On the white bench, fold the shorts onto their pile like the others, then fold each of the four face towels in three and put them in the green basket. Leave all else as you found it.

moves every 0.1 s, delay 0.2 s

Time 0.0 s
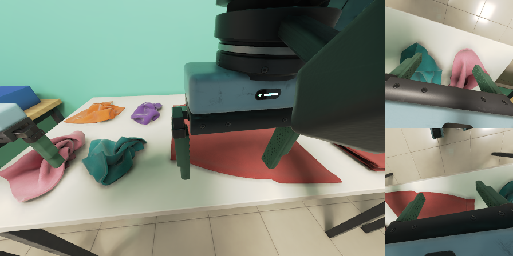C536 R511538279500600499401500488110e585506289 L413557293500600499401499488110e365523238 E492537

hold
R512500503
R532500507
R546500510
R549500510e545514486
R548500510e543514483
R547500511e540516482
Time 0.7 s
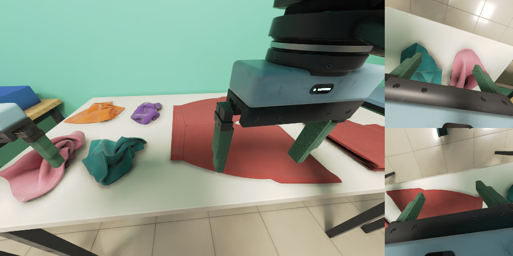C536 R528538282500600499401500488110e600512285 L413557293500600499401499488110e364523238 E492537

R547500511e538517480
R548500511e535516478
R548500511e535511472
R548500511e535503464
R548500511e532500461
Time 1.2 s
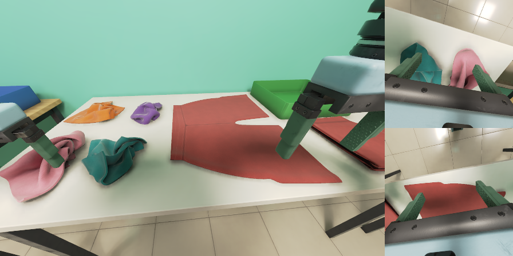C536 R554538288500600499401499488110e621520273 L413557293500600499401499488110e365523238 E492537

R547500511e528500461
R535500508e518499471
R516500503
hold
hold
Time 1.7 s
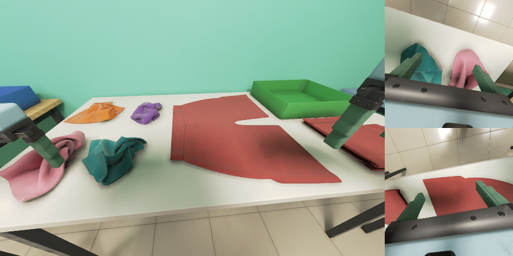C536 R574538291499600500401499488110e633520256 L413557293499600499401499488110e364523238 E492537

hold
hold
E497500
E479498
E449496
E417493
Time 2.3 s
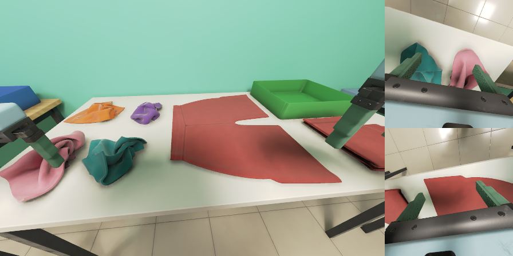C536 R573538292500600500401500488110e632520258 L413557293499600499401499488110e364523237 E492537

E396492
E395492
E413493
E446496
hold
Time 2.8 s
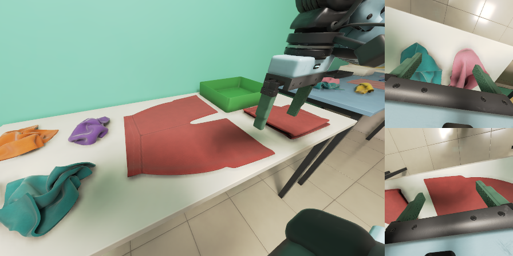C534 R538539318500600500416500445110e607520313 L394557249500600499416499446110e374524178 E466535

hold
hold
hold
hold
hold
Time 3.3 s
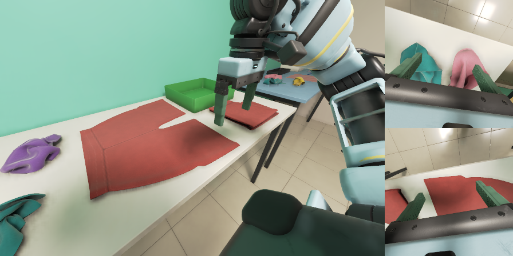C534 R526539323500600500424500435110e594521327 L392558235500600499424499435110e382524162 E458534

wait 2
Re501498500 L500501500e500498499
R500501500 Le500497499
Re503494499 Le501494498
Re503493499 Le501493498
Re503492498 Le501492498
Re503492498 Le501491498
Re504491498 Le501490498
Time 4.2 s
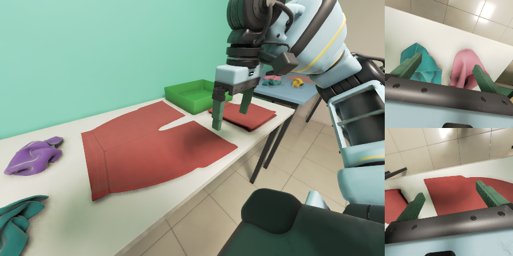C534 R525544324500600500424500435110e595523328 L391563236500600499424499435110e382526162 E458534

Re505489498 Le501489497
Re505488498 L500502500e501488497
Re505488498 Le501487498
Re504488498 Le501487498
Re504488498 Le501488498
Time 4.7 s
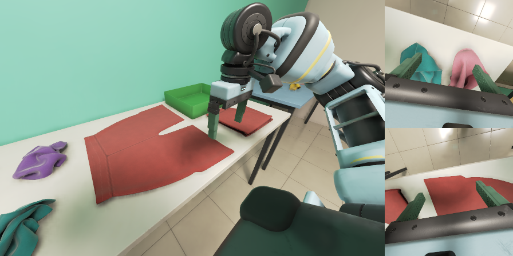C534 R523553326500600500424500435110e595526329 L389572238500600499424499435110e381528163 E458534

R500500499e504488498 Le501488498
Re504489498 Le501488499
Re503490499 Le501489499
Re503489499 Le500489499
R500500500499499500500e504486498 Le501486499
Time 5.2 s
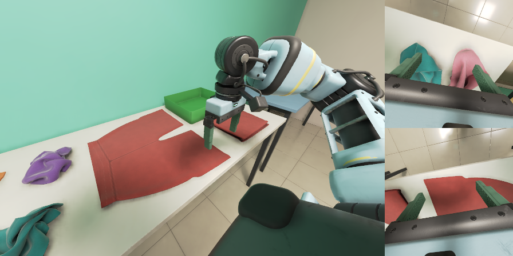C534 R521562328500600500424500435110e596529329 L388581240500600499424499435110e379531164 E458534

Re504486498 Le501487499
Re503487498 Le500487500
R500499499e503486498 Le500485500
Re503485498 Le501486500
Re503486498 Le501487500
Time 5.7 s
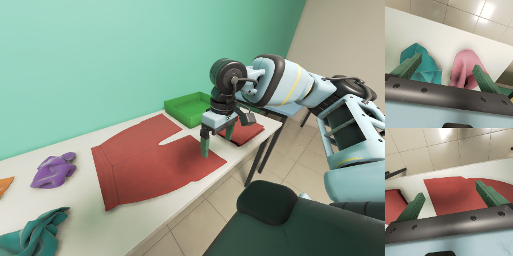C534 R519573330501600499425500434110e596532331 L386592242500600499424499435110e378535166 E458534

Re502487499 Le501488501
Re502484499 L500499500e501485501
R500499500e502482498 Le502482501
Re502485498 Le502486501
Re502489498 L500500500e502490501
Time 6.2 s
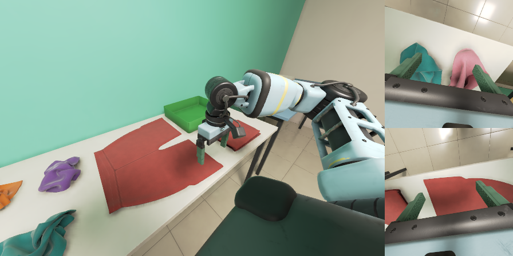C534 R517585333501600499424500435110e594535333 L383603245500600499424499435110e376538169 E458534

R500499500e501492499 L500499500e501492500
Re501493499 L500498500e501494500
R500498500 Le501495501
L500498500
hold
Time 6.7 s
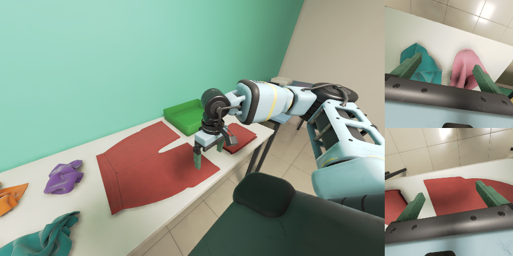C534 R515591335501600499424500434110e592537334 L382610247500600499424499435110e375541172 E458534

hold
hold
hold
hold
R500500500 B501499500
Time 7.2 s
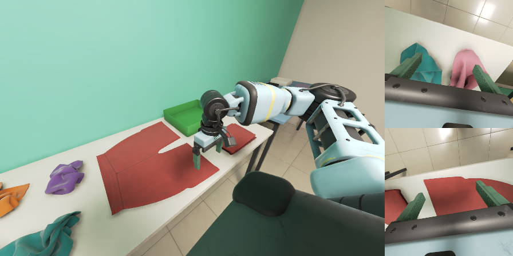C534 R515592336501600499424500435110e592538335 L381611247500600499424499435110e375541172 E458534

B505496502
B510492504
B516487505
B521482507
B526477509
B531474511
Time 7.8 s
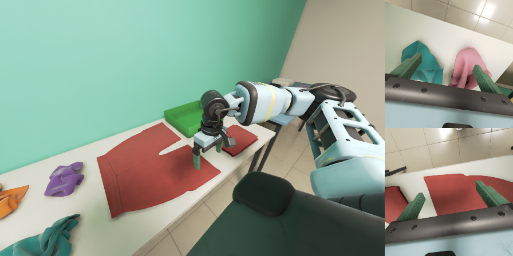C533 R515592336501600500424500435110e592538337 L381611247500600499424499435110e375541174 E458534

B535471511
B538468513
B540466514
B542465515
B544464514
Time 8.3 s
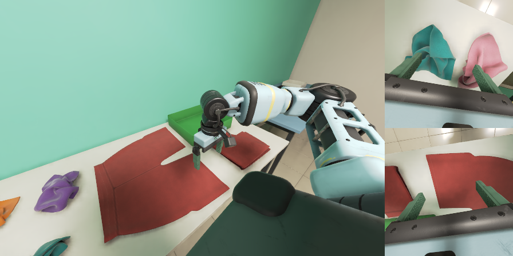C534 R515592336501600499424500435110e592538338 L381611247500600499424499435110e375541175 E458534

B544463515
B544463515
B543464515
B541466514
B539468513
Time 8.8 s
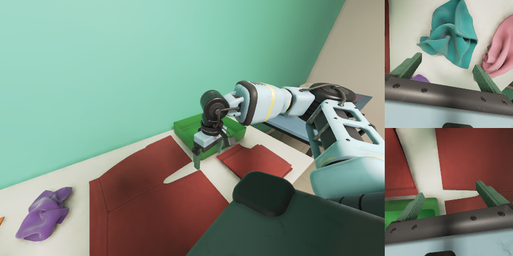C534 R515592336501600499424500435110e591538338 L381611247500600499424499435110e375541174 E458534

B536470512
B531473511
B527477509
B522481507
B518485506
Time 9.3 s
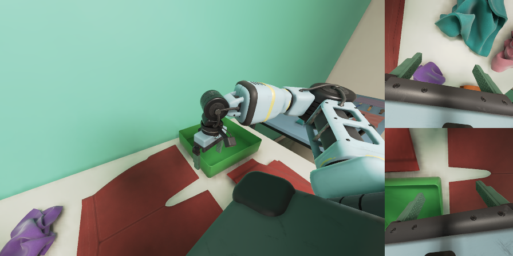C534 R515592335501600499424500435110e592538336 L381611247500600499424499435110e375541173 E458534

B512490505
B506495502
hold
hold
hold
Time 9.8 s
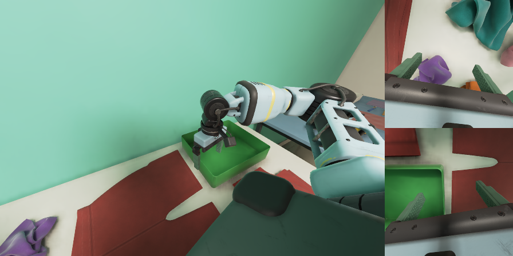C534 R515592335501600499424500435110e592538334 L381611247500600499424499435110e375541172 E458534

hold
hold
E509506
E533524
E565549
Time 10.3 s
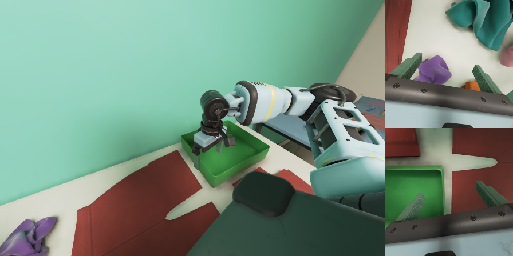C534 R515592336501600499424500435110e592538334 L381611247500600499424499435110e375541172 E458534

E593570
E604578
E594570
E564548
hold
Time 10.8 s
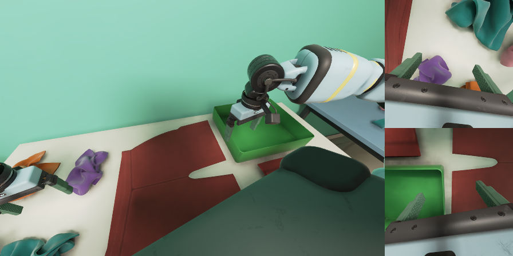C550 R554586324500600499405500468110e625532294 L397605293500600499405499468110e362535226 E480551

hold
hold
hold
hold
hold
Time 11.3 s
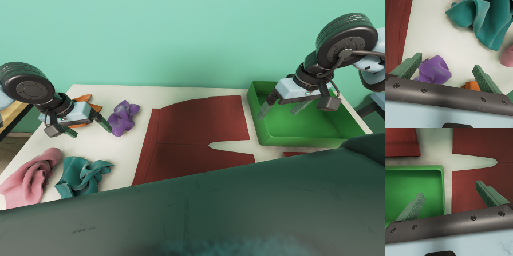C558 R568584315500600499401500484110e634530274 L408603310499600499401499484110e363533250 E490558

R497500512500507500495 L509500508500507500494
R495501523500514500489 L517500516500514500489
R494502528500517500500 L520501520500518500500
R494503528500518500495 L520500520500518500494
R495503526500518500500 L519500518500517500500
R495503526501517500494 L519501518500517500495
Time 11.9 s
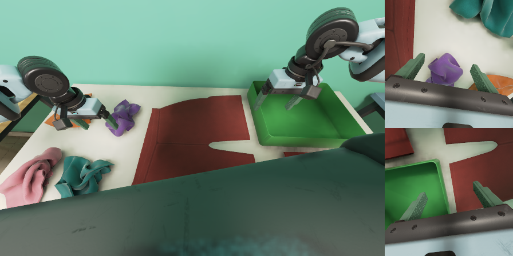C558 R566585326500600499400500508094e629528281 L416603318499600499400499508093e369533259 E490558

R495504526501517500500e487494514 L518501518501517500500e515497519
R495505525500517500495 L518501518501517500494
R496505525500518500500 L517500518500517500500
R496507524501517499494 L516501517500518500495
R497507524501517500500 L516501517501518500500
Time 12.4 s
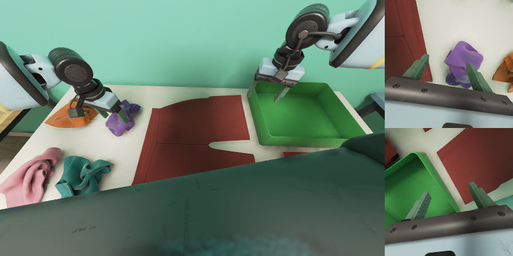C558 R564587340500600499408500539083e622526289 L426603327499600499408500539082e378533270 E490558

R497507523500517500494 L515502517501517500494
R497507523500517500500 L515502517500517500500
R497509523501517500495 L515502516500517500495
R498509522501517500500 L514502516500517500500
R499509521501517500494e486500511 L513502516501517500494e516500512
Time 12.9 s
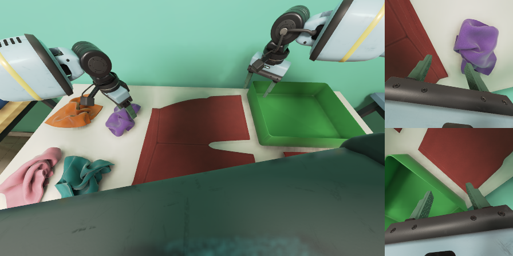C558 R562591352500600499425500567066e615527296 L435604336499600499426500567066e387535278 E490558

R499510521501517500500 L514502516501517500500
R499510521500518500495 L513502515500517500495
R499511521500518500500 L512503515500517500500
R499512520501517499497 L511503516501517500497
R500515519501516499500 L511506515501517500500
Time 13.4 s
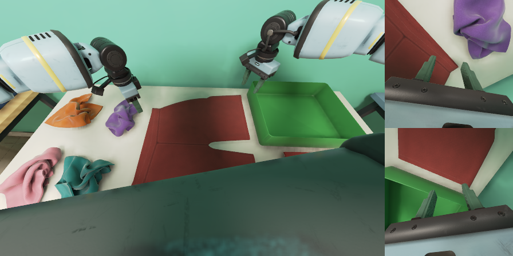C558 R561597364499600499451500587055e607529302 L442605344500600499451500587055e396537285 E490558

R501518519501516500496 L511509514500516500496
R501523519500516500500 L511515514500516500500
R501528519500515500497 L510520515501516500497
R500533518501515500500 L509524514501516500500
R501535517501516500497 L508527513500516500497e521514508
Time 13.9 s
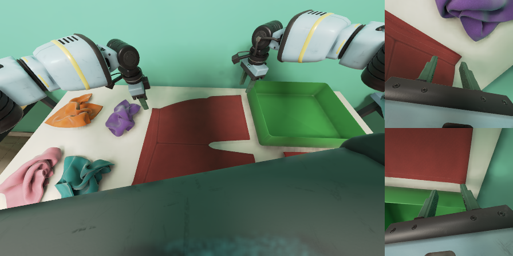C558 R561608374500600499479501598045e598536308 L448612352500600500480500598045e406542290 E490558

R502536516501516500500 L508528513500515500500
R502535515500515500500 L508526512501514500500
R501522510500509500500 L505517508501509500500
hold
hold
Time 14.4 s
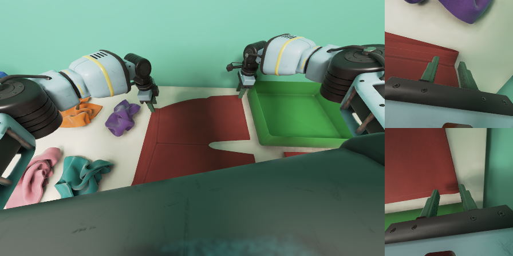C558 R562625381500600499505501600042e587547312 L452625358500600500505500600042e416550292 E490558

hold
R500505500 L500505500
R500510501 L500510500
R500512500 L500512500
R500510500 L500511500
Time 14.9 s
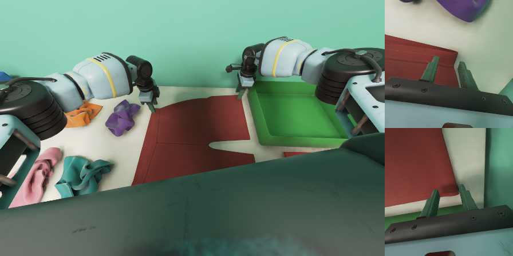C558 R562627381500600499505501600042e587548312 L452627358500600500505500600042e417552293 E490558

R500507500 L500507500
hold
hold
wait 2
R500502500 L500503500
R500504500 L500504500
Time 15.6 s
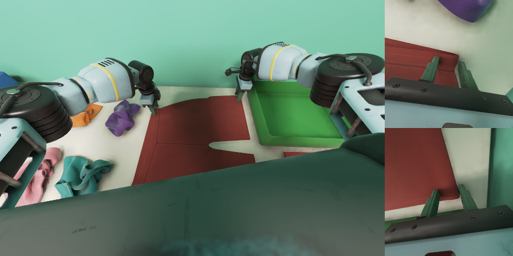C558 R562630382500600500505501600042e586550312 L452630358500600500505500600042e418553293 E490558

L500504500
R500503500
hold
hold
hold
R500503500501500500492 L500502500500501500494
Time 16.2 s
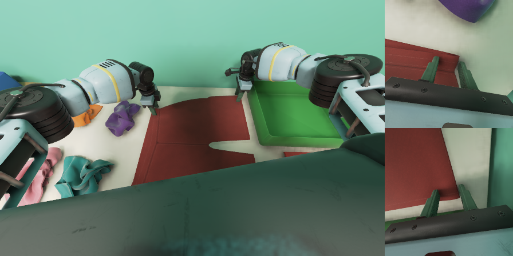C558 R562630382500600499505501600042e585551312 L452631358500600500505500600042e418554293 E490558

hold
hold
R500503500 L500502500
R500503500500500500495 L500502500500500500492
hold
R500503500500500500493 L500502500500500500494
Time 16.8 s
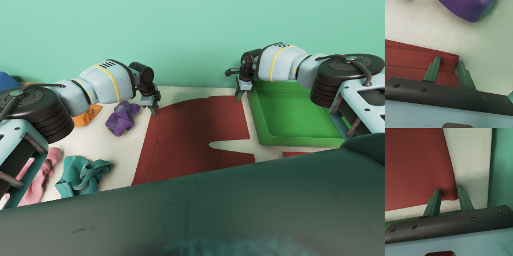C558 R562630381500600500505500600030e586550312 L452631358500600500506500600030e418554293 E490558

R500503499 L500502499
R501503498500500500494 L499502498500499500494
R501503497 L499502498
R501503497500500499494e502496499 L499502498500500500494
R501503497 L500502497
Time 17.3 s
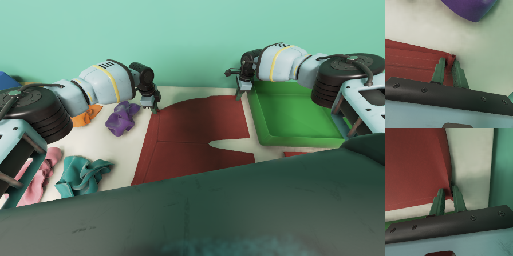C558 R562630381499600500505501600017e587550312 L452631357500600500505500600017e417554293 E490558

R501503497500501500495 L499502497500500501496
L499502498
R501503498500500500500 L500503498
hold
hold
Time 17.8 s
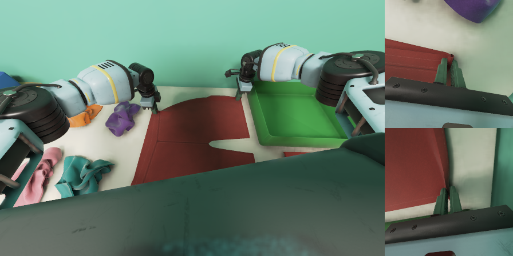C558 R562630380500600500506500600007e588549312 L452631356500600500505500600010e416554292 E490558

R501503499500500500496
L499502499500500500495
L499502499500500500495
R501503499 L499503499500500500495
hold
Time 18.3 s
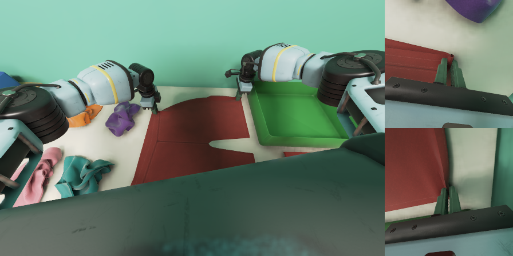C558 R562630380499600501506499600005e589549311 L452631356500600500505500600009e415554292 E490558

hold
hold
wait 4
R501492498 L499498499
R501481496 L499494499
R501474495 L499490499
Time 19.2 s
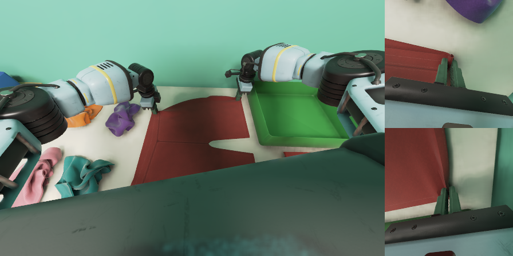C558 R562629379500600500506500600005e590548311 L452630356500600500505500600008e415553292 E490558

R500475492 L500488498
R500475490 L500488497
R499476489 L500489497
R499476489499500500500 L500489498e497490500
R499476488 L499489498
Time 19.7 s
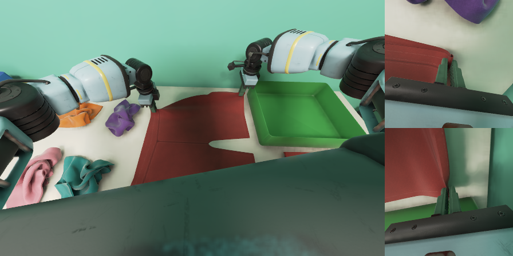C558 R562616375500600501506499600005e597539308 L452625355500600500505500600008e412550291 E490558

R499477486 L499489497
R499478484 L500490496
R499477481 L500490496
R499477478e516483488 L500490495
R499478475 L500490495
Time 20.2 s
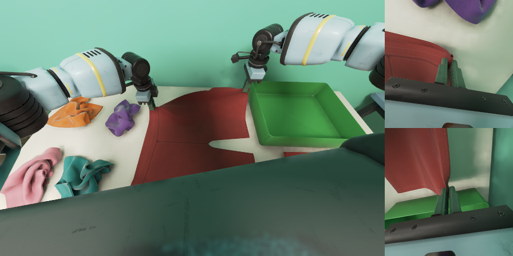C558 R561603367500600500505500600005e604531304 L452619353500600501505499600008e410546291 E490558

R499478473 L500489495
R499479471 L500490494
R498479469 L500489494
R498480466 L499490494
R499481467 L500491494
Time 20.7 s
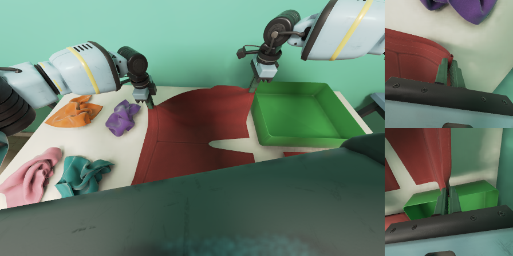C558 R560591352500600501505499600005e614525296 L452613350500600501505499600008e406543290 E490558

R499488479 L500494496
R499496493499500501500
hold
hold
hold
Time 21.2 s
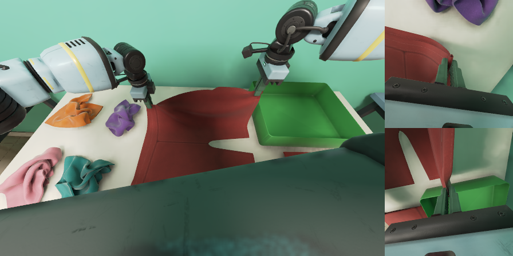C558 R560586343500600500505500600005e618523292 L451611349500600500505500600008e405541289 E490558

hold
hold
hold
hold
hold
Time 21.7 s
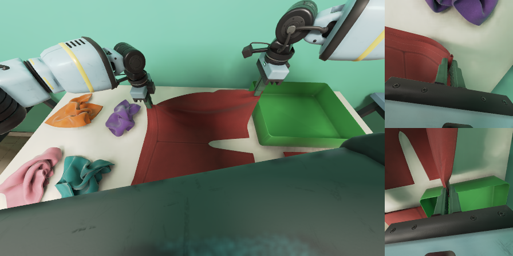C558 R560586343500600500505500600005e618523292 L451611349500600500505500600008e405541289 E490558

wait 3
B495501500
B486503500
B474506500
B462508500
B452510500
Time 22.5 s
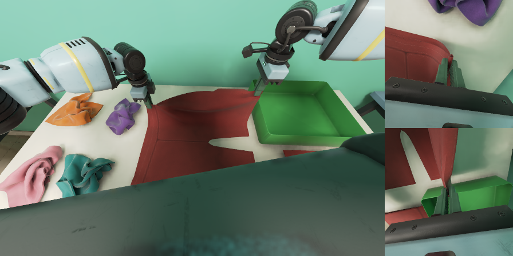C558 R560586343500600499505501600005e618523291 L451611348500600500505500600008e405541288 E490558

B444512500
B439513500
B437514500
B438514500
B442513500
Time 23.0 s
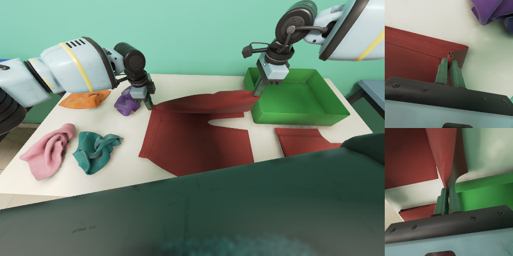C558 R560586343500600500505500600005e618523292 L451611349500600500505500600008e405541289 E490558

B447511500
B455509500
B465507500
B476505500
L500502503499500500500 B488503500
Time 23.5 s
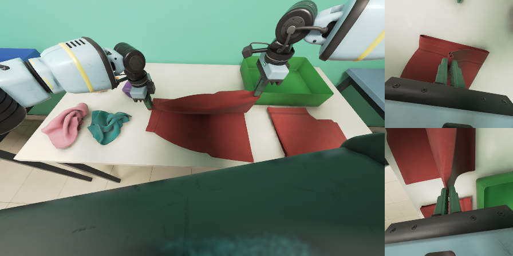C557 R560586343500600500505500600005e618524293 L451611349500600501505499600008e404541290 E490558

hold
hold
hold
hold
hold
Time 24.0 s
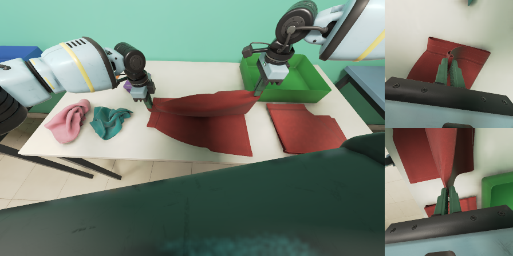C558 R560586343500600499505501600005e618523291 L452611349500600500505500600008e405541289 E490558

hold
hold
hold
hold
hold
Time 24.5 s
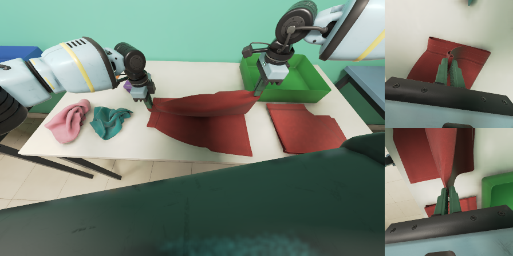C558 R560586343500600500505500600005e618523292 L452611349500600500505500600008e405541289 E490558

hold
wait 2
R499506490501500500500 L500501498502500500500
R498513481502500500500 L499503495505500500500
R498516477502500500500 L499504494506500500500
R498516477502500500500 L499504495505500500500
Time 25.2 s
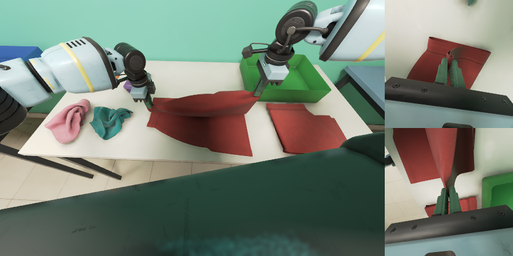C558 R560588340500600501505499600005e620525290 L452611348500600502505498600008e403541288 E490558

R498517478503500500500 L499505495505500500500
R498518478 L500506495505500500500
R498518478502500501500 L499507495505500500500
R498519478502500501500 L499507495506500500500
R499519478502500500500e507505494 L499507495506500500500
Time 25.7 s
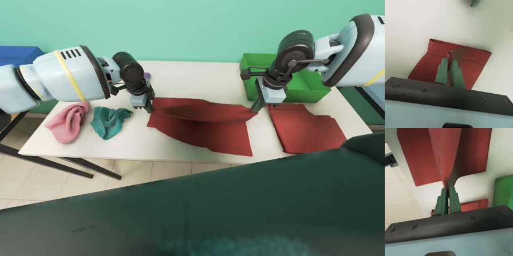C558 R558597329500600505506495600005e625529286 L451614346500599513505487599008e398542286 E490558

R499520478502500500500e504504496 L500507495505500499500
R498520479503500500500 L499508496506500500500
R498521479503500500500 L499509495507500500500
R499522479503500500500 L500508496508500500500
R499523479502500501500 L499510495507500500500e493502495
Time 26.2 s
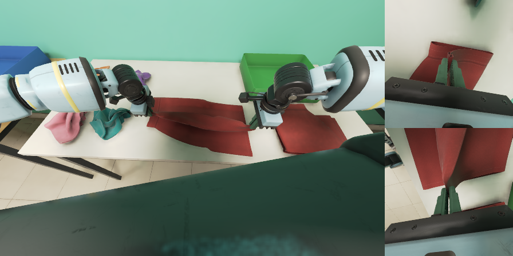C558 R558608317500599510505490599005e627532284 L451618343500597524505476597008e393543283 E490558

R498524479502500501500 L499511496507500500500e495503496
R499524480503500500500e502519499 L500511496507500500500e495505496
R499525479503500500500 L500513495507500500500e494508495
R499523481503500500500 L500512496507500500500e494509495
R499514488 L500507498505500500500e497505497
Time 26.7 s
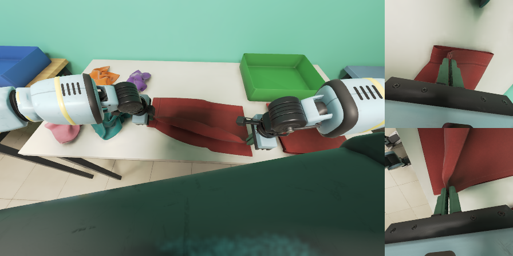C558 R557622306500599515505485599005e628541283 L450624341500593537505463593004e390546281 E490558

R500506495 L500503499502501500490
hold
hold
hold
hold
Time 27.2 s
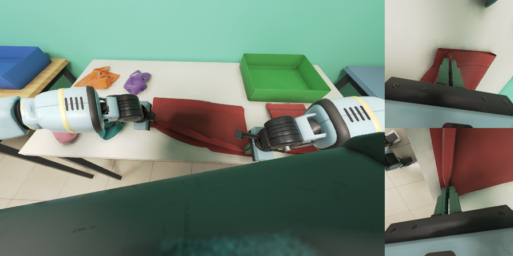C558 R557627302500598517505483598005e628543284 L450627340501591542506458590004e389548280 E490558

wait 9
R500501499499500500510 L500500499500499500510
R500501498497500500515 L499499498500499500516
R500501497496500500500 L500499497
R500501496496500500500 L500499496
R500501493495500500500 L500499492
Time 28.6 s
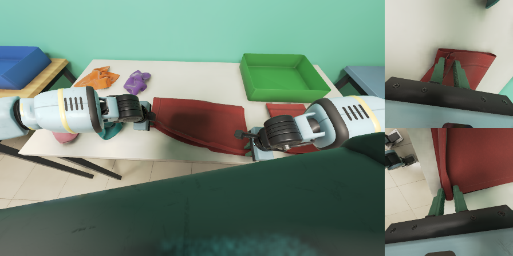C558 R557628302500599514505486599020e627543284 L450627339500591542505458590020e389548280 E490558

R500500489494500500500 L500499489
R500500487494500500500 L500499487
R501500486493500500500 L500500485
R501500487493500500500 L500500487
R500500491494500500506 L500499489499500500506
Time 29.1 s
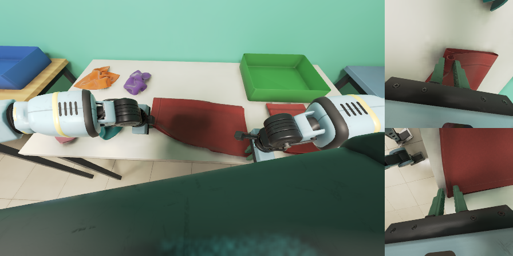C558 R557628296500600503505497600020e628543284 L450626333500590543505457590020e386548278 E490558

R501497496496500500500 L499496492496500500500
R504492501499500500512 L499493496493500500509
R508484504 L499487497491501500500
R511478507501500500506 L498483497491501500506
R514471510502500499500 L496477498492500500500
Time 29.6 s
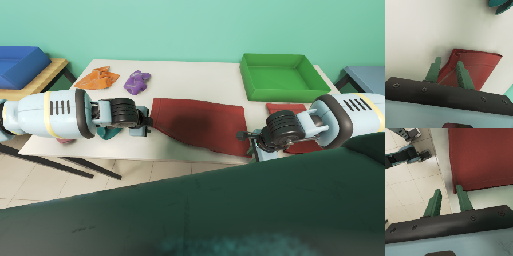C558 R558624294499600497505503600033e630542281 L450623329500594534506466594033e385545277 E490558

R516467513502500499506 L496475498491499500506e501481501
R517463516 L496471499491500500500
R518463517501500500500 L496472499492500500500
R512476512 L497481500495500500500
R504492504
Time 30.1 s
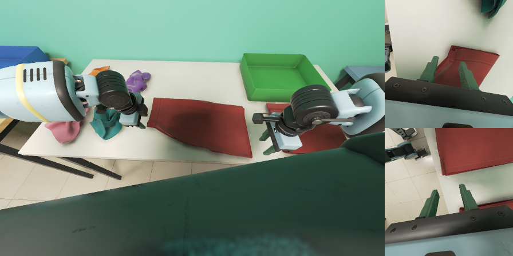C558 R567605301500600500505500600045e637538269 L448609328501598519505481598045e385536277 E490558

R500500501
hold
hold
hold
B502501496
B507506485
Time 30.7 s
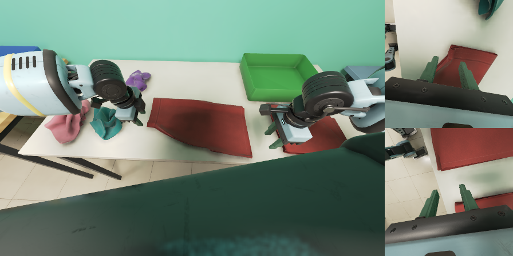C558 R568603302500600500506500600045e637538268 L447607329500598518505482598045e385535277 E490558

B514512469
B520517454
B526521443
B530524435
B532525430
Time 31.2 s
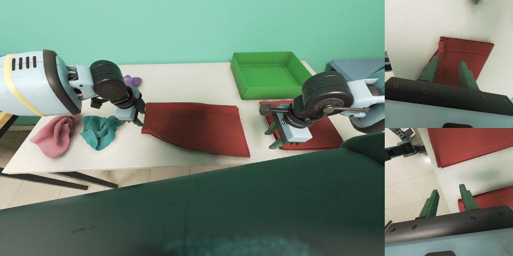C557 R568603302500600500506500600045e637538268 L447607329500598518505482598045e385535277 E490558

B532525430
B530523434
B526520443
B520516455
B513511470
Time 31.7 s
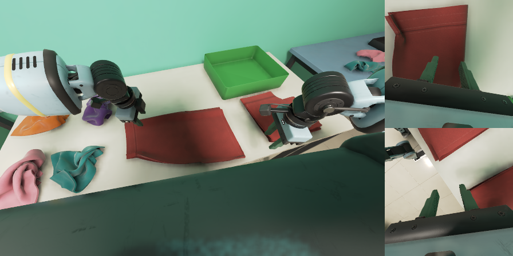C558 R568603302500600500506500600045e638538268 L447607328501598517505483598045e386535277 E490558

B506505486
hold
hold
hold
hold
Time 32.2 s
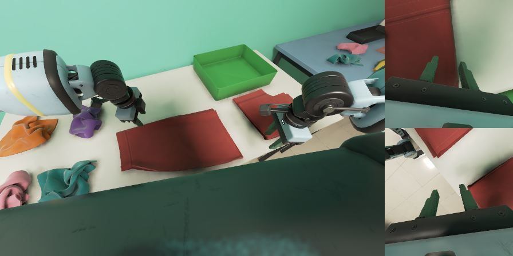C558 R568603302500600500506500600045e637538268 L447607329500598518506482598045e385535277 E490558

hold
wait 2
E506499
E526495
E554490
E576486
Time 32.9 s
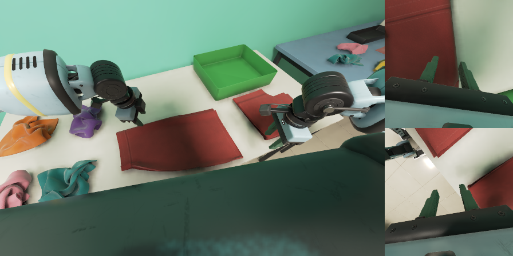C557 R569603301500600500507500600045e638538266 L448607329501598518507482598045e386535278 E491558

E580486
E560489
hold
hold
hold
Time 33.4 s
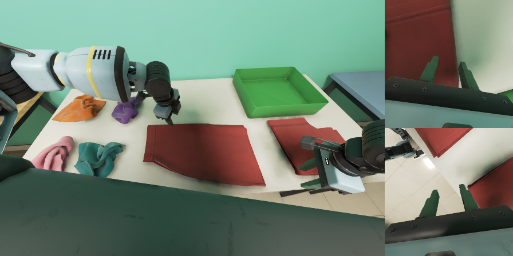C554 R588604272500600500540500592045e641539216 L484608339507598516540482590045e408536313 E510554

hold
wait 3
B500502500
B501508500
B503516500
B504523500
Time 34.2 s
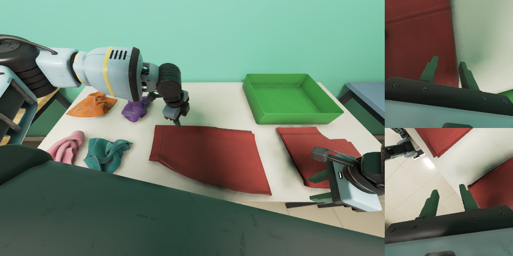C553 R589605269500600500543500590045e639539212 L487608340507598516542482589045e409536316 E512554

B504529500
B505532500
B505533500
B505531500
B505528500
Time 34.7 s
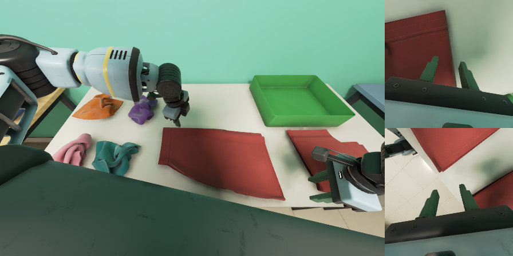C553 R589605269500600500543500590045e639539213 L487608340507598516542482589045e408536316 E512554

B504524500
B503519500
B502511500
hold
hold
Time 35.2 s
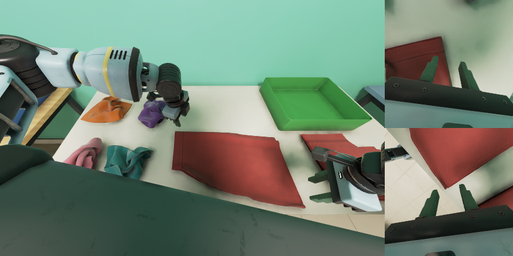C554 R589604269500600500543500590045e640539212 L487608340507598516542482589045e410536316 E512554

hold
hold
hold
hold
hold
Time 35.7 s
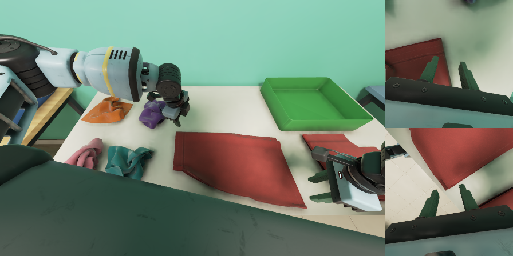C553 R589605269500600500543500590045e640539212 L487608340507598516542482589045e410536316 E512554

R489500500500493500500 L500500500500503500500
R478500500500486499500 L499500500499506501500
R473500501500483499500 L498500500499508501500
R473500502500483499500 L499501500499508501500
R472501502500483499500 L499501500499508501500
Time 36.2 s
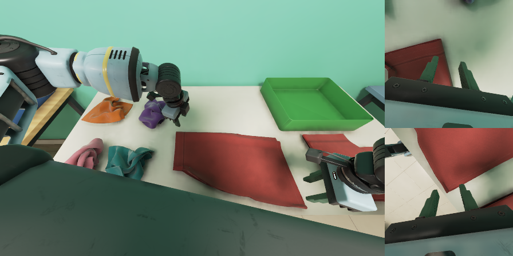C553 R583605270501600500531500595045e639537220 L487608340507599515547483586045e409536315 E512554

R473501503500484499500e489491536 L499500500499507501500
R473501504500484500500e486490536 L499500500499507500500
R472501505501483500500e484493536 L499501500499508500500
R472502505500483499500 L498502499498508501500
R472501506501484499500 L499498501499507501500
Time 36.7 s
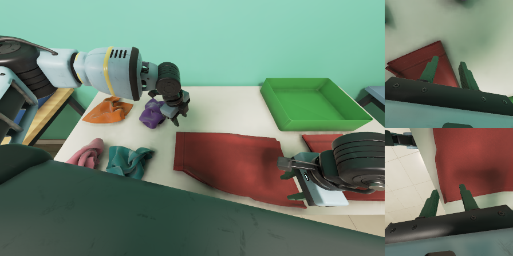C553 R568606272502600501500499600045e633533240 L486609340508599512560486579045e409537315 E512554

R471503506500484499500 L499501500499507501500
R471502507500483499500 L499501499499508501500
R471502508500483499500e476496533 L499501500499508501500
R471503508500484500503e475496530 L499501500499507501503
R471503508501484500500 L499501500499507501500
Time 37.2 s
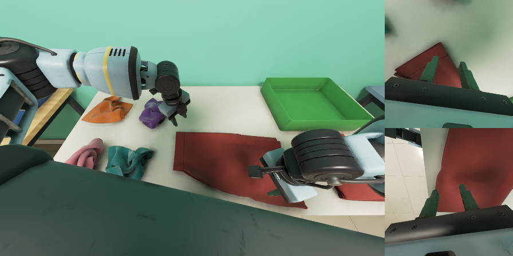C553 R552606276504600502469499595045e621532259 L485609339508599508571489570045e409537315 E512554

R470503508501483499500 L499501500499508500500
R470503509500483499500 L499501499499508500500
R470503510500483499500 L498502499499507501500
R470503510500484500500 L499502500499507501500e501498500
R469504510501484500500 L499502500499508501500
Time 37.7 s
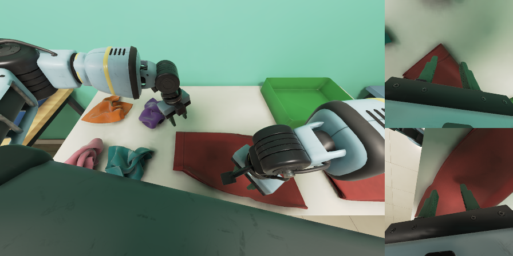C553 R535608280505600504441500581048e606531274 L485609339507600505580491559048e409538315 E512554

R469505510501484499500 L499502500499508501500
R469505510500483499500e466501517 L498503499499507501500
R469504511500483499500 L498503499499507500500
R469504511501483499500 L498502499499508500500
R469504512501484499500 L499502500499508501500
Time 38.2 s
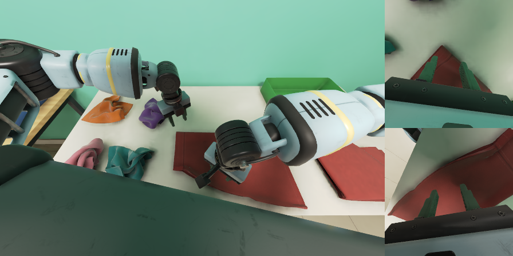C553 R518610286505600505419501559048e588532284 L484610339506600502588494548048e409538315 E512554

R469506512500484499500 L499504499499508501500
R468508512500483499500 L499506498500511500500e499500499
R467511513500483498500 L499509497501515498500e498502499
R467515515500483497500 L499514496502517498500
R467519516499483496500 L498520494502517498500
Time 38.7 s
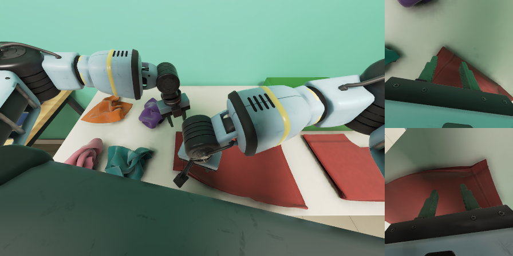C553 R501613292506600507405504531048e570536290 L483613338506600500595494531048e409539315 E512554

R466519518499484497500 L499519494502517497500
R468519516499485497500 L498520494501515498500
R480513510500490498500 L499513496501510499500
R493505504
R500500501
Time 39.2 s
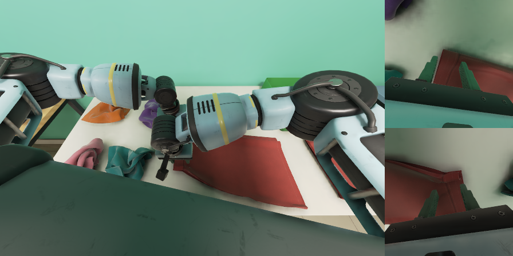C553 R484623301511599506401510502048e551543291 L483623335510600500600490501048e407545315 E512554

hold
R500502500 L500502500
R501512501 L503512500
R502521502 L505522499
R502519501 L504521499
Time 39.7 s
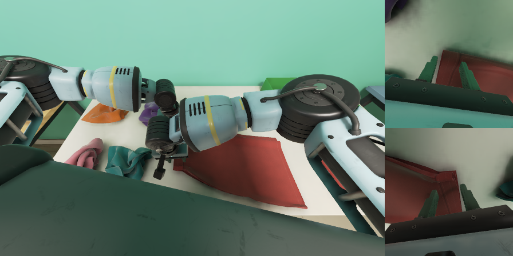C553 R483624301510599507401510501048e551545291 L483624335510599501599490500048e407546315 E512554

R500512500 L502513500
R500507500 L500506501
R500505500 L500504500
L500502500e501498500
Le500498500
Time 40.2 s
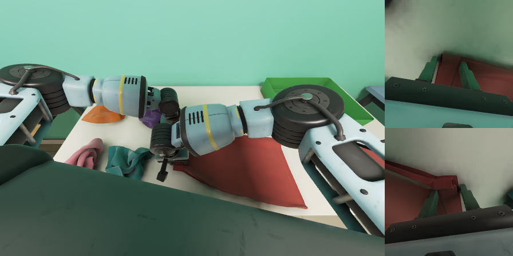C553 R484631302510599507401510501047e550548291 L484632335510599501599490500048e409550315 E512554

hold
hold
hold
L500502500
R500502500500500500493 L500503500500500500494
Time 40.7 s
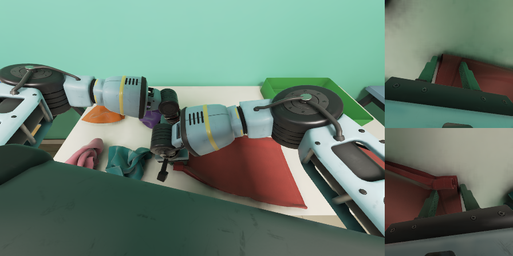C553 R484632302510599507401510501047e550549291 L484632335510599501599490500048e409550315 E512554

hold
hold
hold
R500502500500500500494 L500501500500500500492
R501502500
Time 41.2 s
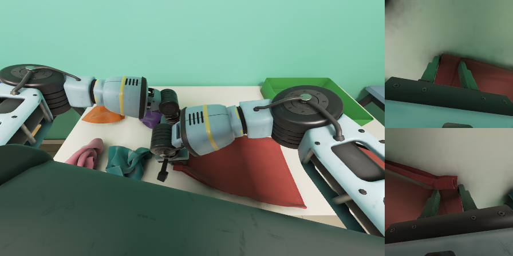C553 R484632302510599507401510501041e550549291 L484633335511599501599489500042e409550315 E512554

R501502500500500500493 L500502501500500501494
R501502500 L501502501
R501503500500500501493 L501502500499500500494
R502503500 L501502500
R502503500499500501494 L501502500500500500493
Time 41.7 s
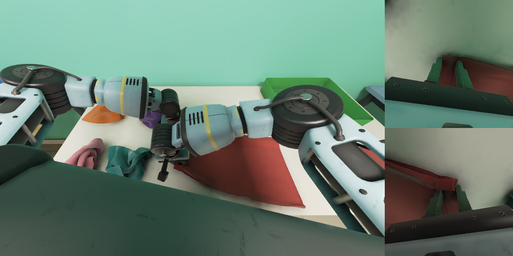C553 R485632302511599508401511501023e551548291 L485632335511599501599489500023e410550316 E512554

R502503500 L502502500
R502503499500500500492 L502502501500500501494
R503503500 L502502501
R503504500500500500493 L502503500500500501495
hold
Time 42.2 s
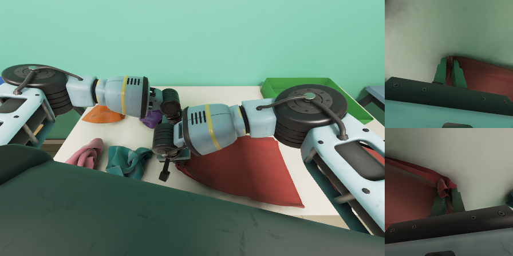C553 R485631302510599508401510501013e552548291 L486632335511599500599489500012e411550316 E512554

R503505499 L501503500
R503505499499500500495
R503505499499500500495
L501503501
hold
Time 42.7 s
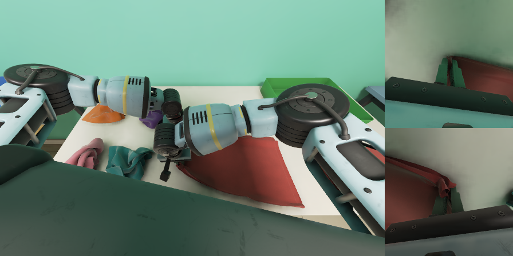C553 R486631302510599508401510500010e553548291 L486632335510599501599490500008e412550316 E512554

hold
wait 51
R501494499 L499491500
R500483499 L498479500
R498476499 L498472501e493483499
R497474500 L498472500e495482499
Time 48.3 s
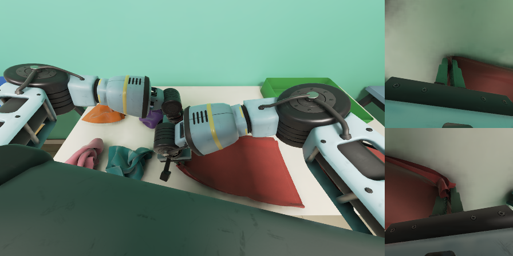C553 R486629302510599508401510500008e553546291 L486629335510599500599490500007e410548316 E512554

R499474500500500501500 L498473500500500501500
R499474500500500503500 L500474500500500503500
R500475500499500504500 L501475500499500504500
R501475500499500504500 L501475500499500504500
R501475500500500503500 L500476500500500503500
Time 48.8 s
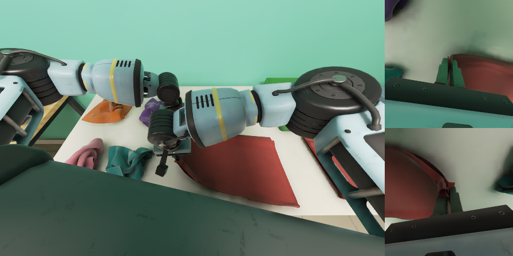C553 R485615302507599508400507500008e557538291 L486615335508600501600492500007e410540316 E512554

R501476499500500503500 L501476499500500503500
R501477499500500503500 L502477499500500504500e508484501
R502479499499500503500 L503479500500500504500e509484501
R502486500 L502487500
R501495500500500501500
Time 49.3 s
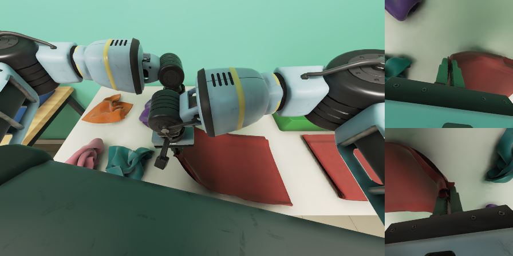C553 R486602301501600507400501500008e562532290 L486602335501600501600499500007e413532316 E512554

hold
hold
hold
hold
B500499500
B501496500
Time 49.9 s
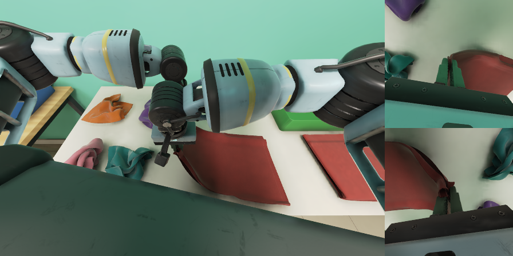C553 R486599301500600507400500500008e563531290 L487599335500600500600500500007e413531316 E512554

B502492500
B503488500
B504484500
B505481500
B506478500
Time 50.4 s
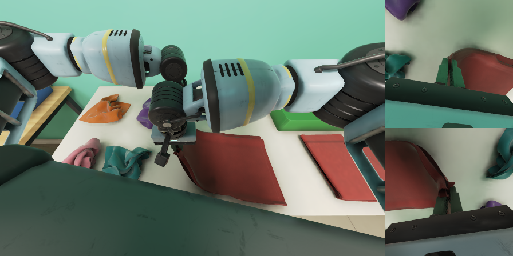C553 R486599301500600507400500500008e563532290 L487599335500600500600500500007e413531316 E512554

B506474500
B507471500
B508468500
B509466500
B509465500
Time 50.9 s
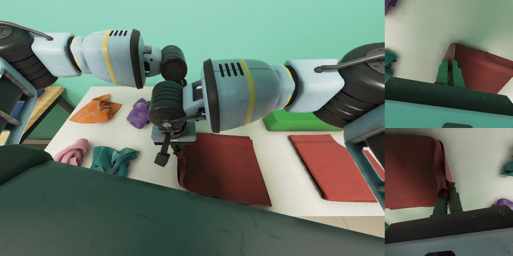C553 R486599301500600507400500500008e563532290 L487599335500600500600500500007e413531316 E512554

B509463500
B510462500
B510461500
B510461500
B509462500
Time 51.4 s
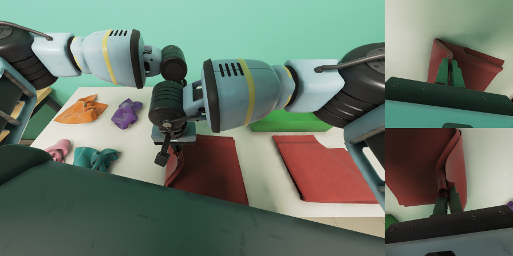C553 R486599301500600507400500500008e563532290 L487599335500600500600500500007e413531316 E512554

B509463500
B509464500
B509465500
B509467500
B508469500
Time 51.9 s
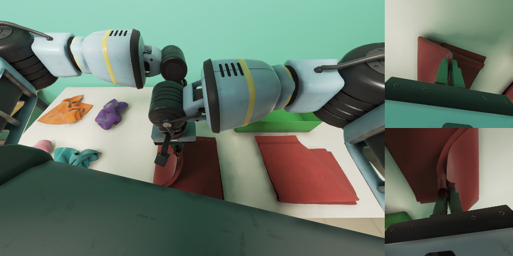C553 R486599301500600507400500500008e563532290 L487599335500600500600500500007e413531316 E512554

R499500500 B507472500
Re499498500 B506475500
B505478500
B505482500
B504486500
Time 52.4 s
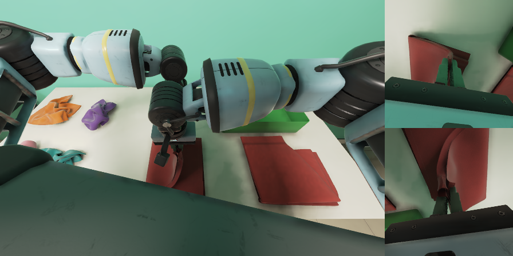C553 R486599301500600507400500500008e563531290 L486599335500600500600500500007e413531316 E512554

B503489500
B501493500
hold
hold
hold
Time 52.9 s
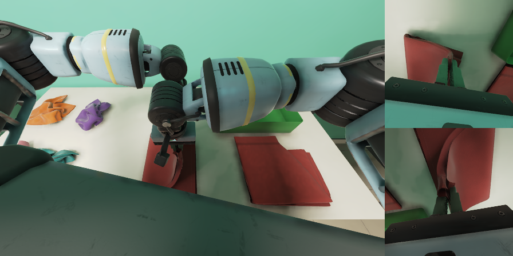C553 R486599301500600507400500500008e562531290 L486599335500600500600500500007e413531316 E512554

hold
hold
hold
hold
hold
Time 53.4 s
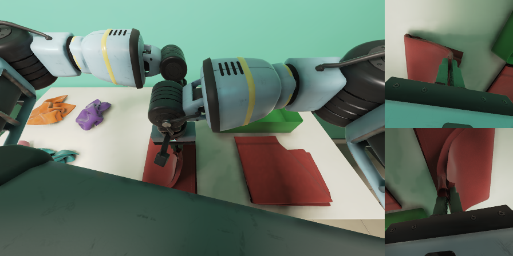C553 R486599301500600507400500500008e563531290 L487599335500600500600500500007e413531316 E512554

R509507499500500503500 L509508500500500501500
R517515499499499507500 L517515500500500503500
R522519499499499508500 L521519500500500503500
R520519499499500508500 L520519500500500503500
R517519498499500508500 L517520500500500503500
R515519498499499508500 L515520500500500503500
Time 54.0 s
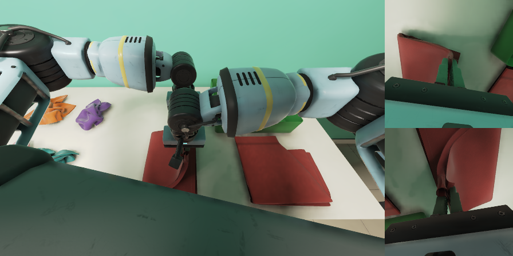C553 R493605301491599507400491499008e575537288 L493605334496600500600504500007e423535318 E512554

R515520498499499508500 L515520500500500503500
R514521498499499508500 L515521500500500503500e524510502
R513522498500500508500 L513522500500500503500e523510501
R512522499500500508500 L512522501500500502500e521511500
R511522499499499508500 L511522501501500502500
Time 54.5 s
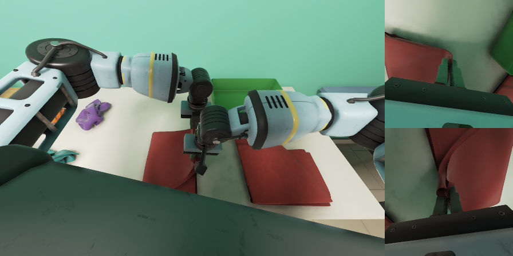C553 R501616301476597506403476498008e590547284 L502616334490600499600510500007e436541319 E512554

R509522498499499507500 L509522501501500503500
R506514498 L506514500
R502505499500500502500
hold
hold
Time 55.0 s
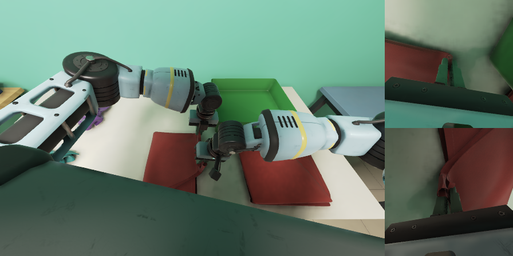C553 R506626301466594506406466498008e598554279 L506626334486599499599514500007e443546319 E512554

hold
R500502500499500500505 L501502501500500497506
R501503500499500500518 L502503501500500495519
R502503500 L502503501500500494500
R505502500500500499500 L505502500500500494500
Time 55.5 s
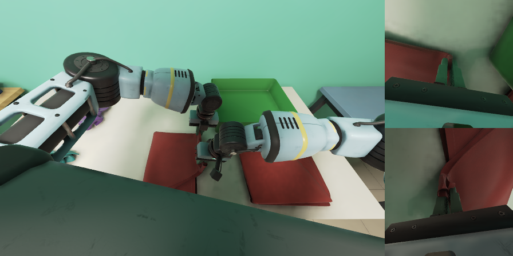C553 R506627301465594505406465498019e598555279 L506627334489599500599511500020e442547319 E512554

R509501500499500497500 L509502500500500496500
R514501501498500495500 L514501500500500497500
R518501502497500494500 L518501500500500497500
R520501501497500493500 L520501500
R517500500497500493500 L517500500501500498500
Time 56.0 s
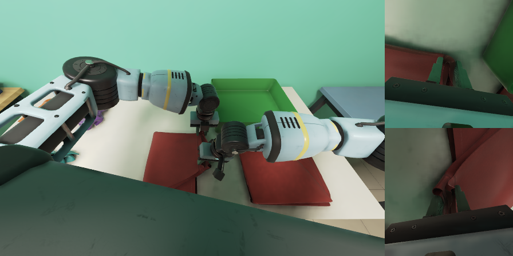C553 R511628301470595503405470499026e600553278 L511628334497600499600503500026e443549319 E512554

R513500499498501494506e499490502 L513499499501500497506
R508498498498507493500 L507498500
R503494495498512493508 L502494500500500500511e502494500
R501488493499514493500 L499488499500500500500e499489501
R501484490499515493506 L498483499500500500506
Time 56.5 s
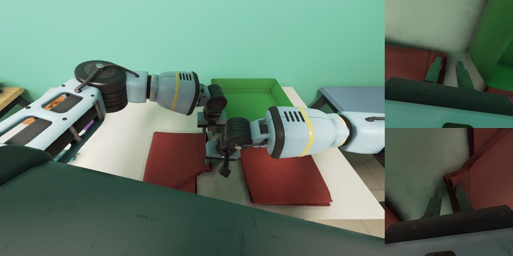C553 R518627300482598500402482507037e599548279 L518627334500600500600500500038e447549318 E512554

R500479487498515493500 L497479499
R500475485498515493506 L495474500500500500506
R502472483499515493500 L493472499
R502473483499514493500 L492472499
R501483489499509495500 L495482499
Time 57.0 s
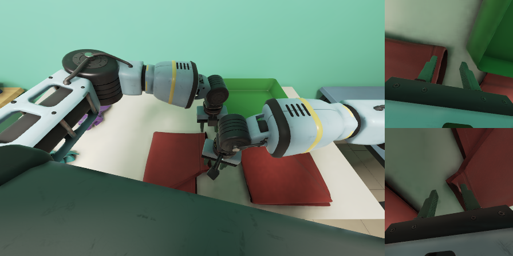C553 R519616293495600501406495534050e596540281 L516617334500600500600500500050e443542319 E512554

L498493500
R500500500
hold
hold
B498504500
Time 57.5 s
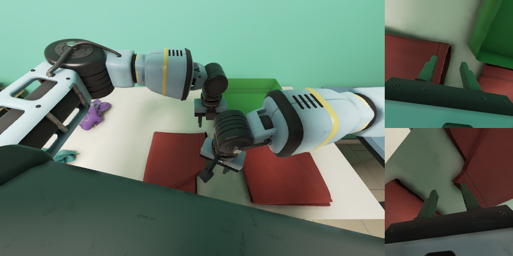C553 R519610289500600500410500544050e594537282 L515610334500600500600500500050e441539319 E512554

B495509500
B492516500
B490522500
B487528500
B485531500
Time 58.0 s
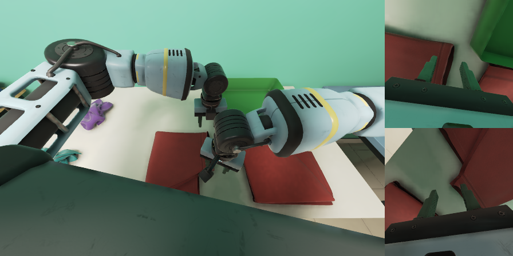C553 R518610289500600500410500544050e592537282 L514610334500600500600500500050e439539319 E512554

B484533500
B484534500
B484534500
B485533500
B486529500
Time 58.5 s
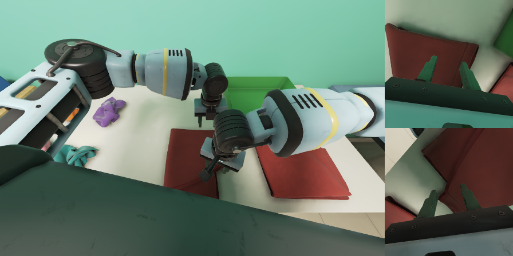C553 R519610289500600500410500544050e592537282 L515610334500600500600500500050e439539319 E512554

B488525500
B490520500
B493514500
B497507500
hold
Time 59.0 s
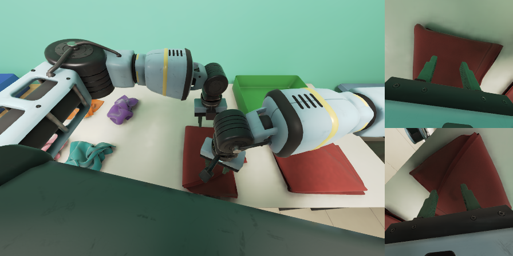C553 R519610289500600500410500544050e594537282 L515610334500600500600500500050e441540319 E512554

hold
hold
hold
hold
hold
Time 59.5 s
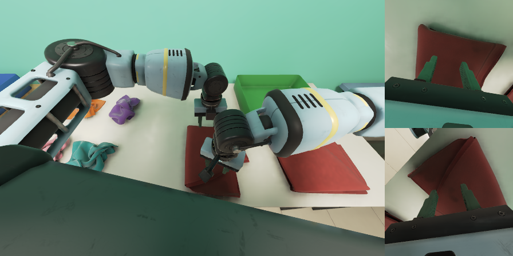C553 R519610289500600500410500544050e594537282 L515610334500600500600500500050e441539319 E512554

hold
R497500499500508500500 L498500501
R494500498501515499500 L495500502500500499500
R493500497501518499500 L493500502
R493500497501519499500 L493500502500500499500
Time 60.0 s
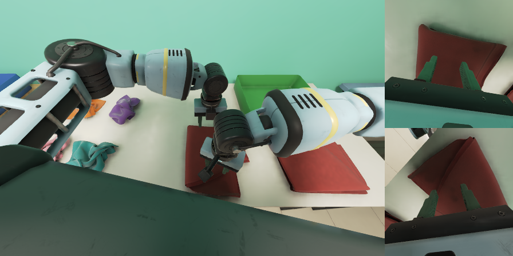C553 R518610289500600500414500551050e592537283 L514610334500600500600500500050e439540319 E512554

R494501497500519499500 L494500502500501499500
R494501498500518499503 L494501502500501499503
R494500498501518499500 L494501502500500499500
R493500498501519499500e492498503 L495501502500500498500
R493501497501519499500e490498504 L495500502
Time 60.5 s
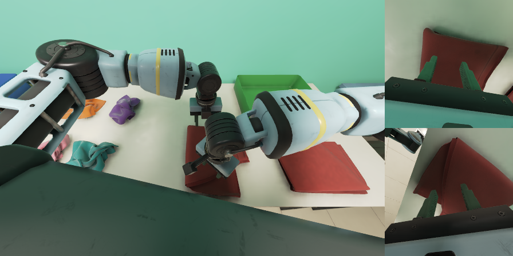C553 R514610288503600501436501577053e588538285 L511610335502600500600498499053e435540319 E512554

R494501498501518499500e491499503 L494500502500500499500
R494501498501518499500e492501503 L494501501500500499500
R494499499501519500500e492500502 L496499502
R494502498500518499500 L495503501500500499500
R494501499501518499500 L495500502
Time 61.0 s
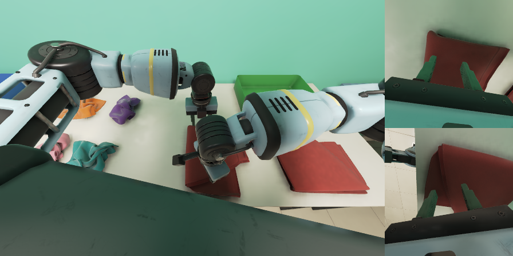C553 R511611287505600502467500594053e583538286 L508611336505600500600495499053e431540319 E512554

R494501498501518499500 L495501501500501499500
R495500498501518499500 L496501501
R495500499501519499500 L496501501500500499500
R495501500501519499503 L496501501500500498503
R495501500501518499500 L496501500
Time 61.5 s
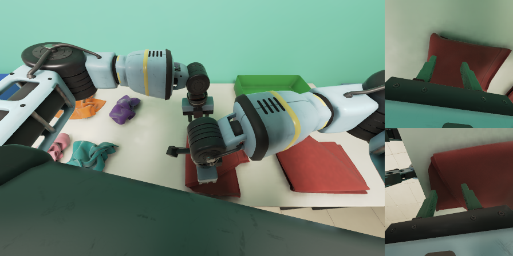C553 R508611286507600501501499600053e579539288 L505611337506600500600494498053e428541319 E512554

R494501500501518500500 L496501500500500499500
R495501500501519500500 L497501500500500499500
R495502499502519499500e492498502 L497501501500500499500
R495502499503519499500 L497502501500500499500
R495503500503519499500 L496502500500500498500
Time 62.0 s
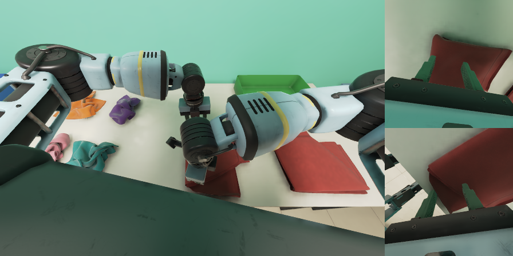C553 R505612286509600500536496593056e575539289 L503612337509600500600491498056e425542319 E512554

R495503501502519499500 L496503500
R495503500502519499500 L497504500500501499500
R496504500503519499500 L497504500500501499500
R496504500503519499503 L497504500500500499500
R495504499502519499500 L497504500500500498500
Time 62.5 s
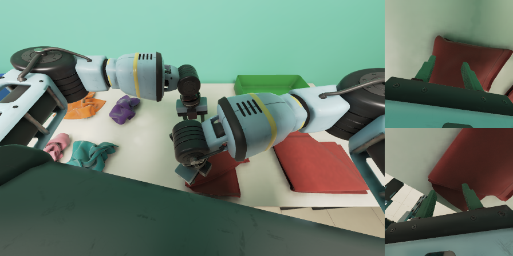C553 R502613285511599502566491575056e571540290 L502613337511599500599489497056e422543318 E512554

R495505499502519499500 L497505500500500498503
R496506500503519499500 L497505501
R496506500503519499500 L498505500500500499500
R496505500502519499500e492501501 L498506500
R496505500502519499500 L497506500500500499500
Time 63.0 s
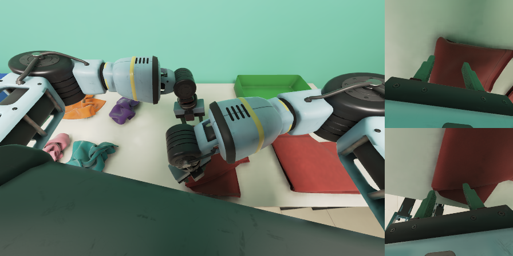C553 R500616285514599502588486546059e567543290 L500616337514599500599486498059e420545318 E512554

R496506500503519499500 L497506500500500498500e496500499
R496506500503519499500 L498506500
R497506500503519499500 L499506500501500499500
R497506500502518499500 L499506500500500499500
R498504500501511500500 L499503500
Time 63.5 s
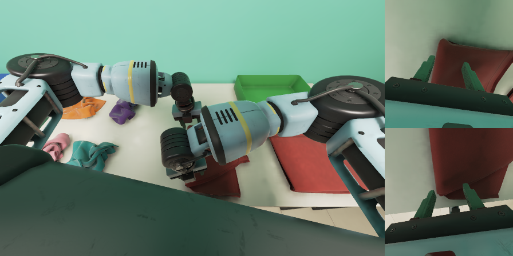C553 R498619285517599501598483511059e563545291 L499619337516599500599484498059e418546318 E512554

hold
L500500500
R500500500500500500500
R500502500 L500502500
R501514502 L500515500
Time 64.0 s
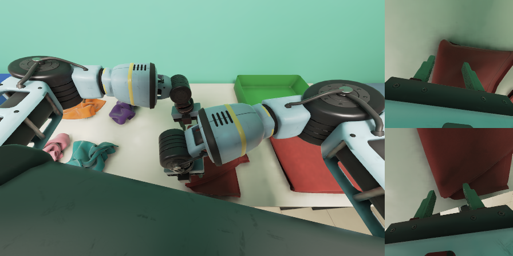C553 R497620285517599501599483497059e563546291 L498620337517599500598483498059e417546317 E512554

R502525503 L500526500
R501523502 L500525500
R500514501 L500515500
R500507500 L500508500
R500505500 L500505500
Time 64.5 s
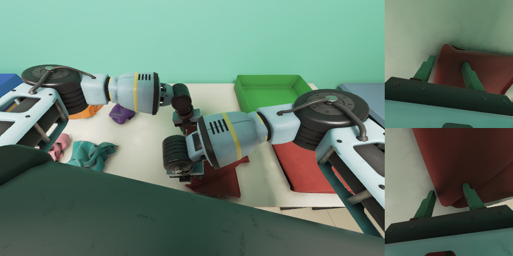C553 R497629286517598501598483497059e562551290 L498630337517599500599483498059e419552317 E512554

hold
hold
hold
R501501500500500500495 L501500500500500500494
R501501500500500500488 L501501500500500500488
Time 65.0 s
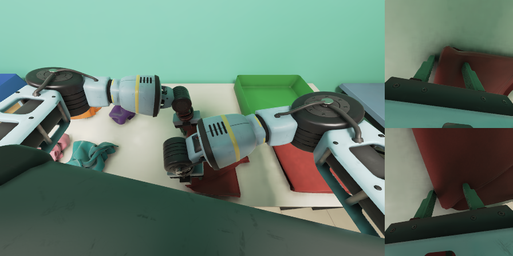C553 R497630286517599501598483497059e562552290 L498631337517599500598483498059e419553317 E512554

R502501500 L502501500
R502500500500500500490 L501501500500500500490
R502500500500500500490 L501500500500500500490
R501501500500500500495 L501501500500500500495
R501501500 L502501501
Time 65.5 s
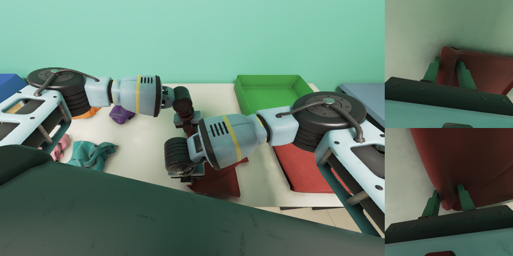C553 R498631286517598501598483497037e563552290 L499631337517598500598483497038e419553317 E512554

R501501500
hold
R500501500500500500492 L500501500500500500492
L501501500
R501501500500500500493 L501501500500500500493
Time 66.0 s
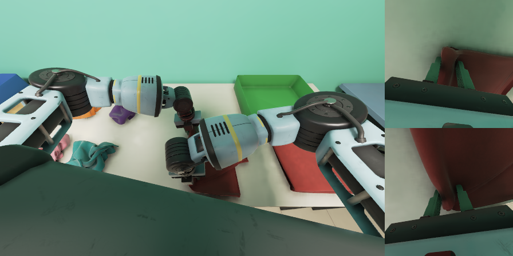C553 R499631287518598501598482497025e563552290 L500631337517598500598483497025e420553317 E512554

hold
R501502500 L501501500
R501502500500500500491 L501501500500500500492
hold
R501502499499500500493 L501502500500500500492
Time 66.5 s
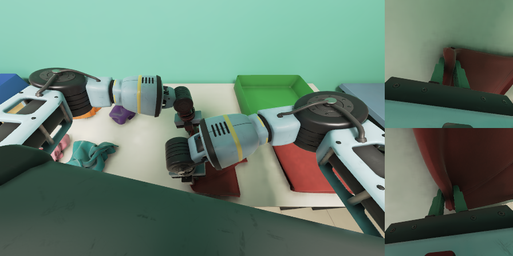C553 R499630287518598501598482497014e563552290 L500631337518598500598482497015e420553318 E512554

hold
R502504499500500500495 L501503500500500501495
R502504499500500500495 L501503501500500501495
R502504499499500500495
L500504500500500500500
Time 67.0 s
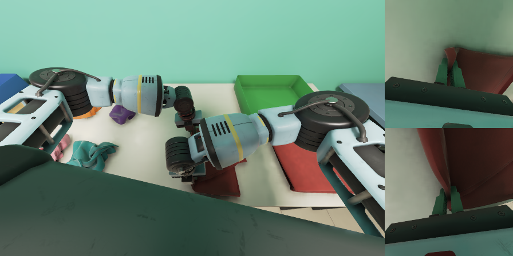C553 R499630287517598501598483497010e564551290 L500631338517598500598483497008e421553318 E512554

hold
hold
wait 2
R504497499 L503495500500500501500
R506489499499500501500 L505487500499500502500
R507485499499500502500 L507482501e508487503
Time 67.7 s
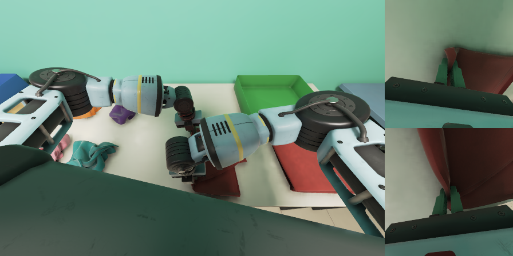C553 R499630287517598501598483497009e564551290 L500631337518598501598482497008e421552318 E512554

R507481500 L508479501500500502500
R507478500500500502500 L508477500
R508478499 L509476500500500501500
R510477500e513482498 L511476501
R511475500499500500500 L513474501
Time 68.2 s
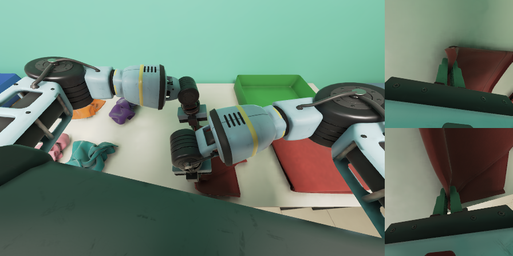C553 R503619286514599501599486497008e571545290 L504620337515599500599485498008e424546319 E512554

R512472500 L516472500
R513471499 L519470500
R515469500 L521468501
R516468500 L522468501e521482500
R517467500 L522467501e521481499
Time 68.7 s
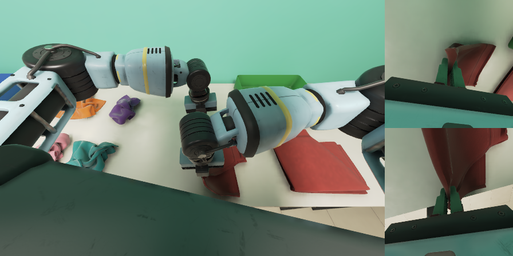C553 R509605286514599500599486498008e580535287 L513605337514599500599486497008e432539319 E512554

R518468500 L522467501e521483498
R518468500 L521468501e520484497
R518468500 L519468501
R518470500 L517469501
R519472500 L514471500
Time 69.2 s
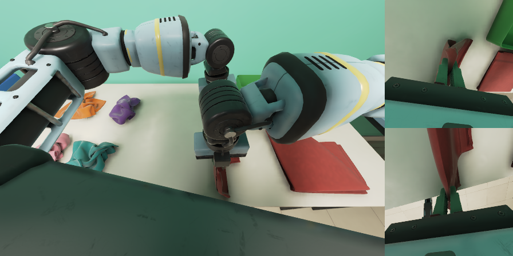C553 R519587286514599500599486498008e590525282 L524588337514599500599486498008e443530318 E512554

R519473501500501499500 L510473501
R518475501500500499500 L506475501500499500500
R518478504500494499500 L502477503500494499500
R519479508500488498500 L498478506500489498500e497485497
R519480514500486497500 L495480511500486498500e494486497
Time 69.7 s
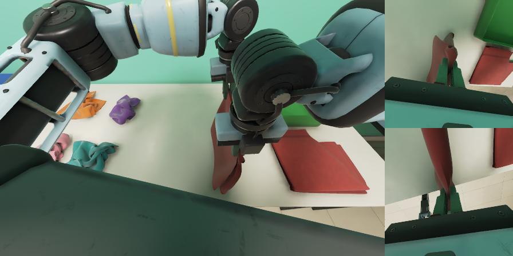C553 R529573287514599500599486499008e599519275 L530573338514599500599486499008e448524316 E512554

R519480519501485497500e510487488 L493480515500485498500
R519482523501485497500e508483487 L491482518500485498500
R518483525501485497500e508489490 L490482519501485498500
R516485526500485498500e504494494 L490485518501485498500
R514487526500485498500e501488493 L489487517501485498500
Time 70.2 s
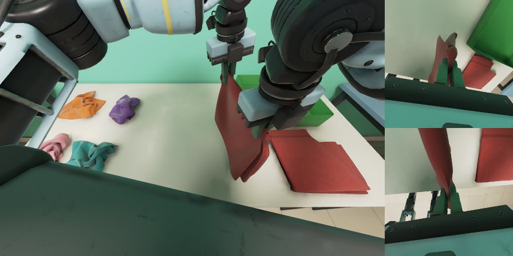C553 R540562296518598505595482525007e605513269 L527562345518598504595482525008e446518315 E512554

R512488526501485497500e499489495 L488489516501485498500
R509487526502485497500 L487487515501485497500
R507489527502485498500 L486489514501485498500
R507490529502485498500 L484489514502485498500
R507491529502485498500 L484491512502485498500
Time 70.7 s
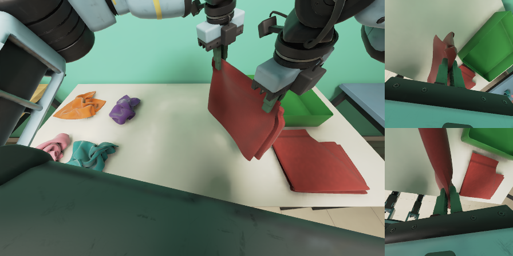C553 R546555310519597511584478550007e605510268 L521555354520597511584477550008e441515314 E512554

R505492529502484498500 L484492511501484498500
R505492529502484498500 L485492510501485498500
R506493529502485497500 L487493509501485498500
R505495529502485498500 L489495508502485499500
R505496528503485498500 L491496507502485499500
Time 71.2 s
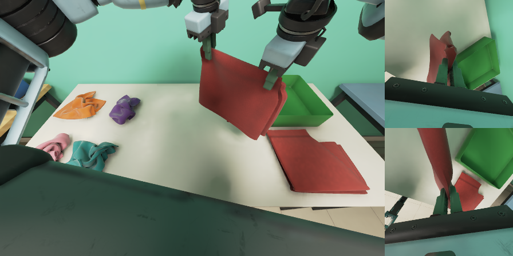C553 R550551325518596519566474571007e602511270 L512551360519596520566473570008e435513314 E512554

R505496527503485499500 L492495506502485499500e495492496
R505495527503485499500 L492495505502485499500
R504496527503485498500 L492496504502486499500
R504497527502486498500 L492498504502486499500
R504497527502486499500 L494498503502485499500
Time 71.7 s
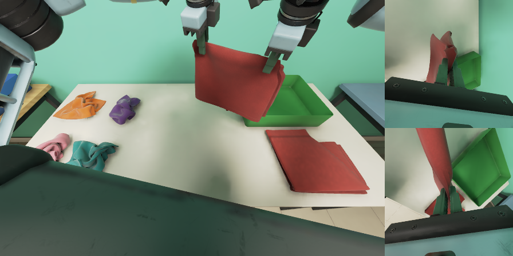C553 R553549340513595528543469585007e600514273 L508549364514595528543469585007e433510313 E512554

R503498525503486499500 L496498502502486499500
R502499515502491499500 L498499501501492499500
R501499505
hold
hold
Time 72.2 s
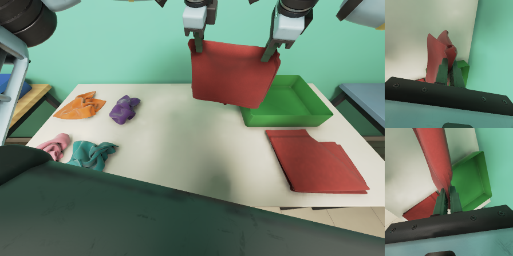C553 R555548351509594533524466591007e598515275 L505548365509594533525466591007e433509312 E512554

hold
L500499500501499500500
hold
hold
hold
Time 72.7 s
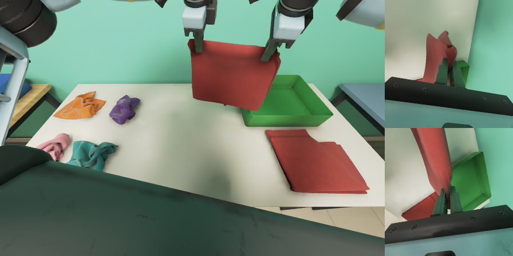C553 R555548351509594533525466591007e598515275 L505548365509594533524465591007e433508312 E512554

hold
hold
hold
hold
hold
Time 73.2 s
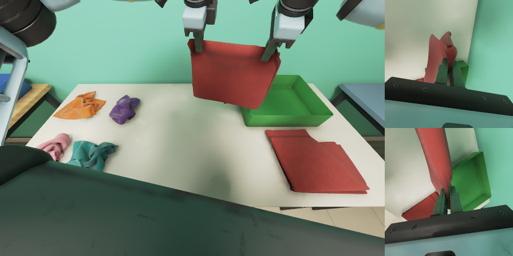C553 R555548351509594533525466591007e598515275 L505548365509594533524465591007e433508312 E512554

B498498502
B494493507
B489486513
L501499497500500500500 B484480518
B480474523
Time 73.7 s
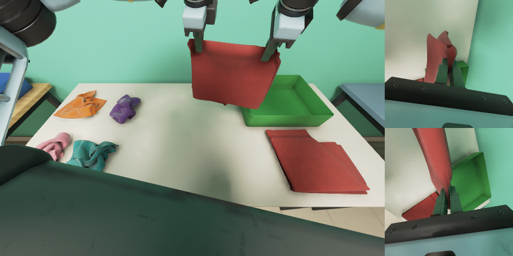C554 R555548351509594533525466591007e599515274 L505548365509594533524466591007e433508310 E512554

L501499498 B477470527
B474466531
B473465533
B472464533
B473464532
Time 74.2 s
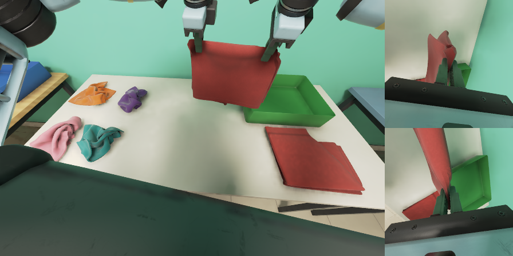C554 R555548351509594533525466591007e599515274 L505548365509594533524466591007e433509309 E512554

B474466531
B477470528
B480474524
B484479519
B488485514
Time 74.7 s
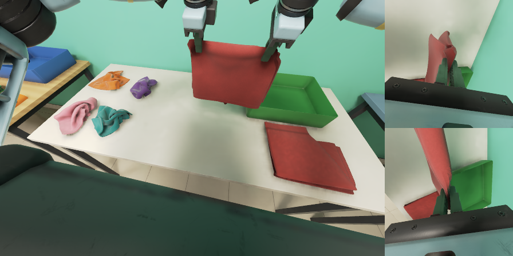C553 R555548351509594533525466591007e598515275 L505548365509594533524465591007e432509311 E512554

B493492508
R499500502 B497497503
B500498500
B500495500
B499490500
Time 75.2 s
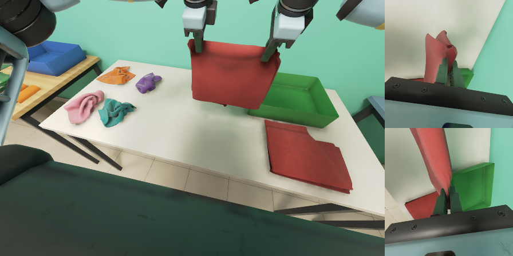C553 R555548352509594533525466591007e598515275 L505548365509594533524466591007e433509312 E512554

B499486500
B499483500
B499480500
B499478500
B499475500
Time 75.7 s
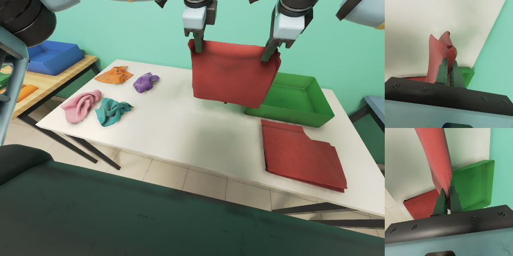C553 R555548352509594533525466591007e599515275 L505548365509594533524466591007e434509312 E512554

B498472500
B498470500
B498468500
B498466500
B498464501
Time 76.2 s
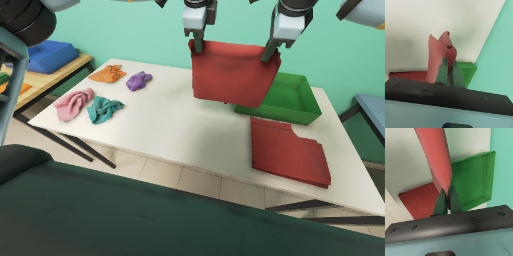C553 R555548352509594533525466591007e600515274 L505548365509594533524466591007e434509312 E512554

B498463501
B498461500
B498461500
B498461500
B498461500
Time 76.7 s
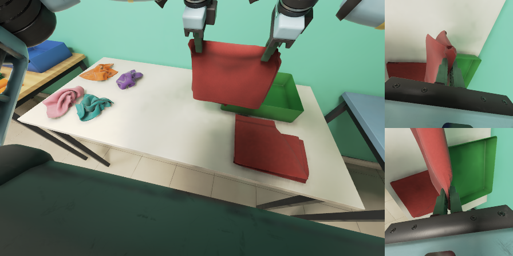C553 R555548352509594533525466591007e600515274 L505548365509594533524466591007e435509311 E512554

B498461500
B498461500
B498462500
B498463500
B498465500
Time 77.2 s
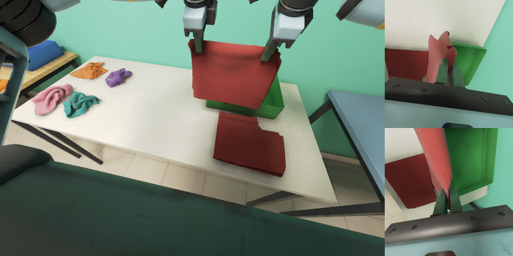C553 R555548352509594533525466591007e600515274 L505548365509594533524466591007e434508311 E512554

B498467500
B499469500
B499471500
B499473500
B499476500
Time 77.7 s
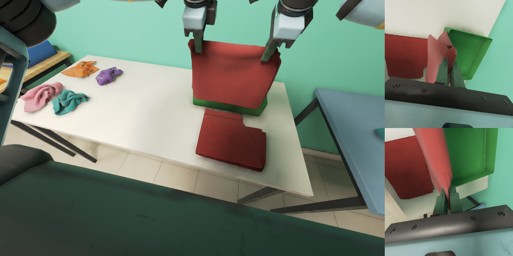C553 R555548352509594533525466591007e599515275 L505548365509594533524466591007e434509312 E512554

B499479500
B499482500
B499485500
B499489500
B499492500
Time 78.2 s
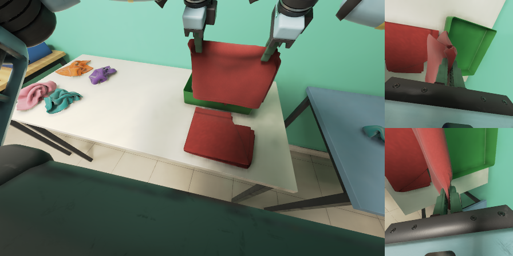C553 R555548352509594533525466591007e598515275 L505548365509594533524466591007e433508312 E512554

hold
hold
hold
hold
hold
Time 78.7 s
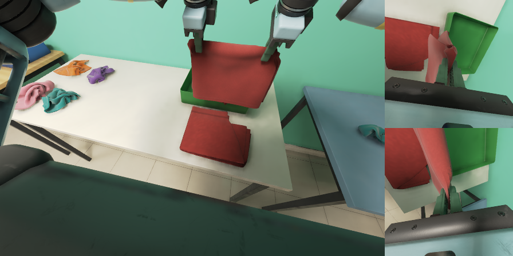C553 R555548352509594533525466591007e598515275 L505548365509594533524466591007e432508312 E512554

hold
hold
hold
hold
hold
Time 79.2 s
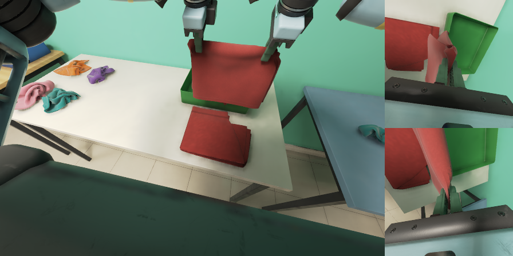C553 R555548352509594533525466591007e598515275 L505548365509594533524466591007e433509312 E512554

hold
hold
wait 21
R502506506 L502506506
R505513513501499499500 L504513512501499500500
R505518514502499499500 L505517513502499500500
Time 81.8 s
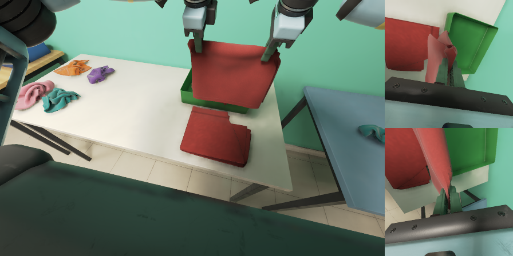C553 R555549353509594533525466591007e598516275 L506549366509594533524466591007e433509313 E512554

R504517511 L504516510
R502516506502499500500 L503517506502500499500
R501517503 L502518503502499499500
R500519500502499499500 L500519500502499499500
R500521497502500499500 L499520498502500499500
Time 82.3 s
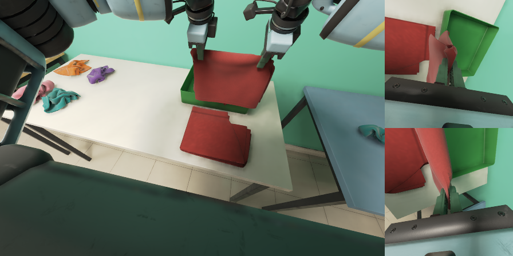C553 R557558358509593536523463590007e598521277 L508558370509593536523463590007e435514314 E512554

R499520495503500500500 L499520495502500499500e492503501
R498518493503499500500 L499518493502500499500e492501500
R498516490 L498515490502500499500e492503501
R497515488502500499500 L497515488502500500500
R496510486 L496510487503500499500
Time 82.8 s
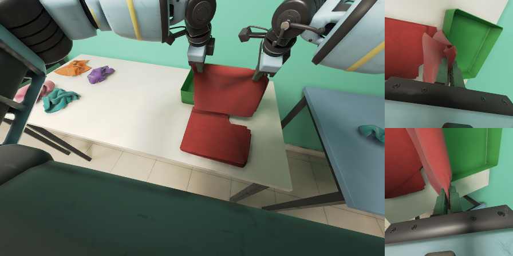C553 R556569355510591540523459588007e603526275 L507569367510591539523459588007e431517315 E512554

R496510484502500500500 L496510484
R496511482502500500500 L496511483502499499500
R497511482502500499500 L497511482
R496511482502499499500e509500493 L496510483502500500500
R496511482502499500500 L496511483502500500500
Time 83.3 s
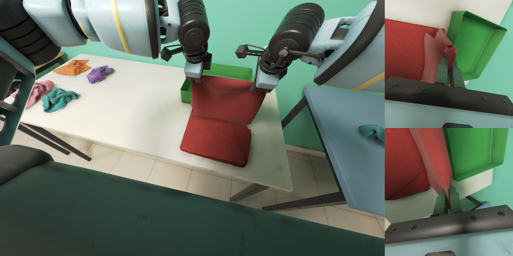C553 R554574346511589544523455586007e608528272 L505574359511589544522455587007e425518315 E512554

R496510482502500500500 L496511482502500499500
R496512482502500499500 L496512482502500499500
R496512482502500499500 L496511482502500499500
R496512483502500500500 L495512483502500500500
R496513484502500500500 L496514484502500500500e496502500
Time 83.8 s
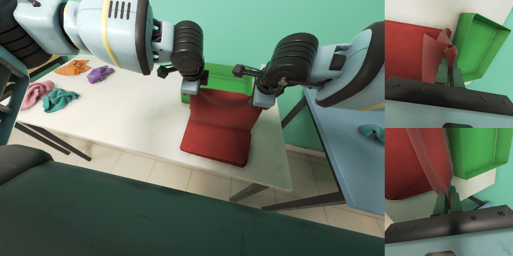C553 R552581337512587547522451584007e611530269 L503581350513587547522451585007e421519315 E512554

R496515484502500499500 L497515484502499499500e497501500
R497517484502500499500 L497516485503499499500
R497517485502500500500 L496517486
R497518486502500500500 L497518486502500500500
R497519486502500499500 L497519486502500500500
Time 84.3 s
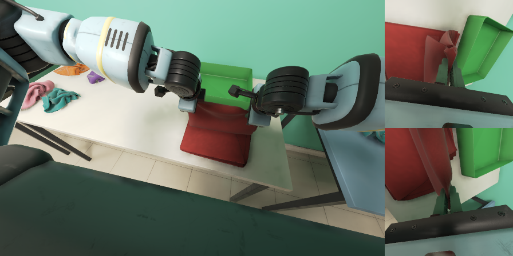C553 R550589329513585551522447582007e613534268 L501589342513585551521447582007e420521315 E512554

R497519486502499499500 L497520486502500499500
R496519486502499500500e501508500 L497519487503500499500
R497520486502500500500 L496520486
R496519486503500499500 L497519486502500499500
R496519486503500499500 L497520486503500499500
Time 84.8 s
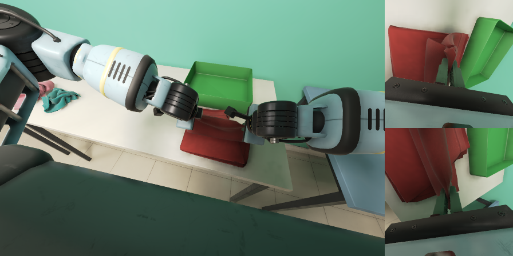C553 R549600322514583554521444580007e614539268 L499600334514583554521444580007e420527317 E512554

R497519485503500499500 L497520486503500499500e505511503
R497520485 L497520486503500500500
R497520485502500500500 L496519486503500500500
R497519487503500500500e496513501 L497520486503500499500
R496520486503500499500e494513503 L497521486503500499500
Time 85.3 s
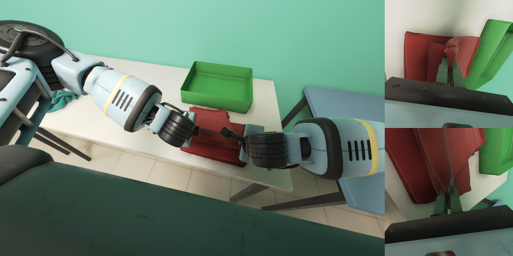C553 R547610314515580558520440577007e613547269 L497610327515580559520439577007e423534318 E512554

R496520486503500499500 L496521486503500499500
R497520486503500499500 L496520487
R498512492 L498512492501499500500
L500504497
R501500500
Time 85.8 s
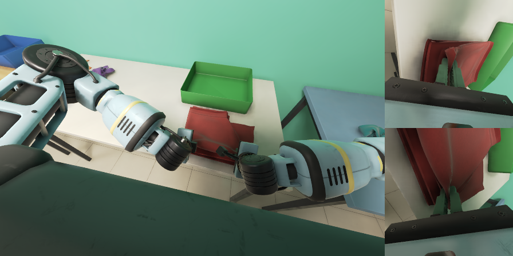C553 R545620307516577562519436574007e610555270 L496620320516577562519436574007e426543319 E512554

L500500500500500500500
R501501501500500500507 L500501500500500500507
R501500502 L500500502
R501498503500500500514 L501498503500500500514
R500496503 L501496503
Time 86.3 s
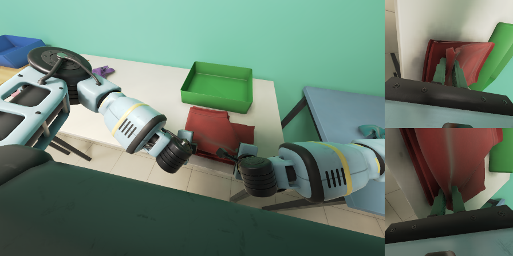C553 R545620308516577562519436574014e611555270 L496620320516577562519436574015e426544319 E512554

R500496501 L500496501
R499496497 L499496497
R498496492 L498496492
R497496486 L497496486
R496497481 L496497481e505500501
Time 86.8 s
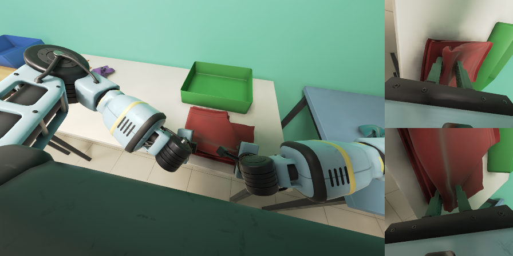C553 R545618307516577562519436574028e611554270 L495618319516577562519436574029e426543319 E512554

R495497478 L495497478e507501501
R496496479 L495496479e506502501
R497495484 L497496483e505502501
R498495489499500500504 L498495489499500500504e501498501
R502492494493500501500 L496492496493500502500
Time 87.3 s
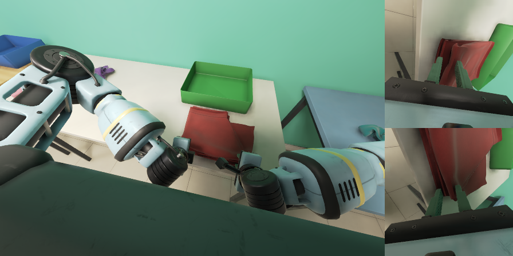C553 R543616297516576562519435574028e609556271 L493616309516577562519436574029e429543319 E512554

R506488497487500503504 L494487500488500504504
R512482498485500504500 L491482503485500504500
R518478498484500504504 L487478504484500504504
R524474499484500503500 L484473506484500503500
R528471500484500503505e526470469 L481470509484500503505
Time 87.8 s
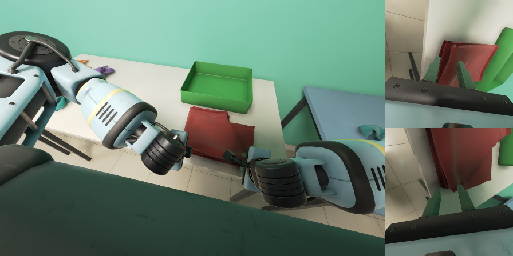C553 R547608294512589544522454586040e618547264 L489608309511589545522454586041e418534317 E512554

R531468501484500503500 L480467511484500504500
R531468502486500503500 L481467511485500504500
R520480501491500503500 L488479507490500502500
R507493500 L495493502
hold
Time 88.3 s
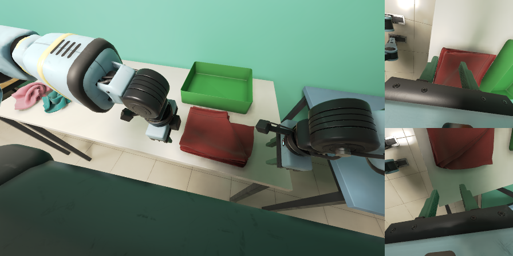C553 R562593294505598521524479595045e629536249 L480593314506598520524479595046e401524310 E512554

hold
L500500500
hold
R505499499499499500500 L492499503499498500500
R514497499496496500500 L477497509497495501500
R521494498495493500500 L465495513495493501500e468501483
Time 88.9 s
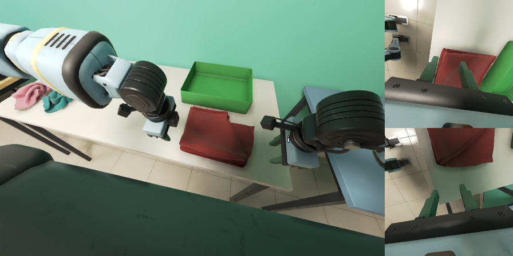C553 R562593294505598520524479595045e629536248 L479593314505598520524480595046e400524310 E512554

R523494497495492500500 L462494513495493500500
R523495497495493500503 L463494513495493500503
R523496497494493500500 L463495513494493501500
R523494498494493500500 L463494514494492501500
R523494498494493500500 L463494514495492501500
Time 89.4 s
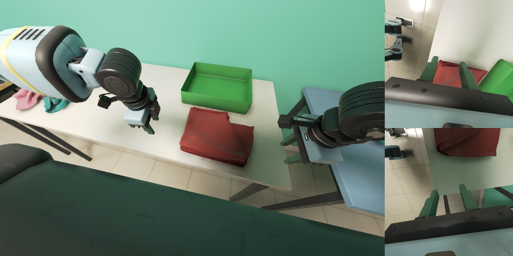C553 R573591293502599512512488599048e634536238 L461591321503599511512489599049e383527300 E512554

R523494498494493501500 L463494514495493501500
R523494498495493501500e502501492 L463494514495493501500e483502483
R518496498496494500500e502500493 L471496510496494501500
R509498498 L486498504498497501500
hold
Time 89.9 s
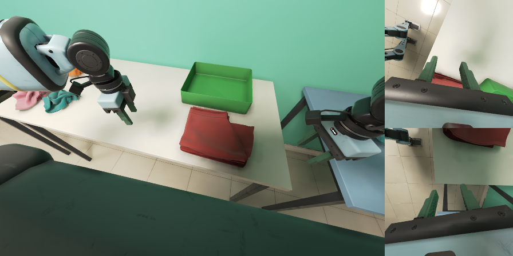C553 R585587291500600501499499600048e637535231 L441587328501600501499499600049e372528290 E512554

L500502500
hold
hold
hold
B500503500
B500507500
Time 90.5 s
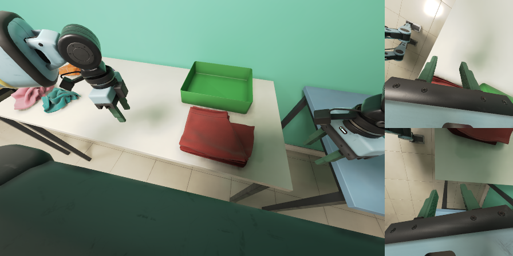C553 R587586291500600500497500600048e637535231 L439587329500600500497500600049e372528290 E512554

B500512500
B500516500
B500521500
B500525500
B500528500
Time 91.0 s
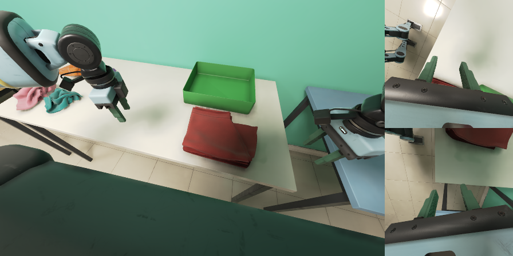C553 R587586291500600500497500600048e635535231 L439586329500600500497500600049e371528291 E512554

B500531500
B500534500
B500536500
B500537500
B500537500
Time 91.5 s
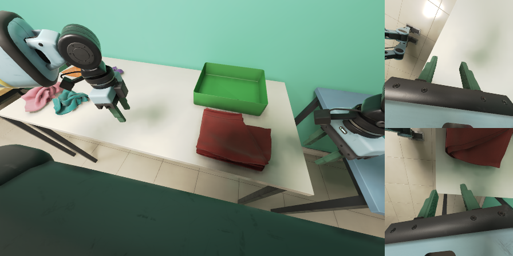C553 R587587291500600500497500600048e635535231 L439586329500600500497500600049e370528291 E512554

B500537500
B500537499
B500536499
B500534500
B500531500
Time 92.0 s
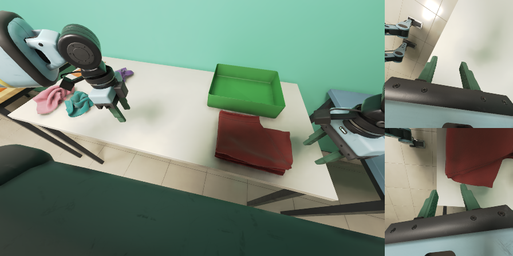C553 R587586291500600500497500600048e635535231 L439587329500600500497500600049e371528291 E512554

B500528500
B500525500
B500521500
B500516500
B500512500
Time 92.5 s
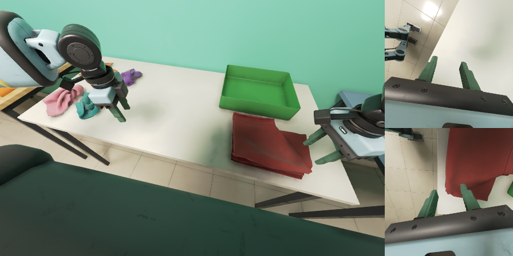C553 R587586291500600500497500600048e636535231 L439587329500600500497500600049e372528290 E512554

B500508500
hold
B500501500
B501502500
B502505500
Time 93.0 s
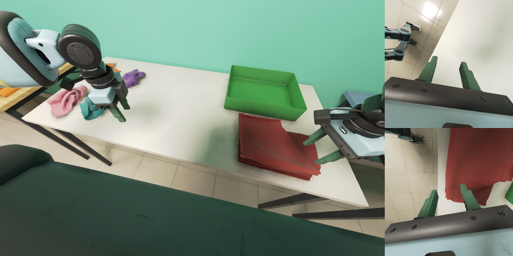C553 R587586291500600500497500600048e637535231 L439587329500600500497500600049e373528290 E512554

B502508500
B502510500
B503512500
B504514500
B505516500
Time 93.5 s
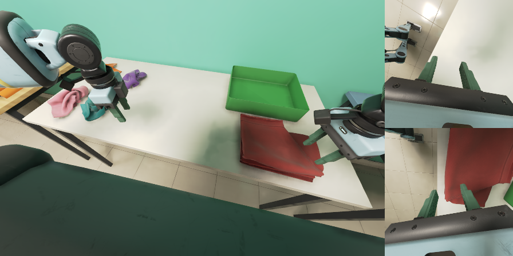C553 R587586291500600500497500600048e636535231 L439587329500600500497500600049e372528291 E512554

B505517500
B505519500
B505521500
B506523500
B507525500
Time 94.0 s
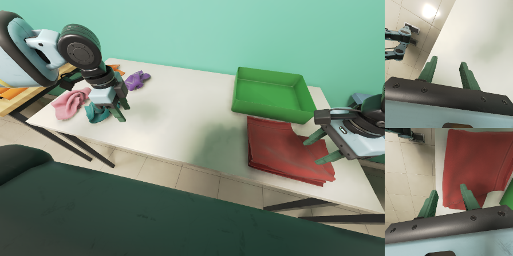C553 R587587291500600500497500600048e635535231 L439587329500600500497500600049e371528291 E512554

B508526500
B508528500
B508529500
B508531500
B509532500
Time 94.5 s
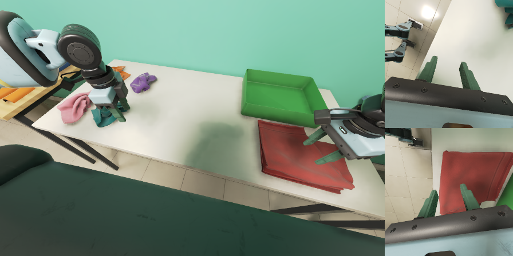C553 R587587291500600500497500600048e635535232 L439587329500600500497500600049e371528291 E512554

B509533499
B509535499
B510536500
B510537500
B510538500
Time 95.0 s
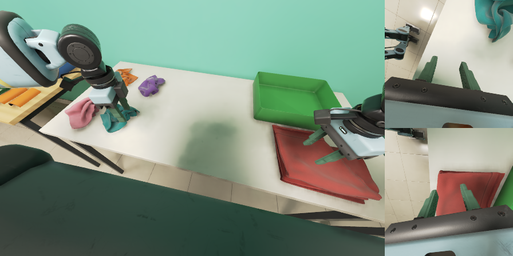C553 R587587291500600500497500600048e635535232 L439586329500600500497500600049e370528291 E512554

B510538500
B511539500
B511540500
B511540500
B511540500
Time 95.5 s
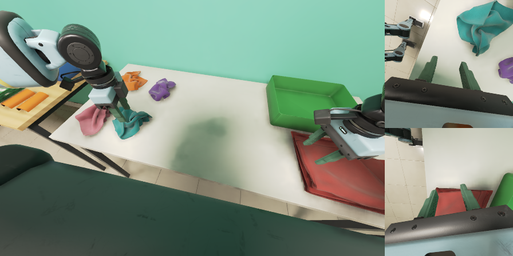C553 R587586291500600500497500600048e634535232 L439586329500600500497500600049e370528292 E512554

B511541500
B511541500
B512541500
B512541500
B511541499
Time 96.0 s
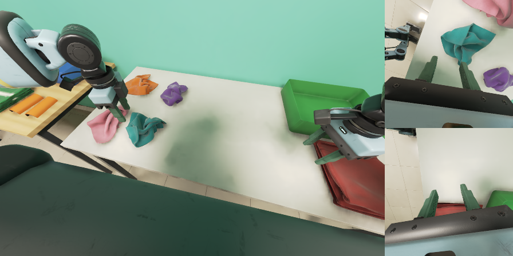C553 R587586291500600500497500600048e635535232 L439587329500600500497500600049e371528291 E512554

B511541499
B511540500
B511540500
B510539500
B510538500
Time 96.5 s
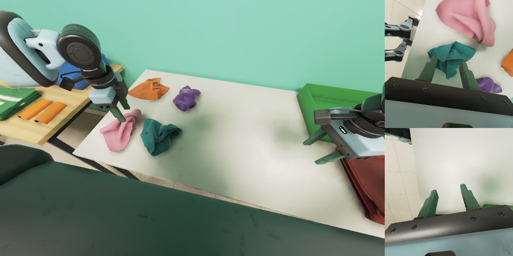C553 R587586291500600500497500600048e635535232 L439587329500600500497500600049e371528291 E512554

B510537500
B510536500
B510536500
B510535500
B509534500
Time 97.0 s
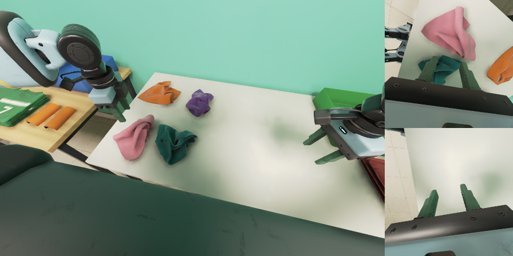C553 R587586291500600500497500600048e635535232 L439587329500600500497500600049e371528291 E512554

B509532500
B509530500
B508529500
B507528500
B507526499
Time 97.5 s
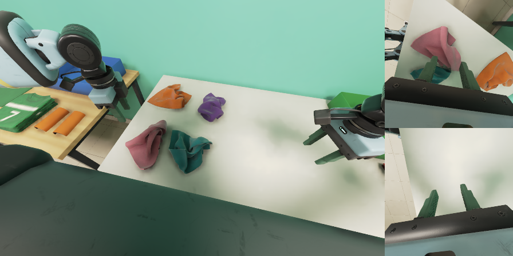C553 R587586291500600500497500600048e635535231 L439587329500600500497500600049e371528291 E512554

B507524499
B506523500
B506521500
B505519500
B505517500
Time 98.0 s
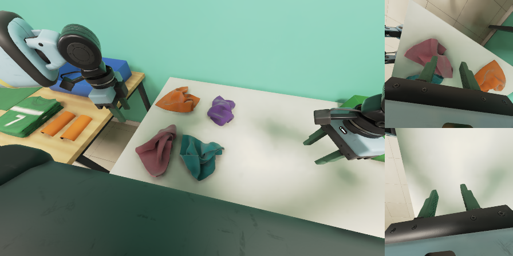C554 R587587291500600500497500600048e636535231 L439587329500600500497500600049e371528291 E512554

B504516500
B504514500
B503511500
B502509500
B502507500
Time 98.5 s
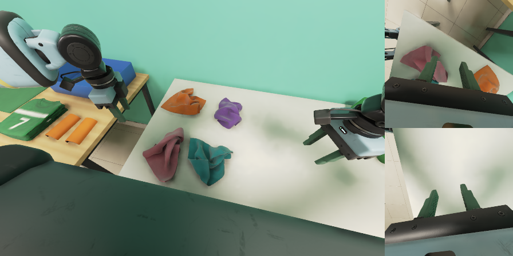C553 R587586291500600500497500600048e636535231 L439587329500600500497500600049e372528290 E512554

B502505500
hold
hold
hold
hold
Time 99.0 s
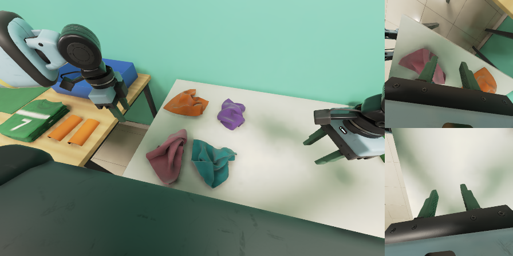C554 R587586291500600500497500600048e637535230 L439587329500600500497500600049e373528290 E512554

hold
hold
E491504
E474512
E461518
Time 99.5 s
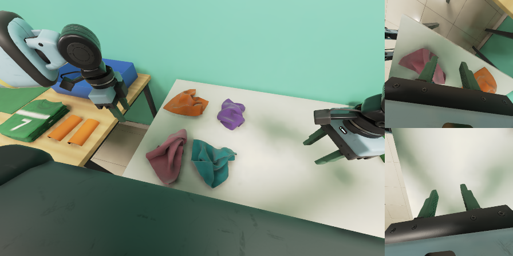C554 R587586291500600500497500600048e637535231 L439587329500600500497500600049e372528290 E512554

E465516
hold
hold
hold
hold
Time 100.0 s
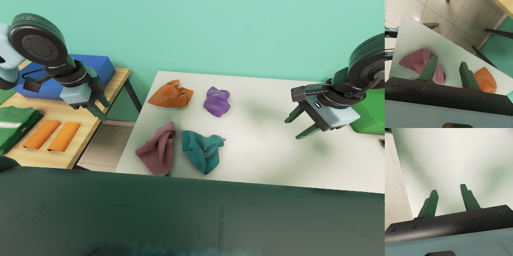C557 R577585304500600500482500598048e635534253 L425585320500600500482500598049e365527272 E503558

hold
hold
L521501502500496500500
L541502505500491500500
L549504506500489500500
L547506506500489500500e531489532
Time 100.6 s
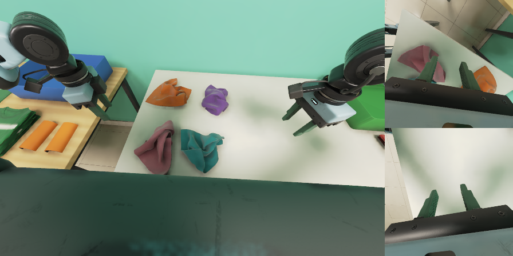C558 R577585305500600500482500598048e635534254 L433586320500600500476500597049e370525277 E503558

L544507505500490499500
L542508505500490499500
L540510504500489499500
L539511504500489500497
L537512503500490500500e532499521
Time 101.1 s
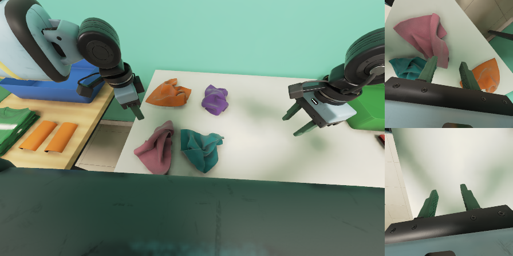C558 R576585305500600500482500598048e635534254 L457590323500600500457500590049e387522293 E503558

L535512503500490499500e530499517
L532514502499492498500
L530518502498494498500
L529522502498495498500
L528525502498495498500
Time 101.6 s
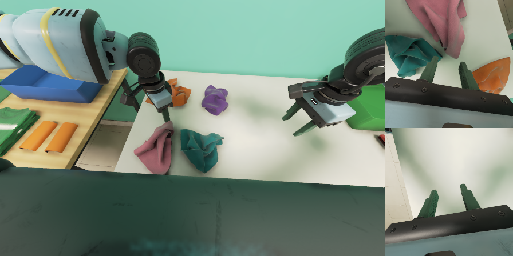C558 R576585305500600500482500598048e635534254 L475598324501600498442502582046e403524302 E503558

L526528501497494498500
L522527500498495498500
L514517500499497498500e513509505
hold
hold
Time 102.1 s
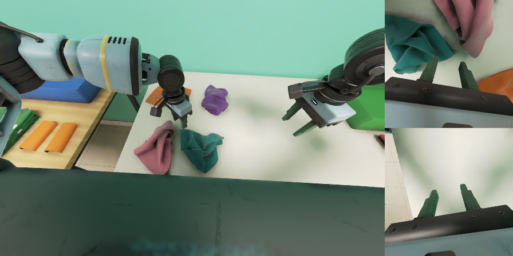C558 R576585305500600500482500598048e635534253 L488610324504600494436507576046e415532307 E503558

L499500500
L499503501500500500496
L499518502
L498532503500500500495
L498535503
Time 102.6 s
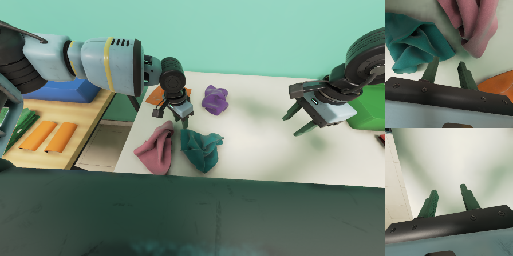C558 R576585305500600500482500598048e635534254 L487613325504600495435507576042e415534308 E503558

L499530503e504515501
L500524502e505511501
L500519500
L499515500
L500510500
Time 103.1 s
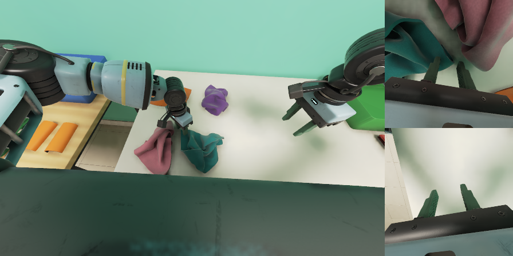C558 R577585305500600500482500598048e635534254 L487629326504600494435507576037e417543308 E503558

L500505500
hold
hold
L500503500500500500494
hold
L500503500
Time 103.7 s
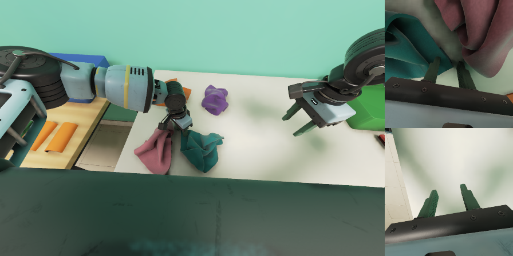C558 R577585305500600500482500598048e635534254 L487631326505600494436507576037e417544309 E503558

hold
L499503500500500501493
L500503500
L499504500501500501492
hold
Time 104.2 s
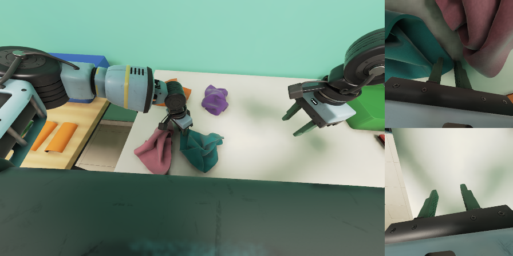C558 R576585305500600500482500598048e635534254 L487631326505600494436508576024e418544309 E503558

L499504500500500501494
hold
L499504500500500500495
hold
hold
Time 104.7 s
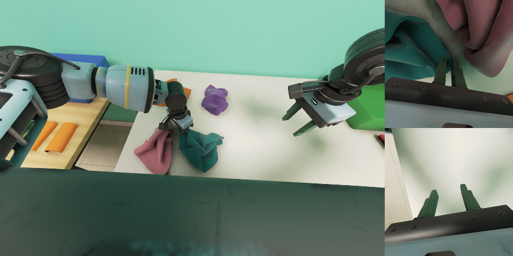C558 R576585305500600500482500598048e635534254 L488630326505600494436508576008e418544309 E503558

hold
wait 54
L502490496500501501500
L506476492500502501500
L509467492e502478500
L510465492501502500500e503477500
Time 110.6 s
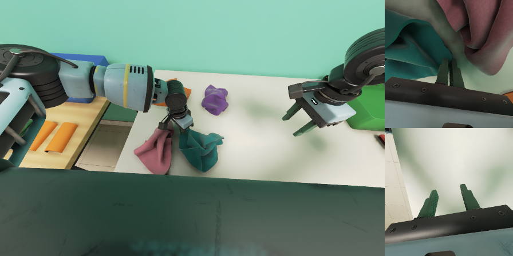C558 R577585305500600500482500598048e635534253 L489626324505600494437507577006e418541308 E503558

L510465493501505499500e501480499
L509468494501506498500e498482498
L509467496501507497500
L510468495501507497500
L511468495501507497500
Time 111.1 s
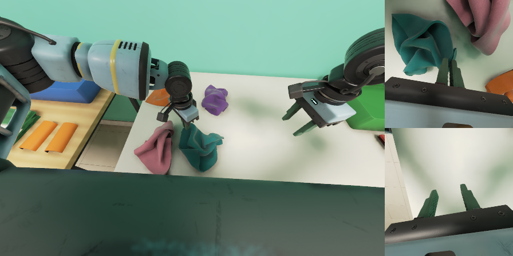C558 R577585305500600500482500598048e635534254 L494607320507600496444507583006e418531308 E503558

L510468496502507497500
L509468496502507497500
L509468497502507497500e500485497
L508468497501507497500e499483496
L508468497501506497500
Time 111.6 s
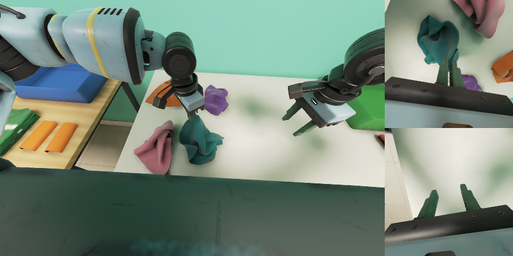C558 R576585305500600500482500598048e635534254 L499590318512599498456507589006e417523306 E503558

L507466498502506497500
L505468499501507497500
L504466501502508496500
L503466501502509496500e496488495
L503466502502510496500e498487495
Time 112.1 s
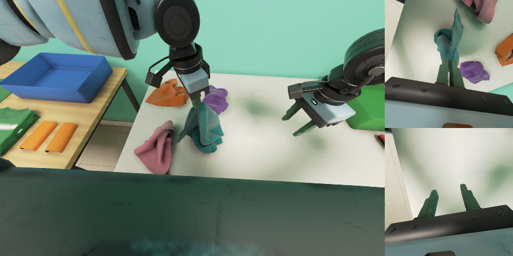C558 R577585305500600500482500598048e635534254 L502572317518598499468507594006e417517305 E503558

L503466503502510496500
L503465504502509496500
L503465505502509496500
L503464506503509496500
L503464506503509496500e502489496
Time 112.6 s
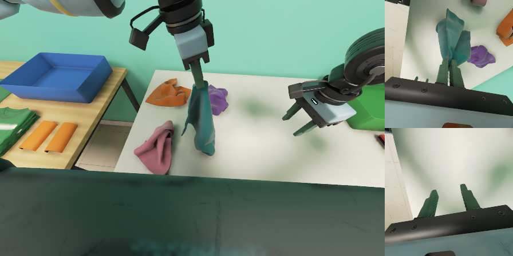C558 R576585305500600500482500598048e635534254 L504553319526597498486505599006e416511302 E503558

L502465507502509496500e504488496
L502464508502510496500
L502464509502510496500
L501466509502508497500
L501479506502505498500
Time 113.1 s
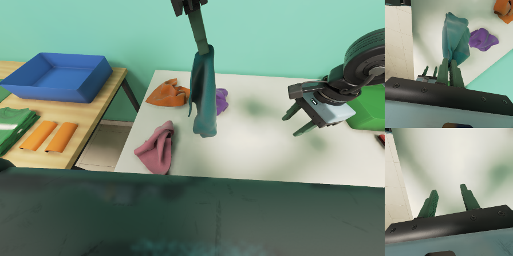C558 R577585305500600500482500598048e635534254 L505533323533595497504502600006e418506301 E503558

L500493502
hold
hold
hold
hold
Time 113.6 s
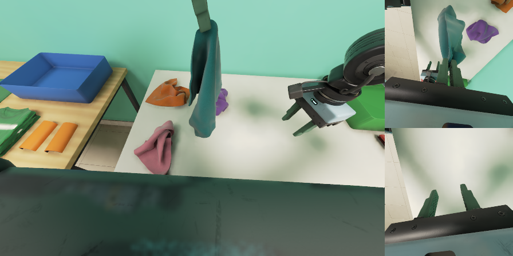C558 R577585305500600500482500598048e635534254 L505528324534594497508500600006e420505300 E503558

hold
hold
hold
hold
hold
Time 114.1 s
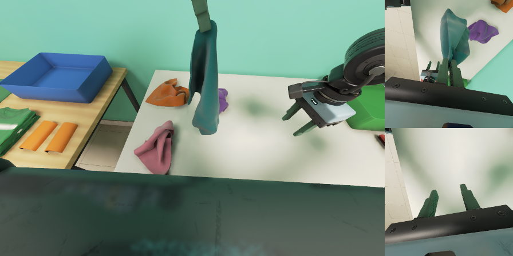C558 R576585305500600500482500598048e635534254 L505528324534594497508500600006e420505300 E503558

hold
hold
hold
hold
hold
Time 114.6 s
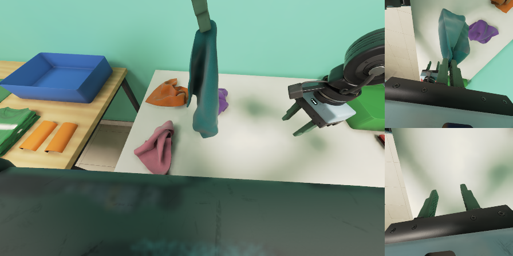C558 R577585305500600500482500598048e635534254 L505528324534594497508500600006e420505300 E503558

hold
hold
hold
hold
hold
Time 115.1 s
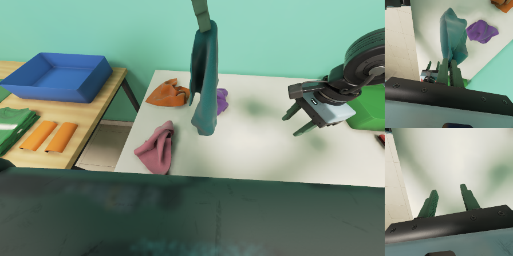C558 R577585305500600500482500598048e635534254 L505528324534594497508500600006e420505300 E503558

hold
hold
hold
hold
hold
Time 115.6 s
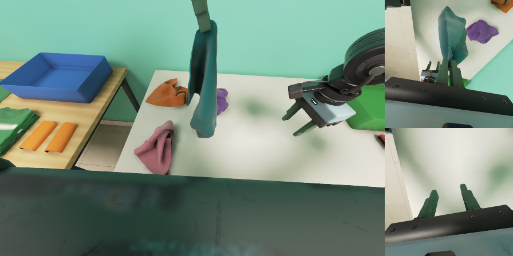C558 R577585305500600500482500598048e635534254 L505528324534594497508500600006e420505300 E503558

hold
hold
hold
hold
hold
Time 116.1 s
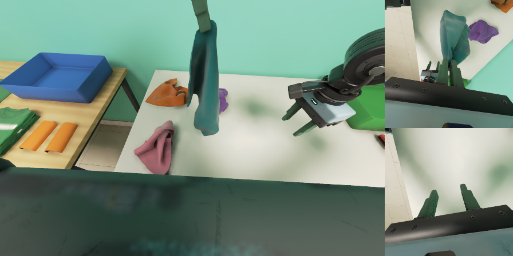C558 R577585305500600500482500598048e635534254 L505528324534594497508500600006e420505300 E503558

hold
hold
hold
hold
hold
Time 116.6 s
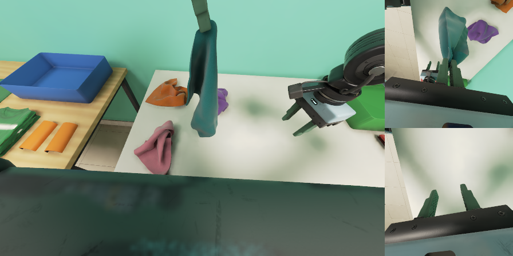C558 R576585305500600500482500598048e635534254 L505528324534594497508500600006e420505300 E503558

hold
hold
hold
hold
hold
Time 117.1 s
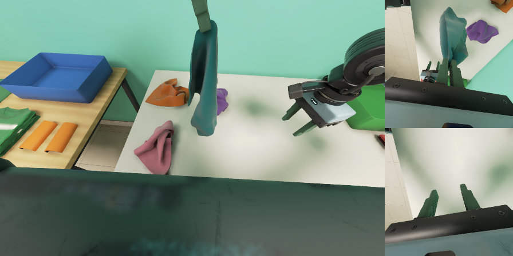C558 R576585305500600500482500598048e635534254 L505528324534594497508500600006e420505300 E503558

hold
hold
hold
hold
hold
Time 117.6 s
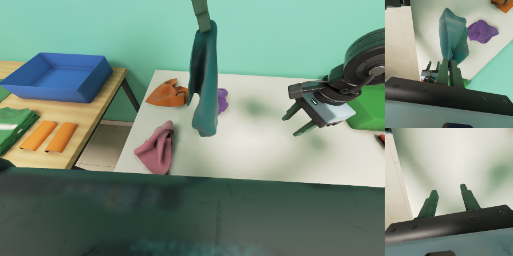C558 R577585305500600500482500598048e635534254 L505528324534594497508500600006e420505300 E503558

hold
hold
hold
hold
hold
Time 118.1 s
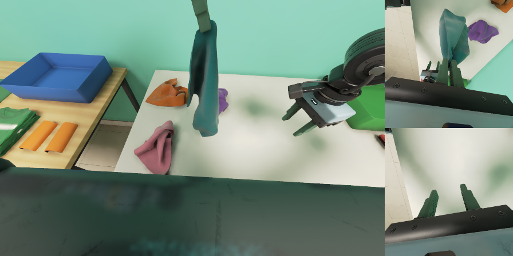C558 R577585305500600500482500598048e635534254 L505528324534594497508500600006e420505300 E503558

hold
hold
hold
hold
hold
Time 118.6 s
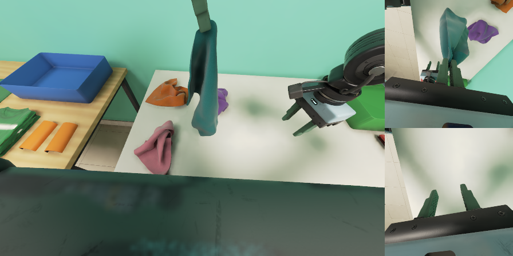C558 R576585305500600500482500598048e635534254 L505528324534594497508500600006e420505300 E503558

hold
hold
hold
hold
hold
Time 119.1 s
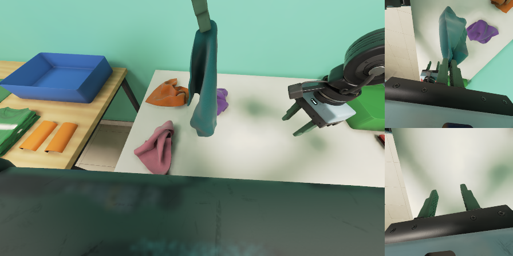C558 R577585305500600500482500598048e635534254 L505528324534594497508500600006e420505300 E503558

hold
hold
hold
hold
hold
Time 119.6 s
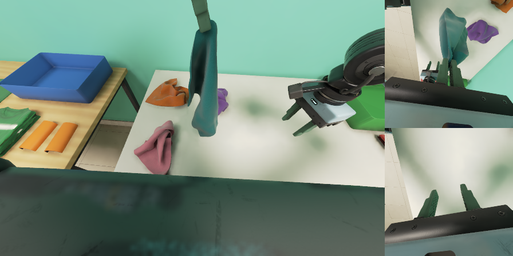C558 R577585305500600500482500598048e635534254 L505528324534594497508500600006e420505300 E503558

hold
hold
hold
hold
hold
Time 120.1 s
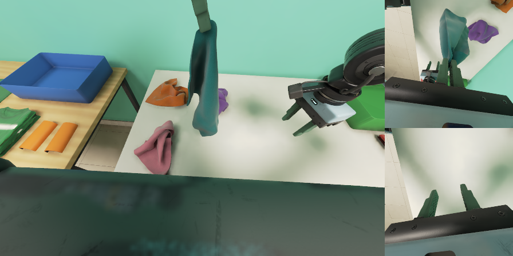C558 R577585305500600500482500598048e635534254 L505528324534594497508500600006e420505300 E503558

hold
hold
hold
hold
hold
hold
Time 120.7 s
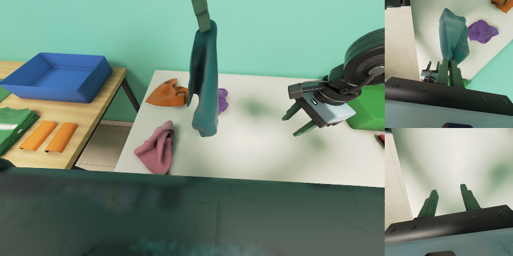C558 R577585305500600500482500598048e635534254 L505528324534594497508500600006e420505300 E503558

hold
hold
hold
hold
hold
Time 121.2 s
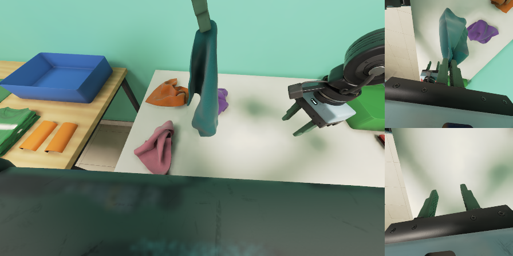C558 R576585305500600500482500598048e635534254 L505528324534594497508500600006e420505300 E503558

hold
hold
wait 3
B500499500
B500496500
B499493500
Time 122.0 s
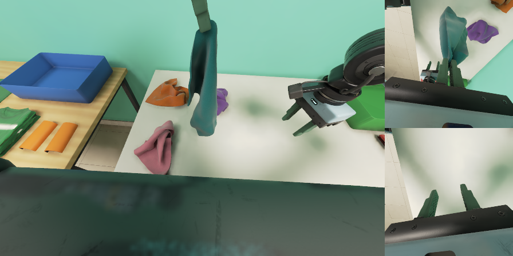C558 R577585305500600500482500598048e635534254 L505528324534594497508500600006e420505300 E503558

B499490500
B498487500
B498483500
B498480500
B498478500
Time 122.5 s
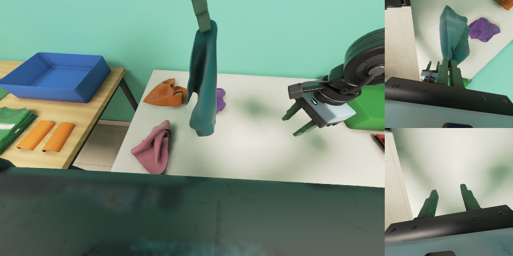C558 R577585305500600500482500598048e636534253 L505528324534594497508500600006e421505300 E503558

B497476500
B497473500
B497470500
B497468500
B496467500
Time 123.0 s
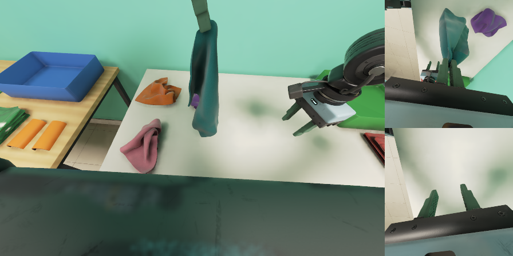C558 R577585305500600500482500598048e637534253 L505528324534594497508500600006e422505300 E503558

B496465500
B496464500
B496462499
B496461499
B496461500
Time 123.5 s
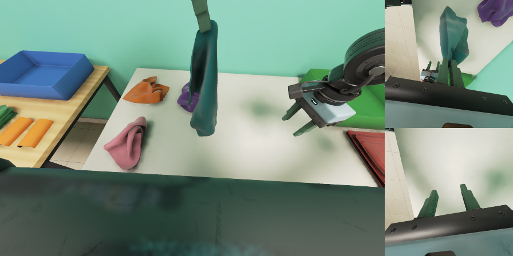C558 R577585305500600500482500598048e637534253 L505528324534594497508500600006e422505300 E503558

B496461500
B495460500
B495460500
B496461500
B496462500
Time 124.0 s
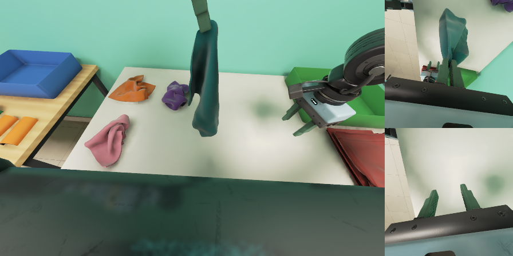C558 R577585305500600500482500598048e638534253 L505528324534594497508500600006e422505300 E503558

B496463500
B496464500
B496466500
B496468500
B497469500
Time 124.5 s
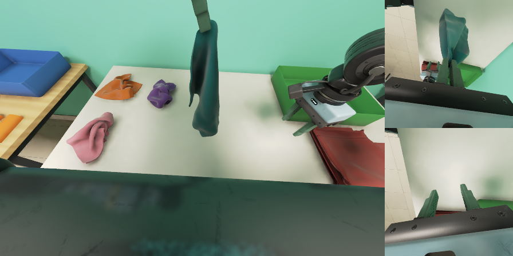C558 R577585305500600500482500598048e637534253 L505528324534594497508500600006e421505300 E503558

B497471500
B497474500
B498477500
B498479500
B498482500
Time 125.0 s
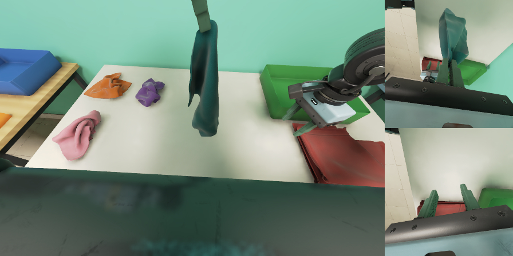C558 R576585305500600500482500598048e636534254 L505528324534594497508500600006e420505300 E503558

B498485500
B499488500
B499492500
B499495500
hold
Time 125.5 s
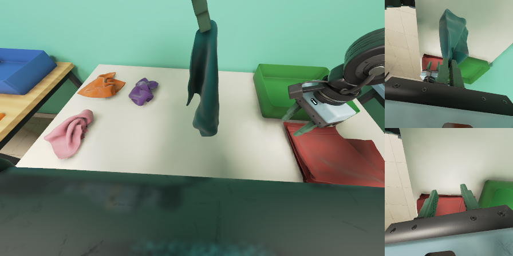C558 R576585305500600500482500598048e635534254 L505528324534594497508500600006e420505301 E503558

hold
hold
hold
hold
hold
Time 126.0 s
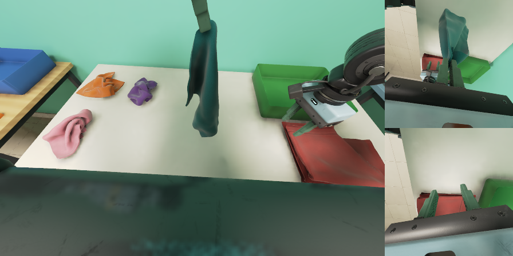C558 R577585305500600500482500598048e635534254 L505528324534594497508500600006e420505300 E503558

hold
hold
hold
hold
hold
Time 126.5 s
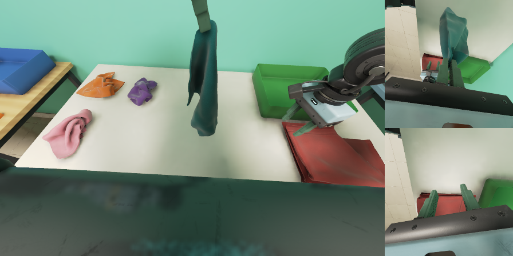C558 R577585305500600500482500598048e635534254 L505528324534594497508500600006e420505300 E503558

R499501500500501505500 L498500501499493502500
R498501500500503510500 L496500502497486505500
R498501499500504512500 L496499502496483506500
R497502500500503512500 L497500502496483506500
R495502500500503511500 L496500503497483506500
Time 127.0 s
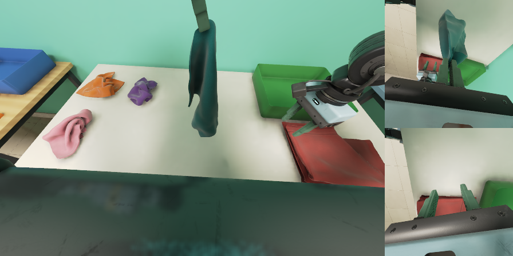C558 R576586305491600501484498599048e637535249 L504528325530595499495503600006e421503300 E503558

R494501500500503511500 L495500503497483506500
R493501500500503512500 L495500502497483506500e506490495
R492500501500503512500 L496499502496483506500e507489494
R492500500500503512500 L497499502496483505500
R491501500500504512500 L497500502497483505500
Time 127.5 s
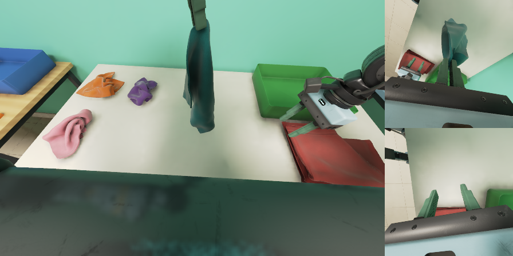C558 R573586305469595502491495599048e640538243 L502528326519598501463506593006e425498297 E503558

R491501501499504512500 L496501503497483506500
R490500501499503512500 L496500502496483506500
R490500501500502512500 L496500503496483505500
R488500501499502511500 L496500502496483504500
R486499503499502511500 L496500502496483504500
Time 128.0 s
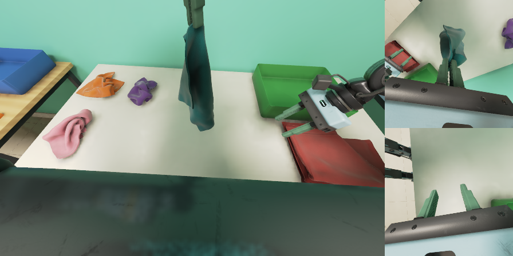C558 R568587305449586504498494600048e641541239 L500528327509600499435507576006e429495296 E503558

R484499504499502512500 L496500503496483504500e507495497
R482499505499502512500 L496500503496483503500
R481499505499502512500 L496499502496483503500
R479499506499502512500 L496500502496483504500
R477499507499502512500 L496500502496483504500
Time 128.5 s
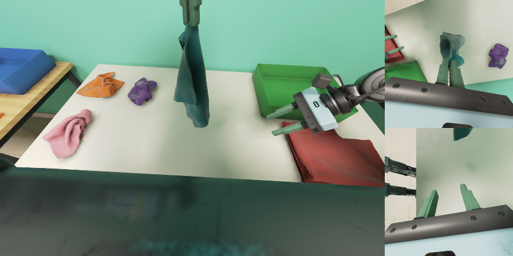C558 R560586308432573505503496600048e640543241 L498528329503600493414506551006e432494296 E503558

R476499508499502512500 L497500502495483503500
R475499509499502512500e496504512 L497500502495483503500
R474498509499502512500 L496501503496483504500
R475498508499502511500 L496500502497484504500
R485499505 L498500501498490502500
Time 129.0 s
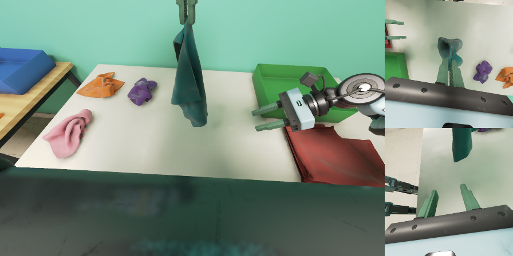C558 R547586312418557507507498600048e638546247 L496528330499599485402502521006e436494296 E503558

R495499502500501502500
hold
hold
hold
hold
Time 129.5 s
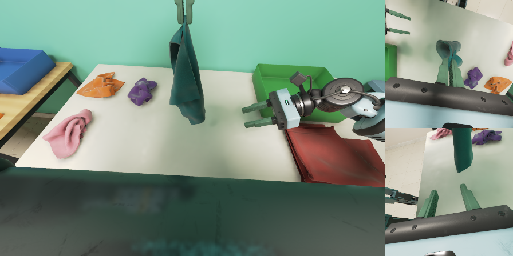C558 R541586314414550508509500600048e637548250 L495528330499599483400500509006e436494296 E503558

hold
hold
hold
hold
hold
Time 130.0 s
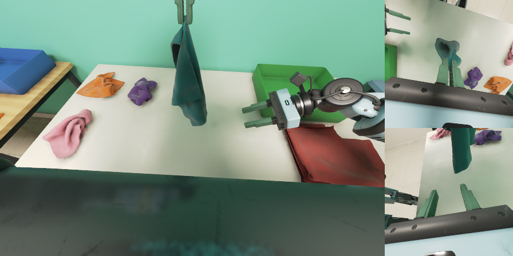C558 R541586314414550508509500600048e637548249 L495528330499599483400500509006e436494296 E503558

hold
hold
hold
hold
hold
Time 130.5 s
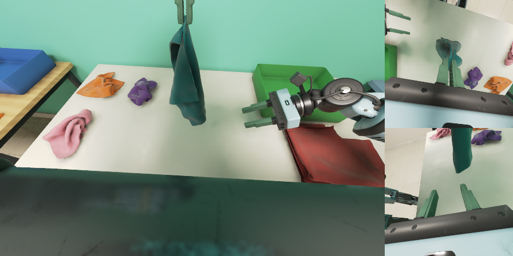C558 R541586314414550508509500600048e637548249 L495528330499599483400500509006e436494296 E503558

hold
hold
hold
hold
hold
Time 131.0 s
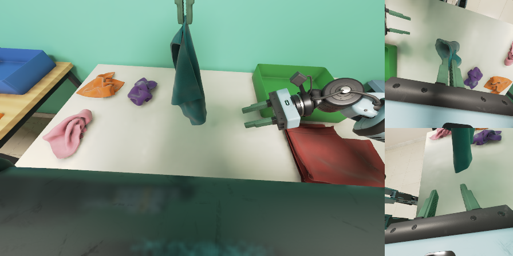C558 R541586314414550508509500600048e637548249 L495528330499599483400500509006e436494296 E503558

hold
hold
hold
hold
hold
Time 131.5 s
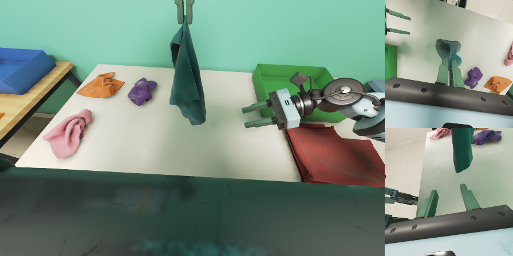C558 R541586314414550508509500600048e637548249 L495528330499599483400500509006e436494296 E503558

hold
hold
hold
hold
hold
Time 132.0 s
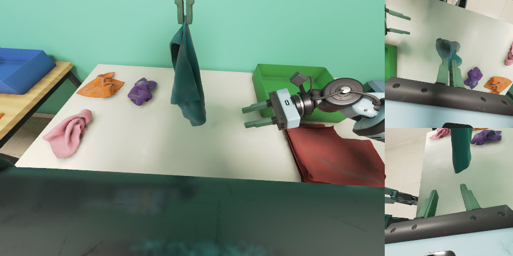C558 R541586314414550508509500600048e637548249 L495528330499599483400500509006e436494296 E503558

hold
hold
hold
hold
hold
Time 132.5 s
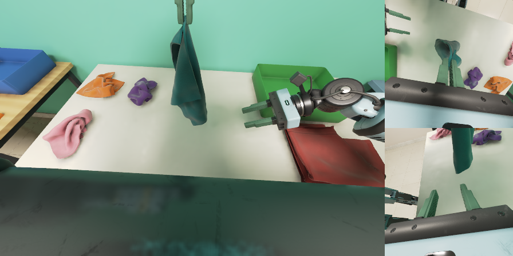C558 R541586314414550508509500600048e637548249 L495528330499599483400500509006e436494296 E503558

hold
hold
hold
hold
hold
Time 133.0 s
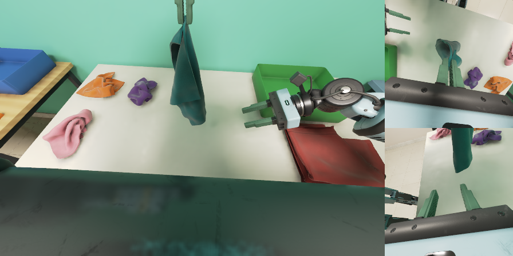C558 R541586314414550508509500600048e637548249 L495528330499599483400500509006e436494296 E503558

hold
R488493502500500503500
R477486504500500506495
R472483504500500507500
R472482504501500507497
R472482504501500507500
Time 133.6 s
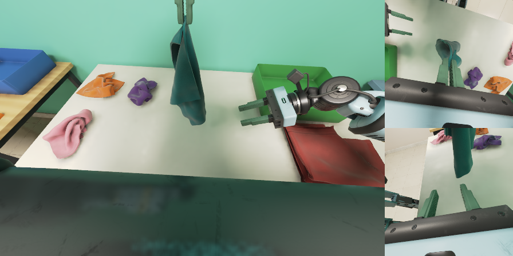C558 R535582315411545508509500600043e635549254 L495528330499599483400500509006e436494296 E503558

R473482504501500507497
R472482505500500507500
R472483505500500507497e489500518
R472483505501500507500 Le501497498
R475484504501500507500
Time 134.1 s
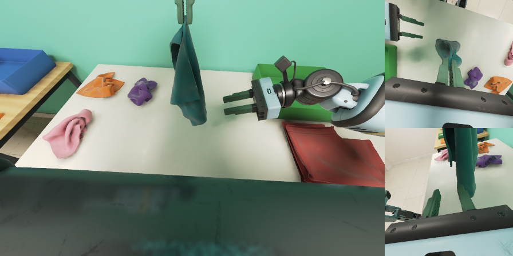C558 R520572318406533508508501600034e630550263 L495528330499599483400500509006e436495296 E503558

R484489502
hold
hold
hold
hold
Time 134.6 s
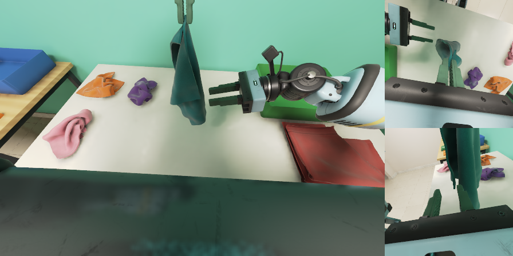C558 R511566319404526508508500600034e626550268 L495528330499599483400500509006e436494295 E503558

hold
hold
hold
hold
hold
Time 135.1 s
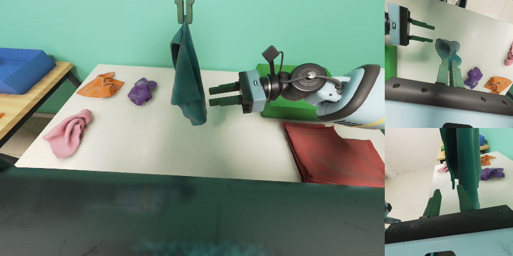C558 R511566319404526508508500600034e626550268 L495528330499599483400500509006e436494295 E503558

hold
hold
R494502501
R488505501
R485506501
R485505502500500500497
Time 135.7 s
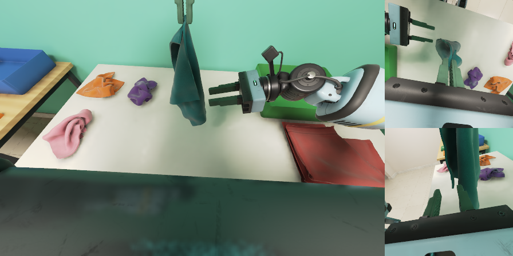C558 R509567319404526508508500600034e625551270 L495528330499599483400500509006e436494295 E503558

R485505502500500501497
R485505501
R486506501
R486505501
hold
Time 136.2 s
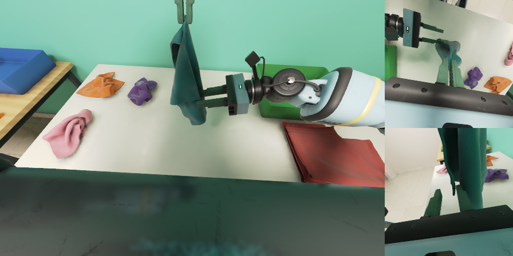C558 R501570320404525508508500600031e620552275 L495528330499599483400500509006e436494295 E503558

R497501500
hold
hold
hold
hold
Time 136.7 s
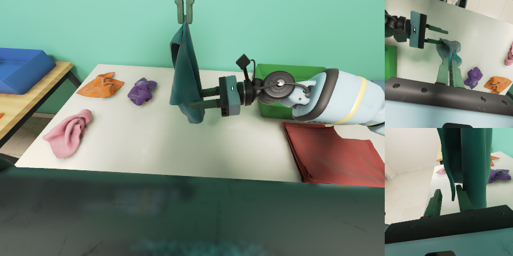C558 R498571320404525508508500600031e618553277 L495528330499599483400500509006e436494295 E503558

hold
hold
R500499500500500500490
R500500501
R500500503500500500479
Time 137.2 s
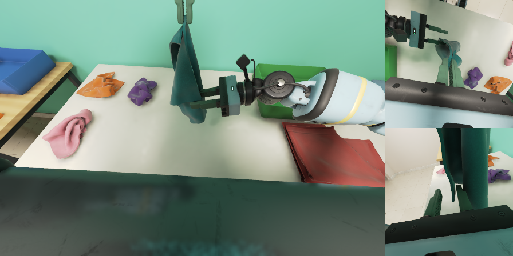C558 R498571320404525508508500600031e618552277 L495528330499599483400500509006e436494295 E503558

R500500503
R500500503
hold
hold
hold
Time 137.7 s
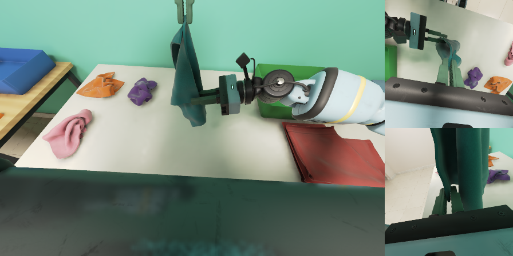C558 R498571322404525508508500600010e618553277 L495528330499599483400500509006e436494295 E503558

R500500500500500500495
R500500500500500500495
hold
hold
hold
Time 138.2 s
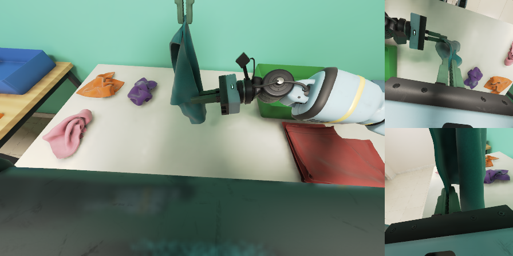C558 R498571322404525508508500600004e618553277 L495528330499599483400500509006e436494295 E503558

hold
hold
hold
hold
hold
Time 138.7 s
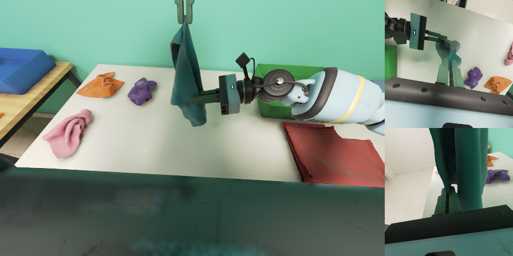C558 R498571322404525508508500600004e618553277 L495528330499599483400500509006e436494295 E503558

hold
hold
hold
hold
hold
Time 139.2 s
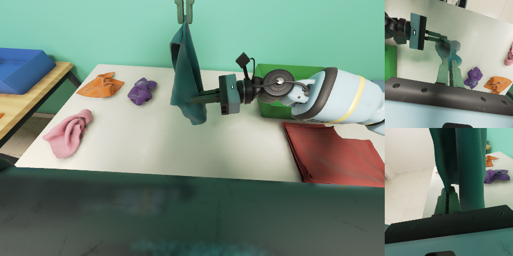C558 R498571322404525508508500600004e618553277 L495528330499599483400500509006e436494295 E503558

hold
hold
hold
hold
hold
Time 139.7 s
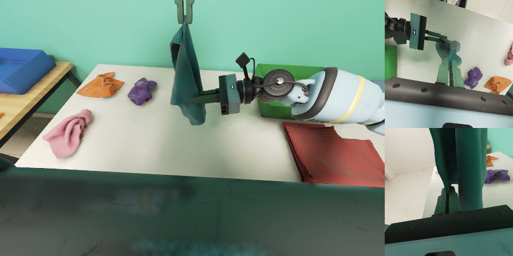C558 R498571322404525508508500600004e618553277 L495528330499599483400500509006e436494295 E503558

hold
hold
hold
hold
hold
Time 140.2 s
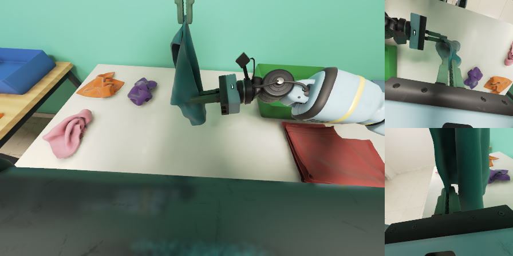C558 R498571322404525508508500600004e618553277 L495528330499599483400500509006e436494295 E503558

hold
hold
hold
hold
hold
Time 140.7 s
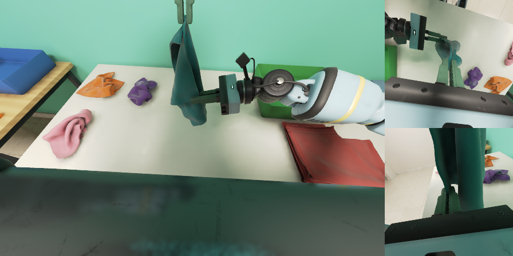C558 R498571322404525508508500600004e618553277 L495528330499599483400500509006e436494295 E503558

hold
hold
hold
hold
hold
hold
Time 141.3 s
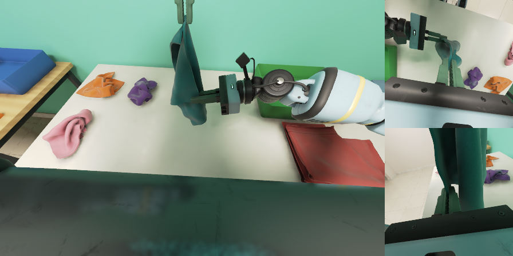C558 R498571322404525508508500600004e618553277 L495528330499599483400500509006e436494295 E503558

hold
hold
hold
hold
hold
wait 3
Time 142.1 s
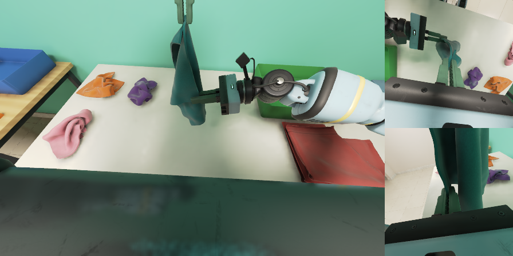C558 R498571322404525508508500600004e618553277 L495528330499599483400500509006e436494295 E503558

hold
hold
hold
hold
hold
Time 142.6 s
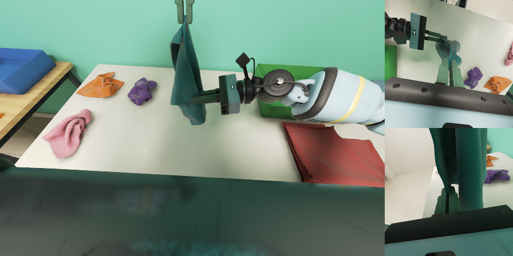C558 R498571322404525508508500600004e618553277 L495528330499599483400500509006e436494295 E503558

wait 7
R508500502500500497500 L500500498500493499500
R515499503500500495500 L499500497500487497500
R518498504500500494500 L499501496501485496500
R517498503499500494500 L499501496501485496500
R517498503499500494500 L498501497500485496500
R516497503499500495500 L498502497500484496500
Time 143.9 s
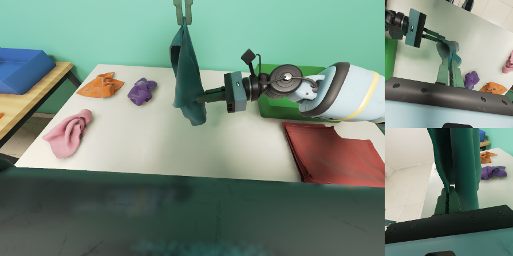C558 R504571323406532508508500600004e621548275 L495528329505599484400504491006e430493295 E503558

R515496503500500495500e505485495 L498503497501484497500
R514496502500500494500e505484495 L498502497501485497500
R514496502500500494500 L498502497501485496500e483503499
R513496502499500494500 L497504498501485496500
R512495502499500494500 L497504499501485496500
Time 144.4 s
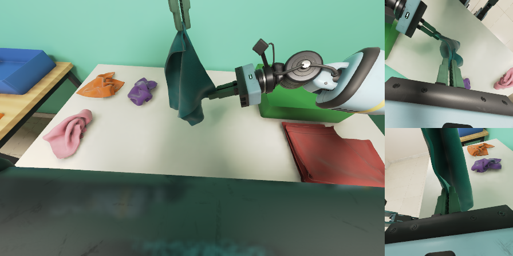C558 R513569324409542508508500600004e624541272 L494530328516598489408511463006e421493293 E503558

R511494501500500494500 L498503499500485496500e485503498
R510494501500500494500 L498504499500485496500e485507501
R509494500500500494500 L497505500500485496500e485506500
R509494500499500493500 L496505500498485495500
R508493499499500492500 L495506500495486494500
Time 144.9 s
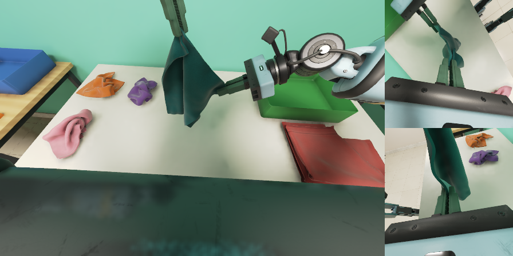C558 R519566325415551507508500600004e625535270 L493532327525597496423517439005e412495293 E503558

R508491500499500491500 L494508500493486493500
R508491500499500491500 L493510501492486493500
R507489500500500491500 L492511501492486493500
R507488500500500491500 L492512501493486493500
R507487500499500491500 L492513500493486493500
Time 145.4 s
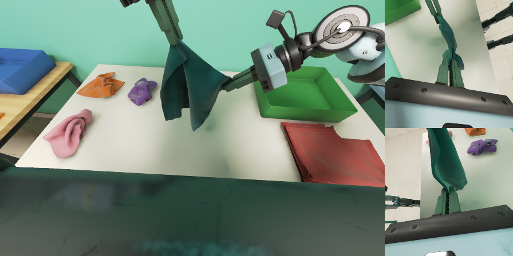C558 R524562324423564506509500600004e624527270 L490536327537593494444517419005e403500292 E503558

R507486500499500491500 L492514500493486493500
R505485500499500491500 L493515501493487493500
R504485500499500491500e491480502 L494515501493486493500e483509494
R503485500500500491500e490480502 L495516500493486493500
R502484500500500490500e489481503 L497515500493487492500
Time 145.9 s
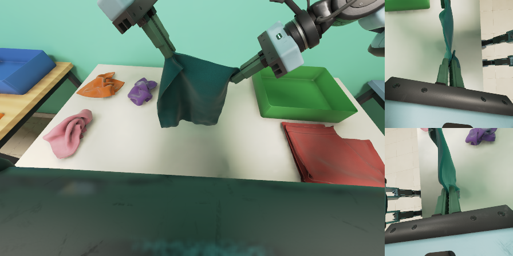C558 R527554324435576505509500600003e621518270 L486544328550586493469511406005e393506290 E503558

R500484500499500487500e482476506 L500516500494491489500
R497483501499500484500 L502516500496495486500
R494482501499500483500 L504519500497498485500
R491480502499500483500 L507519500497498485500
R490480502499500482500 L511520499497498484500
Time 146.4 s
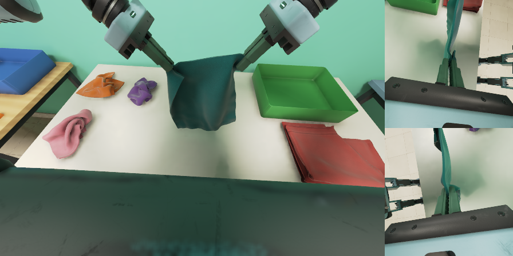C558 R527545324455589504509500600003e610504274 L485553327567574494487504401005e384516288 E503558

R488479502499500482500 L513521499497498484500
R486478502499500482500 L514522499497498484500
R485479501499500484500 L514521499497499486500
R490487501499500490500 L509513500498499491500
R497495500
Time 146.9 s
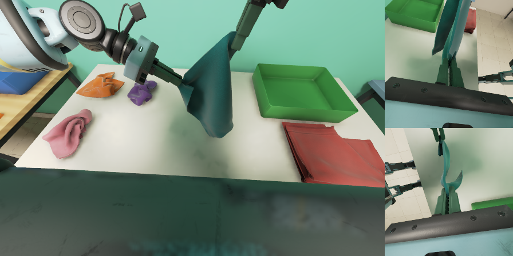C558 R520533325486599501508500600003e588491279 L492564327585552493491501400005e380533290 E503558

R502499500
hold
hold
L499501500
hold
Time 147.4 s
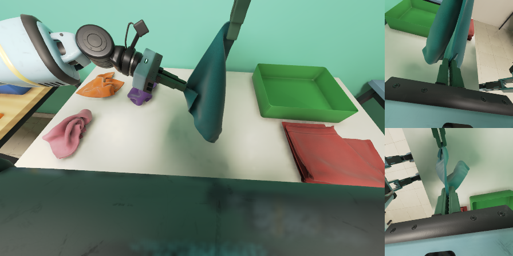C558 R518531325491600501508500600003e585490279 L494566327588547493492500400005e380535290 E503558

hold
hold
hold
hold
hold
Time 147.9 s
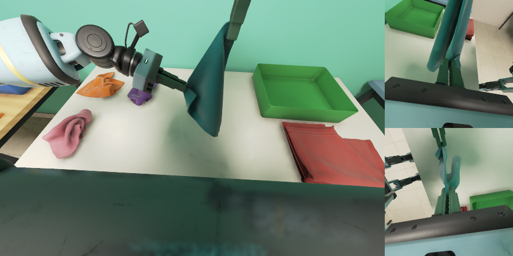C558 R518531325491600501508500600003e585490279 L494566327588547493492500400005e380535290 E503558

hold
hold
hold
hold
hold
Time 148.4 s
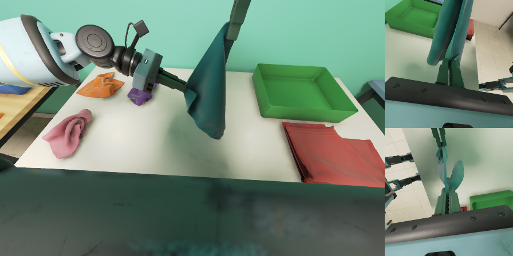C558 R518531325491600501508500600003e585490279 L494566327588547493492500400005e380535290 E503558

hold
hold
hold
L502501500500500500507e502496501
L504502500500500500519
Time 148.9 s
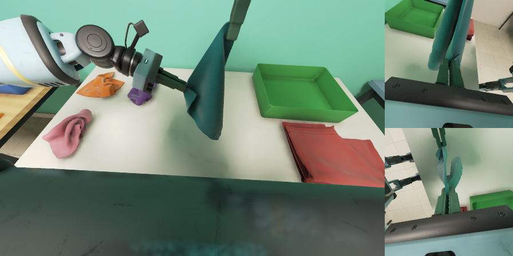C558 R518531325491600501508500600003e585490279 L494566327588547493492500400005e380535290 E503558

L504503500
L503505499500500500517
L501505500500500500500
L500506500
L498507500500500498500
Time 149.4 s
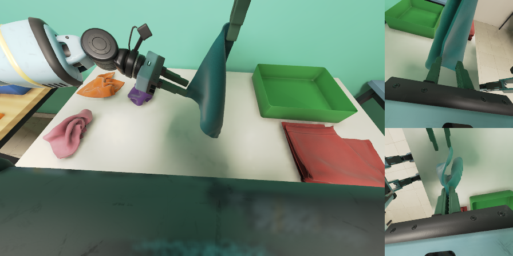C558 R518532325491600501508500600003e585490279 L495568327588547493492500400036e381536291 E503558

L496509500500500495500
L493513500499500494500
L491516500499500493500
L489518500500500493500e491531490
L488519500500500494500e492532489
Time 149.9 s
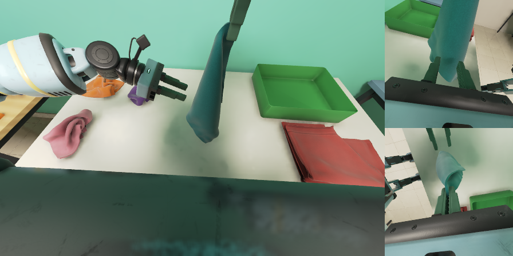C558 R518531325491600501508500600003e585490279 L493573327591541492492500400036e378544289 E503558

L492513500e495520492
hold
L500500500
hold
hold
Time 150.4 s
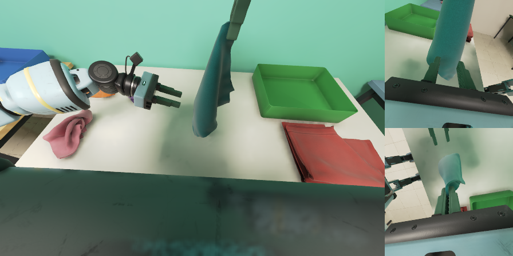C558 R518531325491600501508500600003e585490279 L489579327594534492492501400036e376553286 E503558

hold
hold
hold
hold
hold
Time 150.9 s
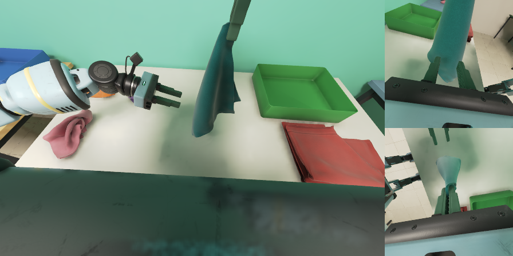C558 R518531325491600501508500600003e585490279 L489579327594534492492500400036e376553286 E503558

hold
hold
hold
hold
hold
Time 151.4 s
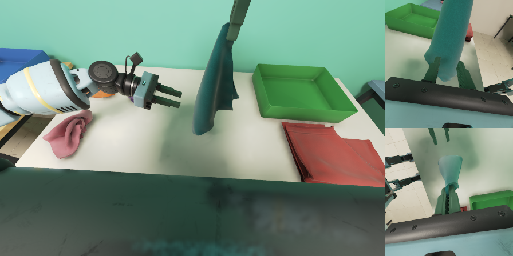C558 R518531325491600501508500600003e585490279 L489579327594534492492500400036e376553286 E503558

hold
hold
hold
hold
hold
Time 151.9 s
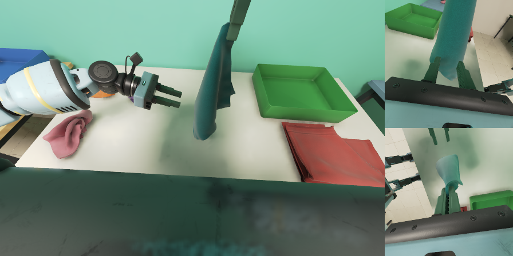C558 R518531325491600501508500600003e585490279 L489579327594534492492500400036e376553286 E503558

hold
hold
hold
hold
hold
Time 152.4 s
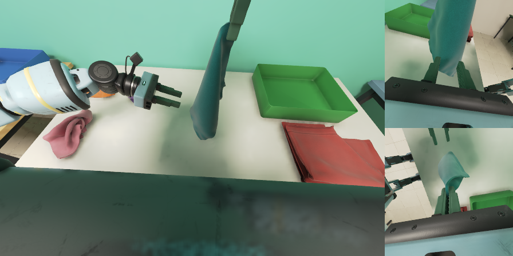C558 R518531325491600501508500600003e585490279 L489579327594534492492500400036e376553286 E503558

hold
hold
hold
hold
hold
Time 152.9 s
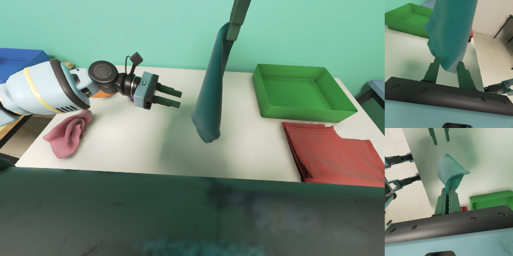C558 R518531325491600501508500600003e585490279 L489579327594534492492500400036e376553286 E503558

hold
hold
hold
hold
hold
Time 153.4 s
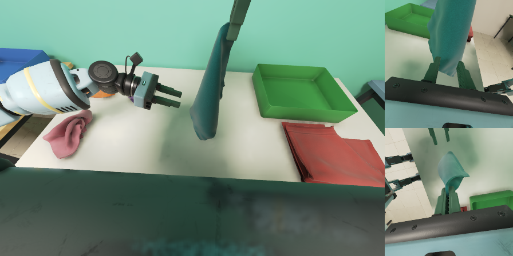C558 R518531325491600501508500600003e585490279 L489579327594534492492500400036e376553286 E503558

hold
hold
hold
hold
hold
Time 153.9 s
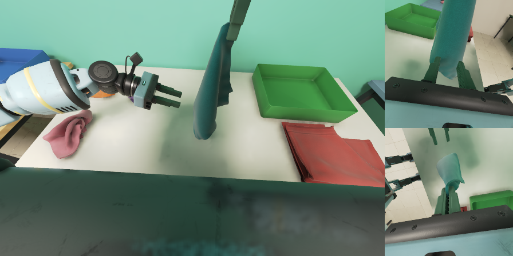C558 R518531325491600501508500600003e585490279 L489579327594534492492500400036e376553286 E503558

hold
hold
hold
hold
hold
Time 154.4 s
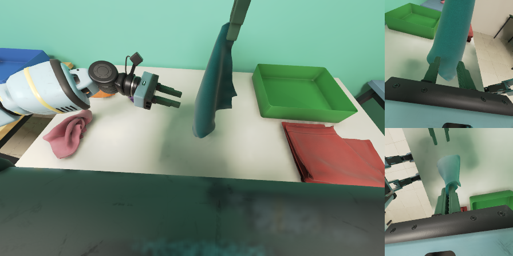C558 R518531325491600501508500600003e585490279 L489579327594534492492500400036e376553286 E503558

hold
hold
hold
hold
hold
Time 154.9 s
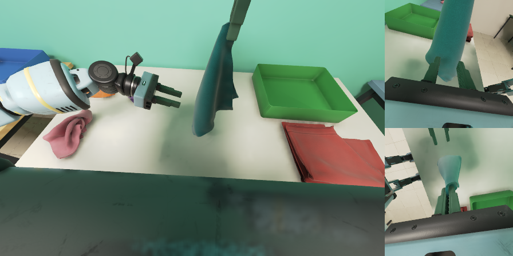C558 R518531325491600501508500600003e585490279 L489579327594534492492500400036e376553286 E503558

hold
hold
hold
hold
hold
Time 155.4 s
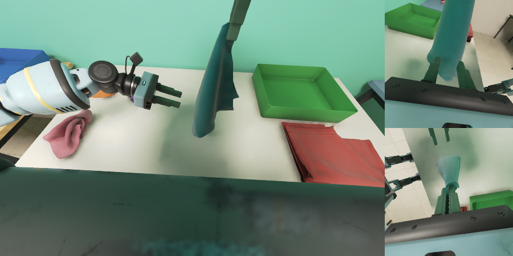C558 R518531325491600501508500600003e585490279 L489579327594534492492500400036e376553286 E503558

hold
hold
hold
hold
hold
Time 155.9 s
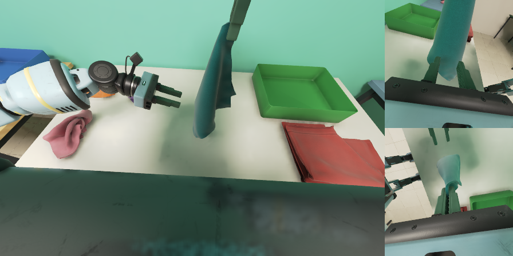C558 R518531325491600501508500600003e585490279 L489579327594534492492500400036e376553286 E503558

hold
hold
hold
hold
hold
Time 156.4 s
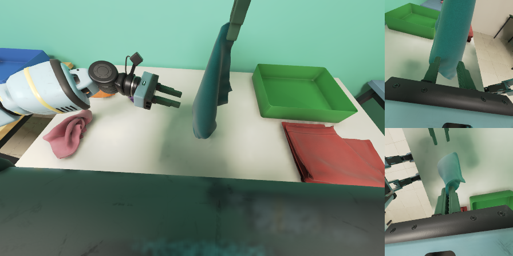C558 R518531325491600501508500600003e585490279 L489579327594534492492500400036e376553286 E503558

hold
hold
hold
hold
hold
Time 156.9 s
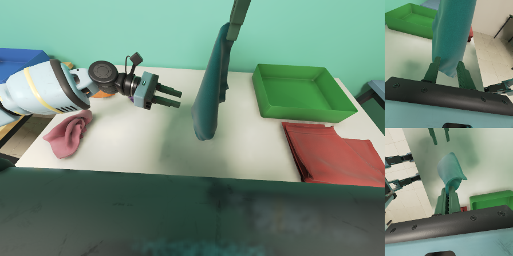C558 R518531325491600501508500600003e585490279 L489579327594534492492500400036e376553286 E503558

hold
hold
hold
hold
hold
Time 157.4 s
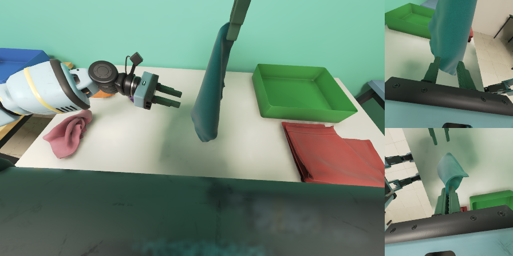C558 R518531325491600501508500600003e585490279 L489579327594534492492500400036e376553286 E503558

hold
hold
hold
hold
hold
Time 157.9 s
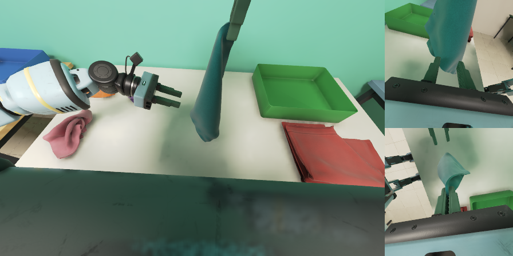C558 R518531325491600501508500600003e585490279 L489579327594534492492500400036e376553286 E503558

hold
hold
hold
hold
hold
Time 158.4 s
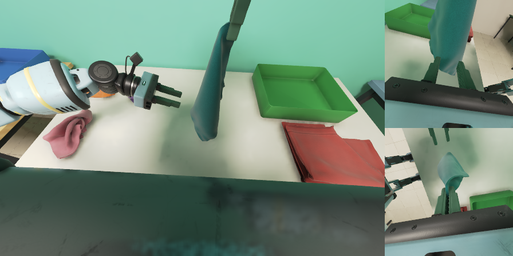C558 R518531325491600501508500600003e585490279 L489579327594534492492500400036e376553286 E503558

hold
hold
hold
hold
hold
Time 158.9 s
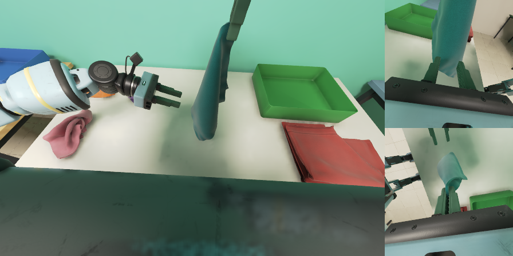C558 R518531325491600501508500600003e585490279 L489579327594534492492500400036e376553286 E503558

hold
hold
hold
hold
hold
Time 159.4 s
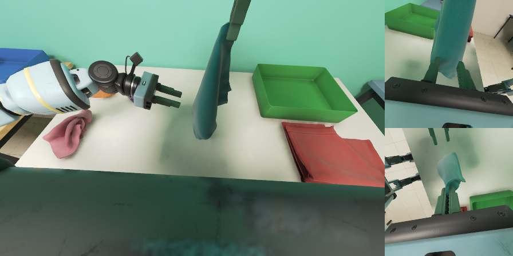C558 R518531325491600501508500600003e585490279 L489579327594534492492500400036e376553286 E503558

hold
hold
hold
hold
hold
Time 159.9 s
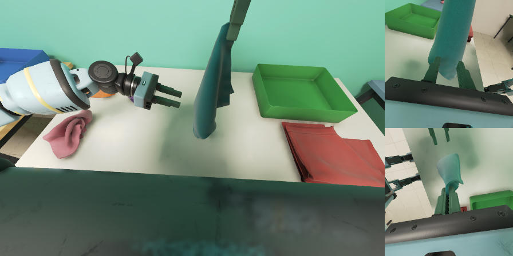C558 R518531325491600501508500600003e585490279 L489579327594534492492500400036e376553286 E503558

hold
hold
hold
hold
hold
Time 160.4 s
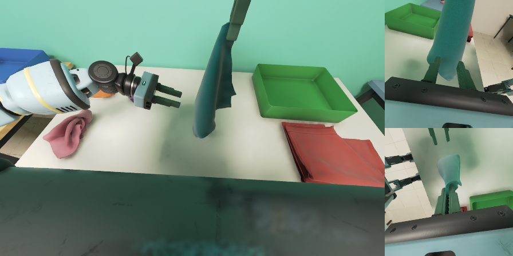C558 R518531325491600501508500600003e585490279 L489579327594534492492500400036e376553286 E503558

hold
hold
hold
hold
R500500500501495500500
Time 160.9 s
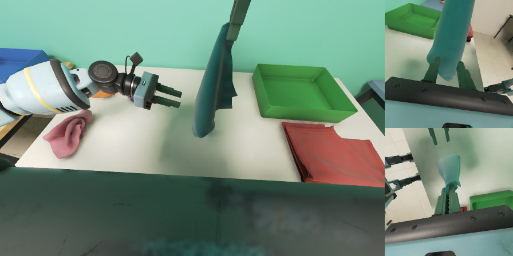C558 R518531325491600501508500600003e585490279 L489579327594534492492500400036e376553286 E503558

R500500499501489500500
R500500499501486500500
R500500499501486500500e500501500
R500500499501487500500
R499499499501487500500
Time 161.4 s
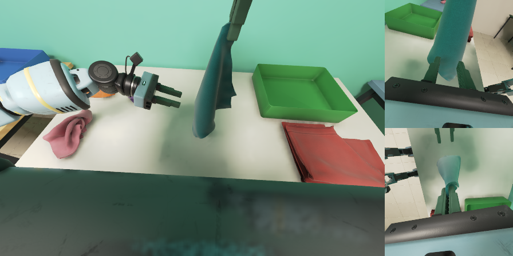C558 R518531324491600501490499600003e586491280 L489579327594534492492500400036e376553286 E503558

R499499499501487500500
R500500499501487500500
R500500499501487500500
R500500499501486499500
R500500499501486499500
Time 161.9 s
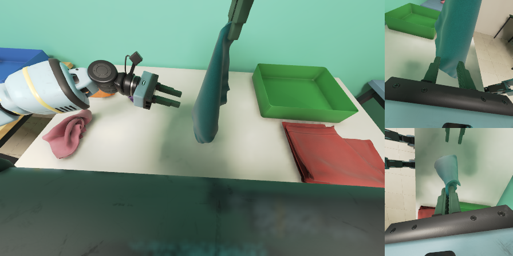C558 R518531324491600500467497594003e586492280 L489579327594534492492500400036e376552285 E503558

R500500499502487500500
R500500499501487500500
R500500499501487500500
R500500500501487500500
R500500499501487500500e501500500
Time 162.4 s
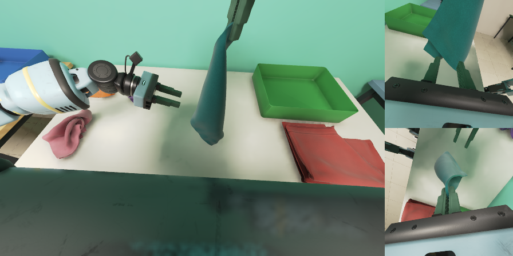C558 R518531323491600501444495583003e587494282 L489579327594534492492500400036e376552285 E503558

R500499499501487500500
R500499499501487500500
R500500499501486500500
R499500499501486500500
R500500499501487500500
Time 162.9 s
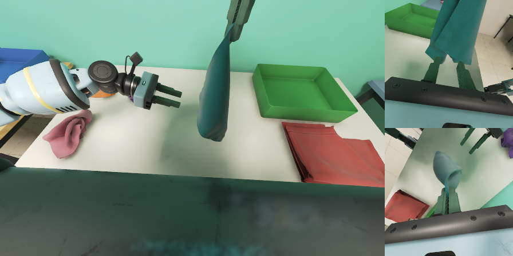C558 R518531323491600500425493566003e587496283 L489579327594534492492500400036e376553286 E503558

R500500499501487500500
R500500499501487500500
R500500499501487499500
R500499499501487499500
R499499499501487500500
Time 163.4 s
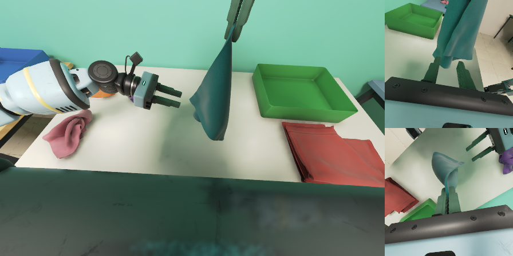C558 R518531322491600500411492545003e587498284 L489579327594534492492500400036e376553286 E503558

R500500499501487500500e501501500
R500500499502486500500
R500500499502486500500
R500500499501487500500
R500500499501487500500
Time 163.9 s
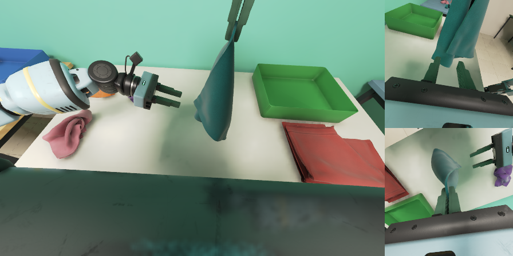C558 R518531322491600501403491521003e588499284 L489579327594534492492500400036e376553286 E503558

R500500499501487500500
R500500499501487499500
R499499499501487499500
R499500499501487500500
R500500499501486500500e501501500
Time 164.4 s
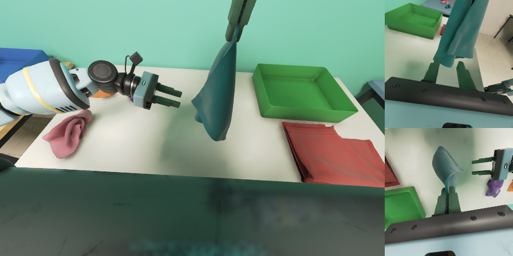C558 R518531321492600501400492497003e588500285 L489579327594534492492500400036e376552286 E503558

R501500499501486500500
R500499499501487500500
R500500499501487500500
R499500499501488500500
R500500500501492500500
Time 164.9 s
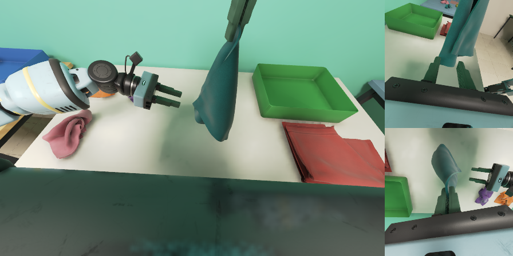C558 R518530321491600501404492472003e588501286 L489579327594534492492500400036e376552286 E503558

hold
hold
hold
hold
hold
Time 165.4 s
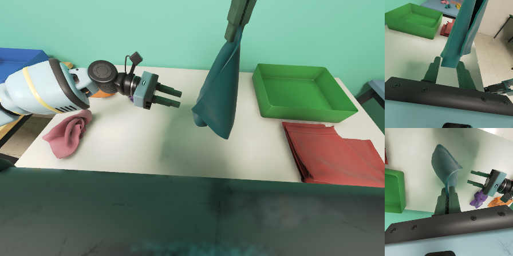C558 R518531321491600501407492465003e588502286 L489579327594534492492500400036e376552286 E503558

hold
hold
hold
hold
hold
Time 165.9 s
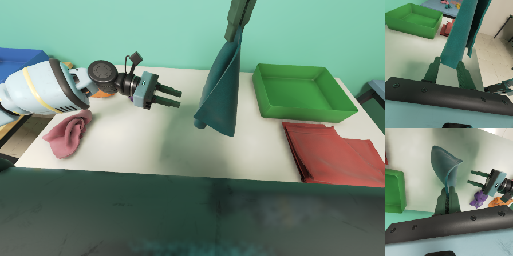C558 R518531321491600501407492465003e588502286 L489579327594534492492500400036e376552286 E503558

hold
hold
hold
hold
hold
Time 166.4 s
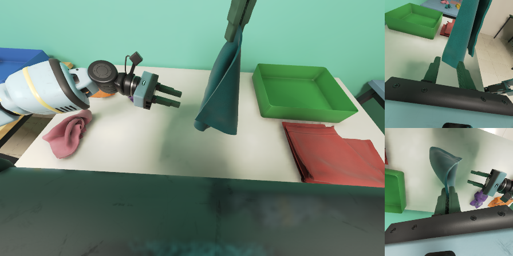C558 R518531321491600501407492465003e588502286 L489579327594534492492500400036e376552286 E503558

hold
hold
hold
hold
hold
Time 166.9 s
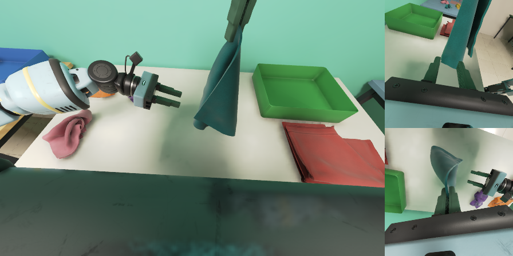C558 R518531321491600501407492465003e588502286 L489579327594534492492500400036e376552286 E503558

hold
hold
hold
hold
hold
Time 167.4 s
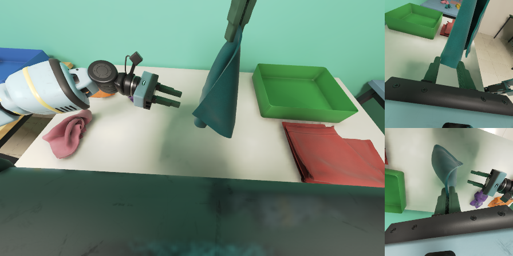C558 R518531321491600501407492465003e588502286 L489579327594534492492500400036e376552286 E503558

hold
hold
hold
hold
hold
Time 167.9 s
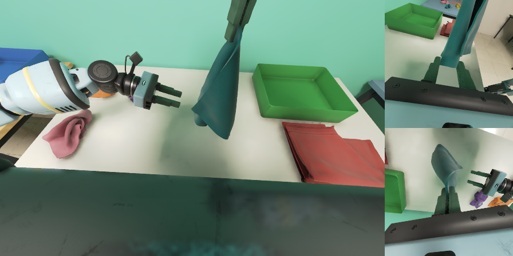C558 R518531321491600501407492465003e588502286 L489579327594534492492500400036e376552286 E503558

hold
hold
hold
hold
hold
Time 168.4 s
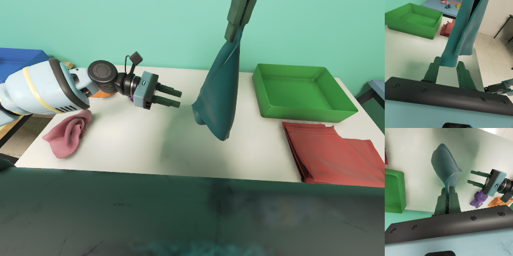C558 R518531321491600501407492465003e588502286 L489579327594534492492500400036e376552286 E503558

hold
hold
hold
hold
L503499500498506502500
L506498500497513504497
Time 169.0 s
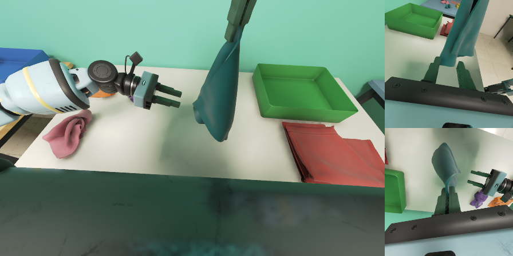C558 R518531321491600501407492465003e588502286 L489579327594534492492500400036e376552286 E503558

L507497500496515505500
L507497499496515505500e523503518
L506497499496515505500
L506498499496515505500
L506498500496516505500
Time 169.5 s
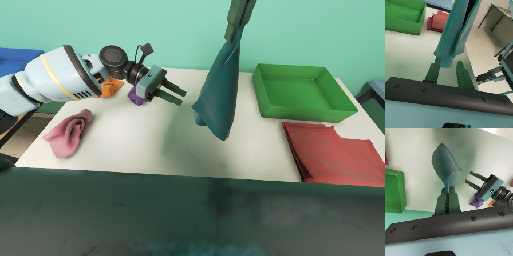C558 R518531321491600501407492465003e588502286 L492578327585541466467492406033e387553295 E503558

L507497500497516505497
L507497499496515505500
L507498499496515505500e534502515
L506498499497515505500e535502514
L506498500497514505500
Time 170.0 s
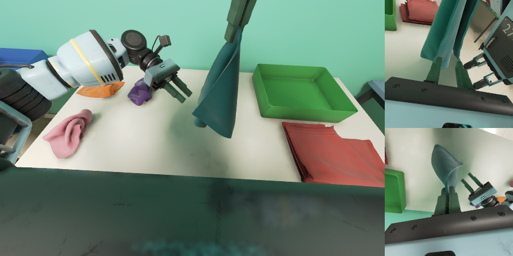C558 R518531321491600501407492465003e588502286 L495576326567544441442481420030e404552304 E503558

L504498500498509503500
hold
hold
hold
hold
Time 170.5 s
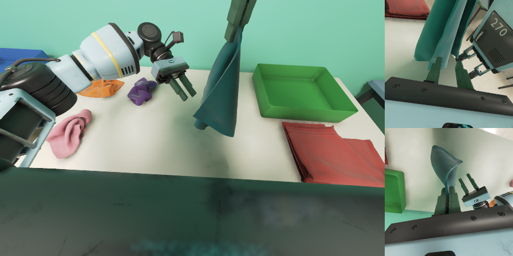C558 R518531321491600501407492465003e588502286 L497576326557545431433476430030e414551307 E503558

R500500500
hold
hold
hold
hold
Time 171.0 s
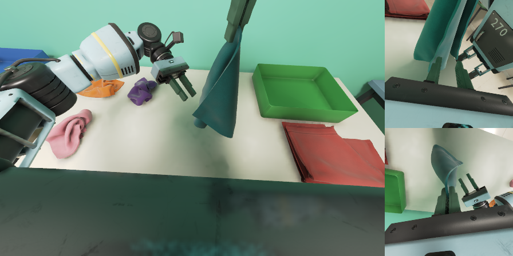C558 R518531321491600501407492465003e588502286 L497576326557545431433476429030e414551307 E503558

hold
hold
hold
hold
hold
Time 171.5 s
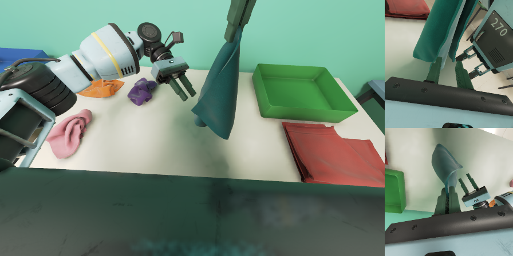C558 R518531321491600501407492465003e588502286 L497576326557545431433476429030e414551307 E503558

hold
hold
hold
hold
hold
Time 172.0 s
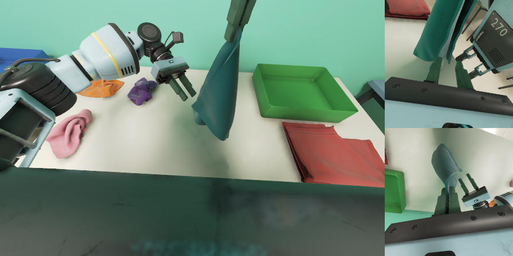C558 R518531321491600501407492465003e588502286 L497576326557545431433476429030e414551307 E503558

hold
hold
hold
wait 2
L504504495
L508507490
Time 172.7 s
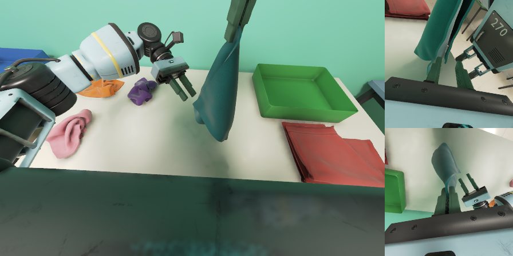C558 R518531321491600501407492465003e588502286 L497576326557545431433476429030e414551307 E503558

L510508488
L509506489
L508506491
L506505493
L505504494
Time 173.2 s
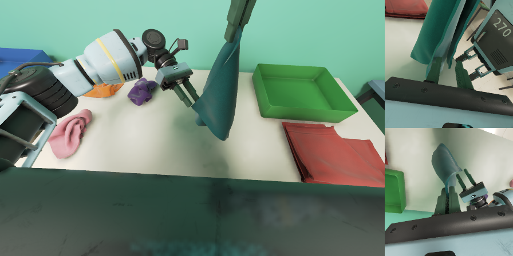C558 R518531321491600501407492465003e588502286 L501579321557545431433476429030e413553307 E503558

L504503497500500500490
L503502499
L502500500500500500490
L501500501
L501500502500500500495
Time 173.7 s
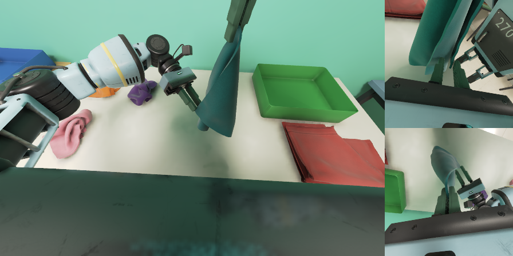C558 R518531321491600501407492465003e588502286 L503581319557545431433476430014e414554307 E503558

L501500502500500500495
hold
hold
hold
hold
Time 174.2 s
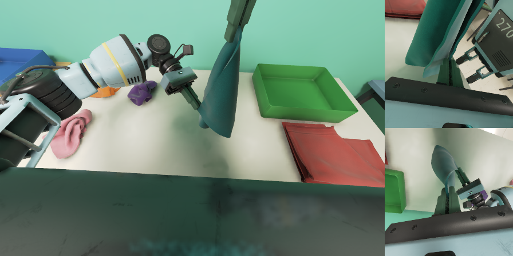C558 R518531321491600501407492465003e588502286 L504581320557545431433476430004e415554307 E503558

hold
hold
hold
hold
hold
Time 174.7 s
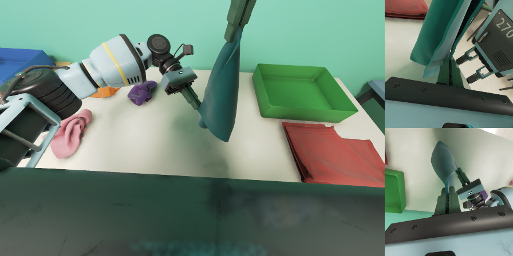C558 R518531321491600501407492465003e588502286 L504581320557545431433476430004e415554307 E503558

hold
hold
hold
hold
hold
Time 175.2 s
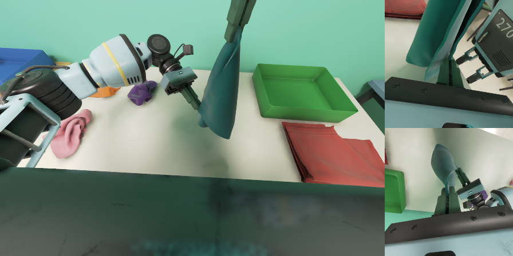C558 R518531321491600501407492465003e588502286 L504581320557545431433476430004e415554307 E503558

hold
hold
hold
hold
hold
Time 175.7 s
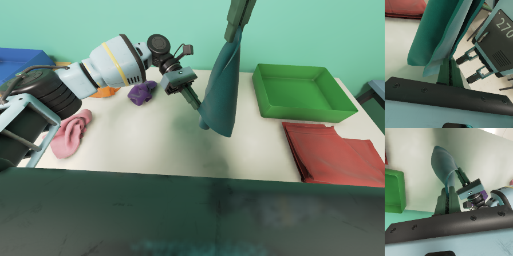C558 R518531321491600501407492465003e588502286 L504581320557545431433476429004e415554307 E503558

hold
hold
hold
hold
hold
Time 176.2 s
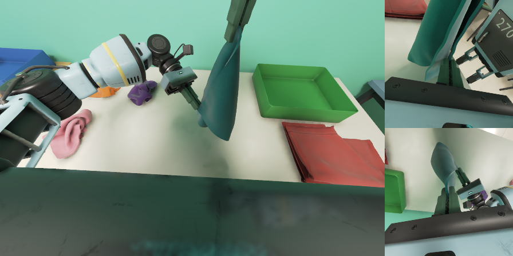C558 R518531321491600501407492465003e588502286 L504581320557545431433476429004e415554307 E503558

hold
hold
hold
hold
hold
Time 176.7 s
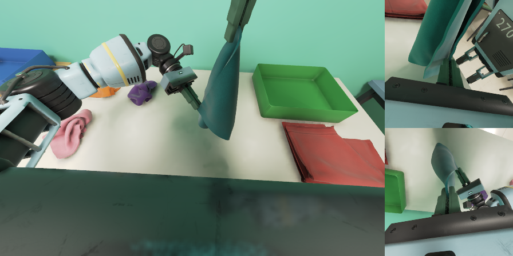C558 R518531321491600501407492465003e588502286 L504581320557545431433476430004e415554307 E503558

hold
hold
hold
hold
hold
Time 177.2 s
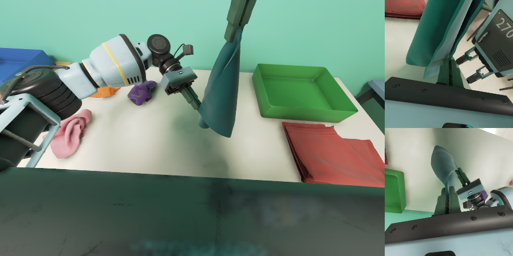C558 R518531321491600501407492465003e588502286 L504581320557545431433476430004e415554307 E503558

hold
hold
hold
hold
hold
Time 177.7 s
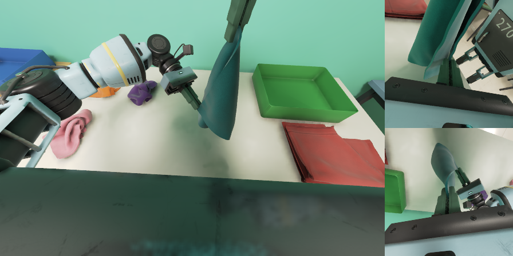C558 R518531321491600501407492465003e588502286 L504581320557545431433476430004e415554307 E503558

hold
hold
hold
hold
hold
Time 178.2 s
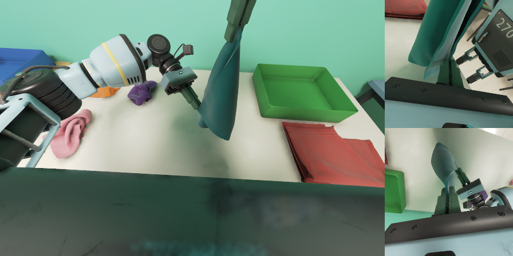C558 R518531321491600501407492465003e588502286 L504581320557545431433476430004e415554307 E503558

hold
hold
hold
hold
hold
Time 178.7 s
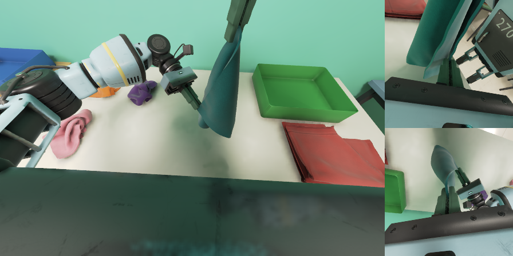C558 R518531321491600501407492465003e588502286 L504581320557545431433476430004e415554307 E503558

hold
hold
hold
hold
hold
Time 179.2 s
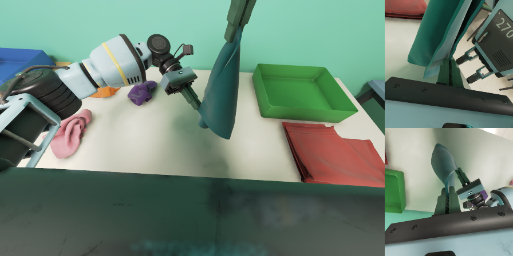C558 R518531321491600501407492465003e588502286 L504581320557545431433476430004e415554307 E503558

hold
hold
R503500502499507500500 L496499503502497501500
R506500503498513500500 L493498506505494501500
R507500503498516501500 L491497507506493501500
R506501503498516501500 L491497506506493502500
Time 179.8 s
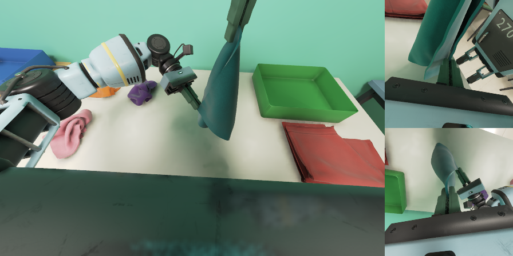C558 R519531321491600500404492472003e588502286 L503580321558547434436477427004e412553306 E503558

R506502504498516501500e505497496 L492496507506492502500
R506501504499516501500 L492496507506492501500
R507501503499516501500 L492495506506492501500
R507502503498515501500 L492495505506493501500
R506502503498516501500 L492494506506493502500e485488494
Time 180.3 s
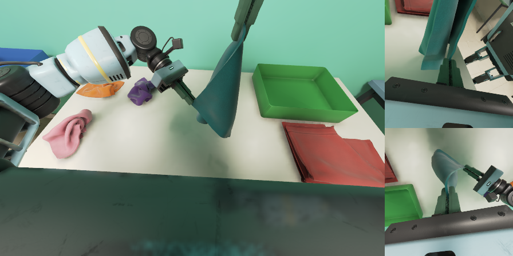C558 R522531323490599501401490502003e592501284 L498579324566555449447485416004e402550303 E503558

R506503503498516501500 L492494506506493502500
R506503502498516501500 L493494505506492501500
R506503501498516501500 L493494503506492501500
R506502501499516501500 L493493503506493501500
R506502501499515501500 L493493503506493502500
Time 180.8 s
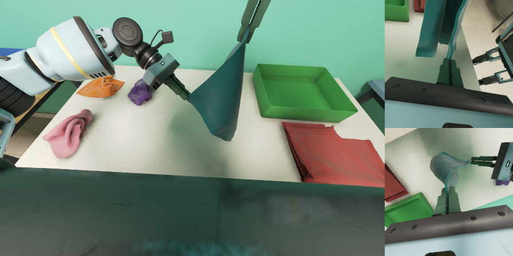C558 R526533325488599500406489531003e594502283 L494576327570562465460494409004e394545300 E503558

R506503501498515501500 L493493502505493502500
R505503500498516501500e506498495 L494493501505493502500
R505503500498516502500e507497494 L494493501504494504500
R506503499498515502500 L494492501502496507500
R506504499497515501500 L494491501501497509500
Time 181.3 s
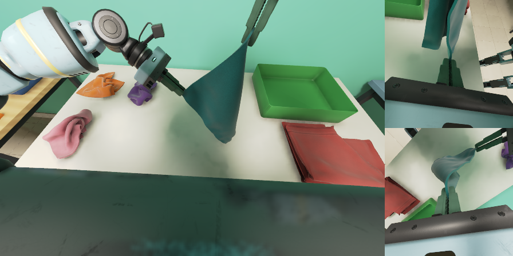C558 R529534325486599501419488558003e598501280 L491572328571567481472502404004e388539296 E503558

R506505500497515501500 L494492500501497510500
R505505500497515501500 L494490500501497510500
R505506499497515501500 L494490500502497509500
R505506499498515501500 L495489500501497509500
R505507500498515501500 L495489500501498510500
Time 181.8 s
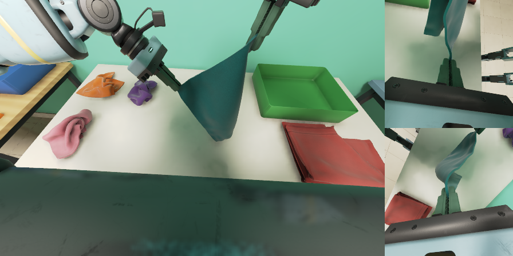C558 R532537325484599500439490578003e601502279 L487567329560579487478501402004e389531296 E503558

R505507500497515502500 L495488501501498510500e508480501
R506507499497516502500 L495487501501497509500e507480500
R505507499498516501500 L495487500501497509500e507481499
R505508499498515501500 L495487500502497509500
R505509500497515501500e506499495 L495486501502497509500
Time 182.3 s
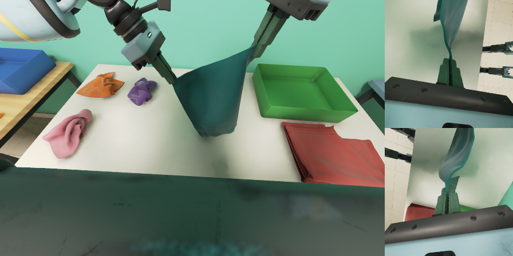C558 R534541324482598501464493593003e605503277 L485561329546588492483500401004e393521296 E503558

R505509500497515501500 L496485501501497509500
R505508499497515501500 L496485500501497510500
R505510499497515502500 L496486500501497510500
R505510499498515501500 L496485500501497509500
R504509500498514501500 L496486500501497508500
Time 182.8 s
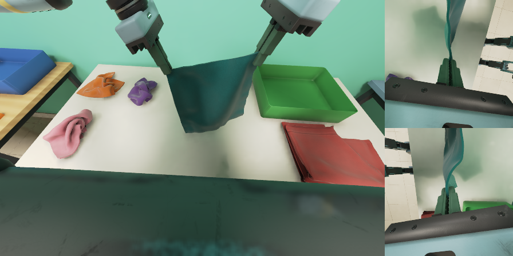C558 R537545324480598501492498600003e608503275 L482553329530595496488500401004e399512296 E503558

R502505500499509501500 L498491500501498506500
L500496500
L500500500
hold
hold
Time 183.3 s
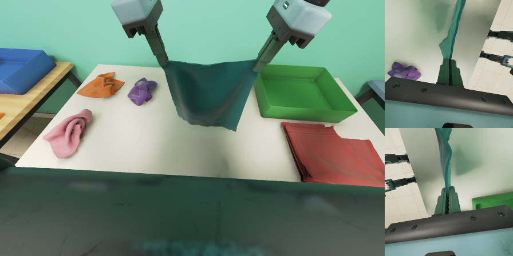C558 R538549324479598502509500600003e610504274 L481548329520598499492500400004e402508296 E503558

hold
hold
hold
hold
hold
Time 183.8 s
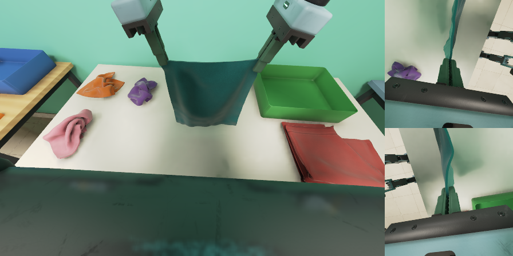C558 R539549324479598502508500600003e610504274 L481548329520598499492500400004e402508296 E503558

hold
hold
hold
hold
hold
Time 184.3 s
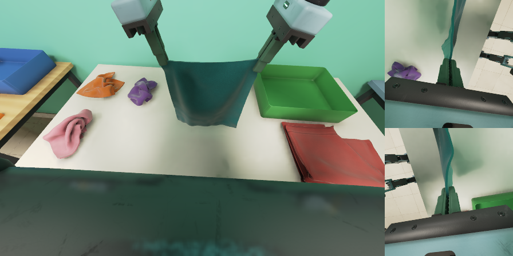C558 R539549324479598502508500600003e610504274 L481548329521598499492500400004e402508296 E503558

hold
hold
hold
hold
hold
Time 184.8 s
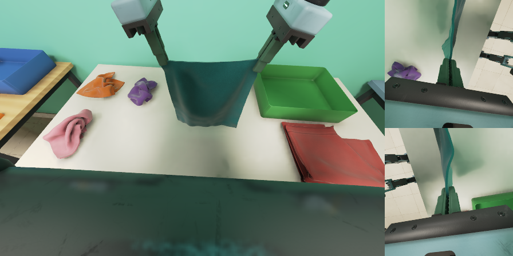C558 R539549324479598502508500600003e610504274 L481548329521598499492500400004e402508296 E503558

hold
hold
hold
hold
hold
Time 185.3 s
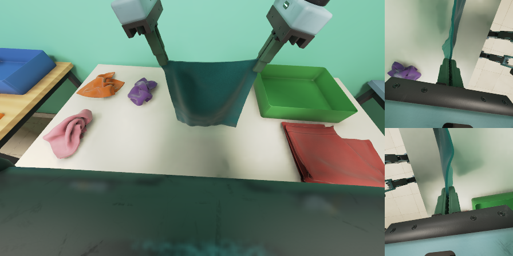C558 R539549324479598502508500600003e610504274 L481548329521598499492500400004e402508296 E503558

hold
hold
hold
hold
hold
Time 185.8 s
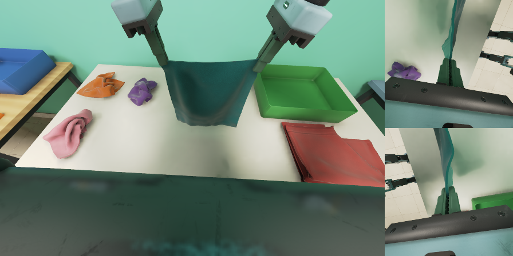C558 R539549324479598502508500600003e610504274 L481548329521598499492500400004e402508296 E503558

hold
hold
hold
hold
hold
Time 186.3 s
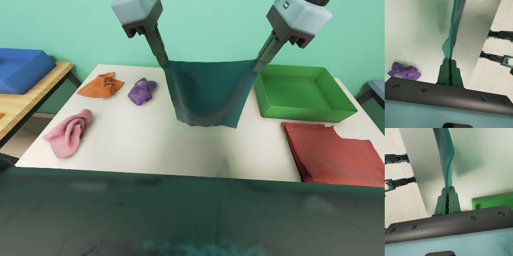C558 R539549324479598502508500600003e610504274 L481548329521598499492500400004e402508296 E503558

hold
hold
hold
R502501511502500499500 L501500512503500500500
R505502523505500498500 L502500524506500501500
R505503528507500497500e492498505 L503501528507500501500
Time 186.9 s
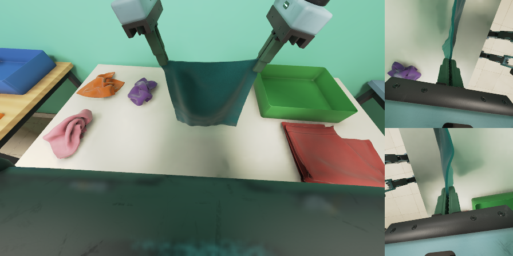C558 R539549325479598502508499600003e609504274 L481548330521598499492501400004e402508296 E503558

R505503528507500497500e492497504 L503501527507500501500
R504503526507501498500 L502501526507500502500
R503504525507501498500 L502501525508500502500e509497502
R504506525508500498500 L502502525508499501500e509496502
R503506524508500498500 L502501524507499501500
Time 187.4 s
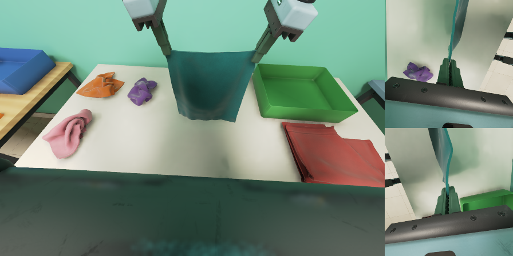C558 R541550339484598514509487599003e606504277 L483548344518598511491513401004e408507299 E503558

R502506523507500497500 L502502524507500501500
R502506523507500497500 L502503523508500501500
R502506524507500498500 L502504524507500501500
R502507525506500500500 L502504525506500500500
R502508525506500500500 L502506525506500500500
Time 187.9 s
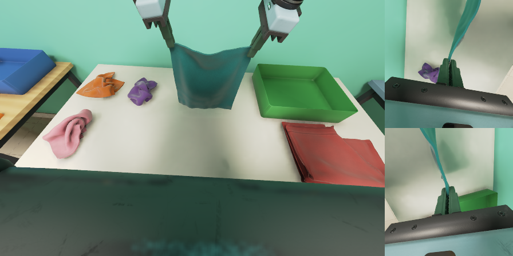C558 R543553352488596527508474596003e602506281 L484550357516596525492526404004e413508300 E503558

R502509523506500500500 L501509523506500499500
R501510518506500500500 L501510518506500499500
R500512511505500499500 L501511511506500500500
R499514499505500500500 L500515498505500500500e491502498
R499518487504500500500e512500493 L499518486504500499500e484501495
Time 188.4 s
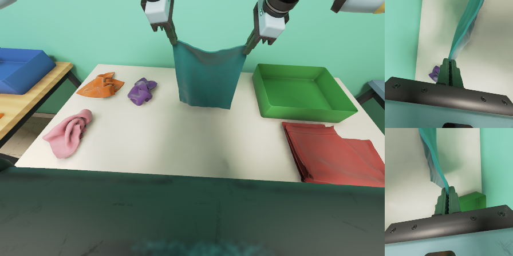C558 R544558363489593536508465593003e601510284 L485554369517592534492536407004e415512302 E503558

R499519478504500500500e514499490 L498520477503500499500e479501494
R498520474504500500500e515500490 L498522472503500500500
R498522475e514502491 L498523472503500500500
R498520477502500500500 L499522475
R498521477502500500500 L498523476502500500500
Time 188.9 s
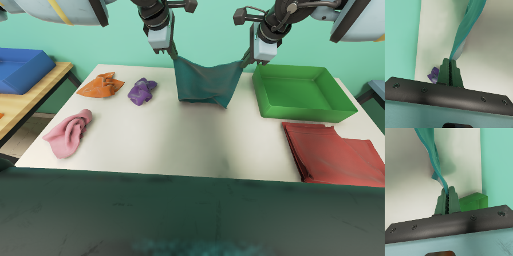C558 R543569355490590543508457590003e608511280 L484565359517590541492543410004e406513300 E503558

R498520477502499500500 L498522476502500500500
R498521477 L498522476502500499500
R498520477502500500500 L499523477
R498518480e504504498 L499520480501500500500e490534505
R499516483501500500500 L499517482502500500500e489558508
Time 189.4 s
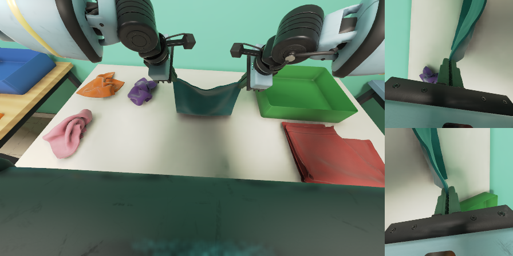C558 R542580343490588546507454589003e612513277 L483577346518588545492547412004e400517299 E503558

R499515484501500500500 L498517484502500500500e489562505
R498516482502500500500 L498518483502500500500e495561501
R499519479502500500500 L499520480502500500500e498561498
R499522478502500500500 L498523478502499500500e499556494
R498521479 L498523479502499500500e500548492
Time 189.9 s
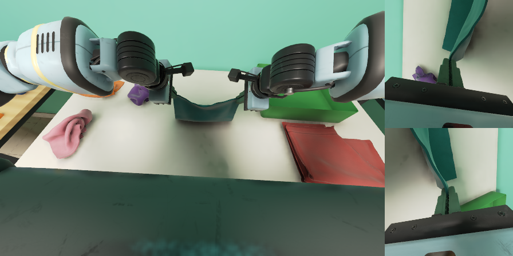C558 R541589333490586550507451587003e614517276 L482587336518586547492549413004e396548301 E503558

R498520480501500500500 L499522479502500500500e501542490
R498522479501500500500 L499523478e501538489
R499521479 L499522479501500500500e501535487
R499521480501500500500 L499523479502500500500e500533486
R499520481502500500500 L499522480e500532484
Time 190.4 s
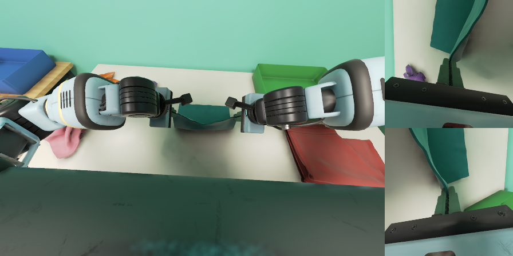C558 R540601322491585552507448585003e615523278 L481599324518585550493552415004e396570295 E503558

R498520480 L499522480501500500500e501534481
R498519481501500500500 L499521480501500500500e501532480
R498519482501500500500 L499521481502500500500e500529479
R499518482e501526502 L499520482e500527478
R499518482501500500500e503531499 L498520482501500500500e500526477
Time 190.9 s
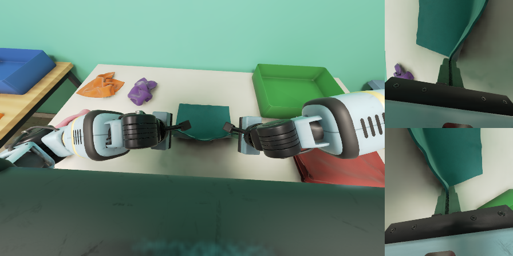C558 R539611312491583554507446584003e614533281 L480610314518583552493554416004e396587285 E503558

R499518482502500500500 L499519482501500500500e499524476
R499517483 L499519482502500500500e500523474
R498516483 L499519483e499522473
R499516484501500500500 L499518483501500500500e499520473
R499515485e490510507 L499516485e499517474
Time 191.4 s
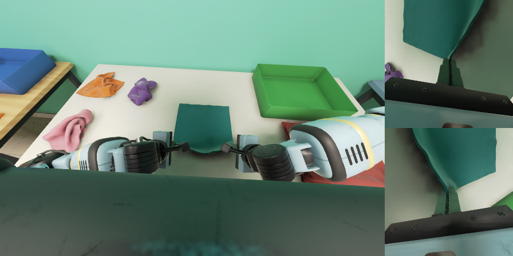C558 R539621302491582556507444583003e614546282 L479621304519582554493556418004e396600271 E503558

R498514485e468482524 L499515486501500500500e499514475
R500509491e464471526 L499510491e499509482
Re480482513 L499504496e499504493
R502501499
hold
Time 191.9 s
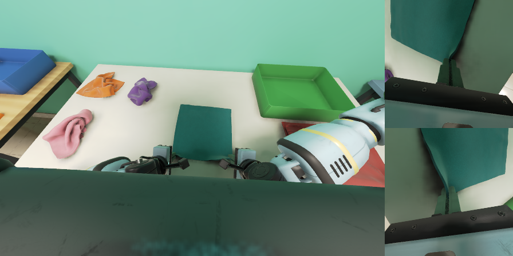C558 R538628296491581558507443582003e604541289 L479628297519581555493557418004e395606261 E503558

R500500500 L500500500
R499500501500500499500
hold
L499501500
hold
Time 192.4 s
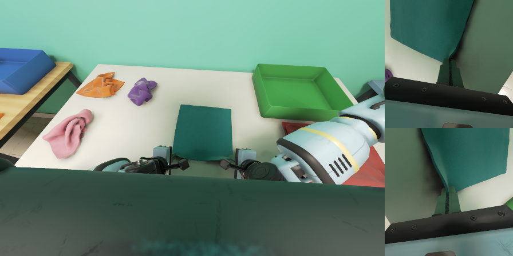C558 R538628296491581557507443582003e603541289 L479628297519581555493557418004e395606261 E503558

hold
hold
R500495502496501500500e507492496 L500493504496500501500e508503503
R501489504491501500500e514486491 L501486508491500502500e516506508
R501487507489501500500e517485488 L502484511489500502500e519503515
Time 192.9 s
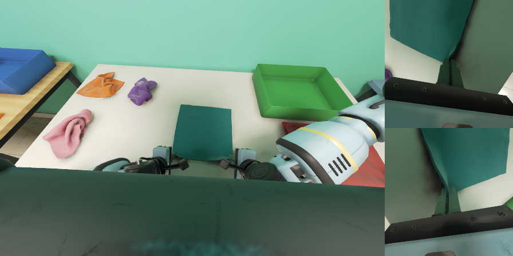C558 R538627296491583556507445583003e604540289 L478627298518583553492555417004e396607261 E503558

R501488509488501500500e515488488 L501486512488500502500
R501489510488502499500e513492490 L501487514488500503500
R501491511488501499500e509493492 L501488515488500503500e514490525
R502493512487501500500 L502490517487500502500e514488526
R502494514486501500500 L502491520486500502500
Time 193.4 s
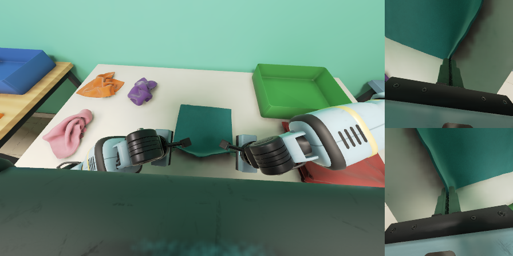C558 R539621301493593536509465593003e612534283 L479620304514593534490536407004e405605272 E503558

R502494516485501500500 L502491522485501502500e516487525
R502495518485501501500 L503491523485501502500e511478529
R503497519485501501500 L503494524485501503500e508473529
R503498519485501501500 L503497525485501502500e508474527
R502500519485501501500 L502500524485500502500e508476523
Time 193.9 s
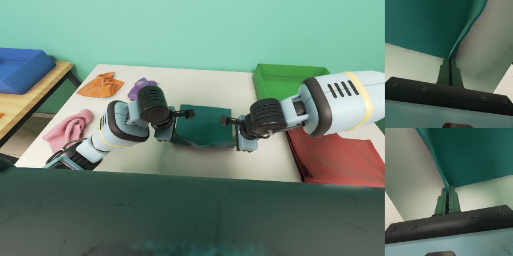C558 R540618309492599510511491599003e610527283 L481615316510599507488508401004e412596286 E503558

R502503518485501501500 L502502523486500502500e509477521
R502504518486500501500 L503504524487501501500e511477519
R503506518487500501500 L502508523486501501500e513479517
R503507518487500501500 L502508522486500501500e516479517
R503509516486501501500 L502510521487500502500e520479516
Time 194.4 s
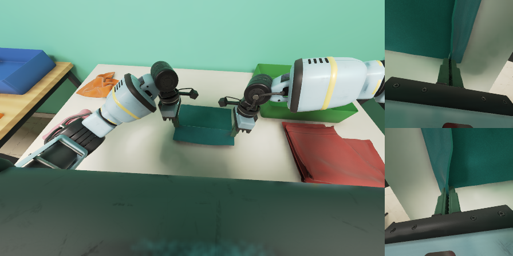C558 R541619319489598483512519598003e605532288 L482617329506598480487481403004e418583297 E503558

R503510515486501501500 L502512520487500502500e524480514
R503510515487500501500 L502514519487500502500e528480512
R502512512488500501500 L502516516488500501500e531483510
R502512510489500501500 L502515514490500501500e536486506
R502510507492500500500 L500512510493500501500e532490504
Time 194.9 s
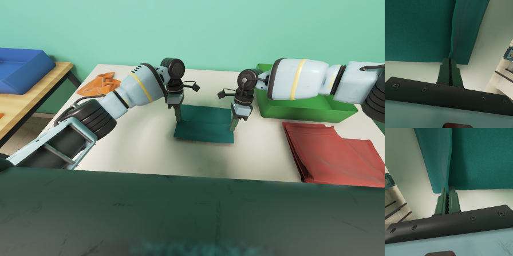C558 R542624327485590459512543589003e595543294 L484624339503590456488456411004e432572304 E503558

R501505504 L500506505496500501500e519495500
R500502501499500500500
hold
hold
hold
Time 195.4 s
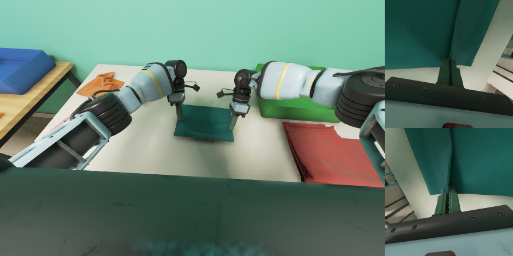C558 R543627329485586452511550586003e590548296 L484627341502586449488450414004e442570305 E503558

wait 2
L501501499
hold
L500500500
hold
R500500500500500500507 L500500500500500500507
R500499500 L500500501
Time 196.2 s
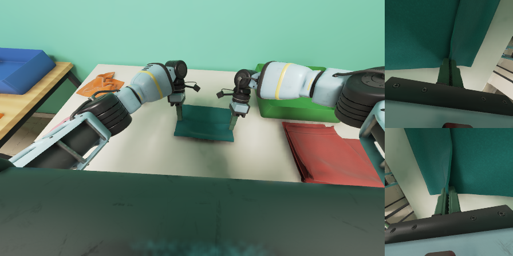C558 R543627329485586452511550586003e590548296 L484627341502586449488450414004e441570305 E503558

R500499501500500500517 L500499501500500500513
R500498503 L500498502
R500498505500500500505 L501497504501500500505
R501497511504500499500 L502496509505500500500
R502496518509499497505 L502495515509501501505
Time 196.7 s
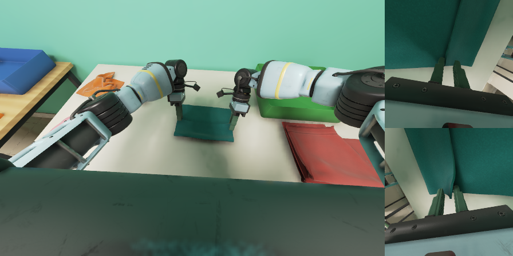C558 R543626330485586452511550586025e589547296 L484626342502586450488450414026e442569305 E503558

R502495525511499496500 L502494520511501501500
R502496529512499497500 L504495523512501501500
R503498529512500497500 L503498523512501501500
R503499527512500496504 L503500523513501501504
R502501526512499496500 L503502522513501500500
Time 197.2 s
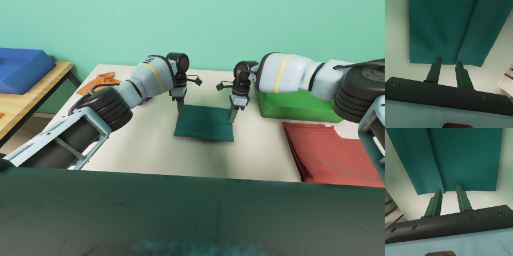C558 R544624342490595469513532594030e587544297 L486624353500595468487468406031e444565306 E503558

R502503526512499496500 L504503522513501500500
R502505525512499496500 L503504523513501501500
R502506523512500497500 L503505522512500501500
R501504515508500498500 L502504515508500500500
R500502506
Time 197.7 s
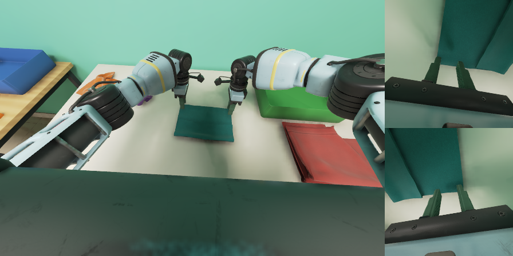C558 R546626356498599490514510599034e583543298 L488626364499600490486490401035e445564306 E503558

L500500501501500500500
L500500500
L500501500
R501504500 L500505499
R500508500 L499509499
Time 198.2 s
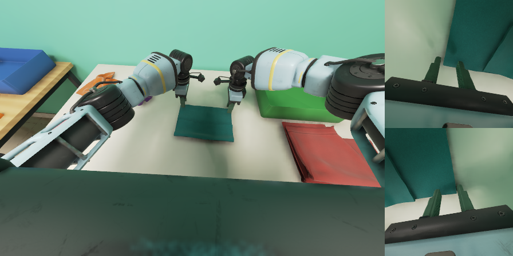C558 R546626357499600493514507599034e582544298 L488626366499600493486493401035e445564306 E503558

R500511499 L499512499
R500510500 L499511499
R500507500 L500507499
hold
hold
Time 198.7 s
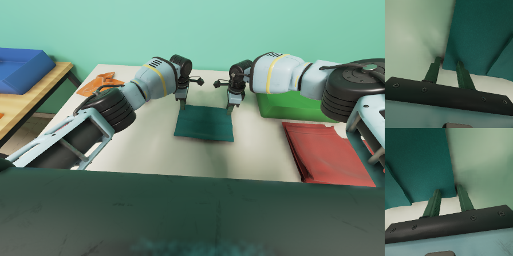C558 R546630358499600493514507599035e581546299 L488631366499600493486493401035e446567306 E503558

R500502499500500500495 L500501499500500500496
R500502498500500500490 L500501499500500500490
R500502498 L500501499
R500503498500500500491 L500501499500500500491
R500503498 L500502499
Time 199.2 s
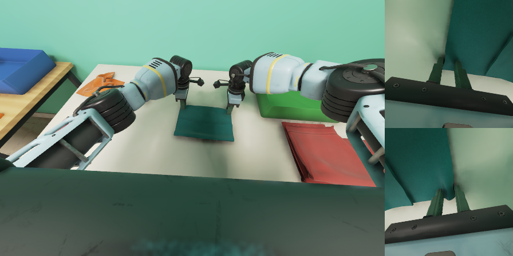C558 R546630357499600493514507599024e582546299 L488631365499600493486493401025e445567306 E503558

R501503498 L499502499
hold
R500503499500500500496 L500502500500500500495
R500503498 L500502499
hold
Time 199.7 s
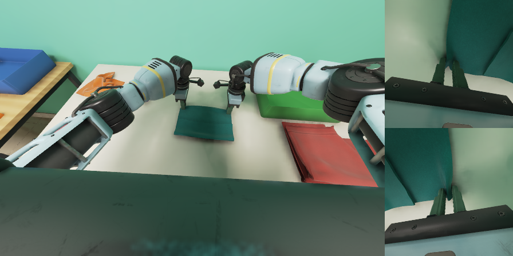C558 R546630357499600493514507599012e583546299 L488631365499600493486493401012e444567306 E503558

hold
hold
R500503499500500500496 L500502500500500500496
Le499497501
hold
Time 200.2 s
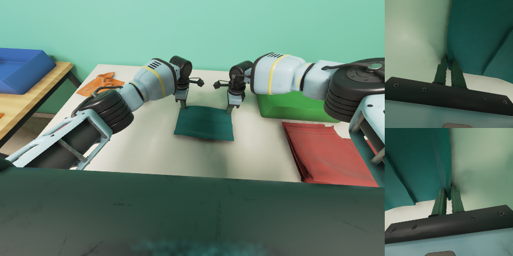C558 R545630356499600493513507599006e583545298 L488631364499600493486493401007e444568306 E503558

hold
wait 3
R501503499
hold
hold
hold
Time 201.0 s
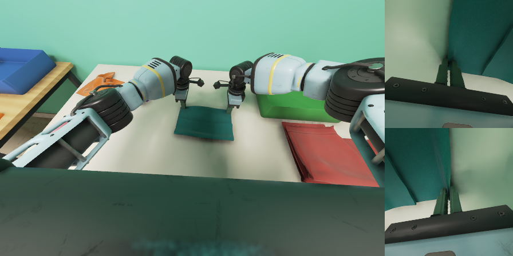C558 R545630356499600494513506599006e583545298 L488631364499600493486493401007e444567306 E503558

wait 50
R500496497 L499495497
R499490494499500501500 L499488494500500499500
R499485492 L499484493
R499484491500501502500e511484497 L499484491499500498500
R498486489 L499486490
R499487488501500502500 L498487489500499499500
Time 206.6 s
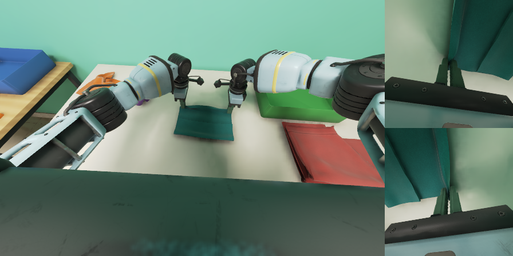C558 R545626353498600493513507599006e587540297 L487626362501600493486494401007e437566306 E503558

R498487487504500501500 L499487487504500498500
R498487485507500500500 L498488485507500498500
R497488481508500500500 L497488482508500498500
R497488480508500500500 L498489480508500498500
R497491480509500500500 L498492480509500498500e473502493
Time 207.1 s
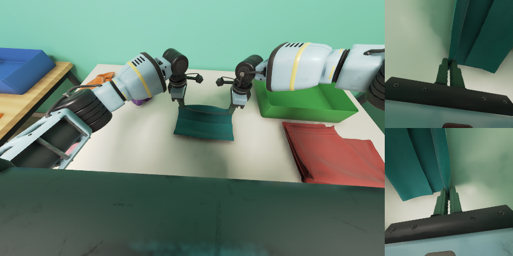C558 R544618346496600501514499599006e596531293 L486618355504600501486501401007e423568305 E503558

R498495480509500500500 L498494480509500498500
R498499480509500500500e512493492 L497498481509500498500
R497502480509500499500e513501493 L497503481509500498500
R497504481510500499500e512504494 L498505482510500499500
R497506482511499499500e507502496 L499507483511500499500
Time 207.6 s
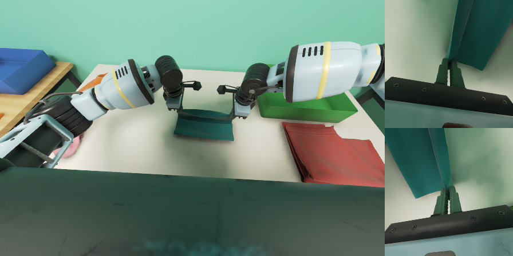C558 R543615336498598519514482597006e603526288 L485615344508598518487519403007e410571301 E503558

R498508482510499499500e507508497 L498508483510500499500
R497509483510500499500e508517498 L498509484510500498500
R498511484511500499500 L498512484511500498500e489519487
R498510486513500499500 L499512485512500499500e491525483
R498513486513500498500 L498513486513500499500e493528479
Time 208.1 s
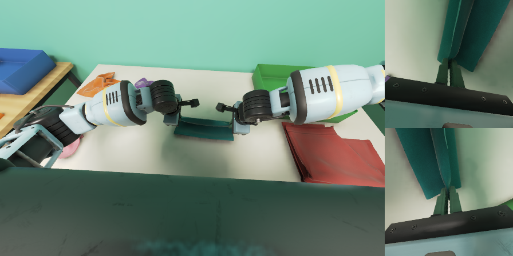C558 R542619327500593538513463592006e607531286 L484620335510592537488538408007e403577295 E503558

R497514487512500498500 L498514488512500499500e494527479
R498509492507500499500 L499509492507500499500e496517486
hold
L500500501501500500500
R500501500500500500500
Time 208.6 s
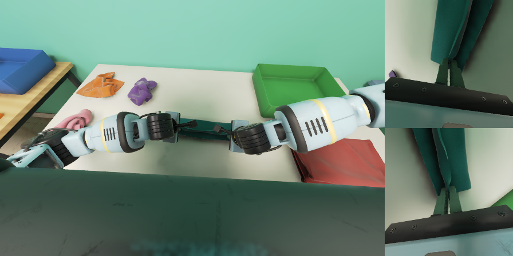C558 R540625321502584554511446583006e606539288 L483625329513584553489554417007e401587288 E503558

hold
R500500500
hold
hold
R500500500497500501504 L500500499497500500503
R500500499493500501512 L500499499493500501512e505503501
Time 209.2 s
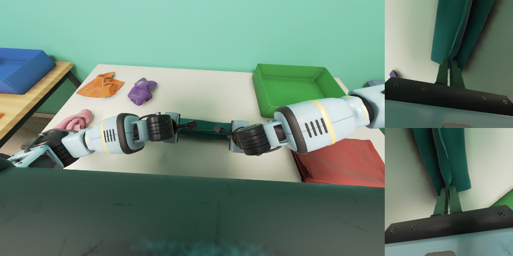C558 R540625321502584554511446583006e606539288 L483625329512584553489555417007e400587287 E503558

R500499498492500501500 L500499499492500501500
R500499497492500501500 L500500496492500501500e507505499
R499499494490500501500 L500499493490500502500e508507498
R499500489488500501500 L500500489488500502500e509506500
R499500485488500501500 L499501486488500502500
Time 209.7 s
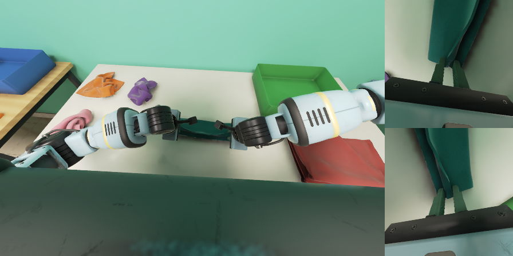C558 R540625320500591541512459590018e607535287 L483625328510591540487542410019e404590287 E503558

R499500484488500500500 L498500484488500502500
R498500486488500500500 L498499486488500502500
R498500490488501501509 L499500490488500502509
R499498496492501500500 L500498495493500502500
R500495501497500499515 L502495500498499502516
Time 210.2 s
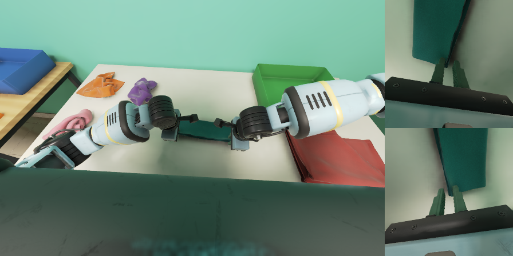C558 R539625312499598520514480597022e606533287 L482625320507598519486520403021e407590289 E503558

R499491503500500498500 L503490503500499502500
R498487506500500498509 L503486505500500502509
R498485510500500498500 L505483508500500502500
R499484511 L505483510
R499489508 L503489507
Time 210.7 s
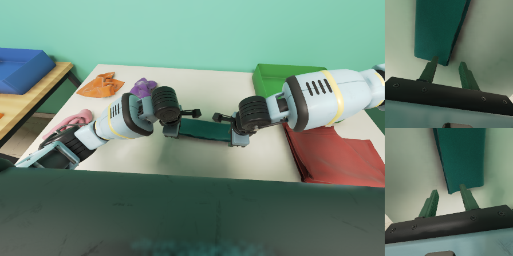C558 R539619314502598517513483598046e605529288 L484619322503598517486517403046e411588292 E503558

L502496502
hold
hold
R500510502500501500500e495503503 L500511504e498500499
R500519503 L500520506
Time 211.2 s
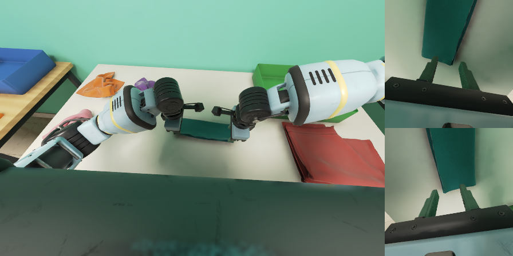C558 R538616316502598517513483598046e604528287 L485616324503598517486517402046e413586294 E503558

R500522504 L499523506
R501518503 L500519504500501500500
R501515501 L501516501
R500513499 L501514500
R500512500 L500512500
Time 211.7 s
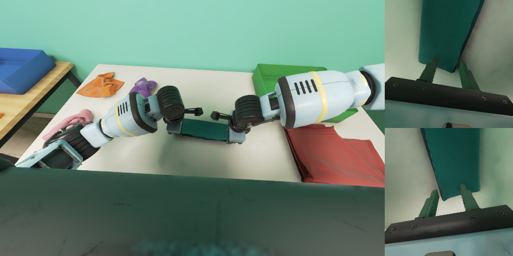C558 R539626318502598517514483597046e602533290 L485626326503599517486517403046e412589292 E503558

R500509500 L500509500
R500505500 L500505500
hold
hold
R500501501499500500493 L500501501500500500494
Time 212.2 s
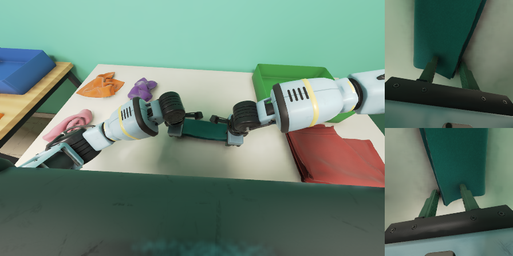C558 R539630318502598518514482597046e602536290 L485630326503598517486517403046e412590291 E503558

R500501501499500500487 L500501501500500500487
R500502501 L500501501
L500501501
R500502500500500500490 L500501501500500500490
R500502501500500500490 L500501502500500500490
hold
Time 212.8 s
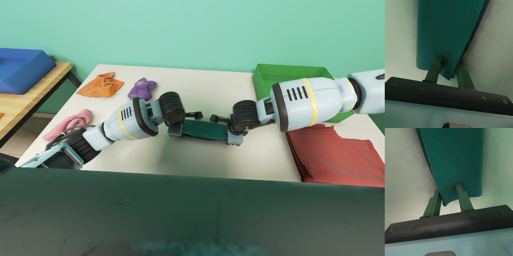C558 R539630319502598517514482597027e602536290 L485630327503598518486518403027e412590291 E503558

hold
R501502501499500500493 L500502501500500500494
hold
R501503501 L499502502
hold
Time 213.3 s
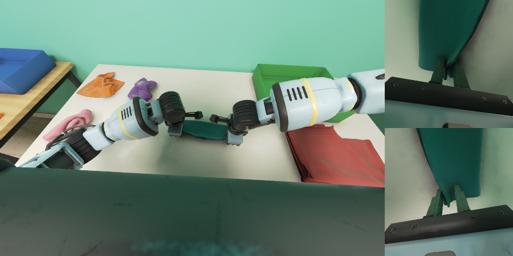C558 R538629319502598517514483597020e602536291 L485630327503598518485518403020e412590291 E503558

R501503501
R501503501500500500490 L499502501500500501492
hold
R502504502500501499493 L499503502499500500493
R502504502499501499494 L499503502499500500493
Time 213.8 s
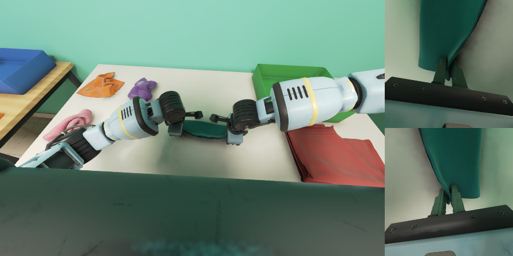C557 R538629319502598518514482597013e602536291 L485630327503598518485518403014e413590291 E503558

R502506501499500499500 L499505501
R502506501500500500495
R502506501500500500495
hold
hold
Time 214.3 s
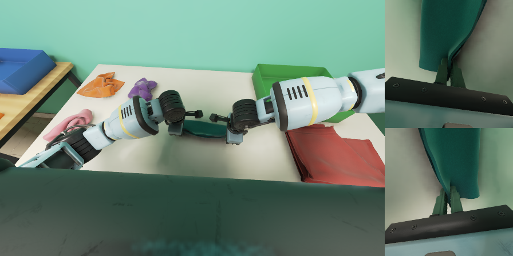C557 R538629320502598518514482597008e602536291 L485630328503598518485518403009e413590291 E503558

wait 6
R503491503500500499500e500490499 L499489504501499501500e500493506
R504475507501500499500 L500473507e501486511
R504466511 L502463511502500500500
R503464513502500499500 L503462512503500500500
R504465516504500499500 L503464514503500500500
R505465519504499499500 L505465518504499500500
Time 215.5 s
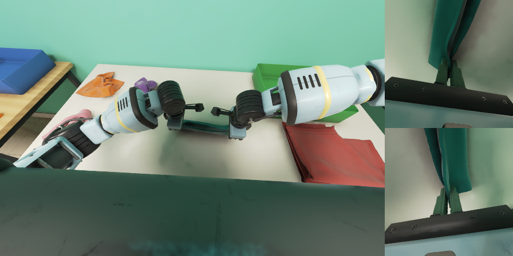C558 R539618322503598519514480597007e603527288 L486618330503598520486520403008e414584296 E503558

R506466524505499499500 L506465522505499499500
R508467527505499499500e503483493 L507466525505499500500e511478513
R509467531505499500500e502485494 L509467528505499500500e513476514
R510467535505499499500e501488495 L510467532505499500500e516476513
R512469538505499499500e499491498 L511469535505499499500e518476512
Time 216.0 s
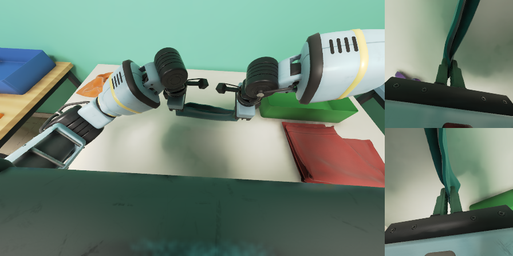C558 R543599334504596527512473595007e605518284 L489599342503596528487528405008e421573303 E503558

R511471539505499499500e497492499 L510471535505499499500
R507483525 L506482522
R503494509 L502494508502499500500
R500499500501500500500 L500500501
hold
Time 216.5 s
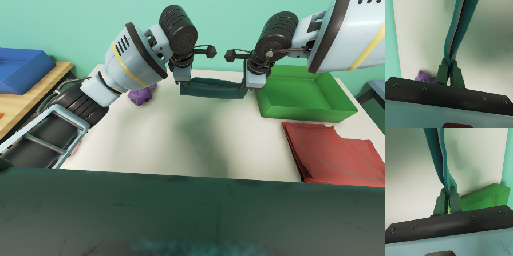C558 R548586350504594533511467594007e604515284 L494585356504594533489534406008e428563307 E503558

hold
hold
hold
hold
hold
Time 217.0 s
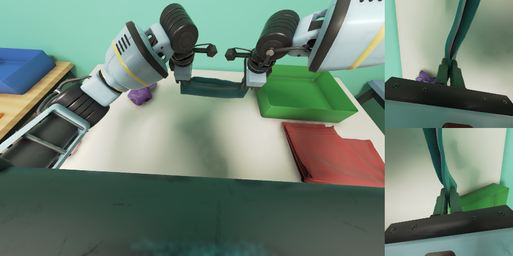C558 R548585350504594534511466593007e604515284 L494585356504594534490535407008e428564307 E503558

B501499500
B502496500
B503493500
B504489500
B505486500
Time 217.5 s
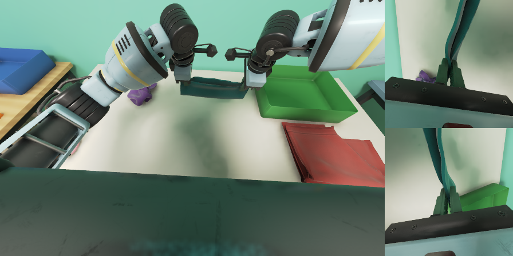C558 R548585350504594534511466593007e605515284 L494585356504594534490535407008e429564307 E503558

B506484500
B507481500
B508478500
B509476500
B510474500
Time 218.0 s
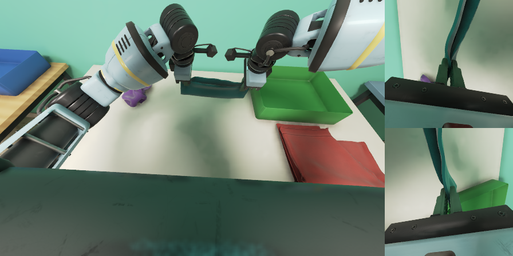C558 R548585350504594534511466593007e606515284 L494585356504594534490535407008e429564307 E503558

B511471500
B512469500
B513467500
B513466500
B513465500
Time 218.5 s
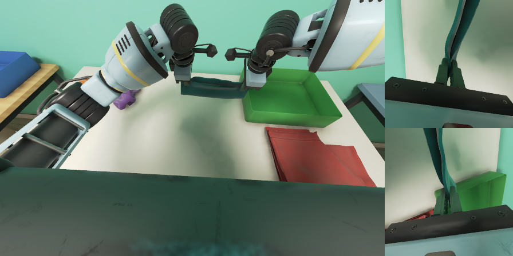C558 R548585350504594534511466593007e606515284 L494585356504594534490535407008e430564308 E503558

B514463500
B515462500
B515461500
B515461500
R500500500 B515460501
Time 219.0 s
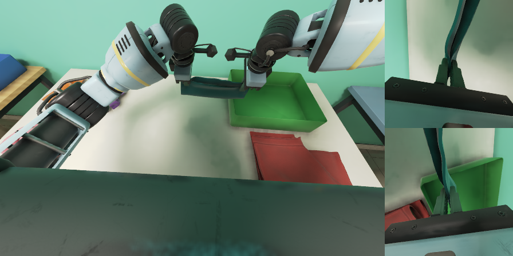C558 R548585350504594534511466593007e607515284 L494585356504594534490535407008e430564308 E503558

B515460501
B515460500
B515461500
B515461500
B515462500
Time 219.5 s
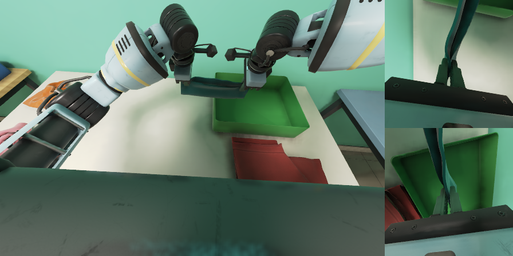C558 R548585350504594534511466593007e606515284 L494585356504594534490535407008e430564307 E503558

B514463500
B513464500
B513466500
B513468500
B512470500
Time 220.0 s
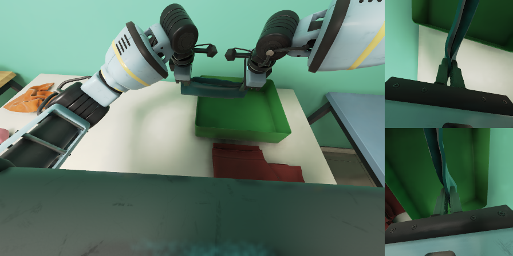C558 R548586350504594534511466593007e606515284 L494585356504594534490534407008e429564307 E503558

B511471500
B510473500
B509476500
B508479500
B507482500
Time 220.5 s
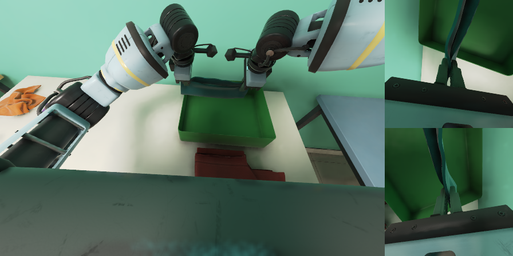C558 R548586350504594534511466593007e605515284 L494585356504594534490534407008e429564307 E503558

B506484500
B505487500
B504490500
B503493500
B501496500
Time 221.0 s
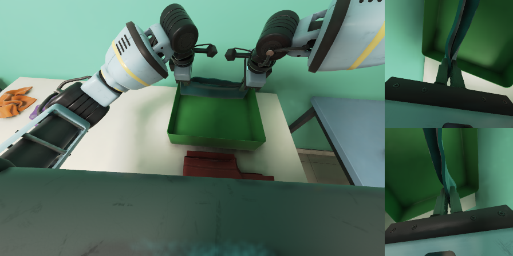C558 R548586350504594534511466593007e605515284 L494585356504594534490534407008e428564307 E503558

hold
hold
hold
hold
hold
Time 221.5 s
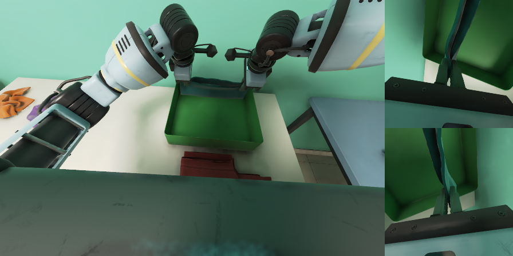C558 R548585350504594534511466593007e604515284 L494585356504594534490535407008e428564307 E503558

hold
hold
hold
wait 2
R502508508 L502508508
R504515516501500500500 L504515515501500500500
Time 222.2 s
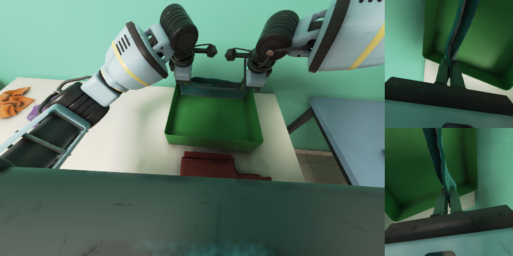C558 R548585350504594534511466593007e604515284 L494585356504594534490535407008e428564307 E503558

R505520519 L505519518
R505519517502500499500 L504519517
R505519514 L504519514502500500500
R504518513502499500500 L503518513
R503519512 L502519511
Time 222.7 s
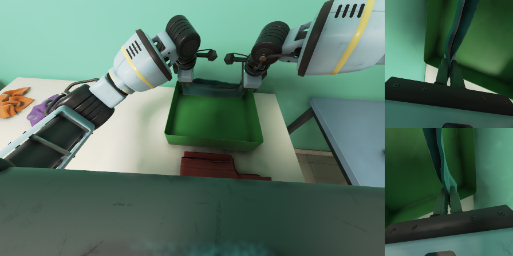C558 R550594358504594535511465593007e602522287 L496594364504594535490535407008e432566306 E503558

R502520510 L502520510501500500500
R502520508502500500500 L502521508
R502520505 L501520506502500500500
R501522503503500500500e496508503 L500521503503500499500e497509497
R500522502504500499500 L500522502504500499500e494510496
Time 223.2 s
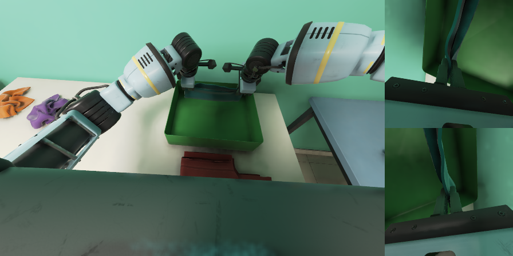C558 R551605363504593537510463592007e600528290 L497605369504593536489537408008e434570305 E503558

R499522501505500499500 L500522502505500500500e495511495
R500521500505500500500 L500521501506499500500
R500517499506500500500 L500517499506500499500
R500515496507500499500 L500515496507500499500
R499513493507500499500 L499514493507500499500
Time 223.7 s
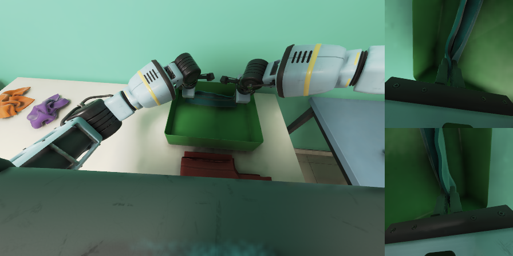C558 R551616364505590544510456589007e599533291 L497616370504590544490544411008e431576302 E503558

R499514489507500500500 L499515489507500499500
R499516484510500500500 L499515485510500499500
R499517481512500499500 L499516482512500499500
R498511486508500499500 L499511487508500499500
hold
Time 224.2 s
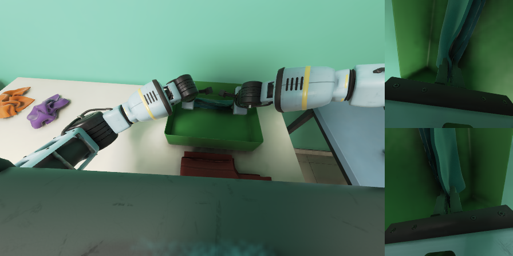C558 R551625358506582557509443581007e603540290 L497624364506582557491558419008e424586297 E503558

hold
hold
hold
hold
R501500501498500500504 L500499500498500500504e500495503
R501498501496500501515 L500498500496500501515
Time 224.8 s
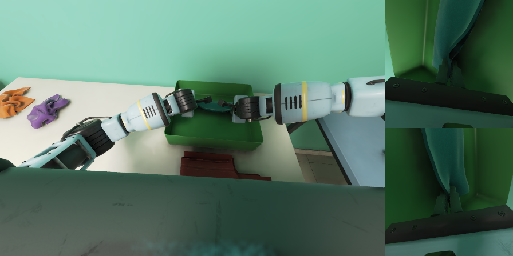C558 R551626356507579561509438578007e603541289 L497626362507579561491561422008e423587296 E503558

R500497501495499501500 L500497501496500501500
R500498500495499500500 L500498499495500500500
R500499496493500500500 L499499496493500500500
R499499491490501501500 L499500491491500501500
R499499485489500501500e504500498 L499500485489500501500
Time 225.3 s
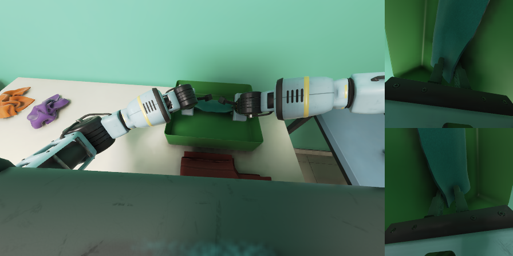C558 R551626356506583555509445583022e603538290 L496625362506583555491555417023e425584298 E503558

R498499481489500501500e507502496 L499499480489500501500
R499501478489500501500e505499497 L499500478489500501500
R499497481490500501506 L499498480489500501506
R500490483491500500500 L498491483490500501500
R501478487492500500508 L497478487492500501509
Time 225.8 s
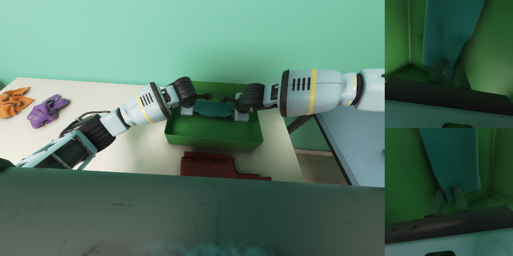C558 R550625347504593537510462592022e605537288 L496625353504593538490538408023e425584298 E503558

R502464489492500501500 L496464489492500501500e500483509
R503455489492500501506 L495455490492500501506e501478512
R505455489492500500500 L494455489492500501500e502478511
R506462488492500500500 L493462488492501501500e501482508
R506471488494500500500 L491470488494504501500e494481507
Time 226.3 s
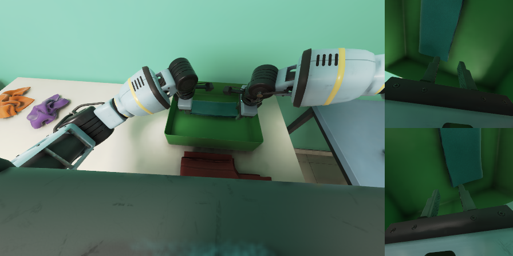C558 R551608340502597523510477597040e609526284 L494608346503597523489523403040e425575302 E503558

R506479486496500500500 L488479488496507502500e486480506
R507483485496500500500 L484483487497509502500e479477504
R509483484496500500500 L481484486497510501500e474474502
R510485483496500500500 L477485485496510501500e470472500
R511487483497500501500 L473487485496509501500e468472498
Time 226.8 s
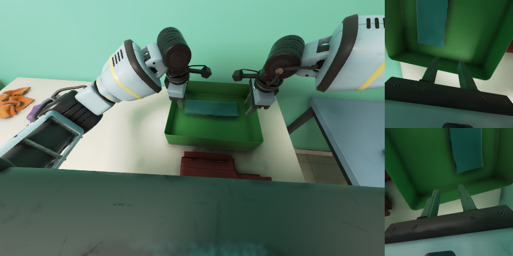C558 R554595332502599514510486599040e614520278 L487595339502599514478514404040e417564305 E503558

R513488482497500501500 L470487485496509501500e465472494
R514488482496500500500 L467488484496510501500e464477490
R514490481496500500500 L464489484497510501500e464478487
R515492480496499500500 L461492484497509502500e465484484
R517493479497499500500 L458492483496509502500e464491480
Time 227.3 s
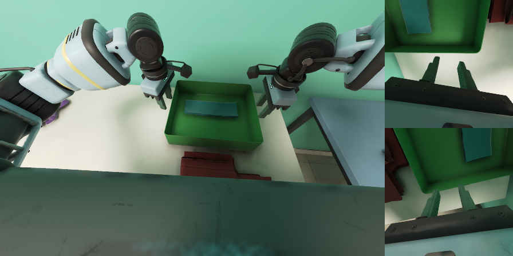C558 R561587322501600507510493599040e621519270 L471588331502600507461508408040e398550301 E503558

R518494479497500500500 L456494482496510501500e464495476
R519496477496500500500 L453497482496510501500
R518497479496500500500 L455498483497509501500
R511500487 L471499489498505501500
R504500495 L490499496
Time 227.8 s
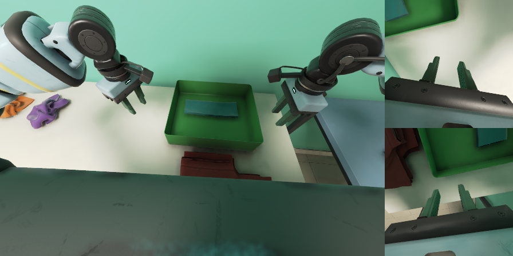C558 R570584311500600501509499600040e630520259 L448584322501600501445501417040e378547288 E503558

hold
hold
hold
hold
hold
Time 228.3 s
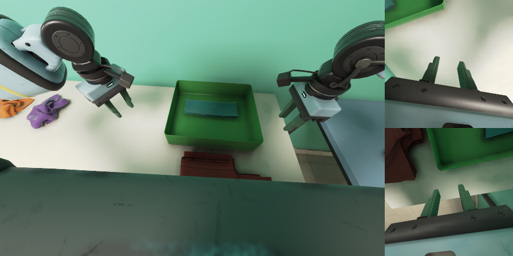C558 R572584308500600500509500600040e631521257 L443584320500600500442500418040e376547286 E503558

B500502500
B500504500
B500506500
B500508500
B500510500
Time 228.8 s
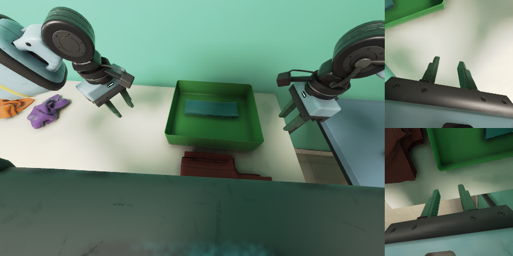C558 R572584308500600500509500600040e630521258 L443584320500600500442500418040e376547286 E503558

B500511500
B500513500
B500515500
B500517500
B500519500
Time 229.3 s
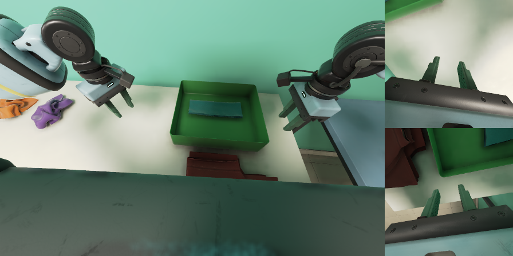C558 R572584308500600500509500600040e630521258 L443584320500600500442500418040e375547286 E503558

B500520500
B500522500
B500524500
B500525500
B500527500
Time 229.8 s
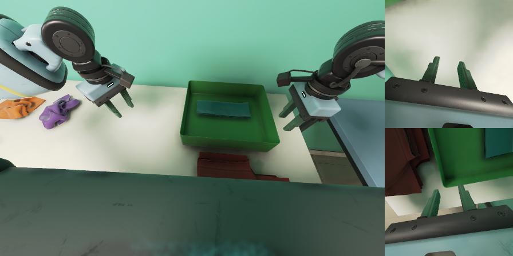C558 R572584308500600500509500600040e629521258 L443584320500600500442500418040e374547286 E503558

B500528500
B500529500
B500531501
B500533501
B500534500
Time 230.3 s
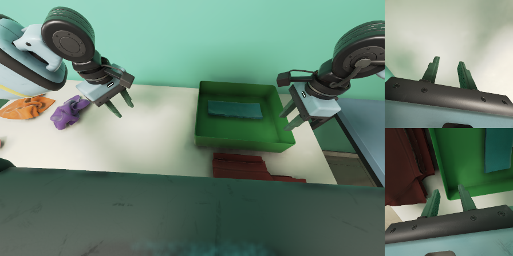C558 R572584308500600500509500600040e629521258 L443584320500600500442500418040e374547286 E503558

B500534500
B500535500
B500536500
B500537500
B500538500
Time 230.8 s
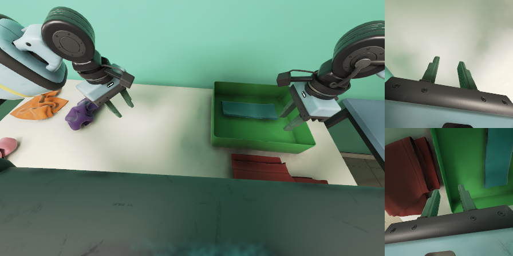C558 R572584308500600500509500600040e628521258 L443584320500600500442500418040e374547286 E503558

B500539500
B500540500
B500540500
B500540500
B500541500
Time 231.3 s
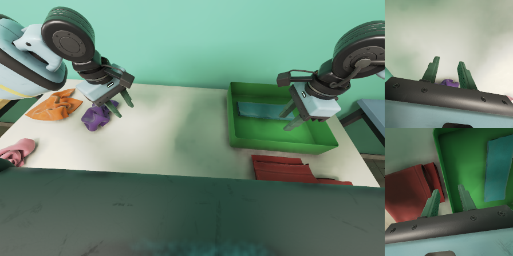C558 R572584308500600500509500600040e628521258 L443584320500600500443500418040e374547286 E503558

B500541501
B500541501
B500541500
B500541500
B500541500
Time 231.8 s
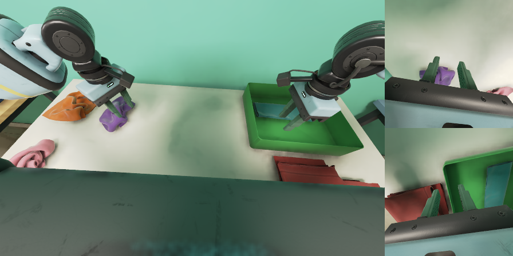C558 R572584308500600500509500600040e629521258 L443584320500600500442500418040e374547286 E503558

B500541500
B500541500
B500541500
B500540500
B500539500
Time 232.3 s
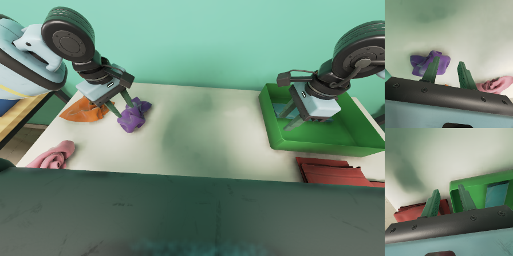C558 R572584308500600500509500600040e628521258 L443584320500600500442500418040e374547286 E503558

B500538500
B500538500
B500537500
B500536501
B500535501
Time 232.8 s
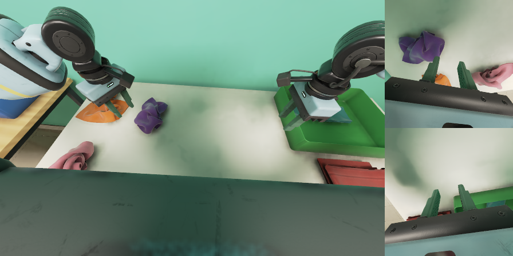C558 R572584308500600500509500600040e629521258 L443584320500600500442500418040e374547286 E503558

B500534500
B500533500
B500531500
B500530500
B500529500
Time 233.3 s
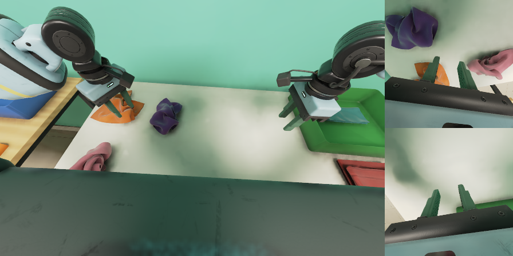C558 R572584308500600500509500600040e629521258 L443584320500600500442500418040e375547286 E503558

B499527500
B499526500
B500524500
B501523500
B500521500
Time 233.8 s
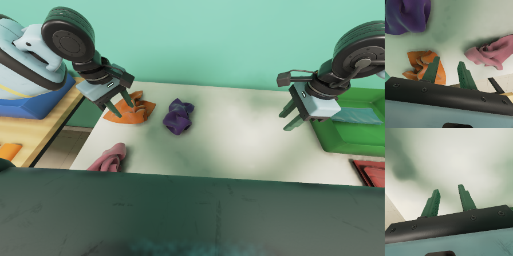C558 R572584308500600500509500600040e629521258 L443584320500600500442500418040e375547287 E503558

B500519500
B500517500
B500516500
B500514500
B500512500
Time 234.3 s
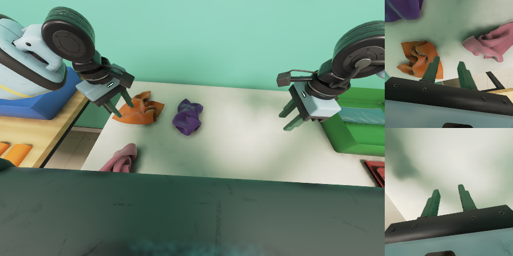C558 R572584308500600500509500600040e630521258 L443584320500600500442500418040e375547286 E503558

B500510500
R501500500 B500509500
B500507500
B500505500
hold
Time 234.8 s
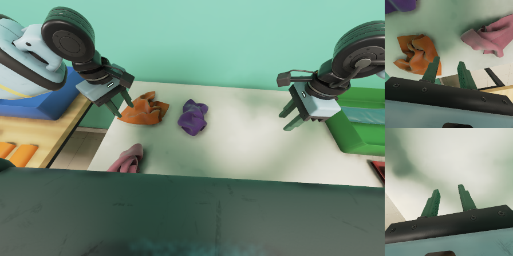C558 R572584308500600500509500600040e630521258 L443584320500600500442500418040e376547286 E503558

hold
hold
B500499500
B502495499
B505488498
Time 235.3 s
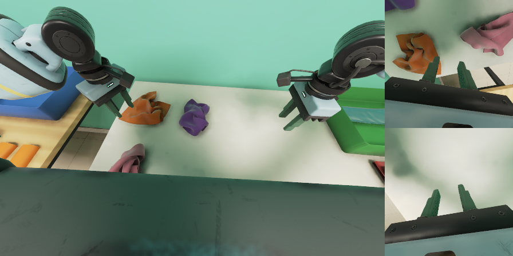C558 R572584308500600500509500600040e631521258 L443584320500600500442500418040e376547286 E503558

B507480496
B509473495
B510469495
B511467495
B511467495
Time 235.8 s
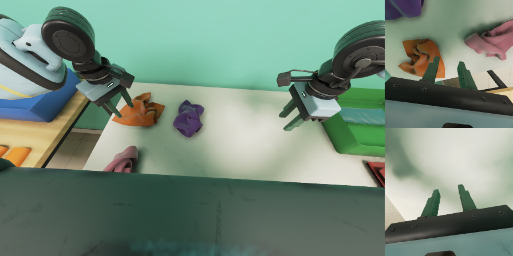C558 R572584308500600500509500600040e633521258 L443584320500600500442500418040e378547287 E503558

B511469495
B509473495
B507479496
B505486497
B503493499
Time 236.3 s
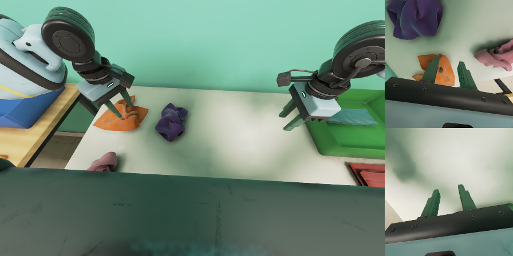C558 R572584308500600500509500600040e631521257 L443584320500600500443500418040e377547286 E503558

hold
hold
hold
hold
hold
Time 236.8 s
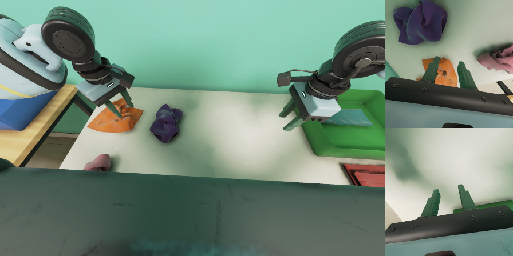C558 R572584308500600500509500600040e631521258 L443584320500600500442500418040e376547286 E503558

R490502506500495500500 L505504520500502500500
R480504511500490500497 L509507539500504500497
R477506514500487500500 L511510546500505500500
R478506514500487500500 L511511544501505500500
R479505513500488500500 L512512539501506500500
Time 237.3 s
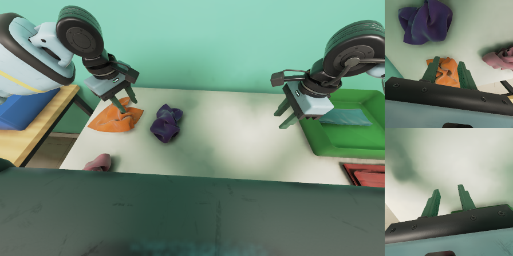C558 R567585311500600500500500600037e626520264 L445586331500600499440500420037e383549292 E503558

R479505513500488500500 L512513535501506500500
R479507513500488501500e483498518 L511514531501505500500
R479507514501487501497 L511514527501505500500
R480507513502487500497 L511515522500505501500
R481507512503487500500 L510517519499504502500
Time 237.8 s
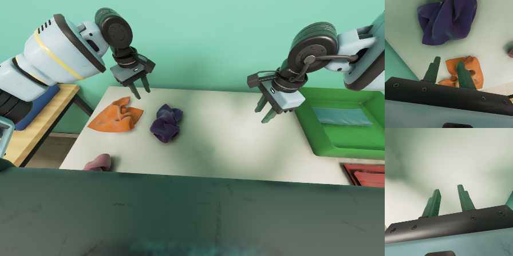C558 R555589319500600500477500597037e617519275 L452593350500600500432500427037e396551300 E503558

R482507513504486501500 L510517518499503501500
R482508513504486502500 L510518517500503501500
R482509513504486501500 L511520515500503502500e520503508
R482509512504486501500 L511522513499503502500e520503507
R482509512504486501500 L510522511499503501500
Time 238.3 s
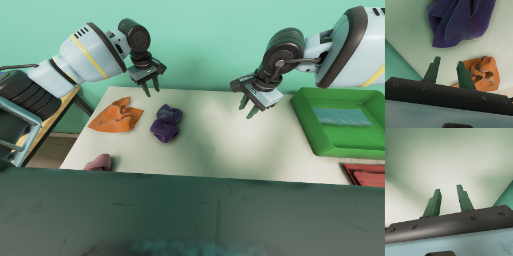C558 R545593326498600505453495588034e609522283 L457602359498600498427497432037e408554305 E503558

R483509512504486501500 L510523509500503501500
R484511512504486501500e489504508 L510525506499504501500
R485510512504487501500 L510524504499503501500
R491506508503492501500 L506514502500502501500
L502506500
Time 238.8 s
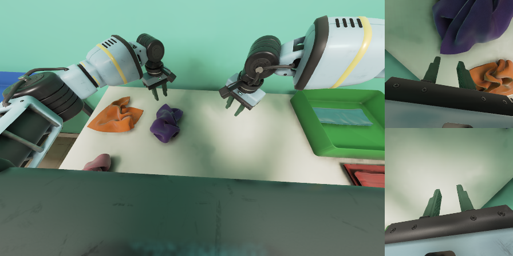C558 R536598333495599511431488572034e603525288 L463615364495600495423493436037e418558307 E503558

hold
hold
L501510501500499500496
L501520502500498500493
L501522502500497500500
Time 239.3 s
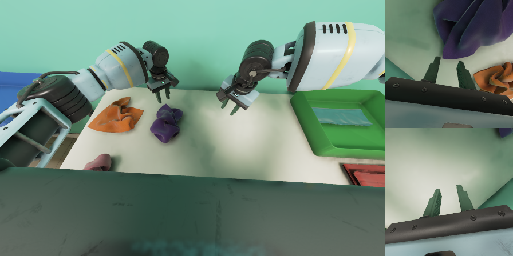C558 R534599334494599513428487568034e603526288 L464618365494600496423493437036e419559307 E503558

L501518502
L501516500500499500500
L500513500
L500511500
L500509500
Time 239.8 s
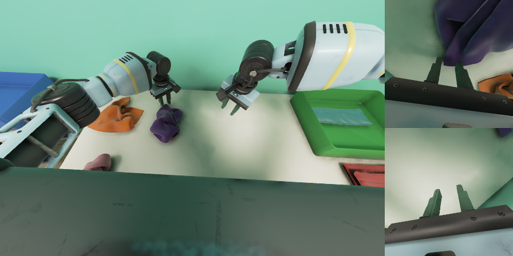C558 R534599334494599513428487568034e603526288 L465628365495600495425493435030e422564306 E503558

hold
hold
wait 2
L500501500500500500494
hold
hold
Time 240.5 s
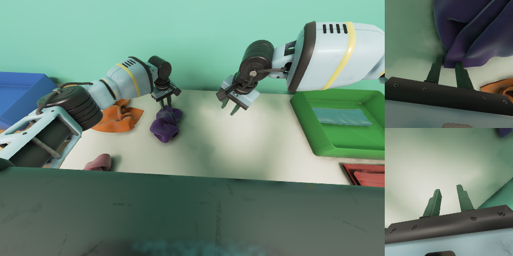C558 R534599334494599513428487568034e603526288 L465631365495600495425493435030e423565306 E503558

hold
L499501500500500500492
hold
hold
hold
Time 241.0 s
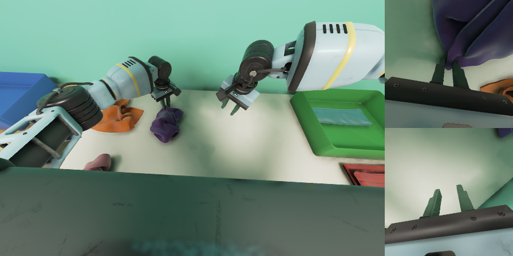C558 R534599334494599513428487568034e603526288 L464631365494600495425493435016e423565306 E503558

L500501500500500500495
hold
L500501500
hold
L500501500500500500496
hold
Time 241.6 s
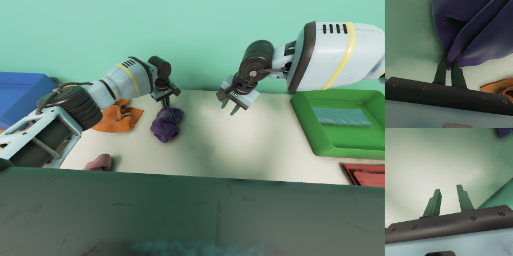C558 R534599334494599513428487568034e603526288 L464631365494600495425493435012e423565306 E503558

L500501500
hold
L500501500500500500495
hold
hold
hold
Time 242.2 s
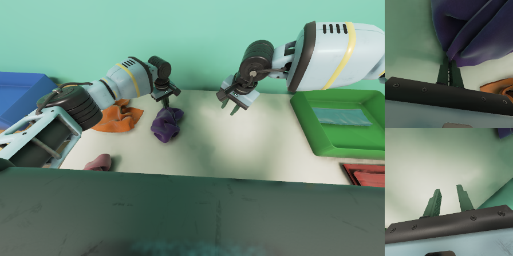C558 R534599334494599513428487568034e603526288 L464631365494600495425492435004e423565306 E503558

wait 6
L499493498501499497500
L497485497501498494500
L495480496501497493500
L495480495501497493500
L494482494501497493500
L493483493500497493500e476494494
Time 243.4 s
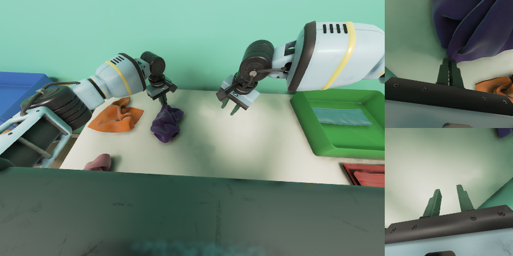C558 R534599334493599513428487568034e603526288 L463624363504600497427501432004e413564304 E503558

L492484492497494493500
L491484490494490492500
L489485488493487492500
L487485487492487493500
L485485485492488493500
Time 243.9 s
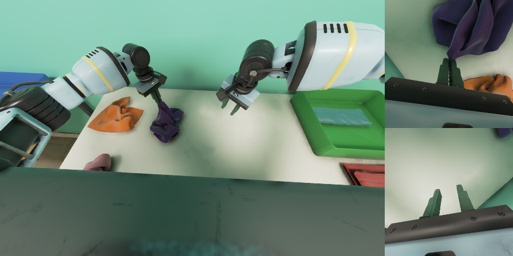C558 R534599334493599513428487568034e603526288 L458615358518598493438505422004e402562301 E503558

L484486483493488492500
L482487482493487492500
L482488482493488493500
L489493489495493496500
L497498496
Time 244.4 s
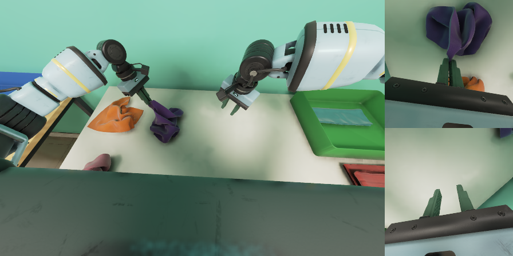C558 R534599334493599513428487568034e603526288 L449607349533593486458501409004e388562293 E503558

L500500500
hold
hold
hold
R489505505497505503500
R479509510493509507500
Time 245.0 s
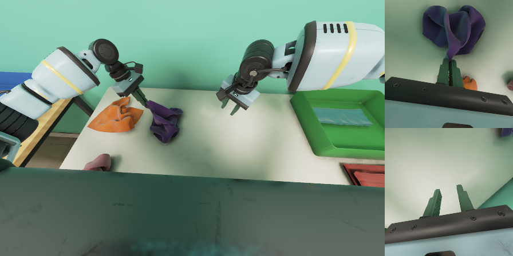C558 R534599334494599513428487568034e603526288 L448607348534593485459500409004e387562293 E503558

R475511512492511508500
R475510512493511508500
R475510512493510508500 L500500500500499500500
R476510512493510508500
R475510512493511509500
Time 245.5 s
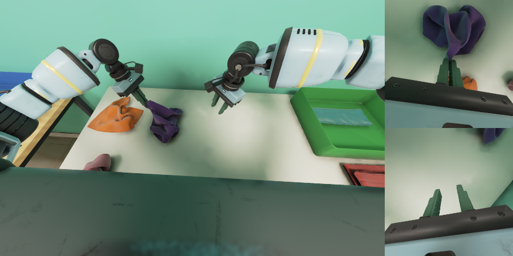C558 R522604340481598502444488582034e594534294 L448607348534593485459500409004e387562293 E503558

R475511512493511509500
R475510512493511508500
R475510512493511508500
R475510512493510509500
R476511512493510509500
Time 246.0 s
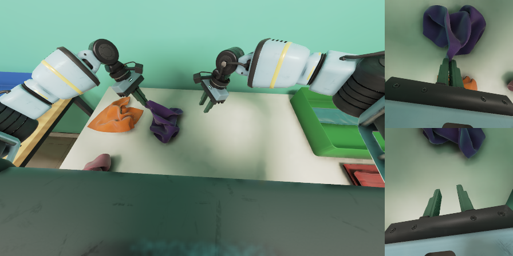C558 R508610346465594494464493593034e584543298 L448607348534593485460500409004e387562292 E503558

R475510512493511508500
R477510511493510507500
R485506507496506505500
hold
hold
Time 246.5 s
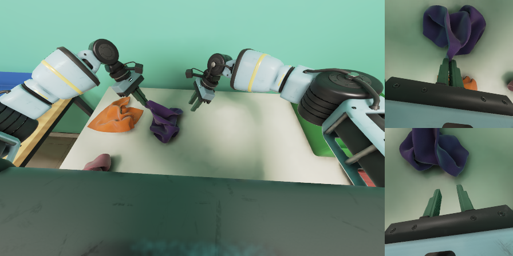C558 R497615352451587489480501598034e574552300 L448607348534593485460500409004e387562292 E503558

hold
R498501501503494498497 L500500500
R496501501505488496500
R494501500506485495500
R495502500506485495500
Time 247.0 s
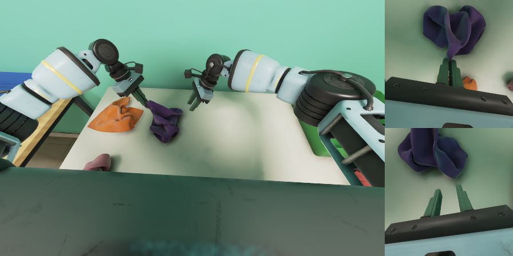C558 R496615352454588489472497596031e571552300 L448607348534593485460500409004e387562292 E503558

R495502501506485495500
R495502501506485495500
R495502500506485495500
R495502500506485496500e485494501
R496502501506485496500
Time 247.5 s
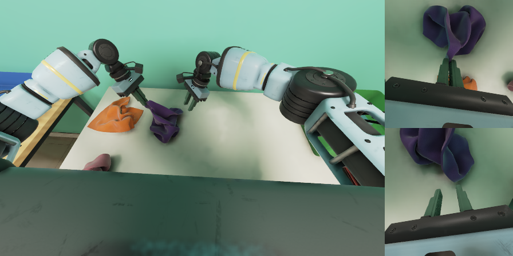C558 R493616352465593488446491584031e562551301 L448607348534593485460500409004e387562292 E503558

R495501501506485495500
R495502500506485495500
R495502500506485495500
R495502500506485495500
R495502501506485496500
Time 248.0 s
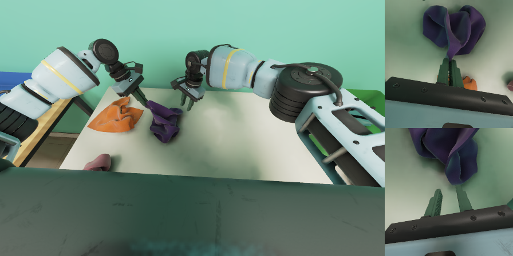C558 R490617352477597490424488564031e554549301 L448607348534593485460500409004e387562292 E503558

R495502501506486496500
R495502501506486495497
R494501500506485495500
R495502500506485495500
R495502500506485496500
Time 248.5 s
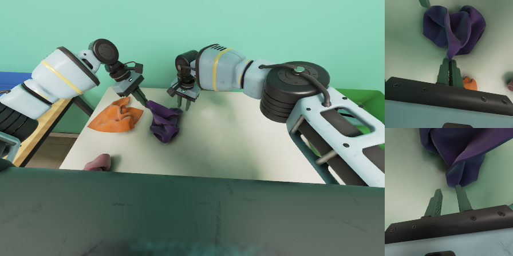C558 R488618353487599496409490539028e548548300 L448607348534593485460500409004e387562292 E503558

R495502500505486496500
R497501500503491497500
hold
hold
hold
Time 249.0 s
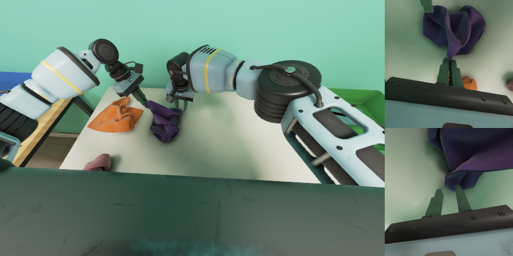C558 R486619353494600501402493520028e545547300 L448607348534593485460500409004e387562292 E503558

R500508500
R500516500
R500518500
R500515500
R500514500
R500513500
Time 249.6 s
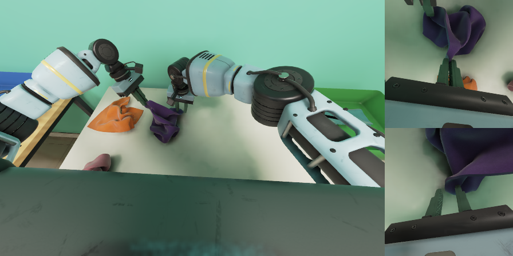C558 R486625353493600501402493521028e543551299 L448607348534593485460500409004e387562292 E503558

R500511500
R500509500
hold
hold
hold
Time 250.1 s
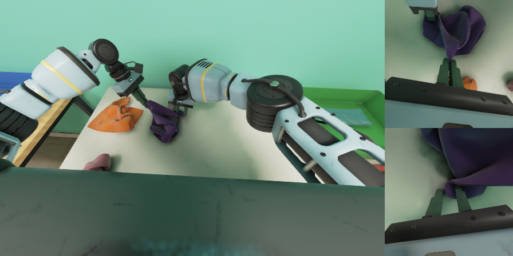C558 R486630353493600501402493520028e542554299 L448607349534593485460500409004e387562293 E503558

hold
R500504500500500500495
R500504500500500500489
R500503500
R501503500500500499492
hold
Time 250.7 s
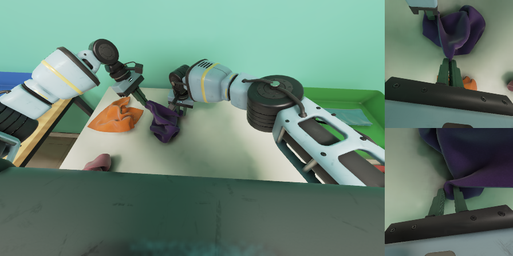C558 R485630353492600502402492520017e542554299 L448607348534593485460500409004e387562293 E503558

R501503500
R501503500499501499497
hold
R501503500500500499500
hold
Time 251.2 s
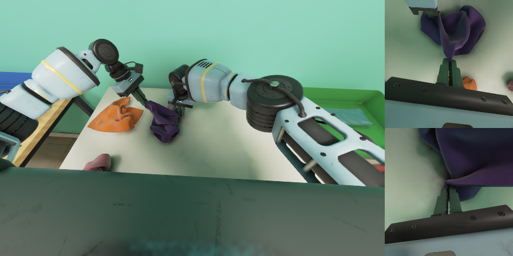C558 R485629353492600501402492521006e541554298 L448607348534593485460500409004e387562293 E503558

hold
hold
R500502500
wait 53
R502495499499508501500 L500499500500499500500
R504487498498516502500 L500497500500497500500
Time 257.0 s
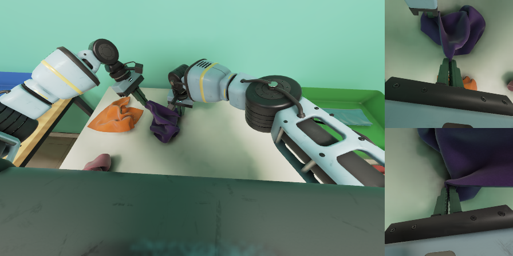C558 R485629353493600502402493520006e541554298 L448607348534593485460500409004e387562293 E503558

R506481498498519503500 L500494499500497500500
R506478497498518503500 L501491497500497500500
R508475496497518503500 L501489496500497500500
R509474494497519503500 L501488496499497500500
R510473494497519502500 L501487496499497500500
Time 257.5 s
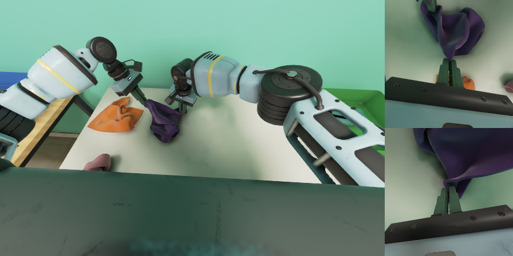C558 R487621352489599501412490547005e551547301 L448604347535593487464500407004e386561292 E503558

R510471494497518502500e521477501 L502485495500497500500
R511468492497518503500 L503482493500495500500e494490498
R513465489497518504500 L505479491500494501500
R516462485497517505500 L508474489500494501500
R518459483496517505500 L511470486500494501500
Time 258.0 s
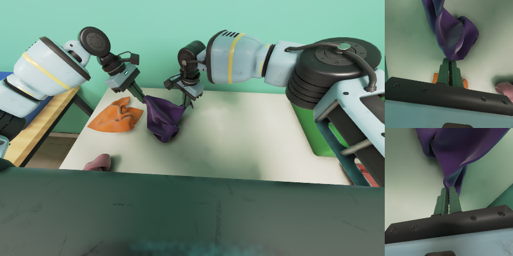C558 R493605348485599501434489575005e564535301 L449595345535593489470500405004e383557291 E503558

R519457481496517504500 L514467484500494501500
R519457479496517504500 L515465483499494501500
R520458480496517504500e534474486 L516466484499495501500
R520461482496516504500e531476485 L516468486500495501500
R519464483498514504500e528478484 L516470487502495500500e503490503
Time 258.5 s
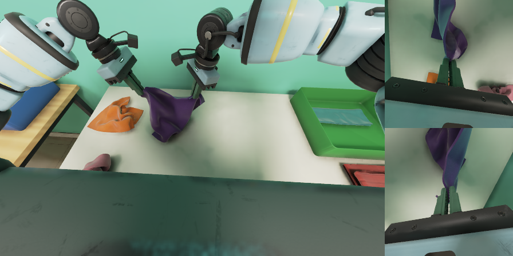C558 R503582338477597502462490592005e583521296 L456578337534594493481500402004e383551292 E503558

R518466485500512503500 L516471489504496500500e504485505
R519471485500511502500 L517475489504497501500
R519469486501511502500 L518472490504497501500
R519470486501511503500 L518473490504497500500
R519472486501511503500 L519475490505497500500
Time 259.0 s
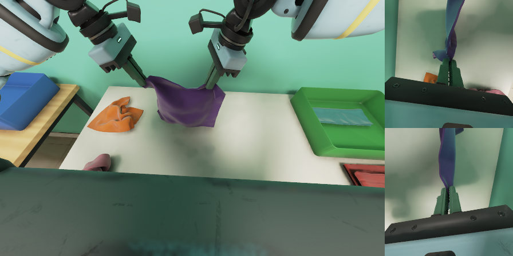C558 R513563329472596507486489598005e598511286 L465562330533594501488505401004e387542295 E503558

R520474486501511502500e521486479 L520475491505497501500
R519477488501510502500e518487480 L519477492504497501500
R512486493501506501500 L512486495503498500500
hold
R499500500
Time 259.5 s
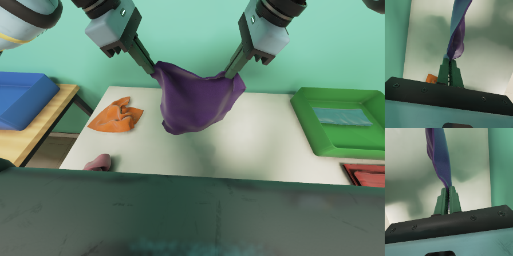C558 R523550322470594515506486599005e608505276 L474549325532594511493513401004e393535299 E503558

hold
hold
hold
L500499500
hold
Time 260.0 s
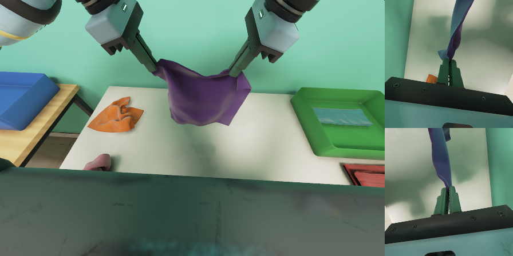C558 R524549322470594516507486599005e608505276 L475549325532594511493514401004e393535299 E503558

hold
hold
hold
hold
hold
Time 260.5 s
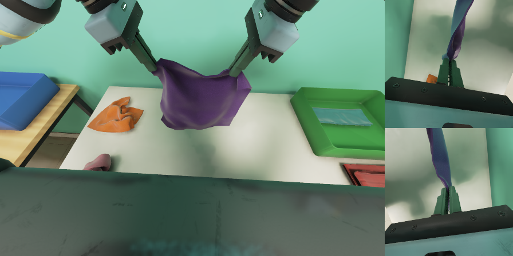C558 R523549322470594515507486599005e608505276 L475549325532594511493514401004e393535299 E503558

hold
hold
hold
hold
hold
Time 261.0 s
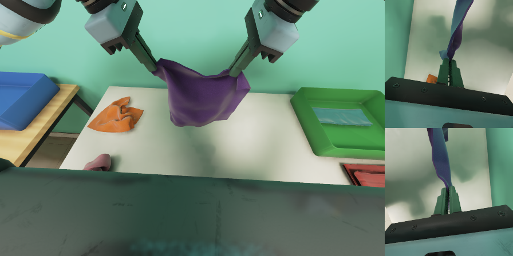C558 R523549322470594515507486599005e608505276 L475549325532594511493514401004e393535299 E503558

hold
hold
hold
hold
hold
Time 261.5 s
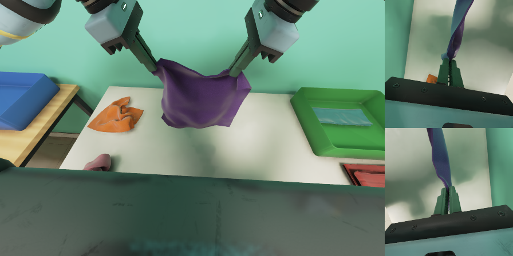C558 R523549322470594515507486599005e608505276 L475549325532594511493514401004e393535299 E503558

hold
hold
hold
hold
hold
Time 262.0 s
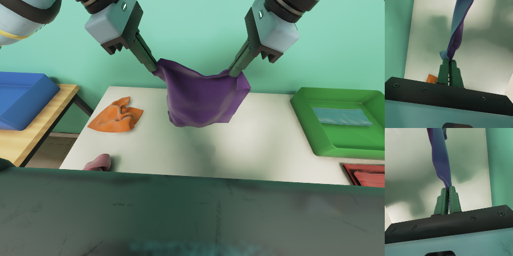C558 R523549322470594515507486599005e608505276 L475549325532594511493514401004e393535299 E503558

hold
hold
B498498500
B494494500
B489489500
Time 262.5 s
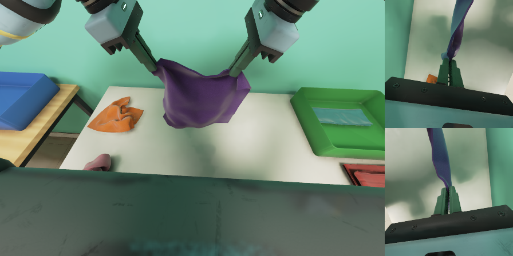C558 R523549322470594515507486599005e608505276 L475549325532594511493514401004e393535299 E503558

B484483500
B479478500
B475474500
B471470500
B469467500
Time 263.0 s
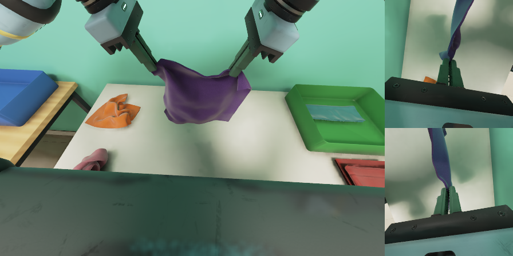C558 R524549322470594515507486599005e609505274 L475549325532594511493514401004e395535297 E503558

B467465500
B466464499
B465463499
L500500500 B465463500
B466465500
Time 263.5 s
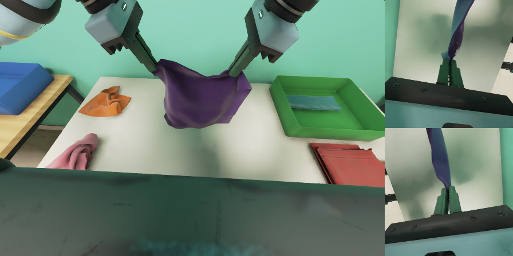C558 R523549322470594515507486599005e610505274 L475549325532594511493514401004e395535297 E503558

B468466500
B470469500
B474472500
B477476500
B481480500
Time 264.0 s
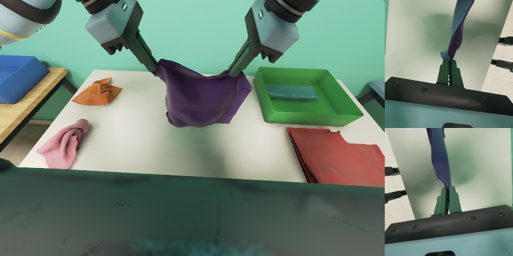C558 R523549322470594516507486599005e609505275 L475549325532594511493514401004e394535298 E503558

B486485500
B491490500
hold
hold
hold
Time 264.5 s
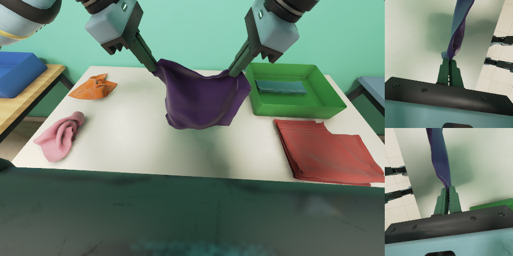C557 R523549322470594516507486599005e607505276 L475549325532594511493514401004e393535299 E503558

hold
hold
hold
hold
hold
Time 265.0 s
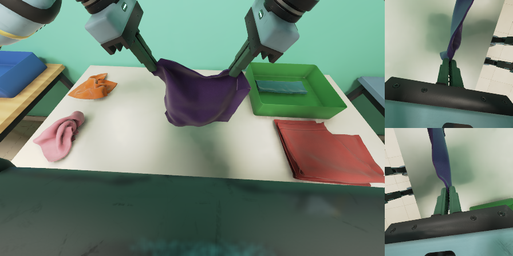C558 R523549322470594516507486599005e608505276 L475549325532594511493514401004e393535299 E503558

hold
hold
hold
R502500511501501498500 L500500512501499502500
R503500523502501495500 L499500523502499505500
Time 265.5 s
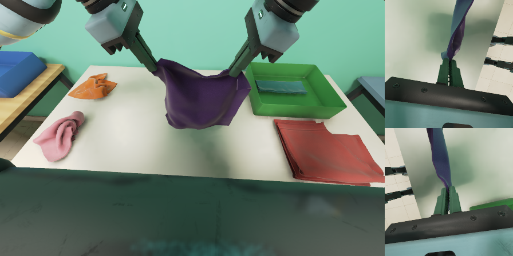C558 R523549322470594515507486599005e608505276 L475549325532594511493514401004e393535299 E503558

R503501529502501494500 L499501528503499506500
R504500528502501494500 L499500529504499506500
R504499527502501494500 L499500528504499506500
R504499527502501494500 L500500527503499506500
R504500527503501494500 L500500527503499506500
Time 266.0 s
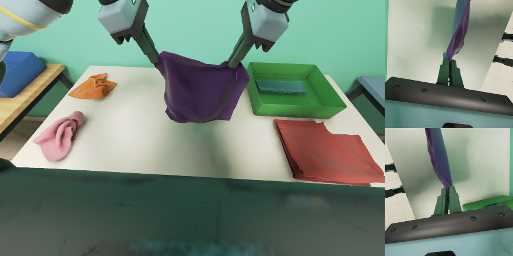C558 R525549334479596518507483598005e600504281 L475549337523596515493517402004e400532302 E503558

R504500526503502495500e483496507 L499500526503499505500
R503500516501501496500 L500499516503499503500
L500499505
R500499500501500500500
hold
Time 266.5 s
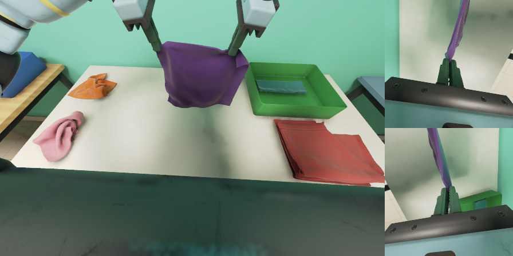C558 R527549345488597521506480598005e594503284 L475549349515597520493521402004e406530304 E503558

hold
hold
hold
R500500500 L499500501
hold
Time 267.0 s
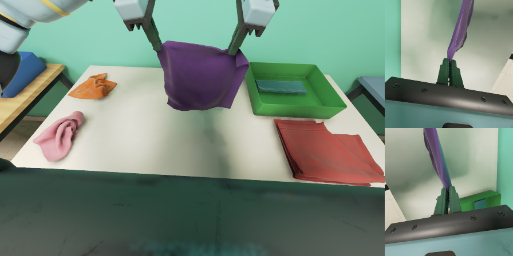C558 R527549345487597522507479598005e594503284 L475549349515597520493521402004e406530304 E503558

hold
hold
hold
L500500500
hold
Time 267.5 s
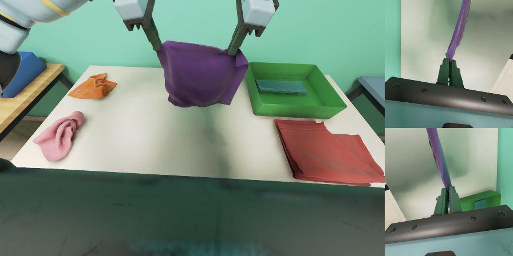C558 R527549345487597522507479598005e594503284 L474549349515597520493521402004e406530304 E503558

hold
hold
hold
hold
hold
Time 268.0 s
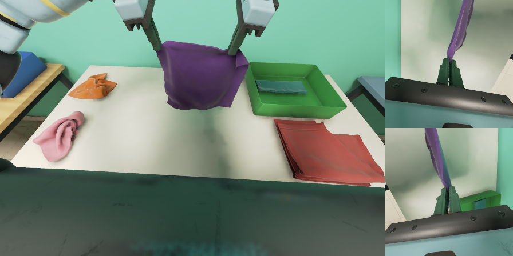C558 R527549345487597522507479598005e594503284 L474549349515597520493521402004e406530304 E503558

hold
hold
hold
hold
hold
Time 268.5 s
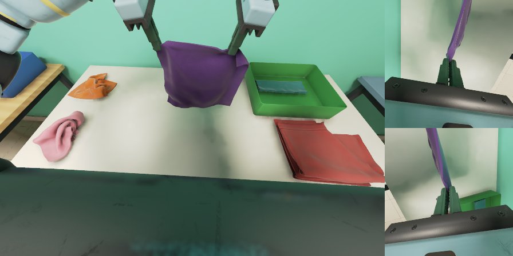C558 R527549345487597522507479598005e594503284 L475549349515597520493521402004e406530304 E503558

hold
hold
hold
hold
hold
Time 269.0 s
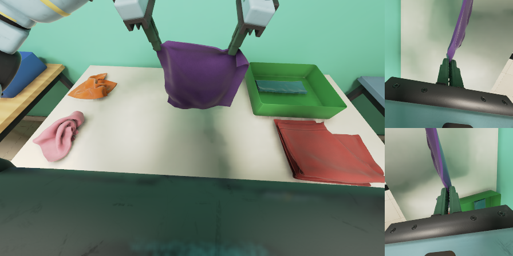C558 R527549345487597522507479598005e594503284 L475549349515597520493521402004e406530304 E503558

hold
hold
hold
hold
hold
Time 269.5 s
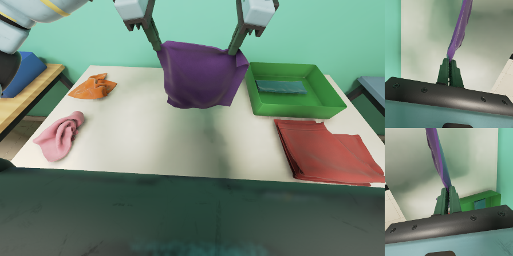C558 R527549345487597522507479598005e594503284 L475549349515597520493521402004e406530304 E503558

hold
hold
hold
hold
R501509514502500499500 L501509514502500500500
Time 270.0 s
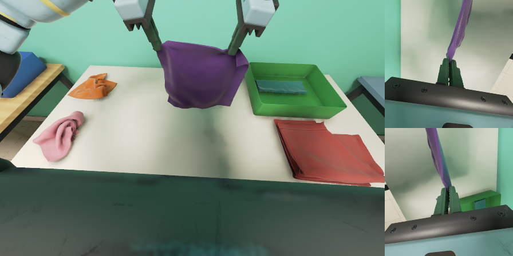C558 R527549345487597522507479598005e594503284 L475549349515597520493521402004e406530304 E503558

R502518526505500499500 L501518526505500500500
R502524527506500500500 L501524528506500500500
R501522521506500500500 L501522522507500499500e499509501
R501521513506500500500 L501521514507500499500e495509499
R501520509506500500500 L500520509507499500500
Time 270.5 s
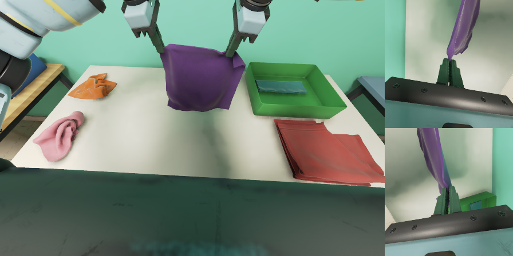C558 R528557354488595528507473596005e592508287 L475557358516595525493527404004e407534305 E503558

R501521505506500500500 L500521505506499500500
R500521502506500500500 L501520502506500499500
R499521494505500500500 L500521495505500499500
R499519486504500500500 L499520487504500500500
R499519478503500500500e510498494 L499519479504500500500
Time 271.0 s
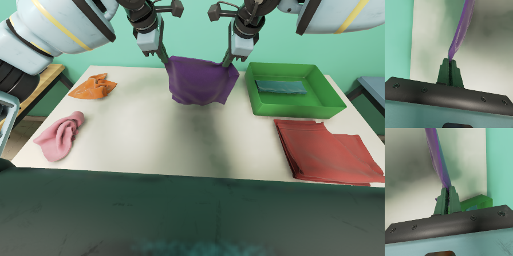C558 R528568358488592538507463592005e595512288 L476568362516592536494538408004e403541304 E503558

R499520474503500500500 L498520475503500500500
R498520474503500500500 L498520475503500500500
R498520477502500500500 L499520477e487508492
R499520478502500500500 L499520478502500500500
R499520478502500500500 L499520479502500500500
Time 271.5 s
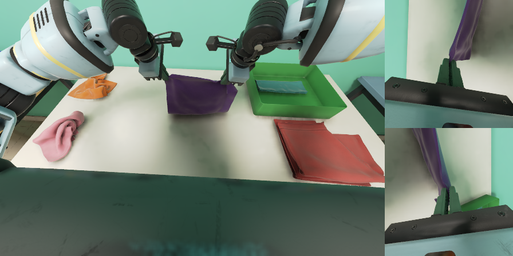C558 R527579347489589544507456590005e600512286 L475579350516589542494544410004e395547300 E503558

R499521477 L499521478502500499500
R499519477502500500500 L499520478502500499500
R499520477 L498520478502500500500
R498520477502500500500 L498520478502500500500
R499520478502500499500e500506503 L499521478503500500500
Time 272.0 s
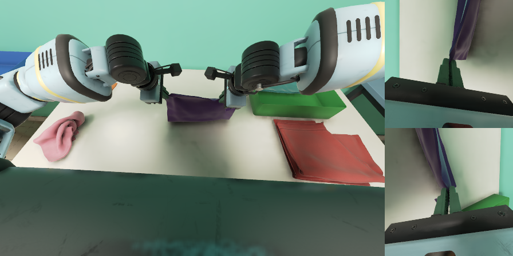C558 R526590335489587548507453588005e602517286 L474590339517587545494547412004e390554296 E503558

R499521478502500499500e498508504 L499521478e496522492
R498521477502500500500e498512505 L499521478502500500500e497531489
R498521477502500500500e498514505 L499521478503500500500e498536486
R499523476502499500500e497517506 L499523477503500500500e499539483
R499521477502500500500e496517506 L499522478503500500500e500537481
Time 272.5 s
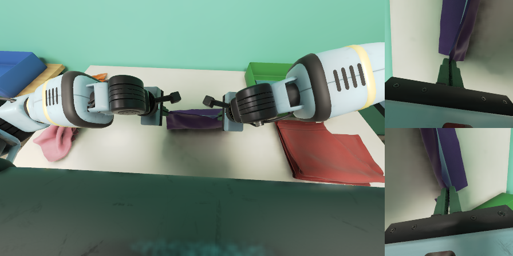C558 R525601323490585551506449586005e601522288 L473601327517585549494551414004e388567291 E503558

R499522477502500500500e494519507 L498522477503500500500e500537479
R499522477502500500500e493521508 L498523477e500537476
R499522477502500500500e492522507 L499522478502500500500e501535473
R499521478502500500500 L499522479503500500500e502533471
R499523477 L499524478e501532468
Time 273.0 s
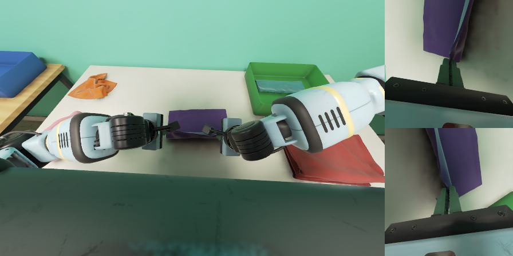C558 R525613311489583555506446584005e598533292 L472613314518583552494554416004e388587279 E503558

R499522478501500499500 L499524478502500500500e501530465
R499521478502500499500 L499522478502500500500e501527462
R499520480 L499521480502500500500e501524463
R500513487 L499514488e500514476
R500505496 L500505496
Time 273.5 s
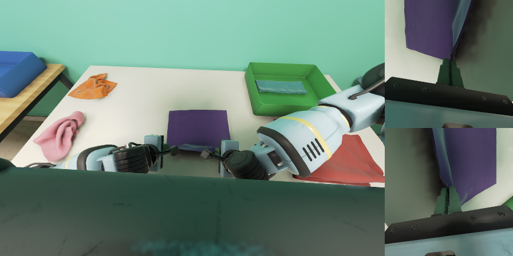C558 R524625299490581557505443582005e593546295 L471626303518582555494557418004e388602260 E503558

R500501500 L500500500
hold
hold
R500495502495501500500 L500495503496499501500e508504503
R501491505491501499500 L500491505491499502500e516508508
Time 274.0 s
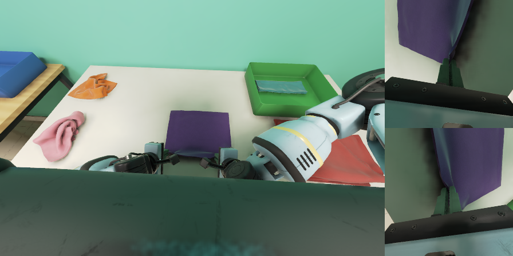C558 R524627297490581557505443582005e592548295 L471628301518581556494557418004e388603258 E503558

R501489508489501498500 L501490507488499503500e519506514
R501490508488501498500 L500490508488499503500
R501491509488501499500 L500490509489499503500
R501493510488501499500 L500493509488499503500
R501493511487501499500 L501494510486499502500e512492524
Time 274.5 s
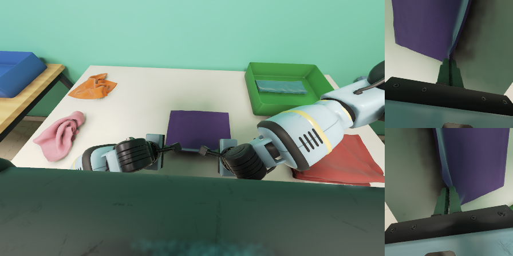C558 R524623300493590542506458591005e596537293 L471623304514590541493542410004e397605265 E503558

R501494513486500500500 L501494512485499502500e511490524
R501495515485500500500 L501494514485500501500e512491522
R501495516485500501500 L501495515484500501500e510488522
R501496516484500501500 L500496516484500501500e507483524
R501497517485500500500 L501497516485500501500e505480523
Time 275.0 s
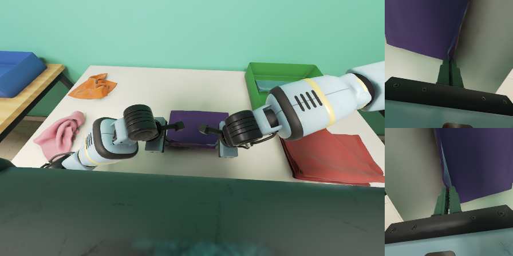C558 R524619307493598518507483598005e598530292 L472620310510598516493517402004e403600277 E503558

R501501516485500500500 L501500515485500501500e504481521
R501502516486500501500 L501501515486500500500e504482520
R502504516486500501500 L501503515486500500500e505483518
R502505516487500500500 L501504515486500501500e507482517
R501506515487500500500 L500505515486500501500e509482516
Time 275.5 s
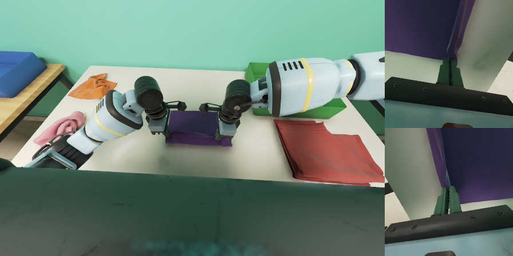C558 R525619315490599490507511599005e596534293 L473619318508599489493489401004e406590288 E503558

R501507515486500500500 L500507514486500501500e510483515
R502508514486500500500 L501508513486500501500e512484515
R501510513487500500500 L501509512487500501500e515485515
R501512512487500500500 L500510512487500501500e517486513
R501512511487500500500 L500510511487500501500e519487512
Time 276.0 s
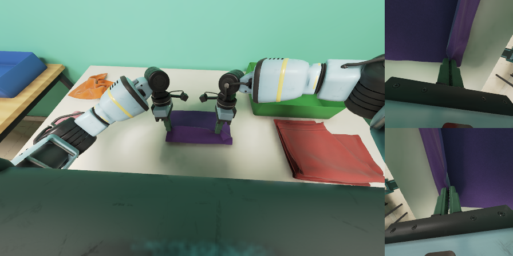C558 R525622323489593464506537593005e587544297 L473623326506593463494463407004e413581297 E503558

R501508506492500500500 L500507506492500500500e513492507
Le504498502
R500499500
hold
hold
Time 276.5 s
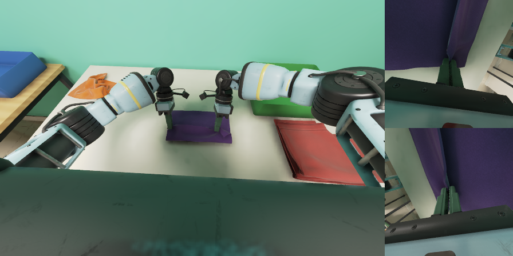C558 R526626326488586451506550586005e580550299 L473626329505586450494450414004e418578300 E503558

hold
R501499501503500499505 L500500501504501501510e495495501
R500499502506499498515 L500499502508501501515e490491502
R500498502507499498500 L500498503509501501500
R500497502507499498500 L500500504509501502500
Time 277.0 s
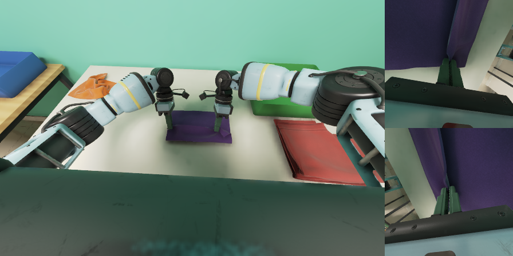C558 R526626327489588454506547588016e581548298 L473627329504588454494454412016e416576300 E503558

R501494502508500498500 L501500506509500501500
R500490501510500499500 L501500508509500500500
R499486500510500499500 L500500511509500500500
R499483500510499499500 L500500514509500501500
R499484500511499499500 L501499516510500500500
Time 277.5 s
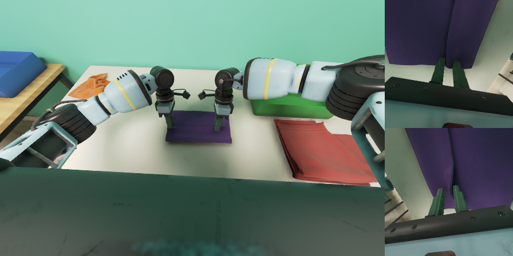C558 R526623328493595468507532594020e585541298 L474626333503595469493469405019e413575300 E503558

R500486500511500499500 L502499517510501500505
R500490499509500499500 L502500519508501501500
R500494498508500498500 L502500520505500501505
R500496497507500498500 L502499522505500501500e509491507
R500497495507500498500 L502498525505500501505
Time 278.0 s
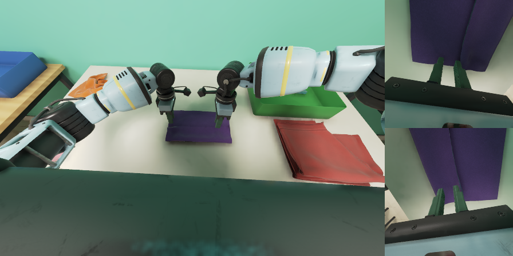C558 R526616327496599486507514599020e589532296 L474626342501599485493485401029e415573302 E503558

R501497494508500498500 L503497527505500501500
R501498493507500498500 L503498526505500501500
R500499496504500499500 L502499516
hold
R500500500
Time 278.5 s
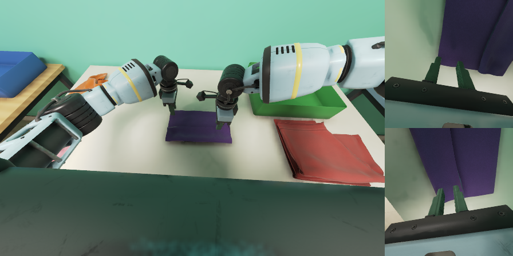C558 R526614325500600500507500600020e591528294 L476625355500600493493493401034e422569305 E503558

L500499500
hold
hold
hold
L501500500
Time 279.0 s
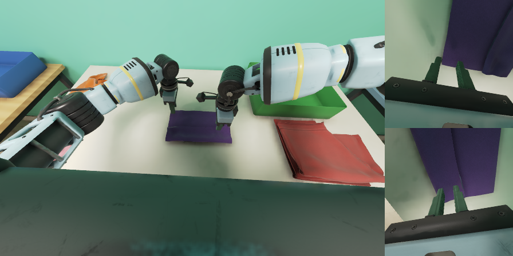C558 R526614325500600500507500600020e591528294 L476625355500600493493493400034e422569305 E503558

hold
hold
hold
R507505513499500500503
R514511527498500500506
R517514533498500500500 L500501500
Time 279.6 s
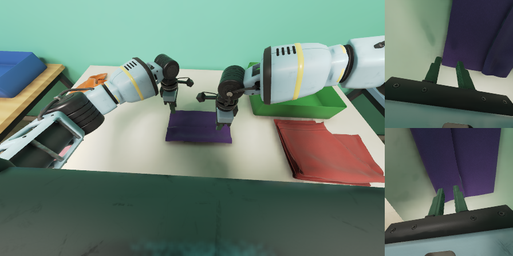C558 R527615327500600500507500600023e591529295 L476625355500600493493493400034e422569305 E503558

R517513533498499500503e495512503
R517512532498499500500 L499501500
R517512532498500500503 L500501500
R517514532
R516512530499500500500
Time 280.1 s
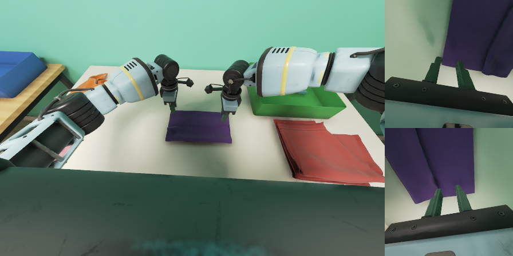C558 R537622344499600494507506600032e588537297 L476626355500600493493493400034e422569305 E503558

R510507518
hold
R500500501
hold
R500501501 L500502500
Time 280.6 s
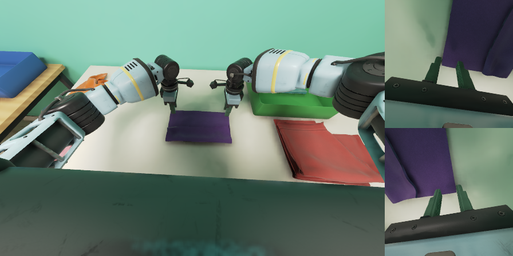C558 R541625352499600493507507600032e585542298 L476626355500600493493493400034e422569305 E503558

R499505501 L499506501
R499510502 L499511501
R499513502 L499513501
R500513502500499500500 L499512501500499500500
R500508501 L499507500
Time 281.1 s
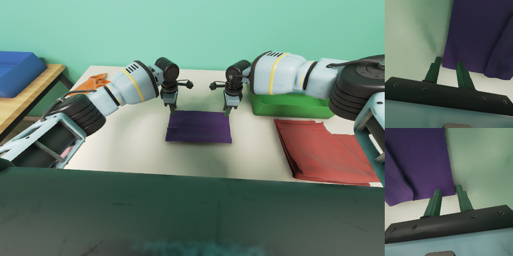C558 R541629353499600493507507600032e584545298 L476630356500600493493493400034e423571304 E503558

hold
hold
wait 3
L500501501
hold
hold
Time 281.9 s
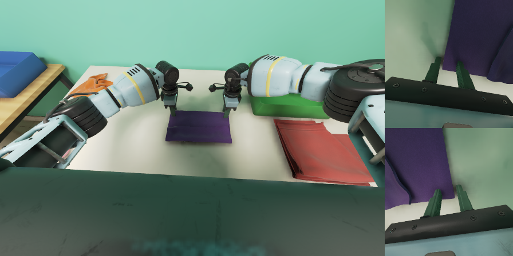C558 R541630353499600493506507600032e583546298 L475631356500600493494493400034e423571304 E503558

hold
R500501499500500500495 L500501500500500500494
R500501498500500500490 L500501499500500500488
L500501498
R500501498500500500484 L499501498501500500493
R500501497 L499502498
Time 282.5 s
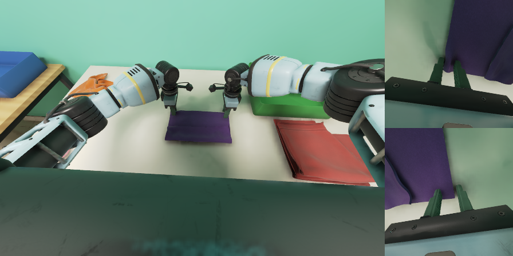C558 R541630353499600493506507600032e583546298 L476631356500600493494493400022e423572304 E503558

hold
hold
hold
R501502500500500500493 L500502499499500501496
R501502499
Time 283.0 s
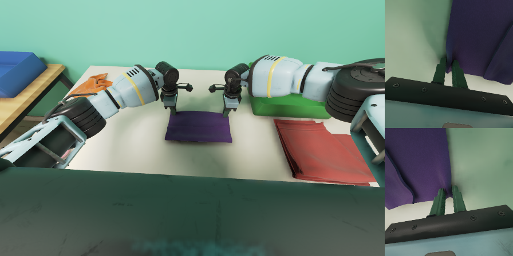C558 R540630352499600493506507600016e584545298 L475631355500600494494494400015e422572304 E503558

L500502499500500500500
hold
hold
hold
R501502499500501499497 L499502500500500500497
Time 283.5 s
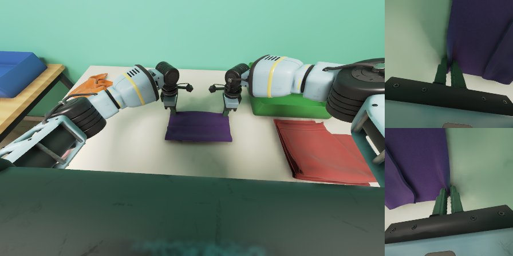C558 R541630352499600493506507600009e584545298 L476631355500600493494493400011e422572304 E503558

hold
hold
R500502500500500500503
R500502500500499500495
hold
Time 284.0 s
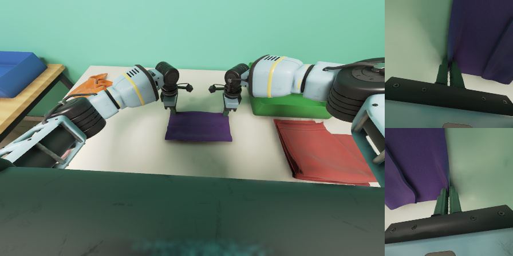C558 R540630352499600494507506600007e584545298 L475631355500600494494494400007e422572304 E503558

R501502499499500500500
hold
hold
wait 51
R500492495500500501500 L499492495499500499500
R500482490500500503500 L499482490499500497500
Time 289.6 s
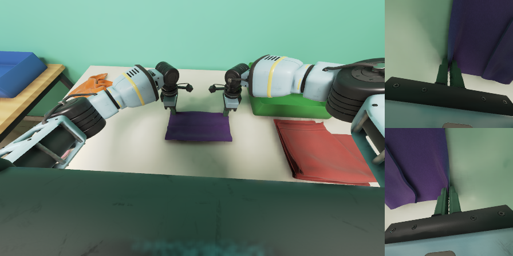C558 R541630352499600493506507600004e584545298 L475631355500600494494494400007e422572304 E503558

R499478488500501504500 L499477488500499496500
R499481487500501503500 L499480487501499497500
R499485486504500502500 L500485487504500498500e481496497
R499488485507500501500e518481492 L500488486507500499500
R500489484508500500500 L499489484508500499500
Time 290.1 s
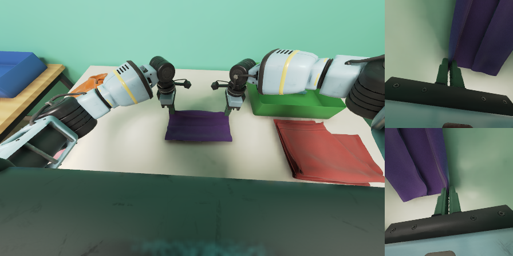C558 R540621346495600495506506600004e593538295 L475622349505600495494495400006e413570302 E503558

R499489483509500500500 L499490483509500499500
R499493482509500500500 L499493483509500500500
R499496480509500499500 L499497481509500500500
R498500478512500499500 L499501479511500499500
R498504475514500500500 L498504477514500499500
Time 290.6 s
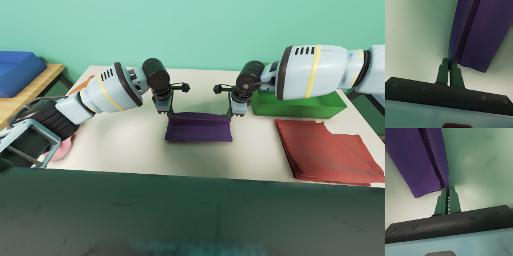C558 R540616337495599511506489599004e601529290 L475617340506599511494512401006e403571298 E503558

R498507474515499500500 L498508476516500500500
R499510476515500500500 L499510477516500500500
R499511480515500499500 L500511480514500499500e491521482
R499511484514500499500 L500511484513500499500e494527479
R498511487513500500500e506527499 L499512487513500499500e496528478
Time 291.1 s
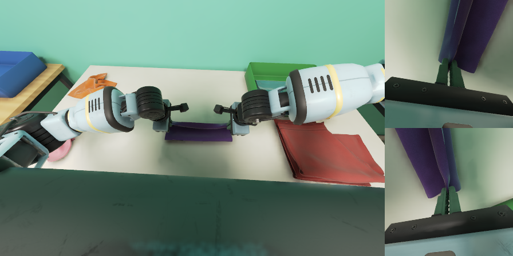C558 R539619325497593537506463593004e606530287 L474620328507592538494538408006e394578290 E503558

R499511490512500500500 L499512490512500500500e497525480
R500507495508500500500 L500507495507500500500e499515487
Le500505495
L500500500
L500501499500500500500
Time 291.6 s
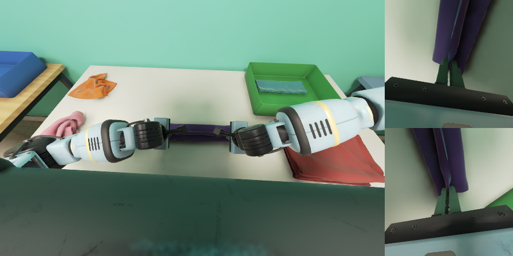C558 R539624320498584555505445584004e607540287 L473625323509584554495554416006e393588282 E503558

hold
R500500500500500500510 L500501500500500500503
R500500499497500500506 L500500500497500500500
R500500499494500500508 L500500499493500501510e504503501
R500499499492499500500 L500499498492499501500
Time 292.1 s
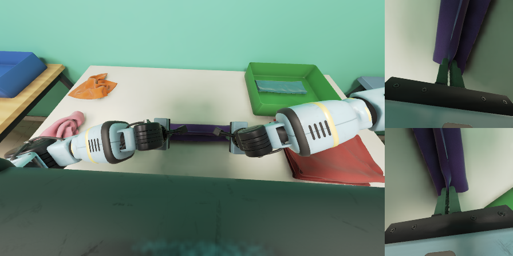C558 R539625320498584554505446584014e607539287 L473625323509584554495554416009e393588282 E503558

R500499497491499500500 L500500497492499500500e505506499
R499499493490500500500 L499499494490500500500e506508498
R499500489489500500500 L499500489488500501500
R499500486488500500500 L499500486488500502500
R500500484488500500500 L499500484488500502500
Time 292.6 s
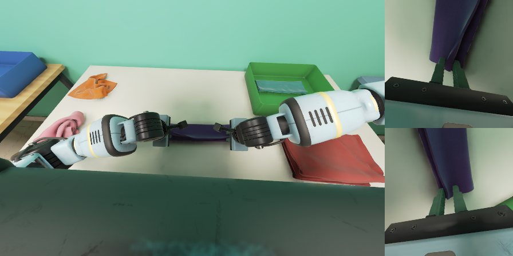C558 R538624317497592539505461592018e607535287 L473625320507592539495539408019e396591282 E503558

R499501486488500500500 L500501485487500501500
R499500490488500499509 L500500490488499501508
R499498496492500499500 L501498496493499501500
R498496501497501499513 L502495501498500502513
R495493505500501498500 L505492504500500502500
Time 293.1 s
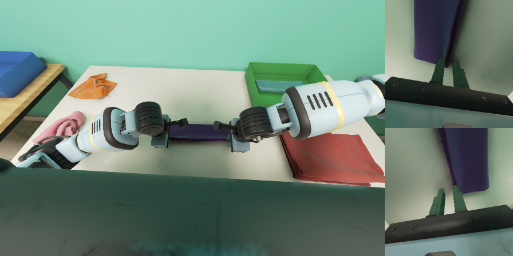C558 R538624310497598518505482598027e606533287 L473625314504598518495518402027e399591284 E503558

R493489509500500498509 L507488507500500502509
R491485514500500498500 L508485510
R491485515 L509484512500500501500
R494491510 L506490509
hold
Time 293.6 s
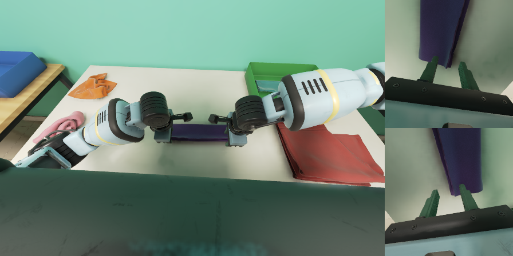C558 R534618315500598517505483598044e601529289 L476619317502598517494517402045e406589289 E503558

hold
L500499500
R500501500 L500501500
R501508503 L500509500500499500500
R501516505500499499500 L500517500500498500500
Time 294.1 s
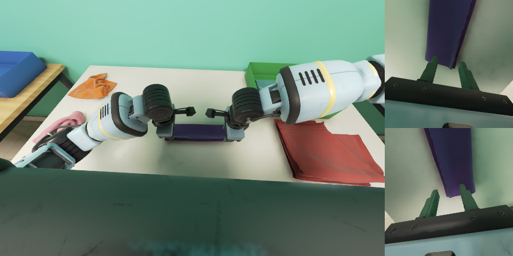C558 R533617316500598517505483598044e601529290 L477617319501598517494518402045e407588290 E503558

R500518505500498500500e495508504 L500519501500498500500e498504495
R500516503500498500500 L500518501500498500500e498503496
R500514501 L500515500
R500514500 L500514499
R500511501 L500511500
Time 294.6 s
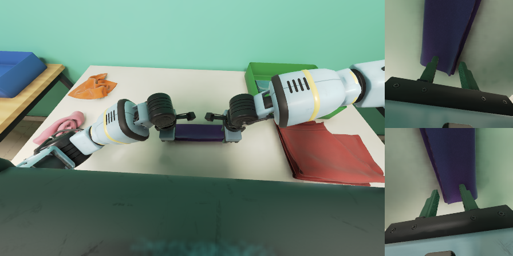C558 R534626318501599517503483599044e599533291 L477626319500599517498517402045e406591287 E503558

R500509500 L500509500
R500505500 L500505500
hold
hold
R500501501500500500494 L500501501500500500493
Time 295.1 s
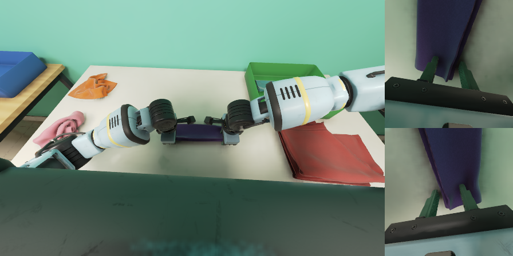C558 R533629319501598517503483598044e598536292 L477630319501598518498518402045e406593286 E503558

R500501501500500500487 L500501502500500500487
R500500501
hold
L500500501
R500501501500500500492 L500501501500500500492
L500501501
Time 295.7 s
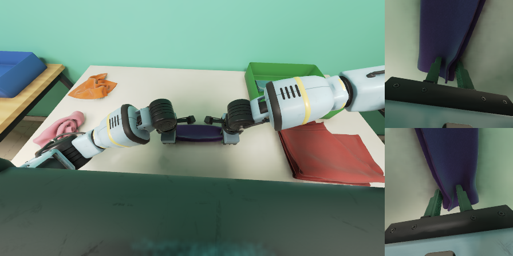C558 R534629319501598518503482598031e598536292 L477630319501598518498518402032e406592286 E503558

hold
L500501501
R500501501500500500494 L500501501499500500493
hold
hold
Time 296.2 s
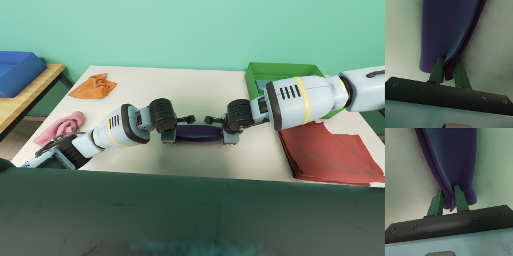C558 R534629319501598518503482598018e598536292 L477630320501598518498518402019e406592286 E503558

R500501501499500500493 L500501500500500500492
hold
L500502501
hold
R501501501500500500493 L500502500500500500493
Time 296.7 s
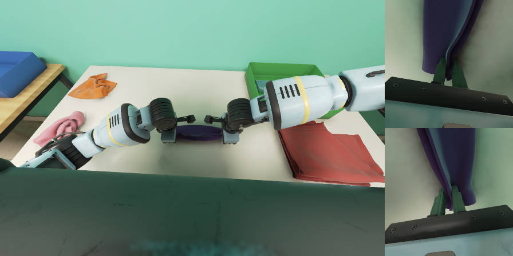C558 R533629320501598517503483598015e598536292 L477630320501598518498518402014e406592286 E503558

hold
L500502500
hold
R500501501500500500494 L500502501499500501494
hold
L500502500500500500500
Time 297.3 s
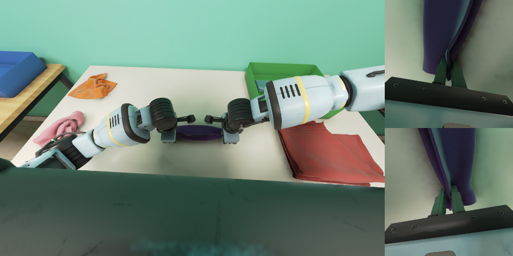C558 R534629320500598517503483598012e598536292 L478630320501598518498518402009e406592287 E503558

hold
hold
hold
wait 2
R502486504501499500500 L501486504
R504470507502499500500 L503470508501500500500
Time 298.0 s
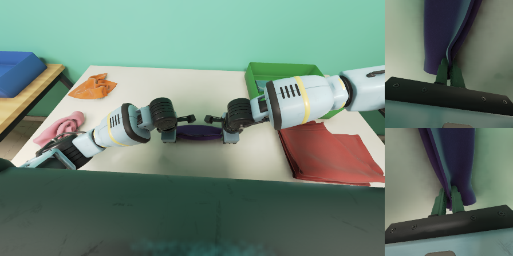C558 R533629320500598518503482598012e598536292 L478630320501598518497518402008e406592287 E503558

R506464510502499500500 L505462511503499500500e508484516
R506466511502500500500e507478493 L506464511503499500500e509483516
R506468513502501500500e506479493 L507466514502500500500e511483516
R507469514502501499500 L507468516501501500500
R509471517502501499500 L508470518501501500500
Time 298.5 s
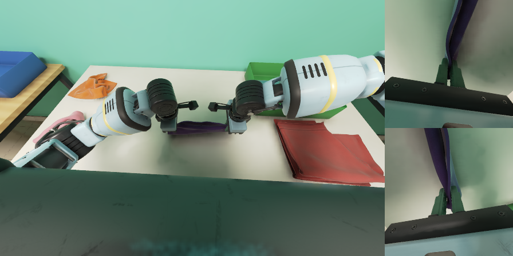C558 R536612325500598521502479598012e603525288 L480612326501598521498521402008e411585294 E503558

R510471519 L510471520502501500500
R511473520501502500500 L511471522502501501500
R511473522502502500500 L511472524502502501500
R512474524 L512474526502502500500e514474514
R513476526502501500500 L513476528502501500500e511468515
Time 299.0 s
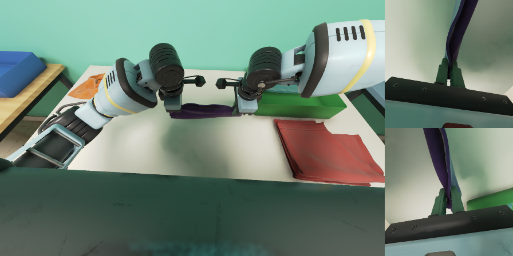C558 R542596334501597523505477597012e606519284 L486596337501597523495523403007e419575302 E503558

R514477527502502499500 L514477530502501500500e514469513
R514480526502502499500 L514480529502502500500e517477509
R509487517 L509487519e511487505
hold
hold
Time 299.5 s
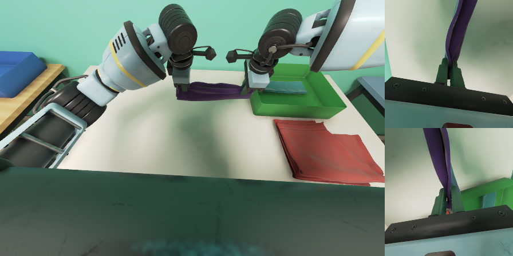C558 R548585347502597525507474596012e606516283 L493585351501597526493526404007e427562307 E503558

R499499500
hold
hold
hold
B501499500
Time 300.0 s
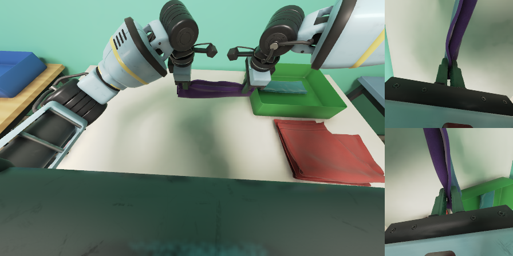C558 R549585347502597526507474596012e606516283 L493585351502597526493526404007e427562307 E503558

B502496500
B502493500
B503489500
B504486500
B505483500
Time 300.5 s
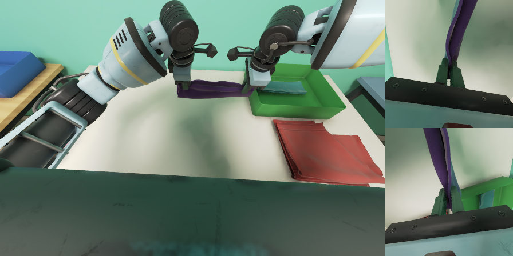C558 R549585347502597526507474596012e606516283 L493585351502597526493526404007e427562307 E503558

B506480500
B507478500
B508475500
B508473500
B509470500
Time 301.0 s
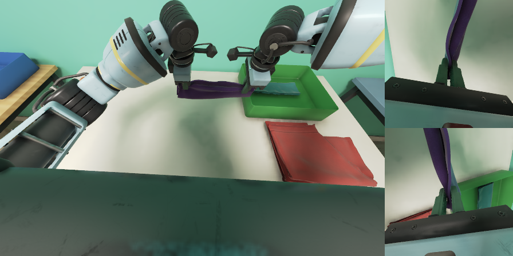C558 R549585347502597526507474596012e606516283 L493585351502597526493526404007e427562307 E503558

R501500500 B509468500
B510466501
B511465501
B511464500
B511462500
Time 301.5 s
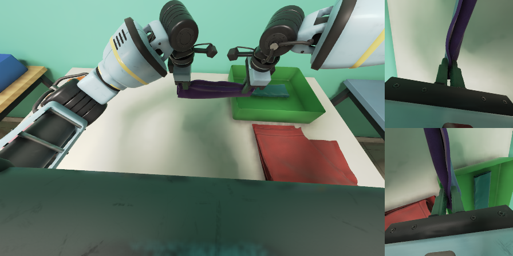C558 R549585347502597526507474596012e606516283 L493585351502597526493526404007e427562307 E503558

B511461500
B512461500
B512461500
B512460500
B512460500
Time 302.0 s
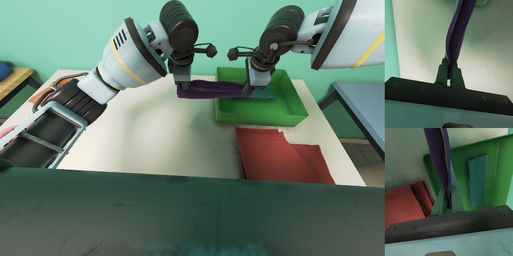C558 R549585347502597526507474596012e606516283 L493585351502597526493526404007e427562307 E503558

B512461500
B511462500
B511463500
B511464501
B510465501
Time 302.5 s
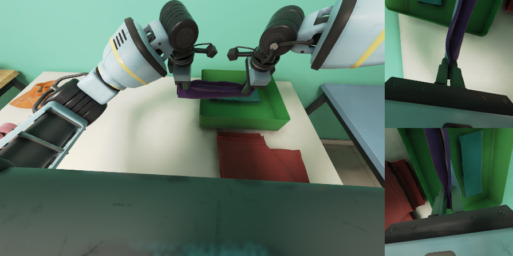C558 R549585347502597526507474596012e606516283 L493585351502597526493526404007e427562307 E503558

B510466500
B509469500
B509471500
B508473500
B507476500
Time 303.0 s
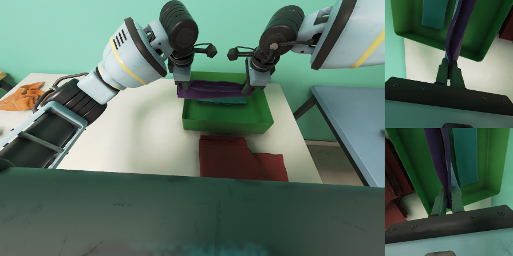C558 R548585347502597526507474596012e606516283 L492585351501597526493526404007e427562307 E503558

B506478500
B506481500
B505484500
B504487500
B503490500
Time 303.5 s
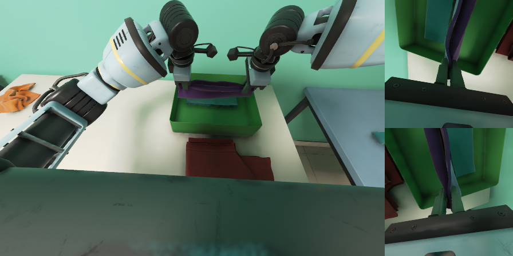C558 R548585347502597526507474596012e605516283 L492585351501597526493526404007e427562307 E503558

B502494500
hold
hold
R499501500 L499502500
R499510500 L499510501
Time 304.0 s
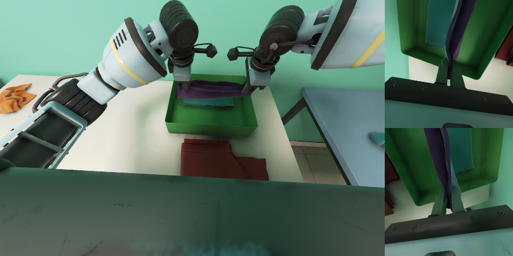C558 R549585347502597526507474596012e606516283 L493585351501597526493526404007e427562307 E503558

R499521501 L499520502
R499526502 L498525503
R498525502 L498525503
R498524501 L498524502
R499524501500501500500 L499525502500501499500
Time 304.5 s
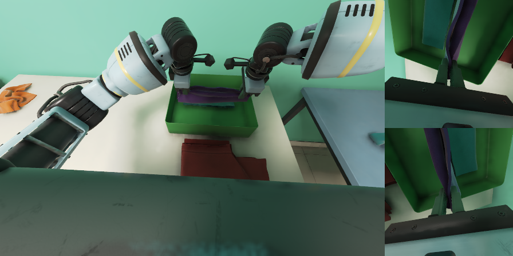C558 R548595347502597526507474596012e605521286 L492595352501597526493526404007e426567306 E503558

R500524501 L500524502
R500524501e496509504 L500524502e497508496
R500524501 L500524502
R500523501 L500524501
R500524500 L500523501
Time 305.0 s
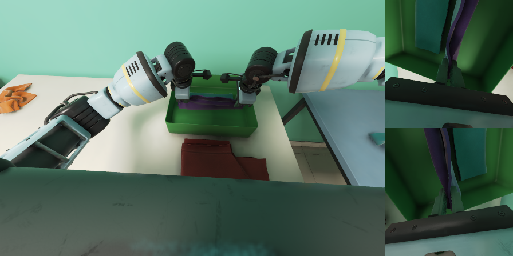C558 R547608349502597526508474596012e603527288 L492608353502597526492526404007e424573303 E503558

R500521501 L500521500
R500518499499500500500 L500518499499500500500
R500515496498500501500 L500515496498500500500
R499513493497500501500 L500513494497500500500
R500513491496500500500 L499513491496500501500
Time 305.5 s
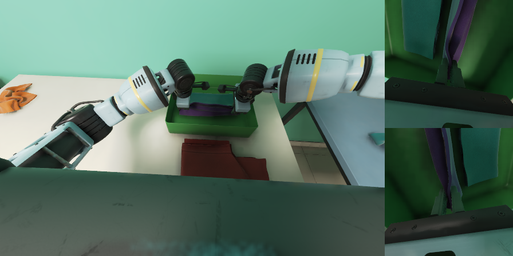C558 R547619348502597524508476597012e602534290 L492619352502597524492524403007e425578301 E503558

R499515486495500500500 L499515486495500501500
R499516483494500500500 L499517482494500500500e497507496
R500510487 L499511488
R500504495498500500500
R500500499 L500500499
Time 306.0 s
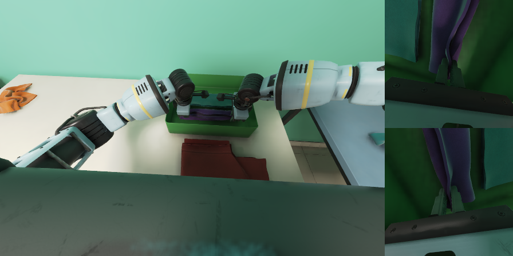C558 R547626341502599516508484598012e602537290 L491626346502599516492516402007e424581299 E503558

hold
R500500500
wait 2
R500499500499500500510 L499500500498500501507
R500499499497500500516 L499499499497500501521
R500498498496500501500 L500498497496500500500
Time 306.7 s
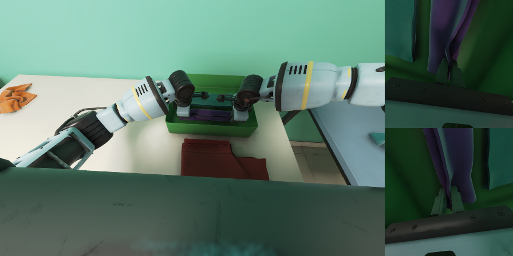C558 R547626341502599515508485598014e601537290 L491626346502599516492516402008e424581299 E503558

R500498496496500501500 L500498496496500500500
R500498492496500500500 L500498492496500500500
R499499488496500500500e500496500 L500499488496500500500
R499500484496500500500 L499500484495500500500
R499500482495500500500 L499500482495500501500
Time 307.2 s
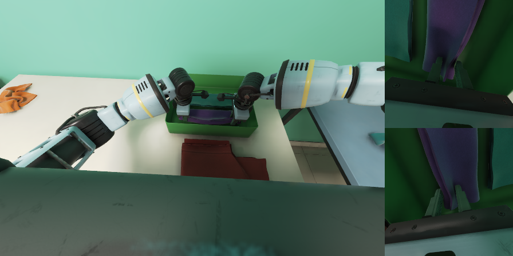C558 R547626338501600508508492599028e602537290 L491625343501600509492509401028e424581299 E503558

R499499484495500500500 L499499485496500501500
R499497489496500500503 L499498489496500500503
R500492495497500500500 L499492494497500500500
R501484498499500500506 L499484498498500500503
R503473501 L498472501
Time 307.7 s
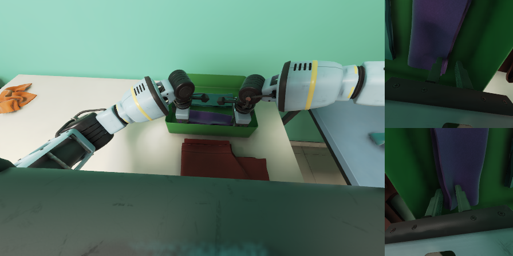C558 R546624331500600501508499600031e603535289 L490625335500600501492501400031e423582299 E503558

R503463501500500500503 L497462502500500500504e497480510
R503453502 L496453502e494465515
R504451503 L496451502e492457516
R503469502 L498469502e495470510
R501490500 L499490501
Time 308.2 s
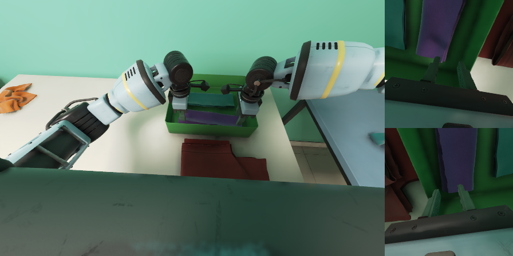C558 R548605331500600501508499600038e607525285 L489605336500600500492500400038e421568304 E503558

hold
hold
hold
hold
L501500500
R501501500
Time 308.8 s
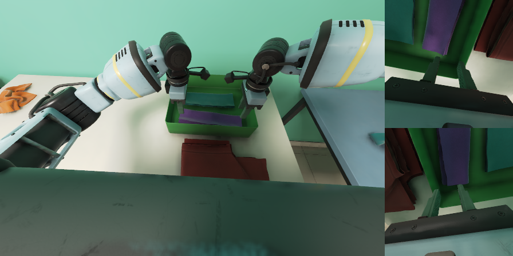C558 R548600331500600500508500600038e607524285 L488600336500600500492500400038e421566305 E503558

L501500499
hold
hold
hold
R498496498500502500500 L484496497500506500500e481489499
R497492496500503500500 L467491493500511500500e462478497
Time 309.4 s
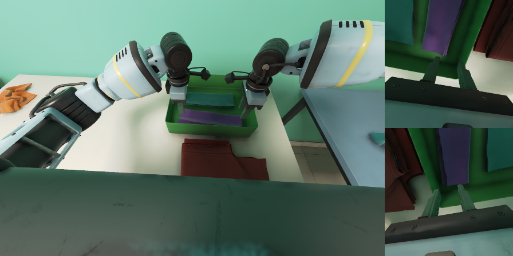C558 R548600331500600500508500600038e607524285 L489600336500600500492500400038e421566305 E503558

R495489496500503500500 L459488491500513500500e455473494
R495490496500503500497 L459489490500513500497e458479490
R496490496500503500500 L461489491500513500500e463486487
R497490496500503500500 L461490491500513500500
R496490496500504500500 L461490491499513500500
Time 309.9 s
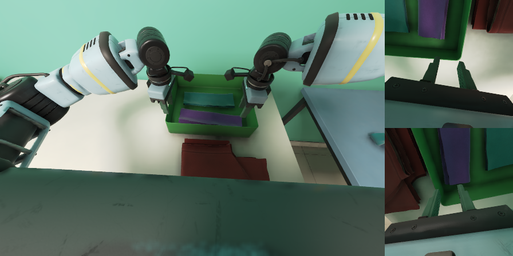C558 R547596329500600500513500599035e607521284 L471595332500600501472501404035e400555301 E503558

R496490495500504500500 L460490491499513501500
R496490495500503500500 L460489491500513501500
R496491496500503500500 L461489491500513500500
R496491496499503500500 L461489492500513500500
R496490496499503500500 L461489492500513501497
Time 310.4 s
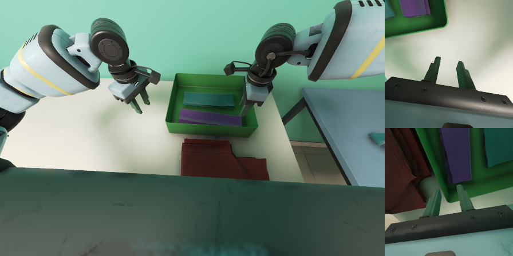C558 R544590327500600500519500598035e607518283 L450590328500600500450501414035e382552291 E503558

R496490496500503500500e498491498 L461490491500513501500
R496491496500503500500 L464490492500512500500
R498494498500502500500 L477494495499508500500
R499498499 L492498498
hold
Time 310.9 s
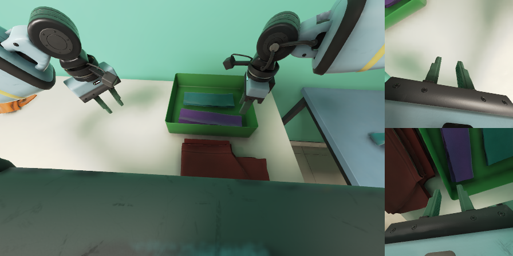C558 R542585325500600500525500597035e606515283 L430584324501600501431501428032e370549279 E503558

hold
hold
L500500500
hold
hold
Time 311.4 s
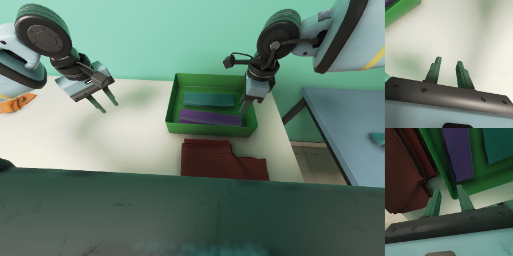C558 R542585325500600500525500597035e606515283 L429584323500600500430500428032e370549279 E503558

hold
B500501500
B500503500
B501505500
B501507500
B501509500
B501511500
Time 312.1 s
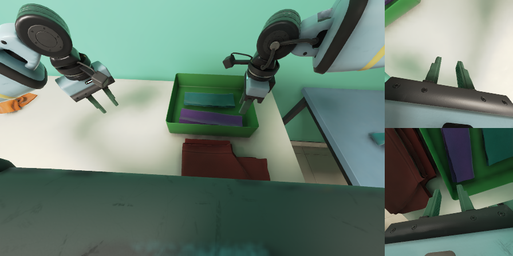C558 R542585325500600500525500597035e605515283 L429584323500600500430500428032e369549279 E503558

B501512500
B501514500
B502516500
B502517500
B502519500
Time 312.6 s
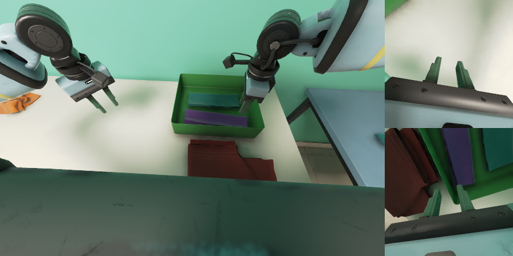C558 R542585325500600500525500597035e605515283 L429584323500600500430500428032e369549279 E503558

B502521500
B502522500
B503523500
B503525500
B503526500
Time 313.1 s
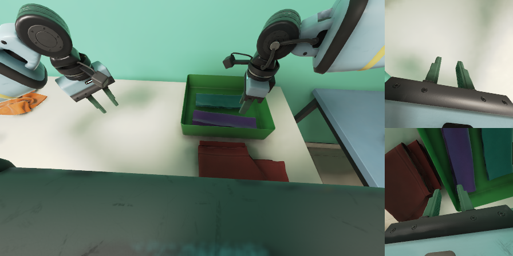C558 R542585325500600500525500597035e605515283 L429584323500600500430500428032e369549279 E503558

B503528500
B503529500
B503530500
B503531501
B503533501
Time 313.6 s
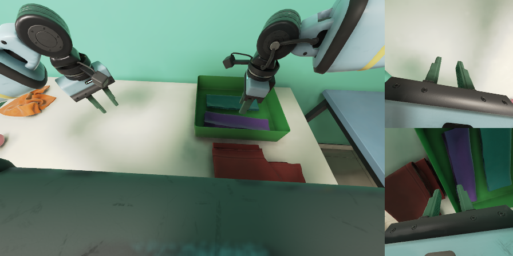C558 R542585325500600500525500597035e604515283 L429584323500600500430500428032e368549279 E503558

B503534500
B504535500
B504535500
B504536500
B504537500
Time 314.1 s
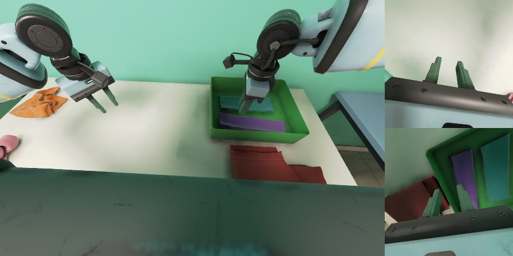C558 R542585325500600500525500597035e604515283 L429584323500600500430500428032e368549280 E503558

B504538500
B504539500
B504540500
B504540500
B504540500
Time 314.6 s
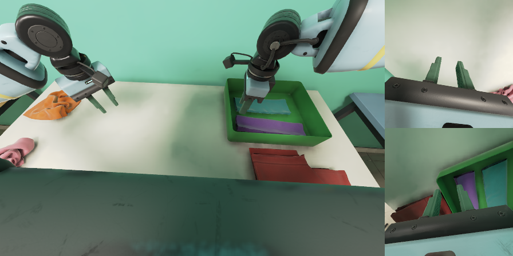C558 R542585325500600500525500597035e604515283 L429584323500600500430500428032e368549279 E503558

B504540500
B504541500
B504541500
B505542500
B505541500
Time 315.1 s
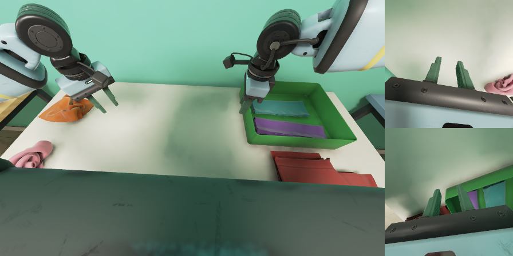C558 R542585325500600500525500597035e603515283 L429584323500600500430500428032e367549280 E503558

B504541501
B504541501
B504542500
B504541500
B504541500
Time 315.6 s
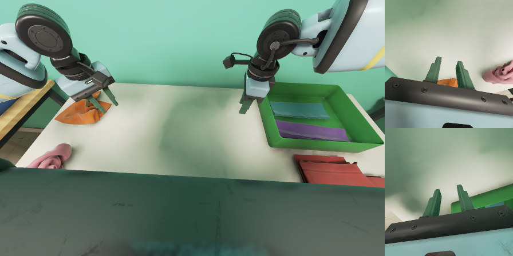C558 R542585325500600500525500597035e604515283 L429584323500600500430500428032e367549280 E503558

B504540500
B504539500
B504539500
B504539500
B504538500
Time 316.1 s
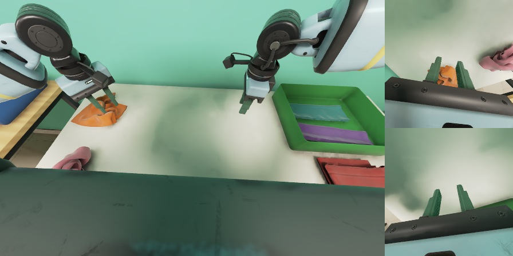C558 R542585325500600500525500597035e604515283 L429584323500600500430500428032e368549280 E503558

B504537500
B504535500
B504534500
R501500500 B504534500
B503534500
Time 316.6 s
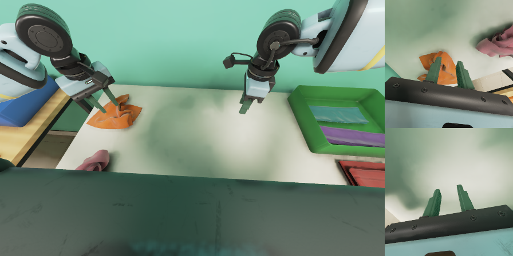C558 R542585325500600500525500597035e604515283 L429584323500600500430500428032e368549279 E503558

B503532500
B503531500
B503529501
B503528501
B503527500
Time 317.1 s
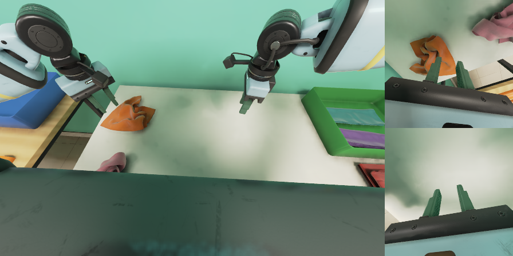C558 R542585325500600500525500597035e604515283 L429584323500600500430500428032e368549279 E503558

B503526500
B503524500
B502523500
B502521500
B502519500
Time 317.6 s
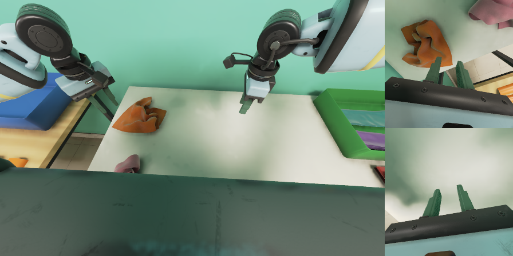C558 R542585325500600500525500597035e605515283 L429584323500600500430500428032e369549279 E503558

B502518500
B502516500
B502515500
B501513500
B501511500
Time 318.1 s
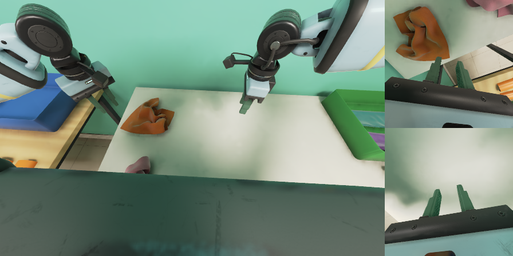C558 R542585325500600500525500597035e605515283 L429584323500600500430500428032e369549279 E503558

B501509500
B501508500
B500506500
B500504500
B500502500
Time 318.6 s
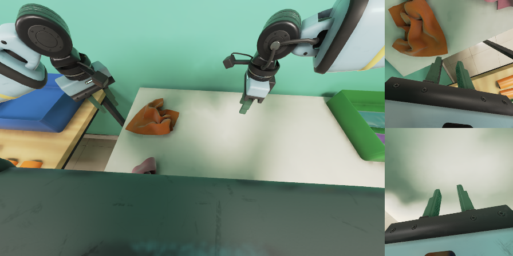C558 R542585325500600500525500597035e606515282 L429584323500600500430500428032e370549279 E503558

hold
hold
R481504509500501502500 L500501510500504500500
R462507518500501505500 L500502519500507501500
R454510522499501506500 L500505525500509501500
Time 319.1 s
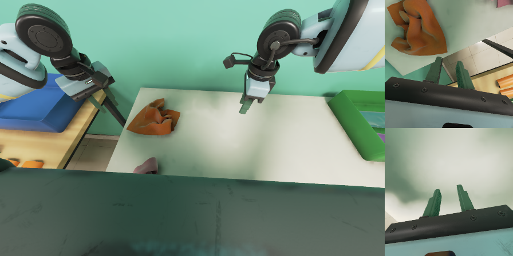C558 R542585325500600500525500597035e604515284 L429584324500600500430500429032e370549280 E503558

R457511522500502506497 L500506526500509501500
R459512520500502506500e467511517 L501506525500509501500
R461513519500502506500 L502506525500509501500
R463514518501502506500 L502508526501509501500
R465514517501502506500 L502509527501508501500
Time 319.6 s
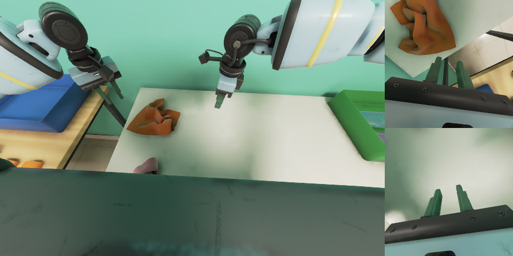C558 R518591336489599499527504596032e586522295 L430586337499600499419498442032e377551287 E503558

R468515515500501506500 L502510528500508501500
R470516514500501506500 L502510529500509501500
R471517514 L503511529501509502500
R472518513 L505512529500510502500e520497514
R474519512 L506514530500510501500
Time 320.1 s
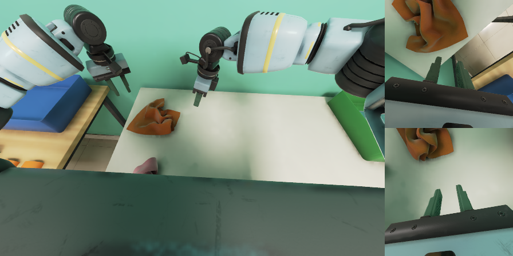C558 R501599345479598499530507595032e572532300 L431591352497600499411497455032e387552294 E503558

R476520512 L507516531500510501500
R478522510 L509519531500510501500
R479524510501500500500 L510520532500510501500
R481525509 L511521533500509501500
R483523507 L511520531500509501500
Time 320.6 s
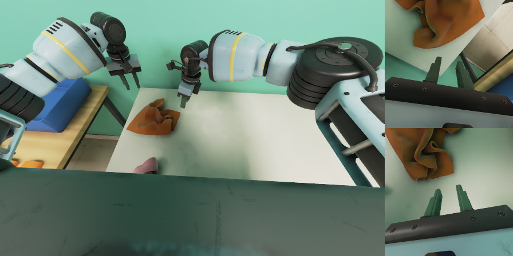C558 R487610351478598499530508595032e555542301 L435600368495600498404494473032e403552303 E503558

R490514505 L507513520501506501500
R497505502
L500500501
hold
hold
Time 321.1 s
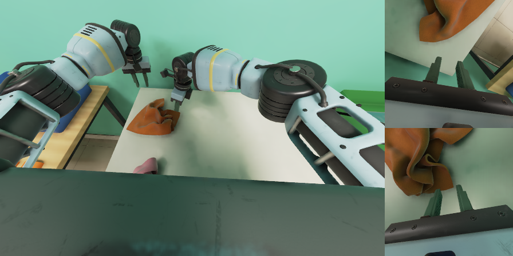C558 R482618353478598499530507595032e547547300 L439607378493600499402493483032e415553307 E503558

hold
hold
hold
R499499500 L499500499
hold
hold
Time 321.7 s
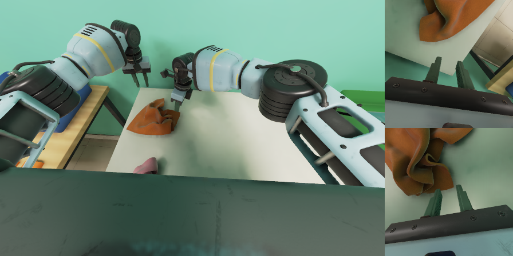C558 R482618353478598500530507595032e547547300 L439607378493600499402493483032e415553307 E503558

hold
R497508500500499500500
R494516500500498500500
R494519500500498500500
R496516500500498500500
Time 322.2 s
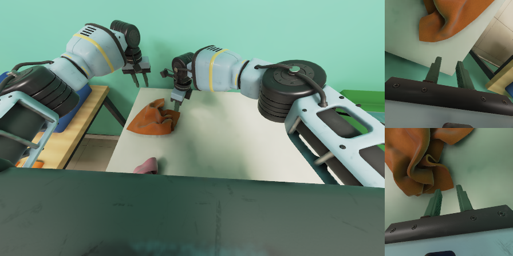C558 R481620353478598499529507596032e544550300 L439607378493600499402493483032e414553307 E503558

R498514500
R499512500
R500510501
R500509500
R500506499
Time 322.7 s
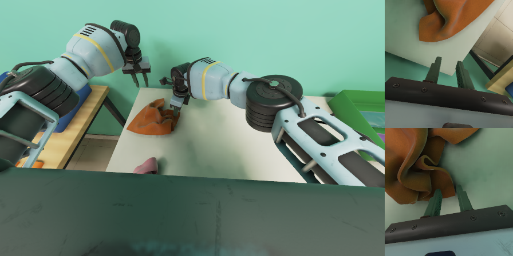C558 R479628354478598498527507596032e541555298 L439607378493600499402493483032e414553307 E503558

hold
hold
R500502500500500500494
hold
hold
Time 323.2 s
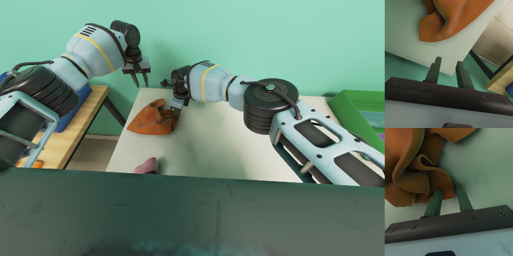C558 R479630353478598498527508596026e540556298 L439607378493600499402493483032e414553307 E503558

R500502500501500499491
hold
R501502500500500500500
hold
R501502500500500500494
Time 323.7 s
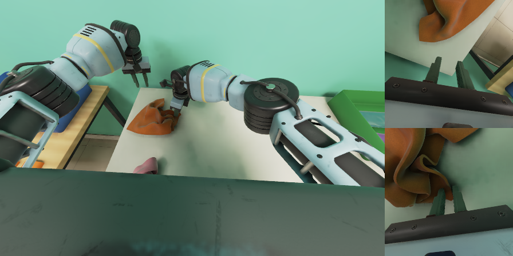C558 R479630353478598499527507596017e541555298 L439607378493600499402493483032e414553307 E503558

hold
hold
hold
R501502500500500500496
hold
hold
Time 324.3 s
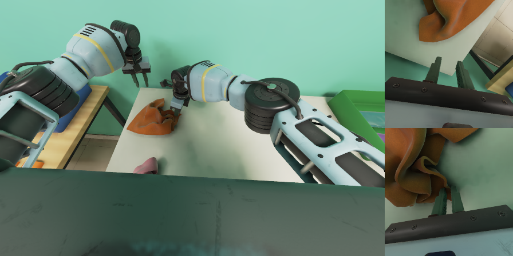C558 R479629353478598499527507596007e541555298 L439607378493600499402493483032e414553307 E503558

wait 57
R505496500501500501500 L503503500500499500500
R509490499501500502500 L507506500
R512487498501500504500 L510507500500499500500
R511487498501500504500 L510507499500498500500
R511488498501500504500 L511508499
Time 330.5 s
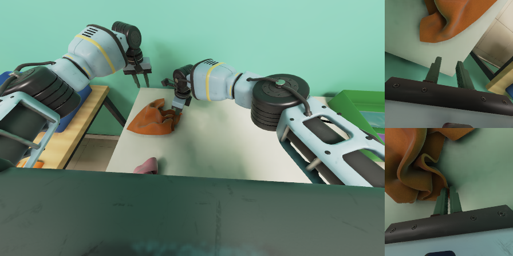C558 R481627353476597500526507596006e549552300 L441609378493600499402493482032e416554307 E503558

R511489497500500504500 L512510499500499500500
R513490497500500504500e524489502 L513510499500499500500
R513491497501500504500 L515511499
R514491497501500504500 L516512499
R514492496500500504500 L517513498
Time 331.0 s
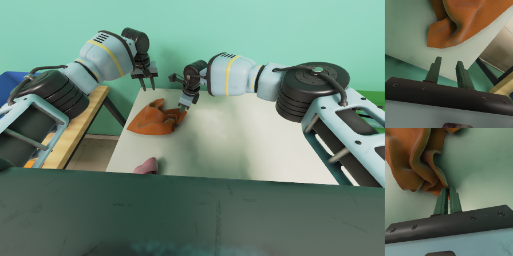C558 R488621352469595502526507596006e563547301 L447613377493600499402493480032e420556308 E503558

R515492497501500504500 L519513498
R514494497501499503500 L518513498
R509497498500499502500 L512509499
hold
hold
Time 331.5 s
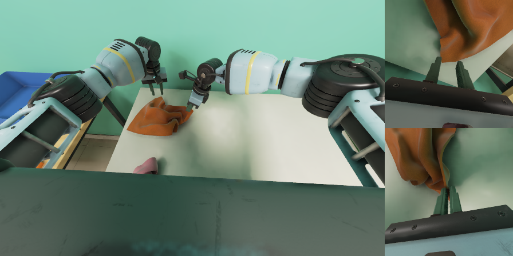C558 R495617350463593504525506597006e574545300 L456620376493600499402493480032e427559308 E503558

hold
R500500499
hold
L498501503501496500500
L495502507503489501500
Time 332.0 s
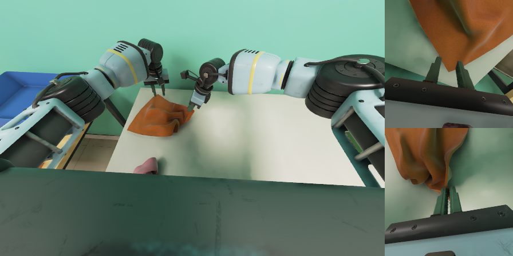C558 R496617350462593503525507597006e574545300 L457620376493600499402493480032e427559308 E503558

L493503510504484501500
L493503511505482501500
L493504510505483501500
L494505508505483501500e503498500
L495506507505483501500e502499500
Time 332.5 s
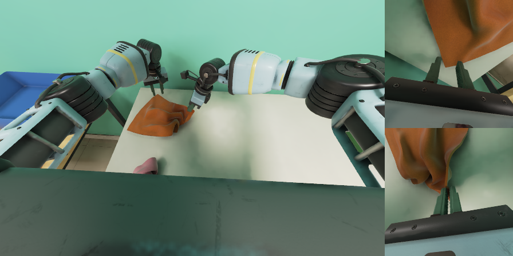C558 R496617350463593503525507597006e574545300 L454621381491600503410494457032e429560308 E503558

L496506506505482501500
L497508504505482501500
L497507504505483501500
L498508502504487501500
L500509500502494500500
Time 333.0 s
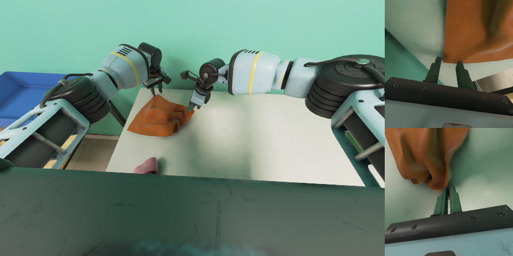C558 R496617350463593503525507597006e574545300 L451625384487599509429498429032e430561308 E503558

L500510500
L500510500
L500508500
L500504500500500500500
hold
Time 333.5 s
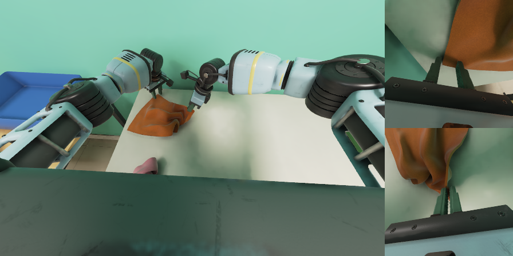C558 R496617350463593503525507597006e574545300 L451630384486598511435499424032e432563307 E503558

hold
L500502500500500500493
hold
hold
hold
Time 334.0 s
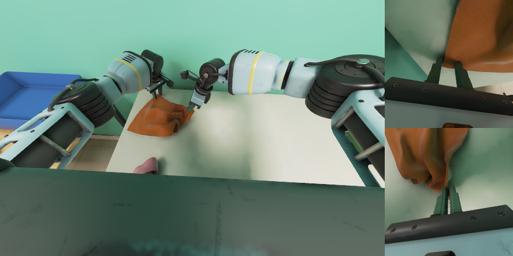C558 R496617350463593503525507597006e574545300 L451630384486598511436499423026e432563307 E503558

L500501500500500500492
hold
hold
hold
L500501499500500500494
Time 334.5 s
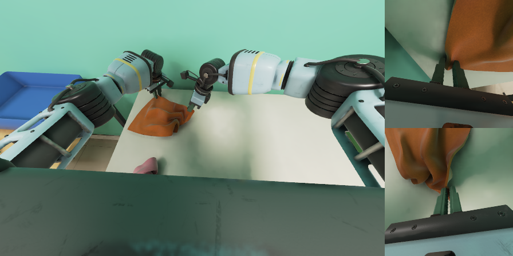C558 R496617350463593503525507597006e574545300 L451630384486598511436499423018e432563307 E503558

hold
hold
hold
L499501500500500500496
hold
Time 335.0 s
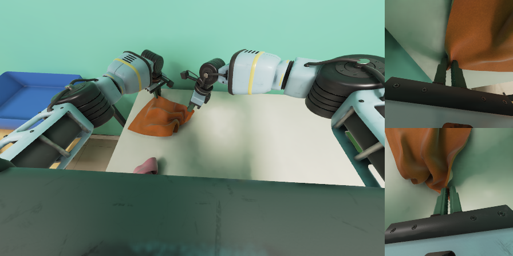C558 R496617350463593503525507597006e574545300 L451630384486598511436499423012e432563307 E503558

hold
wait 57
R501499500501504496500 L500491498499498495500
R502496499502509492500 L500480496497497491500
R502492497503510491500 L499474494497496489500
R504490497502510491500 L501473492497495489500
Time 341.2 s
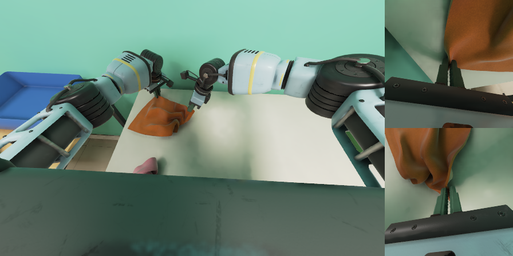C558 R496616350466594506529505596006e572541300 L451628383490599509437501422006e427562307 E503558

R506488497502510490500 L501472492497495489500
R507486497502509490500 L502470491497496489500e477491497
R508484498502509490500 L502470490497496489495e477491497
R508481498502508491500 L502469489497495490500e479492496
R510478497502502494500 L504468486499493493500
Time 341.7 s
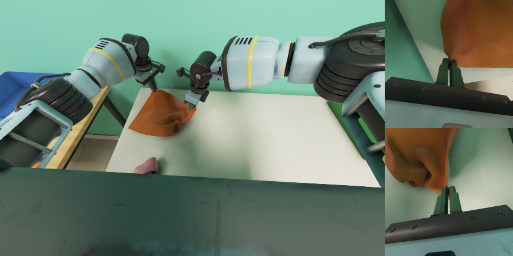C558 R499610348485598514546494589006e568530300 L451612379510599504445508417006e414558306 E503558

R512473497502495497500 L506464485501491496500
R516468497502491498500 L509464481501491498500
R518463497502491499500 L511462479501491499500
R520459497502491499500 L512461478502491499500
R521458497502491499500 L513461478502490499500
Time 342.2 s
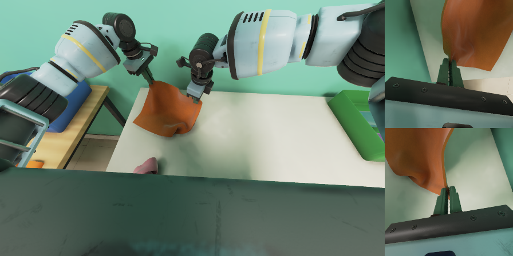C558 R505595347493598518542486590006e575519297 L454594371518598506458513410004e404555303 E503558

R521458497502490499500e523478487 L514462479501490499500e493486499
R521461497501491499500e521480486 L515464481501491499500e497484501
R520464498501492499500 L515466483501493499500
R520467499501494500500 L515467486501494499500
R520468500501494500500 L516468487501494500500
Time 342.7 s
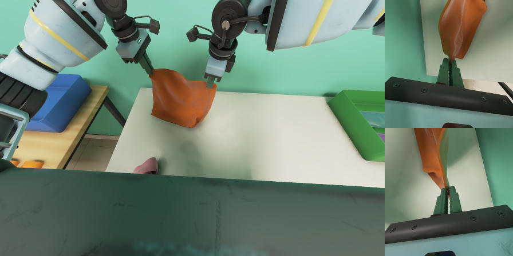C558 R516573345491598520526483595006e587508290 L461573359518598513474517405004e400547303 E503558

R519469500501494500500 L517468488501494500500e507479503
R519469501501495499500 L517469488501494500500e506473502
R519470501501495499500 L517470489501494499500e507470502
R520472501501494499500 L518472490501494499500e508472501
R519475501501494500500 L518474492501494499500e512476502
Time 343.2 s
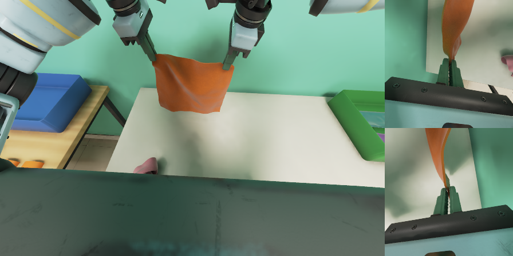C558 R527556344489597521515480597006e595504284 L470556352516597517485520403004e404536304 E503558

R511484501 L512484495e511487503
R504496500
hold
L499499501
R500500500
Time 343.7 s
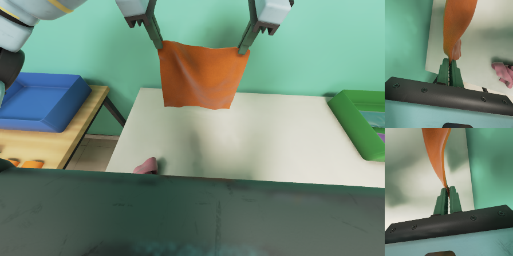C558 R533548344488597522509479597006e598502281 L476548349516597519491521403004e408529305 E503558

hold
L501500500
L501500500
R500500500 L501500500500499500500
R501500500
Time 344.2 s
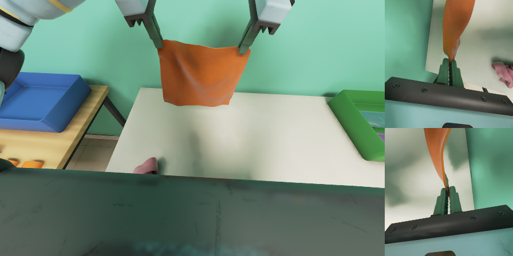C558 R533547344488597522509479597006e598502281 L476547349516597519491521403004e408529305 E503558

hold
hold
hold
hold
hold
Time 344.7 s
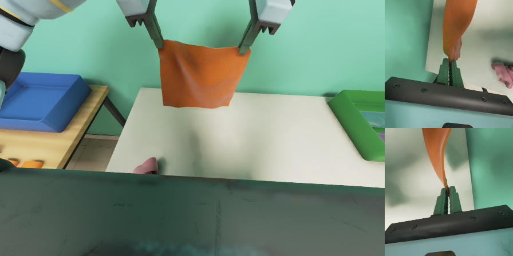C558 R534548344488597522509479597006e598502281 L476547349516597519491521403004e408529305 E503558

hold
hold
hold
hold
hold
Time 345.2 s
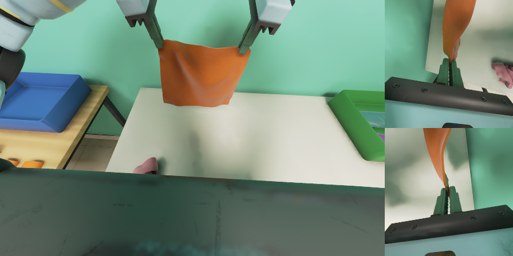C558 R534548344488597522509479597006e598502281 L476547349516597519491521403004e408529305 E503558

hold
hold
hold
hold
hold
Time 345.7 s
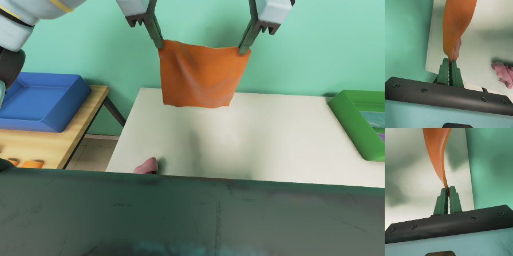C558 R534548344488597522509479597006e598502281 L476547349516597519491521403004e408529305 E503558

hold
hold
hold
hold
hold
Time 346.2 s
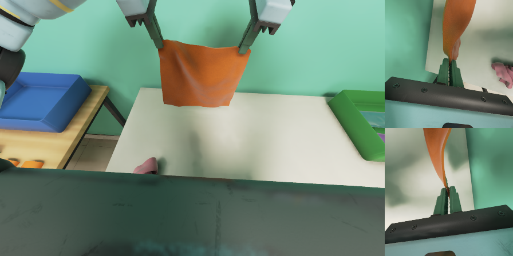C558 R534548344488597522509479597006e598502281 L476547349516597519491521403004e408529305 E503558

hold
hold
hold
hold
hold
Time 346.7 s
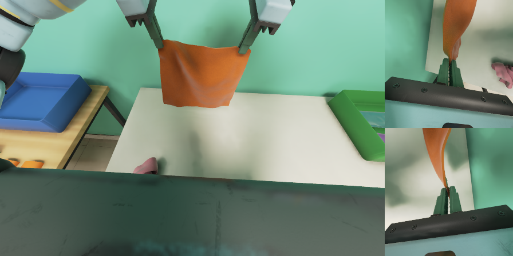C558 R534548344488597522509479597006e598502281 L476547349516597519491521403004e408529305 E503558

hold
hold
hold
hold
hold
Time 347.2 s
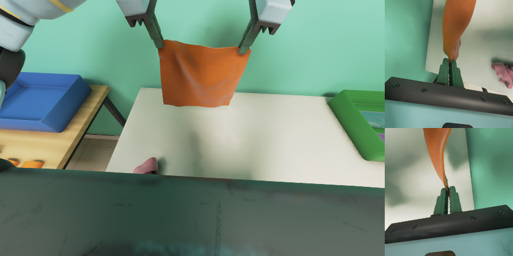C558 R534548344488597522509479597006e598502281 L476547349516597519491521403004e408529305 E503558

hold
hold
hold
hold
hold
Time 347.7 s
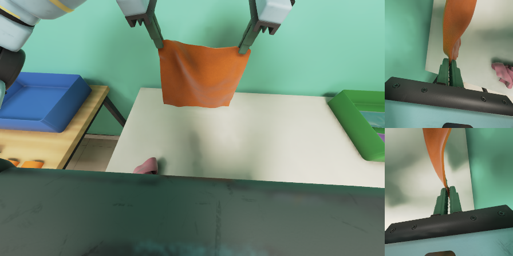C558 R534548344488597522509479597006e598502281 L476547349516597519491521403004e408529305 E503558

hold
hold
hold
hold
hold
hold
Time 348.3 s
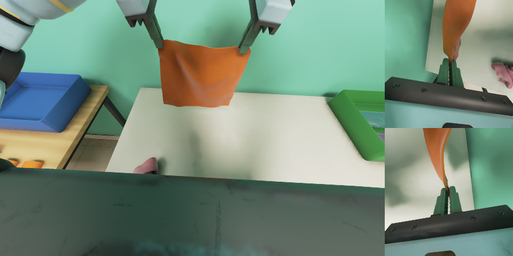C558 R534548344488597522509479597006e598502281 L476547349516597519491521403004e408529305 E503558

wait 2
B499497500
B497494500
B495490500
B493487499
B491484499
B490481500
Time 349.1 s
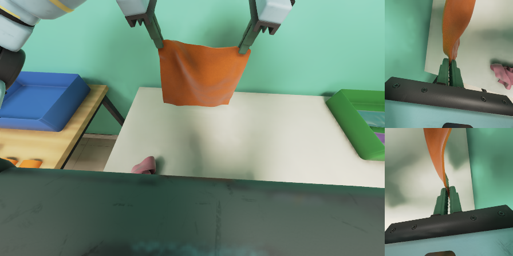C558 R534548344488597522509479597006e598502281 L476547349516597519491521403004e408529305 E503558

B488478500
B487475499
B486473499
B484470499
B483468499
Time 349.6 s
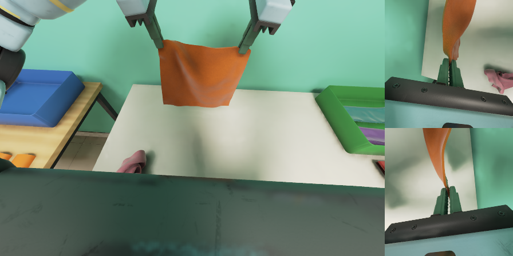C558 R534548344488597522509479597006e598502281 L476547349516597519491521403004e408529305 E503558

B482466499
B482465499
L500500500 B481463499
B480462499
B479462499
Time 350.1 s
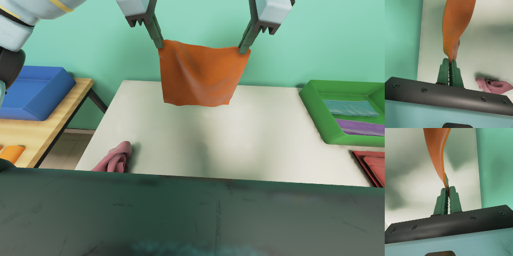C558 R534548344488597522509479597006e598502281 L476547349516597519491521403004e408529305 E503558

B479461499
B479460499
B480461499
B480461499
B480462499
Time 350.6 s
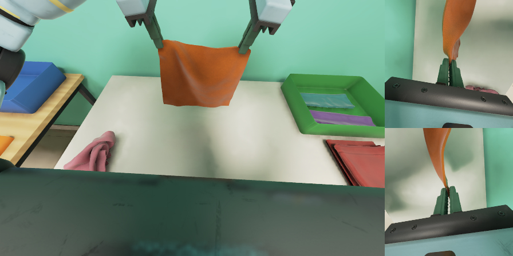C558 R534548344488597522509479597006e598502281 L476547349516597519491521403004e408529305 E503558

B480463499
B481464499
B482465499
B483467499
B484469499
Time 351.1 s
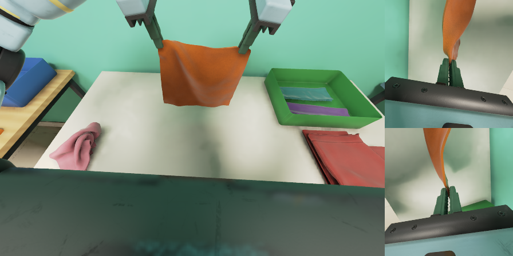C558 R534547344488597522509479597006e598502281 L476547349516597519491521403004e408529305 E503558

B485472499
B486474499
B487477499
B489479500
B491482500
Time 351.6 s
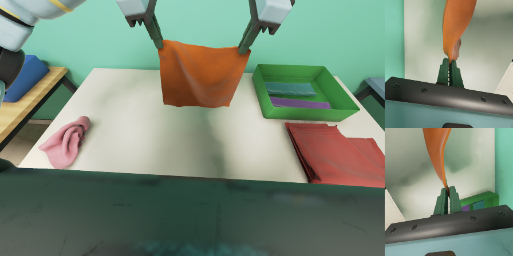C558 R534548344488597522509479597006e598502281 L476547349516597519491521403004e408529305 E503558

B493485500
B494489499
B496492500
B498496500
hold
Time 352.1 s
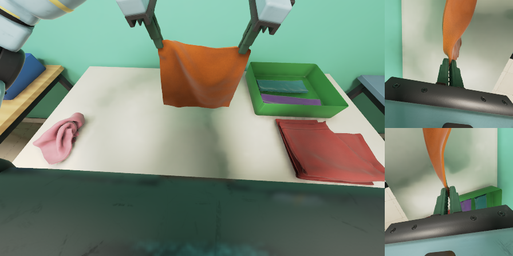C558 R533548344488597522509479597006e598502281 L476547349516597519491521403004e408529305 E503558

hold
hold
hold
hold
hold
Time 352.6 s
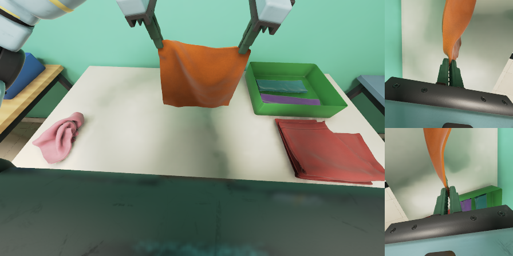C558 R534548344488597522509479597006e598502281 L476547349516597519491521403004e408529305 E503558

hold
hold
hold
hold
hold
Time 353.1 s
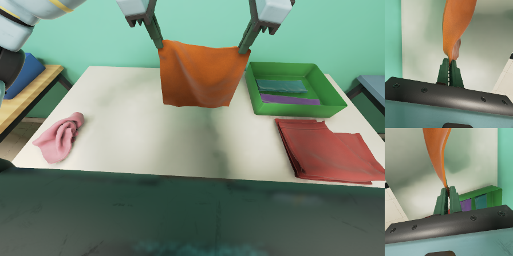C558 R534548344488597522509479597006e598502281 L476547349516597519491521403004e408529305 E503558

hold
hold
hold
hold
hold
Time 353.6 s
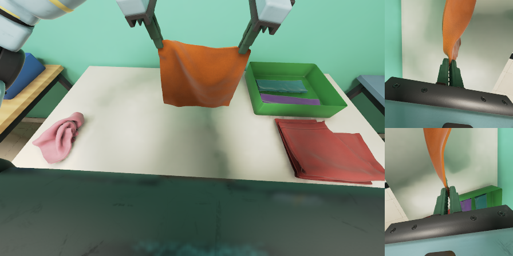C558 R534548344488597522509479597006e598502281 L476547349516597519491521403004e408529305 E503558

hold
hold
hold
hold
hold
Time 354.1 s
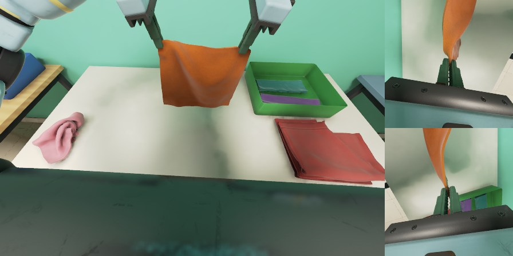C558 R534548344488597522509479597006e598502281 L476547349516597519491521403004e408529305 E503558

hold
hold
hold
hold
hold
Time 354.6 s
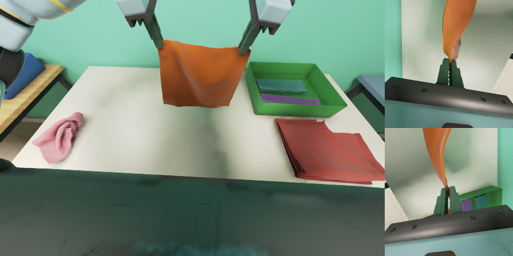C558 R534548344488597522509479597006e598502281 L476547349516597519491521403004e408529305 E503558

hold
R503506505502500500500 L499506505502500500500
R506512511503499500500 L499512511503499500500
R509515513504499500500 L499515513504499500500
R509514513504500500500 L499514513505499500500
R508514513504500499500 L499514513505499499500
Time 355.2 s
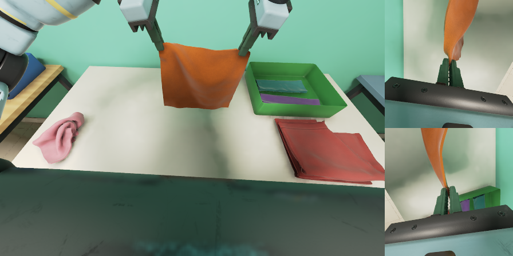C558 R536552348488596525508476597006e600505281 L476552353516596523492524403004e408532305 E503558

R507514513505499499500 L498514513504499499500
R507514513505499500500 L498514513504500500500
R508513511504499500500 L499513512504500500500
R506509507 L499508507503499500500
L499503503
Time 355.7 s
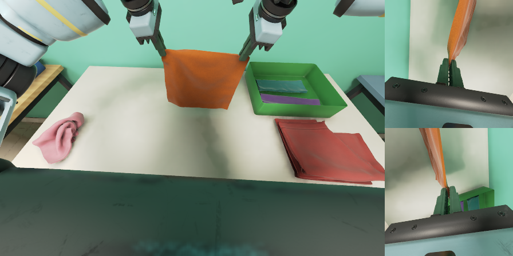C558 R540559355488594532507468595006e602509282 L476559360516594530492531405004e406536305 E503558

R500500500500501500495
hold
hold
hold
hold
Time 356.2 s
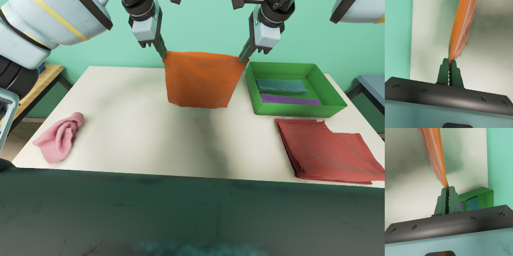C558 R540560356488594533507468594004e602510283 L476560361516594531493532406004e406537305 E503558

hold
R501499500
hold
hold
hold
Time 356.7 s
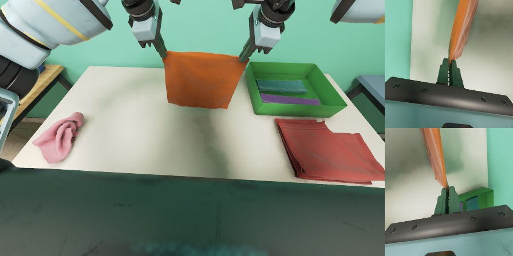C558 R540560356488594533507468594004e602510283 L476560361516594531493532406004e406537305 E503558

hold
hold
hold
hold
hold
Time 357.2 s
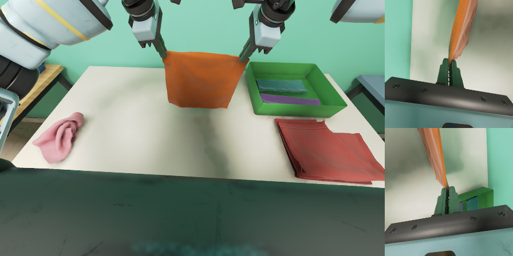C558 R540560356488594533507468594004e602510283 L476560361516594531493532406004e406537305 E503558

hold
R500510507503500499500 L500510507503500500500
R500521512506500499500 L501520512506500500500
R500525503505500500500 L500525503506500499500
R500522490504500500500e509502495 L499522490505500499500
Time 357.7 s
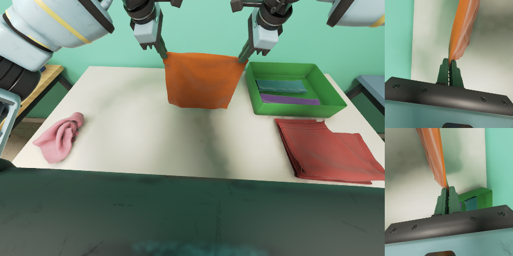C558 R540564358489592537507464593004e602512284 L476564363516592535493536407004e406540305 E503558

R499520478504500500500 L499520479504500500500e482510492
R498519473504500500500 L498519475503500500500
R498519474503500500500 L498519475503500500500
R499521477502500500500 L498522477502500500500
R499521478502500500500 L499521478502500500500
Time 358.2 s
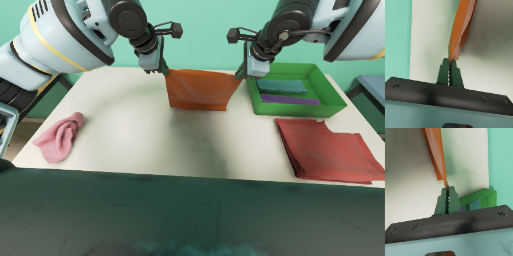C558 R540575349489589544507457590004e608513280 L475575354517589541493543410004e397546302 E503558

R499521477 L499520478502500500500
R498520476502500500500 L498520477502500500500
R498520477502500500500 L498520477502500499500
R499520477502499500500e504506499 L498521478503500500500e490509492
R499520477502499500500e503506500 L499521478503500500500e492508493
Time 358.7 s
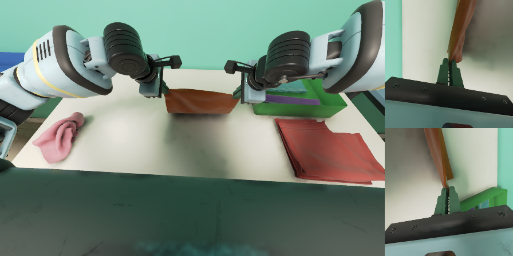C558 R539587337490588547507453588004e612517278 L474587341518588545494547412004e391553297 E503558

R499520478502500500500 L499519479
R499520478502500500500 L499520479502500500500e495517493
R499518479502500500500 L499519480502500500500e496525491
R499518480502500500500 L498519480502500500500e497528489
R498518481 L498518481502500500500e498527489
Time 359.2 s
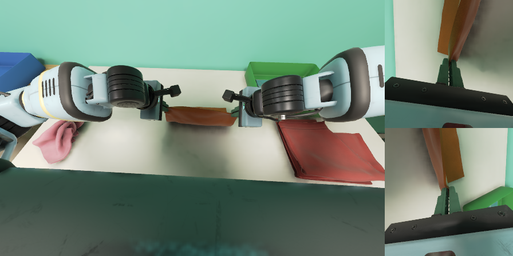C558 R538597325489586551506450586004e614522279 L473597330518586549493550414004e388561293 E503558

R499519481502500499500 L499519481502500500500e499527488
R499518481 L499518482502500500500e499527487
R499517481502500500500 L499518482502500500500e499527485
R499519481 L499519481502500500500e500527483
R499519481502501500500 L499519480502500500500e500527481
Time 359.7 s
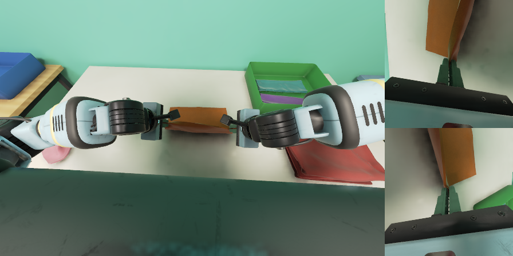C558 R537607315490584553506447585004e614530281 L473607320518584551493553415004e387576286 E503558

R499520480 L498521480502499500500e500530478
R499520479502500500500 L498522480502499500500e501533474
R499521478 L499522479502500500500e501532470
R499522478502500500500 L499523478502500500500e501531466
R499522478e497533501 L499523478502500500500e500529463
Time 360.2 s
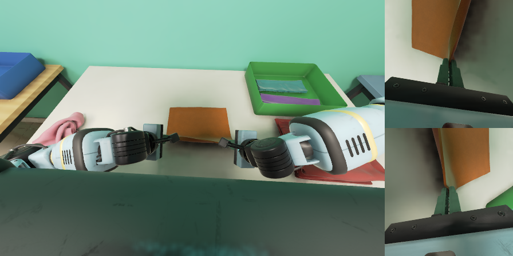C558 R536618304490582556506444583004e612541283 L472619309518582554494555417004e387592273 E503558

R499521479501500500500e498535498 L499522479502500500500e500525463
R499513487e499522498 L499514487e500514476
R500504495501500500500
R500500500
L500500500
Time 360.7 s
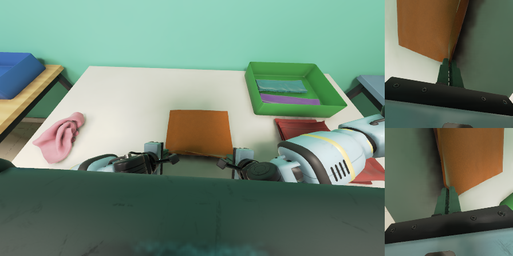C558 R536627296490581558506443582004e611553283 L471627301518581556494557418004e387602260 E503558

hold
hold
L499500500
hold
L499500500
hold
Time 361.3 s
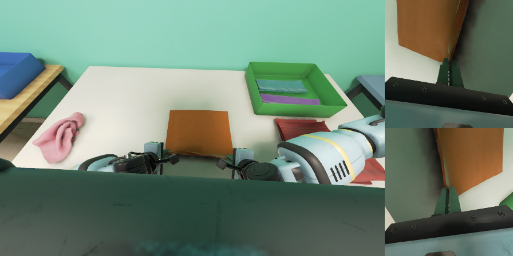C558 R536627296490581558507443582004e611553283 L471627301518581555494557418004e387602260 E503558

hold
R501495502495500499500 L499496503496499501500e507504503
R501490505491501498500 L499491505491499502500e515508507
R501488508489501498500 L500490507489498503500e518505513
R501490509488501498500 L500491508489498503500
R501490510488501498500 L500491509489499503500
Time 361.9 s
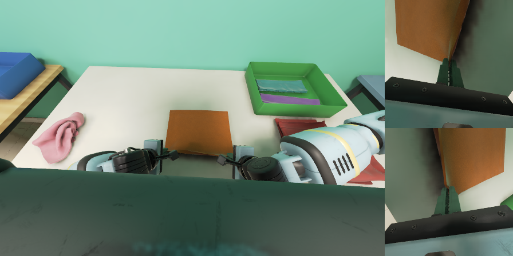C558 R536624297492586550506450586004e611546284 L471625302516586548493550413004e392603262 E503558

R501492510488500498500 L500492509488499503500
R501493512487500499500 L500493511486499502500e512492524
R501494514485500500500 L500494512485499502500e510490523
R501494516484500500500 L500495514484499501500e512492520
R501494518485499501500 L500495515484499501500e513492518
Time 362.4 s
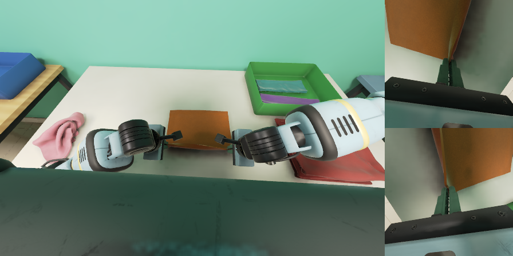C558 R536619303494595529506471596004e611536284 L471621307511595528494529404004e399600274 E503558

R501497517485499501500 L500497515484500501500e510488520
R501498518485500500500 L500497515485500501500e506483522
R501500518485500500500 L500500515485499500500e504482521
R501502517485500500500 L500501515486499500500e504482519
R502504516486499500500 L500503515486500500500e505482517
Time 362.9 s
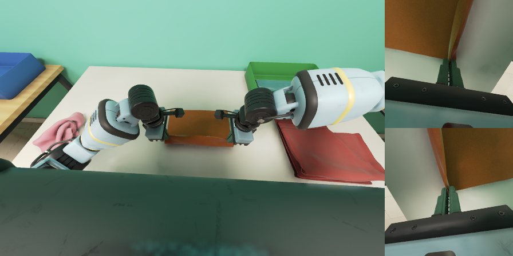C558 R536617312492600501506500600004e608533286 L471619315508600499494500400004e404593284 E503558

R502506517486499500500 L500505515486500501500e507482517
R501507517486500500500 L500506514486499501500e508483516
R501508516486500500500 L500507514487499501500e510484516
R502509515487499500500 L500508513487499501500e511484515
R502511514487499499500 L499510512486500501500e514485514
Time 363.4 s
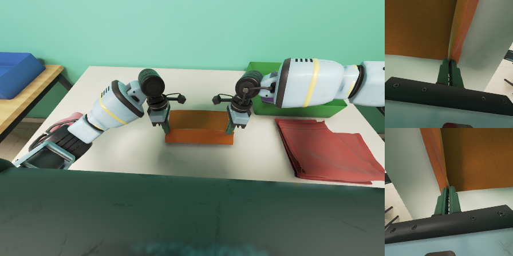C558 R537619321490596474505527596004e599540291 L472621323508596473495473404004e408584293 E503558

R502512513487500499500 L499511512486500500500e517486513
R501513511487500500500 L499511511487499501500e518488512
R501509507492500500500 L499508506493500501500e512493508
hold
L499500500500500500500
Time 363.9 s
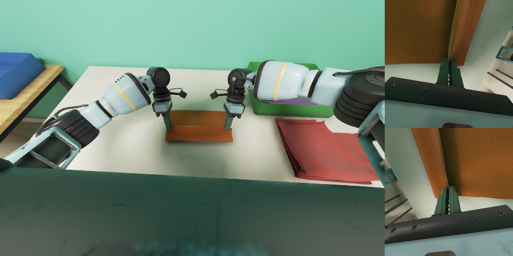C558 R537625327489587451504549587004e587550296 L472626329507587450497451413004e416578299 E503558

hold
hold
hold
R501500500503499499510 L499501500504500501510e494495501
R501499501507499498514 L499500501508501502514e490491502
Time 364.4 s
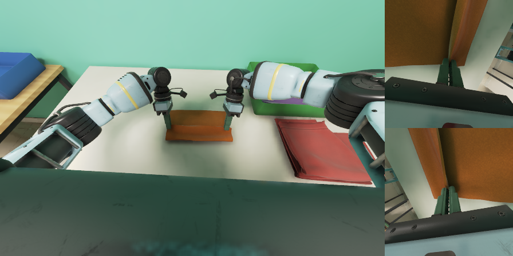C558 R537626328489586451504550587004e587550296 L472626329507586450496450413004e416578299 E503558

R500499502509499497500 L500499502509501502500
R500499504510499498500 L501500503509501502500
R500500506510499499500 L500501506509501502500
R500499509509500499500 L500500508509501501500
R500500511509500499500 L501500511510500500500
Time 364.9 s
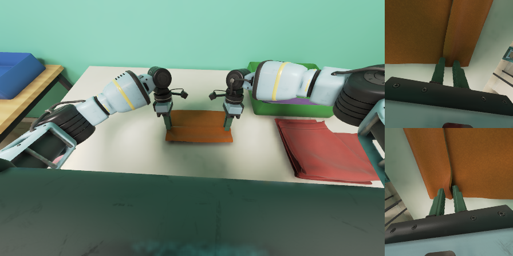C558 R538625329493593463504537593018e591545296 L472626330504593463496463407018e412575300 E503558

R501500514509500499500 L501500514510500500500
R501500516509499499500 L501500516509500501500
R501500518509499499505 L501500518509500501505
R501500519508500499500 L501500520508500501500
R502500520506500498504 L501499521506500501504e507492506
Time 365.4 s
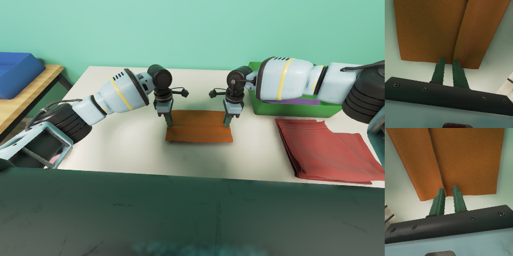C558 R538625336495598479504521598018e591543296 L473626337503598479496479402018e412574300 E503558

R503500522505500498500 L503499523505500501500
R503500524505500498505 L503499526505500501505
R503500526505500499500 L503500529505501501500
R503500526504499499500 L503499528504501502500
R503500517503500499500 L501499518503500501500
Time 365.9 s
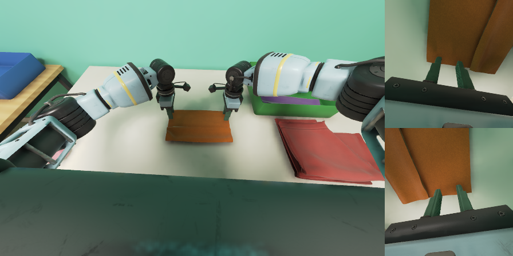C558 R539625348499599490504510599032e586544297 L474626350501599490496490401032e418570303 E503558

R501500506501500499500
hold
hold
hold
hold
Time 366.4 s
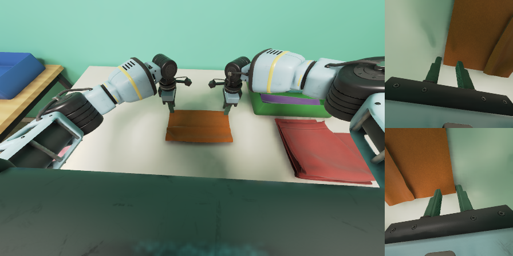C558 R540625353500600493504507600032e583545298 L474625356500600493496493400032e421569304 E503558

R500505501 L500505500
R501509501 L500511500
R501512501 L501514500
R500511501 L501512500
R500507501 L500507500
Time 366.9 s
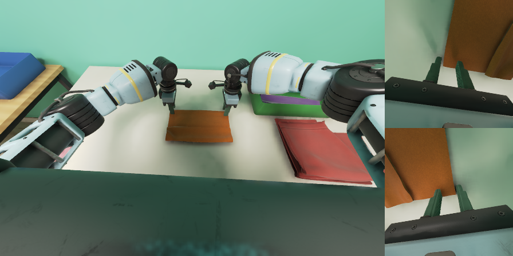C558 R541629354500600493504507600032e583547298 L474629356500600493496493400032e422570304 E503558

hold
hold
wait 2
R500502499501500500495 L500501500500500500496
R500502498501500500490 L500501499500500500490
R500502498500500500500 L500501498
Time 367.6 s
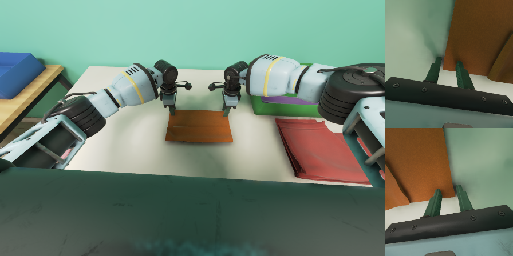C558 R541630354500600493504507600027e582548298 L474631356500600493496493400032e422571304 E503558

R500503498500500500493 L499501499500500500493
L500502499
R500503499 L500502499
hold
hold
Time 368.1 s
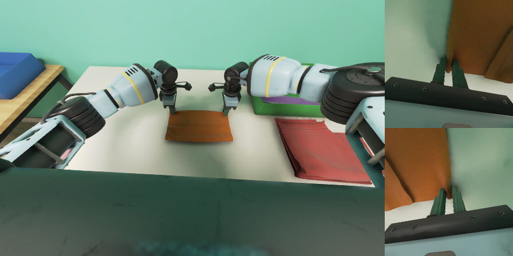C558 R540630353500600493504507600015e583547298 L474631355500600493496493400015e422572304 E503558

R500503499500500500495 L500502500500500500495
R500503498 L500502499
hold
hold
R500503499499500500497 L500502499500500500497
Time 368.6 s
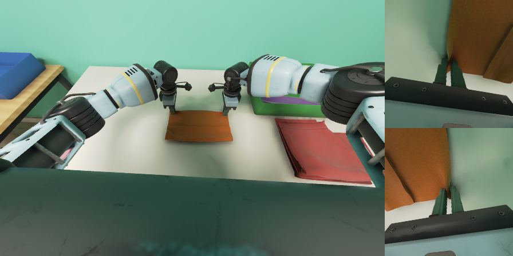C558 R540630353500600494504506600010e583547298 L474631355500600493496493400010e421572303 E503558

R500503499499500500497
hold
R501503499
hold
hold
hold
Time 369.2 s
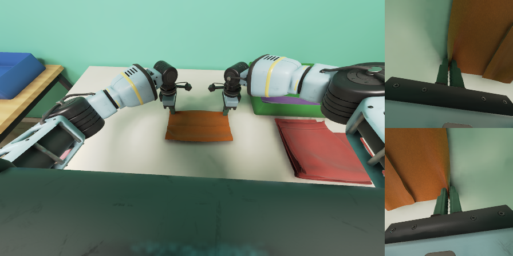C558 R540630353499600493504507600006e583547298 L474631355500600493496493400006e421572303 E503558

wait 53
R500492494500500501500 L499491495500500499500
R500482489500500503500 L499481490500500498500e485493499
R500477488500500504500 L500477488500500497500e483492499
R500481487500501503500 L500480487500500496500
R499485486504501502500e518483493 L500485486503500497500
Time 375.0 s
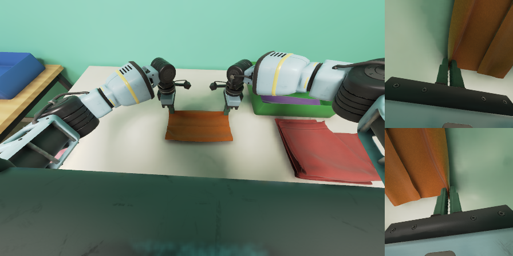C558 R540624349496600493504507600006e589543296 L474624352503600494496494400006e416570303 E503558

R499486485507500501500 L500487485507500499500
R499488482508499500500 L500489483508500500500
R499491481509500500500 L499491482509500500500
R499493482509500500500 L499493482509500499500
R499496481509500500500 L500496482509500499500
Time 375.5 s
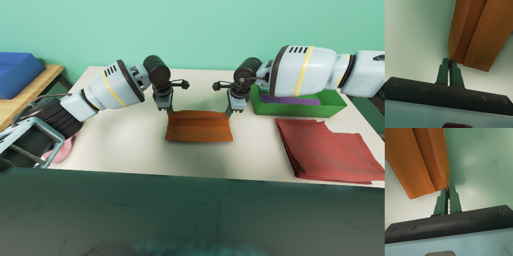C558 R540617341495600506504494600006e599534292 L474617343505600506496506400006e406570300 E503558

R499499482509500500500 L500499483509500500500
R500501482510500500500 L500502483510500500500
R499504482510500500500 L499505483510500500500
R499506482510500500500e508498495 L499506483510500500500
R499507483510500500500e507500496 L500507484510500500500
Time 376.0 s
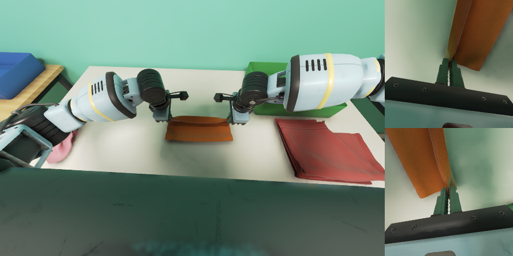C558 R540616331496597525504475597006e606531287 L473617334506597524496525403006e398573295 E503558

R499507484510500500500e506505497 L500508484511500500500
R499509485511500500500e504510498 L500509485512500499500e494519486
R500511485512500500500e504514499 L500511486512500499500e495527482
R499512486513500500500e502519500 L499513488512500500500e497528480
R499512488512500500500e500520501 L499512489512500500500e498525480
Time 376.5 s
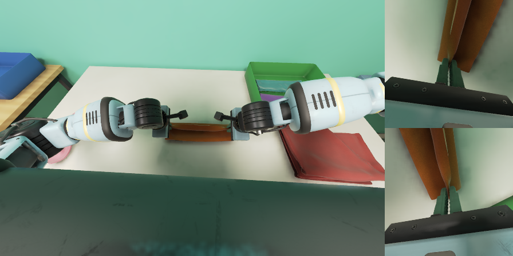C558 R539621323497590544504456590006e608534286 L473621325507590544496544410006e394581288 E503558

R499508493507500500500 L500508493508500500500e498516486
hold
hold
hold
hold
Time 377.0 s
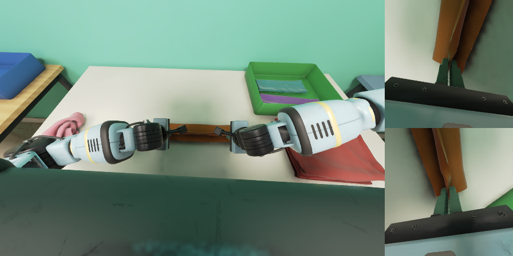C558 R539624320497584554504446584006e608540286 L473625323508584554496555416006e393588282 E503558

hold
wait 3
R500500499497500500504 L500500499497499500504
R500500499494500500512 L500500499493499500512e503503500
R500500498492500500500 L500499498492500500500
R499499497492500500500 L499500497492500500500e504506498
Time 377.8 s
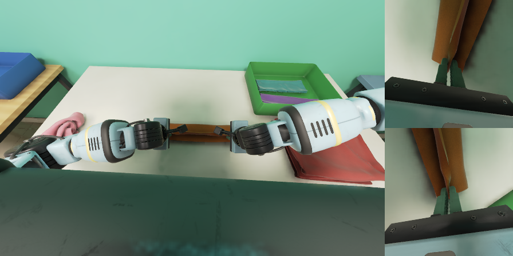C558 R539624320497586550504450586018e608539286 L473625322507586550497550414018e394588283 E503558

R499499493490500500500 L499500493490500501500e506509497
R499500490488500500500 L499501489488500501500e507507499
R499500487488500500500 L500500486488500501500e505502502
R499501484488500499500 L499501484488500501500
R499500486488500499500 L499500486488500501500
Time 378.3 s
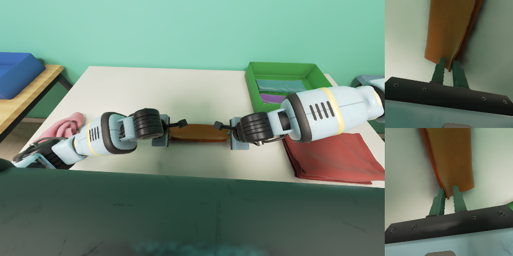C558 R538624315497594533504467594018e607534286 L473625318506594533496533406018e397591282 E503558

R499500490488500500509 L499500490488500501509
R499498495492500499500 L502498495492500502500
R498496500497500498512 L504495500497499502514
R495492504 L507491504
R493489507500501499509 L509488508500500501508
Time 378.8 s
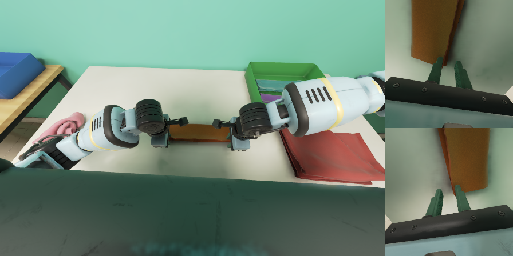C558 R537623311498599517504483598035e605532287 L473624313503598517496517402036e400591284 E503558

R491486511500501498500 L511485511500500502500
R491485513 L512484513
R494490509 L508490509
L503496503
hold
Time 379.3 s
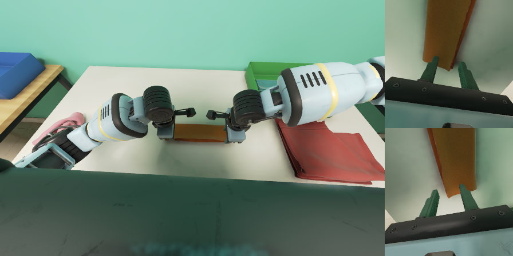C558 R533617316500599517504483598044e601528289 L478617318501599517496517402044e407588290 E503558

R500500500
R500502501 L500502500
R500509502 L500510500
R500516502 L499517501500500501500
R500518502 L500519501e497504496
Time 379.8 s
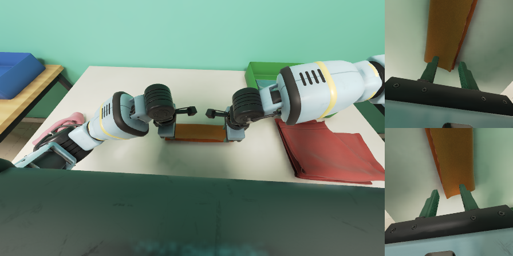C558 R533618316500599517504483598044e601530290 L478618318501599517496517402044e407589290 E503558

R500516502 L500517501e497503496
R500514501 L500515500e497504496
R500513500e495505503 L500513500
R500511500 L500511500
R500509500 L500509500
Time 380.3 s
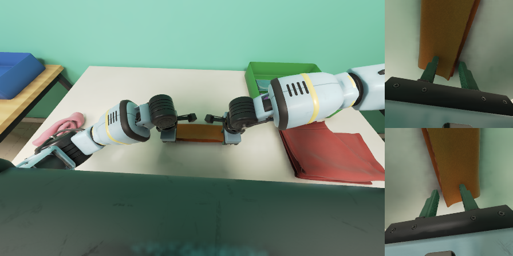C558 R533627317500599517504483598044e599534291 L478627319500599517496517402044e406591288 E503558

L500506500
hold
hold
hold
R500501501500500499493 L500501500500500500494
R500501501500500499487 L500501501500500500488
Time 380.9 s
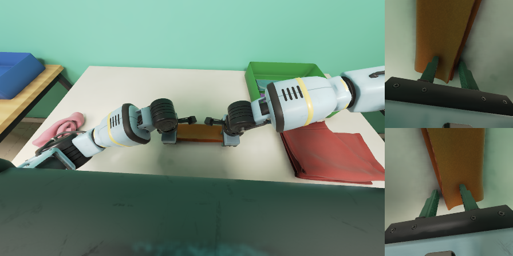C558 R533629317500598517504483598044e599535292 L478629319501598517496517402044e406592287 E503558

R500501501500500500500
R501501501 L501501501
hold
hold
R500501501500500500492 L500500501500500500492
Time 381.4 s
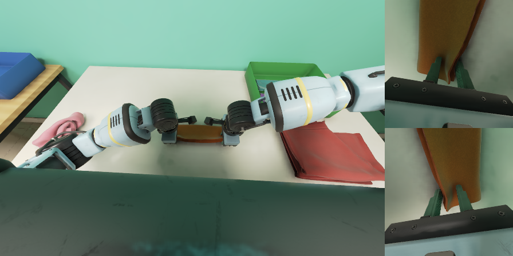C558 R533629317501598518504482598031e598535292 L478630319501598517496517402032e406592287 E503558

hold
L500501501
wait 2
R500501501499500500493 L500501500500500500493
hold
L500502501
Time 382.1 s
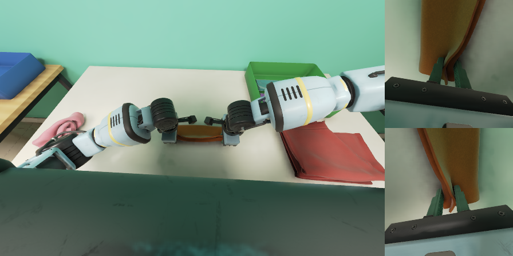C558 R533629318501598518504482598019e598535292 L478629319501598518496518402019e406592287 E503558

hold
R501502501500500500493 L500501500499500500493
hold
L500502500
L500502501500500500500
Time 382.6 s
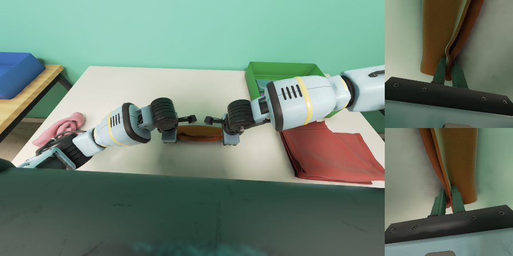C558 R533629318500598518504482598014e598535292 L478629320501598518496518402015e406592287 E503558

R500502501500500500493 L500502500500500500493
R500502501500500500493 L500502500
hold
hold
L499502500499500500494
hold
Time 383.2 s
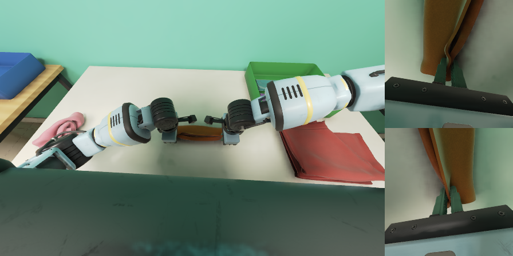C558 R533628318500598518504482598009e598535292 L479629320501598518496518402012e406592287 E503558

hold
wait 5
R502488502 L501487503500500501500
R504473506501500499500 L503470507501500501500
R505465510502500499500 L505462511503500500500e507483515
R505466511502500500500 L505464512
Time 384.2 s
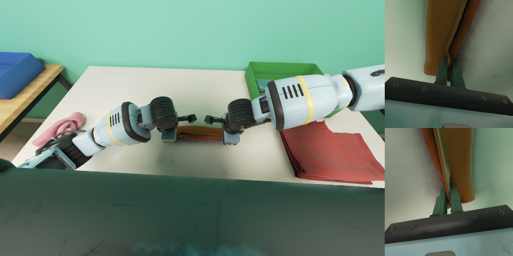C558 R534624319501598518504482598008e600532290 L479625321501598518496518402008e408589289 E503558

R506467514502500500500 L506466515502500500500
R508470516502501500500 L507468518
R509470520 L508470520501501500500
R509471522501501500500e504485494 L509471523502501500500
R509472525502501499500e500485495 L509472526502501500500
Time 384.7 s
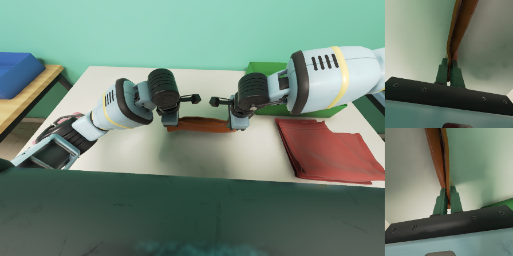C558 R537607326501598522505478597008e604523286 L482606329501598522496522402008e414581297 E503558

R511473527502501499500 L510472529502501500500
R512476529501501500500 L512475531e517477514
R513475534502501500500 L513474534502501500500
R514477536502501499500 L513477537502501500500
R513480534502501499500 L513481536502501500500
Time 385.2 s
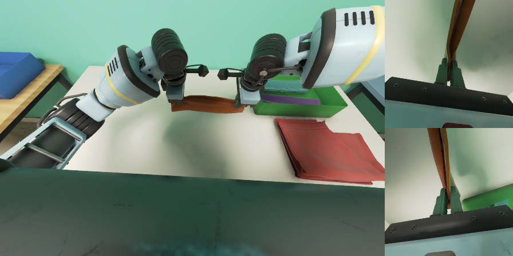C558 R543592340501597524506476597008e604517285 L488591344502597524494524403008e424568305 E503558

R508488522 L508488523
L503496508
R500500500
hold
L499501500501500500500
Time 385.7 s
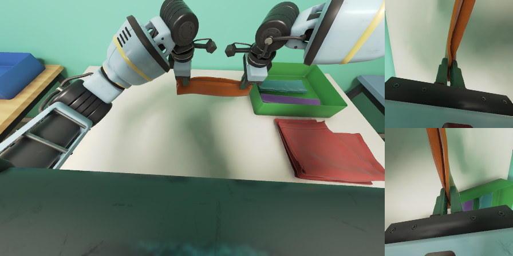C558 R548585351502597525507474596008e603517285 L493585355502597525493525403008e430562307 E503558

hold
hold
L500500500 B501499500
B502496500
B503493500
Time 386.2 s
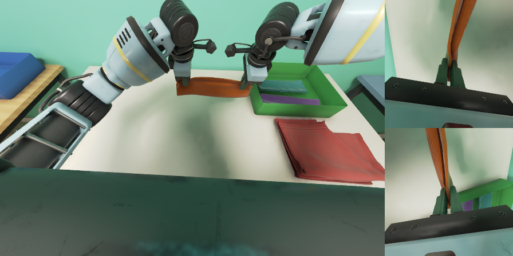C558 R548585351502597526507474596008e603517285 L493585355502597526493526404008e430563307 E503558

B504490500
B505487500
B506484500
B508481500
B509478500
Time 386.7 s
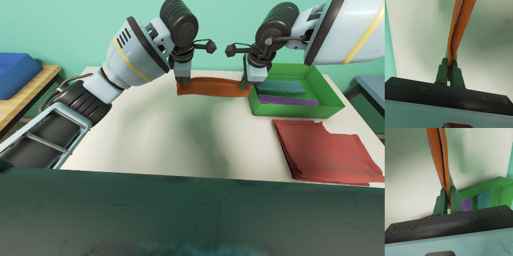C558 R548585351502597526507474596008e604517286 L493585356502597526493526404008e431563308 E503558

B510475500
B511473500
B511471500
B512469500
B513467500
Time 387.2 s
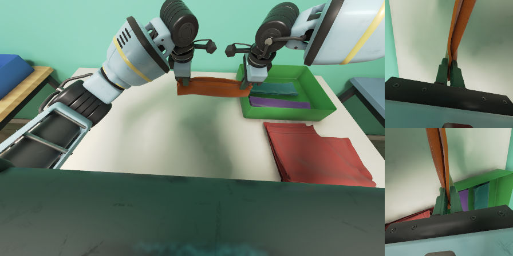C558 R548585351502597526507474596008e605517286 L493585356502597526493526404008e432563308 E503558

B514465500
B515464500
B515463499
B515462499
B516461500
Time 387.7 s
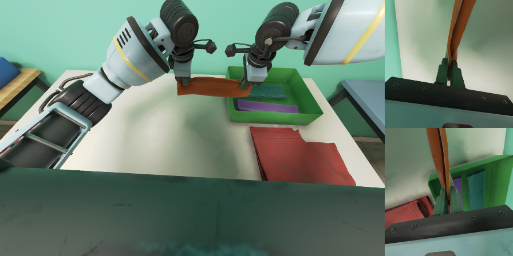C558 R548585351502597526507474596008e605517286 L493585355502597526493526404008e432563308 E503558

B516461500
B516460500
B516460500
B516460500
B516461500
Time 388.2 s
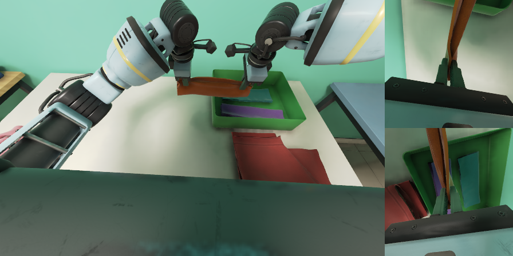C558 R548585351502597526507474596008e605517286 L493585355502597526493526404008e432563308 E503558

B515462500
B515463500
B515464500
B514465500
B513466500
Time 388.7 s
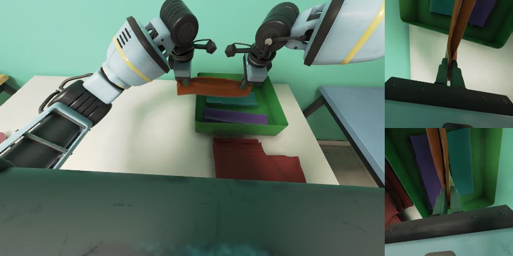C558 R548585351502597526507474596008e605517286 L493585356502597526493526404008e432563308 E503558

B512468500
B512471499
B511473499
B510475500
B509478500
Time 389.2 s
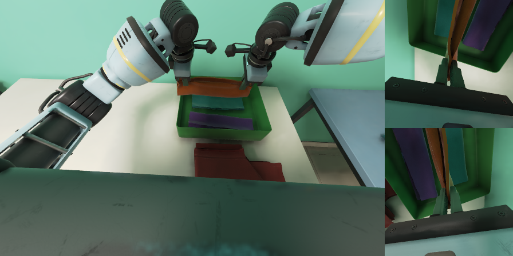C558 R548585351502597526507474596008e604517286 L493585356502597526493526404008e431563308 E503558

B508481500
B507483500
B506486500
B504489500
B503492500
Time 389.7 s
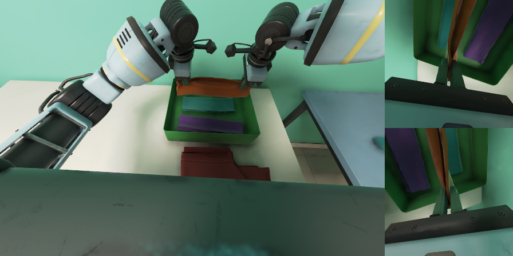C558 R548585351502597526507474596008e604517286 L493585355502597526493526404008e431563307 E503558

B502495500
hold
hold
hold
hold
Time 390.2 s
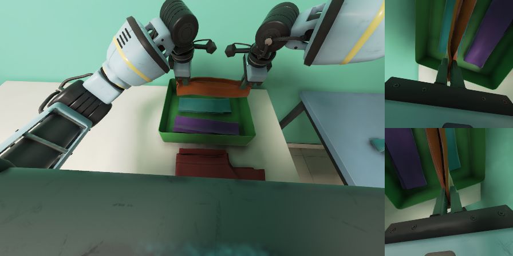C558 R548585351502597526507474596008e603517285 L493585355502597526493526404008e430563307 E503558

hold
R500501502 L500501502
R498505509501500500500 L498505509501500500500
R496510516503500500500 L495510516503500500500
R495513519503500500500 L494513519503500500500
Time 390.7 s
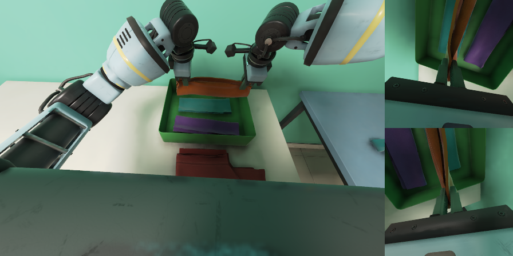C558 R547585352502597526507474596008e602518286 L493585356502597526493526404008e430563307 E503558

R495514519503500500500 L495514518503500500500
R496514517503500500500 L496514516503500500500
R497515515503500499500 L496515515503500500500
R497515513504500500500 L497515513504500500500
R497516511504500500500 L497516511504500500500
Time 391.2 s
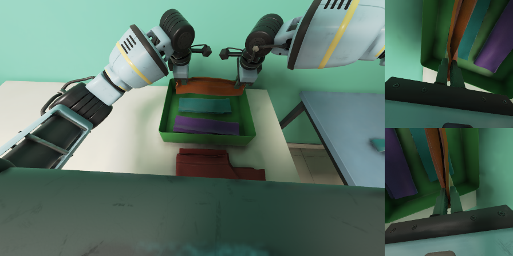C558 R545592361502595531507469595008e597523291 L490592365502595531493531405008e430565306 E503558

R498518509504500500500 L497518509504500500500
R498519507504500500500 L498519508504500500500
R498521506505500500500 L499520507505500499500
R498521506505500500500e496507503 L499521506505500499500e494509496
R499521504505500500500 L499521504505500500500
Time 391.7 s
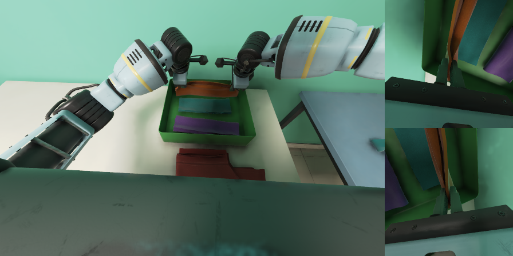C558 R544602367503593537507463593008e594529293 L489602371502593537493537407008e428570305 E503558

R500518503505500500500 L499519503505500500500
R500518499506500500500 L500519499506500499500
R500517495508500499500 L500517496508500499500
R499515492508500499500 L499515492509500499500
R499514490508500500500 L499513491509500499500
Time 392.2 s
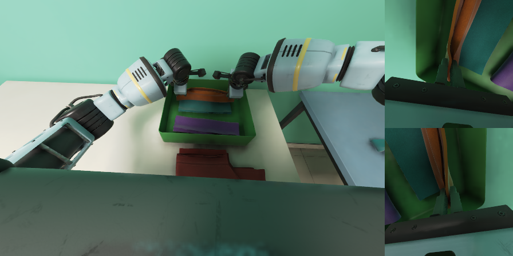C558 R544613368503588546507453588008e594533294 L489613372503589546493546412008e425577302 E503558

R498513489507500500500 L499512491507500500500
R499511489506500500500 L500511490506500500500
R499509489506500500500 L500509489506500500500
R499508488506500500500e504505498 L500508489506500500500e491507494
R499505493 L500505493
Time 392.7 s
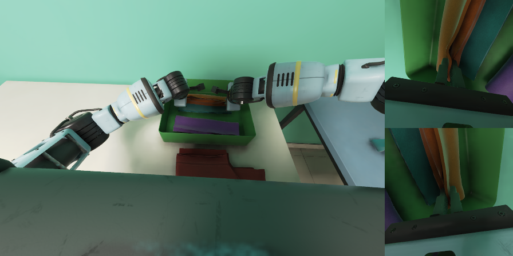C558 R543619363504581558506442581008e597537292 L488619367504581558494558419008e419584297 E503558

R500501498
hold
R500500500
L500500500
hold
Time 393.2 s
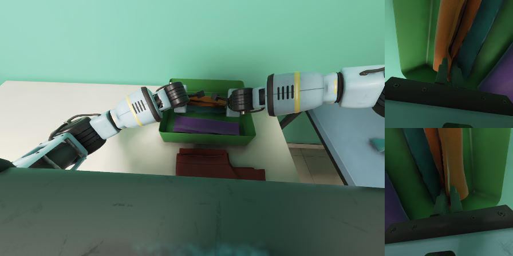C558 R543621361505579561506438579008e598538292 L488621365504579561494561421008e418584296 E503558

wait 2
R500500500499500500504 L500500499499500500505
R500500499497500500508 L500500498497500500509
R500500497496500500500 L500499498496500500500
R500500496496500500508 L499499497496500500507
R500500495496500500500 L499500496496500500500
R500499495496500500500 L499500494496500500500
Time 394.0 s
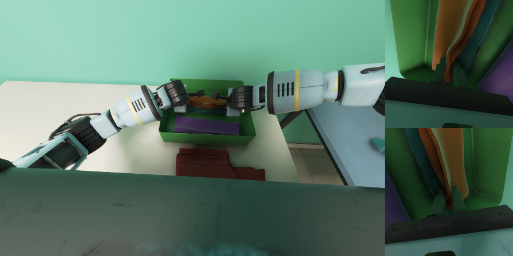C558 R543621360504581558506442581022e597537292 L488621364504582558494558419023e418584297 E503558

R500499493494500500500 L500499493494500500500
R500499492492500500500 L500499492492500501500
R500499491492500501500 L499500490492500501500
R500500488491500501500 L499500488492500501500
R499500486491500500500 L499500486491500501500
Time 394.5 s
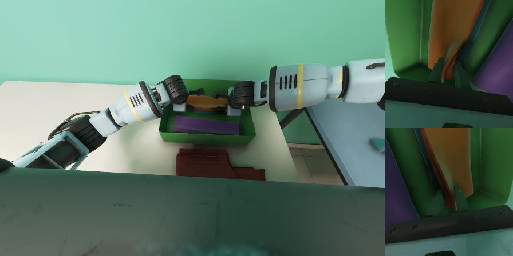C558 R543621356504587549507451587024e598534292 L488621360503587548493549413024e419583297 E503558

R499499486491500500500 L500499486491500500500
R499499485491500501500 L499500485491500500500
R500497485492500501500 L499498485491500501500e500496502
R499489485492500500500 L498489485492500501500e499492504
R499479486493500500500 L496479485493500500500
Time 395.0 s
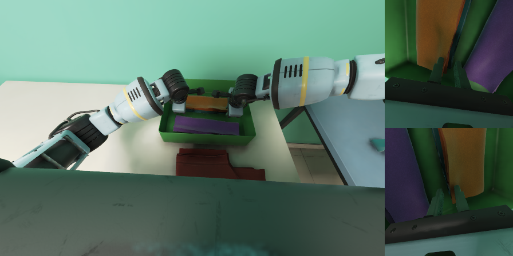C558 R542621348502594533507466594024e599533291 L487621352503594534493534406024e419582298 E503558

R499469485493500500500 L493469485493500500500
R500463483493500500503 L491463484493500501503
R500463483494500500500e507476491 L489462483493500501500
R500466483494501500505 L487465483494500501505e489480507
R500468482495501500500 L484468483495500500500e481472507
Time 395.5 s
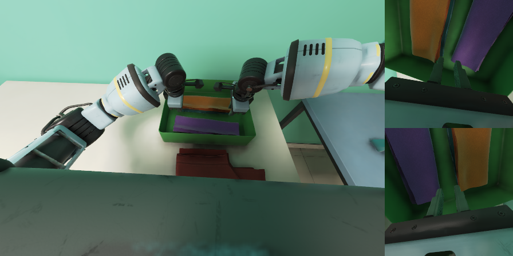C558 R542606340501598521507479597027e602523288 L484606344502598521492521403027e417576300 E503558

R500467481495500500503 L482467482495500500503e477467505
R501468480495500500500 L479467481495500501500e474463503
R502470481495500500500 L479470482495500501500e473461501
R501482488 L486482489e482474500
hold
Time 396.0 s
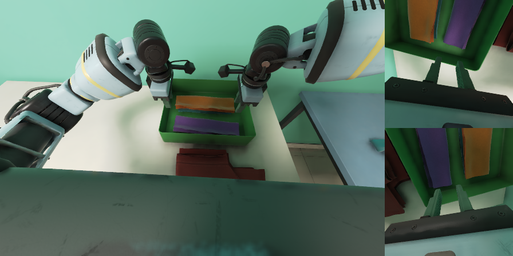C558 R542588330501599512508488599032e606514282 L474588335501599513492513401032e405559303 E503558

R500500501 L499500500
hold
hold
hold
hold
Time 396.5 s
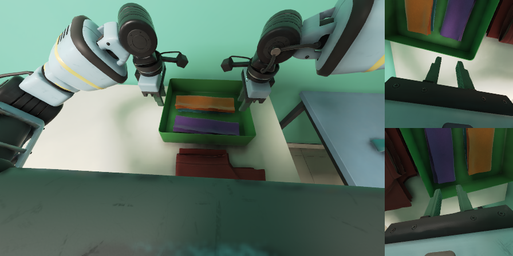C558 R542585328501599510508490599032e606513282 L472585333500599511492511401032e403556303 E503558

B500502501
B500504501
B499506502
B499507503
B499509503
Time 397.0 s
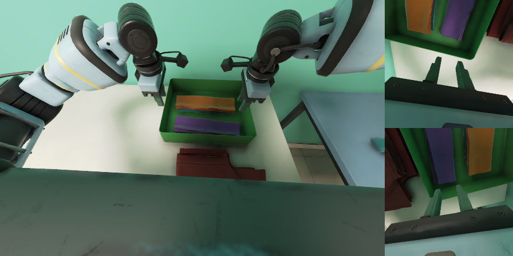C558 R542585328501599510508490599032e605513282 L472585333500599511492511401032e403556302 E503558

B499510504
B499512504
L500500500 B499514505
B498516506
B498518507
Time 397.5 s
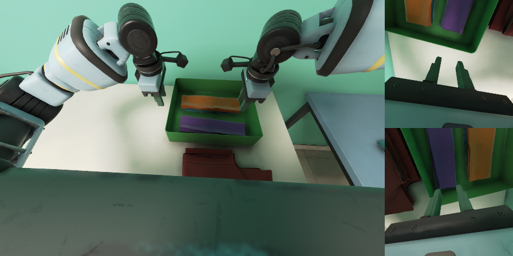C558 R542585328501599510508490599032e605513282 L472585333500599511492511401032e402556302 E503558

B498519507
B498521507
B498522508
B498524509
B497525509
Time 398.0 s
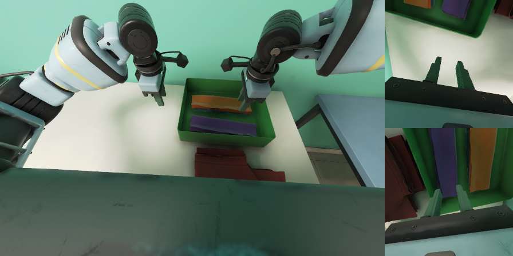C558 R542585328501599510508490599032e604513282 L472585333500599511492511401032e402556302 E503558

B497527509
R500500499 B497528510
B497529511
B497531512
B496532512
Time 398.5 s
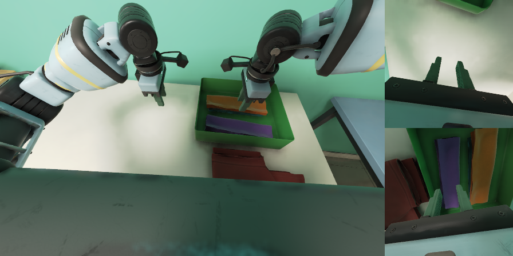C558 R542585327501599510508490599032e604513282 L472585333500599511492511401032e401556302 E503558

B496533512
B496534512
B496535513
B496536513
B496537513
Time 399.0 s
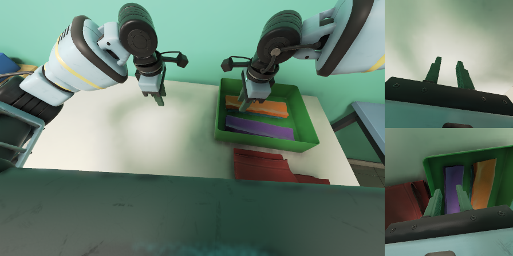C558 R542585327501599510508489599032e603513282 L472585333500599511492511401032e401556302 E503558

B496538514
B496538514
B496539514
B496539514
B496540515
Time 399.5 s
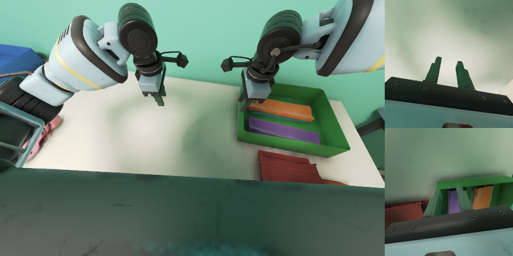C558 R542585327501599510508490599032e603513282 L472585333501599511492511401032e401556302 E503558

B496540515
B495541515
B495541515
B495541515
B496541515
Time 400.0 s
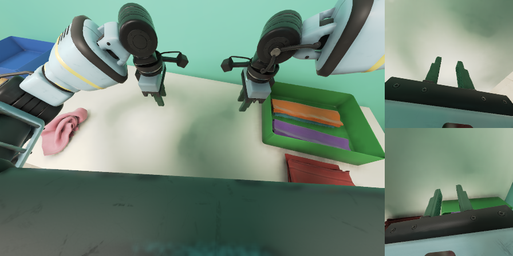C558 R542585327501599510508490599032e603513282 L472585333500599511492511401032e401556302 E503558

B496542515
B496542515
B495541515
B495540515
B495540515
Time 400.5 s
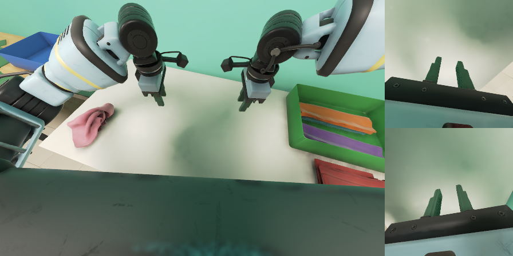C558 R542585327501599510508490599032e603513282 L472585333501599511492511401032e401556302 E503558

B496540514
B496540514
B496539514
B496539514
B496538514
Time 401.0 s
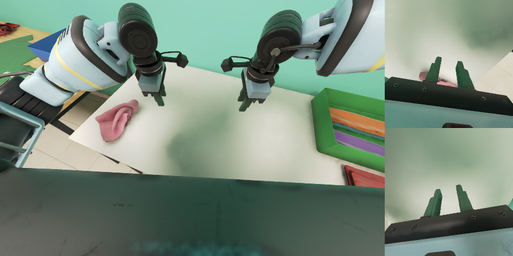C558 R542585327501599510508490599032e603513282 L472585333501599511492511401032e401556302 E503558

B496537514
B496536513
B496535513
B496534513
B496533512
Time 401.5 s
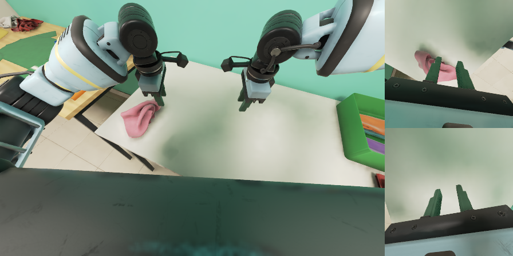C558 R542585327501599510508490599032e604513282 L472585333501599511492511401032e401556302 E503558

B496533511
B497531511
B497529511
B497528511
B497527510
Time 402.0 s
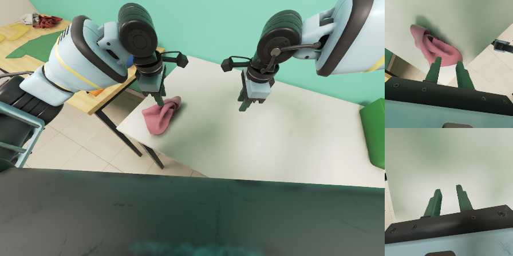C558 R542585327501599510508489599032e604513282 L472585333501599511492511401032e402556302 E503558

B497526509
B498525509
B498523508
B498521508
B498519507
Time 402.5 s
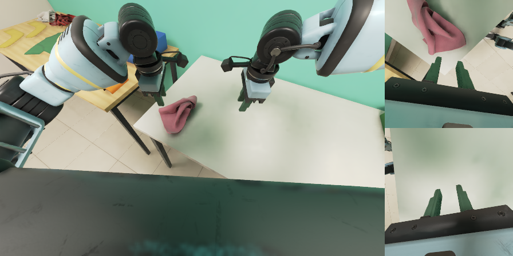C558 R542585327501599510508489599032e605513282 L472585333501599511492511401032e402556303 E503558

B498518507
B498516506
B498514505
B499513504
B499511504
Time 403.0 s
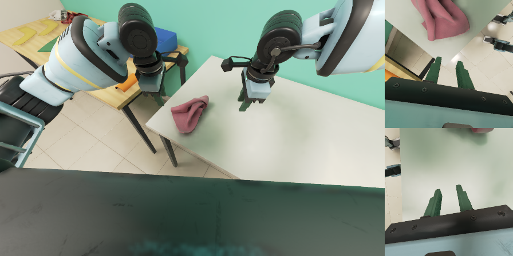C558 R542585327501599510508489599032e605513282 L472585333501599511492511401032e403556302 E503558

B499509504
B499508503
B500506502
B500504501
hold
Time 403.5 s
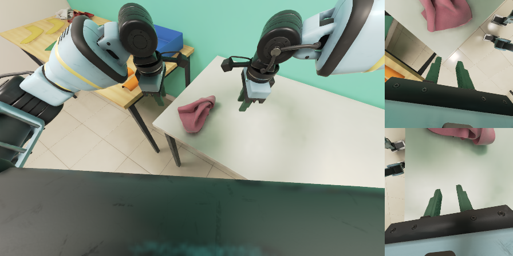C558 R542585327501599510508489599032e606513282 L472585333501599511492511401032e403556303 E503558

hold
hold
R492504499500506500500 L492498501500500496500e486495495
R483508499499512500500 L484495502500501492500e473491489
R478510498499515500500 L480494502499501491500e471495486
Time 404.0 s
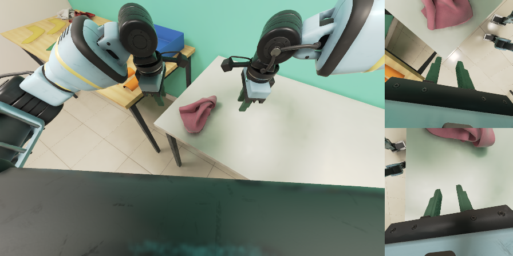C558 R541585327501599511509489599032e605513282 L472585333501599511492511401032e401556302 E503558

R478511498499515500503 L482495502499501490500e475501485
R480513498499515500500 L484496502499501490500
R480513498499515500500 L483496503499501491497
R478513498499515500500 L483496503499501491497
R477514498499515500500 L484497503500500491500
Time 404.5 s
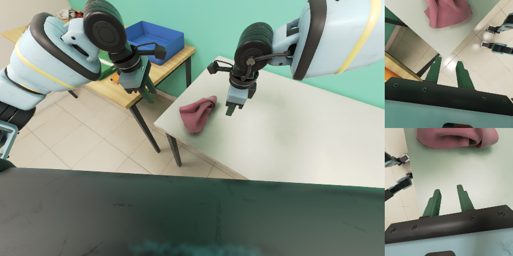C558 R530591327504600508535491593035e594514289 L462582334518598509492511401032e387555294 E503558

R478514498499514501500 L485498503500500491500
R478515498499514501500 L485499503499501490500
R477516498500515500500 L485499503499501489500
R476516499500516500500e473506509 L485500504499501489500
R475517498500516500500e473505508 L486500504500501489500
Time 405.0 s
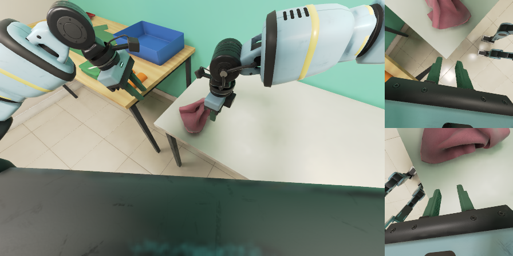C558 R518599326505600505560493580035e581518295 L454581336535593507493510401029e378558286 E503558

R476518498501516500500 L487500504500501489500
R476520498501516500500 L487501503499501489500
R475520499501516501500 L487499504499501488500
R474522498500516501500 L487500504499501488500
R475520498500515500500 L489500504500501489500
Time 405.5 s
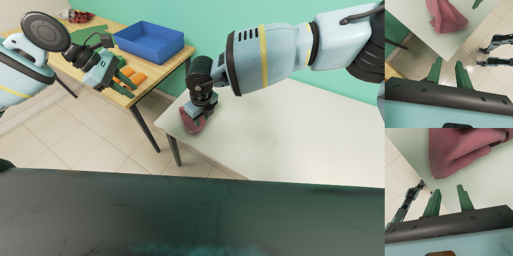C558 R504609325506600504581493558035e567523299 L447581338554584505493510401029e371561277 E503558

R484512499500509500500 L494501502500501493500
R495504499 L498500501
hold
hold
R501511501
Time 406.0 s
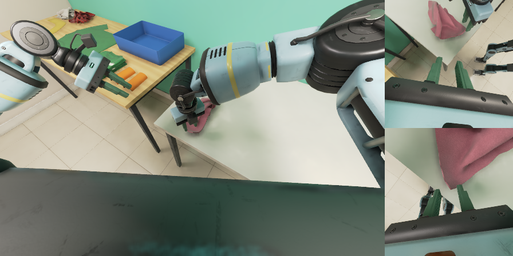C558 R496615324506600503590493543035e559527300 L443581339565576504493511401029e369562274 E503558

R501522501
R502525500
R501520501 L500500500
R501517501
R500513500
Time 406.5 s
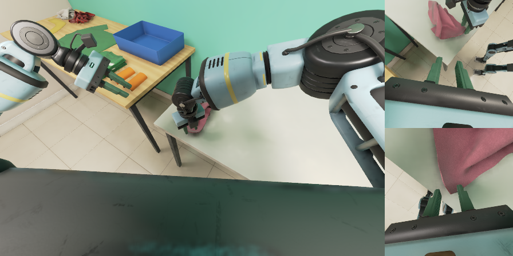C558 R497624324506600503590493543035e558533301 L443581339565576504493511401029e369562274 E503558

R500510500
R500508500
R500505500
hold
hold
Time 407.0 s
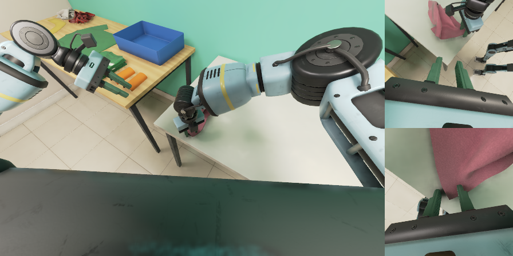C558 R497630325506600503590493543035e557536301 L443581339565576504493511401029e369562274 E503558

R500502500500500500494
hold
hold
hold
R500502499500500500492
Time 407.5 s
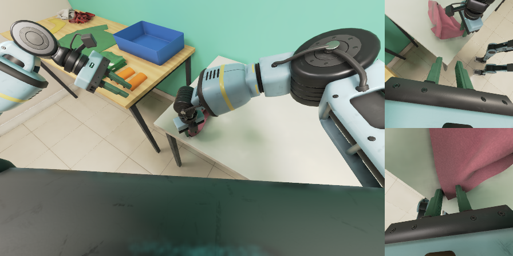C558 R497630325507600503590493543029e557536301 L443581339565576504493511401029e369562274 E503558

hold
R501502499
R501502499499500501494
hold
hold
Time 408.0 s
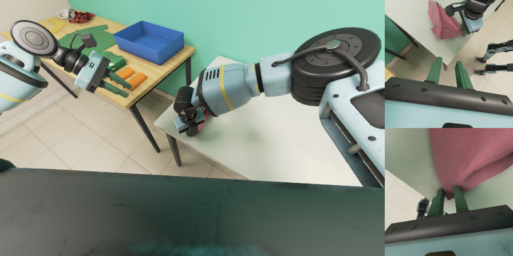C558 R497629325506600504590493543017e558536301 L443581339565576504493511401029e369562274 E503558

R500502500500500500494
hold
hold
R500502499499500500496
hold
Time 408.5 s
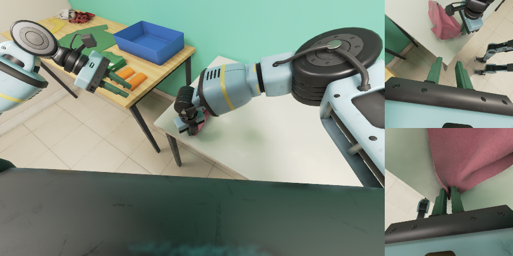C558 R497629325506600504590493543011e558536301 L443581339565576504493511401029e369562274 E503558

R501503499
hold
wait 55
R503487504500497500500
R505472508500493500500e508479498
R506463511500491500495e510475497
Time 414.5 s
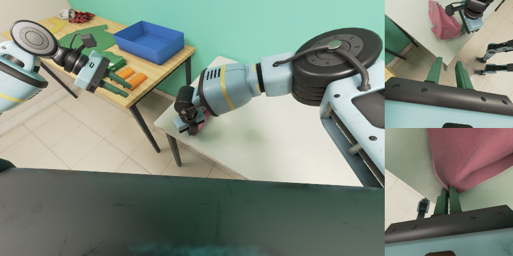C558 R498627325506600504589493545004e559535301 L443581339565576504493511401029e369562274 E503558

R506463509500490500500
R507463510500491500500
R506463511500491500500
R507463511501490500500
R507463510502488499500
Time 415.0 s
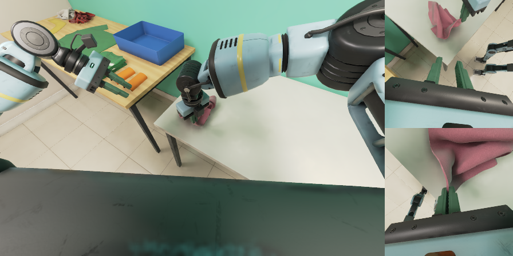C558 R501608331505600505580493560003e565524299 L443581339565576504493511401029e369562274 E503558

R509463509502488499500
R509464509501488499500
R510464510501488499500
R511463510502488499500
R511463509502488499500
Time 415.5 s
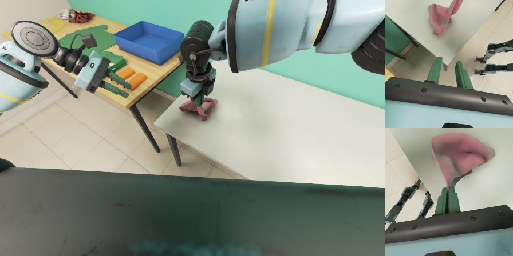C558 R506588336505599509565490576003e571515296 L443581339565576504493511401029e369562274 E503558

R511464508502488499500
R511464508502488499500e508484492
R510463507502488499500e509484491
R510464507501489499500e507486492
R510464507501489499500
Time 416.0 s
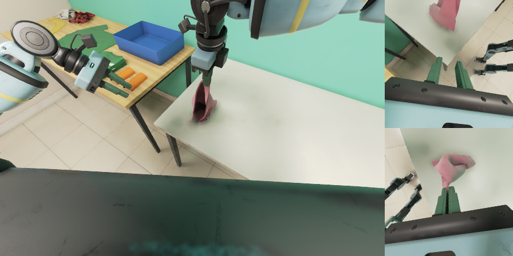C558 R512568340504599514546486588002e576506292 L443581339565576504493511401029e369562274 E503558

R510465507502490498500
R510464507502490498500
R510464506502490499500
R511464505502490499500
R511464505502490498500
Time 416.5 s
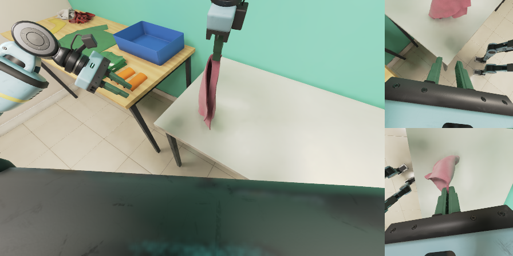C558 R518548343503599517528483595002e579500288 L443581339565576504493511401029e369562274 E503558

R510465505502490498500
R510465505502490498500
R510467504501490499500
R506479503501494499500
R502493501
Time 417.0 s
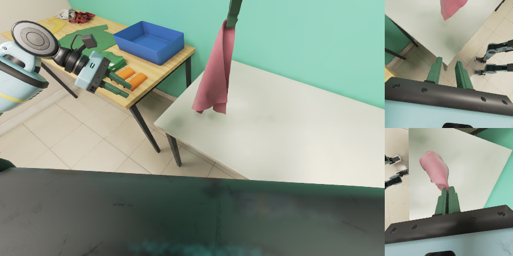C558 R523529345501598520509480597002e579495285 L443581339565576504493511401029e369562274 E503558

hold
hold
hold
hold
R500500500500499500500
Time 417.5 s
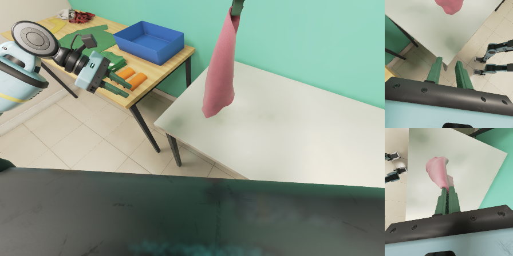C558 R524528346502598521508479597002e579494284 L443581339565576504493511401029e369562274 E503558

hold
hold
hold
hold
hold
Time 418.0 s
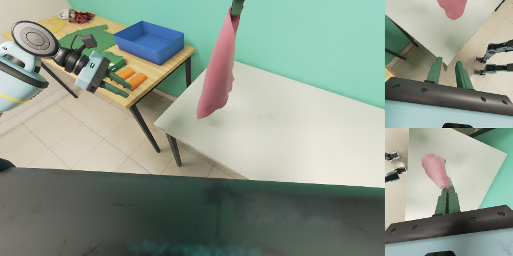C558 R524528346502598521507479598002e579494284 L443581339565576504493511401029e369562274 E503558

hold
hold
hold
hold
hold
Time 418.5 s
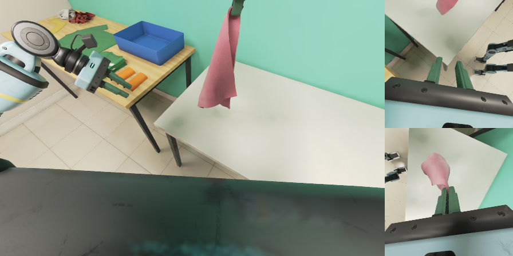C558 R524528346502598521507479598002e579495284 L443581339565576504493511401029e369562274 E503558

hold
hold
hold
hold
hold
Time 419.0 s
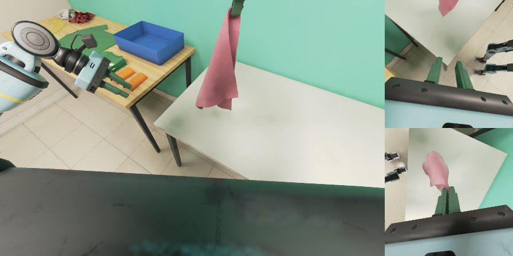C558 R524528346502598521507479598002e579495284 L443581339565576504493511401029e369562274 E503558

hold
hold
hold
hold
hold
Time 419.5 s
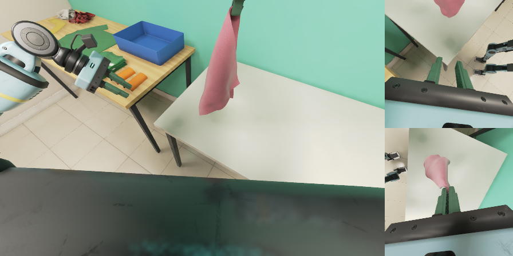C558 R524528346502598521507479598002e579495284 L443581339565576504493511401029e369562274 E503558

hold
hold
hold
hold
hold
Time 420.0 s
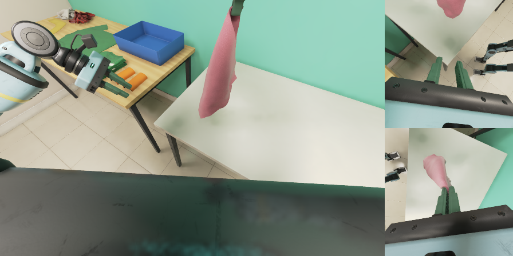C558 R524528346502598521507479598002e579495284 L443581339565576504493511401029e369562274 E503558

hold
hold
hold
hold
hold
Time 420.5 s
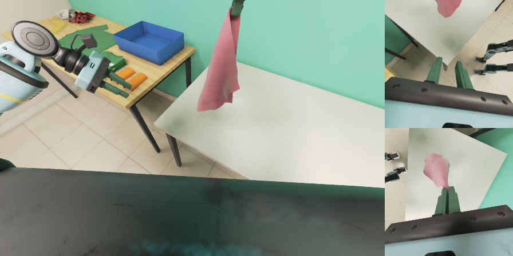C558 R524528346502598521507479598002e579495284 L443581339565576504493511401029e369562274 E503558

hold
hold
hold
hold
hold
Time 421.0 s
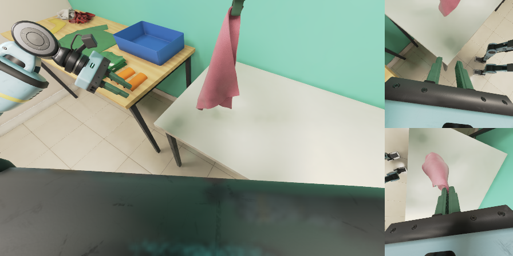C558 R524528346502598521507479598002e579495284 L443581339565576504493511401029e369562274 E503558

hold
hold
hold
hold
hold
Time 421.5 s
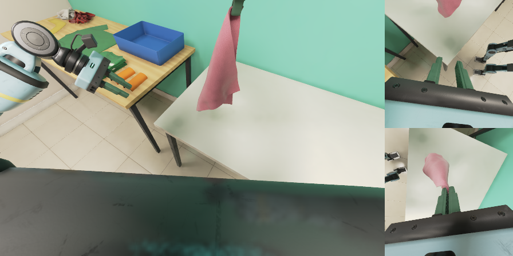C558 R524528346502598521507479598002e579495284 L443581339565576504493511401029e369562274 E503558

hold
hold
hold
hold
hold
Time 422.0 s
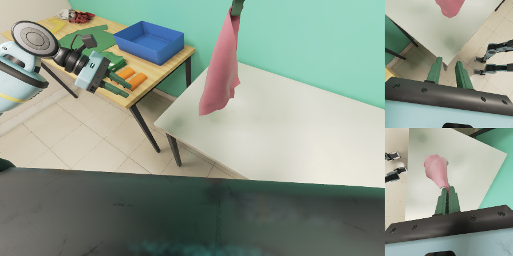C558 R524528346502598521507479598002e579495284 L443581339565576504493511401029e369562274 E503558

hold
hold
hold
hold
hold
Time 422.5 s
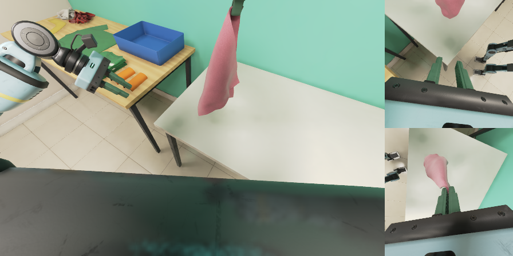C558 R524528346502598521507479598002e579495284 L443581339565576504493511401029e369562274 E503558

hold
hold
hold
hold
hold
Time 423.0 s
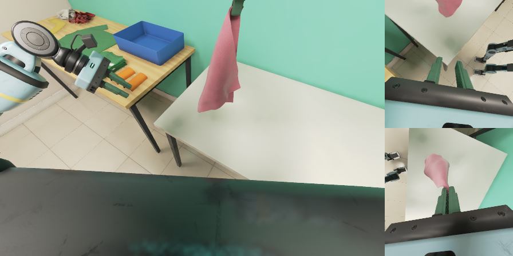C558 R524528346502598521507479598002e579495284 L443581339565576504493511401029e369562274 E503558

hold
hold
hold
hold
hold
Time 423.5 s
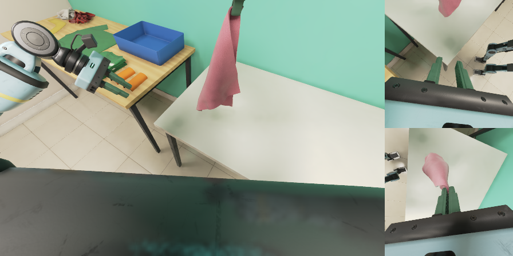C558 R524528346502598521507479598002e579495284 L443581339565576504493511401029e369562274 E503558

hold
hold
hold
hold
hold
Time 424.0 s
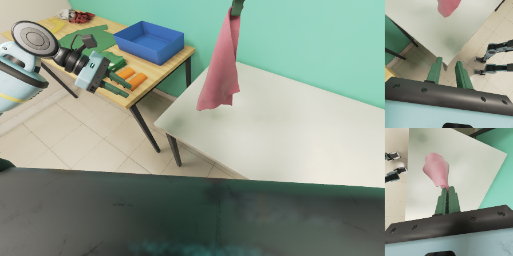C558 R524528346502598521507479598002e579495284 L443581339565576504493511401029e369562274 E503558

hold
hold
hold
hold
hold
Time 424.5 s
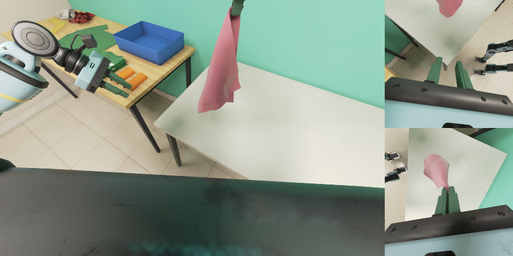C558 R524528346502598521507479598002e579495284 L443581339565576504493511401029e369562274 E503558

hold
hold
hold
hold
hold
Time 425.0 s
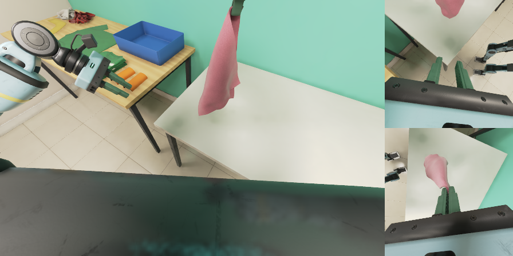C558 R524528346502598521507479598002e579495284 L443581339565576504493511401029e369562274 E503558

hold
hold
hold
hold
hold
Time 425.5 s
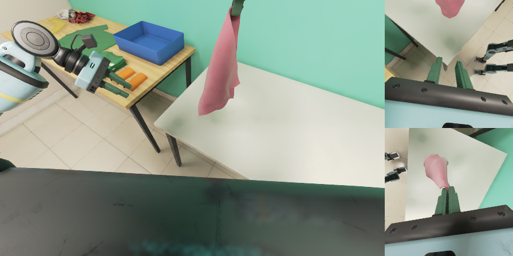C558 R524528346502598521507479598002e579495284 L443581339565576504493511401029e369562274 E503558

hold
hold
hold
hold
hold
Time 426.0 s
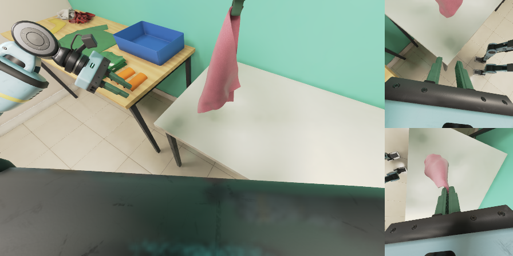C558 R524528346502598521507479598002e579495284 L443581339565576504493511401029e369562274 E503558

hold
hold
hold
hold
hold
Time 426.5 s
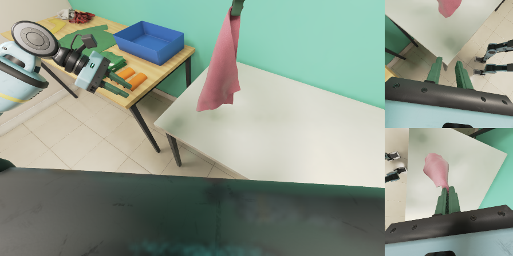C558 R524528346502598521507479598002e579495284 L443581339565576504493511401029e369562274 E503558

hold
hold
R500500500500501501500
R500500500500503501500 L501500500500500500497
R500500500500503501500
R500500500500503500500 L502500500
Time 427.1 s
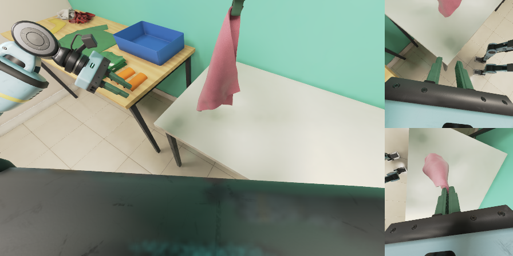C558 R524528346501598521508479597002e579495284 L443581339565576504493511401028e369562274 E503558

R500500500499503500500 L502499500500500499500
R499500500499503501500 L502499500
R499500500500506502500 L502499500500499499500
R500500500500508502500 L503499500501499499497
R500500500500509502500e498496497 L503499500501499499500
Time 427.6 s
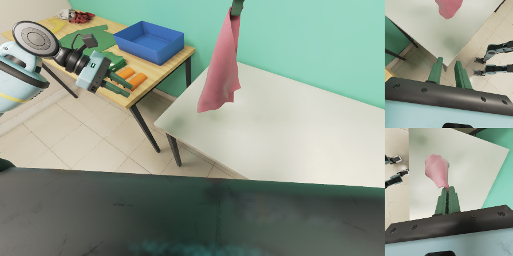C558 R524528346501598520515480597002e579494285 L444581339566575504493511401026e369562275 E503558

R500500500499509502500 L504499500501500498500
R499499499499510502500 L505499500
R499499500500510502500 L505498500500499498500
R500501500500512502500 L505499500500499498500e499498499
R500501500499515503500 L505499500501499498500
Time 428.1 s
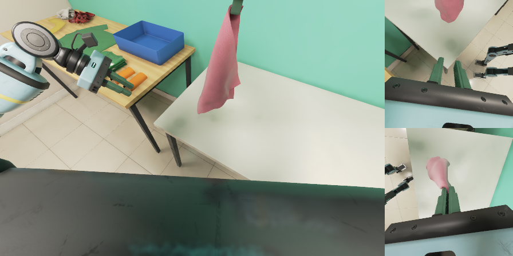C558 R523527345501598519532482593002e578493283 L446580339568574505494512401023e369563274 E503558

R499500500499516503500 L506498501501499498500
R499500500499516503500 L507498500501499497500
R499499500499516503500 L508498500501499497500
R500500500499516503500 L508498500501499498500
R500500500499517503500 L508498501501499498500
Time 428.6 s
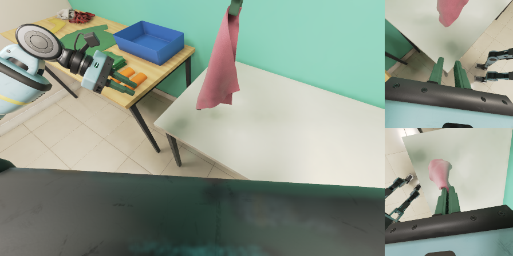C558 R523527345501599517557485581002e576492284 L449579339571570508497514401023e369563274 E503558

R499500500499518503500 L507498501501499497500
R499500499499518503500 L507498500501499497500
R499500499499518503500 L508497500501498497500
R499499500499518503500 L509497500501498497500
R499500500499518503500 L508498500501499497500
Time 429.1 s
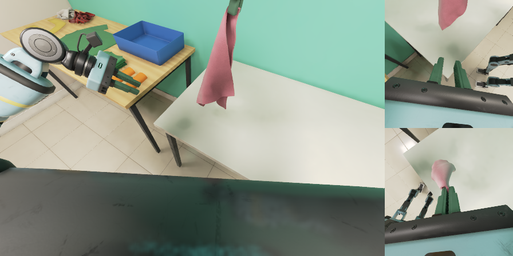C558 R523527345501599515581491558002e575492283 L453578339574567510500515401023e370564274 E503558

R500500500499519502500 L508498500501499497500
R500500500499519502500 L508498500501499497500
R499500499499518502500 L508498500501499497500
R499500499499518503500e496496499 L508497501501499497500
R499500500499518503500 L508497501501499497500
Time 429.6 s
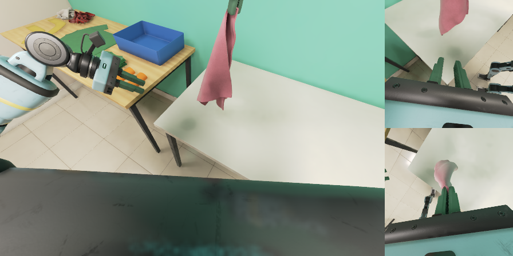C558 R522527345501599512596495527002e573491283 L458577339577563513503517402023e370566274 E503558

R499500500499518502500 L507498500501499497500
R499500500499519502500 L507499500501499497500
R500500500499519502500 L508498500501499498500
R500500500499518502500 L508498501501499498500
R499500500499518502500 L508498501501499497500
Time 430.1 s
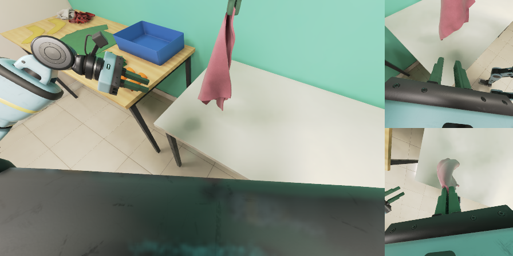C558 R522528345501600510600500493002e571490283 L462576340580558516506519402023e371567275 E503558

R499500500499519502500 L508498500501498497500
R499500499499519501500 L508497500501498497500
R499499499499518501500 L508498500501499497500
R499500500499518501500 L508498500501499497500
R500500500499518502500 L508498500501499497500
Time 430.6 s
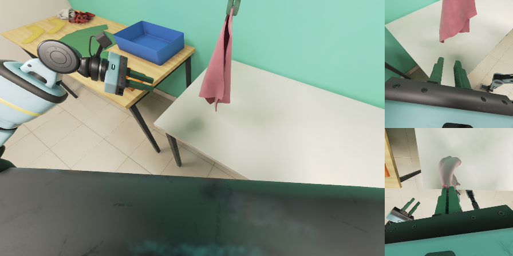C558 R521528345501600508592502460002e569489283 L467574340582554519510520402023e372569275 E503558

R500500500499518502500 L508498501501499497500
R500500500499519501500e494496498 L508498500501499497500
R499500500499518501500 L508498500501499497500
R498500500499517501500 L507498500501499498500
R499500500499517501500 L507497501501499498500
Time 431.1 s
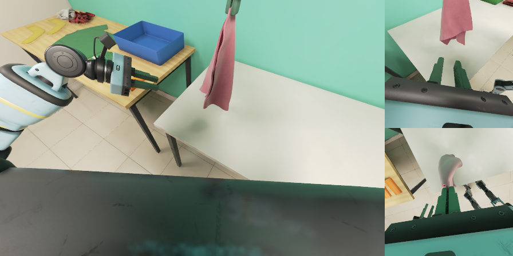C558 R521528345501600505573503431002e567488282 L471574340585549521512521403023e373571276 E503558

R500500500499517501500 L507497501501499497500
R500499499499516501500 L507498500501499497500
R499500499499516500500 L507499500501499498500
R499500500499516500500 L506499500501499498500
R499500500499513501500 L505498500501499498500
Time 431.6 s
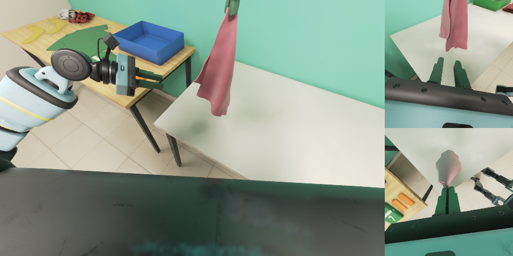C558 R520528345500600503548503412002e565488282 L475572340586544524515522404023e375572276 E503558

R500500500499511501500 L505498500500499498500
R500500500499510500500 L505499500500499498500
R500500500499510500500 L505499500
R500500500500509500500 L504499500501500499500
R500500500500509500500 L503499500501500499500
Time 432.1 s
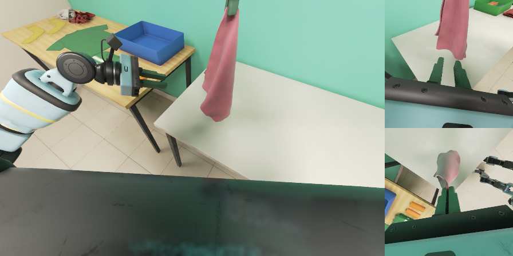C558 R520528345500600501527501404002e564488282 L478572340587541526518522404023e376574277 E503558

R500500500499507500500 L502499500
R499500500499505500500 L502499500500499499500
R499500500500504500500
R500500499500503500500 L501500500
R500500499500503500500 L501499500501500499500
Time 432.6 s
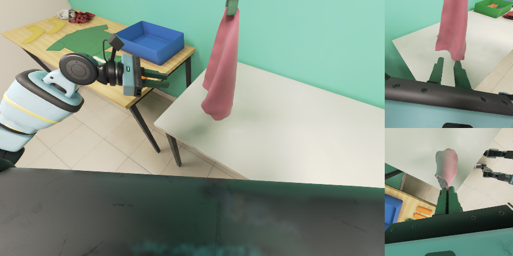C558 R520528345500600500515500401002e563488282 L479571340588540527519523404023e376574277 E503558

R500500500500503500500
L501500500
hold
hold
hold
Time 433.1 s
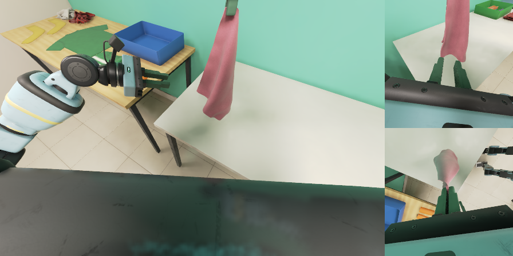C558 R520528345500600500510500401002e563488282 L480571340588539527519523405023e377574277 E503558

hold
hold
hold
hold
hold
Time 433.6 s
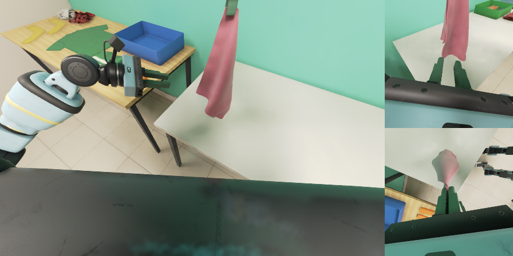C558 R520528345500600500511500401002e563488282 L480571340588539527519523405023e377574277 E503558

hold
hold
hold
hold
hold
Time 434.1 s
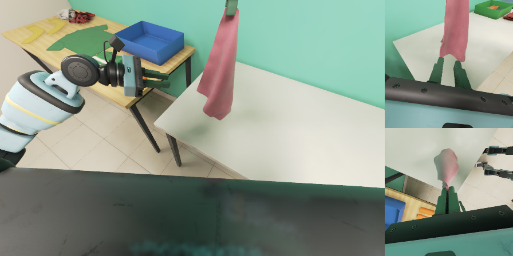C558 R520528345500600500511500401002e563488282 L480571340588539527519523405023e377574277 E503558

hold
hold
hold
hold
hold
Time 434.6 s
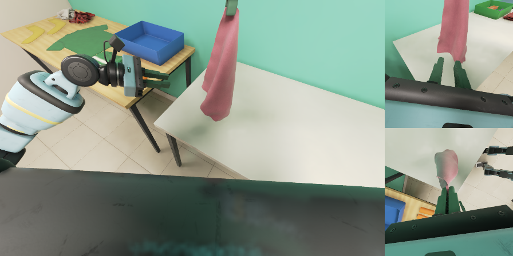C558 R520528345500600500511500401002e563488282 L480571340588539527519523405023e377574277 E503558

hold
hold
hold
hold
hold
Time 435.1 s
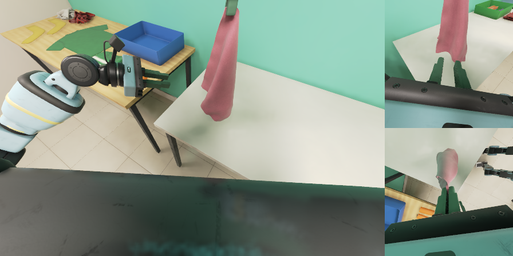C558 R520528345500600500511500401002e563488282 L480571340588539527519523405023e377574277 E503558

hold
hold
hold
hold
hold
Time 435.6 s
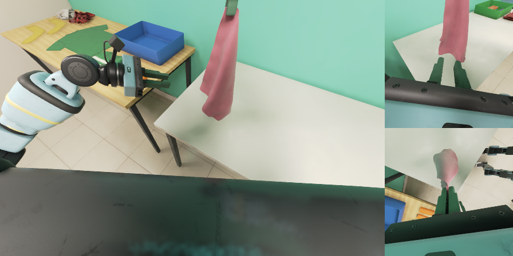C558 R520528345500600500511500401002e563488282 L480571340588539527519523405023e377574277 E503558

hold
hold
hold
hold
hold
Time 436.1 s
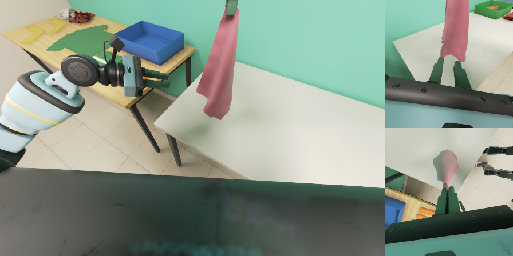C558 R520528345500600500511500401002e563488282 L480571340588539527519523405023e377574277 E503558

hold
hold
hold
hold
hold
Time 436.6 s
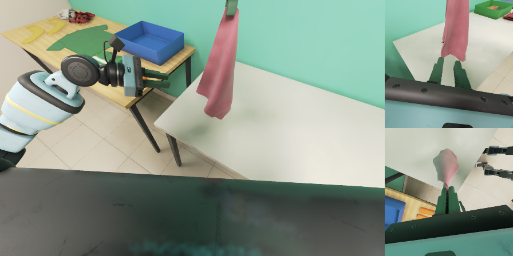C558 R520528345500600500511500401002e563488282 L480571340588539527519523405023e377574277 E503558

hold
hold
hold
hold
hold
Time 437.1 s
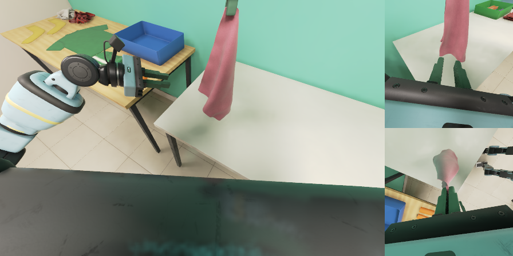C558 R520528345500600500511500401002e563488282 L480571340588539527519523405023e377574277 E503558

hold
hold
hold
hold
hold
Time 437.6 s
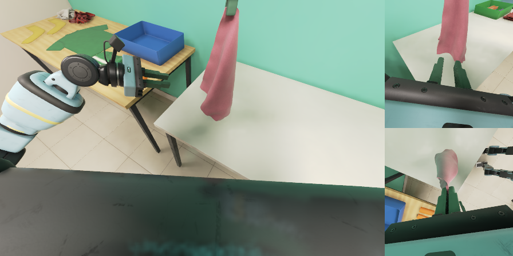C558 R520528345500600500511500401002e563488282 L480571340588539527519523405023e377574277 E503558

hold
hold
hold
hold
hold
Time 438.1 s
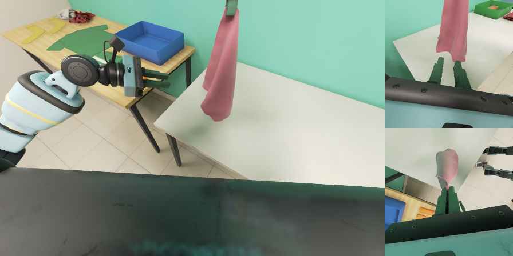C558 R520528345500600500511500401002e563488282 L480571340588539527519523405023e377574277 E503558

hold
hold
hold
hold
hold
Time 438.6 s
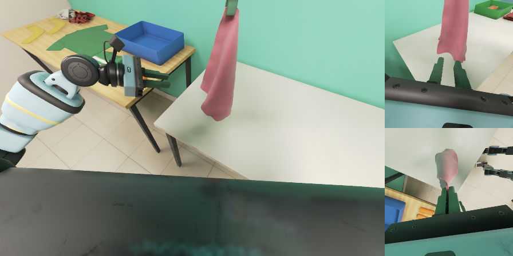C558 R520528345500600500511500401002e563488282 L480571340588539527519523405023e377574277 E503558

hold
hold
hold
hold
hold
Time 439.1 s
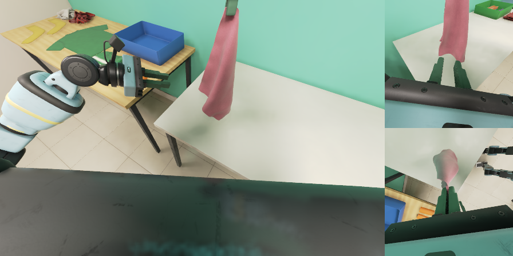C558 R520528345500600500511500401002e563488282 L480571340588539527519523405023e377574277 E503558

hold
hold
hold
hold
hold
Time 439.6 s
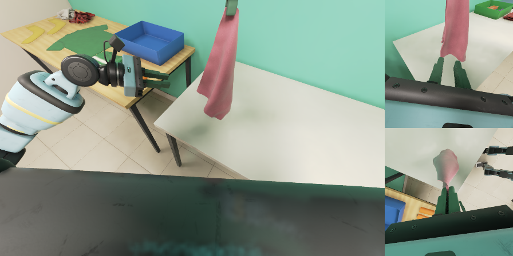C558 R520528345500600500511500401002e563488282 L480571340588539527519523405023e377574277 E503558

hold
hold
hold
hold
hold
hold
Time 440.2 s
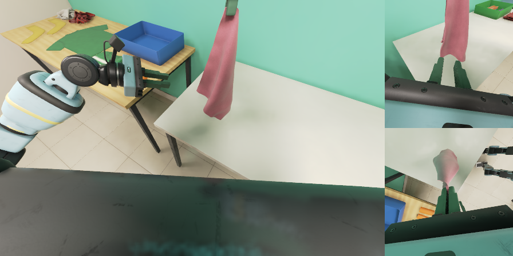C558 R520528345500600500511500401002e563488282 L480571340588539527519523405023e377574277 E503558

hold
hold
hold
hold
hold
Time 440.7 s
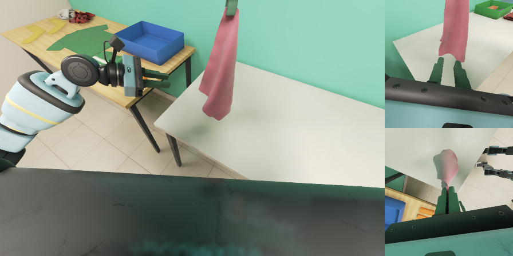C558 R520528345500600500511500401002e563488282 L480571340588539527519523405023e377574277 E503558

hold
hold
hold
hold
hold
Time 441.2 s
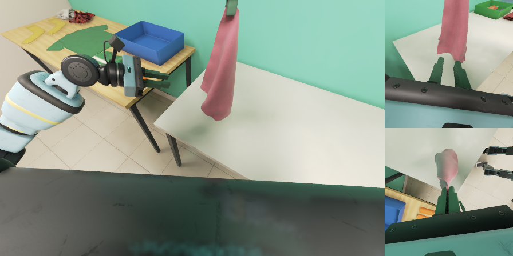C558 R520528345500600500511500401002e563488282 L480571340588539527519523405023e377574277 E503558

hold
hold
hold
hold
hold
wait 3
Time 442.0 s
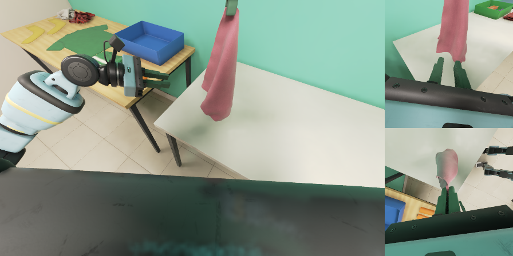C558 R520528345500600500511500401002e563488282 L480571340588539527519523405023e377574277 E503558

hold
hold
hold
hold
hold
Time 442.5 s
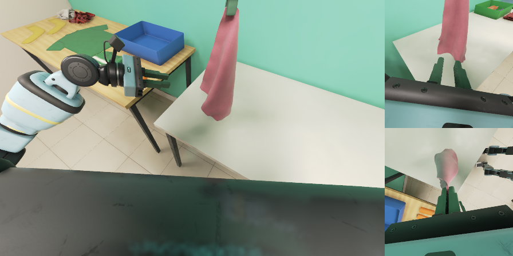C558 R520528345500600500511500401002e563488282 L480571340588539527519523405023e377574277 E503558

hold
hold
hold
hold
hold
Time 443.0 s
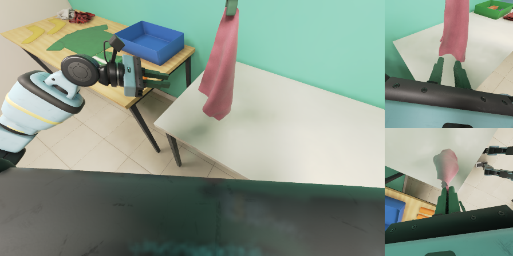C558 R520528345500600500511500401002e563488282 L480571340588539527519523405023e377574277 E503558

hold
hold
hold
hold
hold
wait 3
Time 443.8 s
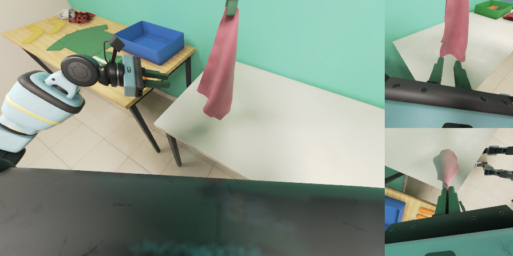C558 R520528345500600500511500401002e563488282 L480571340588539527519523405023e377574277 E503558

hold
hold
hold
hold
hold
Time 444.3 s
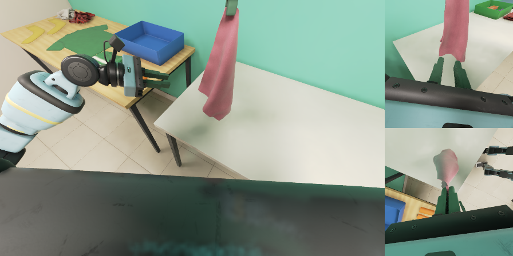C558 R520528345500600500511500401002e563488282 L480571340588539527519523405023e377574277 E503558

hold
hold
hold
hold
hold
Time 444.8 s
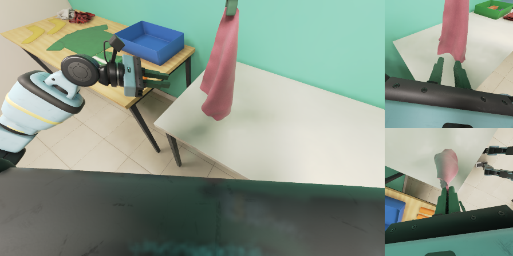C558 R520528345500600500511500401002e563488282 L480571340588539527519523405023e377574277 E503558

hold
hold
hold
hold
hold
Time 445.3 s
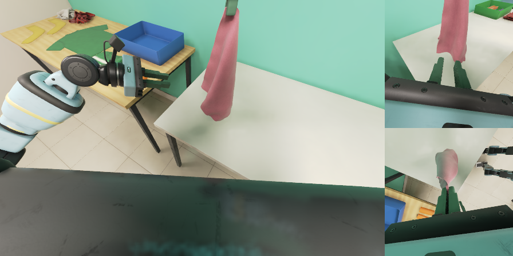C558 R520528345500600500511500401002e563488282 L480571340588539527519523405023e377574277 E503558

hold
hold
hold
hold
hold
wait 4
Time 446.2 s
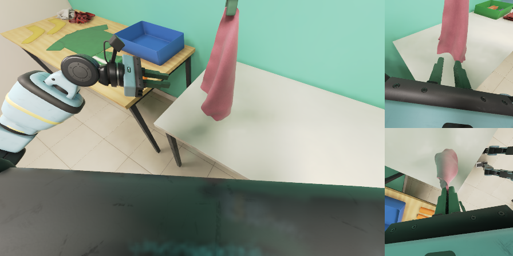C558 R520528345500600500511500401002e563488282 L480571340588539527519523405023e377574277 E503558

hold
hold
hold
hold
hold
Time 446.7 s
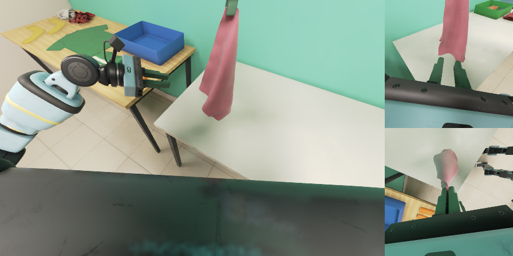C558 R520528345500600500511500401002e563488282 L480571340588539527519523405023e377574277 E503558

hold
hold
hold
hold
hold
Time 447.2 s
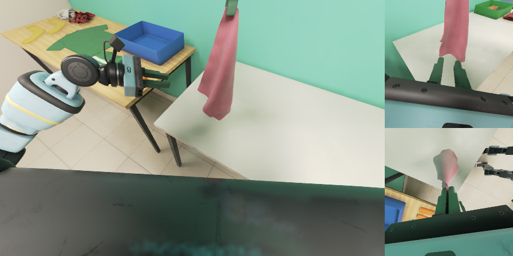C558 R520528345500600500511500401002e563488282 L480571340588539527519523405023e377574277 E503558

hold
hold
hold
hold
hold
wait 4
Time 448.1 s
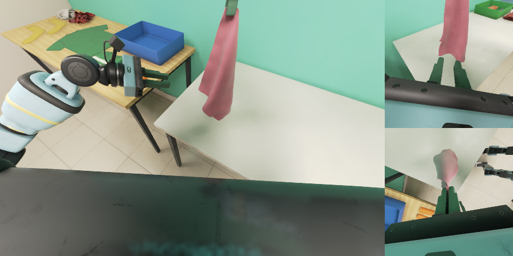C558 R520528345500600500511500401002e563488282 L480571340588539527519523405023e377574277 E503558

hold
hold
hold
hold
hold
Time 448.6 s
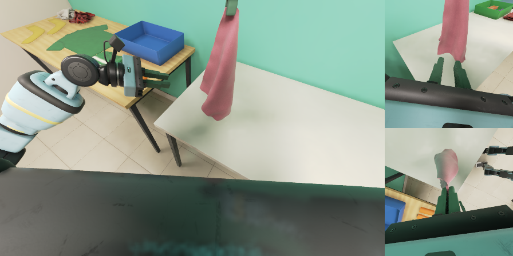C558 R520528345500600500511500401002e563488282 L480571340588539527519523405023e377574277 E503558

hold
hold
hold
hold
hold
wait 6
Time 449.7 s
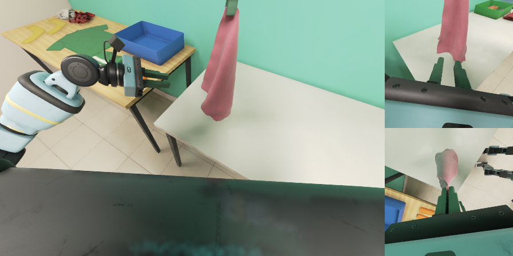C558 R520528345500600500511500401002e563488282 L480571340588539527519523405023e377574277 E503558

hold
hold
hold
hold
hold
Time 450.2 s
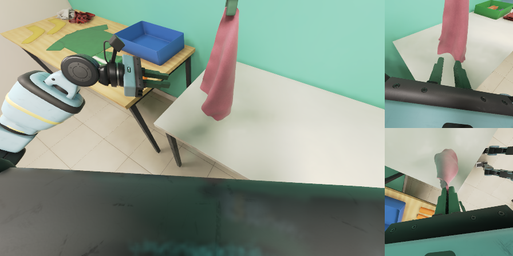C558 R520528345500600500511500401002e563488282 L480571340588539527519523405023e377574277 E503558

hold
hold
hold
hold
hold
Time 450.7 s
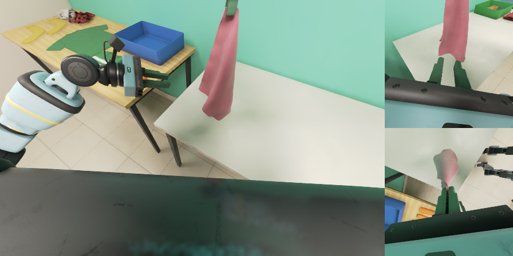C558 R520528345500600500511500401002e563488282 L480571340588539527519523405023e377574277 E503558

hold
hold
hold
hold
hold
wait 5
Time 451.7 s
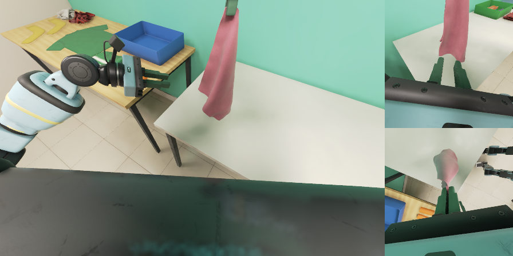C558 R520528345500600500511500401002e563488282 L480571340588539527519523405023e377574277 E503558

hold
hold
hold
hold
hold
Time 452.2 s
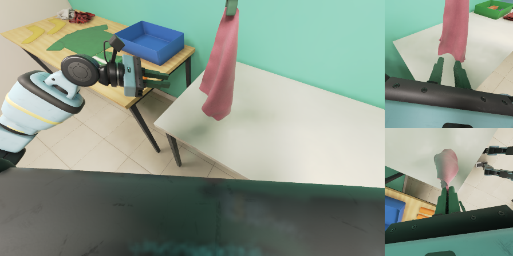C558 R520528345500600500511500401002e563488282 L480571340588539527519523405023e377574277 E503558

hold
hold
hold
hold
hold
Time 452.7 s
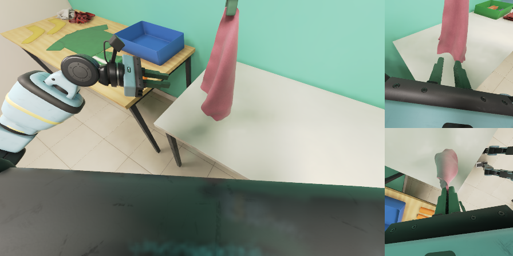C558 R520528345500600500511500401002e563488282 L480571340588539527519523405023e377574277 E503558

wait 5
L500501501
R500500500500499500500 L500501501499501500500
L500501501
R500500500500498500500 L501501502500501500500
R500500500500497500500 L501502502500501500500
R500500500500497500500 L501503502499502500500
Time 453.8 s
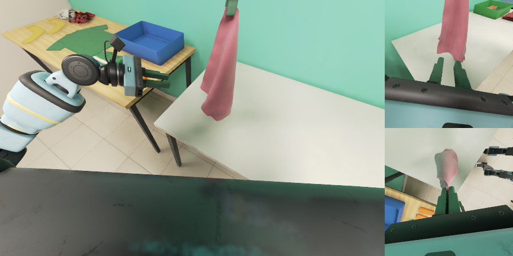C558 R520528345500600500512500401002e563488282 L480571341588539526518523404023e377575277 E503558

R500500500500497500500 L501504503499502500500
R500500500500496500500 L501504503499502500500
R500500500500495500500 L501504503499503500500
R500499500500495500500 L502504504499503500500
R500499500500495500500 L502505504499503500500
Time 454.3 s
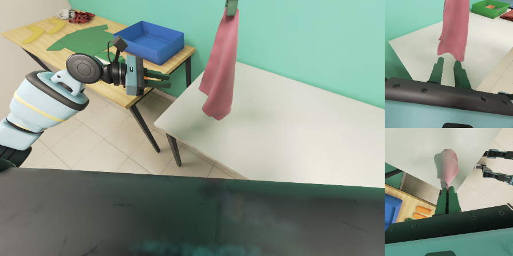C558 R520528345500600500519500402002e564488282 L480573342589539522515521403023e379576279 E503558

R500500500500494500500 L502505504498503500500
R500500500499494500500 L502505505498503499500
R500500500500494500500 L502506505499503499500
R500500500500493500500 L501507505499503500500
R500499500500493500500 L502506505498504500500
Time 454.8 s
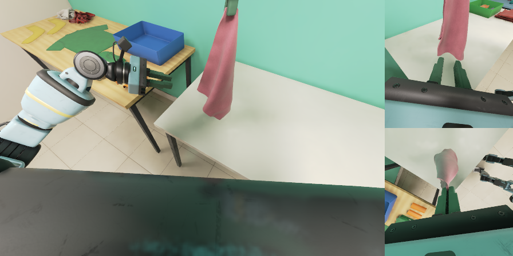C558 R520528345500600500529500404002e564489283 L481576344591539516509518402023e383578281 E503558

R500500500500493500500 L502506505498504500500
R500500500500492500500 L502507505498504500500
R500500500500492500500 L502507505499504500500
R500500500500493500500 L502506505499504500500
R500500500500493500500 L502506505498504500500
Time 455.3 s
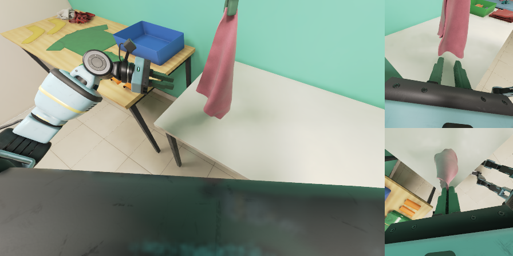C558 R520528345500600500542500409002e564489283 L482579347592539508502515401023e387579284 E503558

R500500500500493500500 L502506506498504500500
R500500500500493500500 L502507506498504500500
R500500500500493500500 L502506506499503500500
R500500500500493500500 L502506505499503500500
R500500500500493500500 L502506504498503500500
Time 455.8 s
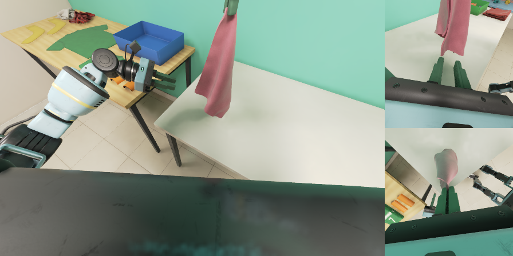C558 R520528345500600500553500415002e565490283 L483583350592539499494512401023e393580288 E503558

R500500500500493500500 L502506504498504500500
R500500500500494500500 L502505505499503500500
R500500500500495500500 L502504505499503500500
R500500500500495499500 L502505504499503500500
R500499500500495499500 L501505503499503500500
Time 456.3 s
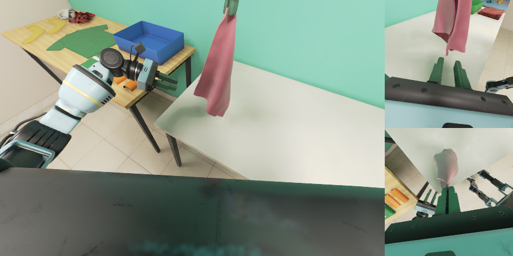C558 R520528345500600500563500422002e565490284 L484586352592538493488510401023e398580291 E503558

R500499500500495500500 L501504503499502500500
R500500500500496500500e500498498 L501503503499502500500
R500500500500496500500e499498498 L501503503
R500500499500496500500 L501502502499502500500
R500500500 L501502501
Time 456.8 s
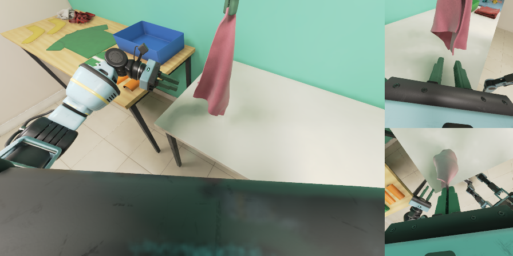C558 R520528345500600500569500427002e564490284 L485588354592538488484508402023e401580293 E503558

R500499500500499500500 L500502501
R500500500500499500500 L500502501
R500500500500498500500
R500500500 L500500500500501500500
hold
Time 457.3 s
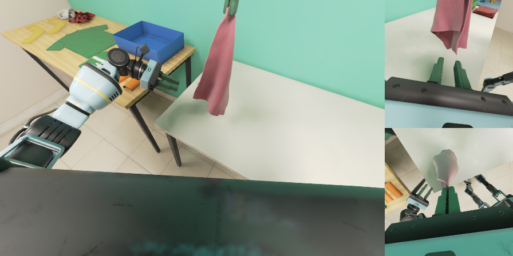C558 R520528345500600500571500430002e565490284 L485589355592538486482507402023e403579294 E503558

hold
hold
hold
hold
hold
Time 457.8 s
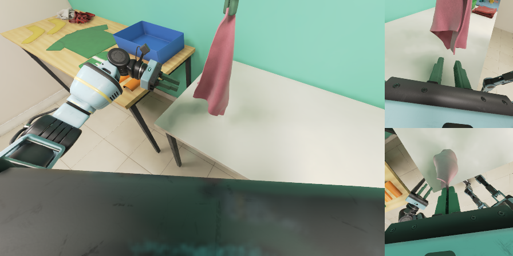C558 R520528345500600500572500431002e565490284 L485589355591538485481507402023e403579294 E503558

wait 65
L507501496500500500503
L514503493500500500505
L516504491e500503499
L516503492
L514502493
L514503493
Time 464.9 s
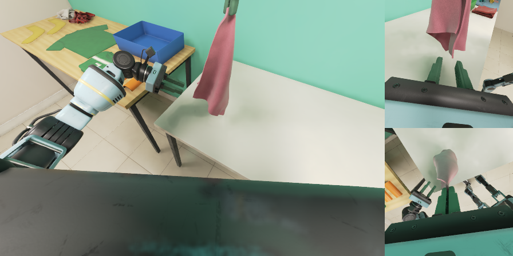C558 R520527345500600500572500431002e565490284 L492590351591538485481507402028e403580293 E503558

L514504494
L514505495
L513505496
L513504497
L513504498
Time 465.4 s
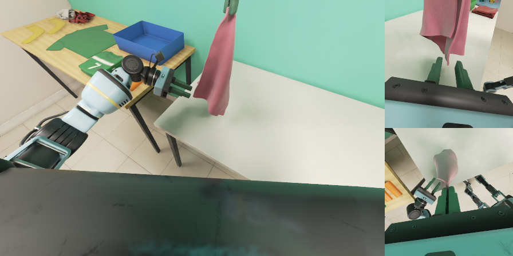C558 R520527345500600500572500431002e565490284 L499592348591538485481507402028e406583293 E503558

L512506499
L512506500
L512505500
L507503500
hold
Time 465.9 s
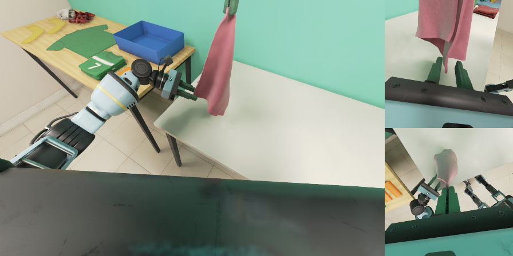C558 R520527345500600500572500431002e565490284 L506595348591538485481507402028e411584294 E503558

hold
L500500500500500500494
L500500501
hold
hold
L500500500500500500493
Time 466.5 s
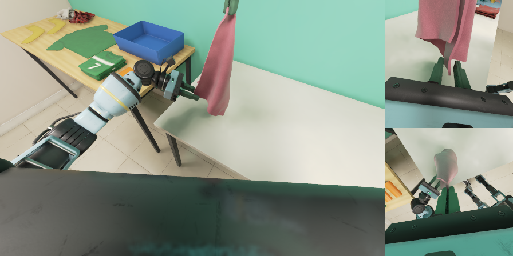C558 R520527345500600500572500431002e565490284 L506595348591538485481507402022e411584294 E503558

hold
L500500501500500500492
hold
L500500500500500500504
L500500500
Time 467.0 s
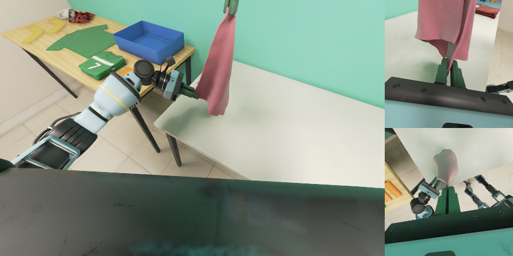C558 R520527345500600500572500431002e565490284 L506595348591538485481507402005e411584294 E503558

L500500500500500500495
hold
hold
hold
hold
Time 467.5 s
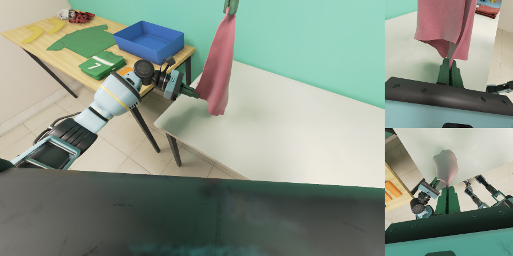C558 R520527345500600500572500431002e565490284 L506595348591538485481507402003e411584294 E503558

hold
hold
hold
hold
hold
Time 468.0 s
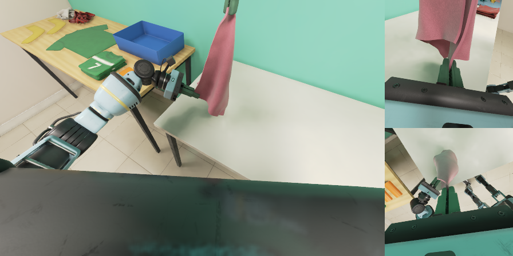C558 R520527345500600500572500431002e565490284 L506595348591538485481507402003e411584294 E503558

hold
R502500500501499504500 L487496500500498504500
R503501500503499508500 L475492499501496507500
R505501500503499509500 L470488499502495509500
R506501500503498509500 L472486498502496509500
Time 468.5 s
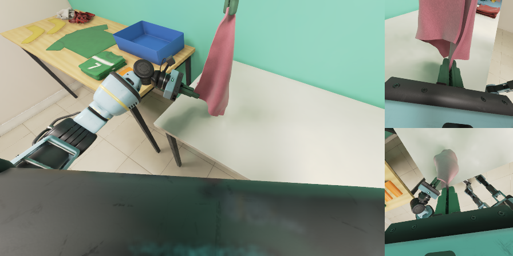C558 R521527345496600501572503431002e569490283 L503594348590541487483507402003e406582293 E503558

R506502500503498510500 L474484500502496509500
R507503500503498510500 L476484500501496509500
R508503500503498509500 L478482500501495509500e481478499
R509503500503498509500 L479480500502495509500
R510503499504497511500 L480478500503497512500
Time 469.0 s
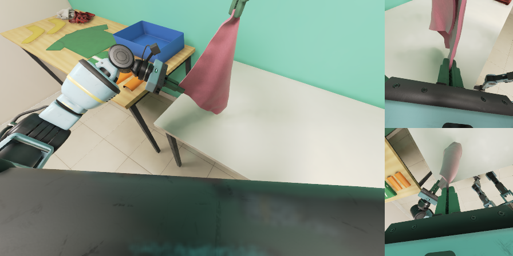C558 R524529345480598507572520434002e583491281 L488586348583556496490508401003e394573292 E503558

R511505499505496513500 L480476501503498515500
R513506499505495513500 L482472501503498517500
R514508499505494513500 L483470501503498517500
R513509499505494512500 L487469501504498517500
R513510499505494512500 L492469500504498517500
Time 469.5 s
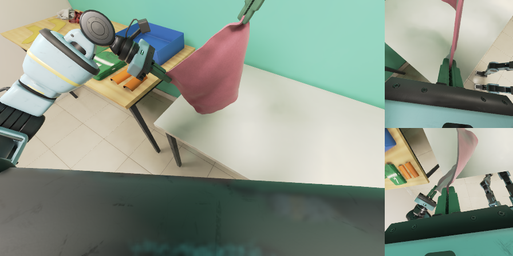C558 R530531345459590513570540441002e601498277 L478573348566575505493512401003e391558296 E503558

R512511499505494512500 L496471500503498517500
R511514499506494511500 L499472500503497517500
R509516499506494511500 L501473500504497517500
R509518499506494511500 L501474500504497517500
R509520499506494511500 L501474500504497516500e522466508
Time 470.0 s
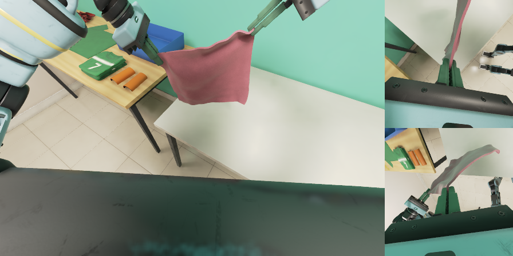C558 R536538344439578516565560454002e615511272 L475557349539591513493517402003e399541302 E503558

R508520499506495510500e517522491 L501476500504497515500e519464504
R504513499504497506500 L500485500502498510500e511477501
Le504492500
hold
hold
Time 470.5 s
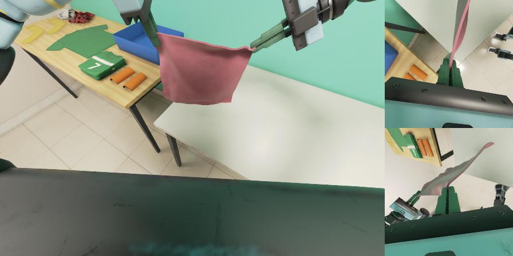C558 R540546344427566517558574466002e622519269 L475546349515597519493521402003e406527304 E503558

hold
hold
L501499500
L501500500
hold
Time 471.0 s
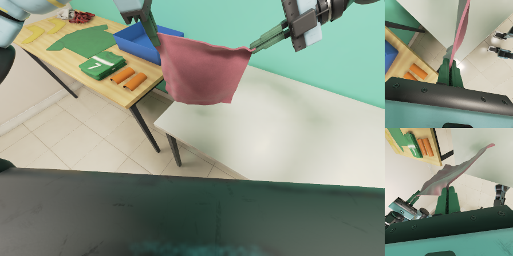C558 R540546344427566517559573466002e622519269 L475546349516597519493521402003e407527304 E503558

hold
hold
hold
hold
hold
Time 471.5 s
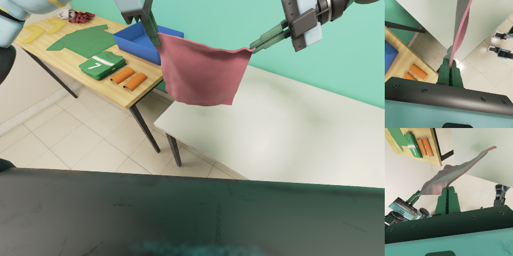C558 R540546344427566517559573466002e622519269 L475546349516597519493520402003e407527304 E503558

hold
hold
hold
hold
hold
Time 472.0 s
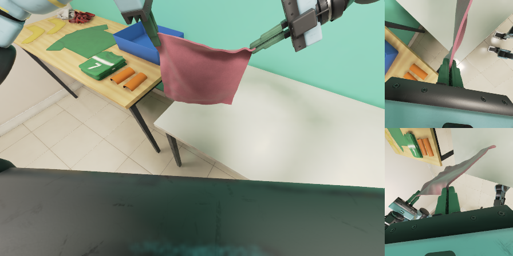C558 R540546344427566517559573466002e622519269 L475546349516597519493520402003e407527304 E503558

hold
hold
hold
hold
hold
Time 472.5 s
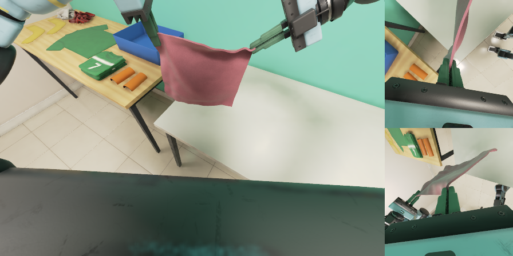C558 R540546344427566517559573466002e622519269 L475546349516597519493520402003e407527304 E503558

hold
hold
hold
hold
hold
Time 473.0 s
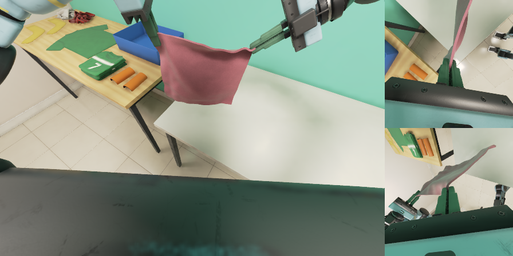C558 R540546344427566517559573466002e622519269 L475546349516597519493520402003e407527304 E503558

hold
B500498498
B500495495
B501491492
R502500500 B501487489
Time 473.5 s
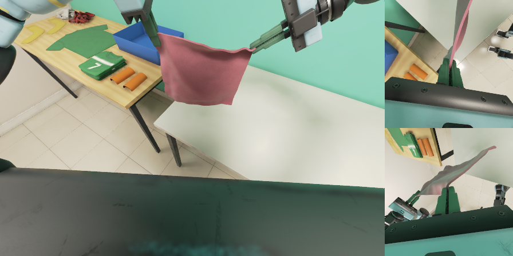C558 R540546344427566517559573465002e623519269 L475546349516597519493520402003e408527304 E503558

B501483485
B501479481
B501476479
B501474476
B501471474
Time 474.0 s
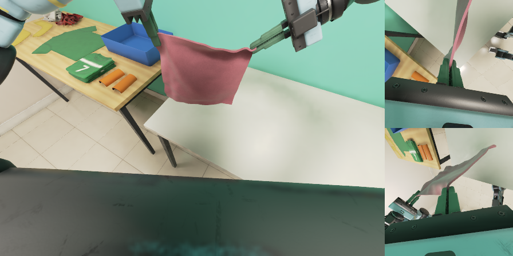C558 R540546344427566517559573466002e624519268 L475546349516597519493520402003e409527305 E503558

B501468472
B501466470
B501465468
B501463467
B501462466
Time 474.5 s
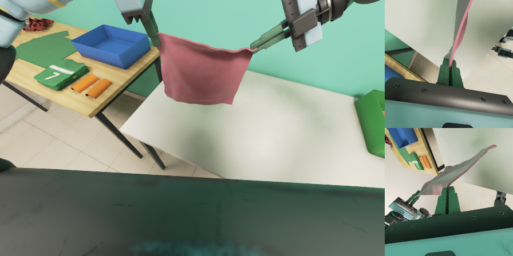C558 R540546344427566517559573466002e625519268 L475546349516597519493520402003e410527305 E503558

B501461465
B501461464
B501461465
B501462466
B501462467
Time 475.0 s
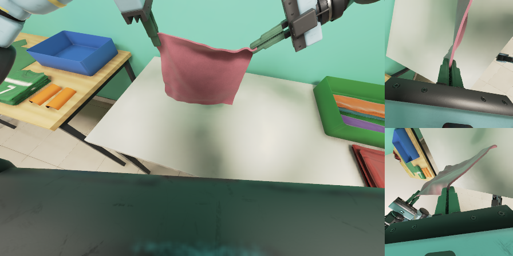C558 R540546344427566517559573466002e625519268 L475546349515597519493520402003e410527305 E503558

B501464468
B501466469
B501468471
B501470473
B501472475
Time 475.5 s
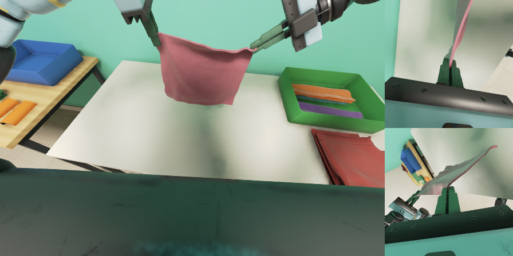C558 R540546344427566517559573466002e624519268 L475546349515597519493520402003e409527305 E503558

B501475478
B501479481
B501483484
B501486487
B501489491
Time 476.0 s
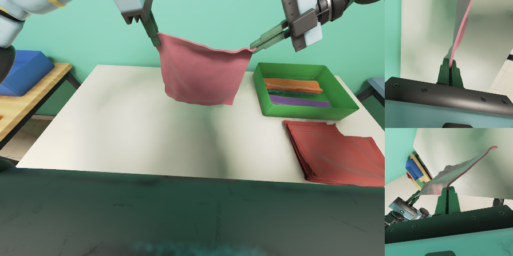C558 R540546344427566517559574466002e623519269 L475546349515597519493521402003e408527305 E503558

B500493494
hold
hold
hold
hold
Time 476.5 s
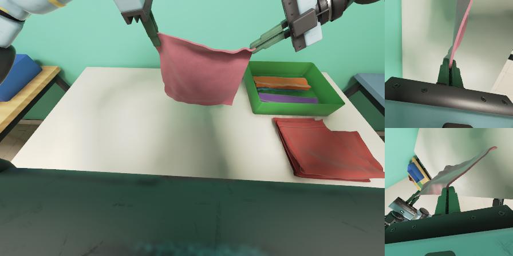C558 R540546344427566517559574466002e622519269 L475546349515597519493521402003e406527304 E503558

hold
hold
hold
hold
hold
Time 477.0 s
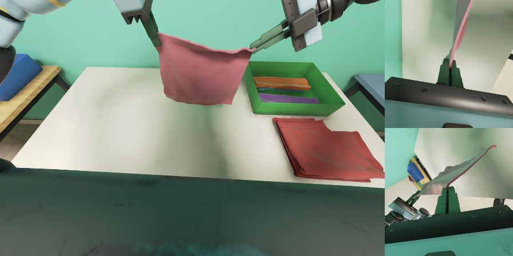C558 R540546344427566517559573466002e622519269 L475546349516597519493521402003e407527304 E503558

hold
hold
hold
hold
hold
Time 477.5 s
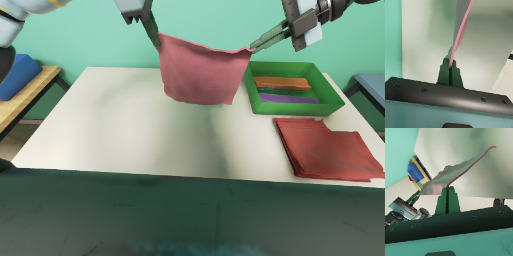C558 R540546344427566517559573466002e622519269 L475546349516597519493521402003e407527304 E503558

R501509512498501501500 L500513512502500500500
R501517524495502501500 L499525524505500500500
R501522527494502502500 L499530527506500500500
R501520523494502502500 L499527522507500500500
R501519517494502502500 L499525516507500499500
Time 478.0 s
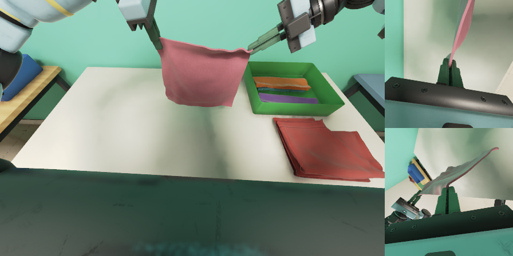C558 R540551350426566515557573462002e618522275 L475553355516596523493525403003e407532305 E503558

R501518512495502501500 L499523511506501499500
R500518508495502501500 L499522508506500500500
R500518504495502501500 L500520505506500500500
R500518498 L500518499504500500500e491508496
R500517493499500499500 L500516493503500500500
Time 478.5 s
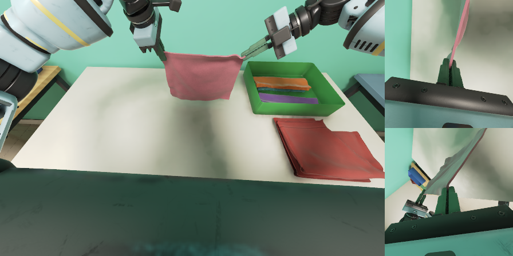C558 R541561358424565511553570453002e614528280 L475566362516593534493535407003e404540304 E503558

R500516486 L499514488503500499500
R499516481500499499500 L499514485502500499500
R499515480500499499500 L499513483502500500500
R499516479499499498500 L499514481502500500500
R499518478500499498500 L499516481502500500500
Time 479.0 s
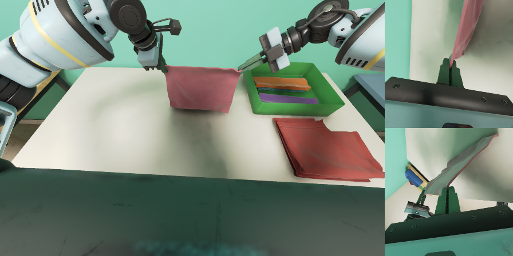C558 R540570352425566509555569452002e618531277 L474574357517590539494541409003e398544302 E503558

R499519479 L499517481502500500500
R499520478500498499500 L499519480502500500500
R499521477500498499500e509502490 L498520479502500500500e489508493
R498521476500499499500 L499521478502500500500e489508493
R498521475500499498500 L499520477502500500500e490510493
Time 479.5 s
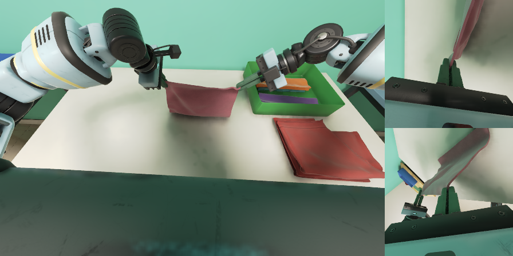C558 R540581340427568508558567454002e624533271 L473584347517589543494545411003e392550298 E503558

R499521475501498498500 L499521476502500500500e492512493
R499522475 L498522476502500500500e491512492
R499522475500499499500 L499521477502501500500e493516492
R498522475500499498500 L499521478502500500500e495524491
R498522476502497498500 L499521478503500500500e497533488
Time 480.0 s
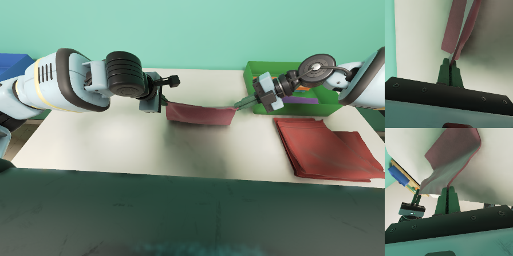C558 R539592327429570507560566456002e628535266 L473595334517587547494548413003e388556294 E503558

R498521477503496498500 L499520479503500500500e498536486
R499521478503496497500 L499520480503500500500e499536485
R499522477503495497500 L499520480e500536483
R499521477503495497500 L499520479502500500500e501536480
R498521477503495498500 L499521479503500500500e501535477
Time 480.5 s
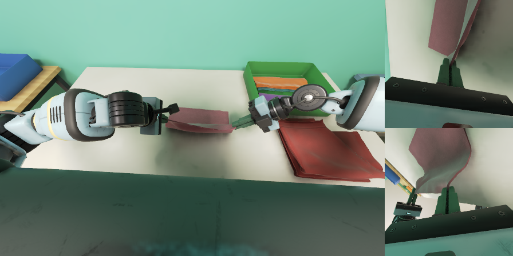C558 R538605315432573506566565462002e630537263 L472606323518584551494552415003e387575287 E503558

R498522477503495497500 L499522479503500500500e501534475
R499522477504494497500 L499522479e501533472
R499521477505494497500e502510497 L498522479502500500500e501532469
R499521477504494497500e503514496 L499523479e501530466
R498522476504494497500e503517495 L499523478502499500500e502528463
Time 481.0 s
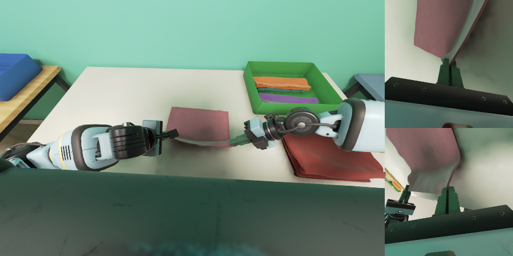C558 R537617302435576505572564474002e631541261 L471617311518583553494555417003e387593272 E503558

R498520478504494497500e502514496 L499522479e501524464
R499513486503497498500 L499515487501500500500e500515476
hold
L500500500
hold
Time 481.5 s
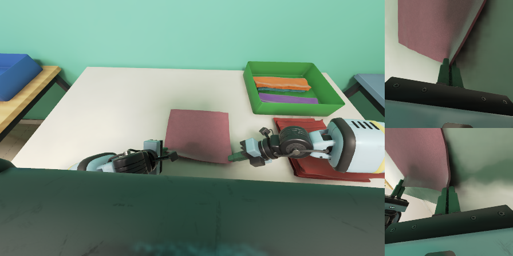C558 R536626292438579505577561484002e632546260 L470627302518581555494557418003e387603258 E503558

hold
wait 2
L499501501
hold
L500500500
hold
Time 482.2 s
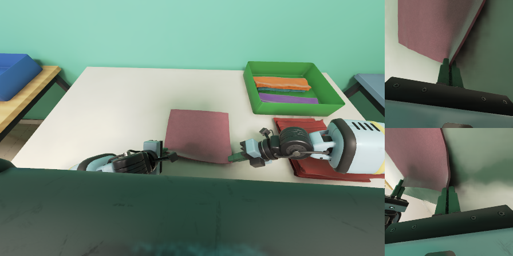C558 R536626293438579505577561483002e632546260 L470627302518581555494557418003e387602258 E503558

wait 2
R501500500500499500510
R502500500500499500511
R503500500
R504499500501500499500
R509499499503496496500
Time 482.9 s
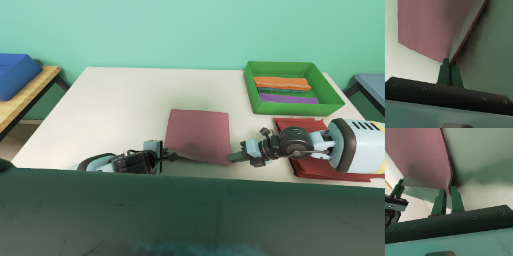C558 R537626293438579504577561484013e632546259 L470627302518581555494557418003e387602258 E503558

R514498498505492492500
R516497498506491490500
R514497498506490491503e503499494
R509497498506489492500e500502498
R503497499506487493504e497499505
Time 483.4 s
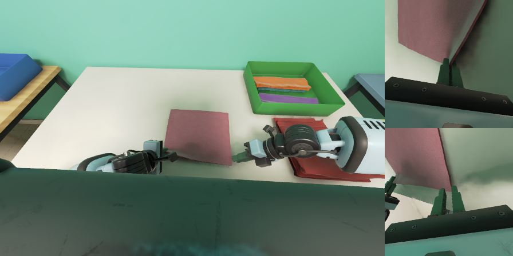C558 R543625292448585504585553497013e634544256 L470627302518581555494557418003e387602258 E503558

R498496499506486494500
R497495499506486495500
R498495499506486495500
R498495499506486494503
R497495500506486494500e492491513
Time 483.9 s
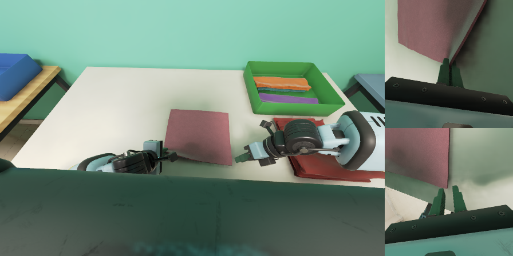C558 R544623291457590502588541524017e632543260 L470627302518581555494557418003e387602258 E503558

R496495500506486495500
R496495499506486494500
R496495499506486494504
R496496499506486495500
R496497500506486495500
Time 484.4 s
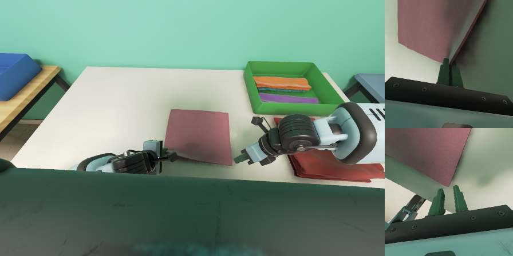C558 R542619291467594502582527550024e628538266 L470627302518581555494557418003e387602258 E503558

R496498500506486494500
R496499499506486494503e489492513
R496500499505485495500e487491513
R497500499503485494500
R497501499502486494500
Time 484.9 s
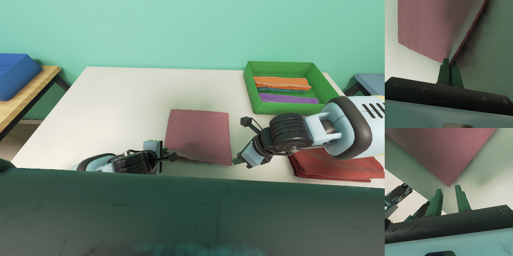C558 R540618290476597505567513573027e622535273 L470627302518581555494557418003e387602258 E503558

R496501500502486494500
R496502500502486494500
R496502500503486494503
R496503499503485494500
R496503499502485494500
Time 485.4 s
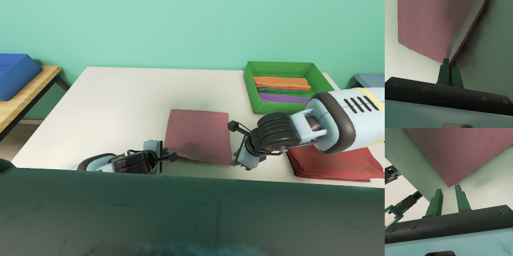C558 R538619290487599504546503589028e615533280 L470627302518581555494557418003e387602258 E503558

R496504500502486494500e481494513
R496504500502486494500
R495504500502486494500
R496505499502487494503
R497503499502491496500
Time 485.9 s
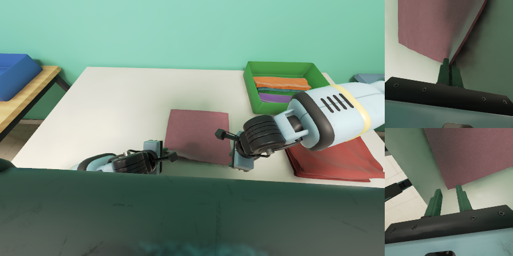C558 R535621290497600506520495598030e605531287 L470627302518581555494557418003e387602258 E503558

R499501500
hold
hold
hold
hold
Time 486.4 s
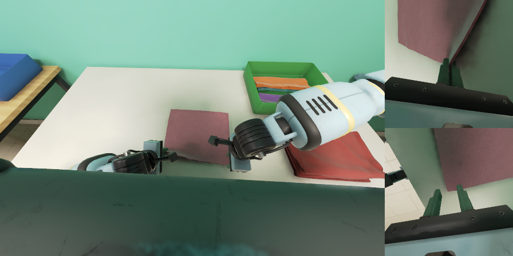C558 R534622290501600507510493599033e602530289 L470627302518581555494557418003e387602258 E503558

R500503501
R501507503
R501509503
R501508502
R500509501
R500510500
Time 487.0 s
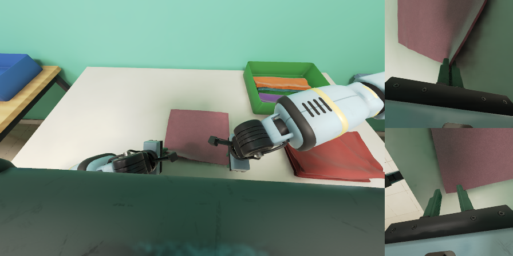C558 R534625291501600507510493599033e602533290 L470627302518581555494557418003e387602258 E503558

R500510500
R500509500
R500506500e499503501
Re498499501
hold
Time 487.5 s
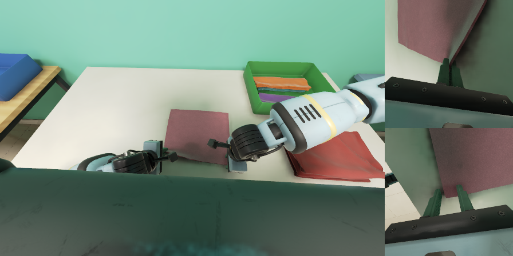C558 R534630291501600507510493599033e601536290 L470627302518581555494557418003e387602258 E503558

hold
R500500501500500500494
R500501501500500500489
R500501501
R500501501499500500492
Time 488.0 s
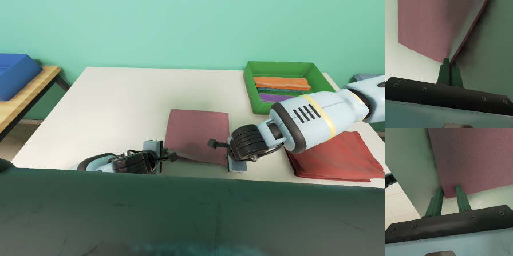C558 R534630292501600508510492599023e601536290 L470627302518581555494557418003e387602258 E503558

R500501502
hold
hold
R500501500500500500496
R500501501
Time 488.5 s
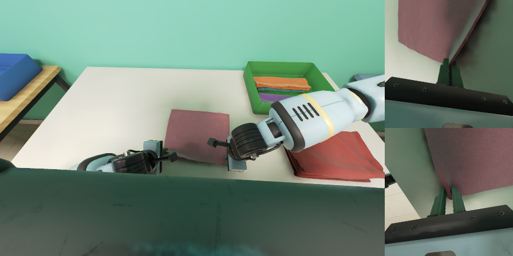C558 R534630292501600507510493599015e601536290 L470627302518581555494557418003e387602258 E503558

R501501501500500500496
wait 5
R500502500
hold
hold
hold
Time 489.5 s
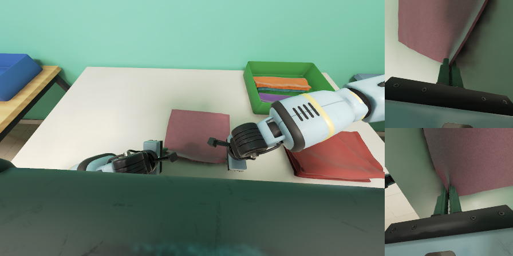C558 R534630293501600507510493599005e601536290 L470627302518581555494557418003e387602258 E503558

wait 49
R501493502505499502500 L500496503496499501500e507504503
R501484505510499503500 L500492505491499502500e515507507
R501481507513499503500 L500490506489499503500e517505513
R500482508513498503500 L500491507489499503500
R500485509512498503500 L500492508488499503500
R500488511511498503500 L501493509488500503500
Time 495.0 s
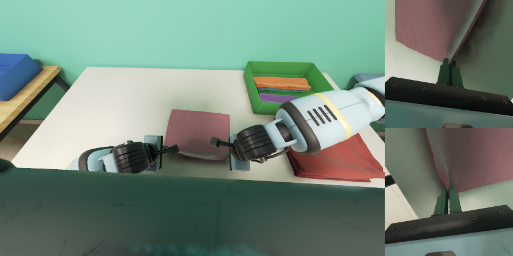C558 R535624295497598522508479597005e605532288 L470624304514588545494546412003e394604263 E503558

R502492513501499502500e505490495 L501494510487500502500e511491524
R502494514491500501500 L500494511485500502500e510489524
R502494516486501500500 L499495513484500501500e512490521
R502494518484501501500 L500496514484500501500e510488522
R501496518484500501500 L501497515484501501500e507483524
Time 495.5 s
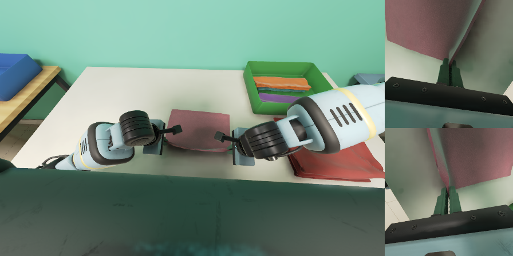C558 R536618301493597524508477597005e607527285 L470620309510597522492523403003e401600275 E503558

R502498518485500501500 L501497515485501501500e505481523
R502500518486501501500 L501499515485500500500e504481521
R502502518486501501500 L500502514486500501500e505482519
R502504518486500501500 L500503514486501501500e506482518
R502506517487500501500 L501504514486501501500e507482517
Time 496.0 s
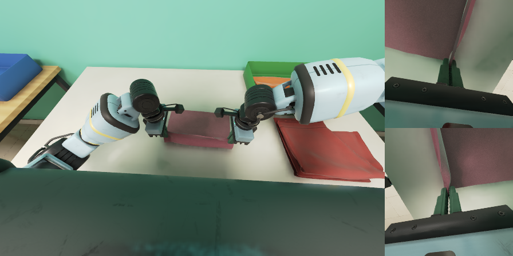C558 R537617311491599495509506599005e605527287 L471619317508599493492494401003e404591287 E503558

R502508516487500500500 L500505514486500501500e509483516
R502508516487500500500 L500506513487500501500e511484515
R502509515486500500500 L500507512487500501500e512484515
R502511514486501501500 L500508512486500501500e515484515
R502513513486501501500 L500510511486500501500e519486514
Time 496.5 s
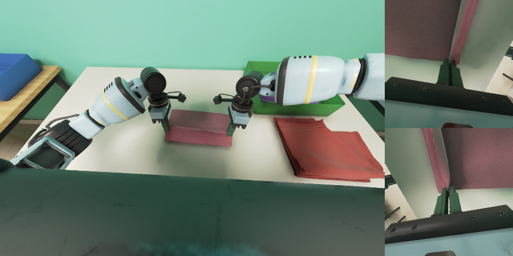C558 R538620319489595470509531595005e598536292 L471622325506595468491468406003e410582295 E503558

R502514512488500501500 L500510510488501501500e520488512
R501509507493500500500 L499506506493500501500e513493507
Le504497503
L499500499500500500500
hold
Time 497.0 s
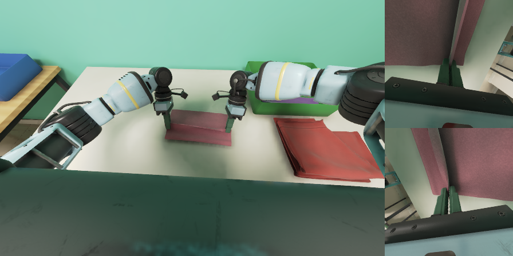C558 R538625325486586452508550586005e589545296 L471626329504586450492450414003e417577300 E503558

L500500500
R500501501500500500504 L500500501500500500510
R500500501503500499500 L500499501504501501507e496495502
R500499501507501498511 L500499502508503501515e491490503
R500498502509501497500 L500499502509504501500
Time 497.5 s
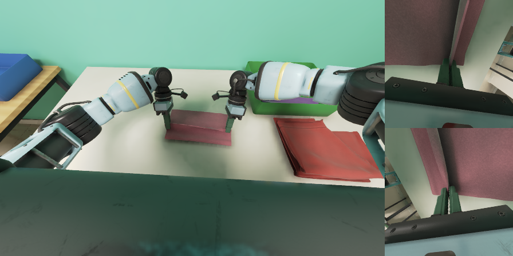C558 R538626325486587452509549587009e590545296 L471626329504587450492451413010e416576300 E503558

R500499504509501497500 L501499503509503501500
R500500507509501498500 L501500506509502501500
R501500509509500498500 L500500509509501500500
R501500512509500498500 L501500512509500499500
R501500515509500498500 L502500515510500499500
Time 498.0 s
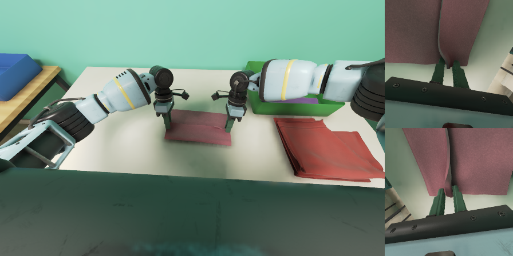C558 R538625327490594467512534593018e593540295 L472625331500594466488466407018e413573301 E503558

R501500517509499498500 L502500517510500500500
R502500518509499498505 L502500518509500500505
R503500518508500498500 L503500520507500500500
R503500519506500498510 L504500522506500501504
R503500520504500498500 L505499525505500501500
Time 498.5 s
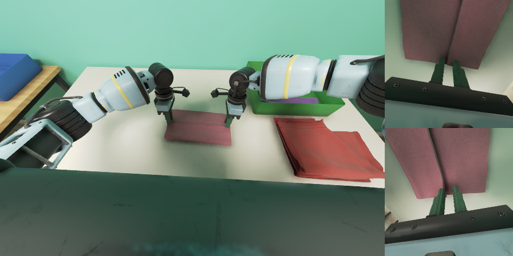C558 R539625336495598483513518598022e592537295 L473626340501598482487482402023e413572301 E503558

R504500521504500498504 L506499527505500501505e517490508
R504500523505500498500 L507499530505501501500
R504500522505500498500 L507498529505501501500
R502500514 L504499518
R501500505
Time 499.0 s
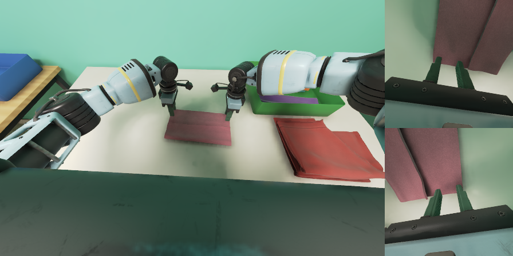C558 R541625347499600492513508599032e587539297 L476625355499600491487491401032e423568305 E503558

L499500501
L500500500
R500501500 L500501500
R500505500 L500506500
R500509500 L500511499
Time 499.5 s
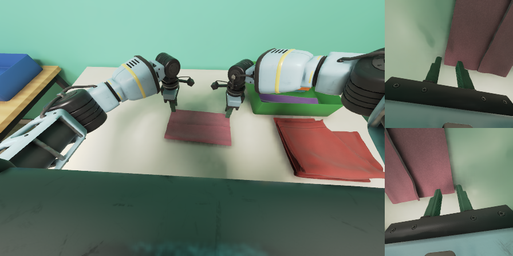C558 R542625349499600493513507599032e586539297 L477625358499600493487493401032e425567305 E503558

R500512500 L500513498
R500511500 L500512499
R500507500 L500507499
hold
L500501500
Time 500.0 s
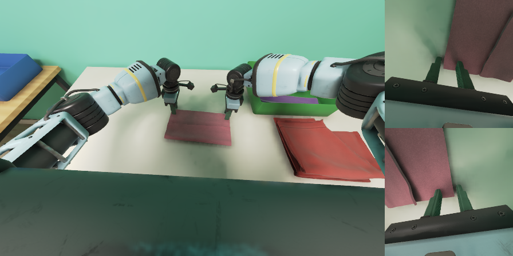C558 R542630349499600493514507599032e586542297 L476630357499600493487492401032e425570304 E503558

R500502500
R500502500500499500496 L500501500500500500495
R500502499
R500502499500500500492 L500501499501500500493
R500502498
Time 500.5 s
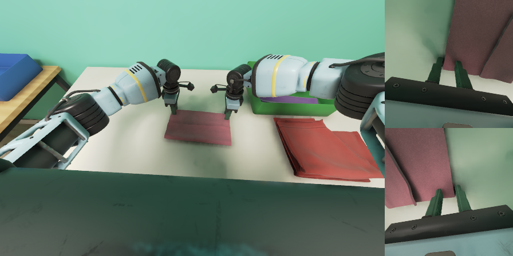C558 R542630349499600493513507599028e586542298 L477630357499600493487493401027e425570305 E503558

R500502498501500500495 L500502499500499500495
L500502499
L500502499
R500502499
hold
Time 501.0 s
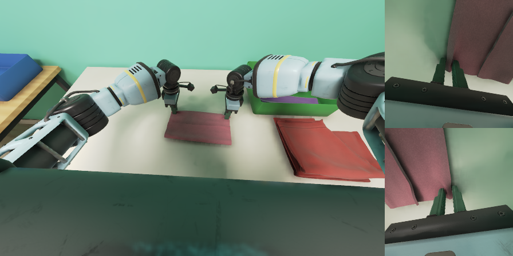C558 R542629348499600493513507599016e586542297 L477630356499600493488493401015e424570304 E503558

hold
R500503499500500500494 L499502499500500500495
hold
R501502499 L500502499
hold
hold
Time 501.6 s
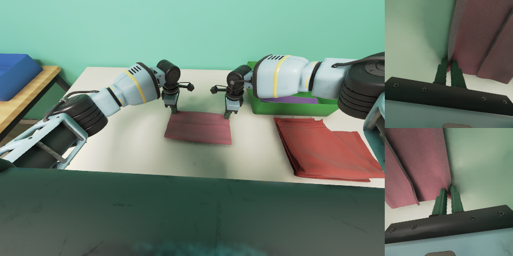C558 R542629348499600494513506599010e587541297 L477630356499600493488493401011e424570304 E503558

R501502499499500500497 L500502500500501500497
L500502500500501500497
L499503500
hold
hold
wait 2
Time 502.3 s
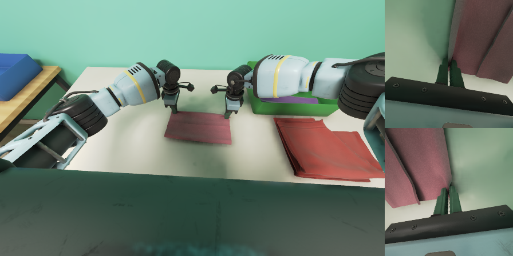C558 R542629348499600493513507599006e587542297 L477630356500600493487493401006e424570304 E503558

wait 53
R500493495500500501500 L499492495500499499500
R499483490500501502500 L499483491499499498500
R499479488501501503500e515482494 L498479489499500497500
R499482487501500504500e514483494 L498481488500500496500
R498485487504500502500e514484493 L498485487504500497500
R498487486507500500500e514483492 L499488486507500499500
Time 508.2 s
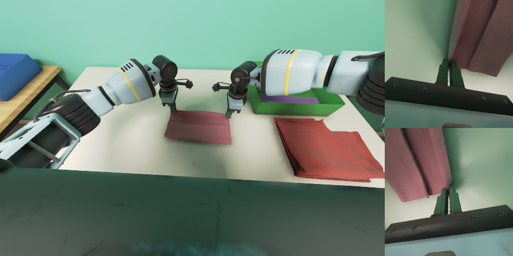C558 R541622343495600494513506599006e592535295 L476622351504600493487494401006e417569303 E503558

R498489484508500499500e512481492 L498490485508500499500
R498491483509500499500 L498492484509500499500e478499493
R498494483509500499500 L498494484509500499500e479499493
R498495482509500499500 L498495483509500499500e480500491
R498501478511500499500e511495493 L497501479511500499500
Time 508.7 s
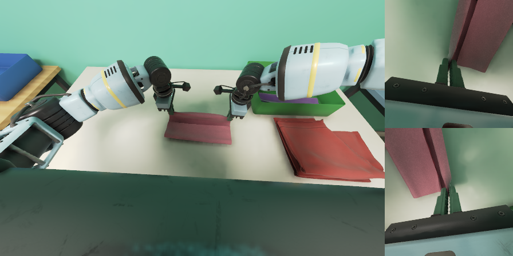C558 R540616335496599511513490599006e599525290 L475617343506599509487510401006e405569300 E503558

R497503476514500499500e512505494 L497503478515500498500
R496508475515500498500e511514497 L497508476515500498500
R496508478515500498500e508519499 L498509478515500498500
R498510481514500499500 L498510482514500498500e487518483
R498509485514500499500 L499510485513500498500e491523480
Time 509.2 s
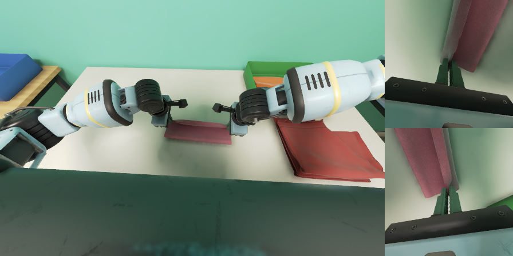C558 R539619323500594535512465593005e604529288 L473619332510594534488535407006e394573292 E503558

R498511487513500499500 L499511488513500499500e494526479
R498511490511500499500 L499511491512500499500e495524480
R499508495507500499500 L499508494507500499500e497515487
hold
hold
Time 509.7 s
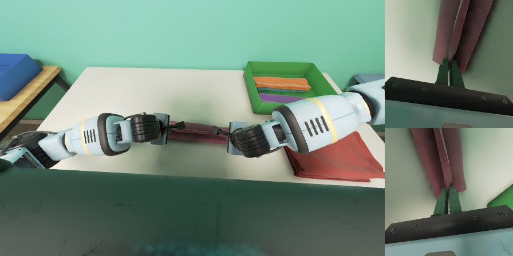C558 R538624317502584554511446583005e603537289 L473625326512584553489554416006e390585283 E503558

hold
hold
R500500499497500500504 L500499500497500500504
R500499498493500501513 L500499499494500501512e504503501
R500499498492500501500 L500499498492500501500
R500500497492500501500 L500501496491500501500e506506500
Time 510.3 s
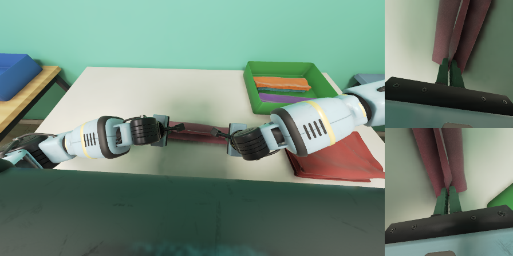C558 R538624317502585552511448585016e603536289 L473624326512585551489552415016e391585283 E503558

R500500494490500501500 L499500494490500502500e508508500
R500499490488500501500 L499501489489500502500e508506501
R499499486488500501500 L499500486488500502500
R499500484488500501500 L499500484488500502500
R499501486488500501500 L500500486488500502500
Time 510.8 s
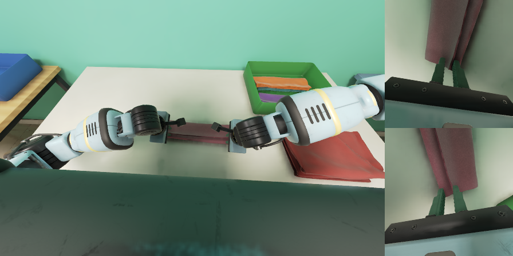C558 R537623313500594535512465593018e604532288 L472624322509594534488535407018e394587284 E503558

R499500490488500500508 L500500490488499503509
R498498496 L501498495
R497496501497500499516 L503496500498500502509
R495492504499501498500 L505492503
R492489508500501498509 L507488506500500501508
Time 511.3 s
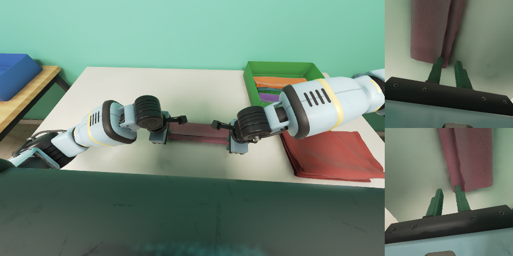C558 R536623308499598518513482598033e604531288 L472624316505598517488518402034e398587286 E503558

R490486512500500498500 L509484510500499502500
R490486514 L510484511
R493490509500500499500e491491503 L507490508
R498497503 L502497503
hold
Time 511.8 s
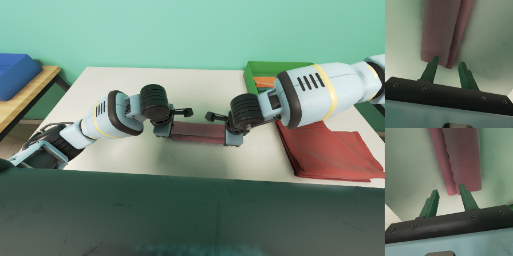C558 R532617313502599517513483598044e598526290 L477617321503599517488517402044e405584291 E503558

hold
R500500500
hold
R500504502500500500503 L500504501500500500503
R500511506 L500512503
R501516508500499500504 L500517504500499500506
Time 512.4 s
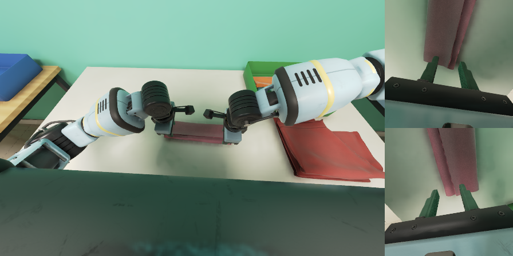C558 R532617314502598517513483598044e598527291 L477617321503598517488517402044e405585291 E503558

R500516506 L500517503e499503498
R500515504 L500516502500499500500
R500514501500499500500 L500514501
R500513501 L500513500
R500512500 L500512500
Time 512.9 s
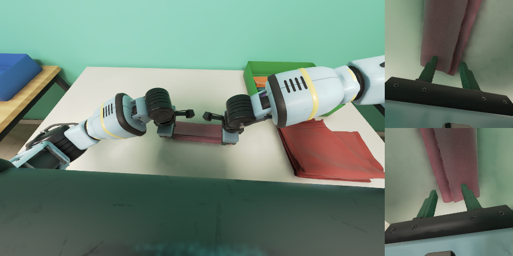C558 R532624316502599517512483598051e596532292 L477625322502599517489517402050e404587289 E503558

R500509499 L500509500
R500504500
hold
L500501500
hold
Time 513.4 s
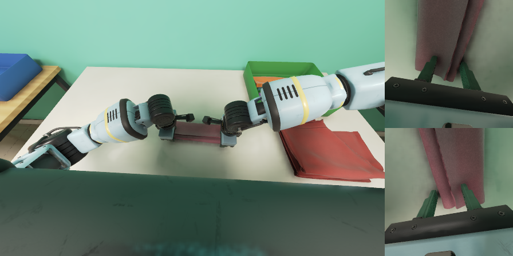C558 R532629317502598517511483598051e596534293 L477629322502598517489517402050e404588288 E503558

R500501500500500500493 L500501500500500500494
hold
R500501501500500500492 L500501501500500500493
hold
R501501501500500500494 L500500501500500500492
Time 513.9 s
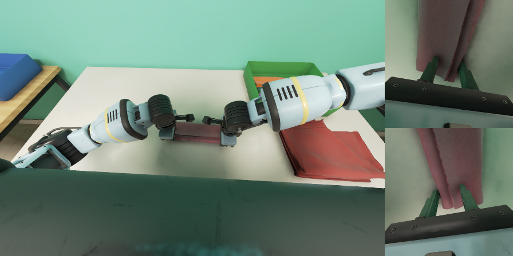C558 R532629317502598518511482598037e596535293 L477629323502598517489518402038e404588288 E503558

L500500502
R500501501
hold
hold
R501501501499500500493 L500501501500500500494
Re499497500
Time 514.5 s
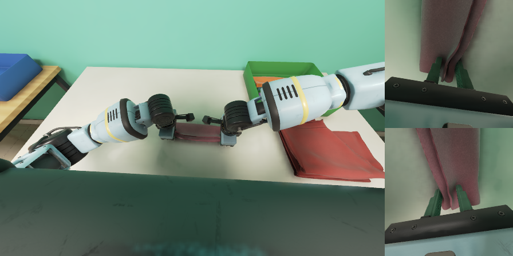C558 R532629317502598518511482598031e596535293 L477629323502598518489518402030e404588289 E503558

R501502501
hold
hold
R501501501500500500493 L500501501499500501493
hold
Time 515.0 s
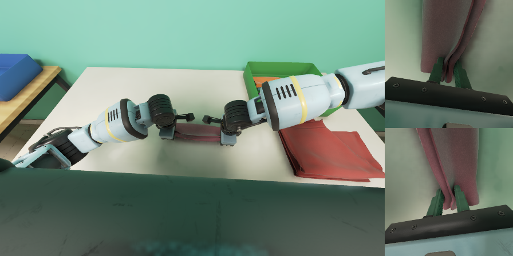C558 R532629318502598517511483598024e596534293 L477630324503598518489518402025e404589289 E503558

L500501500500500500500
R500502500
R500502500500500500493 L500502501500500500493
hold
hold
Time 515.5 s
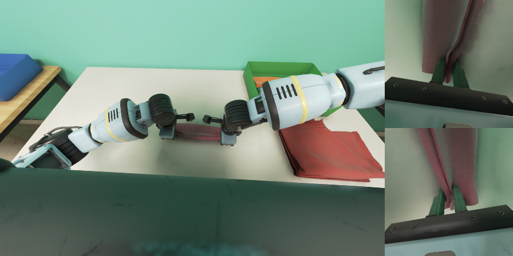C558 R532629318502598518511482598014e596534293 L477629324502598518489518402014e405588289 E503558

hold
R501503501499500500493 L499502501500500500493
hold
L499502500
hold
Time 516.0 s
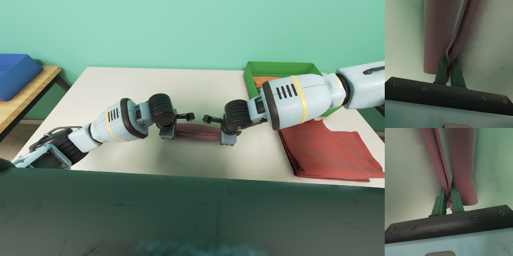C558 R532629318501598518511482598011e596534293 L477629324502598518489518402010e404588289 E503558

R501503500500500499494 L499502500499500500495
hold
R501503500499500500495
R501503500499500500495
R501503500500500500495
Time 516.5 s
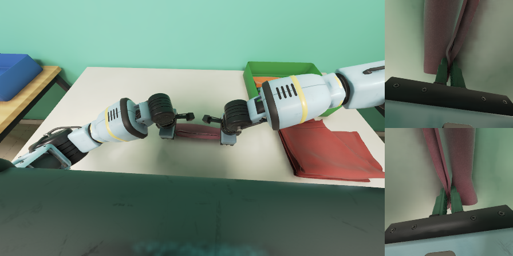C558 R532628318502598518511482598009e596534293 L477629324503598517489518402009e404588289 E503558

hold
hold
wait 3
R503488503500500499500 L501486504501500501500
R504472506501500499500 L503470508
R505464510502500499500 L505462511502500500500
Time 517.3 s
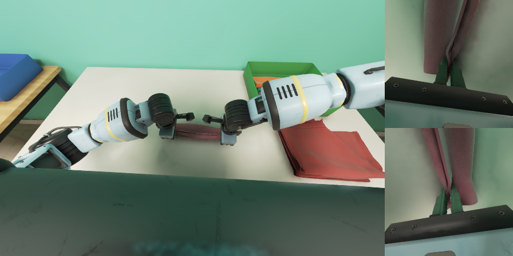C558 R532628318502598518511482598009e596533293 L477629324503598517489518402009e405588289 E503558

R506465511502500500500 L506464512503499500500e508483515
R507467514502500500500 L507466514e509482516
R508469516502500500500e507480492 L507468516502499500500
R509471518502499499500 L508470517
R509471519502499499500 L509470518502499500500
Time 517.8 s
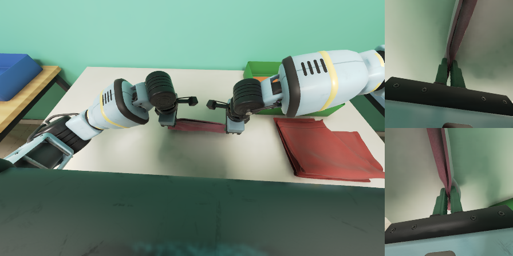C558 R535610324502598521511479597008e601522288 L480610330502598521489521403009e410579297 E503558

R511472521502499499500 L510472520502498500500
R512473524502499500500 L511473521
R513475526502499500500 L512474522502499500500
R513476528502499500500 L513475524502499500500
R514478530502499499500 L513477526502498500500
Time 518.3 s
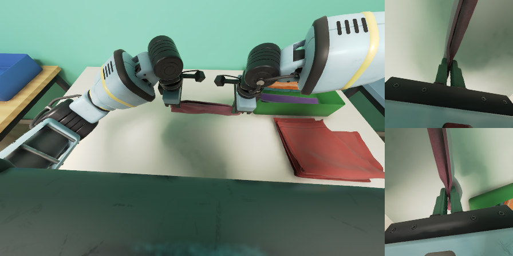C558 R541594335502597524509476597008e604516284 L486594340502597523491523403008e419570304 E503558

R514480530502499499500 L513480525
R509488519 L509488516502499500500
R504496506
hold
hold
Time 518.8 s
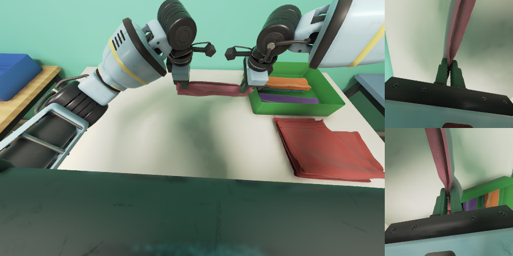C558 R547585347502597525507475596008e604516284 L492585351502597525493525404008e427563307 E503558

hold
hold
hold
B500499500
B501496500
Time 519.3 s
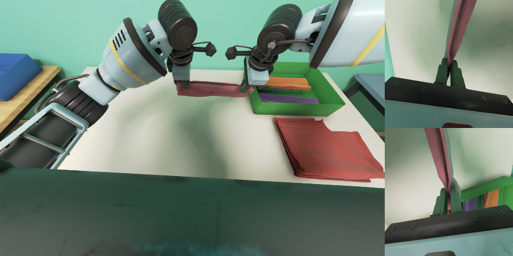C558 R547585347502597526507474596008e604515284 L492585351502597526493526404008e427563307 E503558

B502493500
B504490500
B505486500
B505483500
B506480500
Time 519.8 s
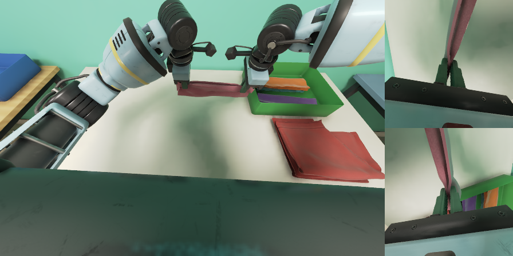C558 R547585347502597526507474596008e605515284 L492585351502597526493526404008e428563307 E503558

B507478500
B507475500
B508473500
B509470500
B510468500
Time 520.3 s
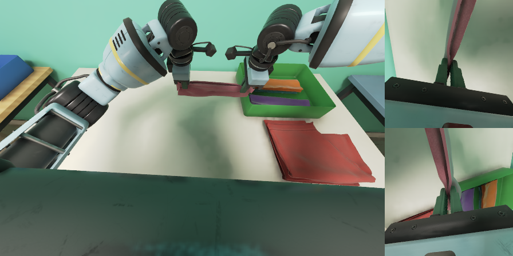C558 R547585347502597526507474596008e606515284 L492585351502597526493526404008e429563307 E503558

B511466500
B511465500
B511464500
B511462500
B512461500
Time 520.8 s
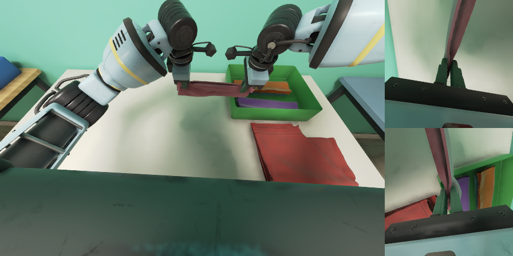C558 R547585347502597526507474596008e606515284 L492585351502597526493526404008e429563307 E503558

B512461500
B513461500
B513460500
B512460500
B512461500
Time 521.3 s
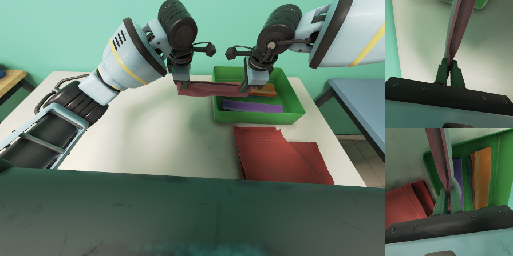C558 R547585347502597526507474596008e607515284 L492585351502597526493526404008e430563307 E503558

B512462500
B511463500
B511464500
B511465500
B510467500
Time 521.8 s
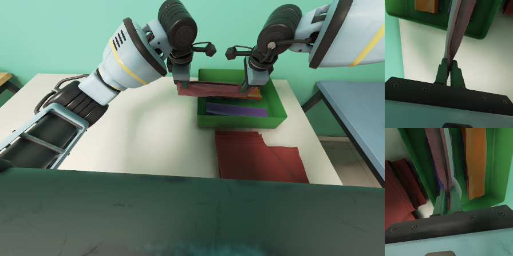C558 R547585347502597526507474596008e606515284 L492585351502597526493526404008e429563307 E503558

B509469500
B509471500
B508474500
B507476500
B507479500
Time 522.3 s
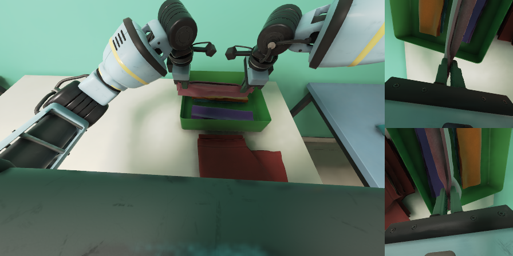C558 R547585347502597526507474596008e606515284 L492585351502597526493526404008e429563307 E503558

B506482500
B505485500
B504488500
B503491500
B501494500
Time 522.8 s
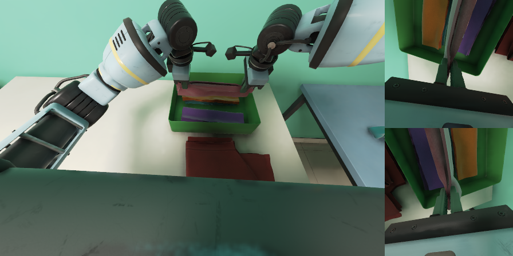C558 R547585347502597526507474596008e605515284 L492585351502597526493526404008e428563307 E503558

hold
hold
hold
hold
hold
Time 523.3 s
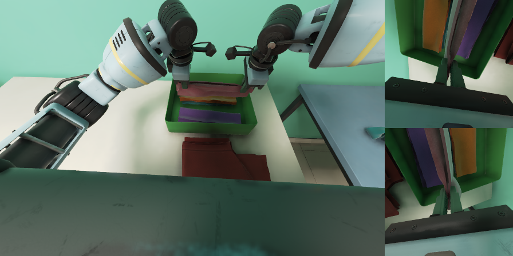C558 R547585347502597526507474596008e604515284 L492585351502597526493526404008e427563307 E503558

hold
hold
R500510500500501500500 L500510503500501500500
R500520501 L501521505501502500500
R500526501501501500500 L501526506501502500500
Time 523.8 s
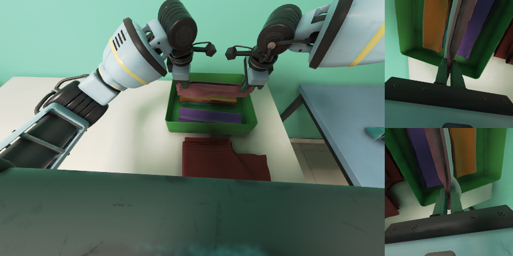C558 R547585347502597526508474596008e604516284 L492585351502597526493526404008e427563307 E503558

R499525502502502500500 L500525506501502500500
R499525501 L500525505501502500500
R500525501501501500500 L500525504
R501526501501501500500 L500526503501501499500
R500527502e495511505 L500528503e496511495
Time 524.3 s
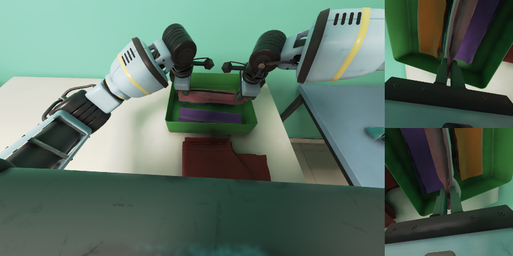C558 R547599348503596526510473596008e603523287 L492599354503596526489527404008e427570304 E503558

R500526503e494510506 L500527503e498509496
R500524502 L500524502e499509496
R500520499500500500500 L500520499500500500500
R500516496498500500500 L500515496499500500500
R500512494498500500500 L500512494498500501500
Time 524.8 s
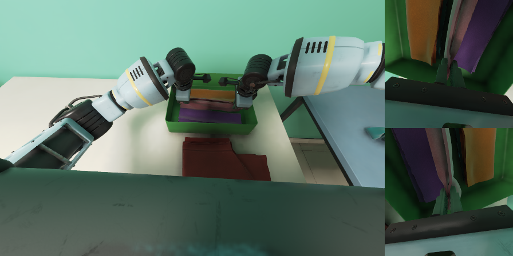C558 R547612349503596527511473596008e601529289 L492613355503596527489527404008e426576302 E503558

R500512491498500500500 L499513491497500501500
R500513486497500501500 L499513486497500500500
R499513483496500501500 L499513483497500500500
R499508488 L499508488
R500503496 L500503496499500500500
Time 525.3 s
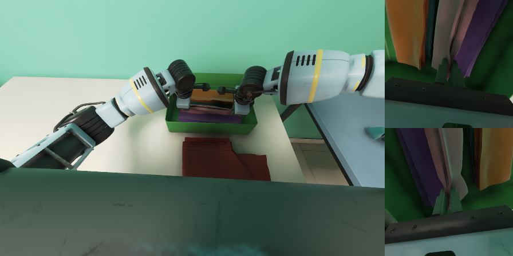C558 R547620344502597522511478597008e602532289 L492620350503597522489523403008e425580300 E503558

L500500500499500500500
hold
R500500499 L500500500
R499500497499500500500 L500500498
R500500496 L500500496499500500500
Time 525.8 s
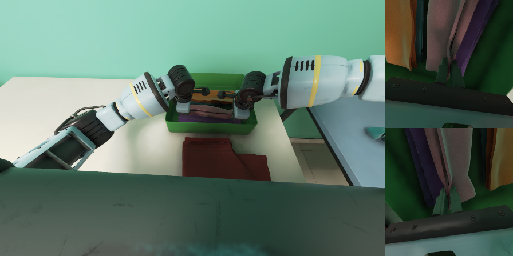C558 R547621342502598521511479597008e602533289 L492621348503598521488521403008e424581299 E503558

R500500496499500500500 L499500495
R500500496499500500510 L499500495498500501505
R500500497498500500500 L499500496
R500499498498500500506 L500500497498500500503
R500499498498500500500 L500500498
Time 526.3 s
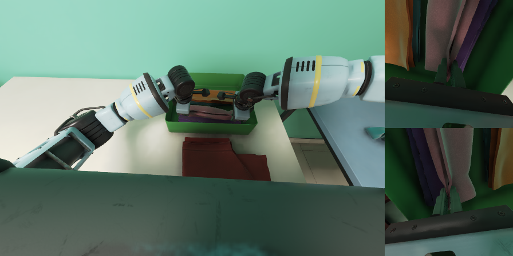C558 R546621340502598519511481597017e603533289 L492621346502598519488519402013e424581299 E503558

R499499498498500500506 L500499498499499500508
R500499498 L500499497498499500500
R500499498499499500500 L500499496
R500499496497499500500 L500499494497499501500
R500499493496499500500 L499499491496499501500
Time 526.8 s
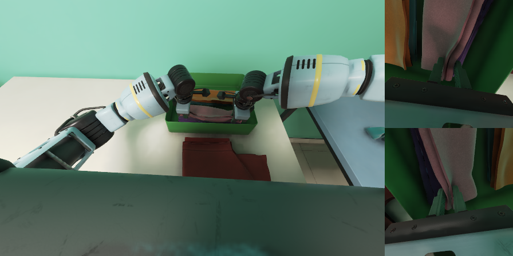C558 R546621338502599516511484598018e603533289 L492621345502599516489516402024e424581299 E503558

R500500491496498501500 L499499488496499500500e497500500
R499500490496498501500 L499500486496498500500e496501499
R499499491496499500500 L499499488496498500500
R500497494497499500500 L499498491497499500500
R500493497498499500500 L499493496498499500500
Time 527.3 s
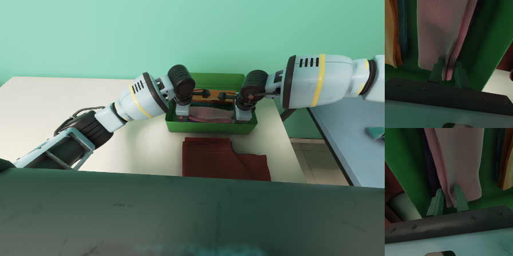C558 R546620334501600509508491599024e603533289 L491620339501600509492509401024e424581299 E503558

R501486500 L500486499
R501477501e503486496 L499476501
R502470502e503482495 L498470502
R502467501e504482494 L498466502e500480509
R503467501500500500509e505484493 L497467501500500501509e496473511
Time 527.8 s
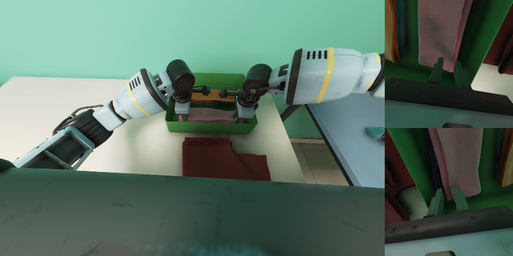C558 R546613333500600507507493599024e605527287 L491613337501600507493507400024e424578301 E503558

R505470500 L494469500e489468511
R506472498500500500518 L491472498499500500514e484467509
R507473494 L486473496e479468506
R509472492500500500509 L480472494500500500509e475467503
R511472490 L475472492e471466499
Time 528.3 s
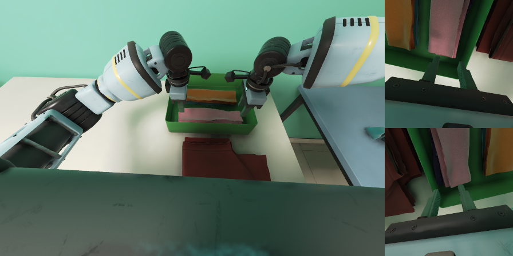C558 R549596333500600507507493599042e609520282 L487596337500600507493507400042e418562306 E503558

R513473488500500499509 L472473490500500500509e468466495
R513474486 L469473489e467465492
R513476487 L469475489e468468489
R509484492 L480484493499500500500e480480492
R503494497 L493494497
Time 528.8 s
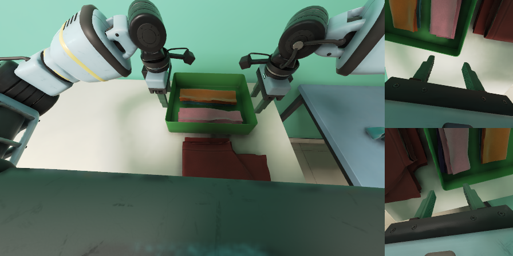C558 R555581326501600507507492599060e616514274 L473581333500600508493508401060e401544303 E503558

R501501500499500500500
L500500501
hold
hold
hold
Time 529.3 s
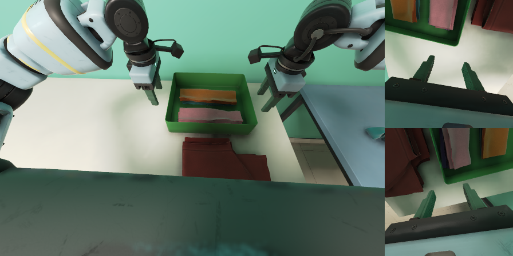C558 R557579325501600507507493599060e616513273 L469578331500600507493507400060e399542302 E503558

hold
hold
hold
hold
hold
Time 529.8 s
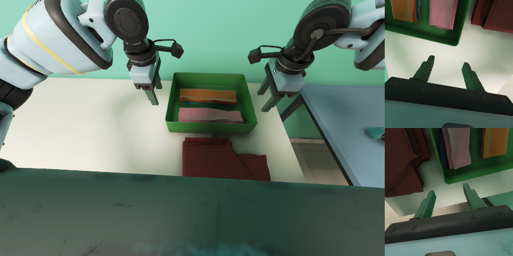C558 R557579325501600507507493599060e616513273 L469578331500600507493507400060e399542302 E503558

hold
hold
hold
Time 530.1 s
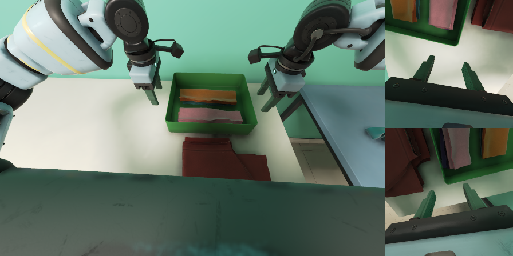C558 R557579325501600507507493599060e616513273 L469578331500600507493507400060e399542302 E503558

hold
hold
hold
hold
hold
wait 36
done
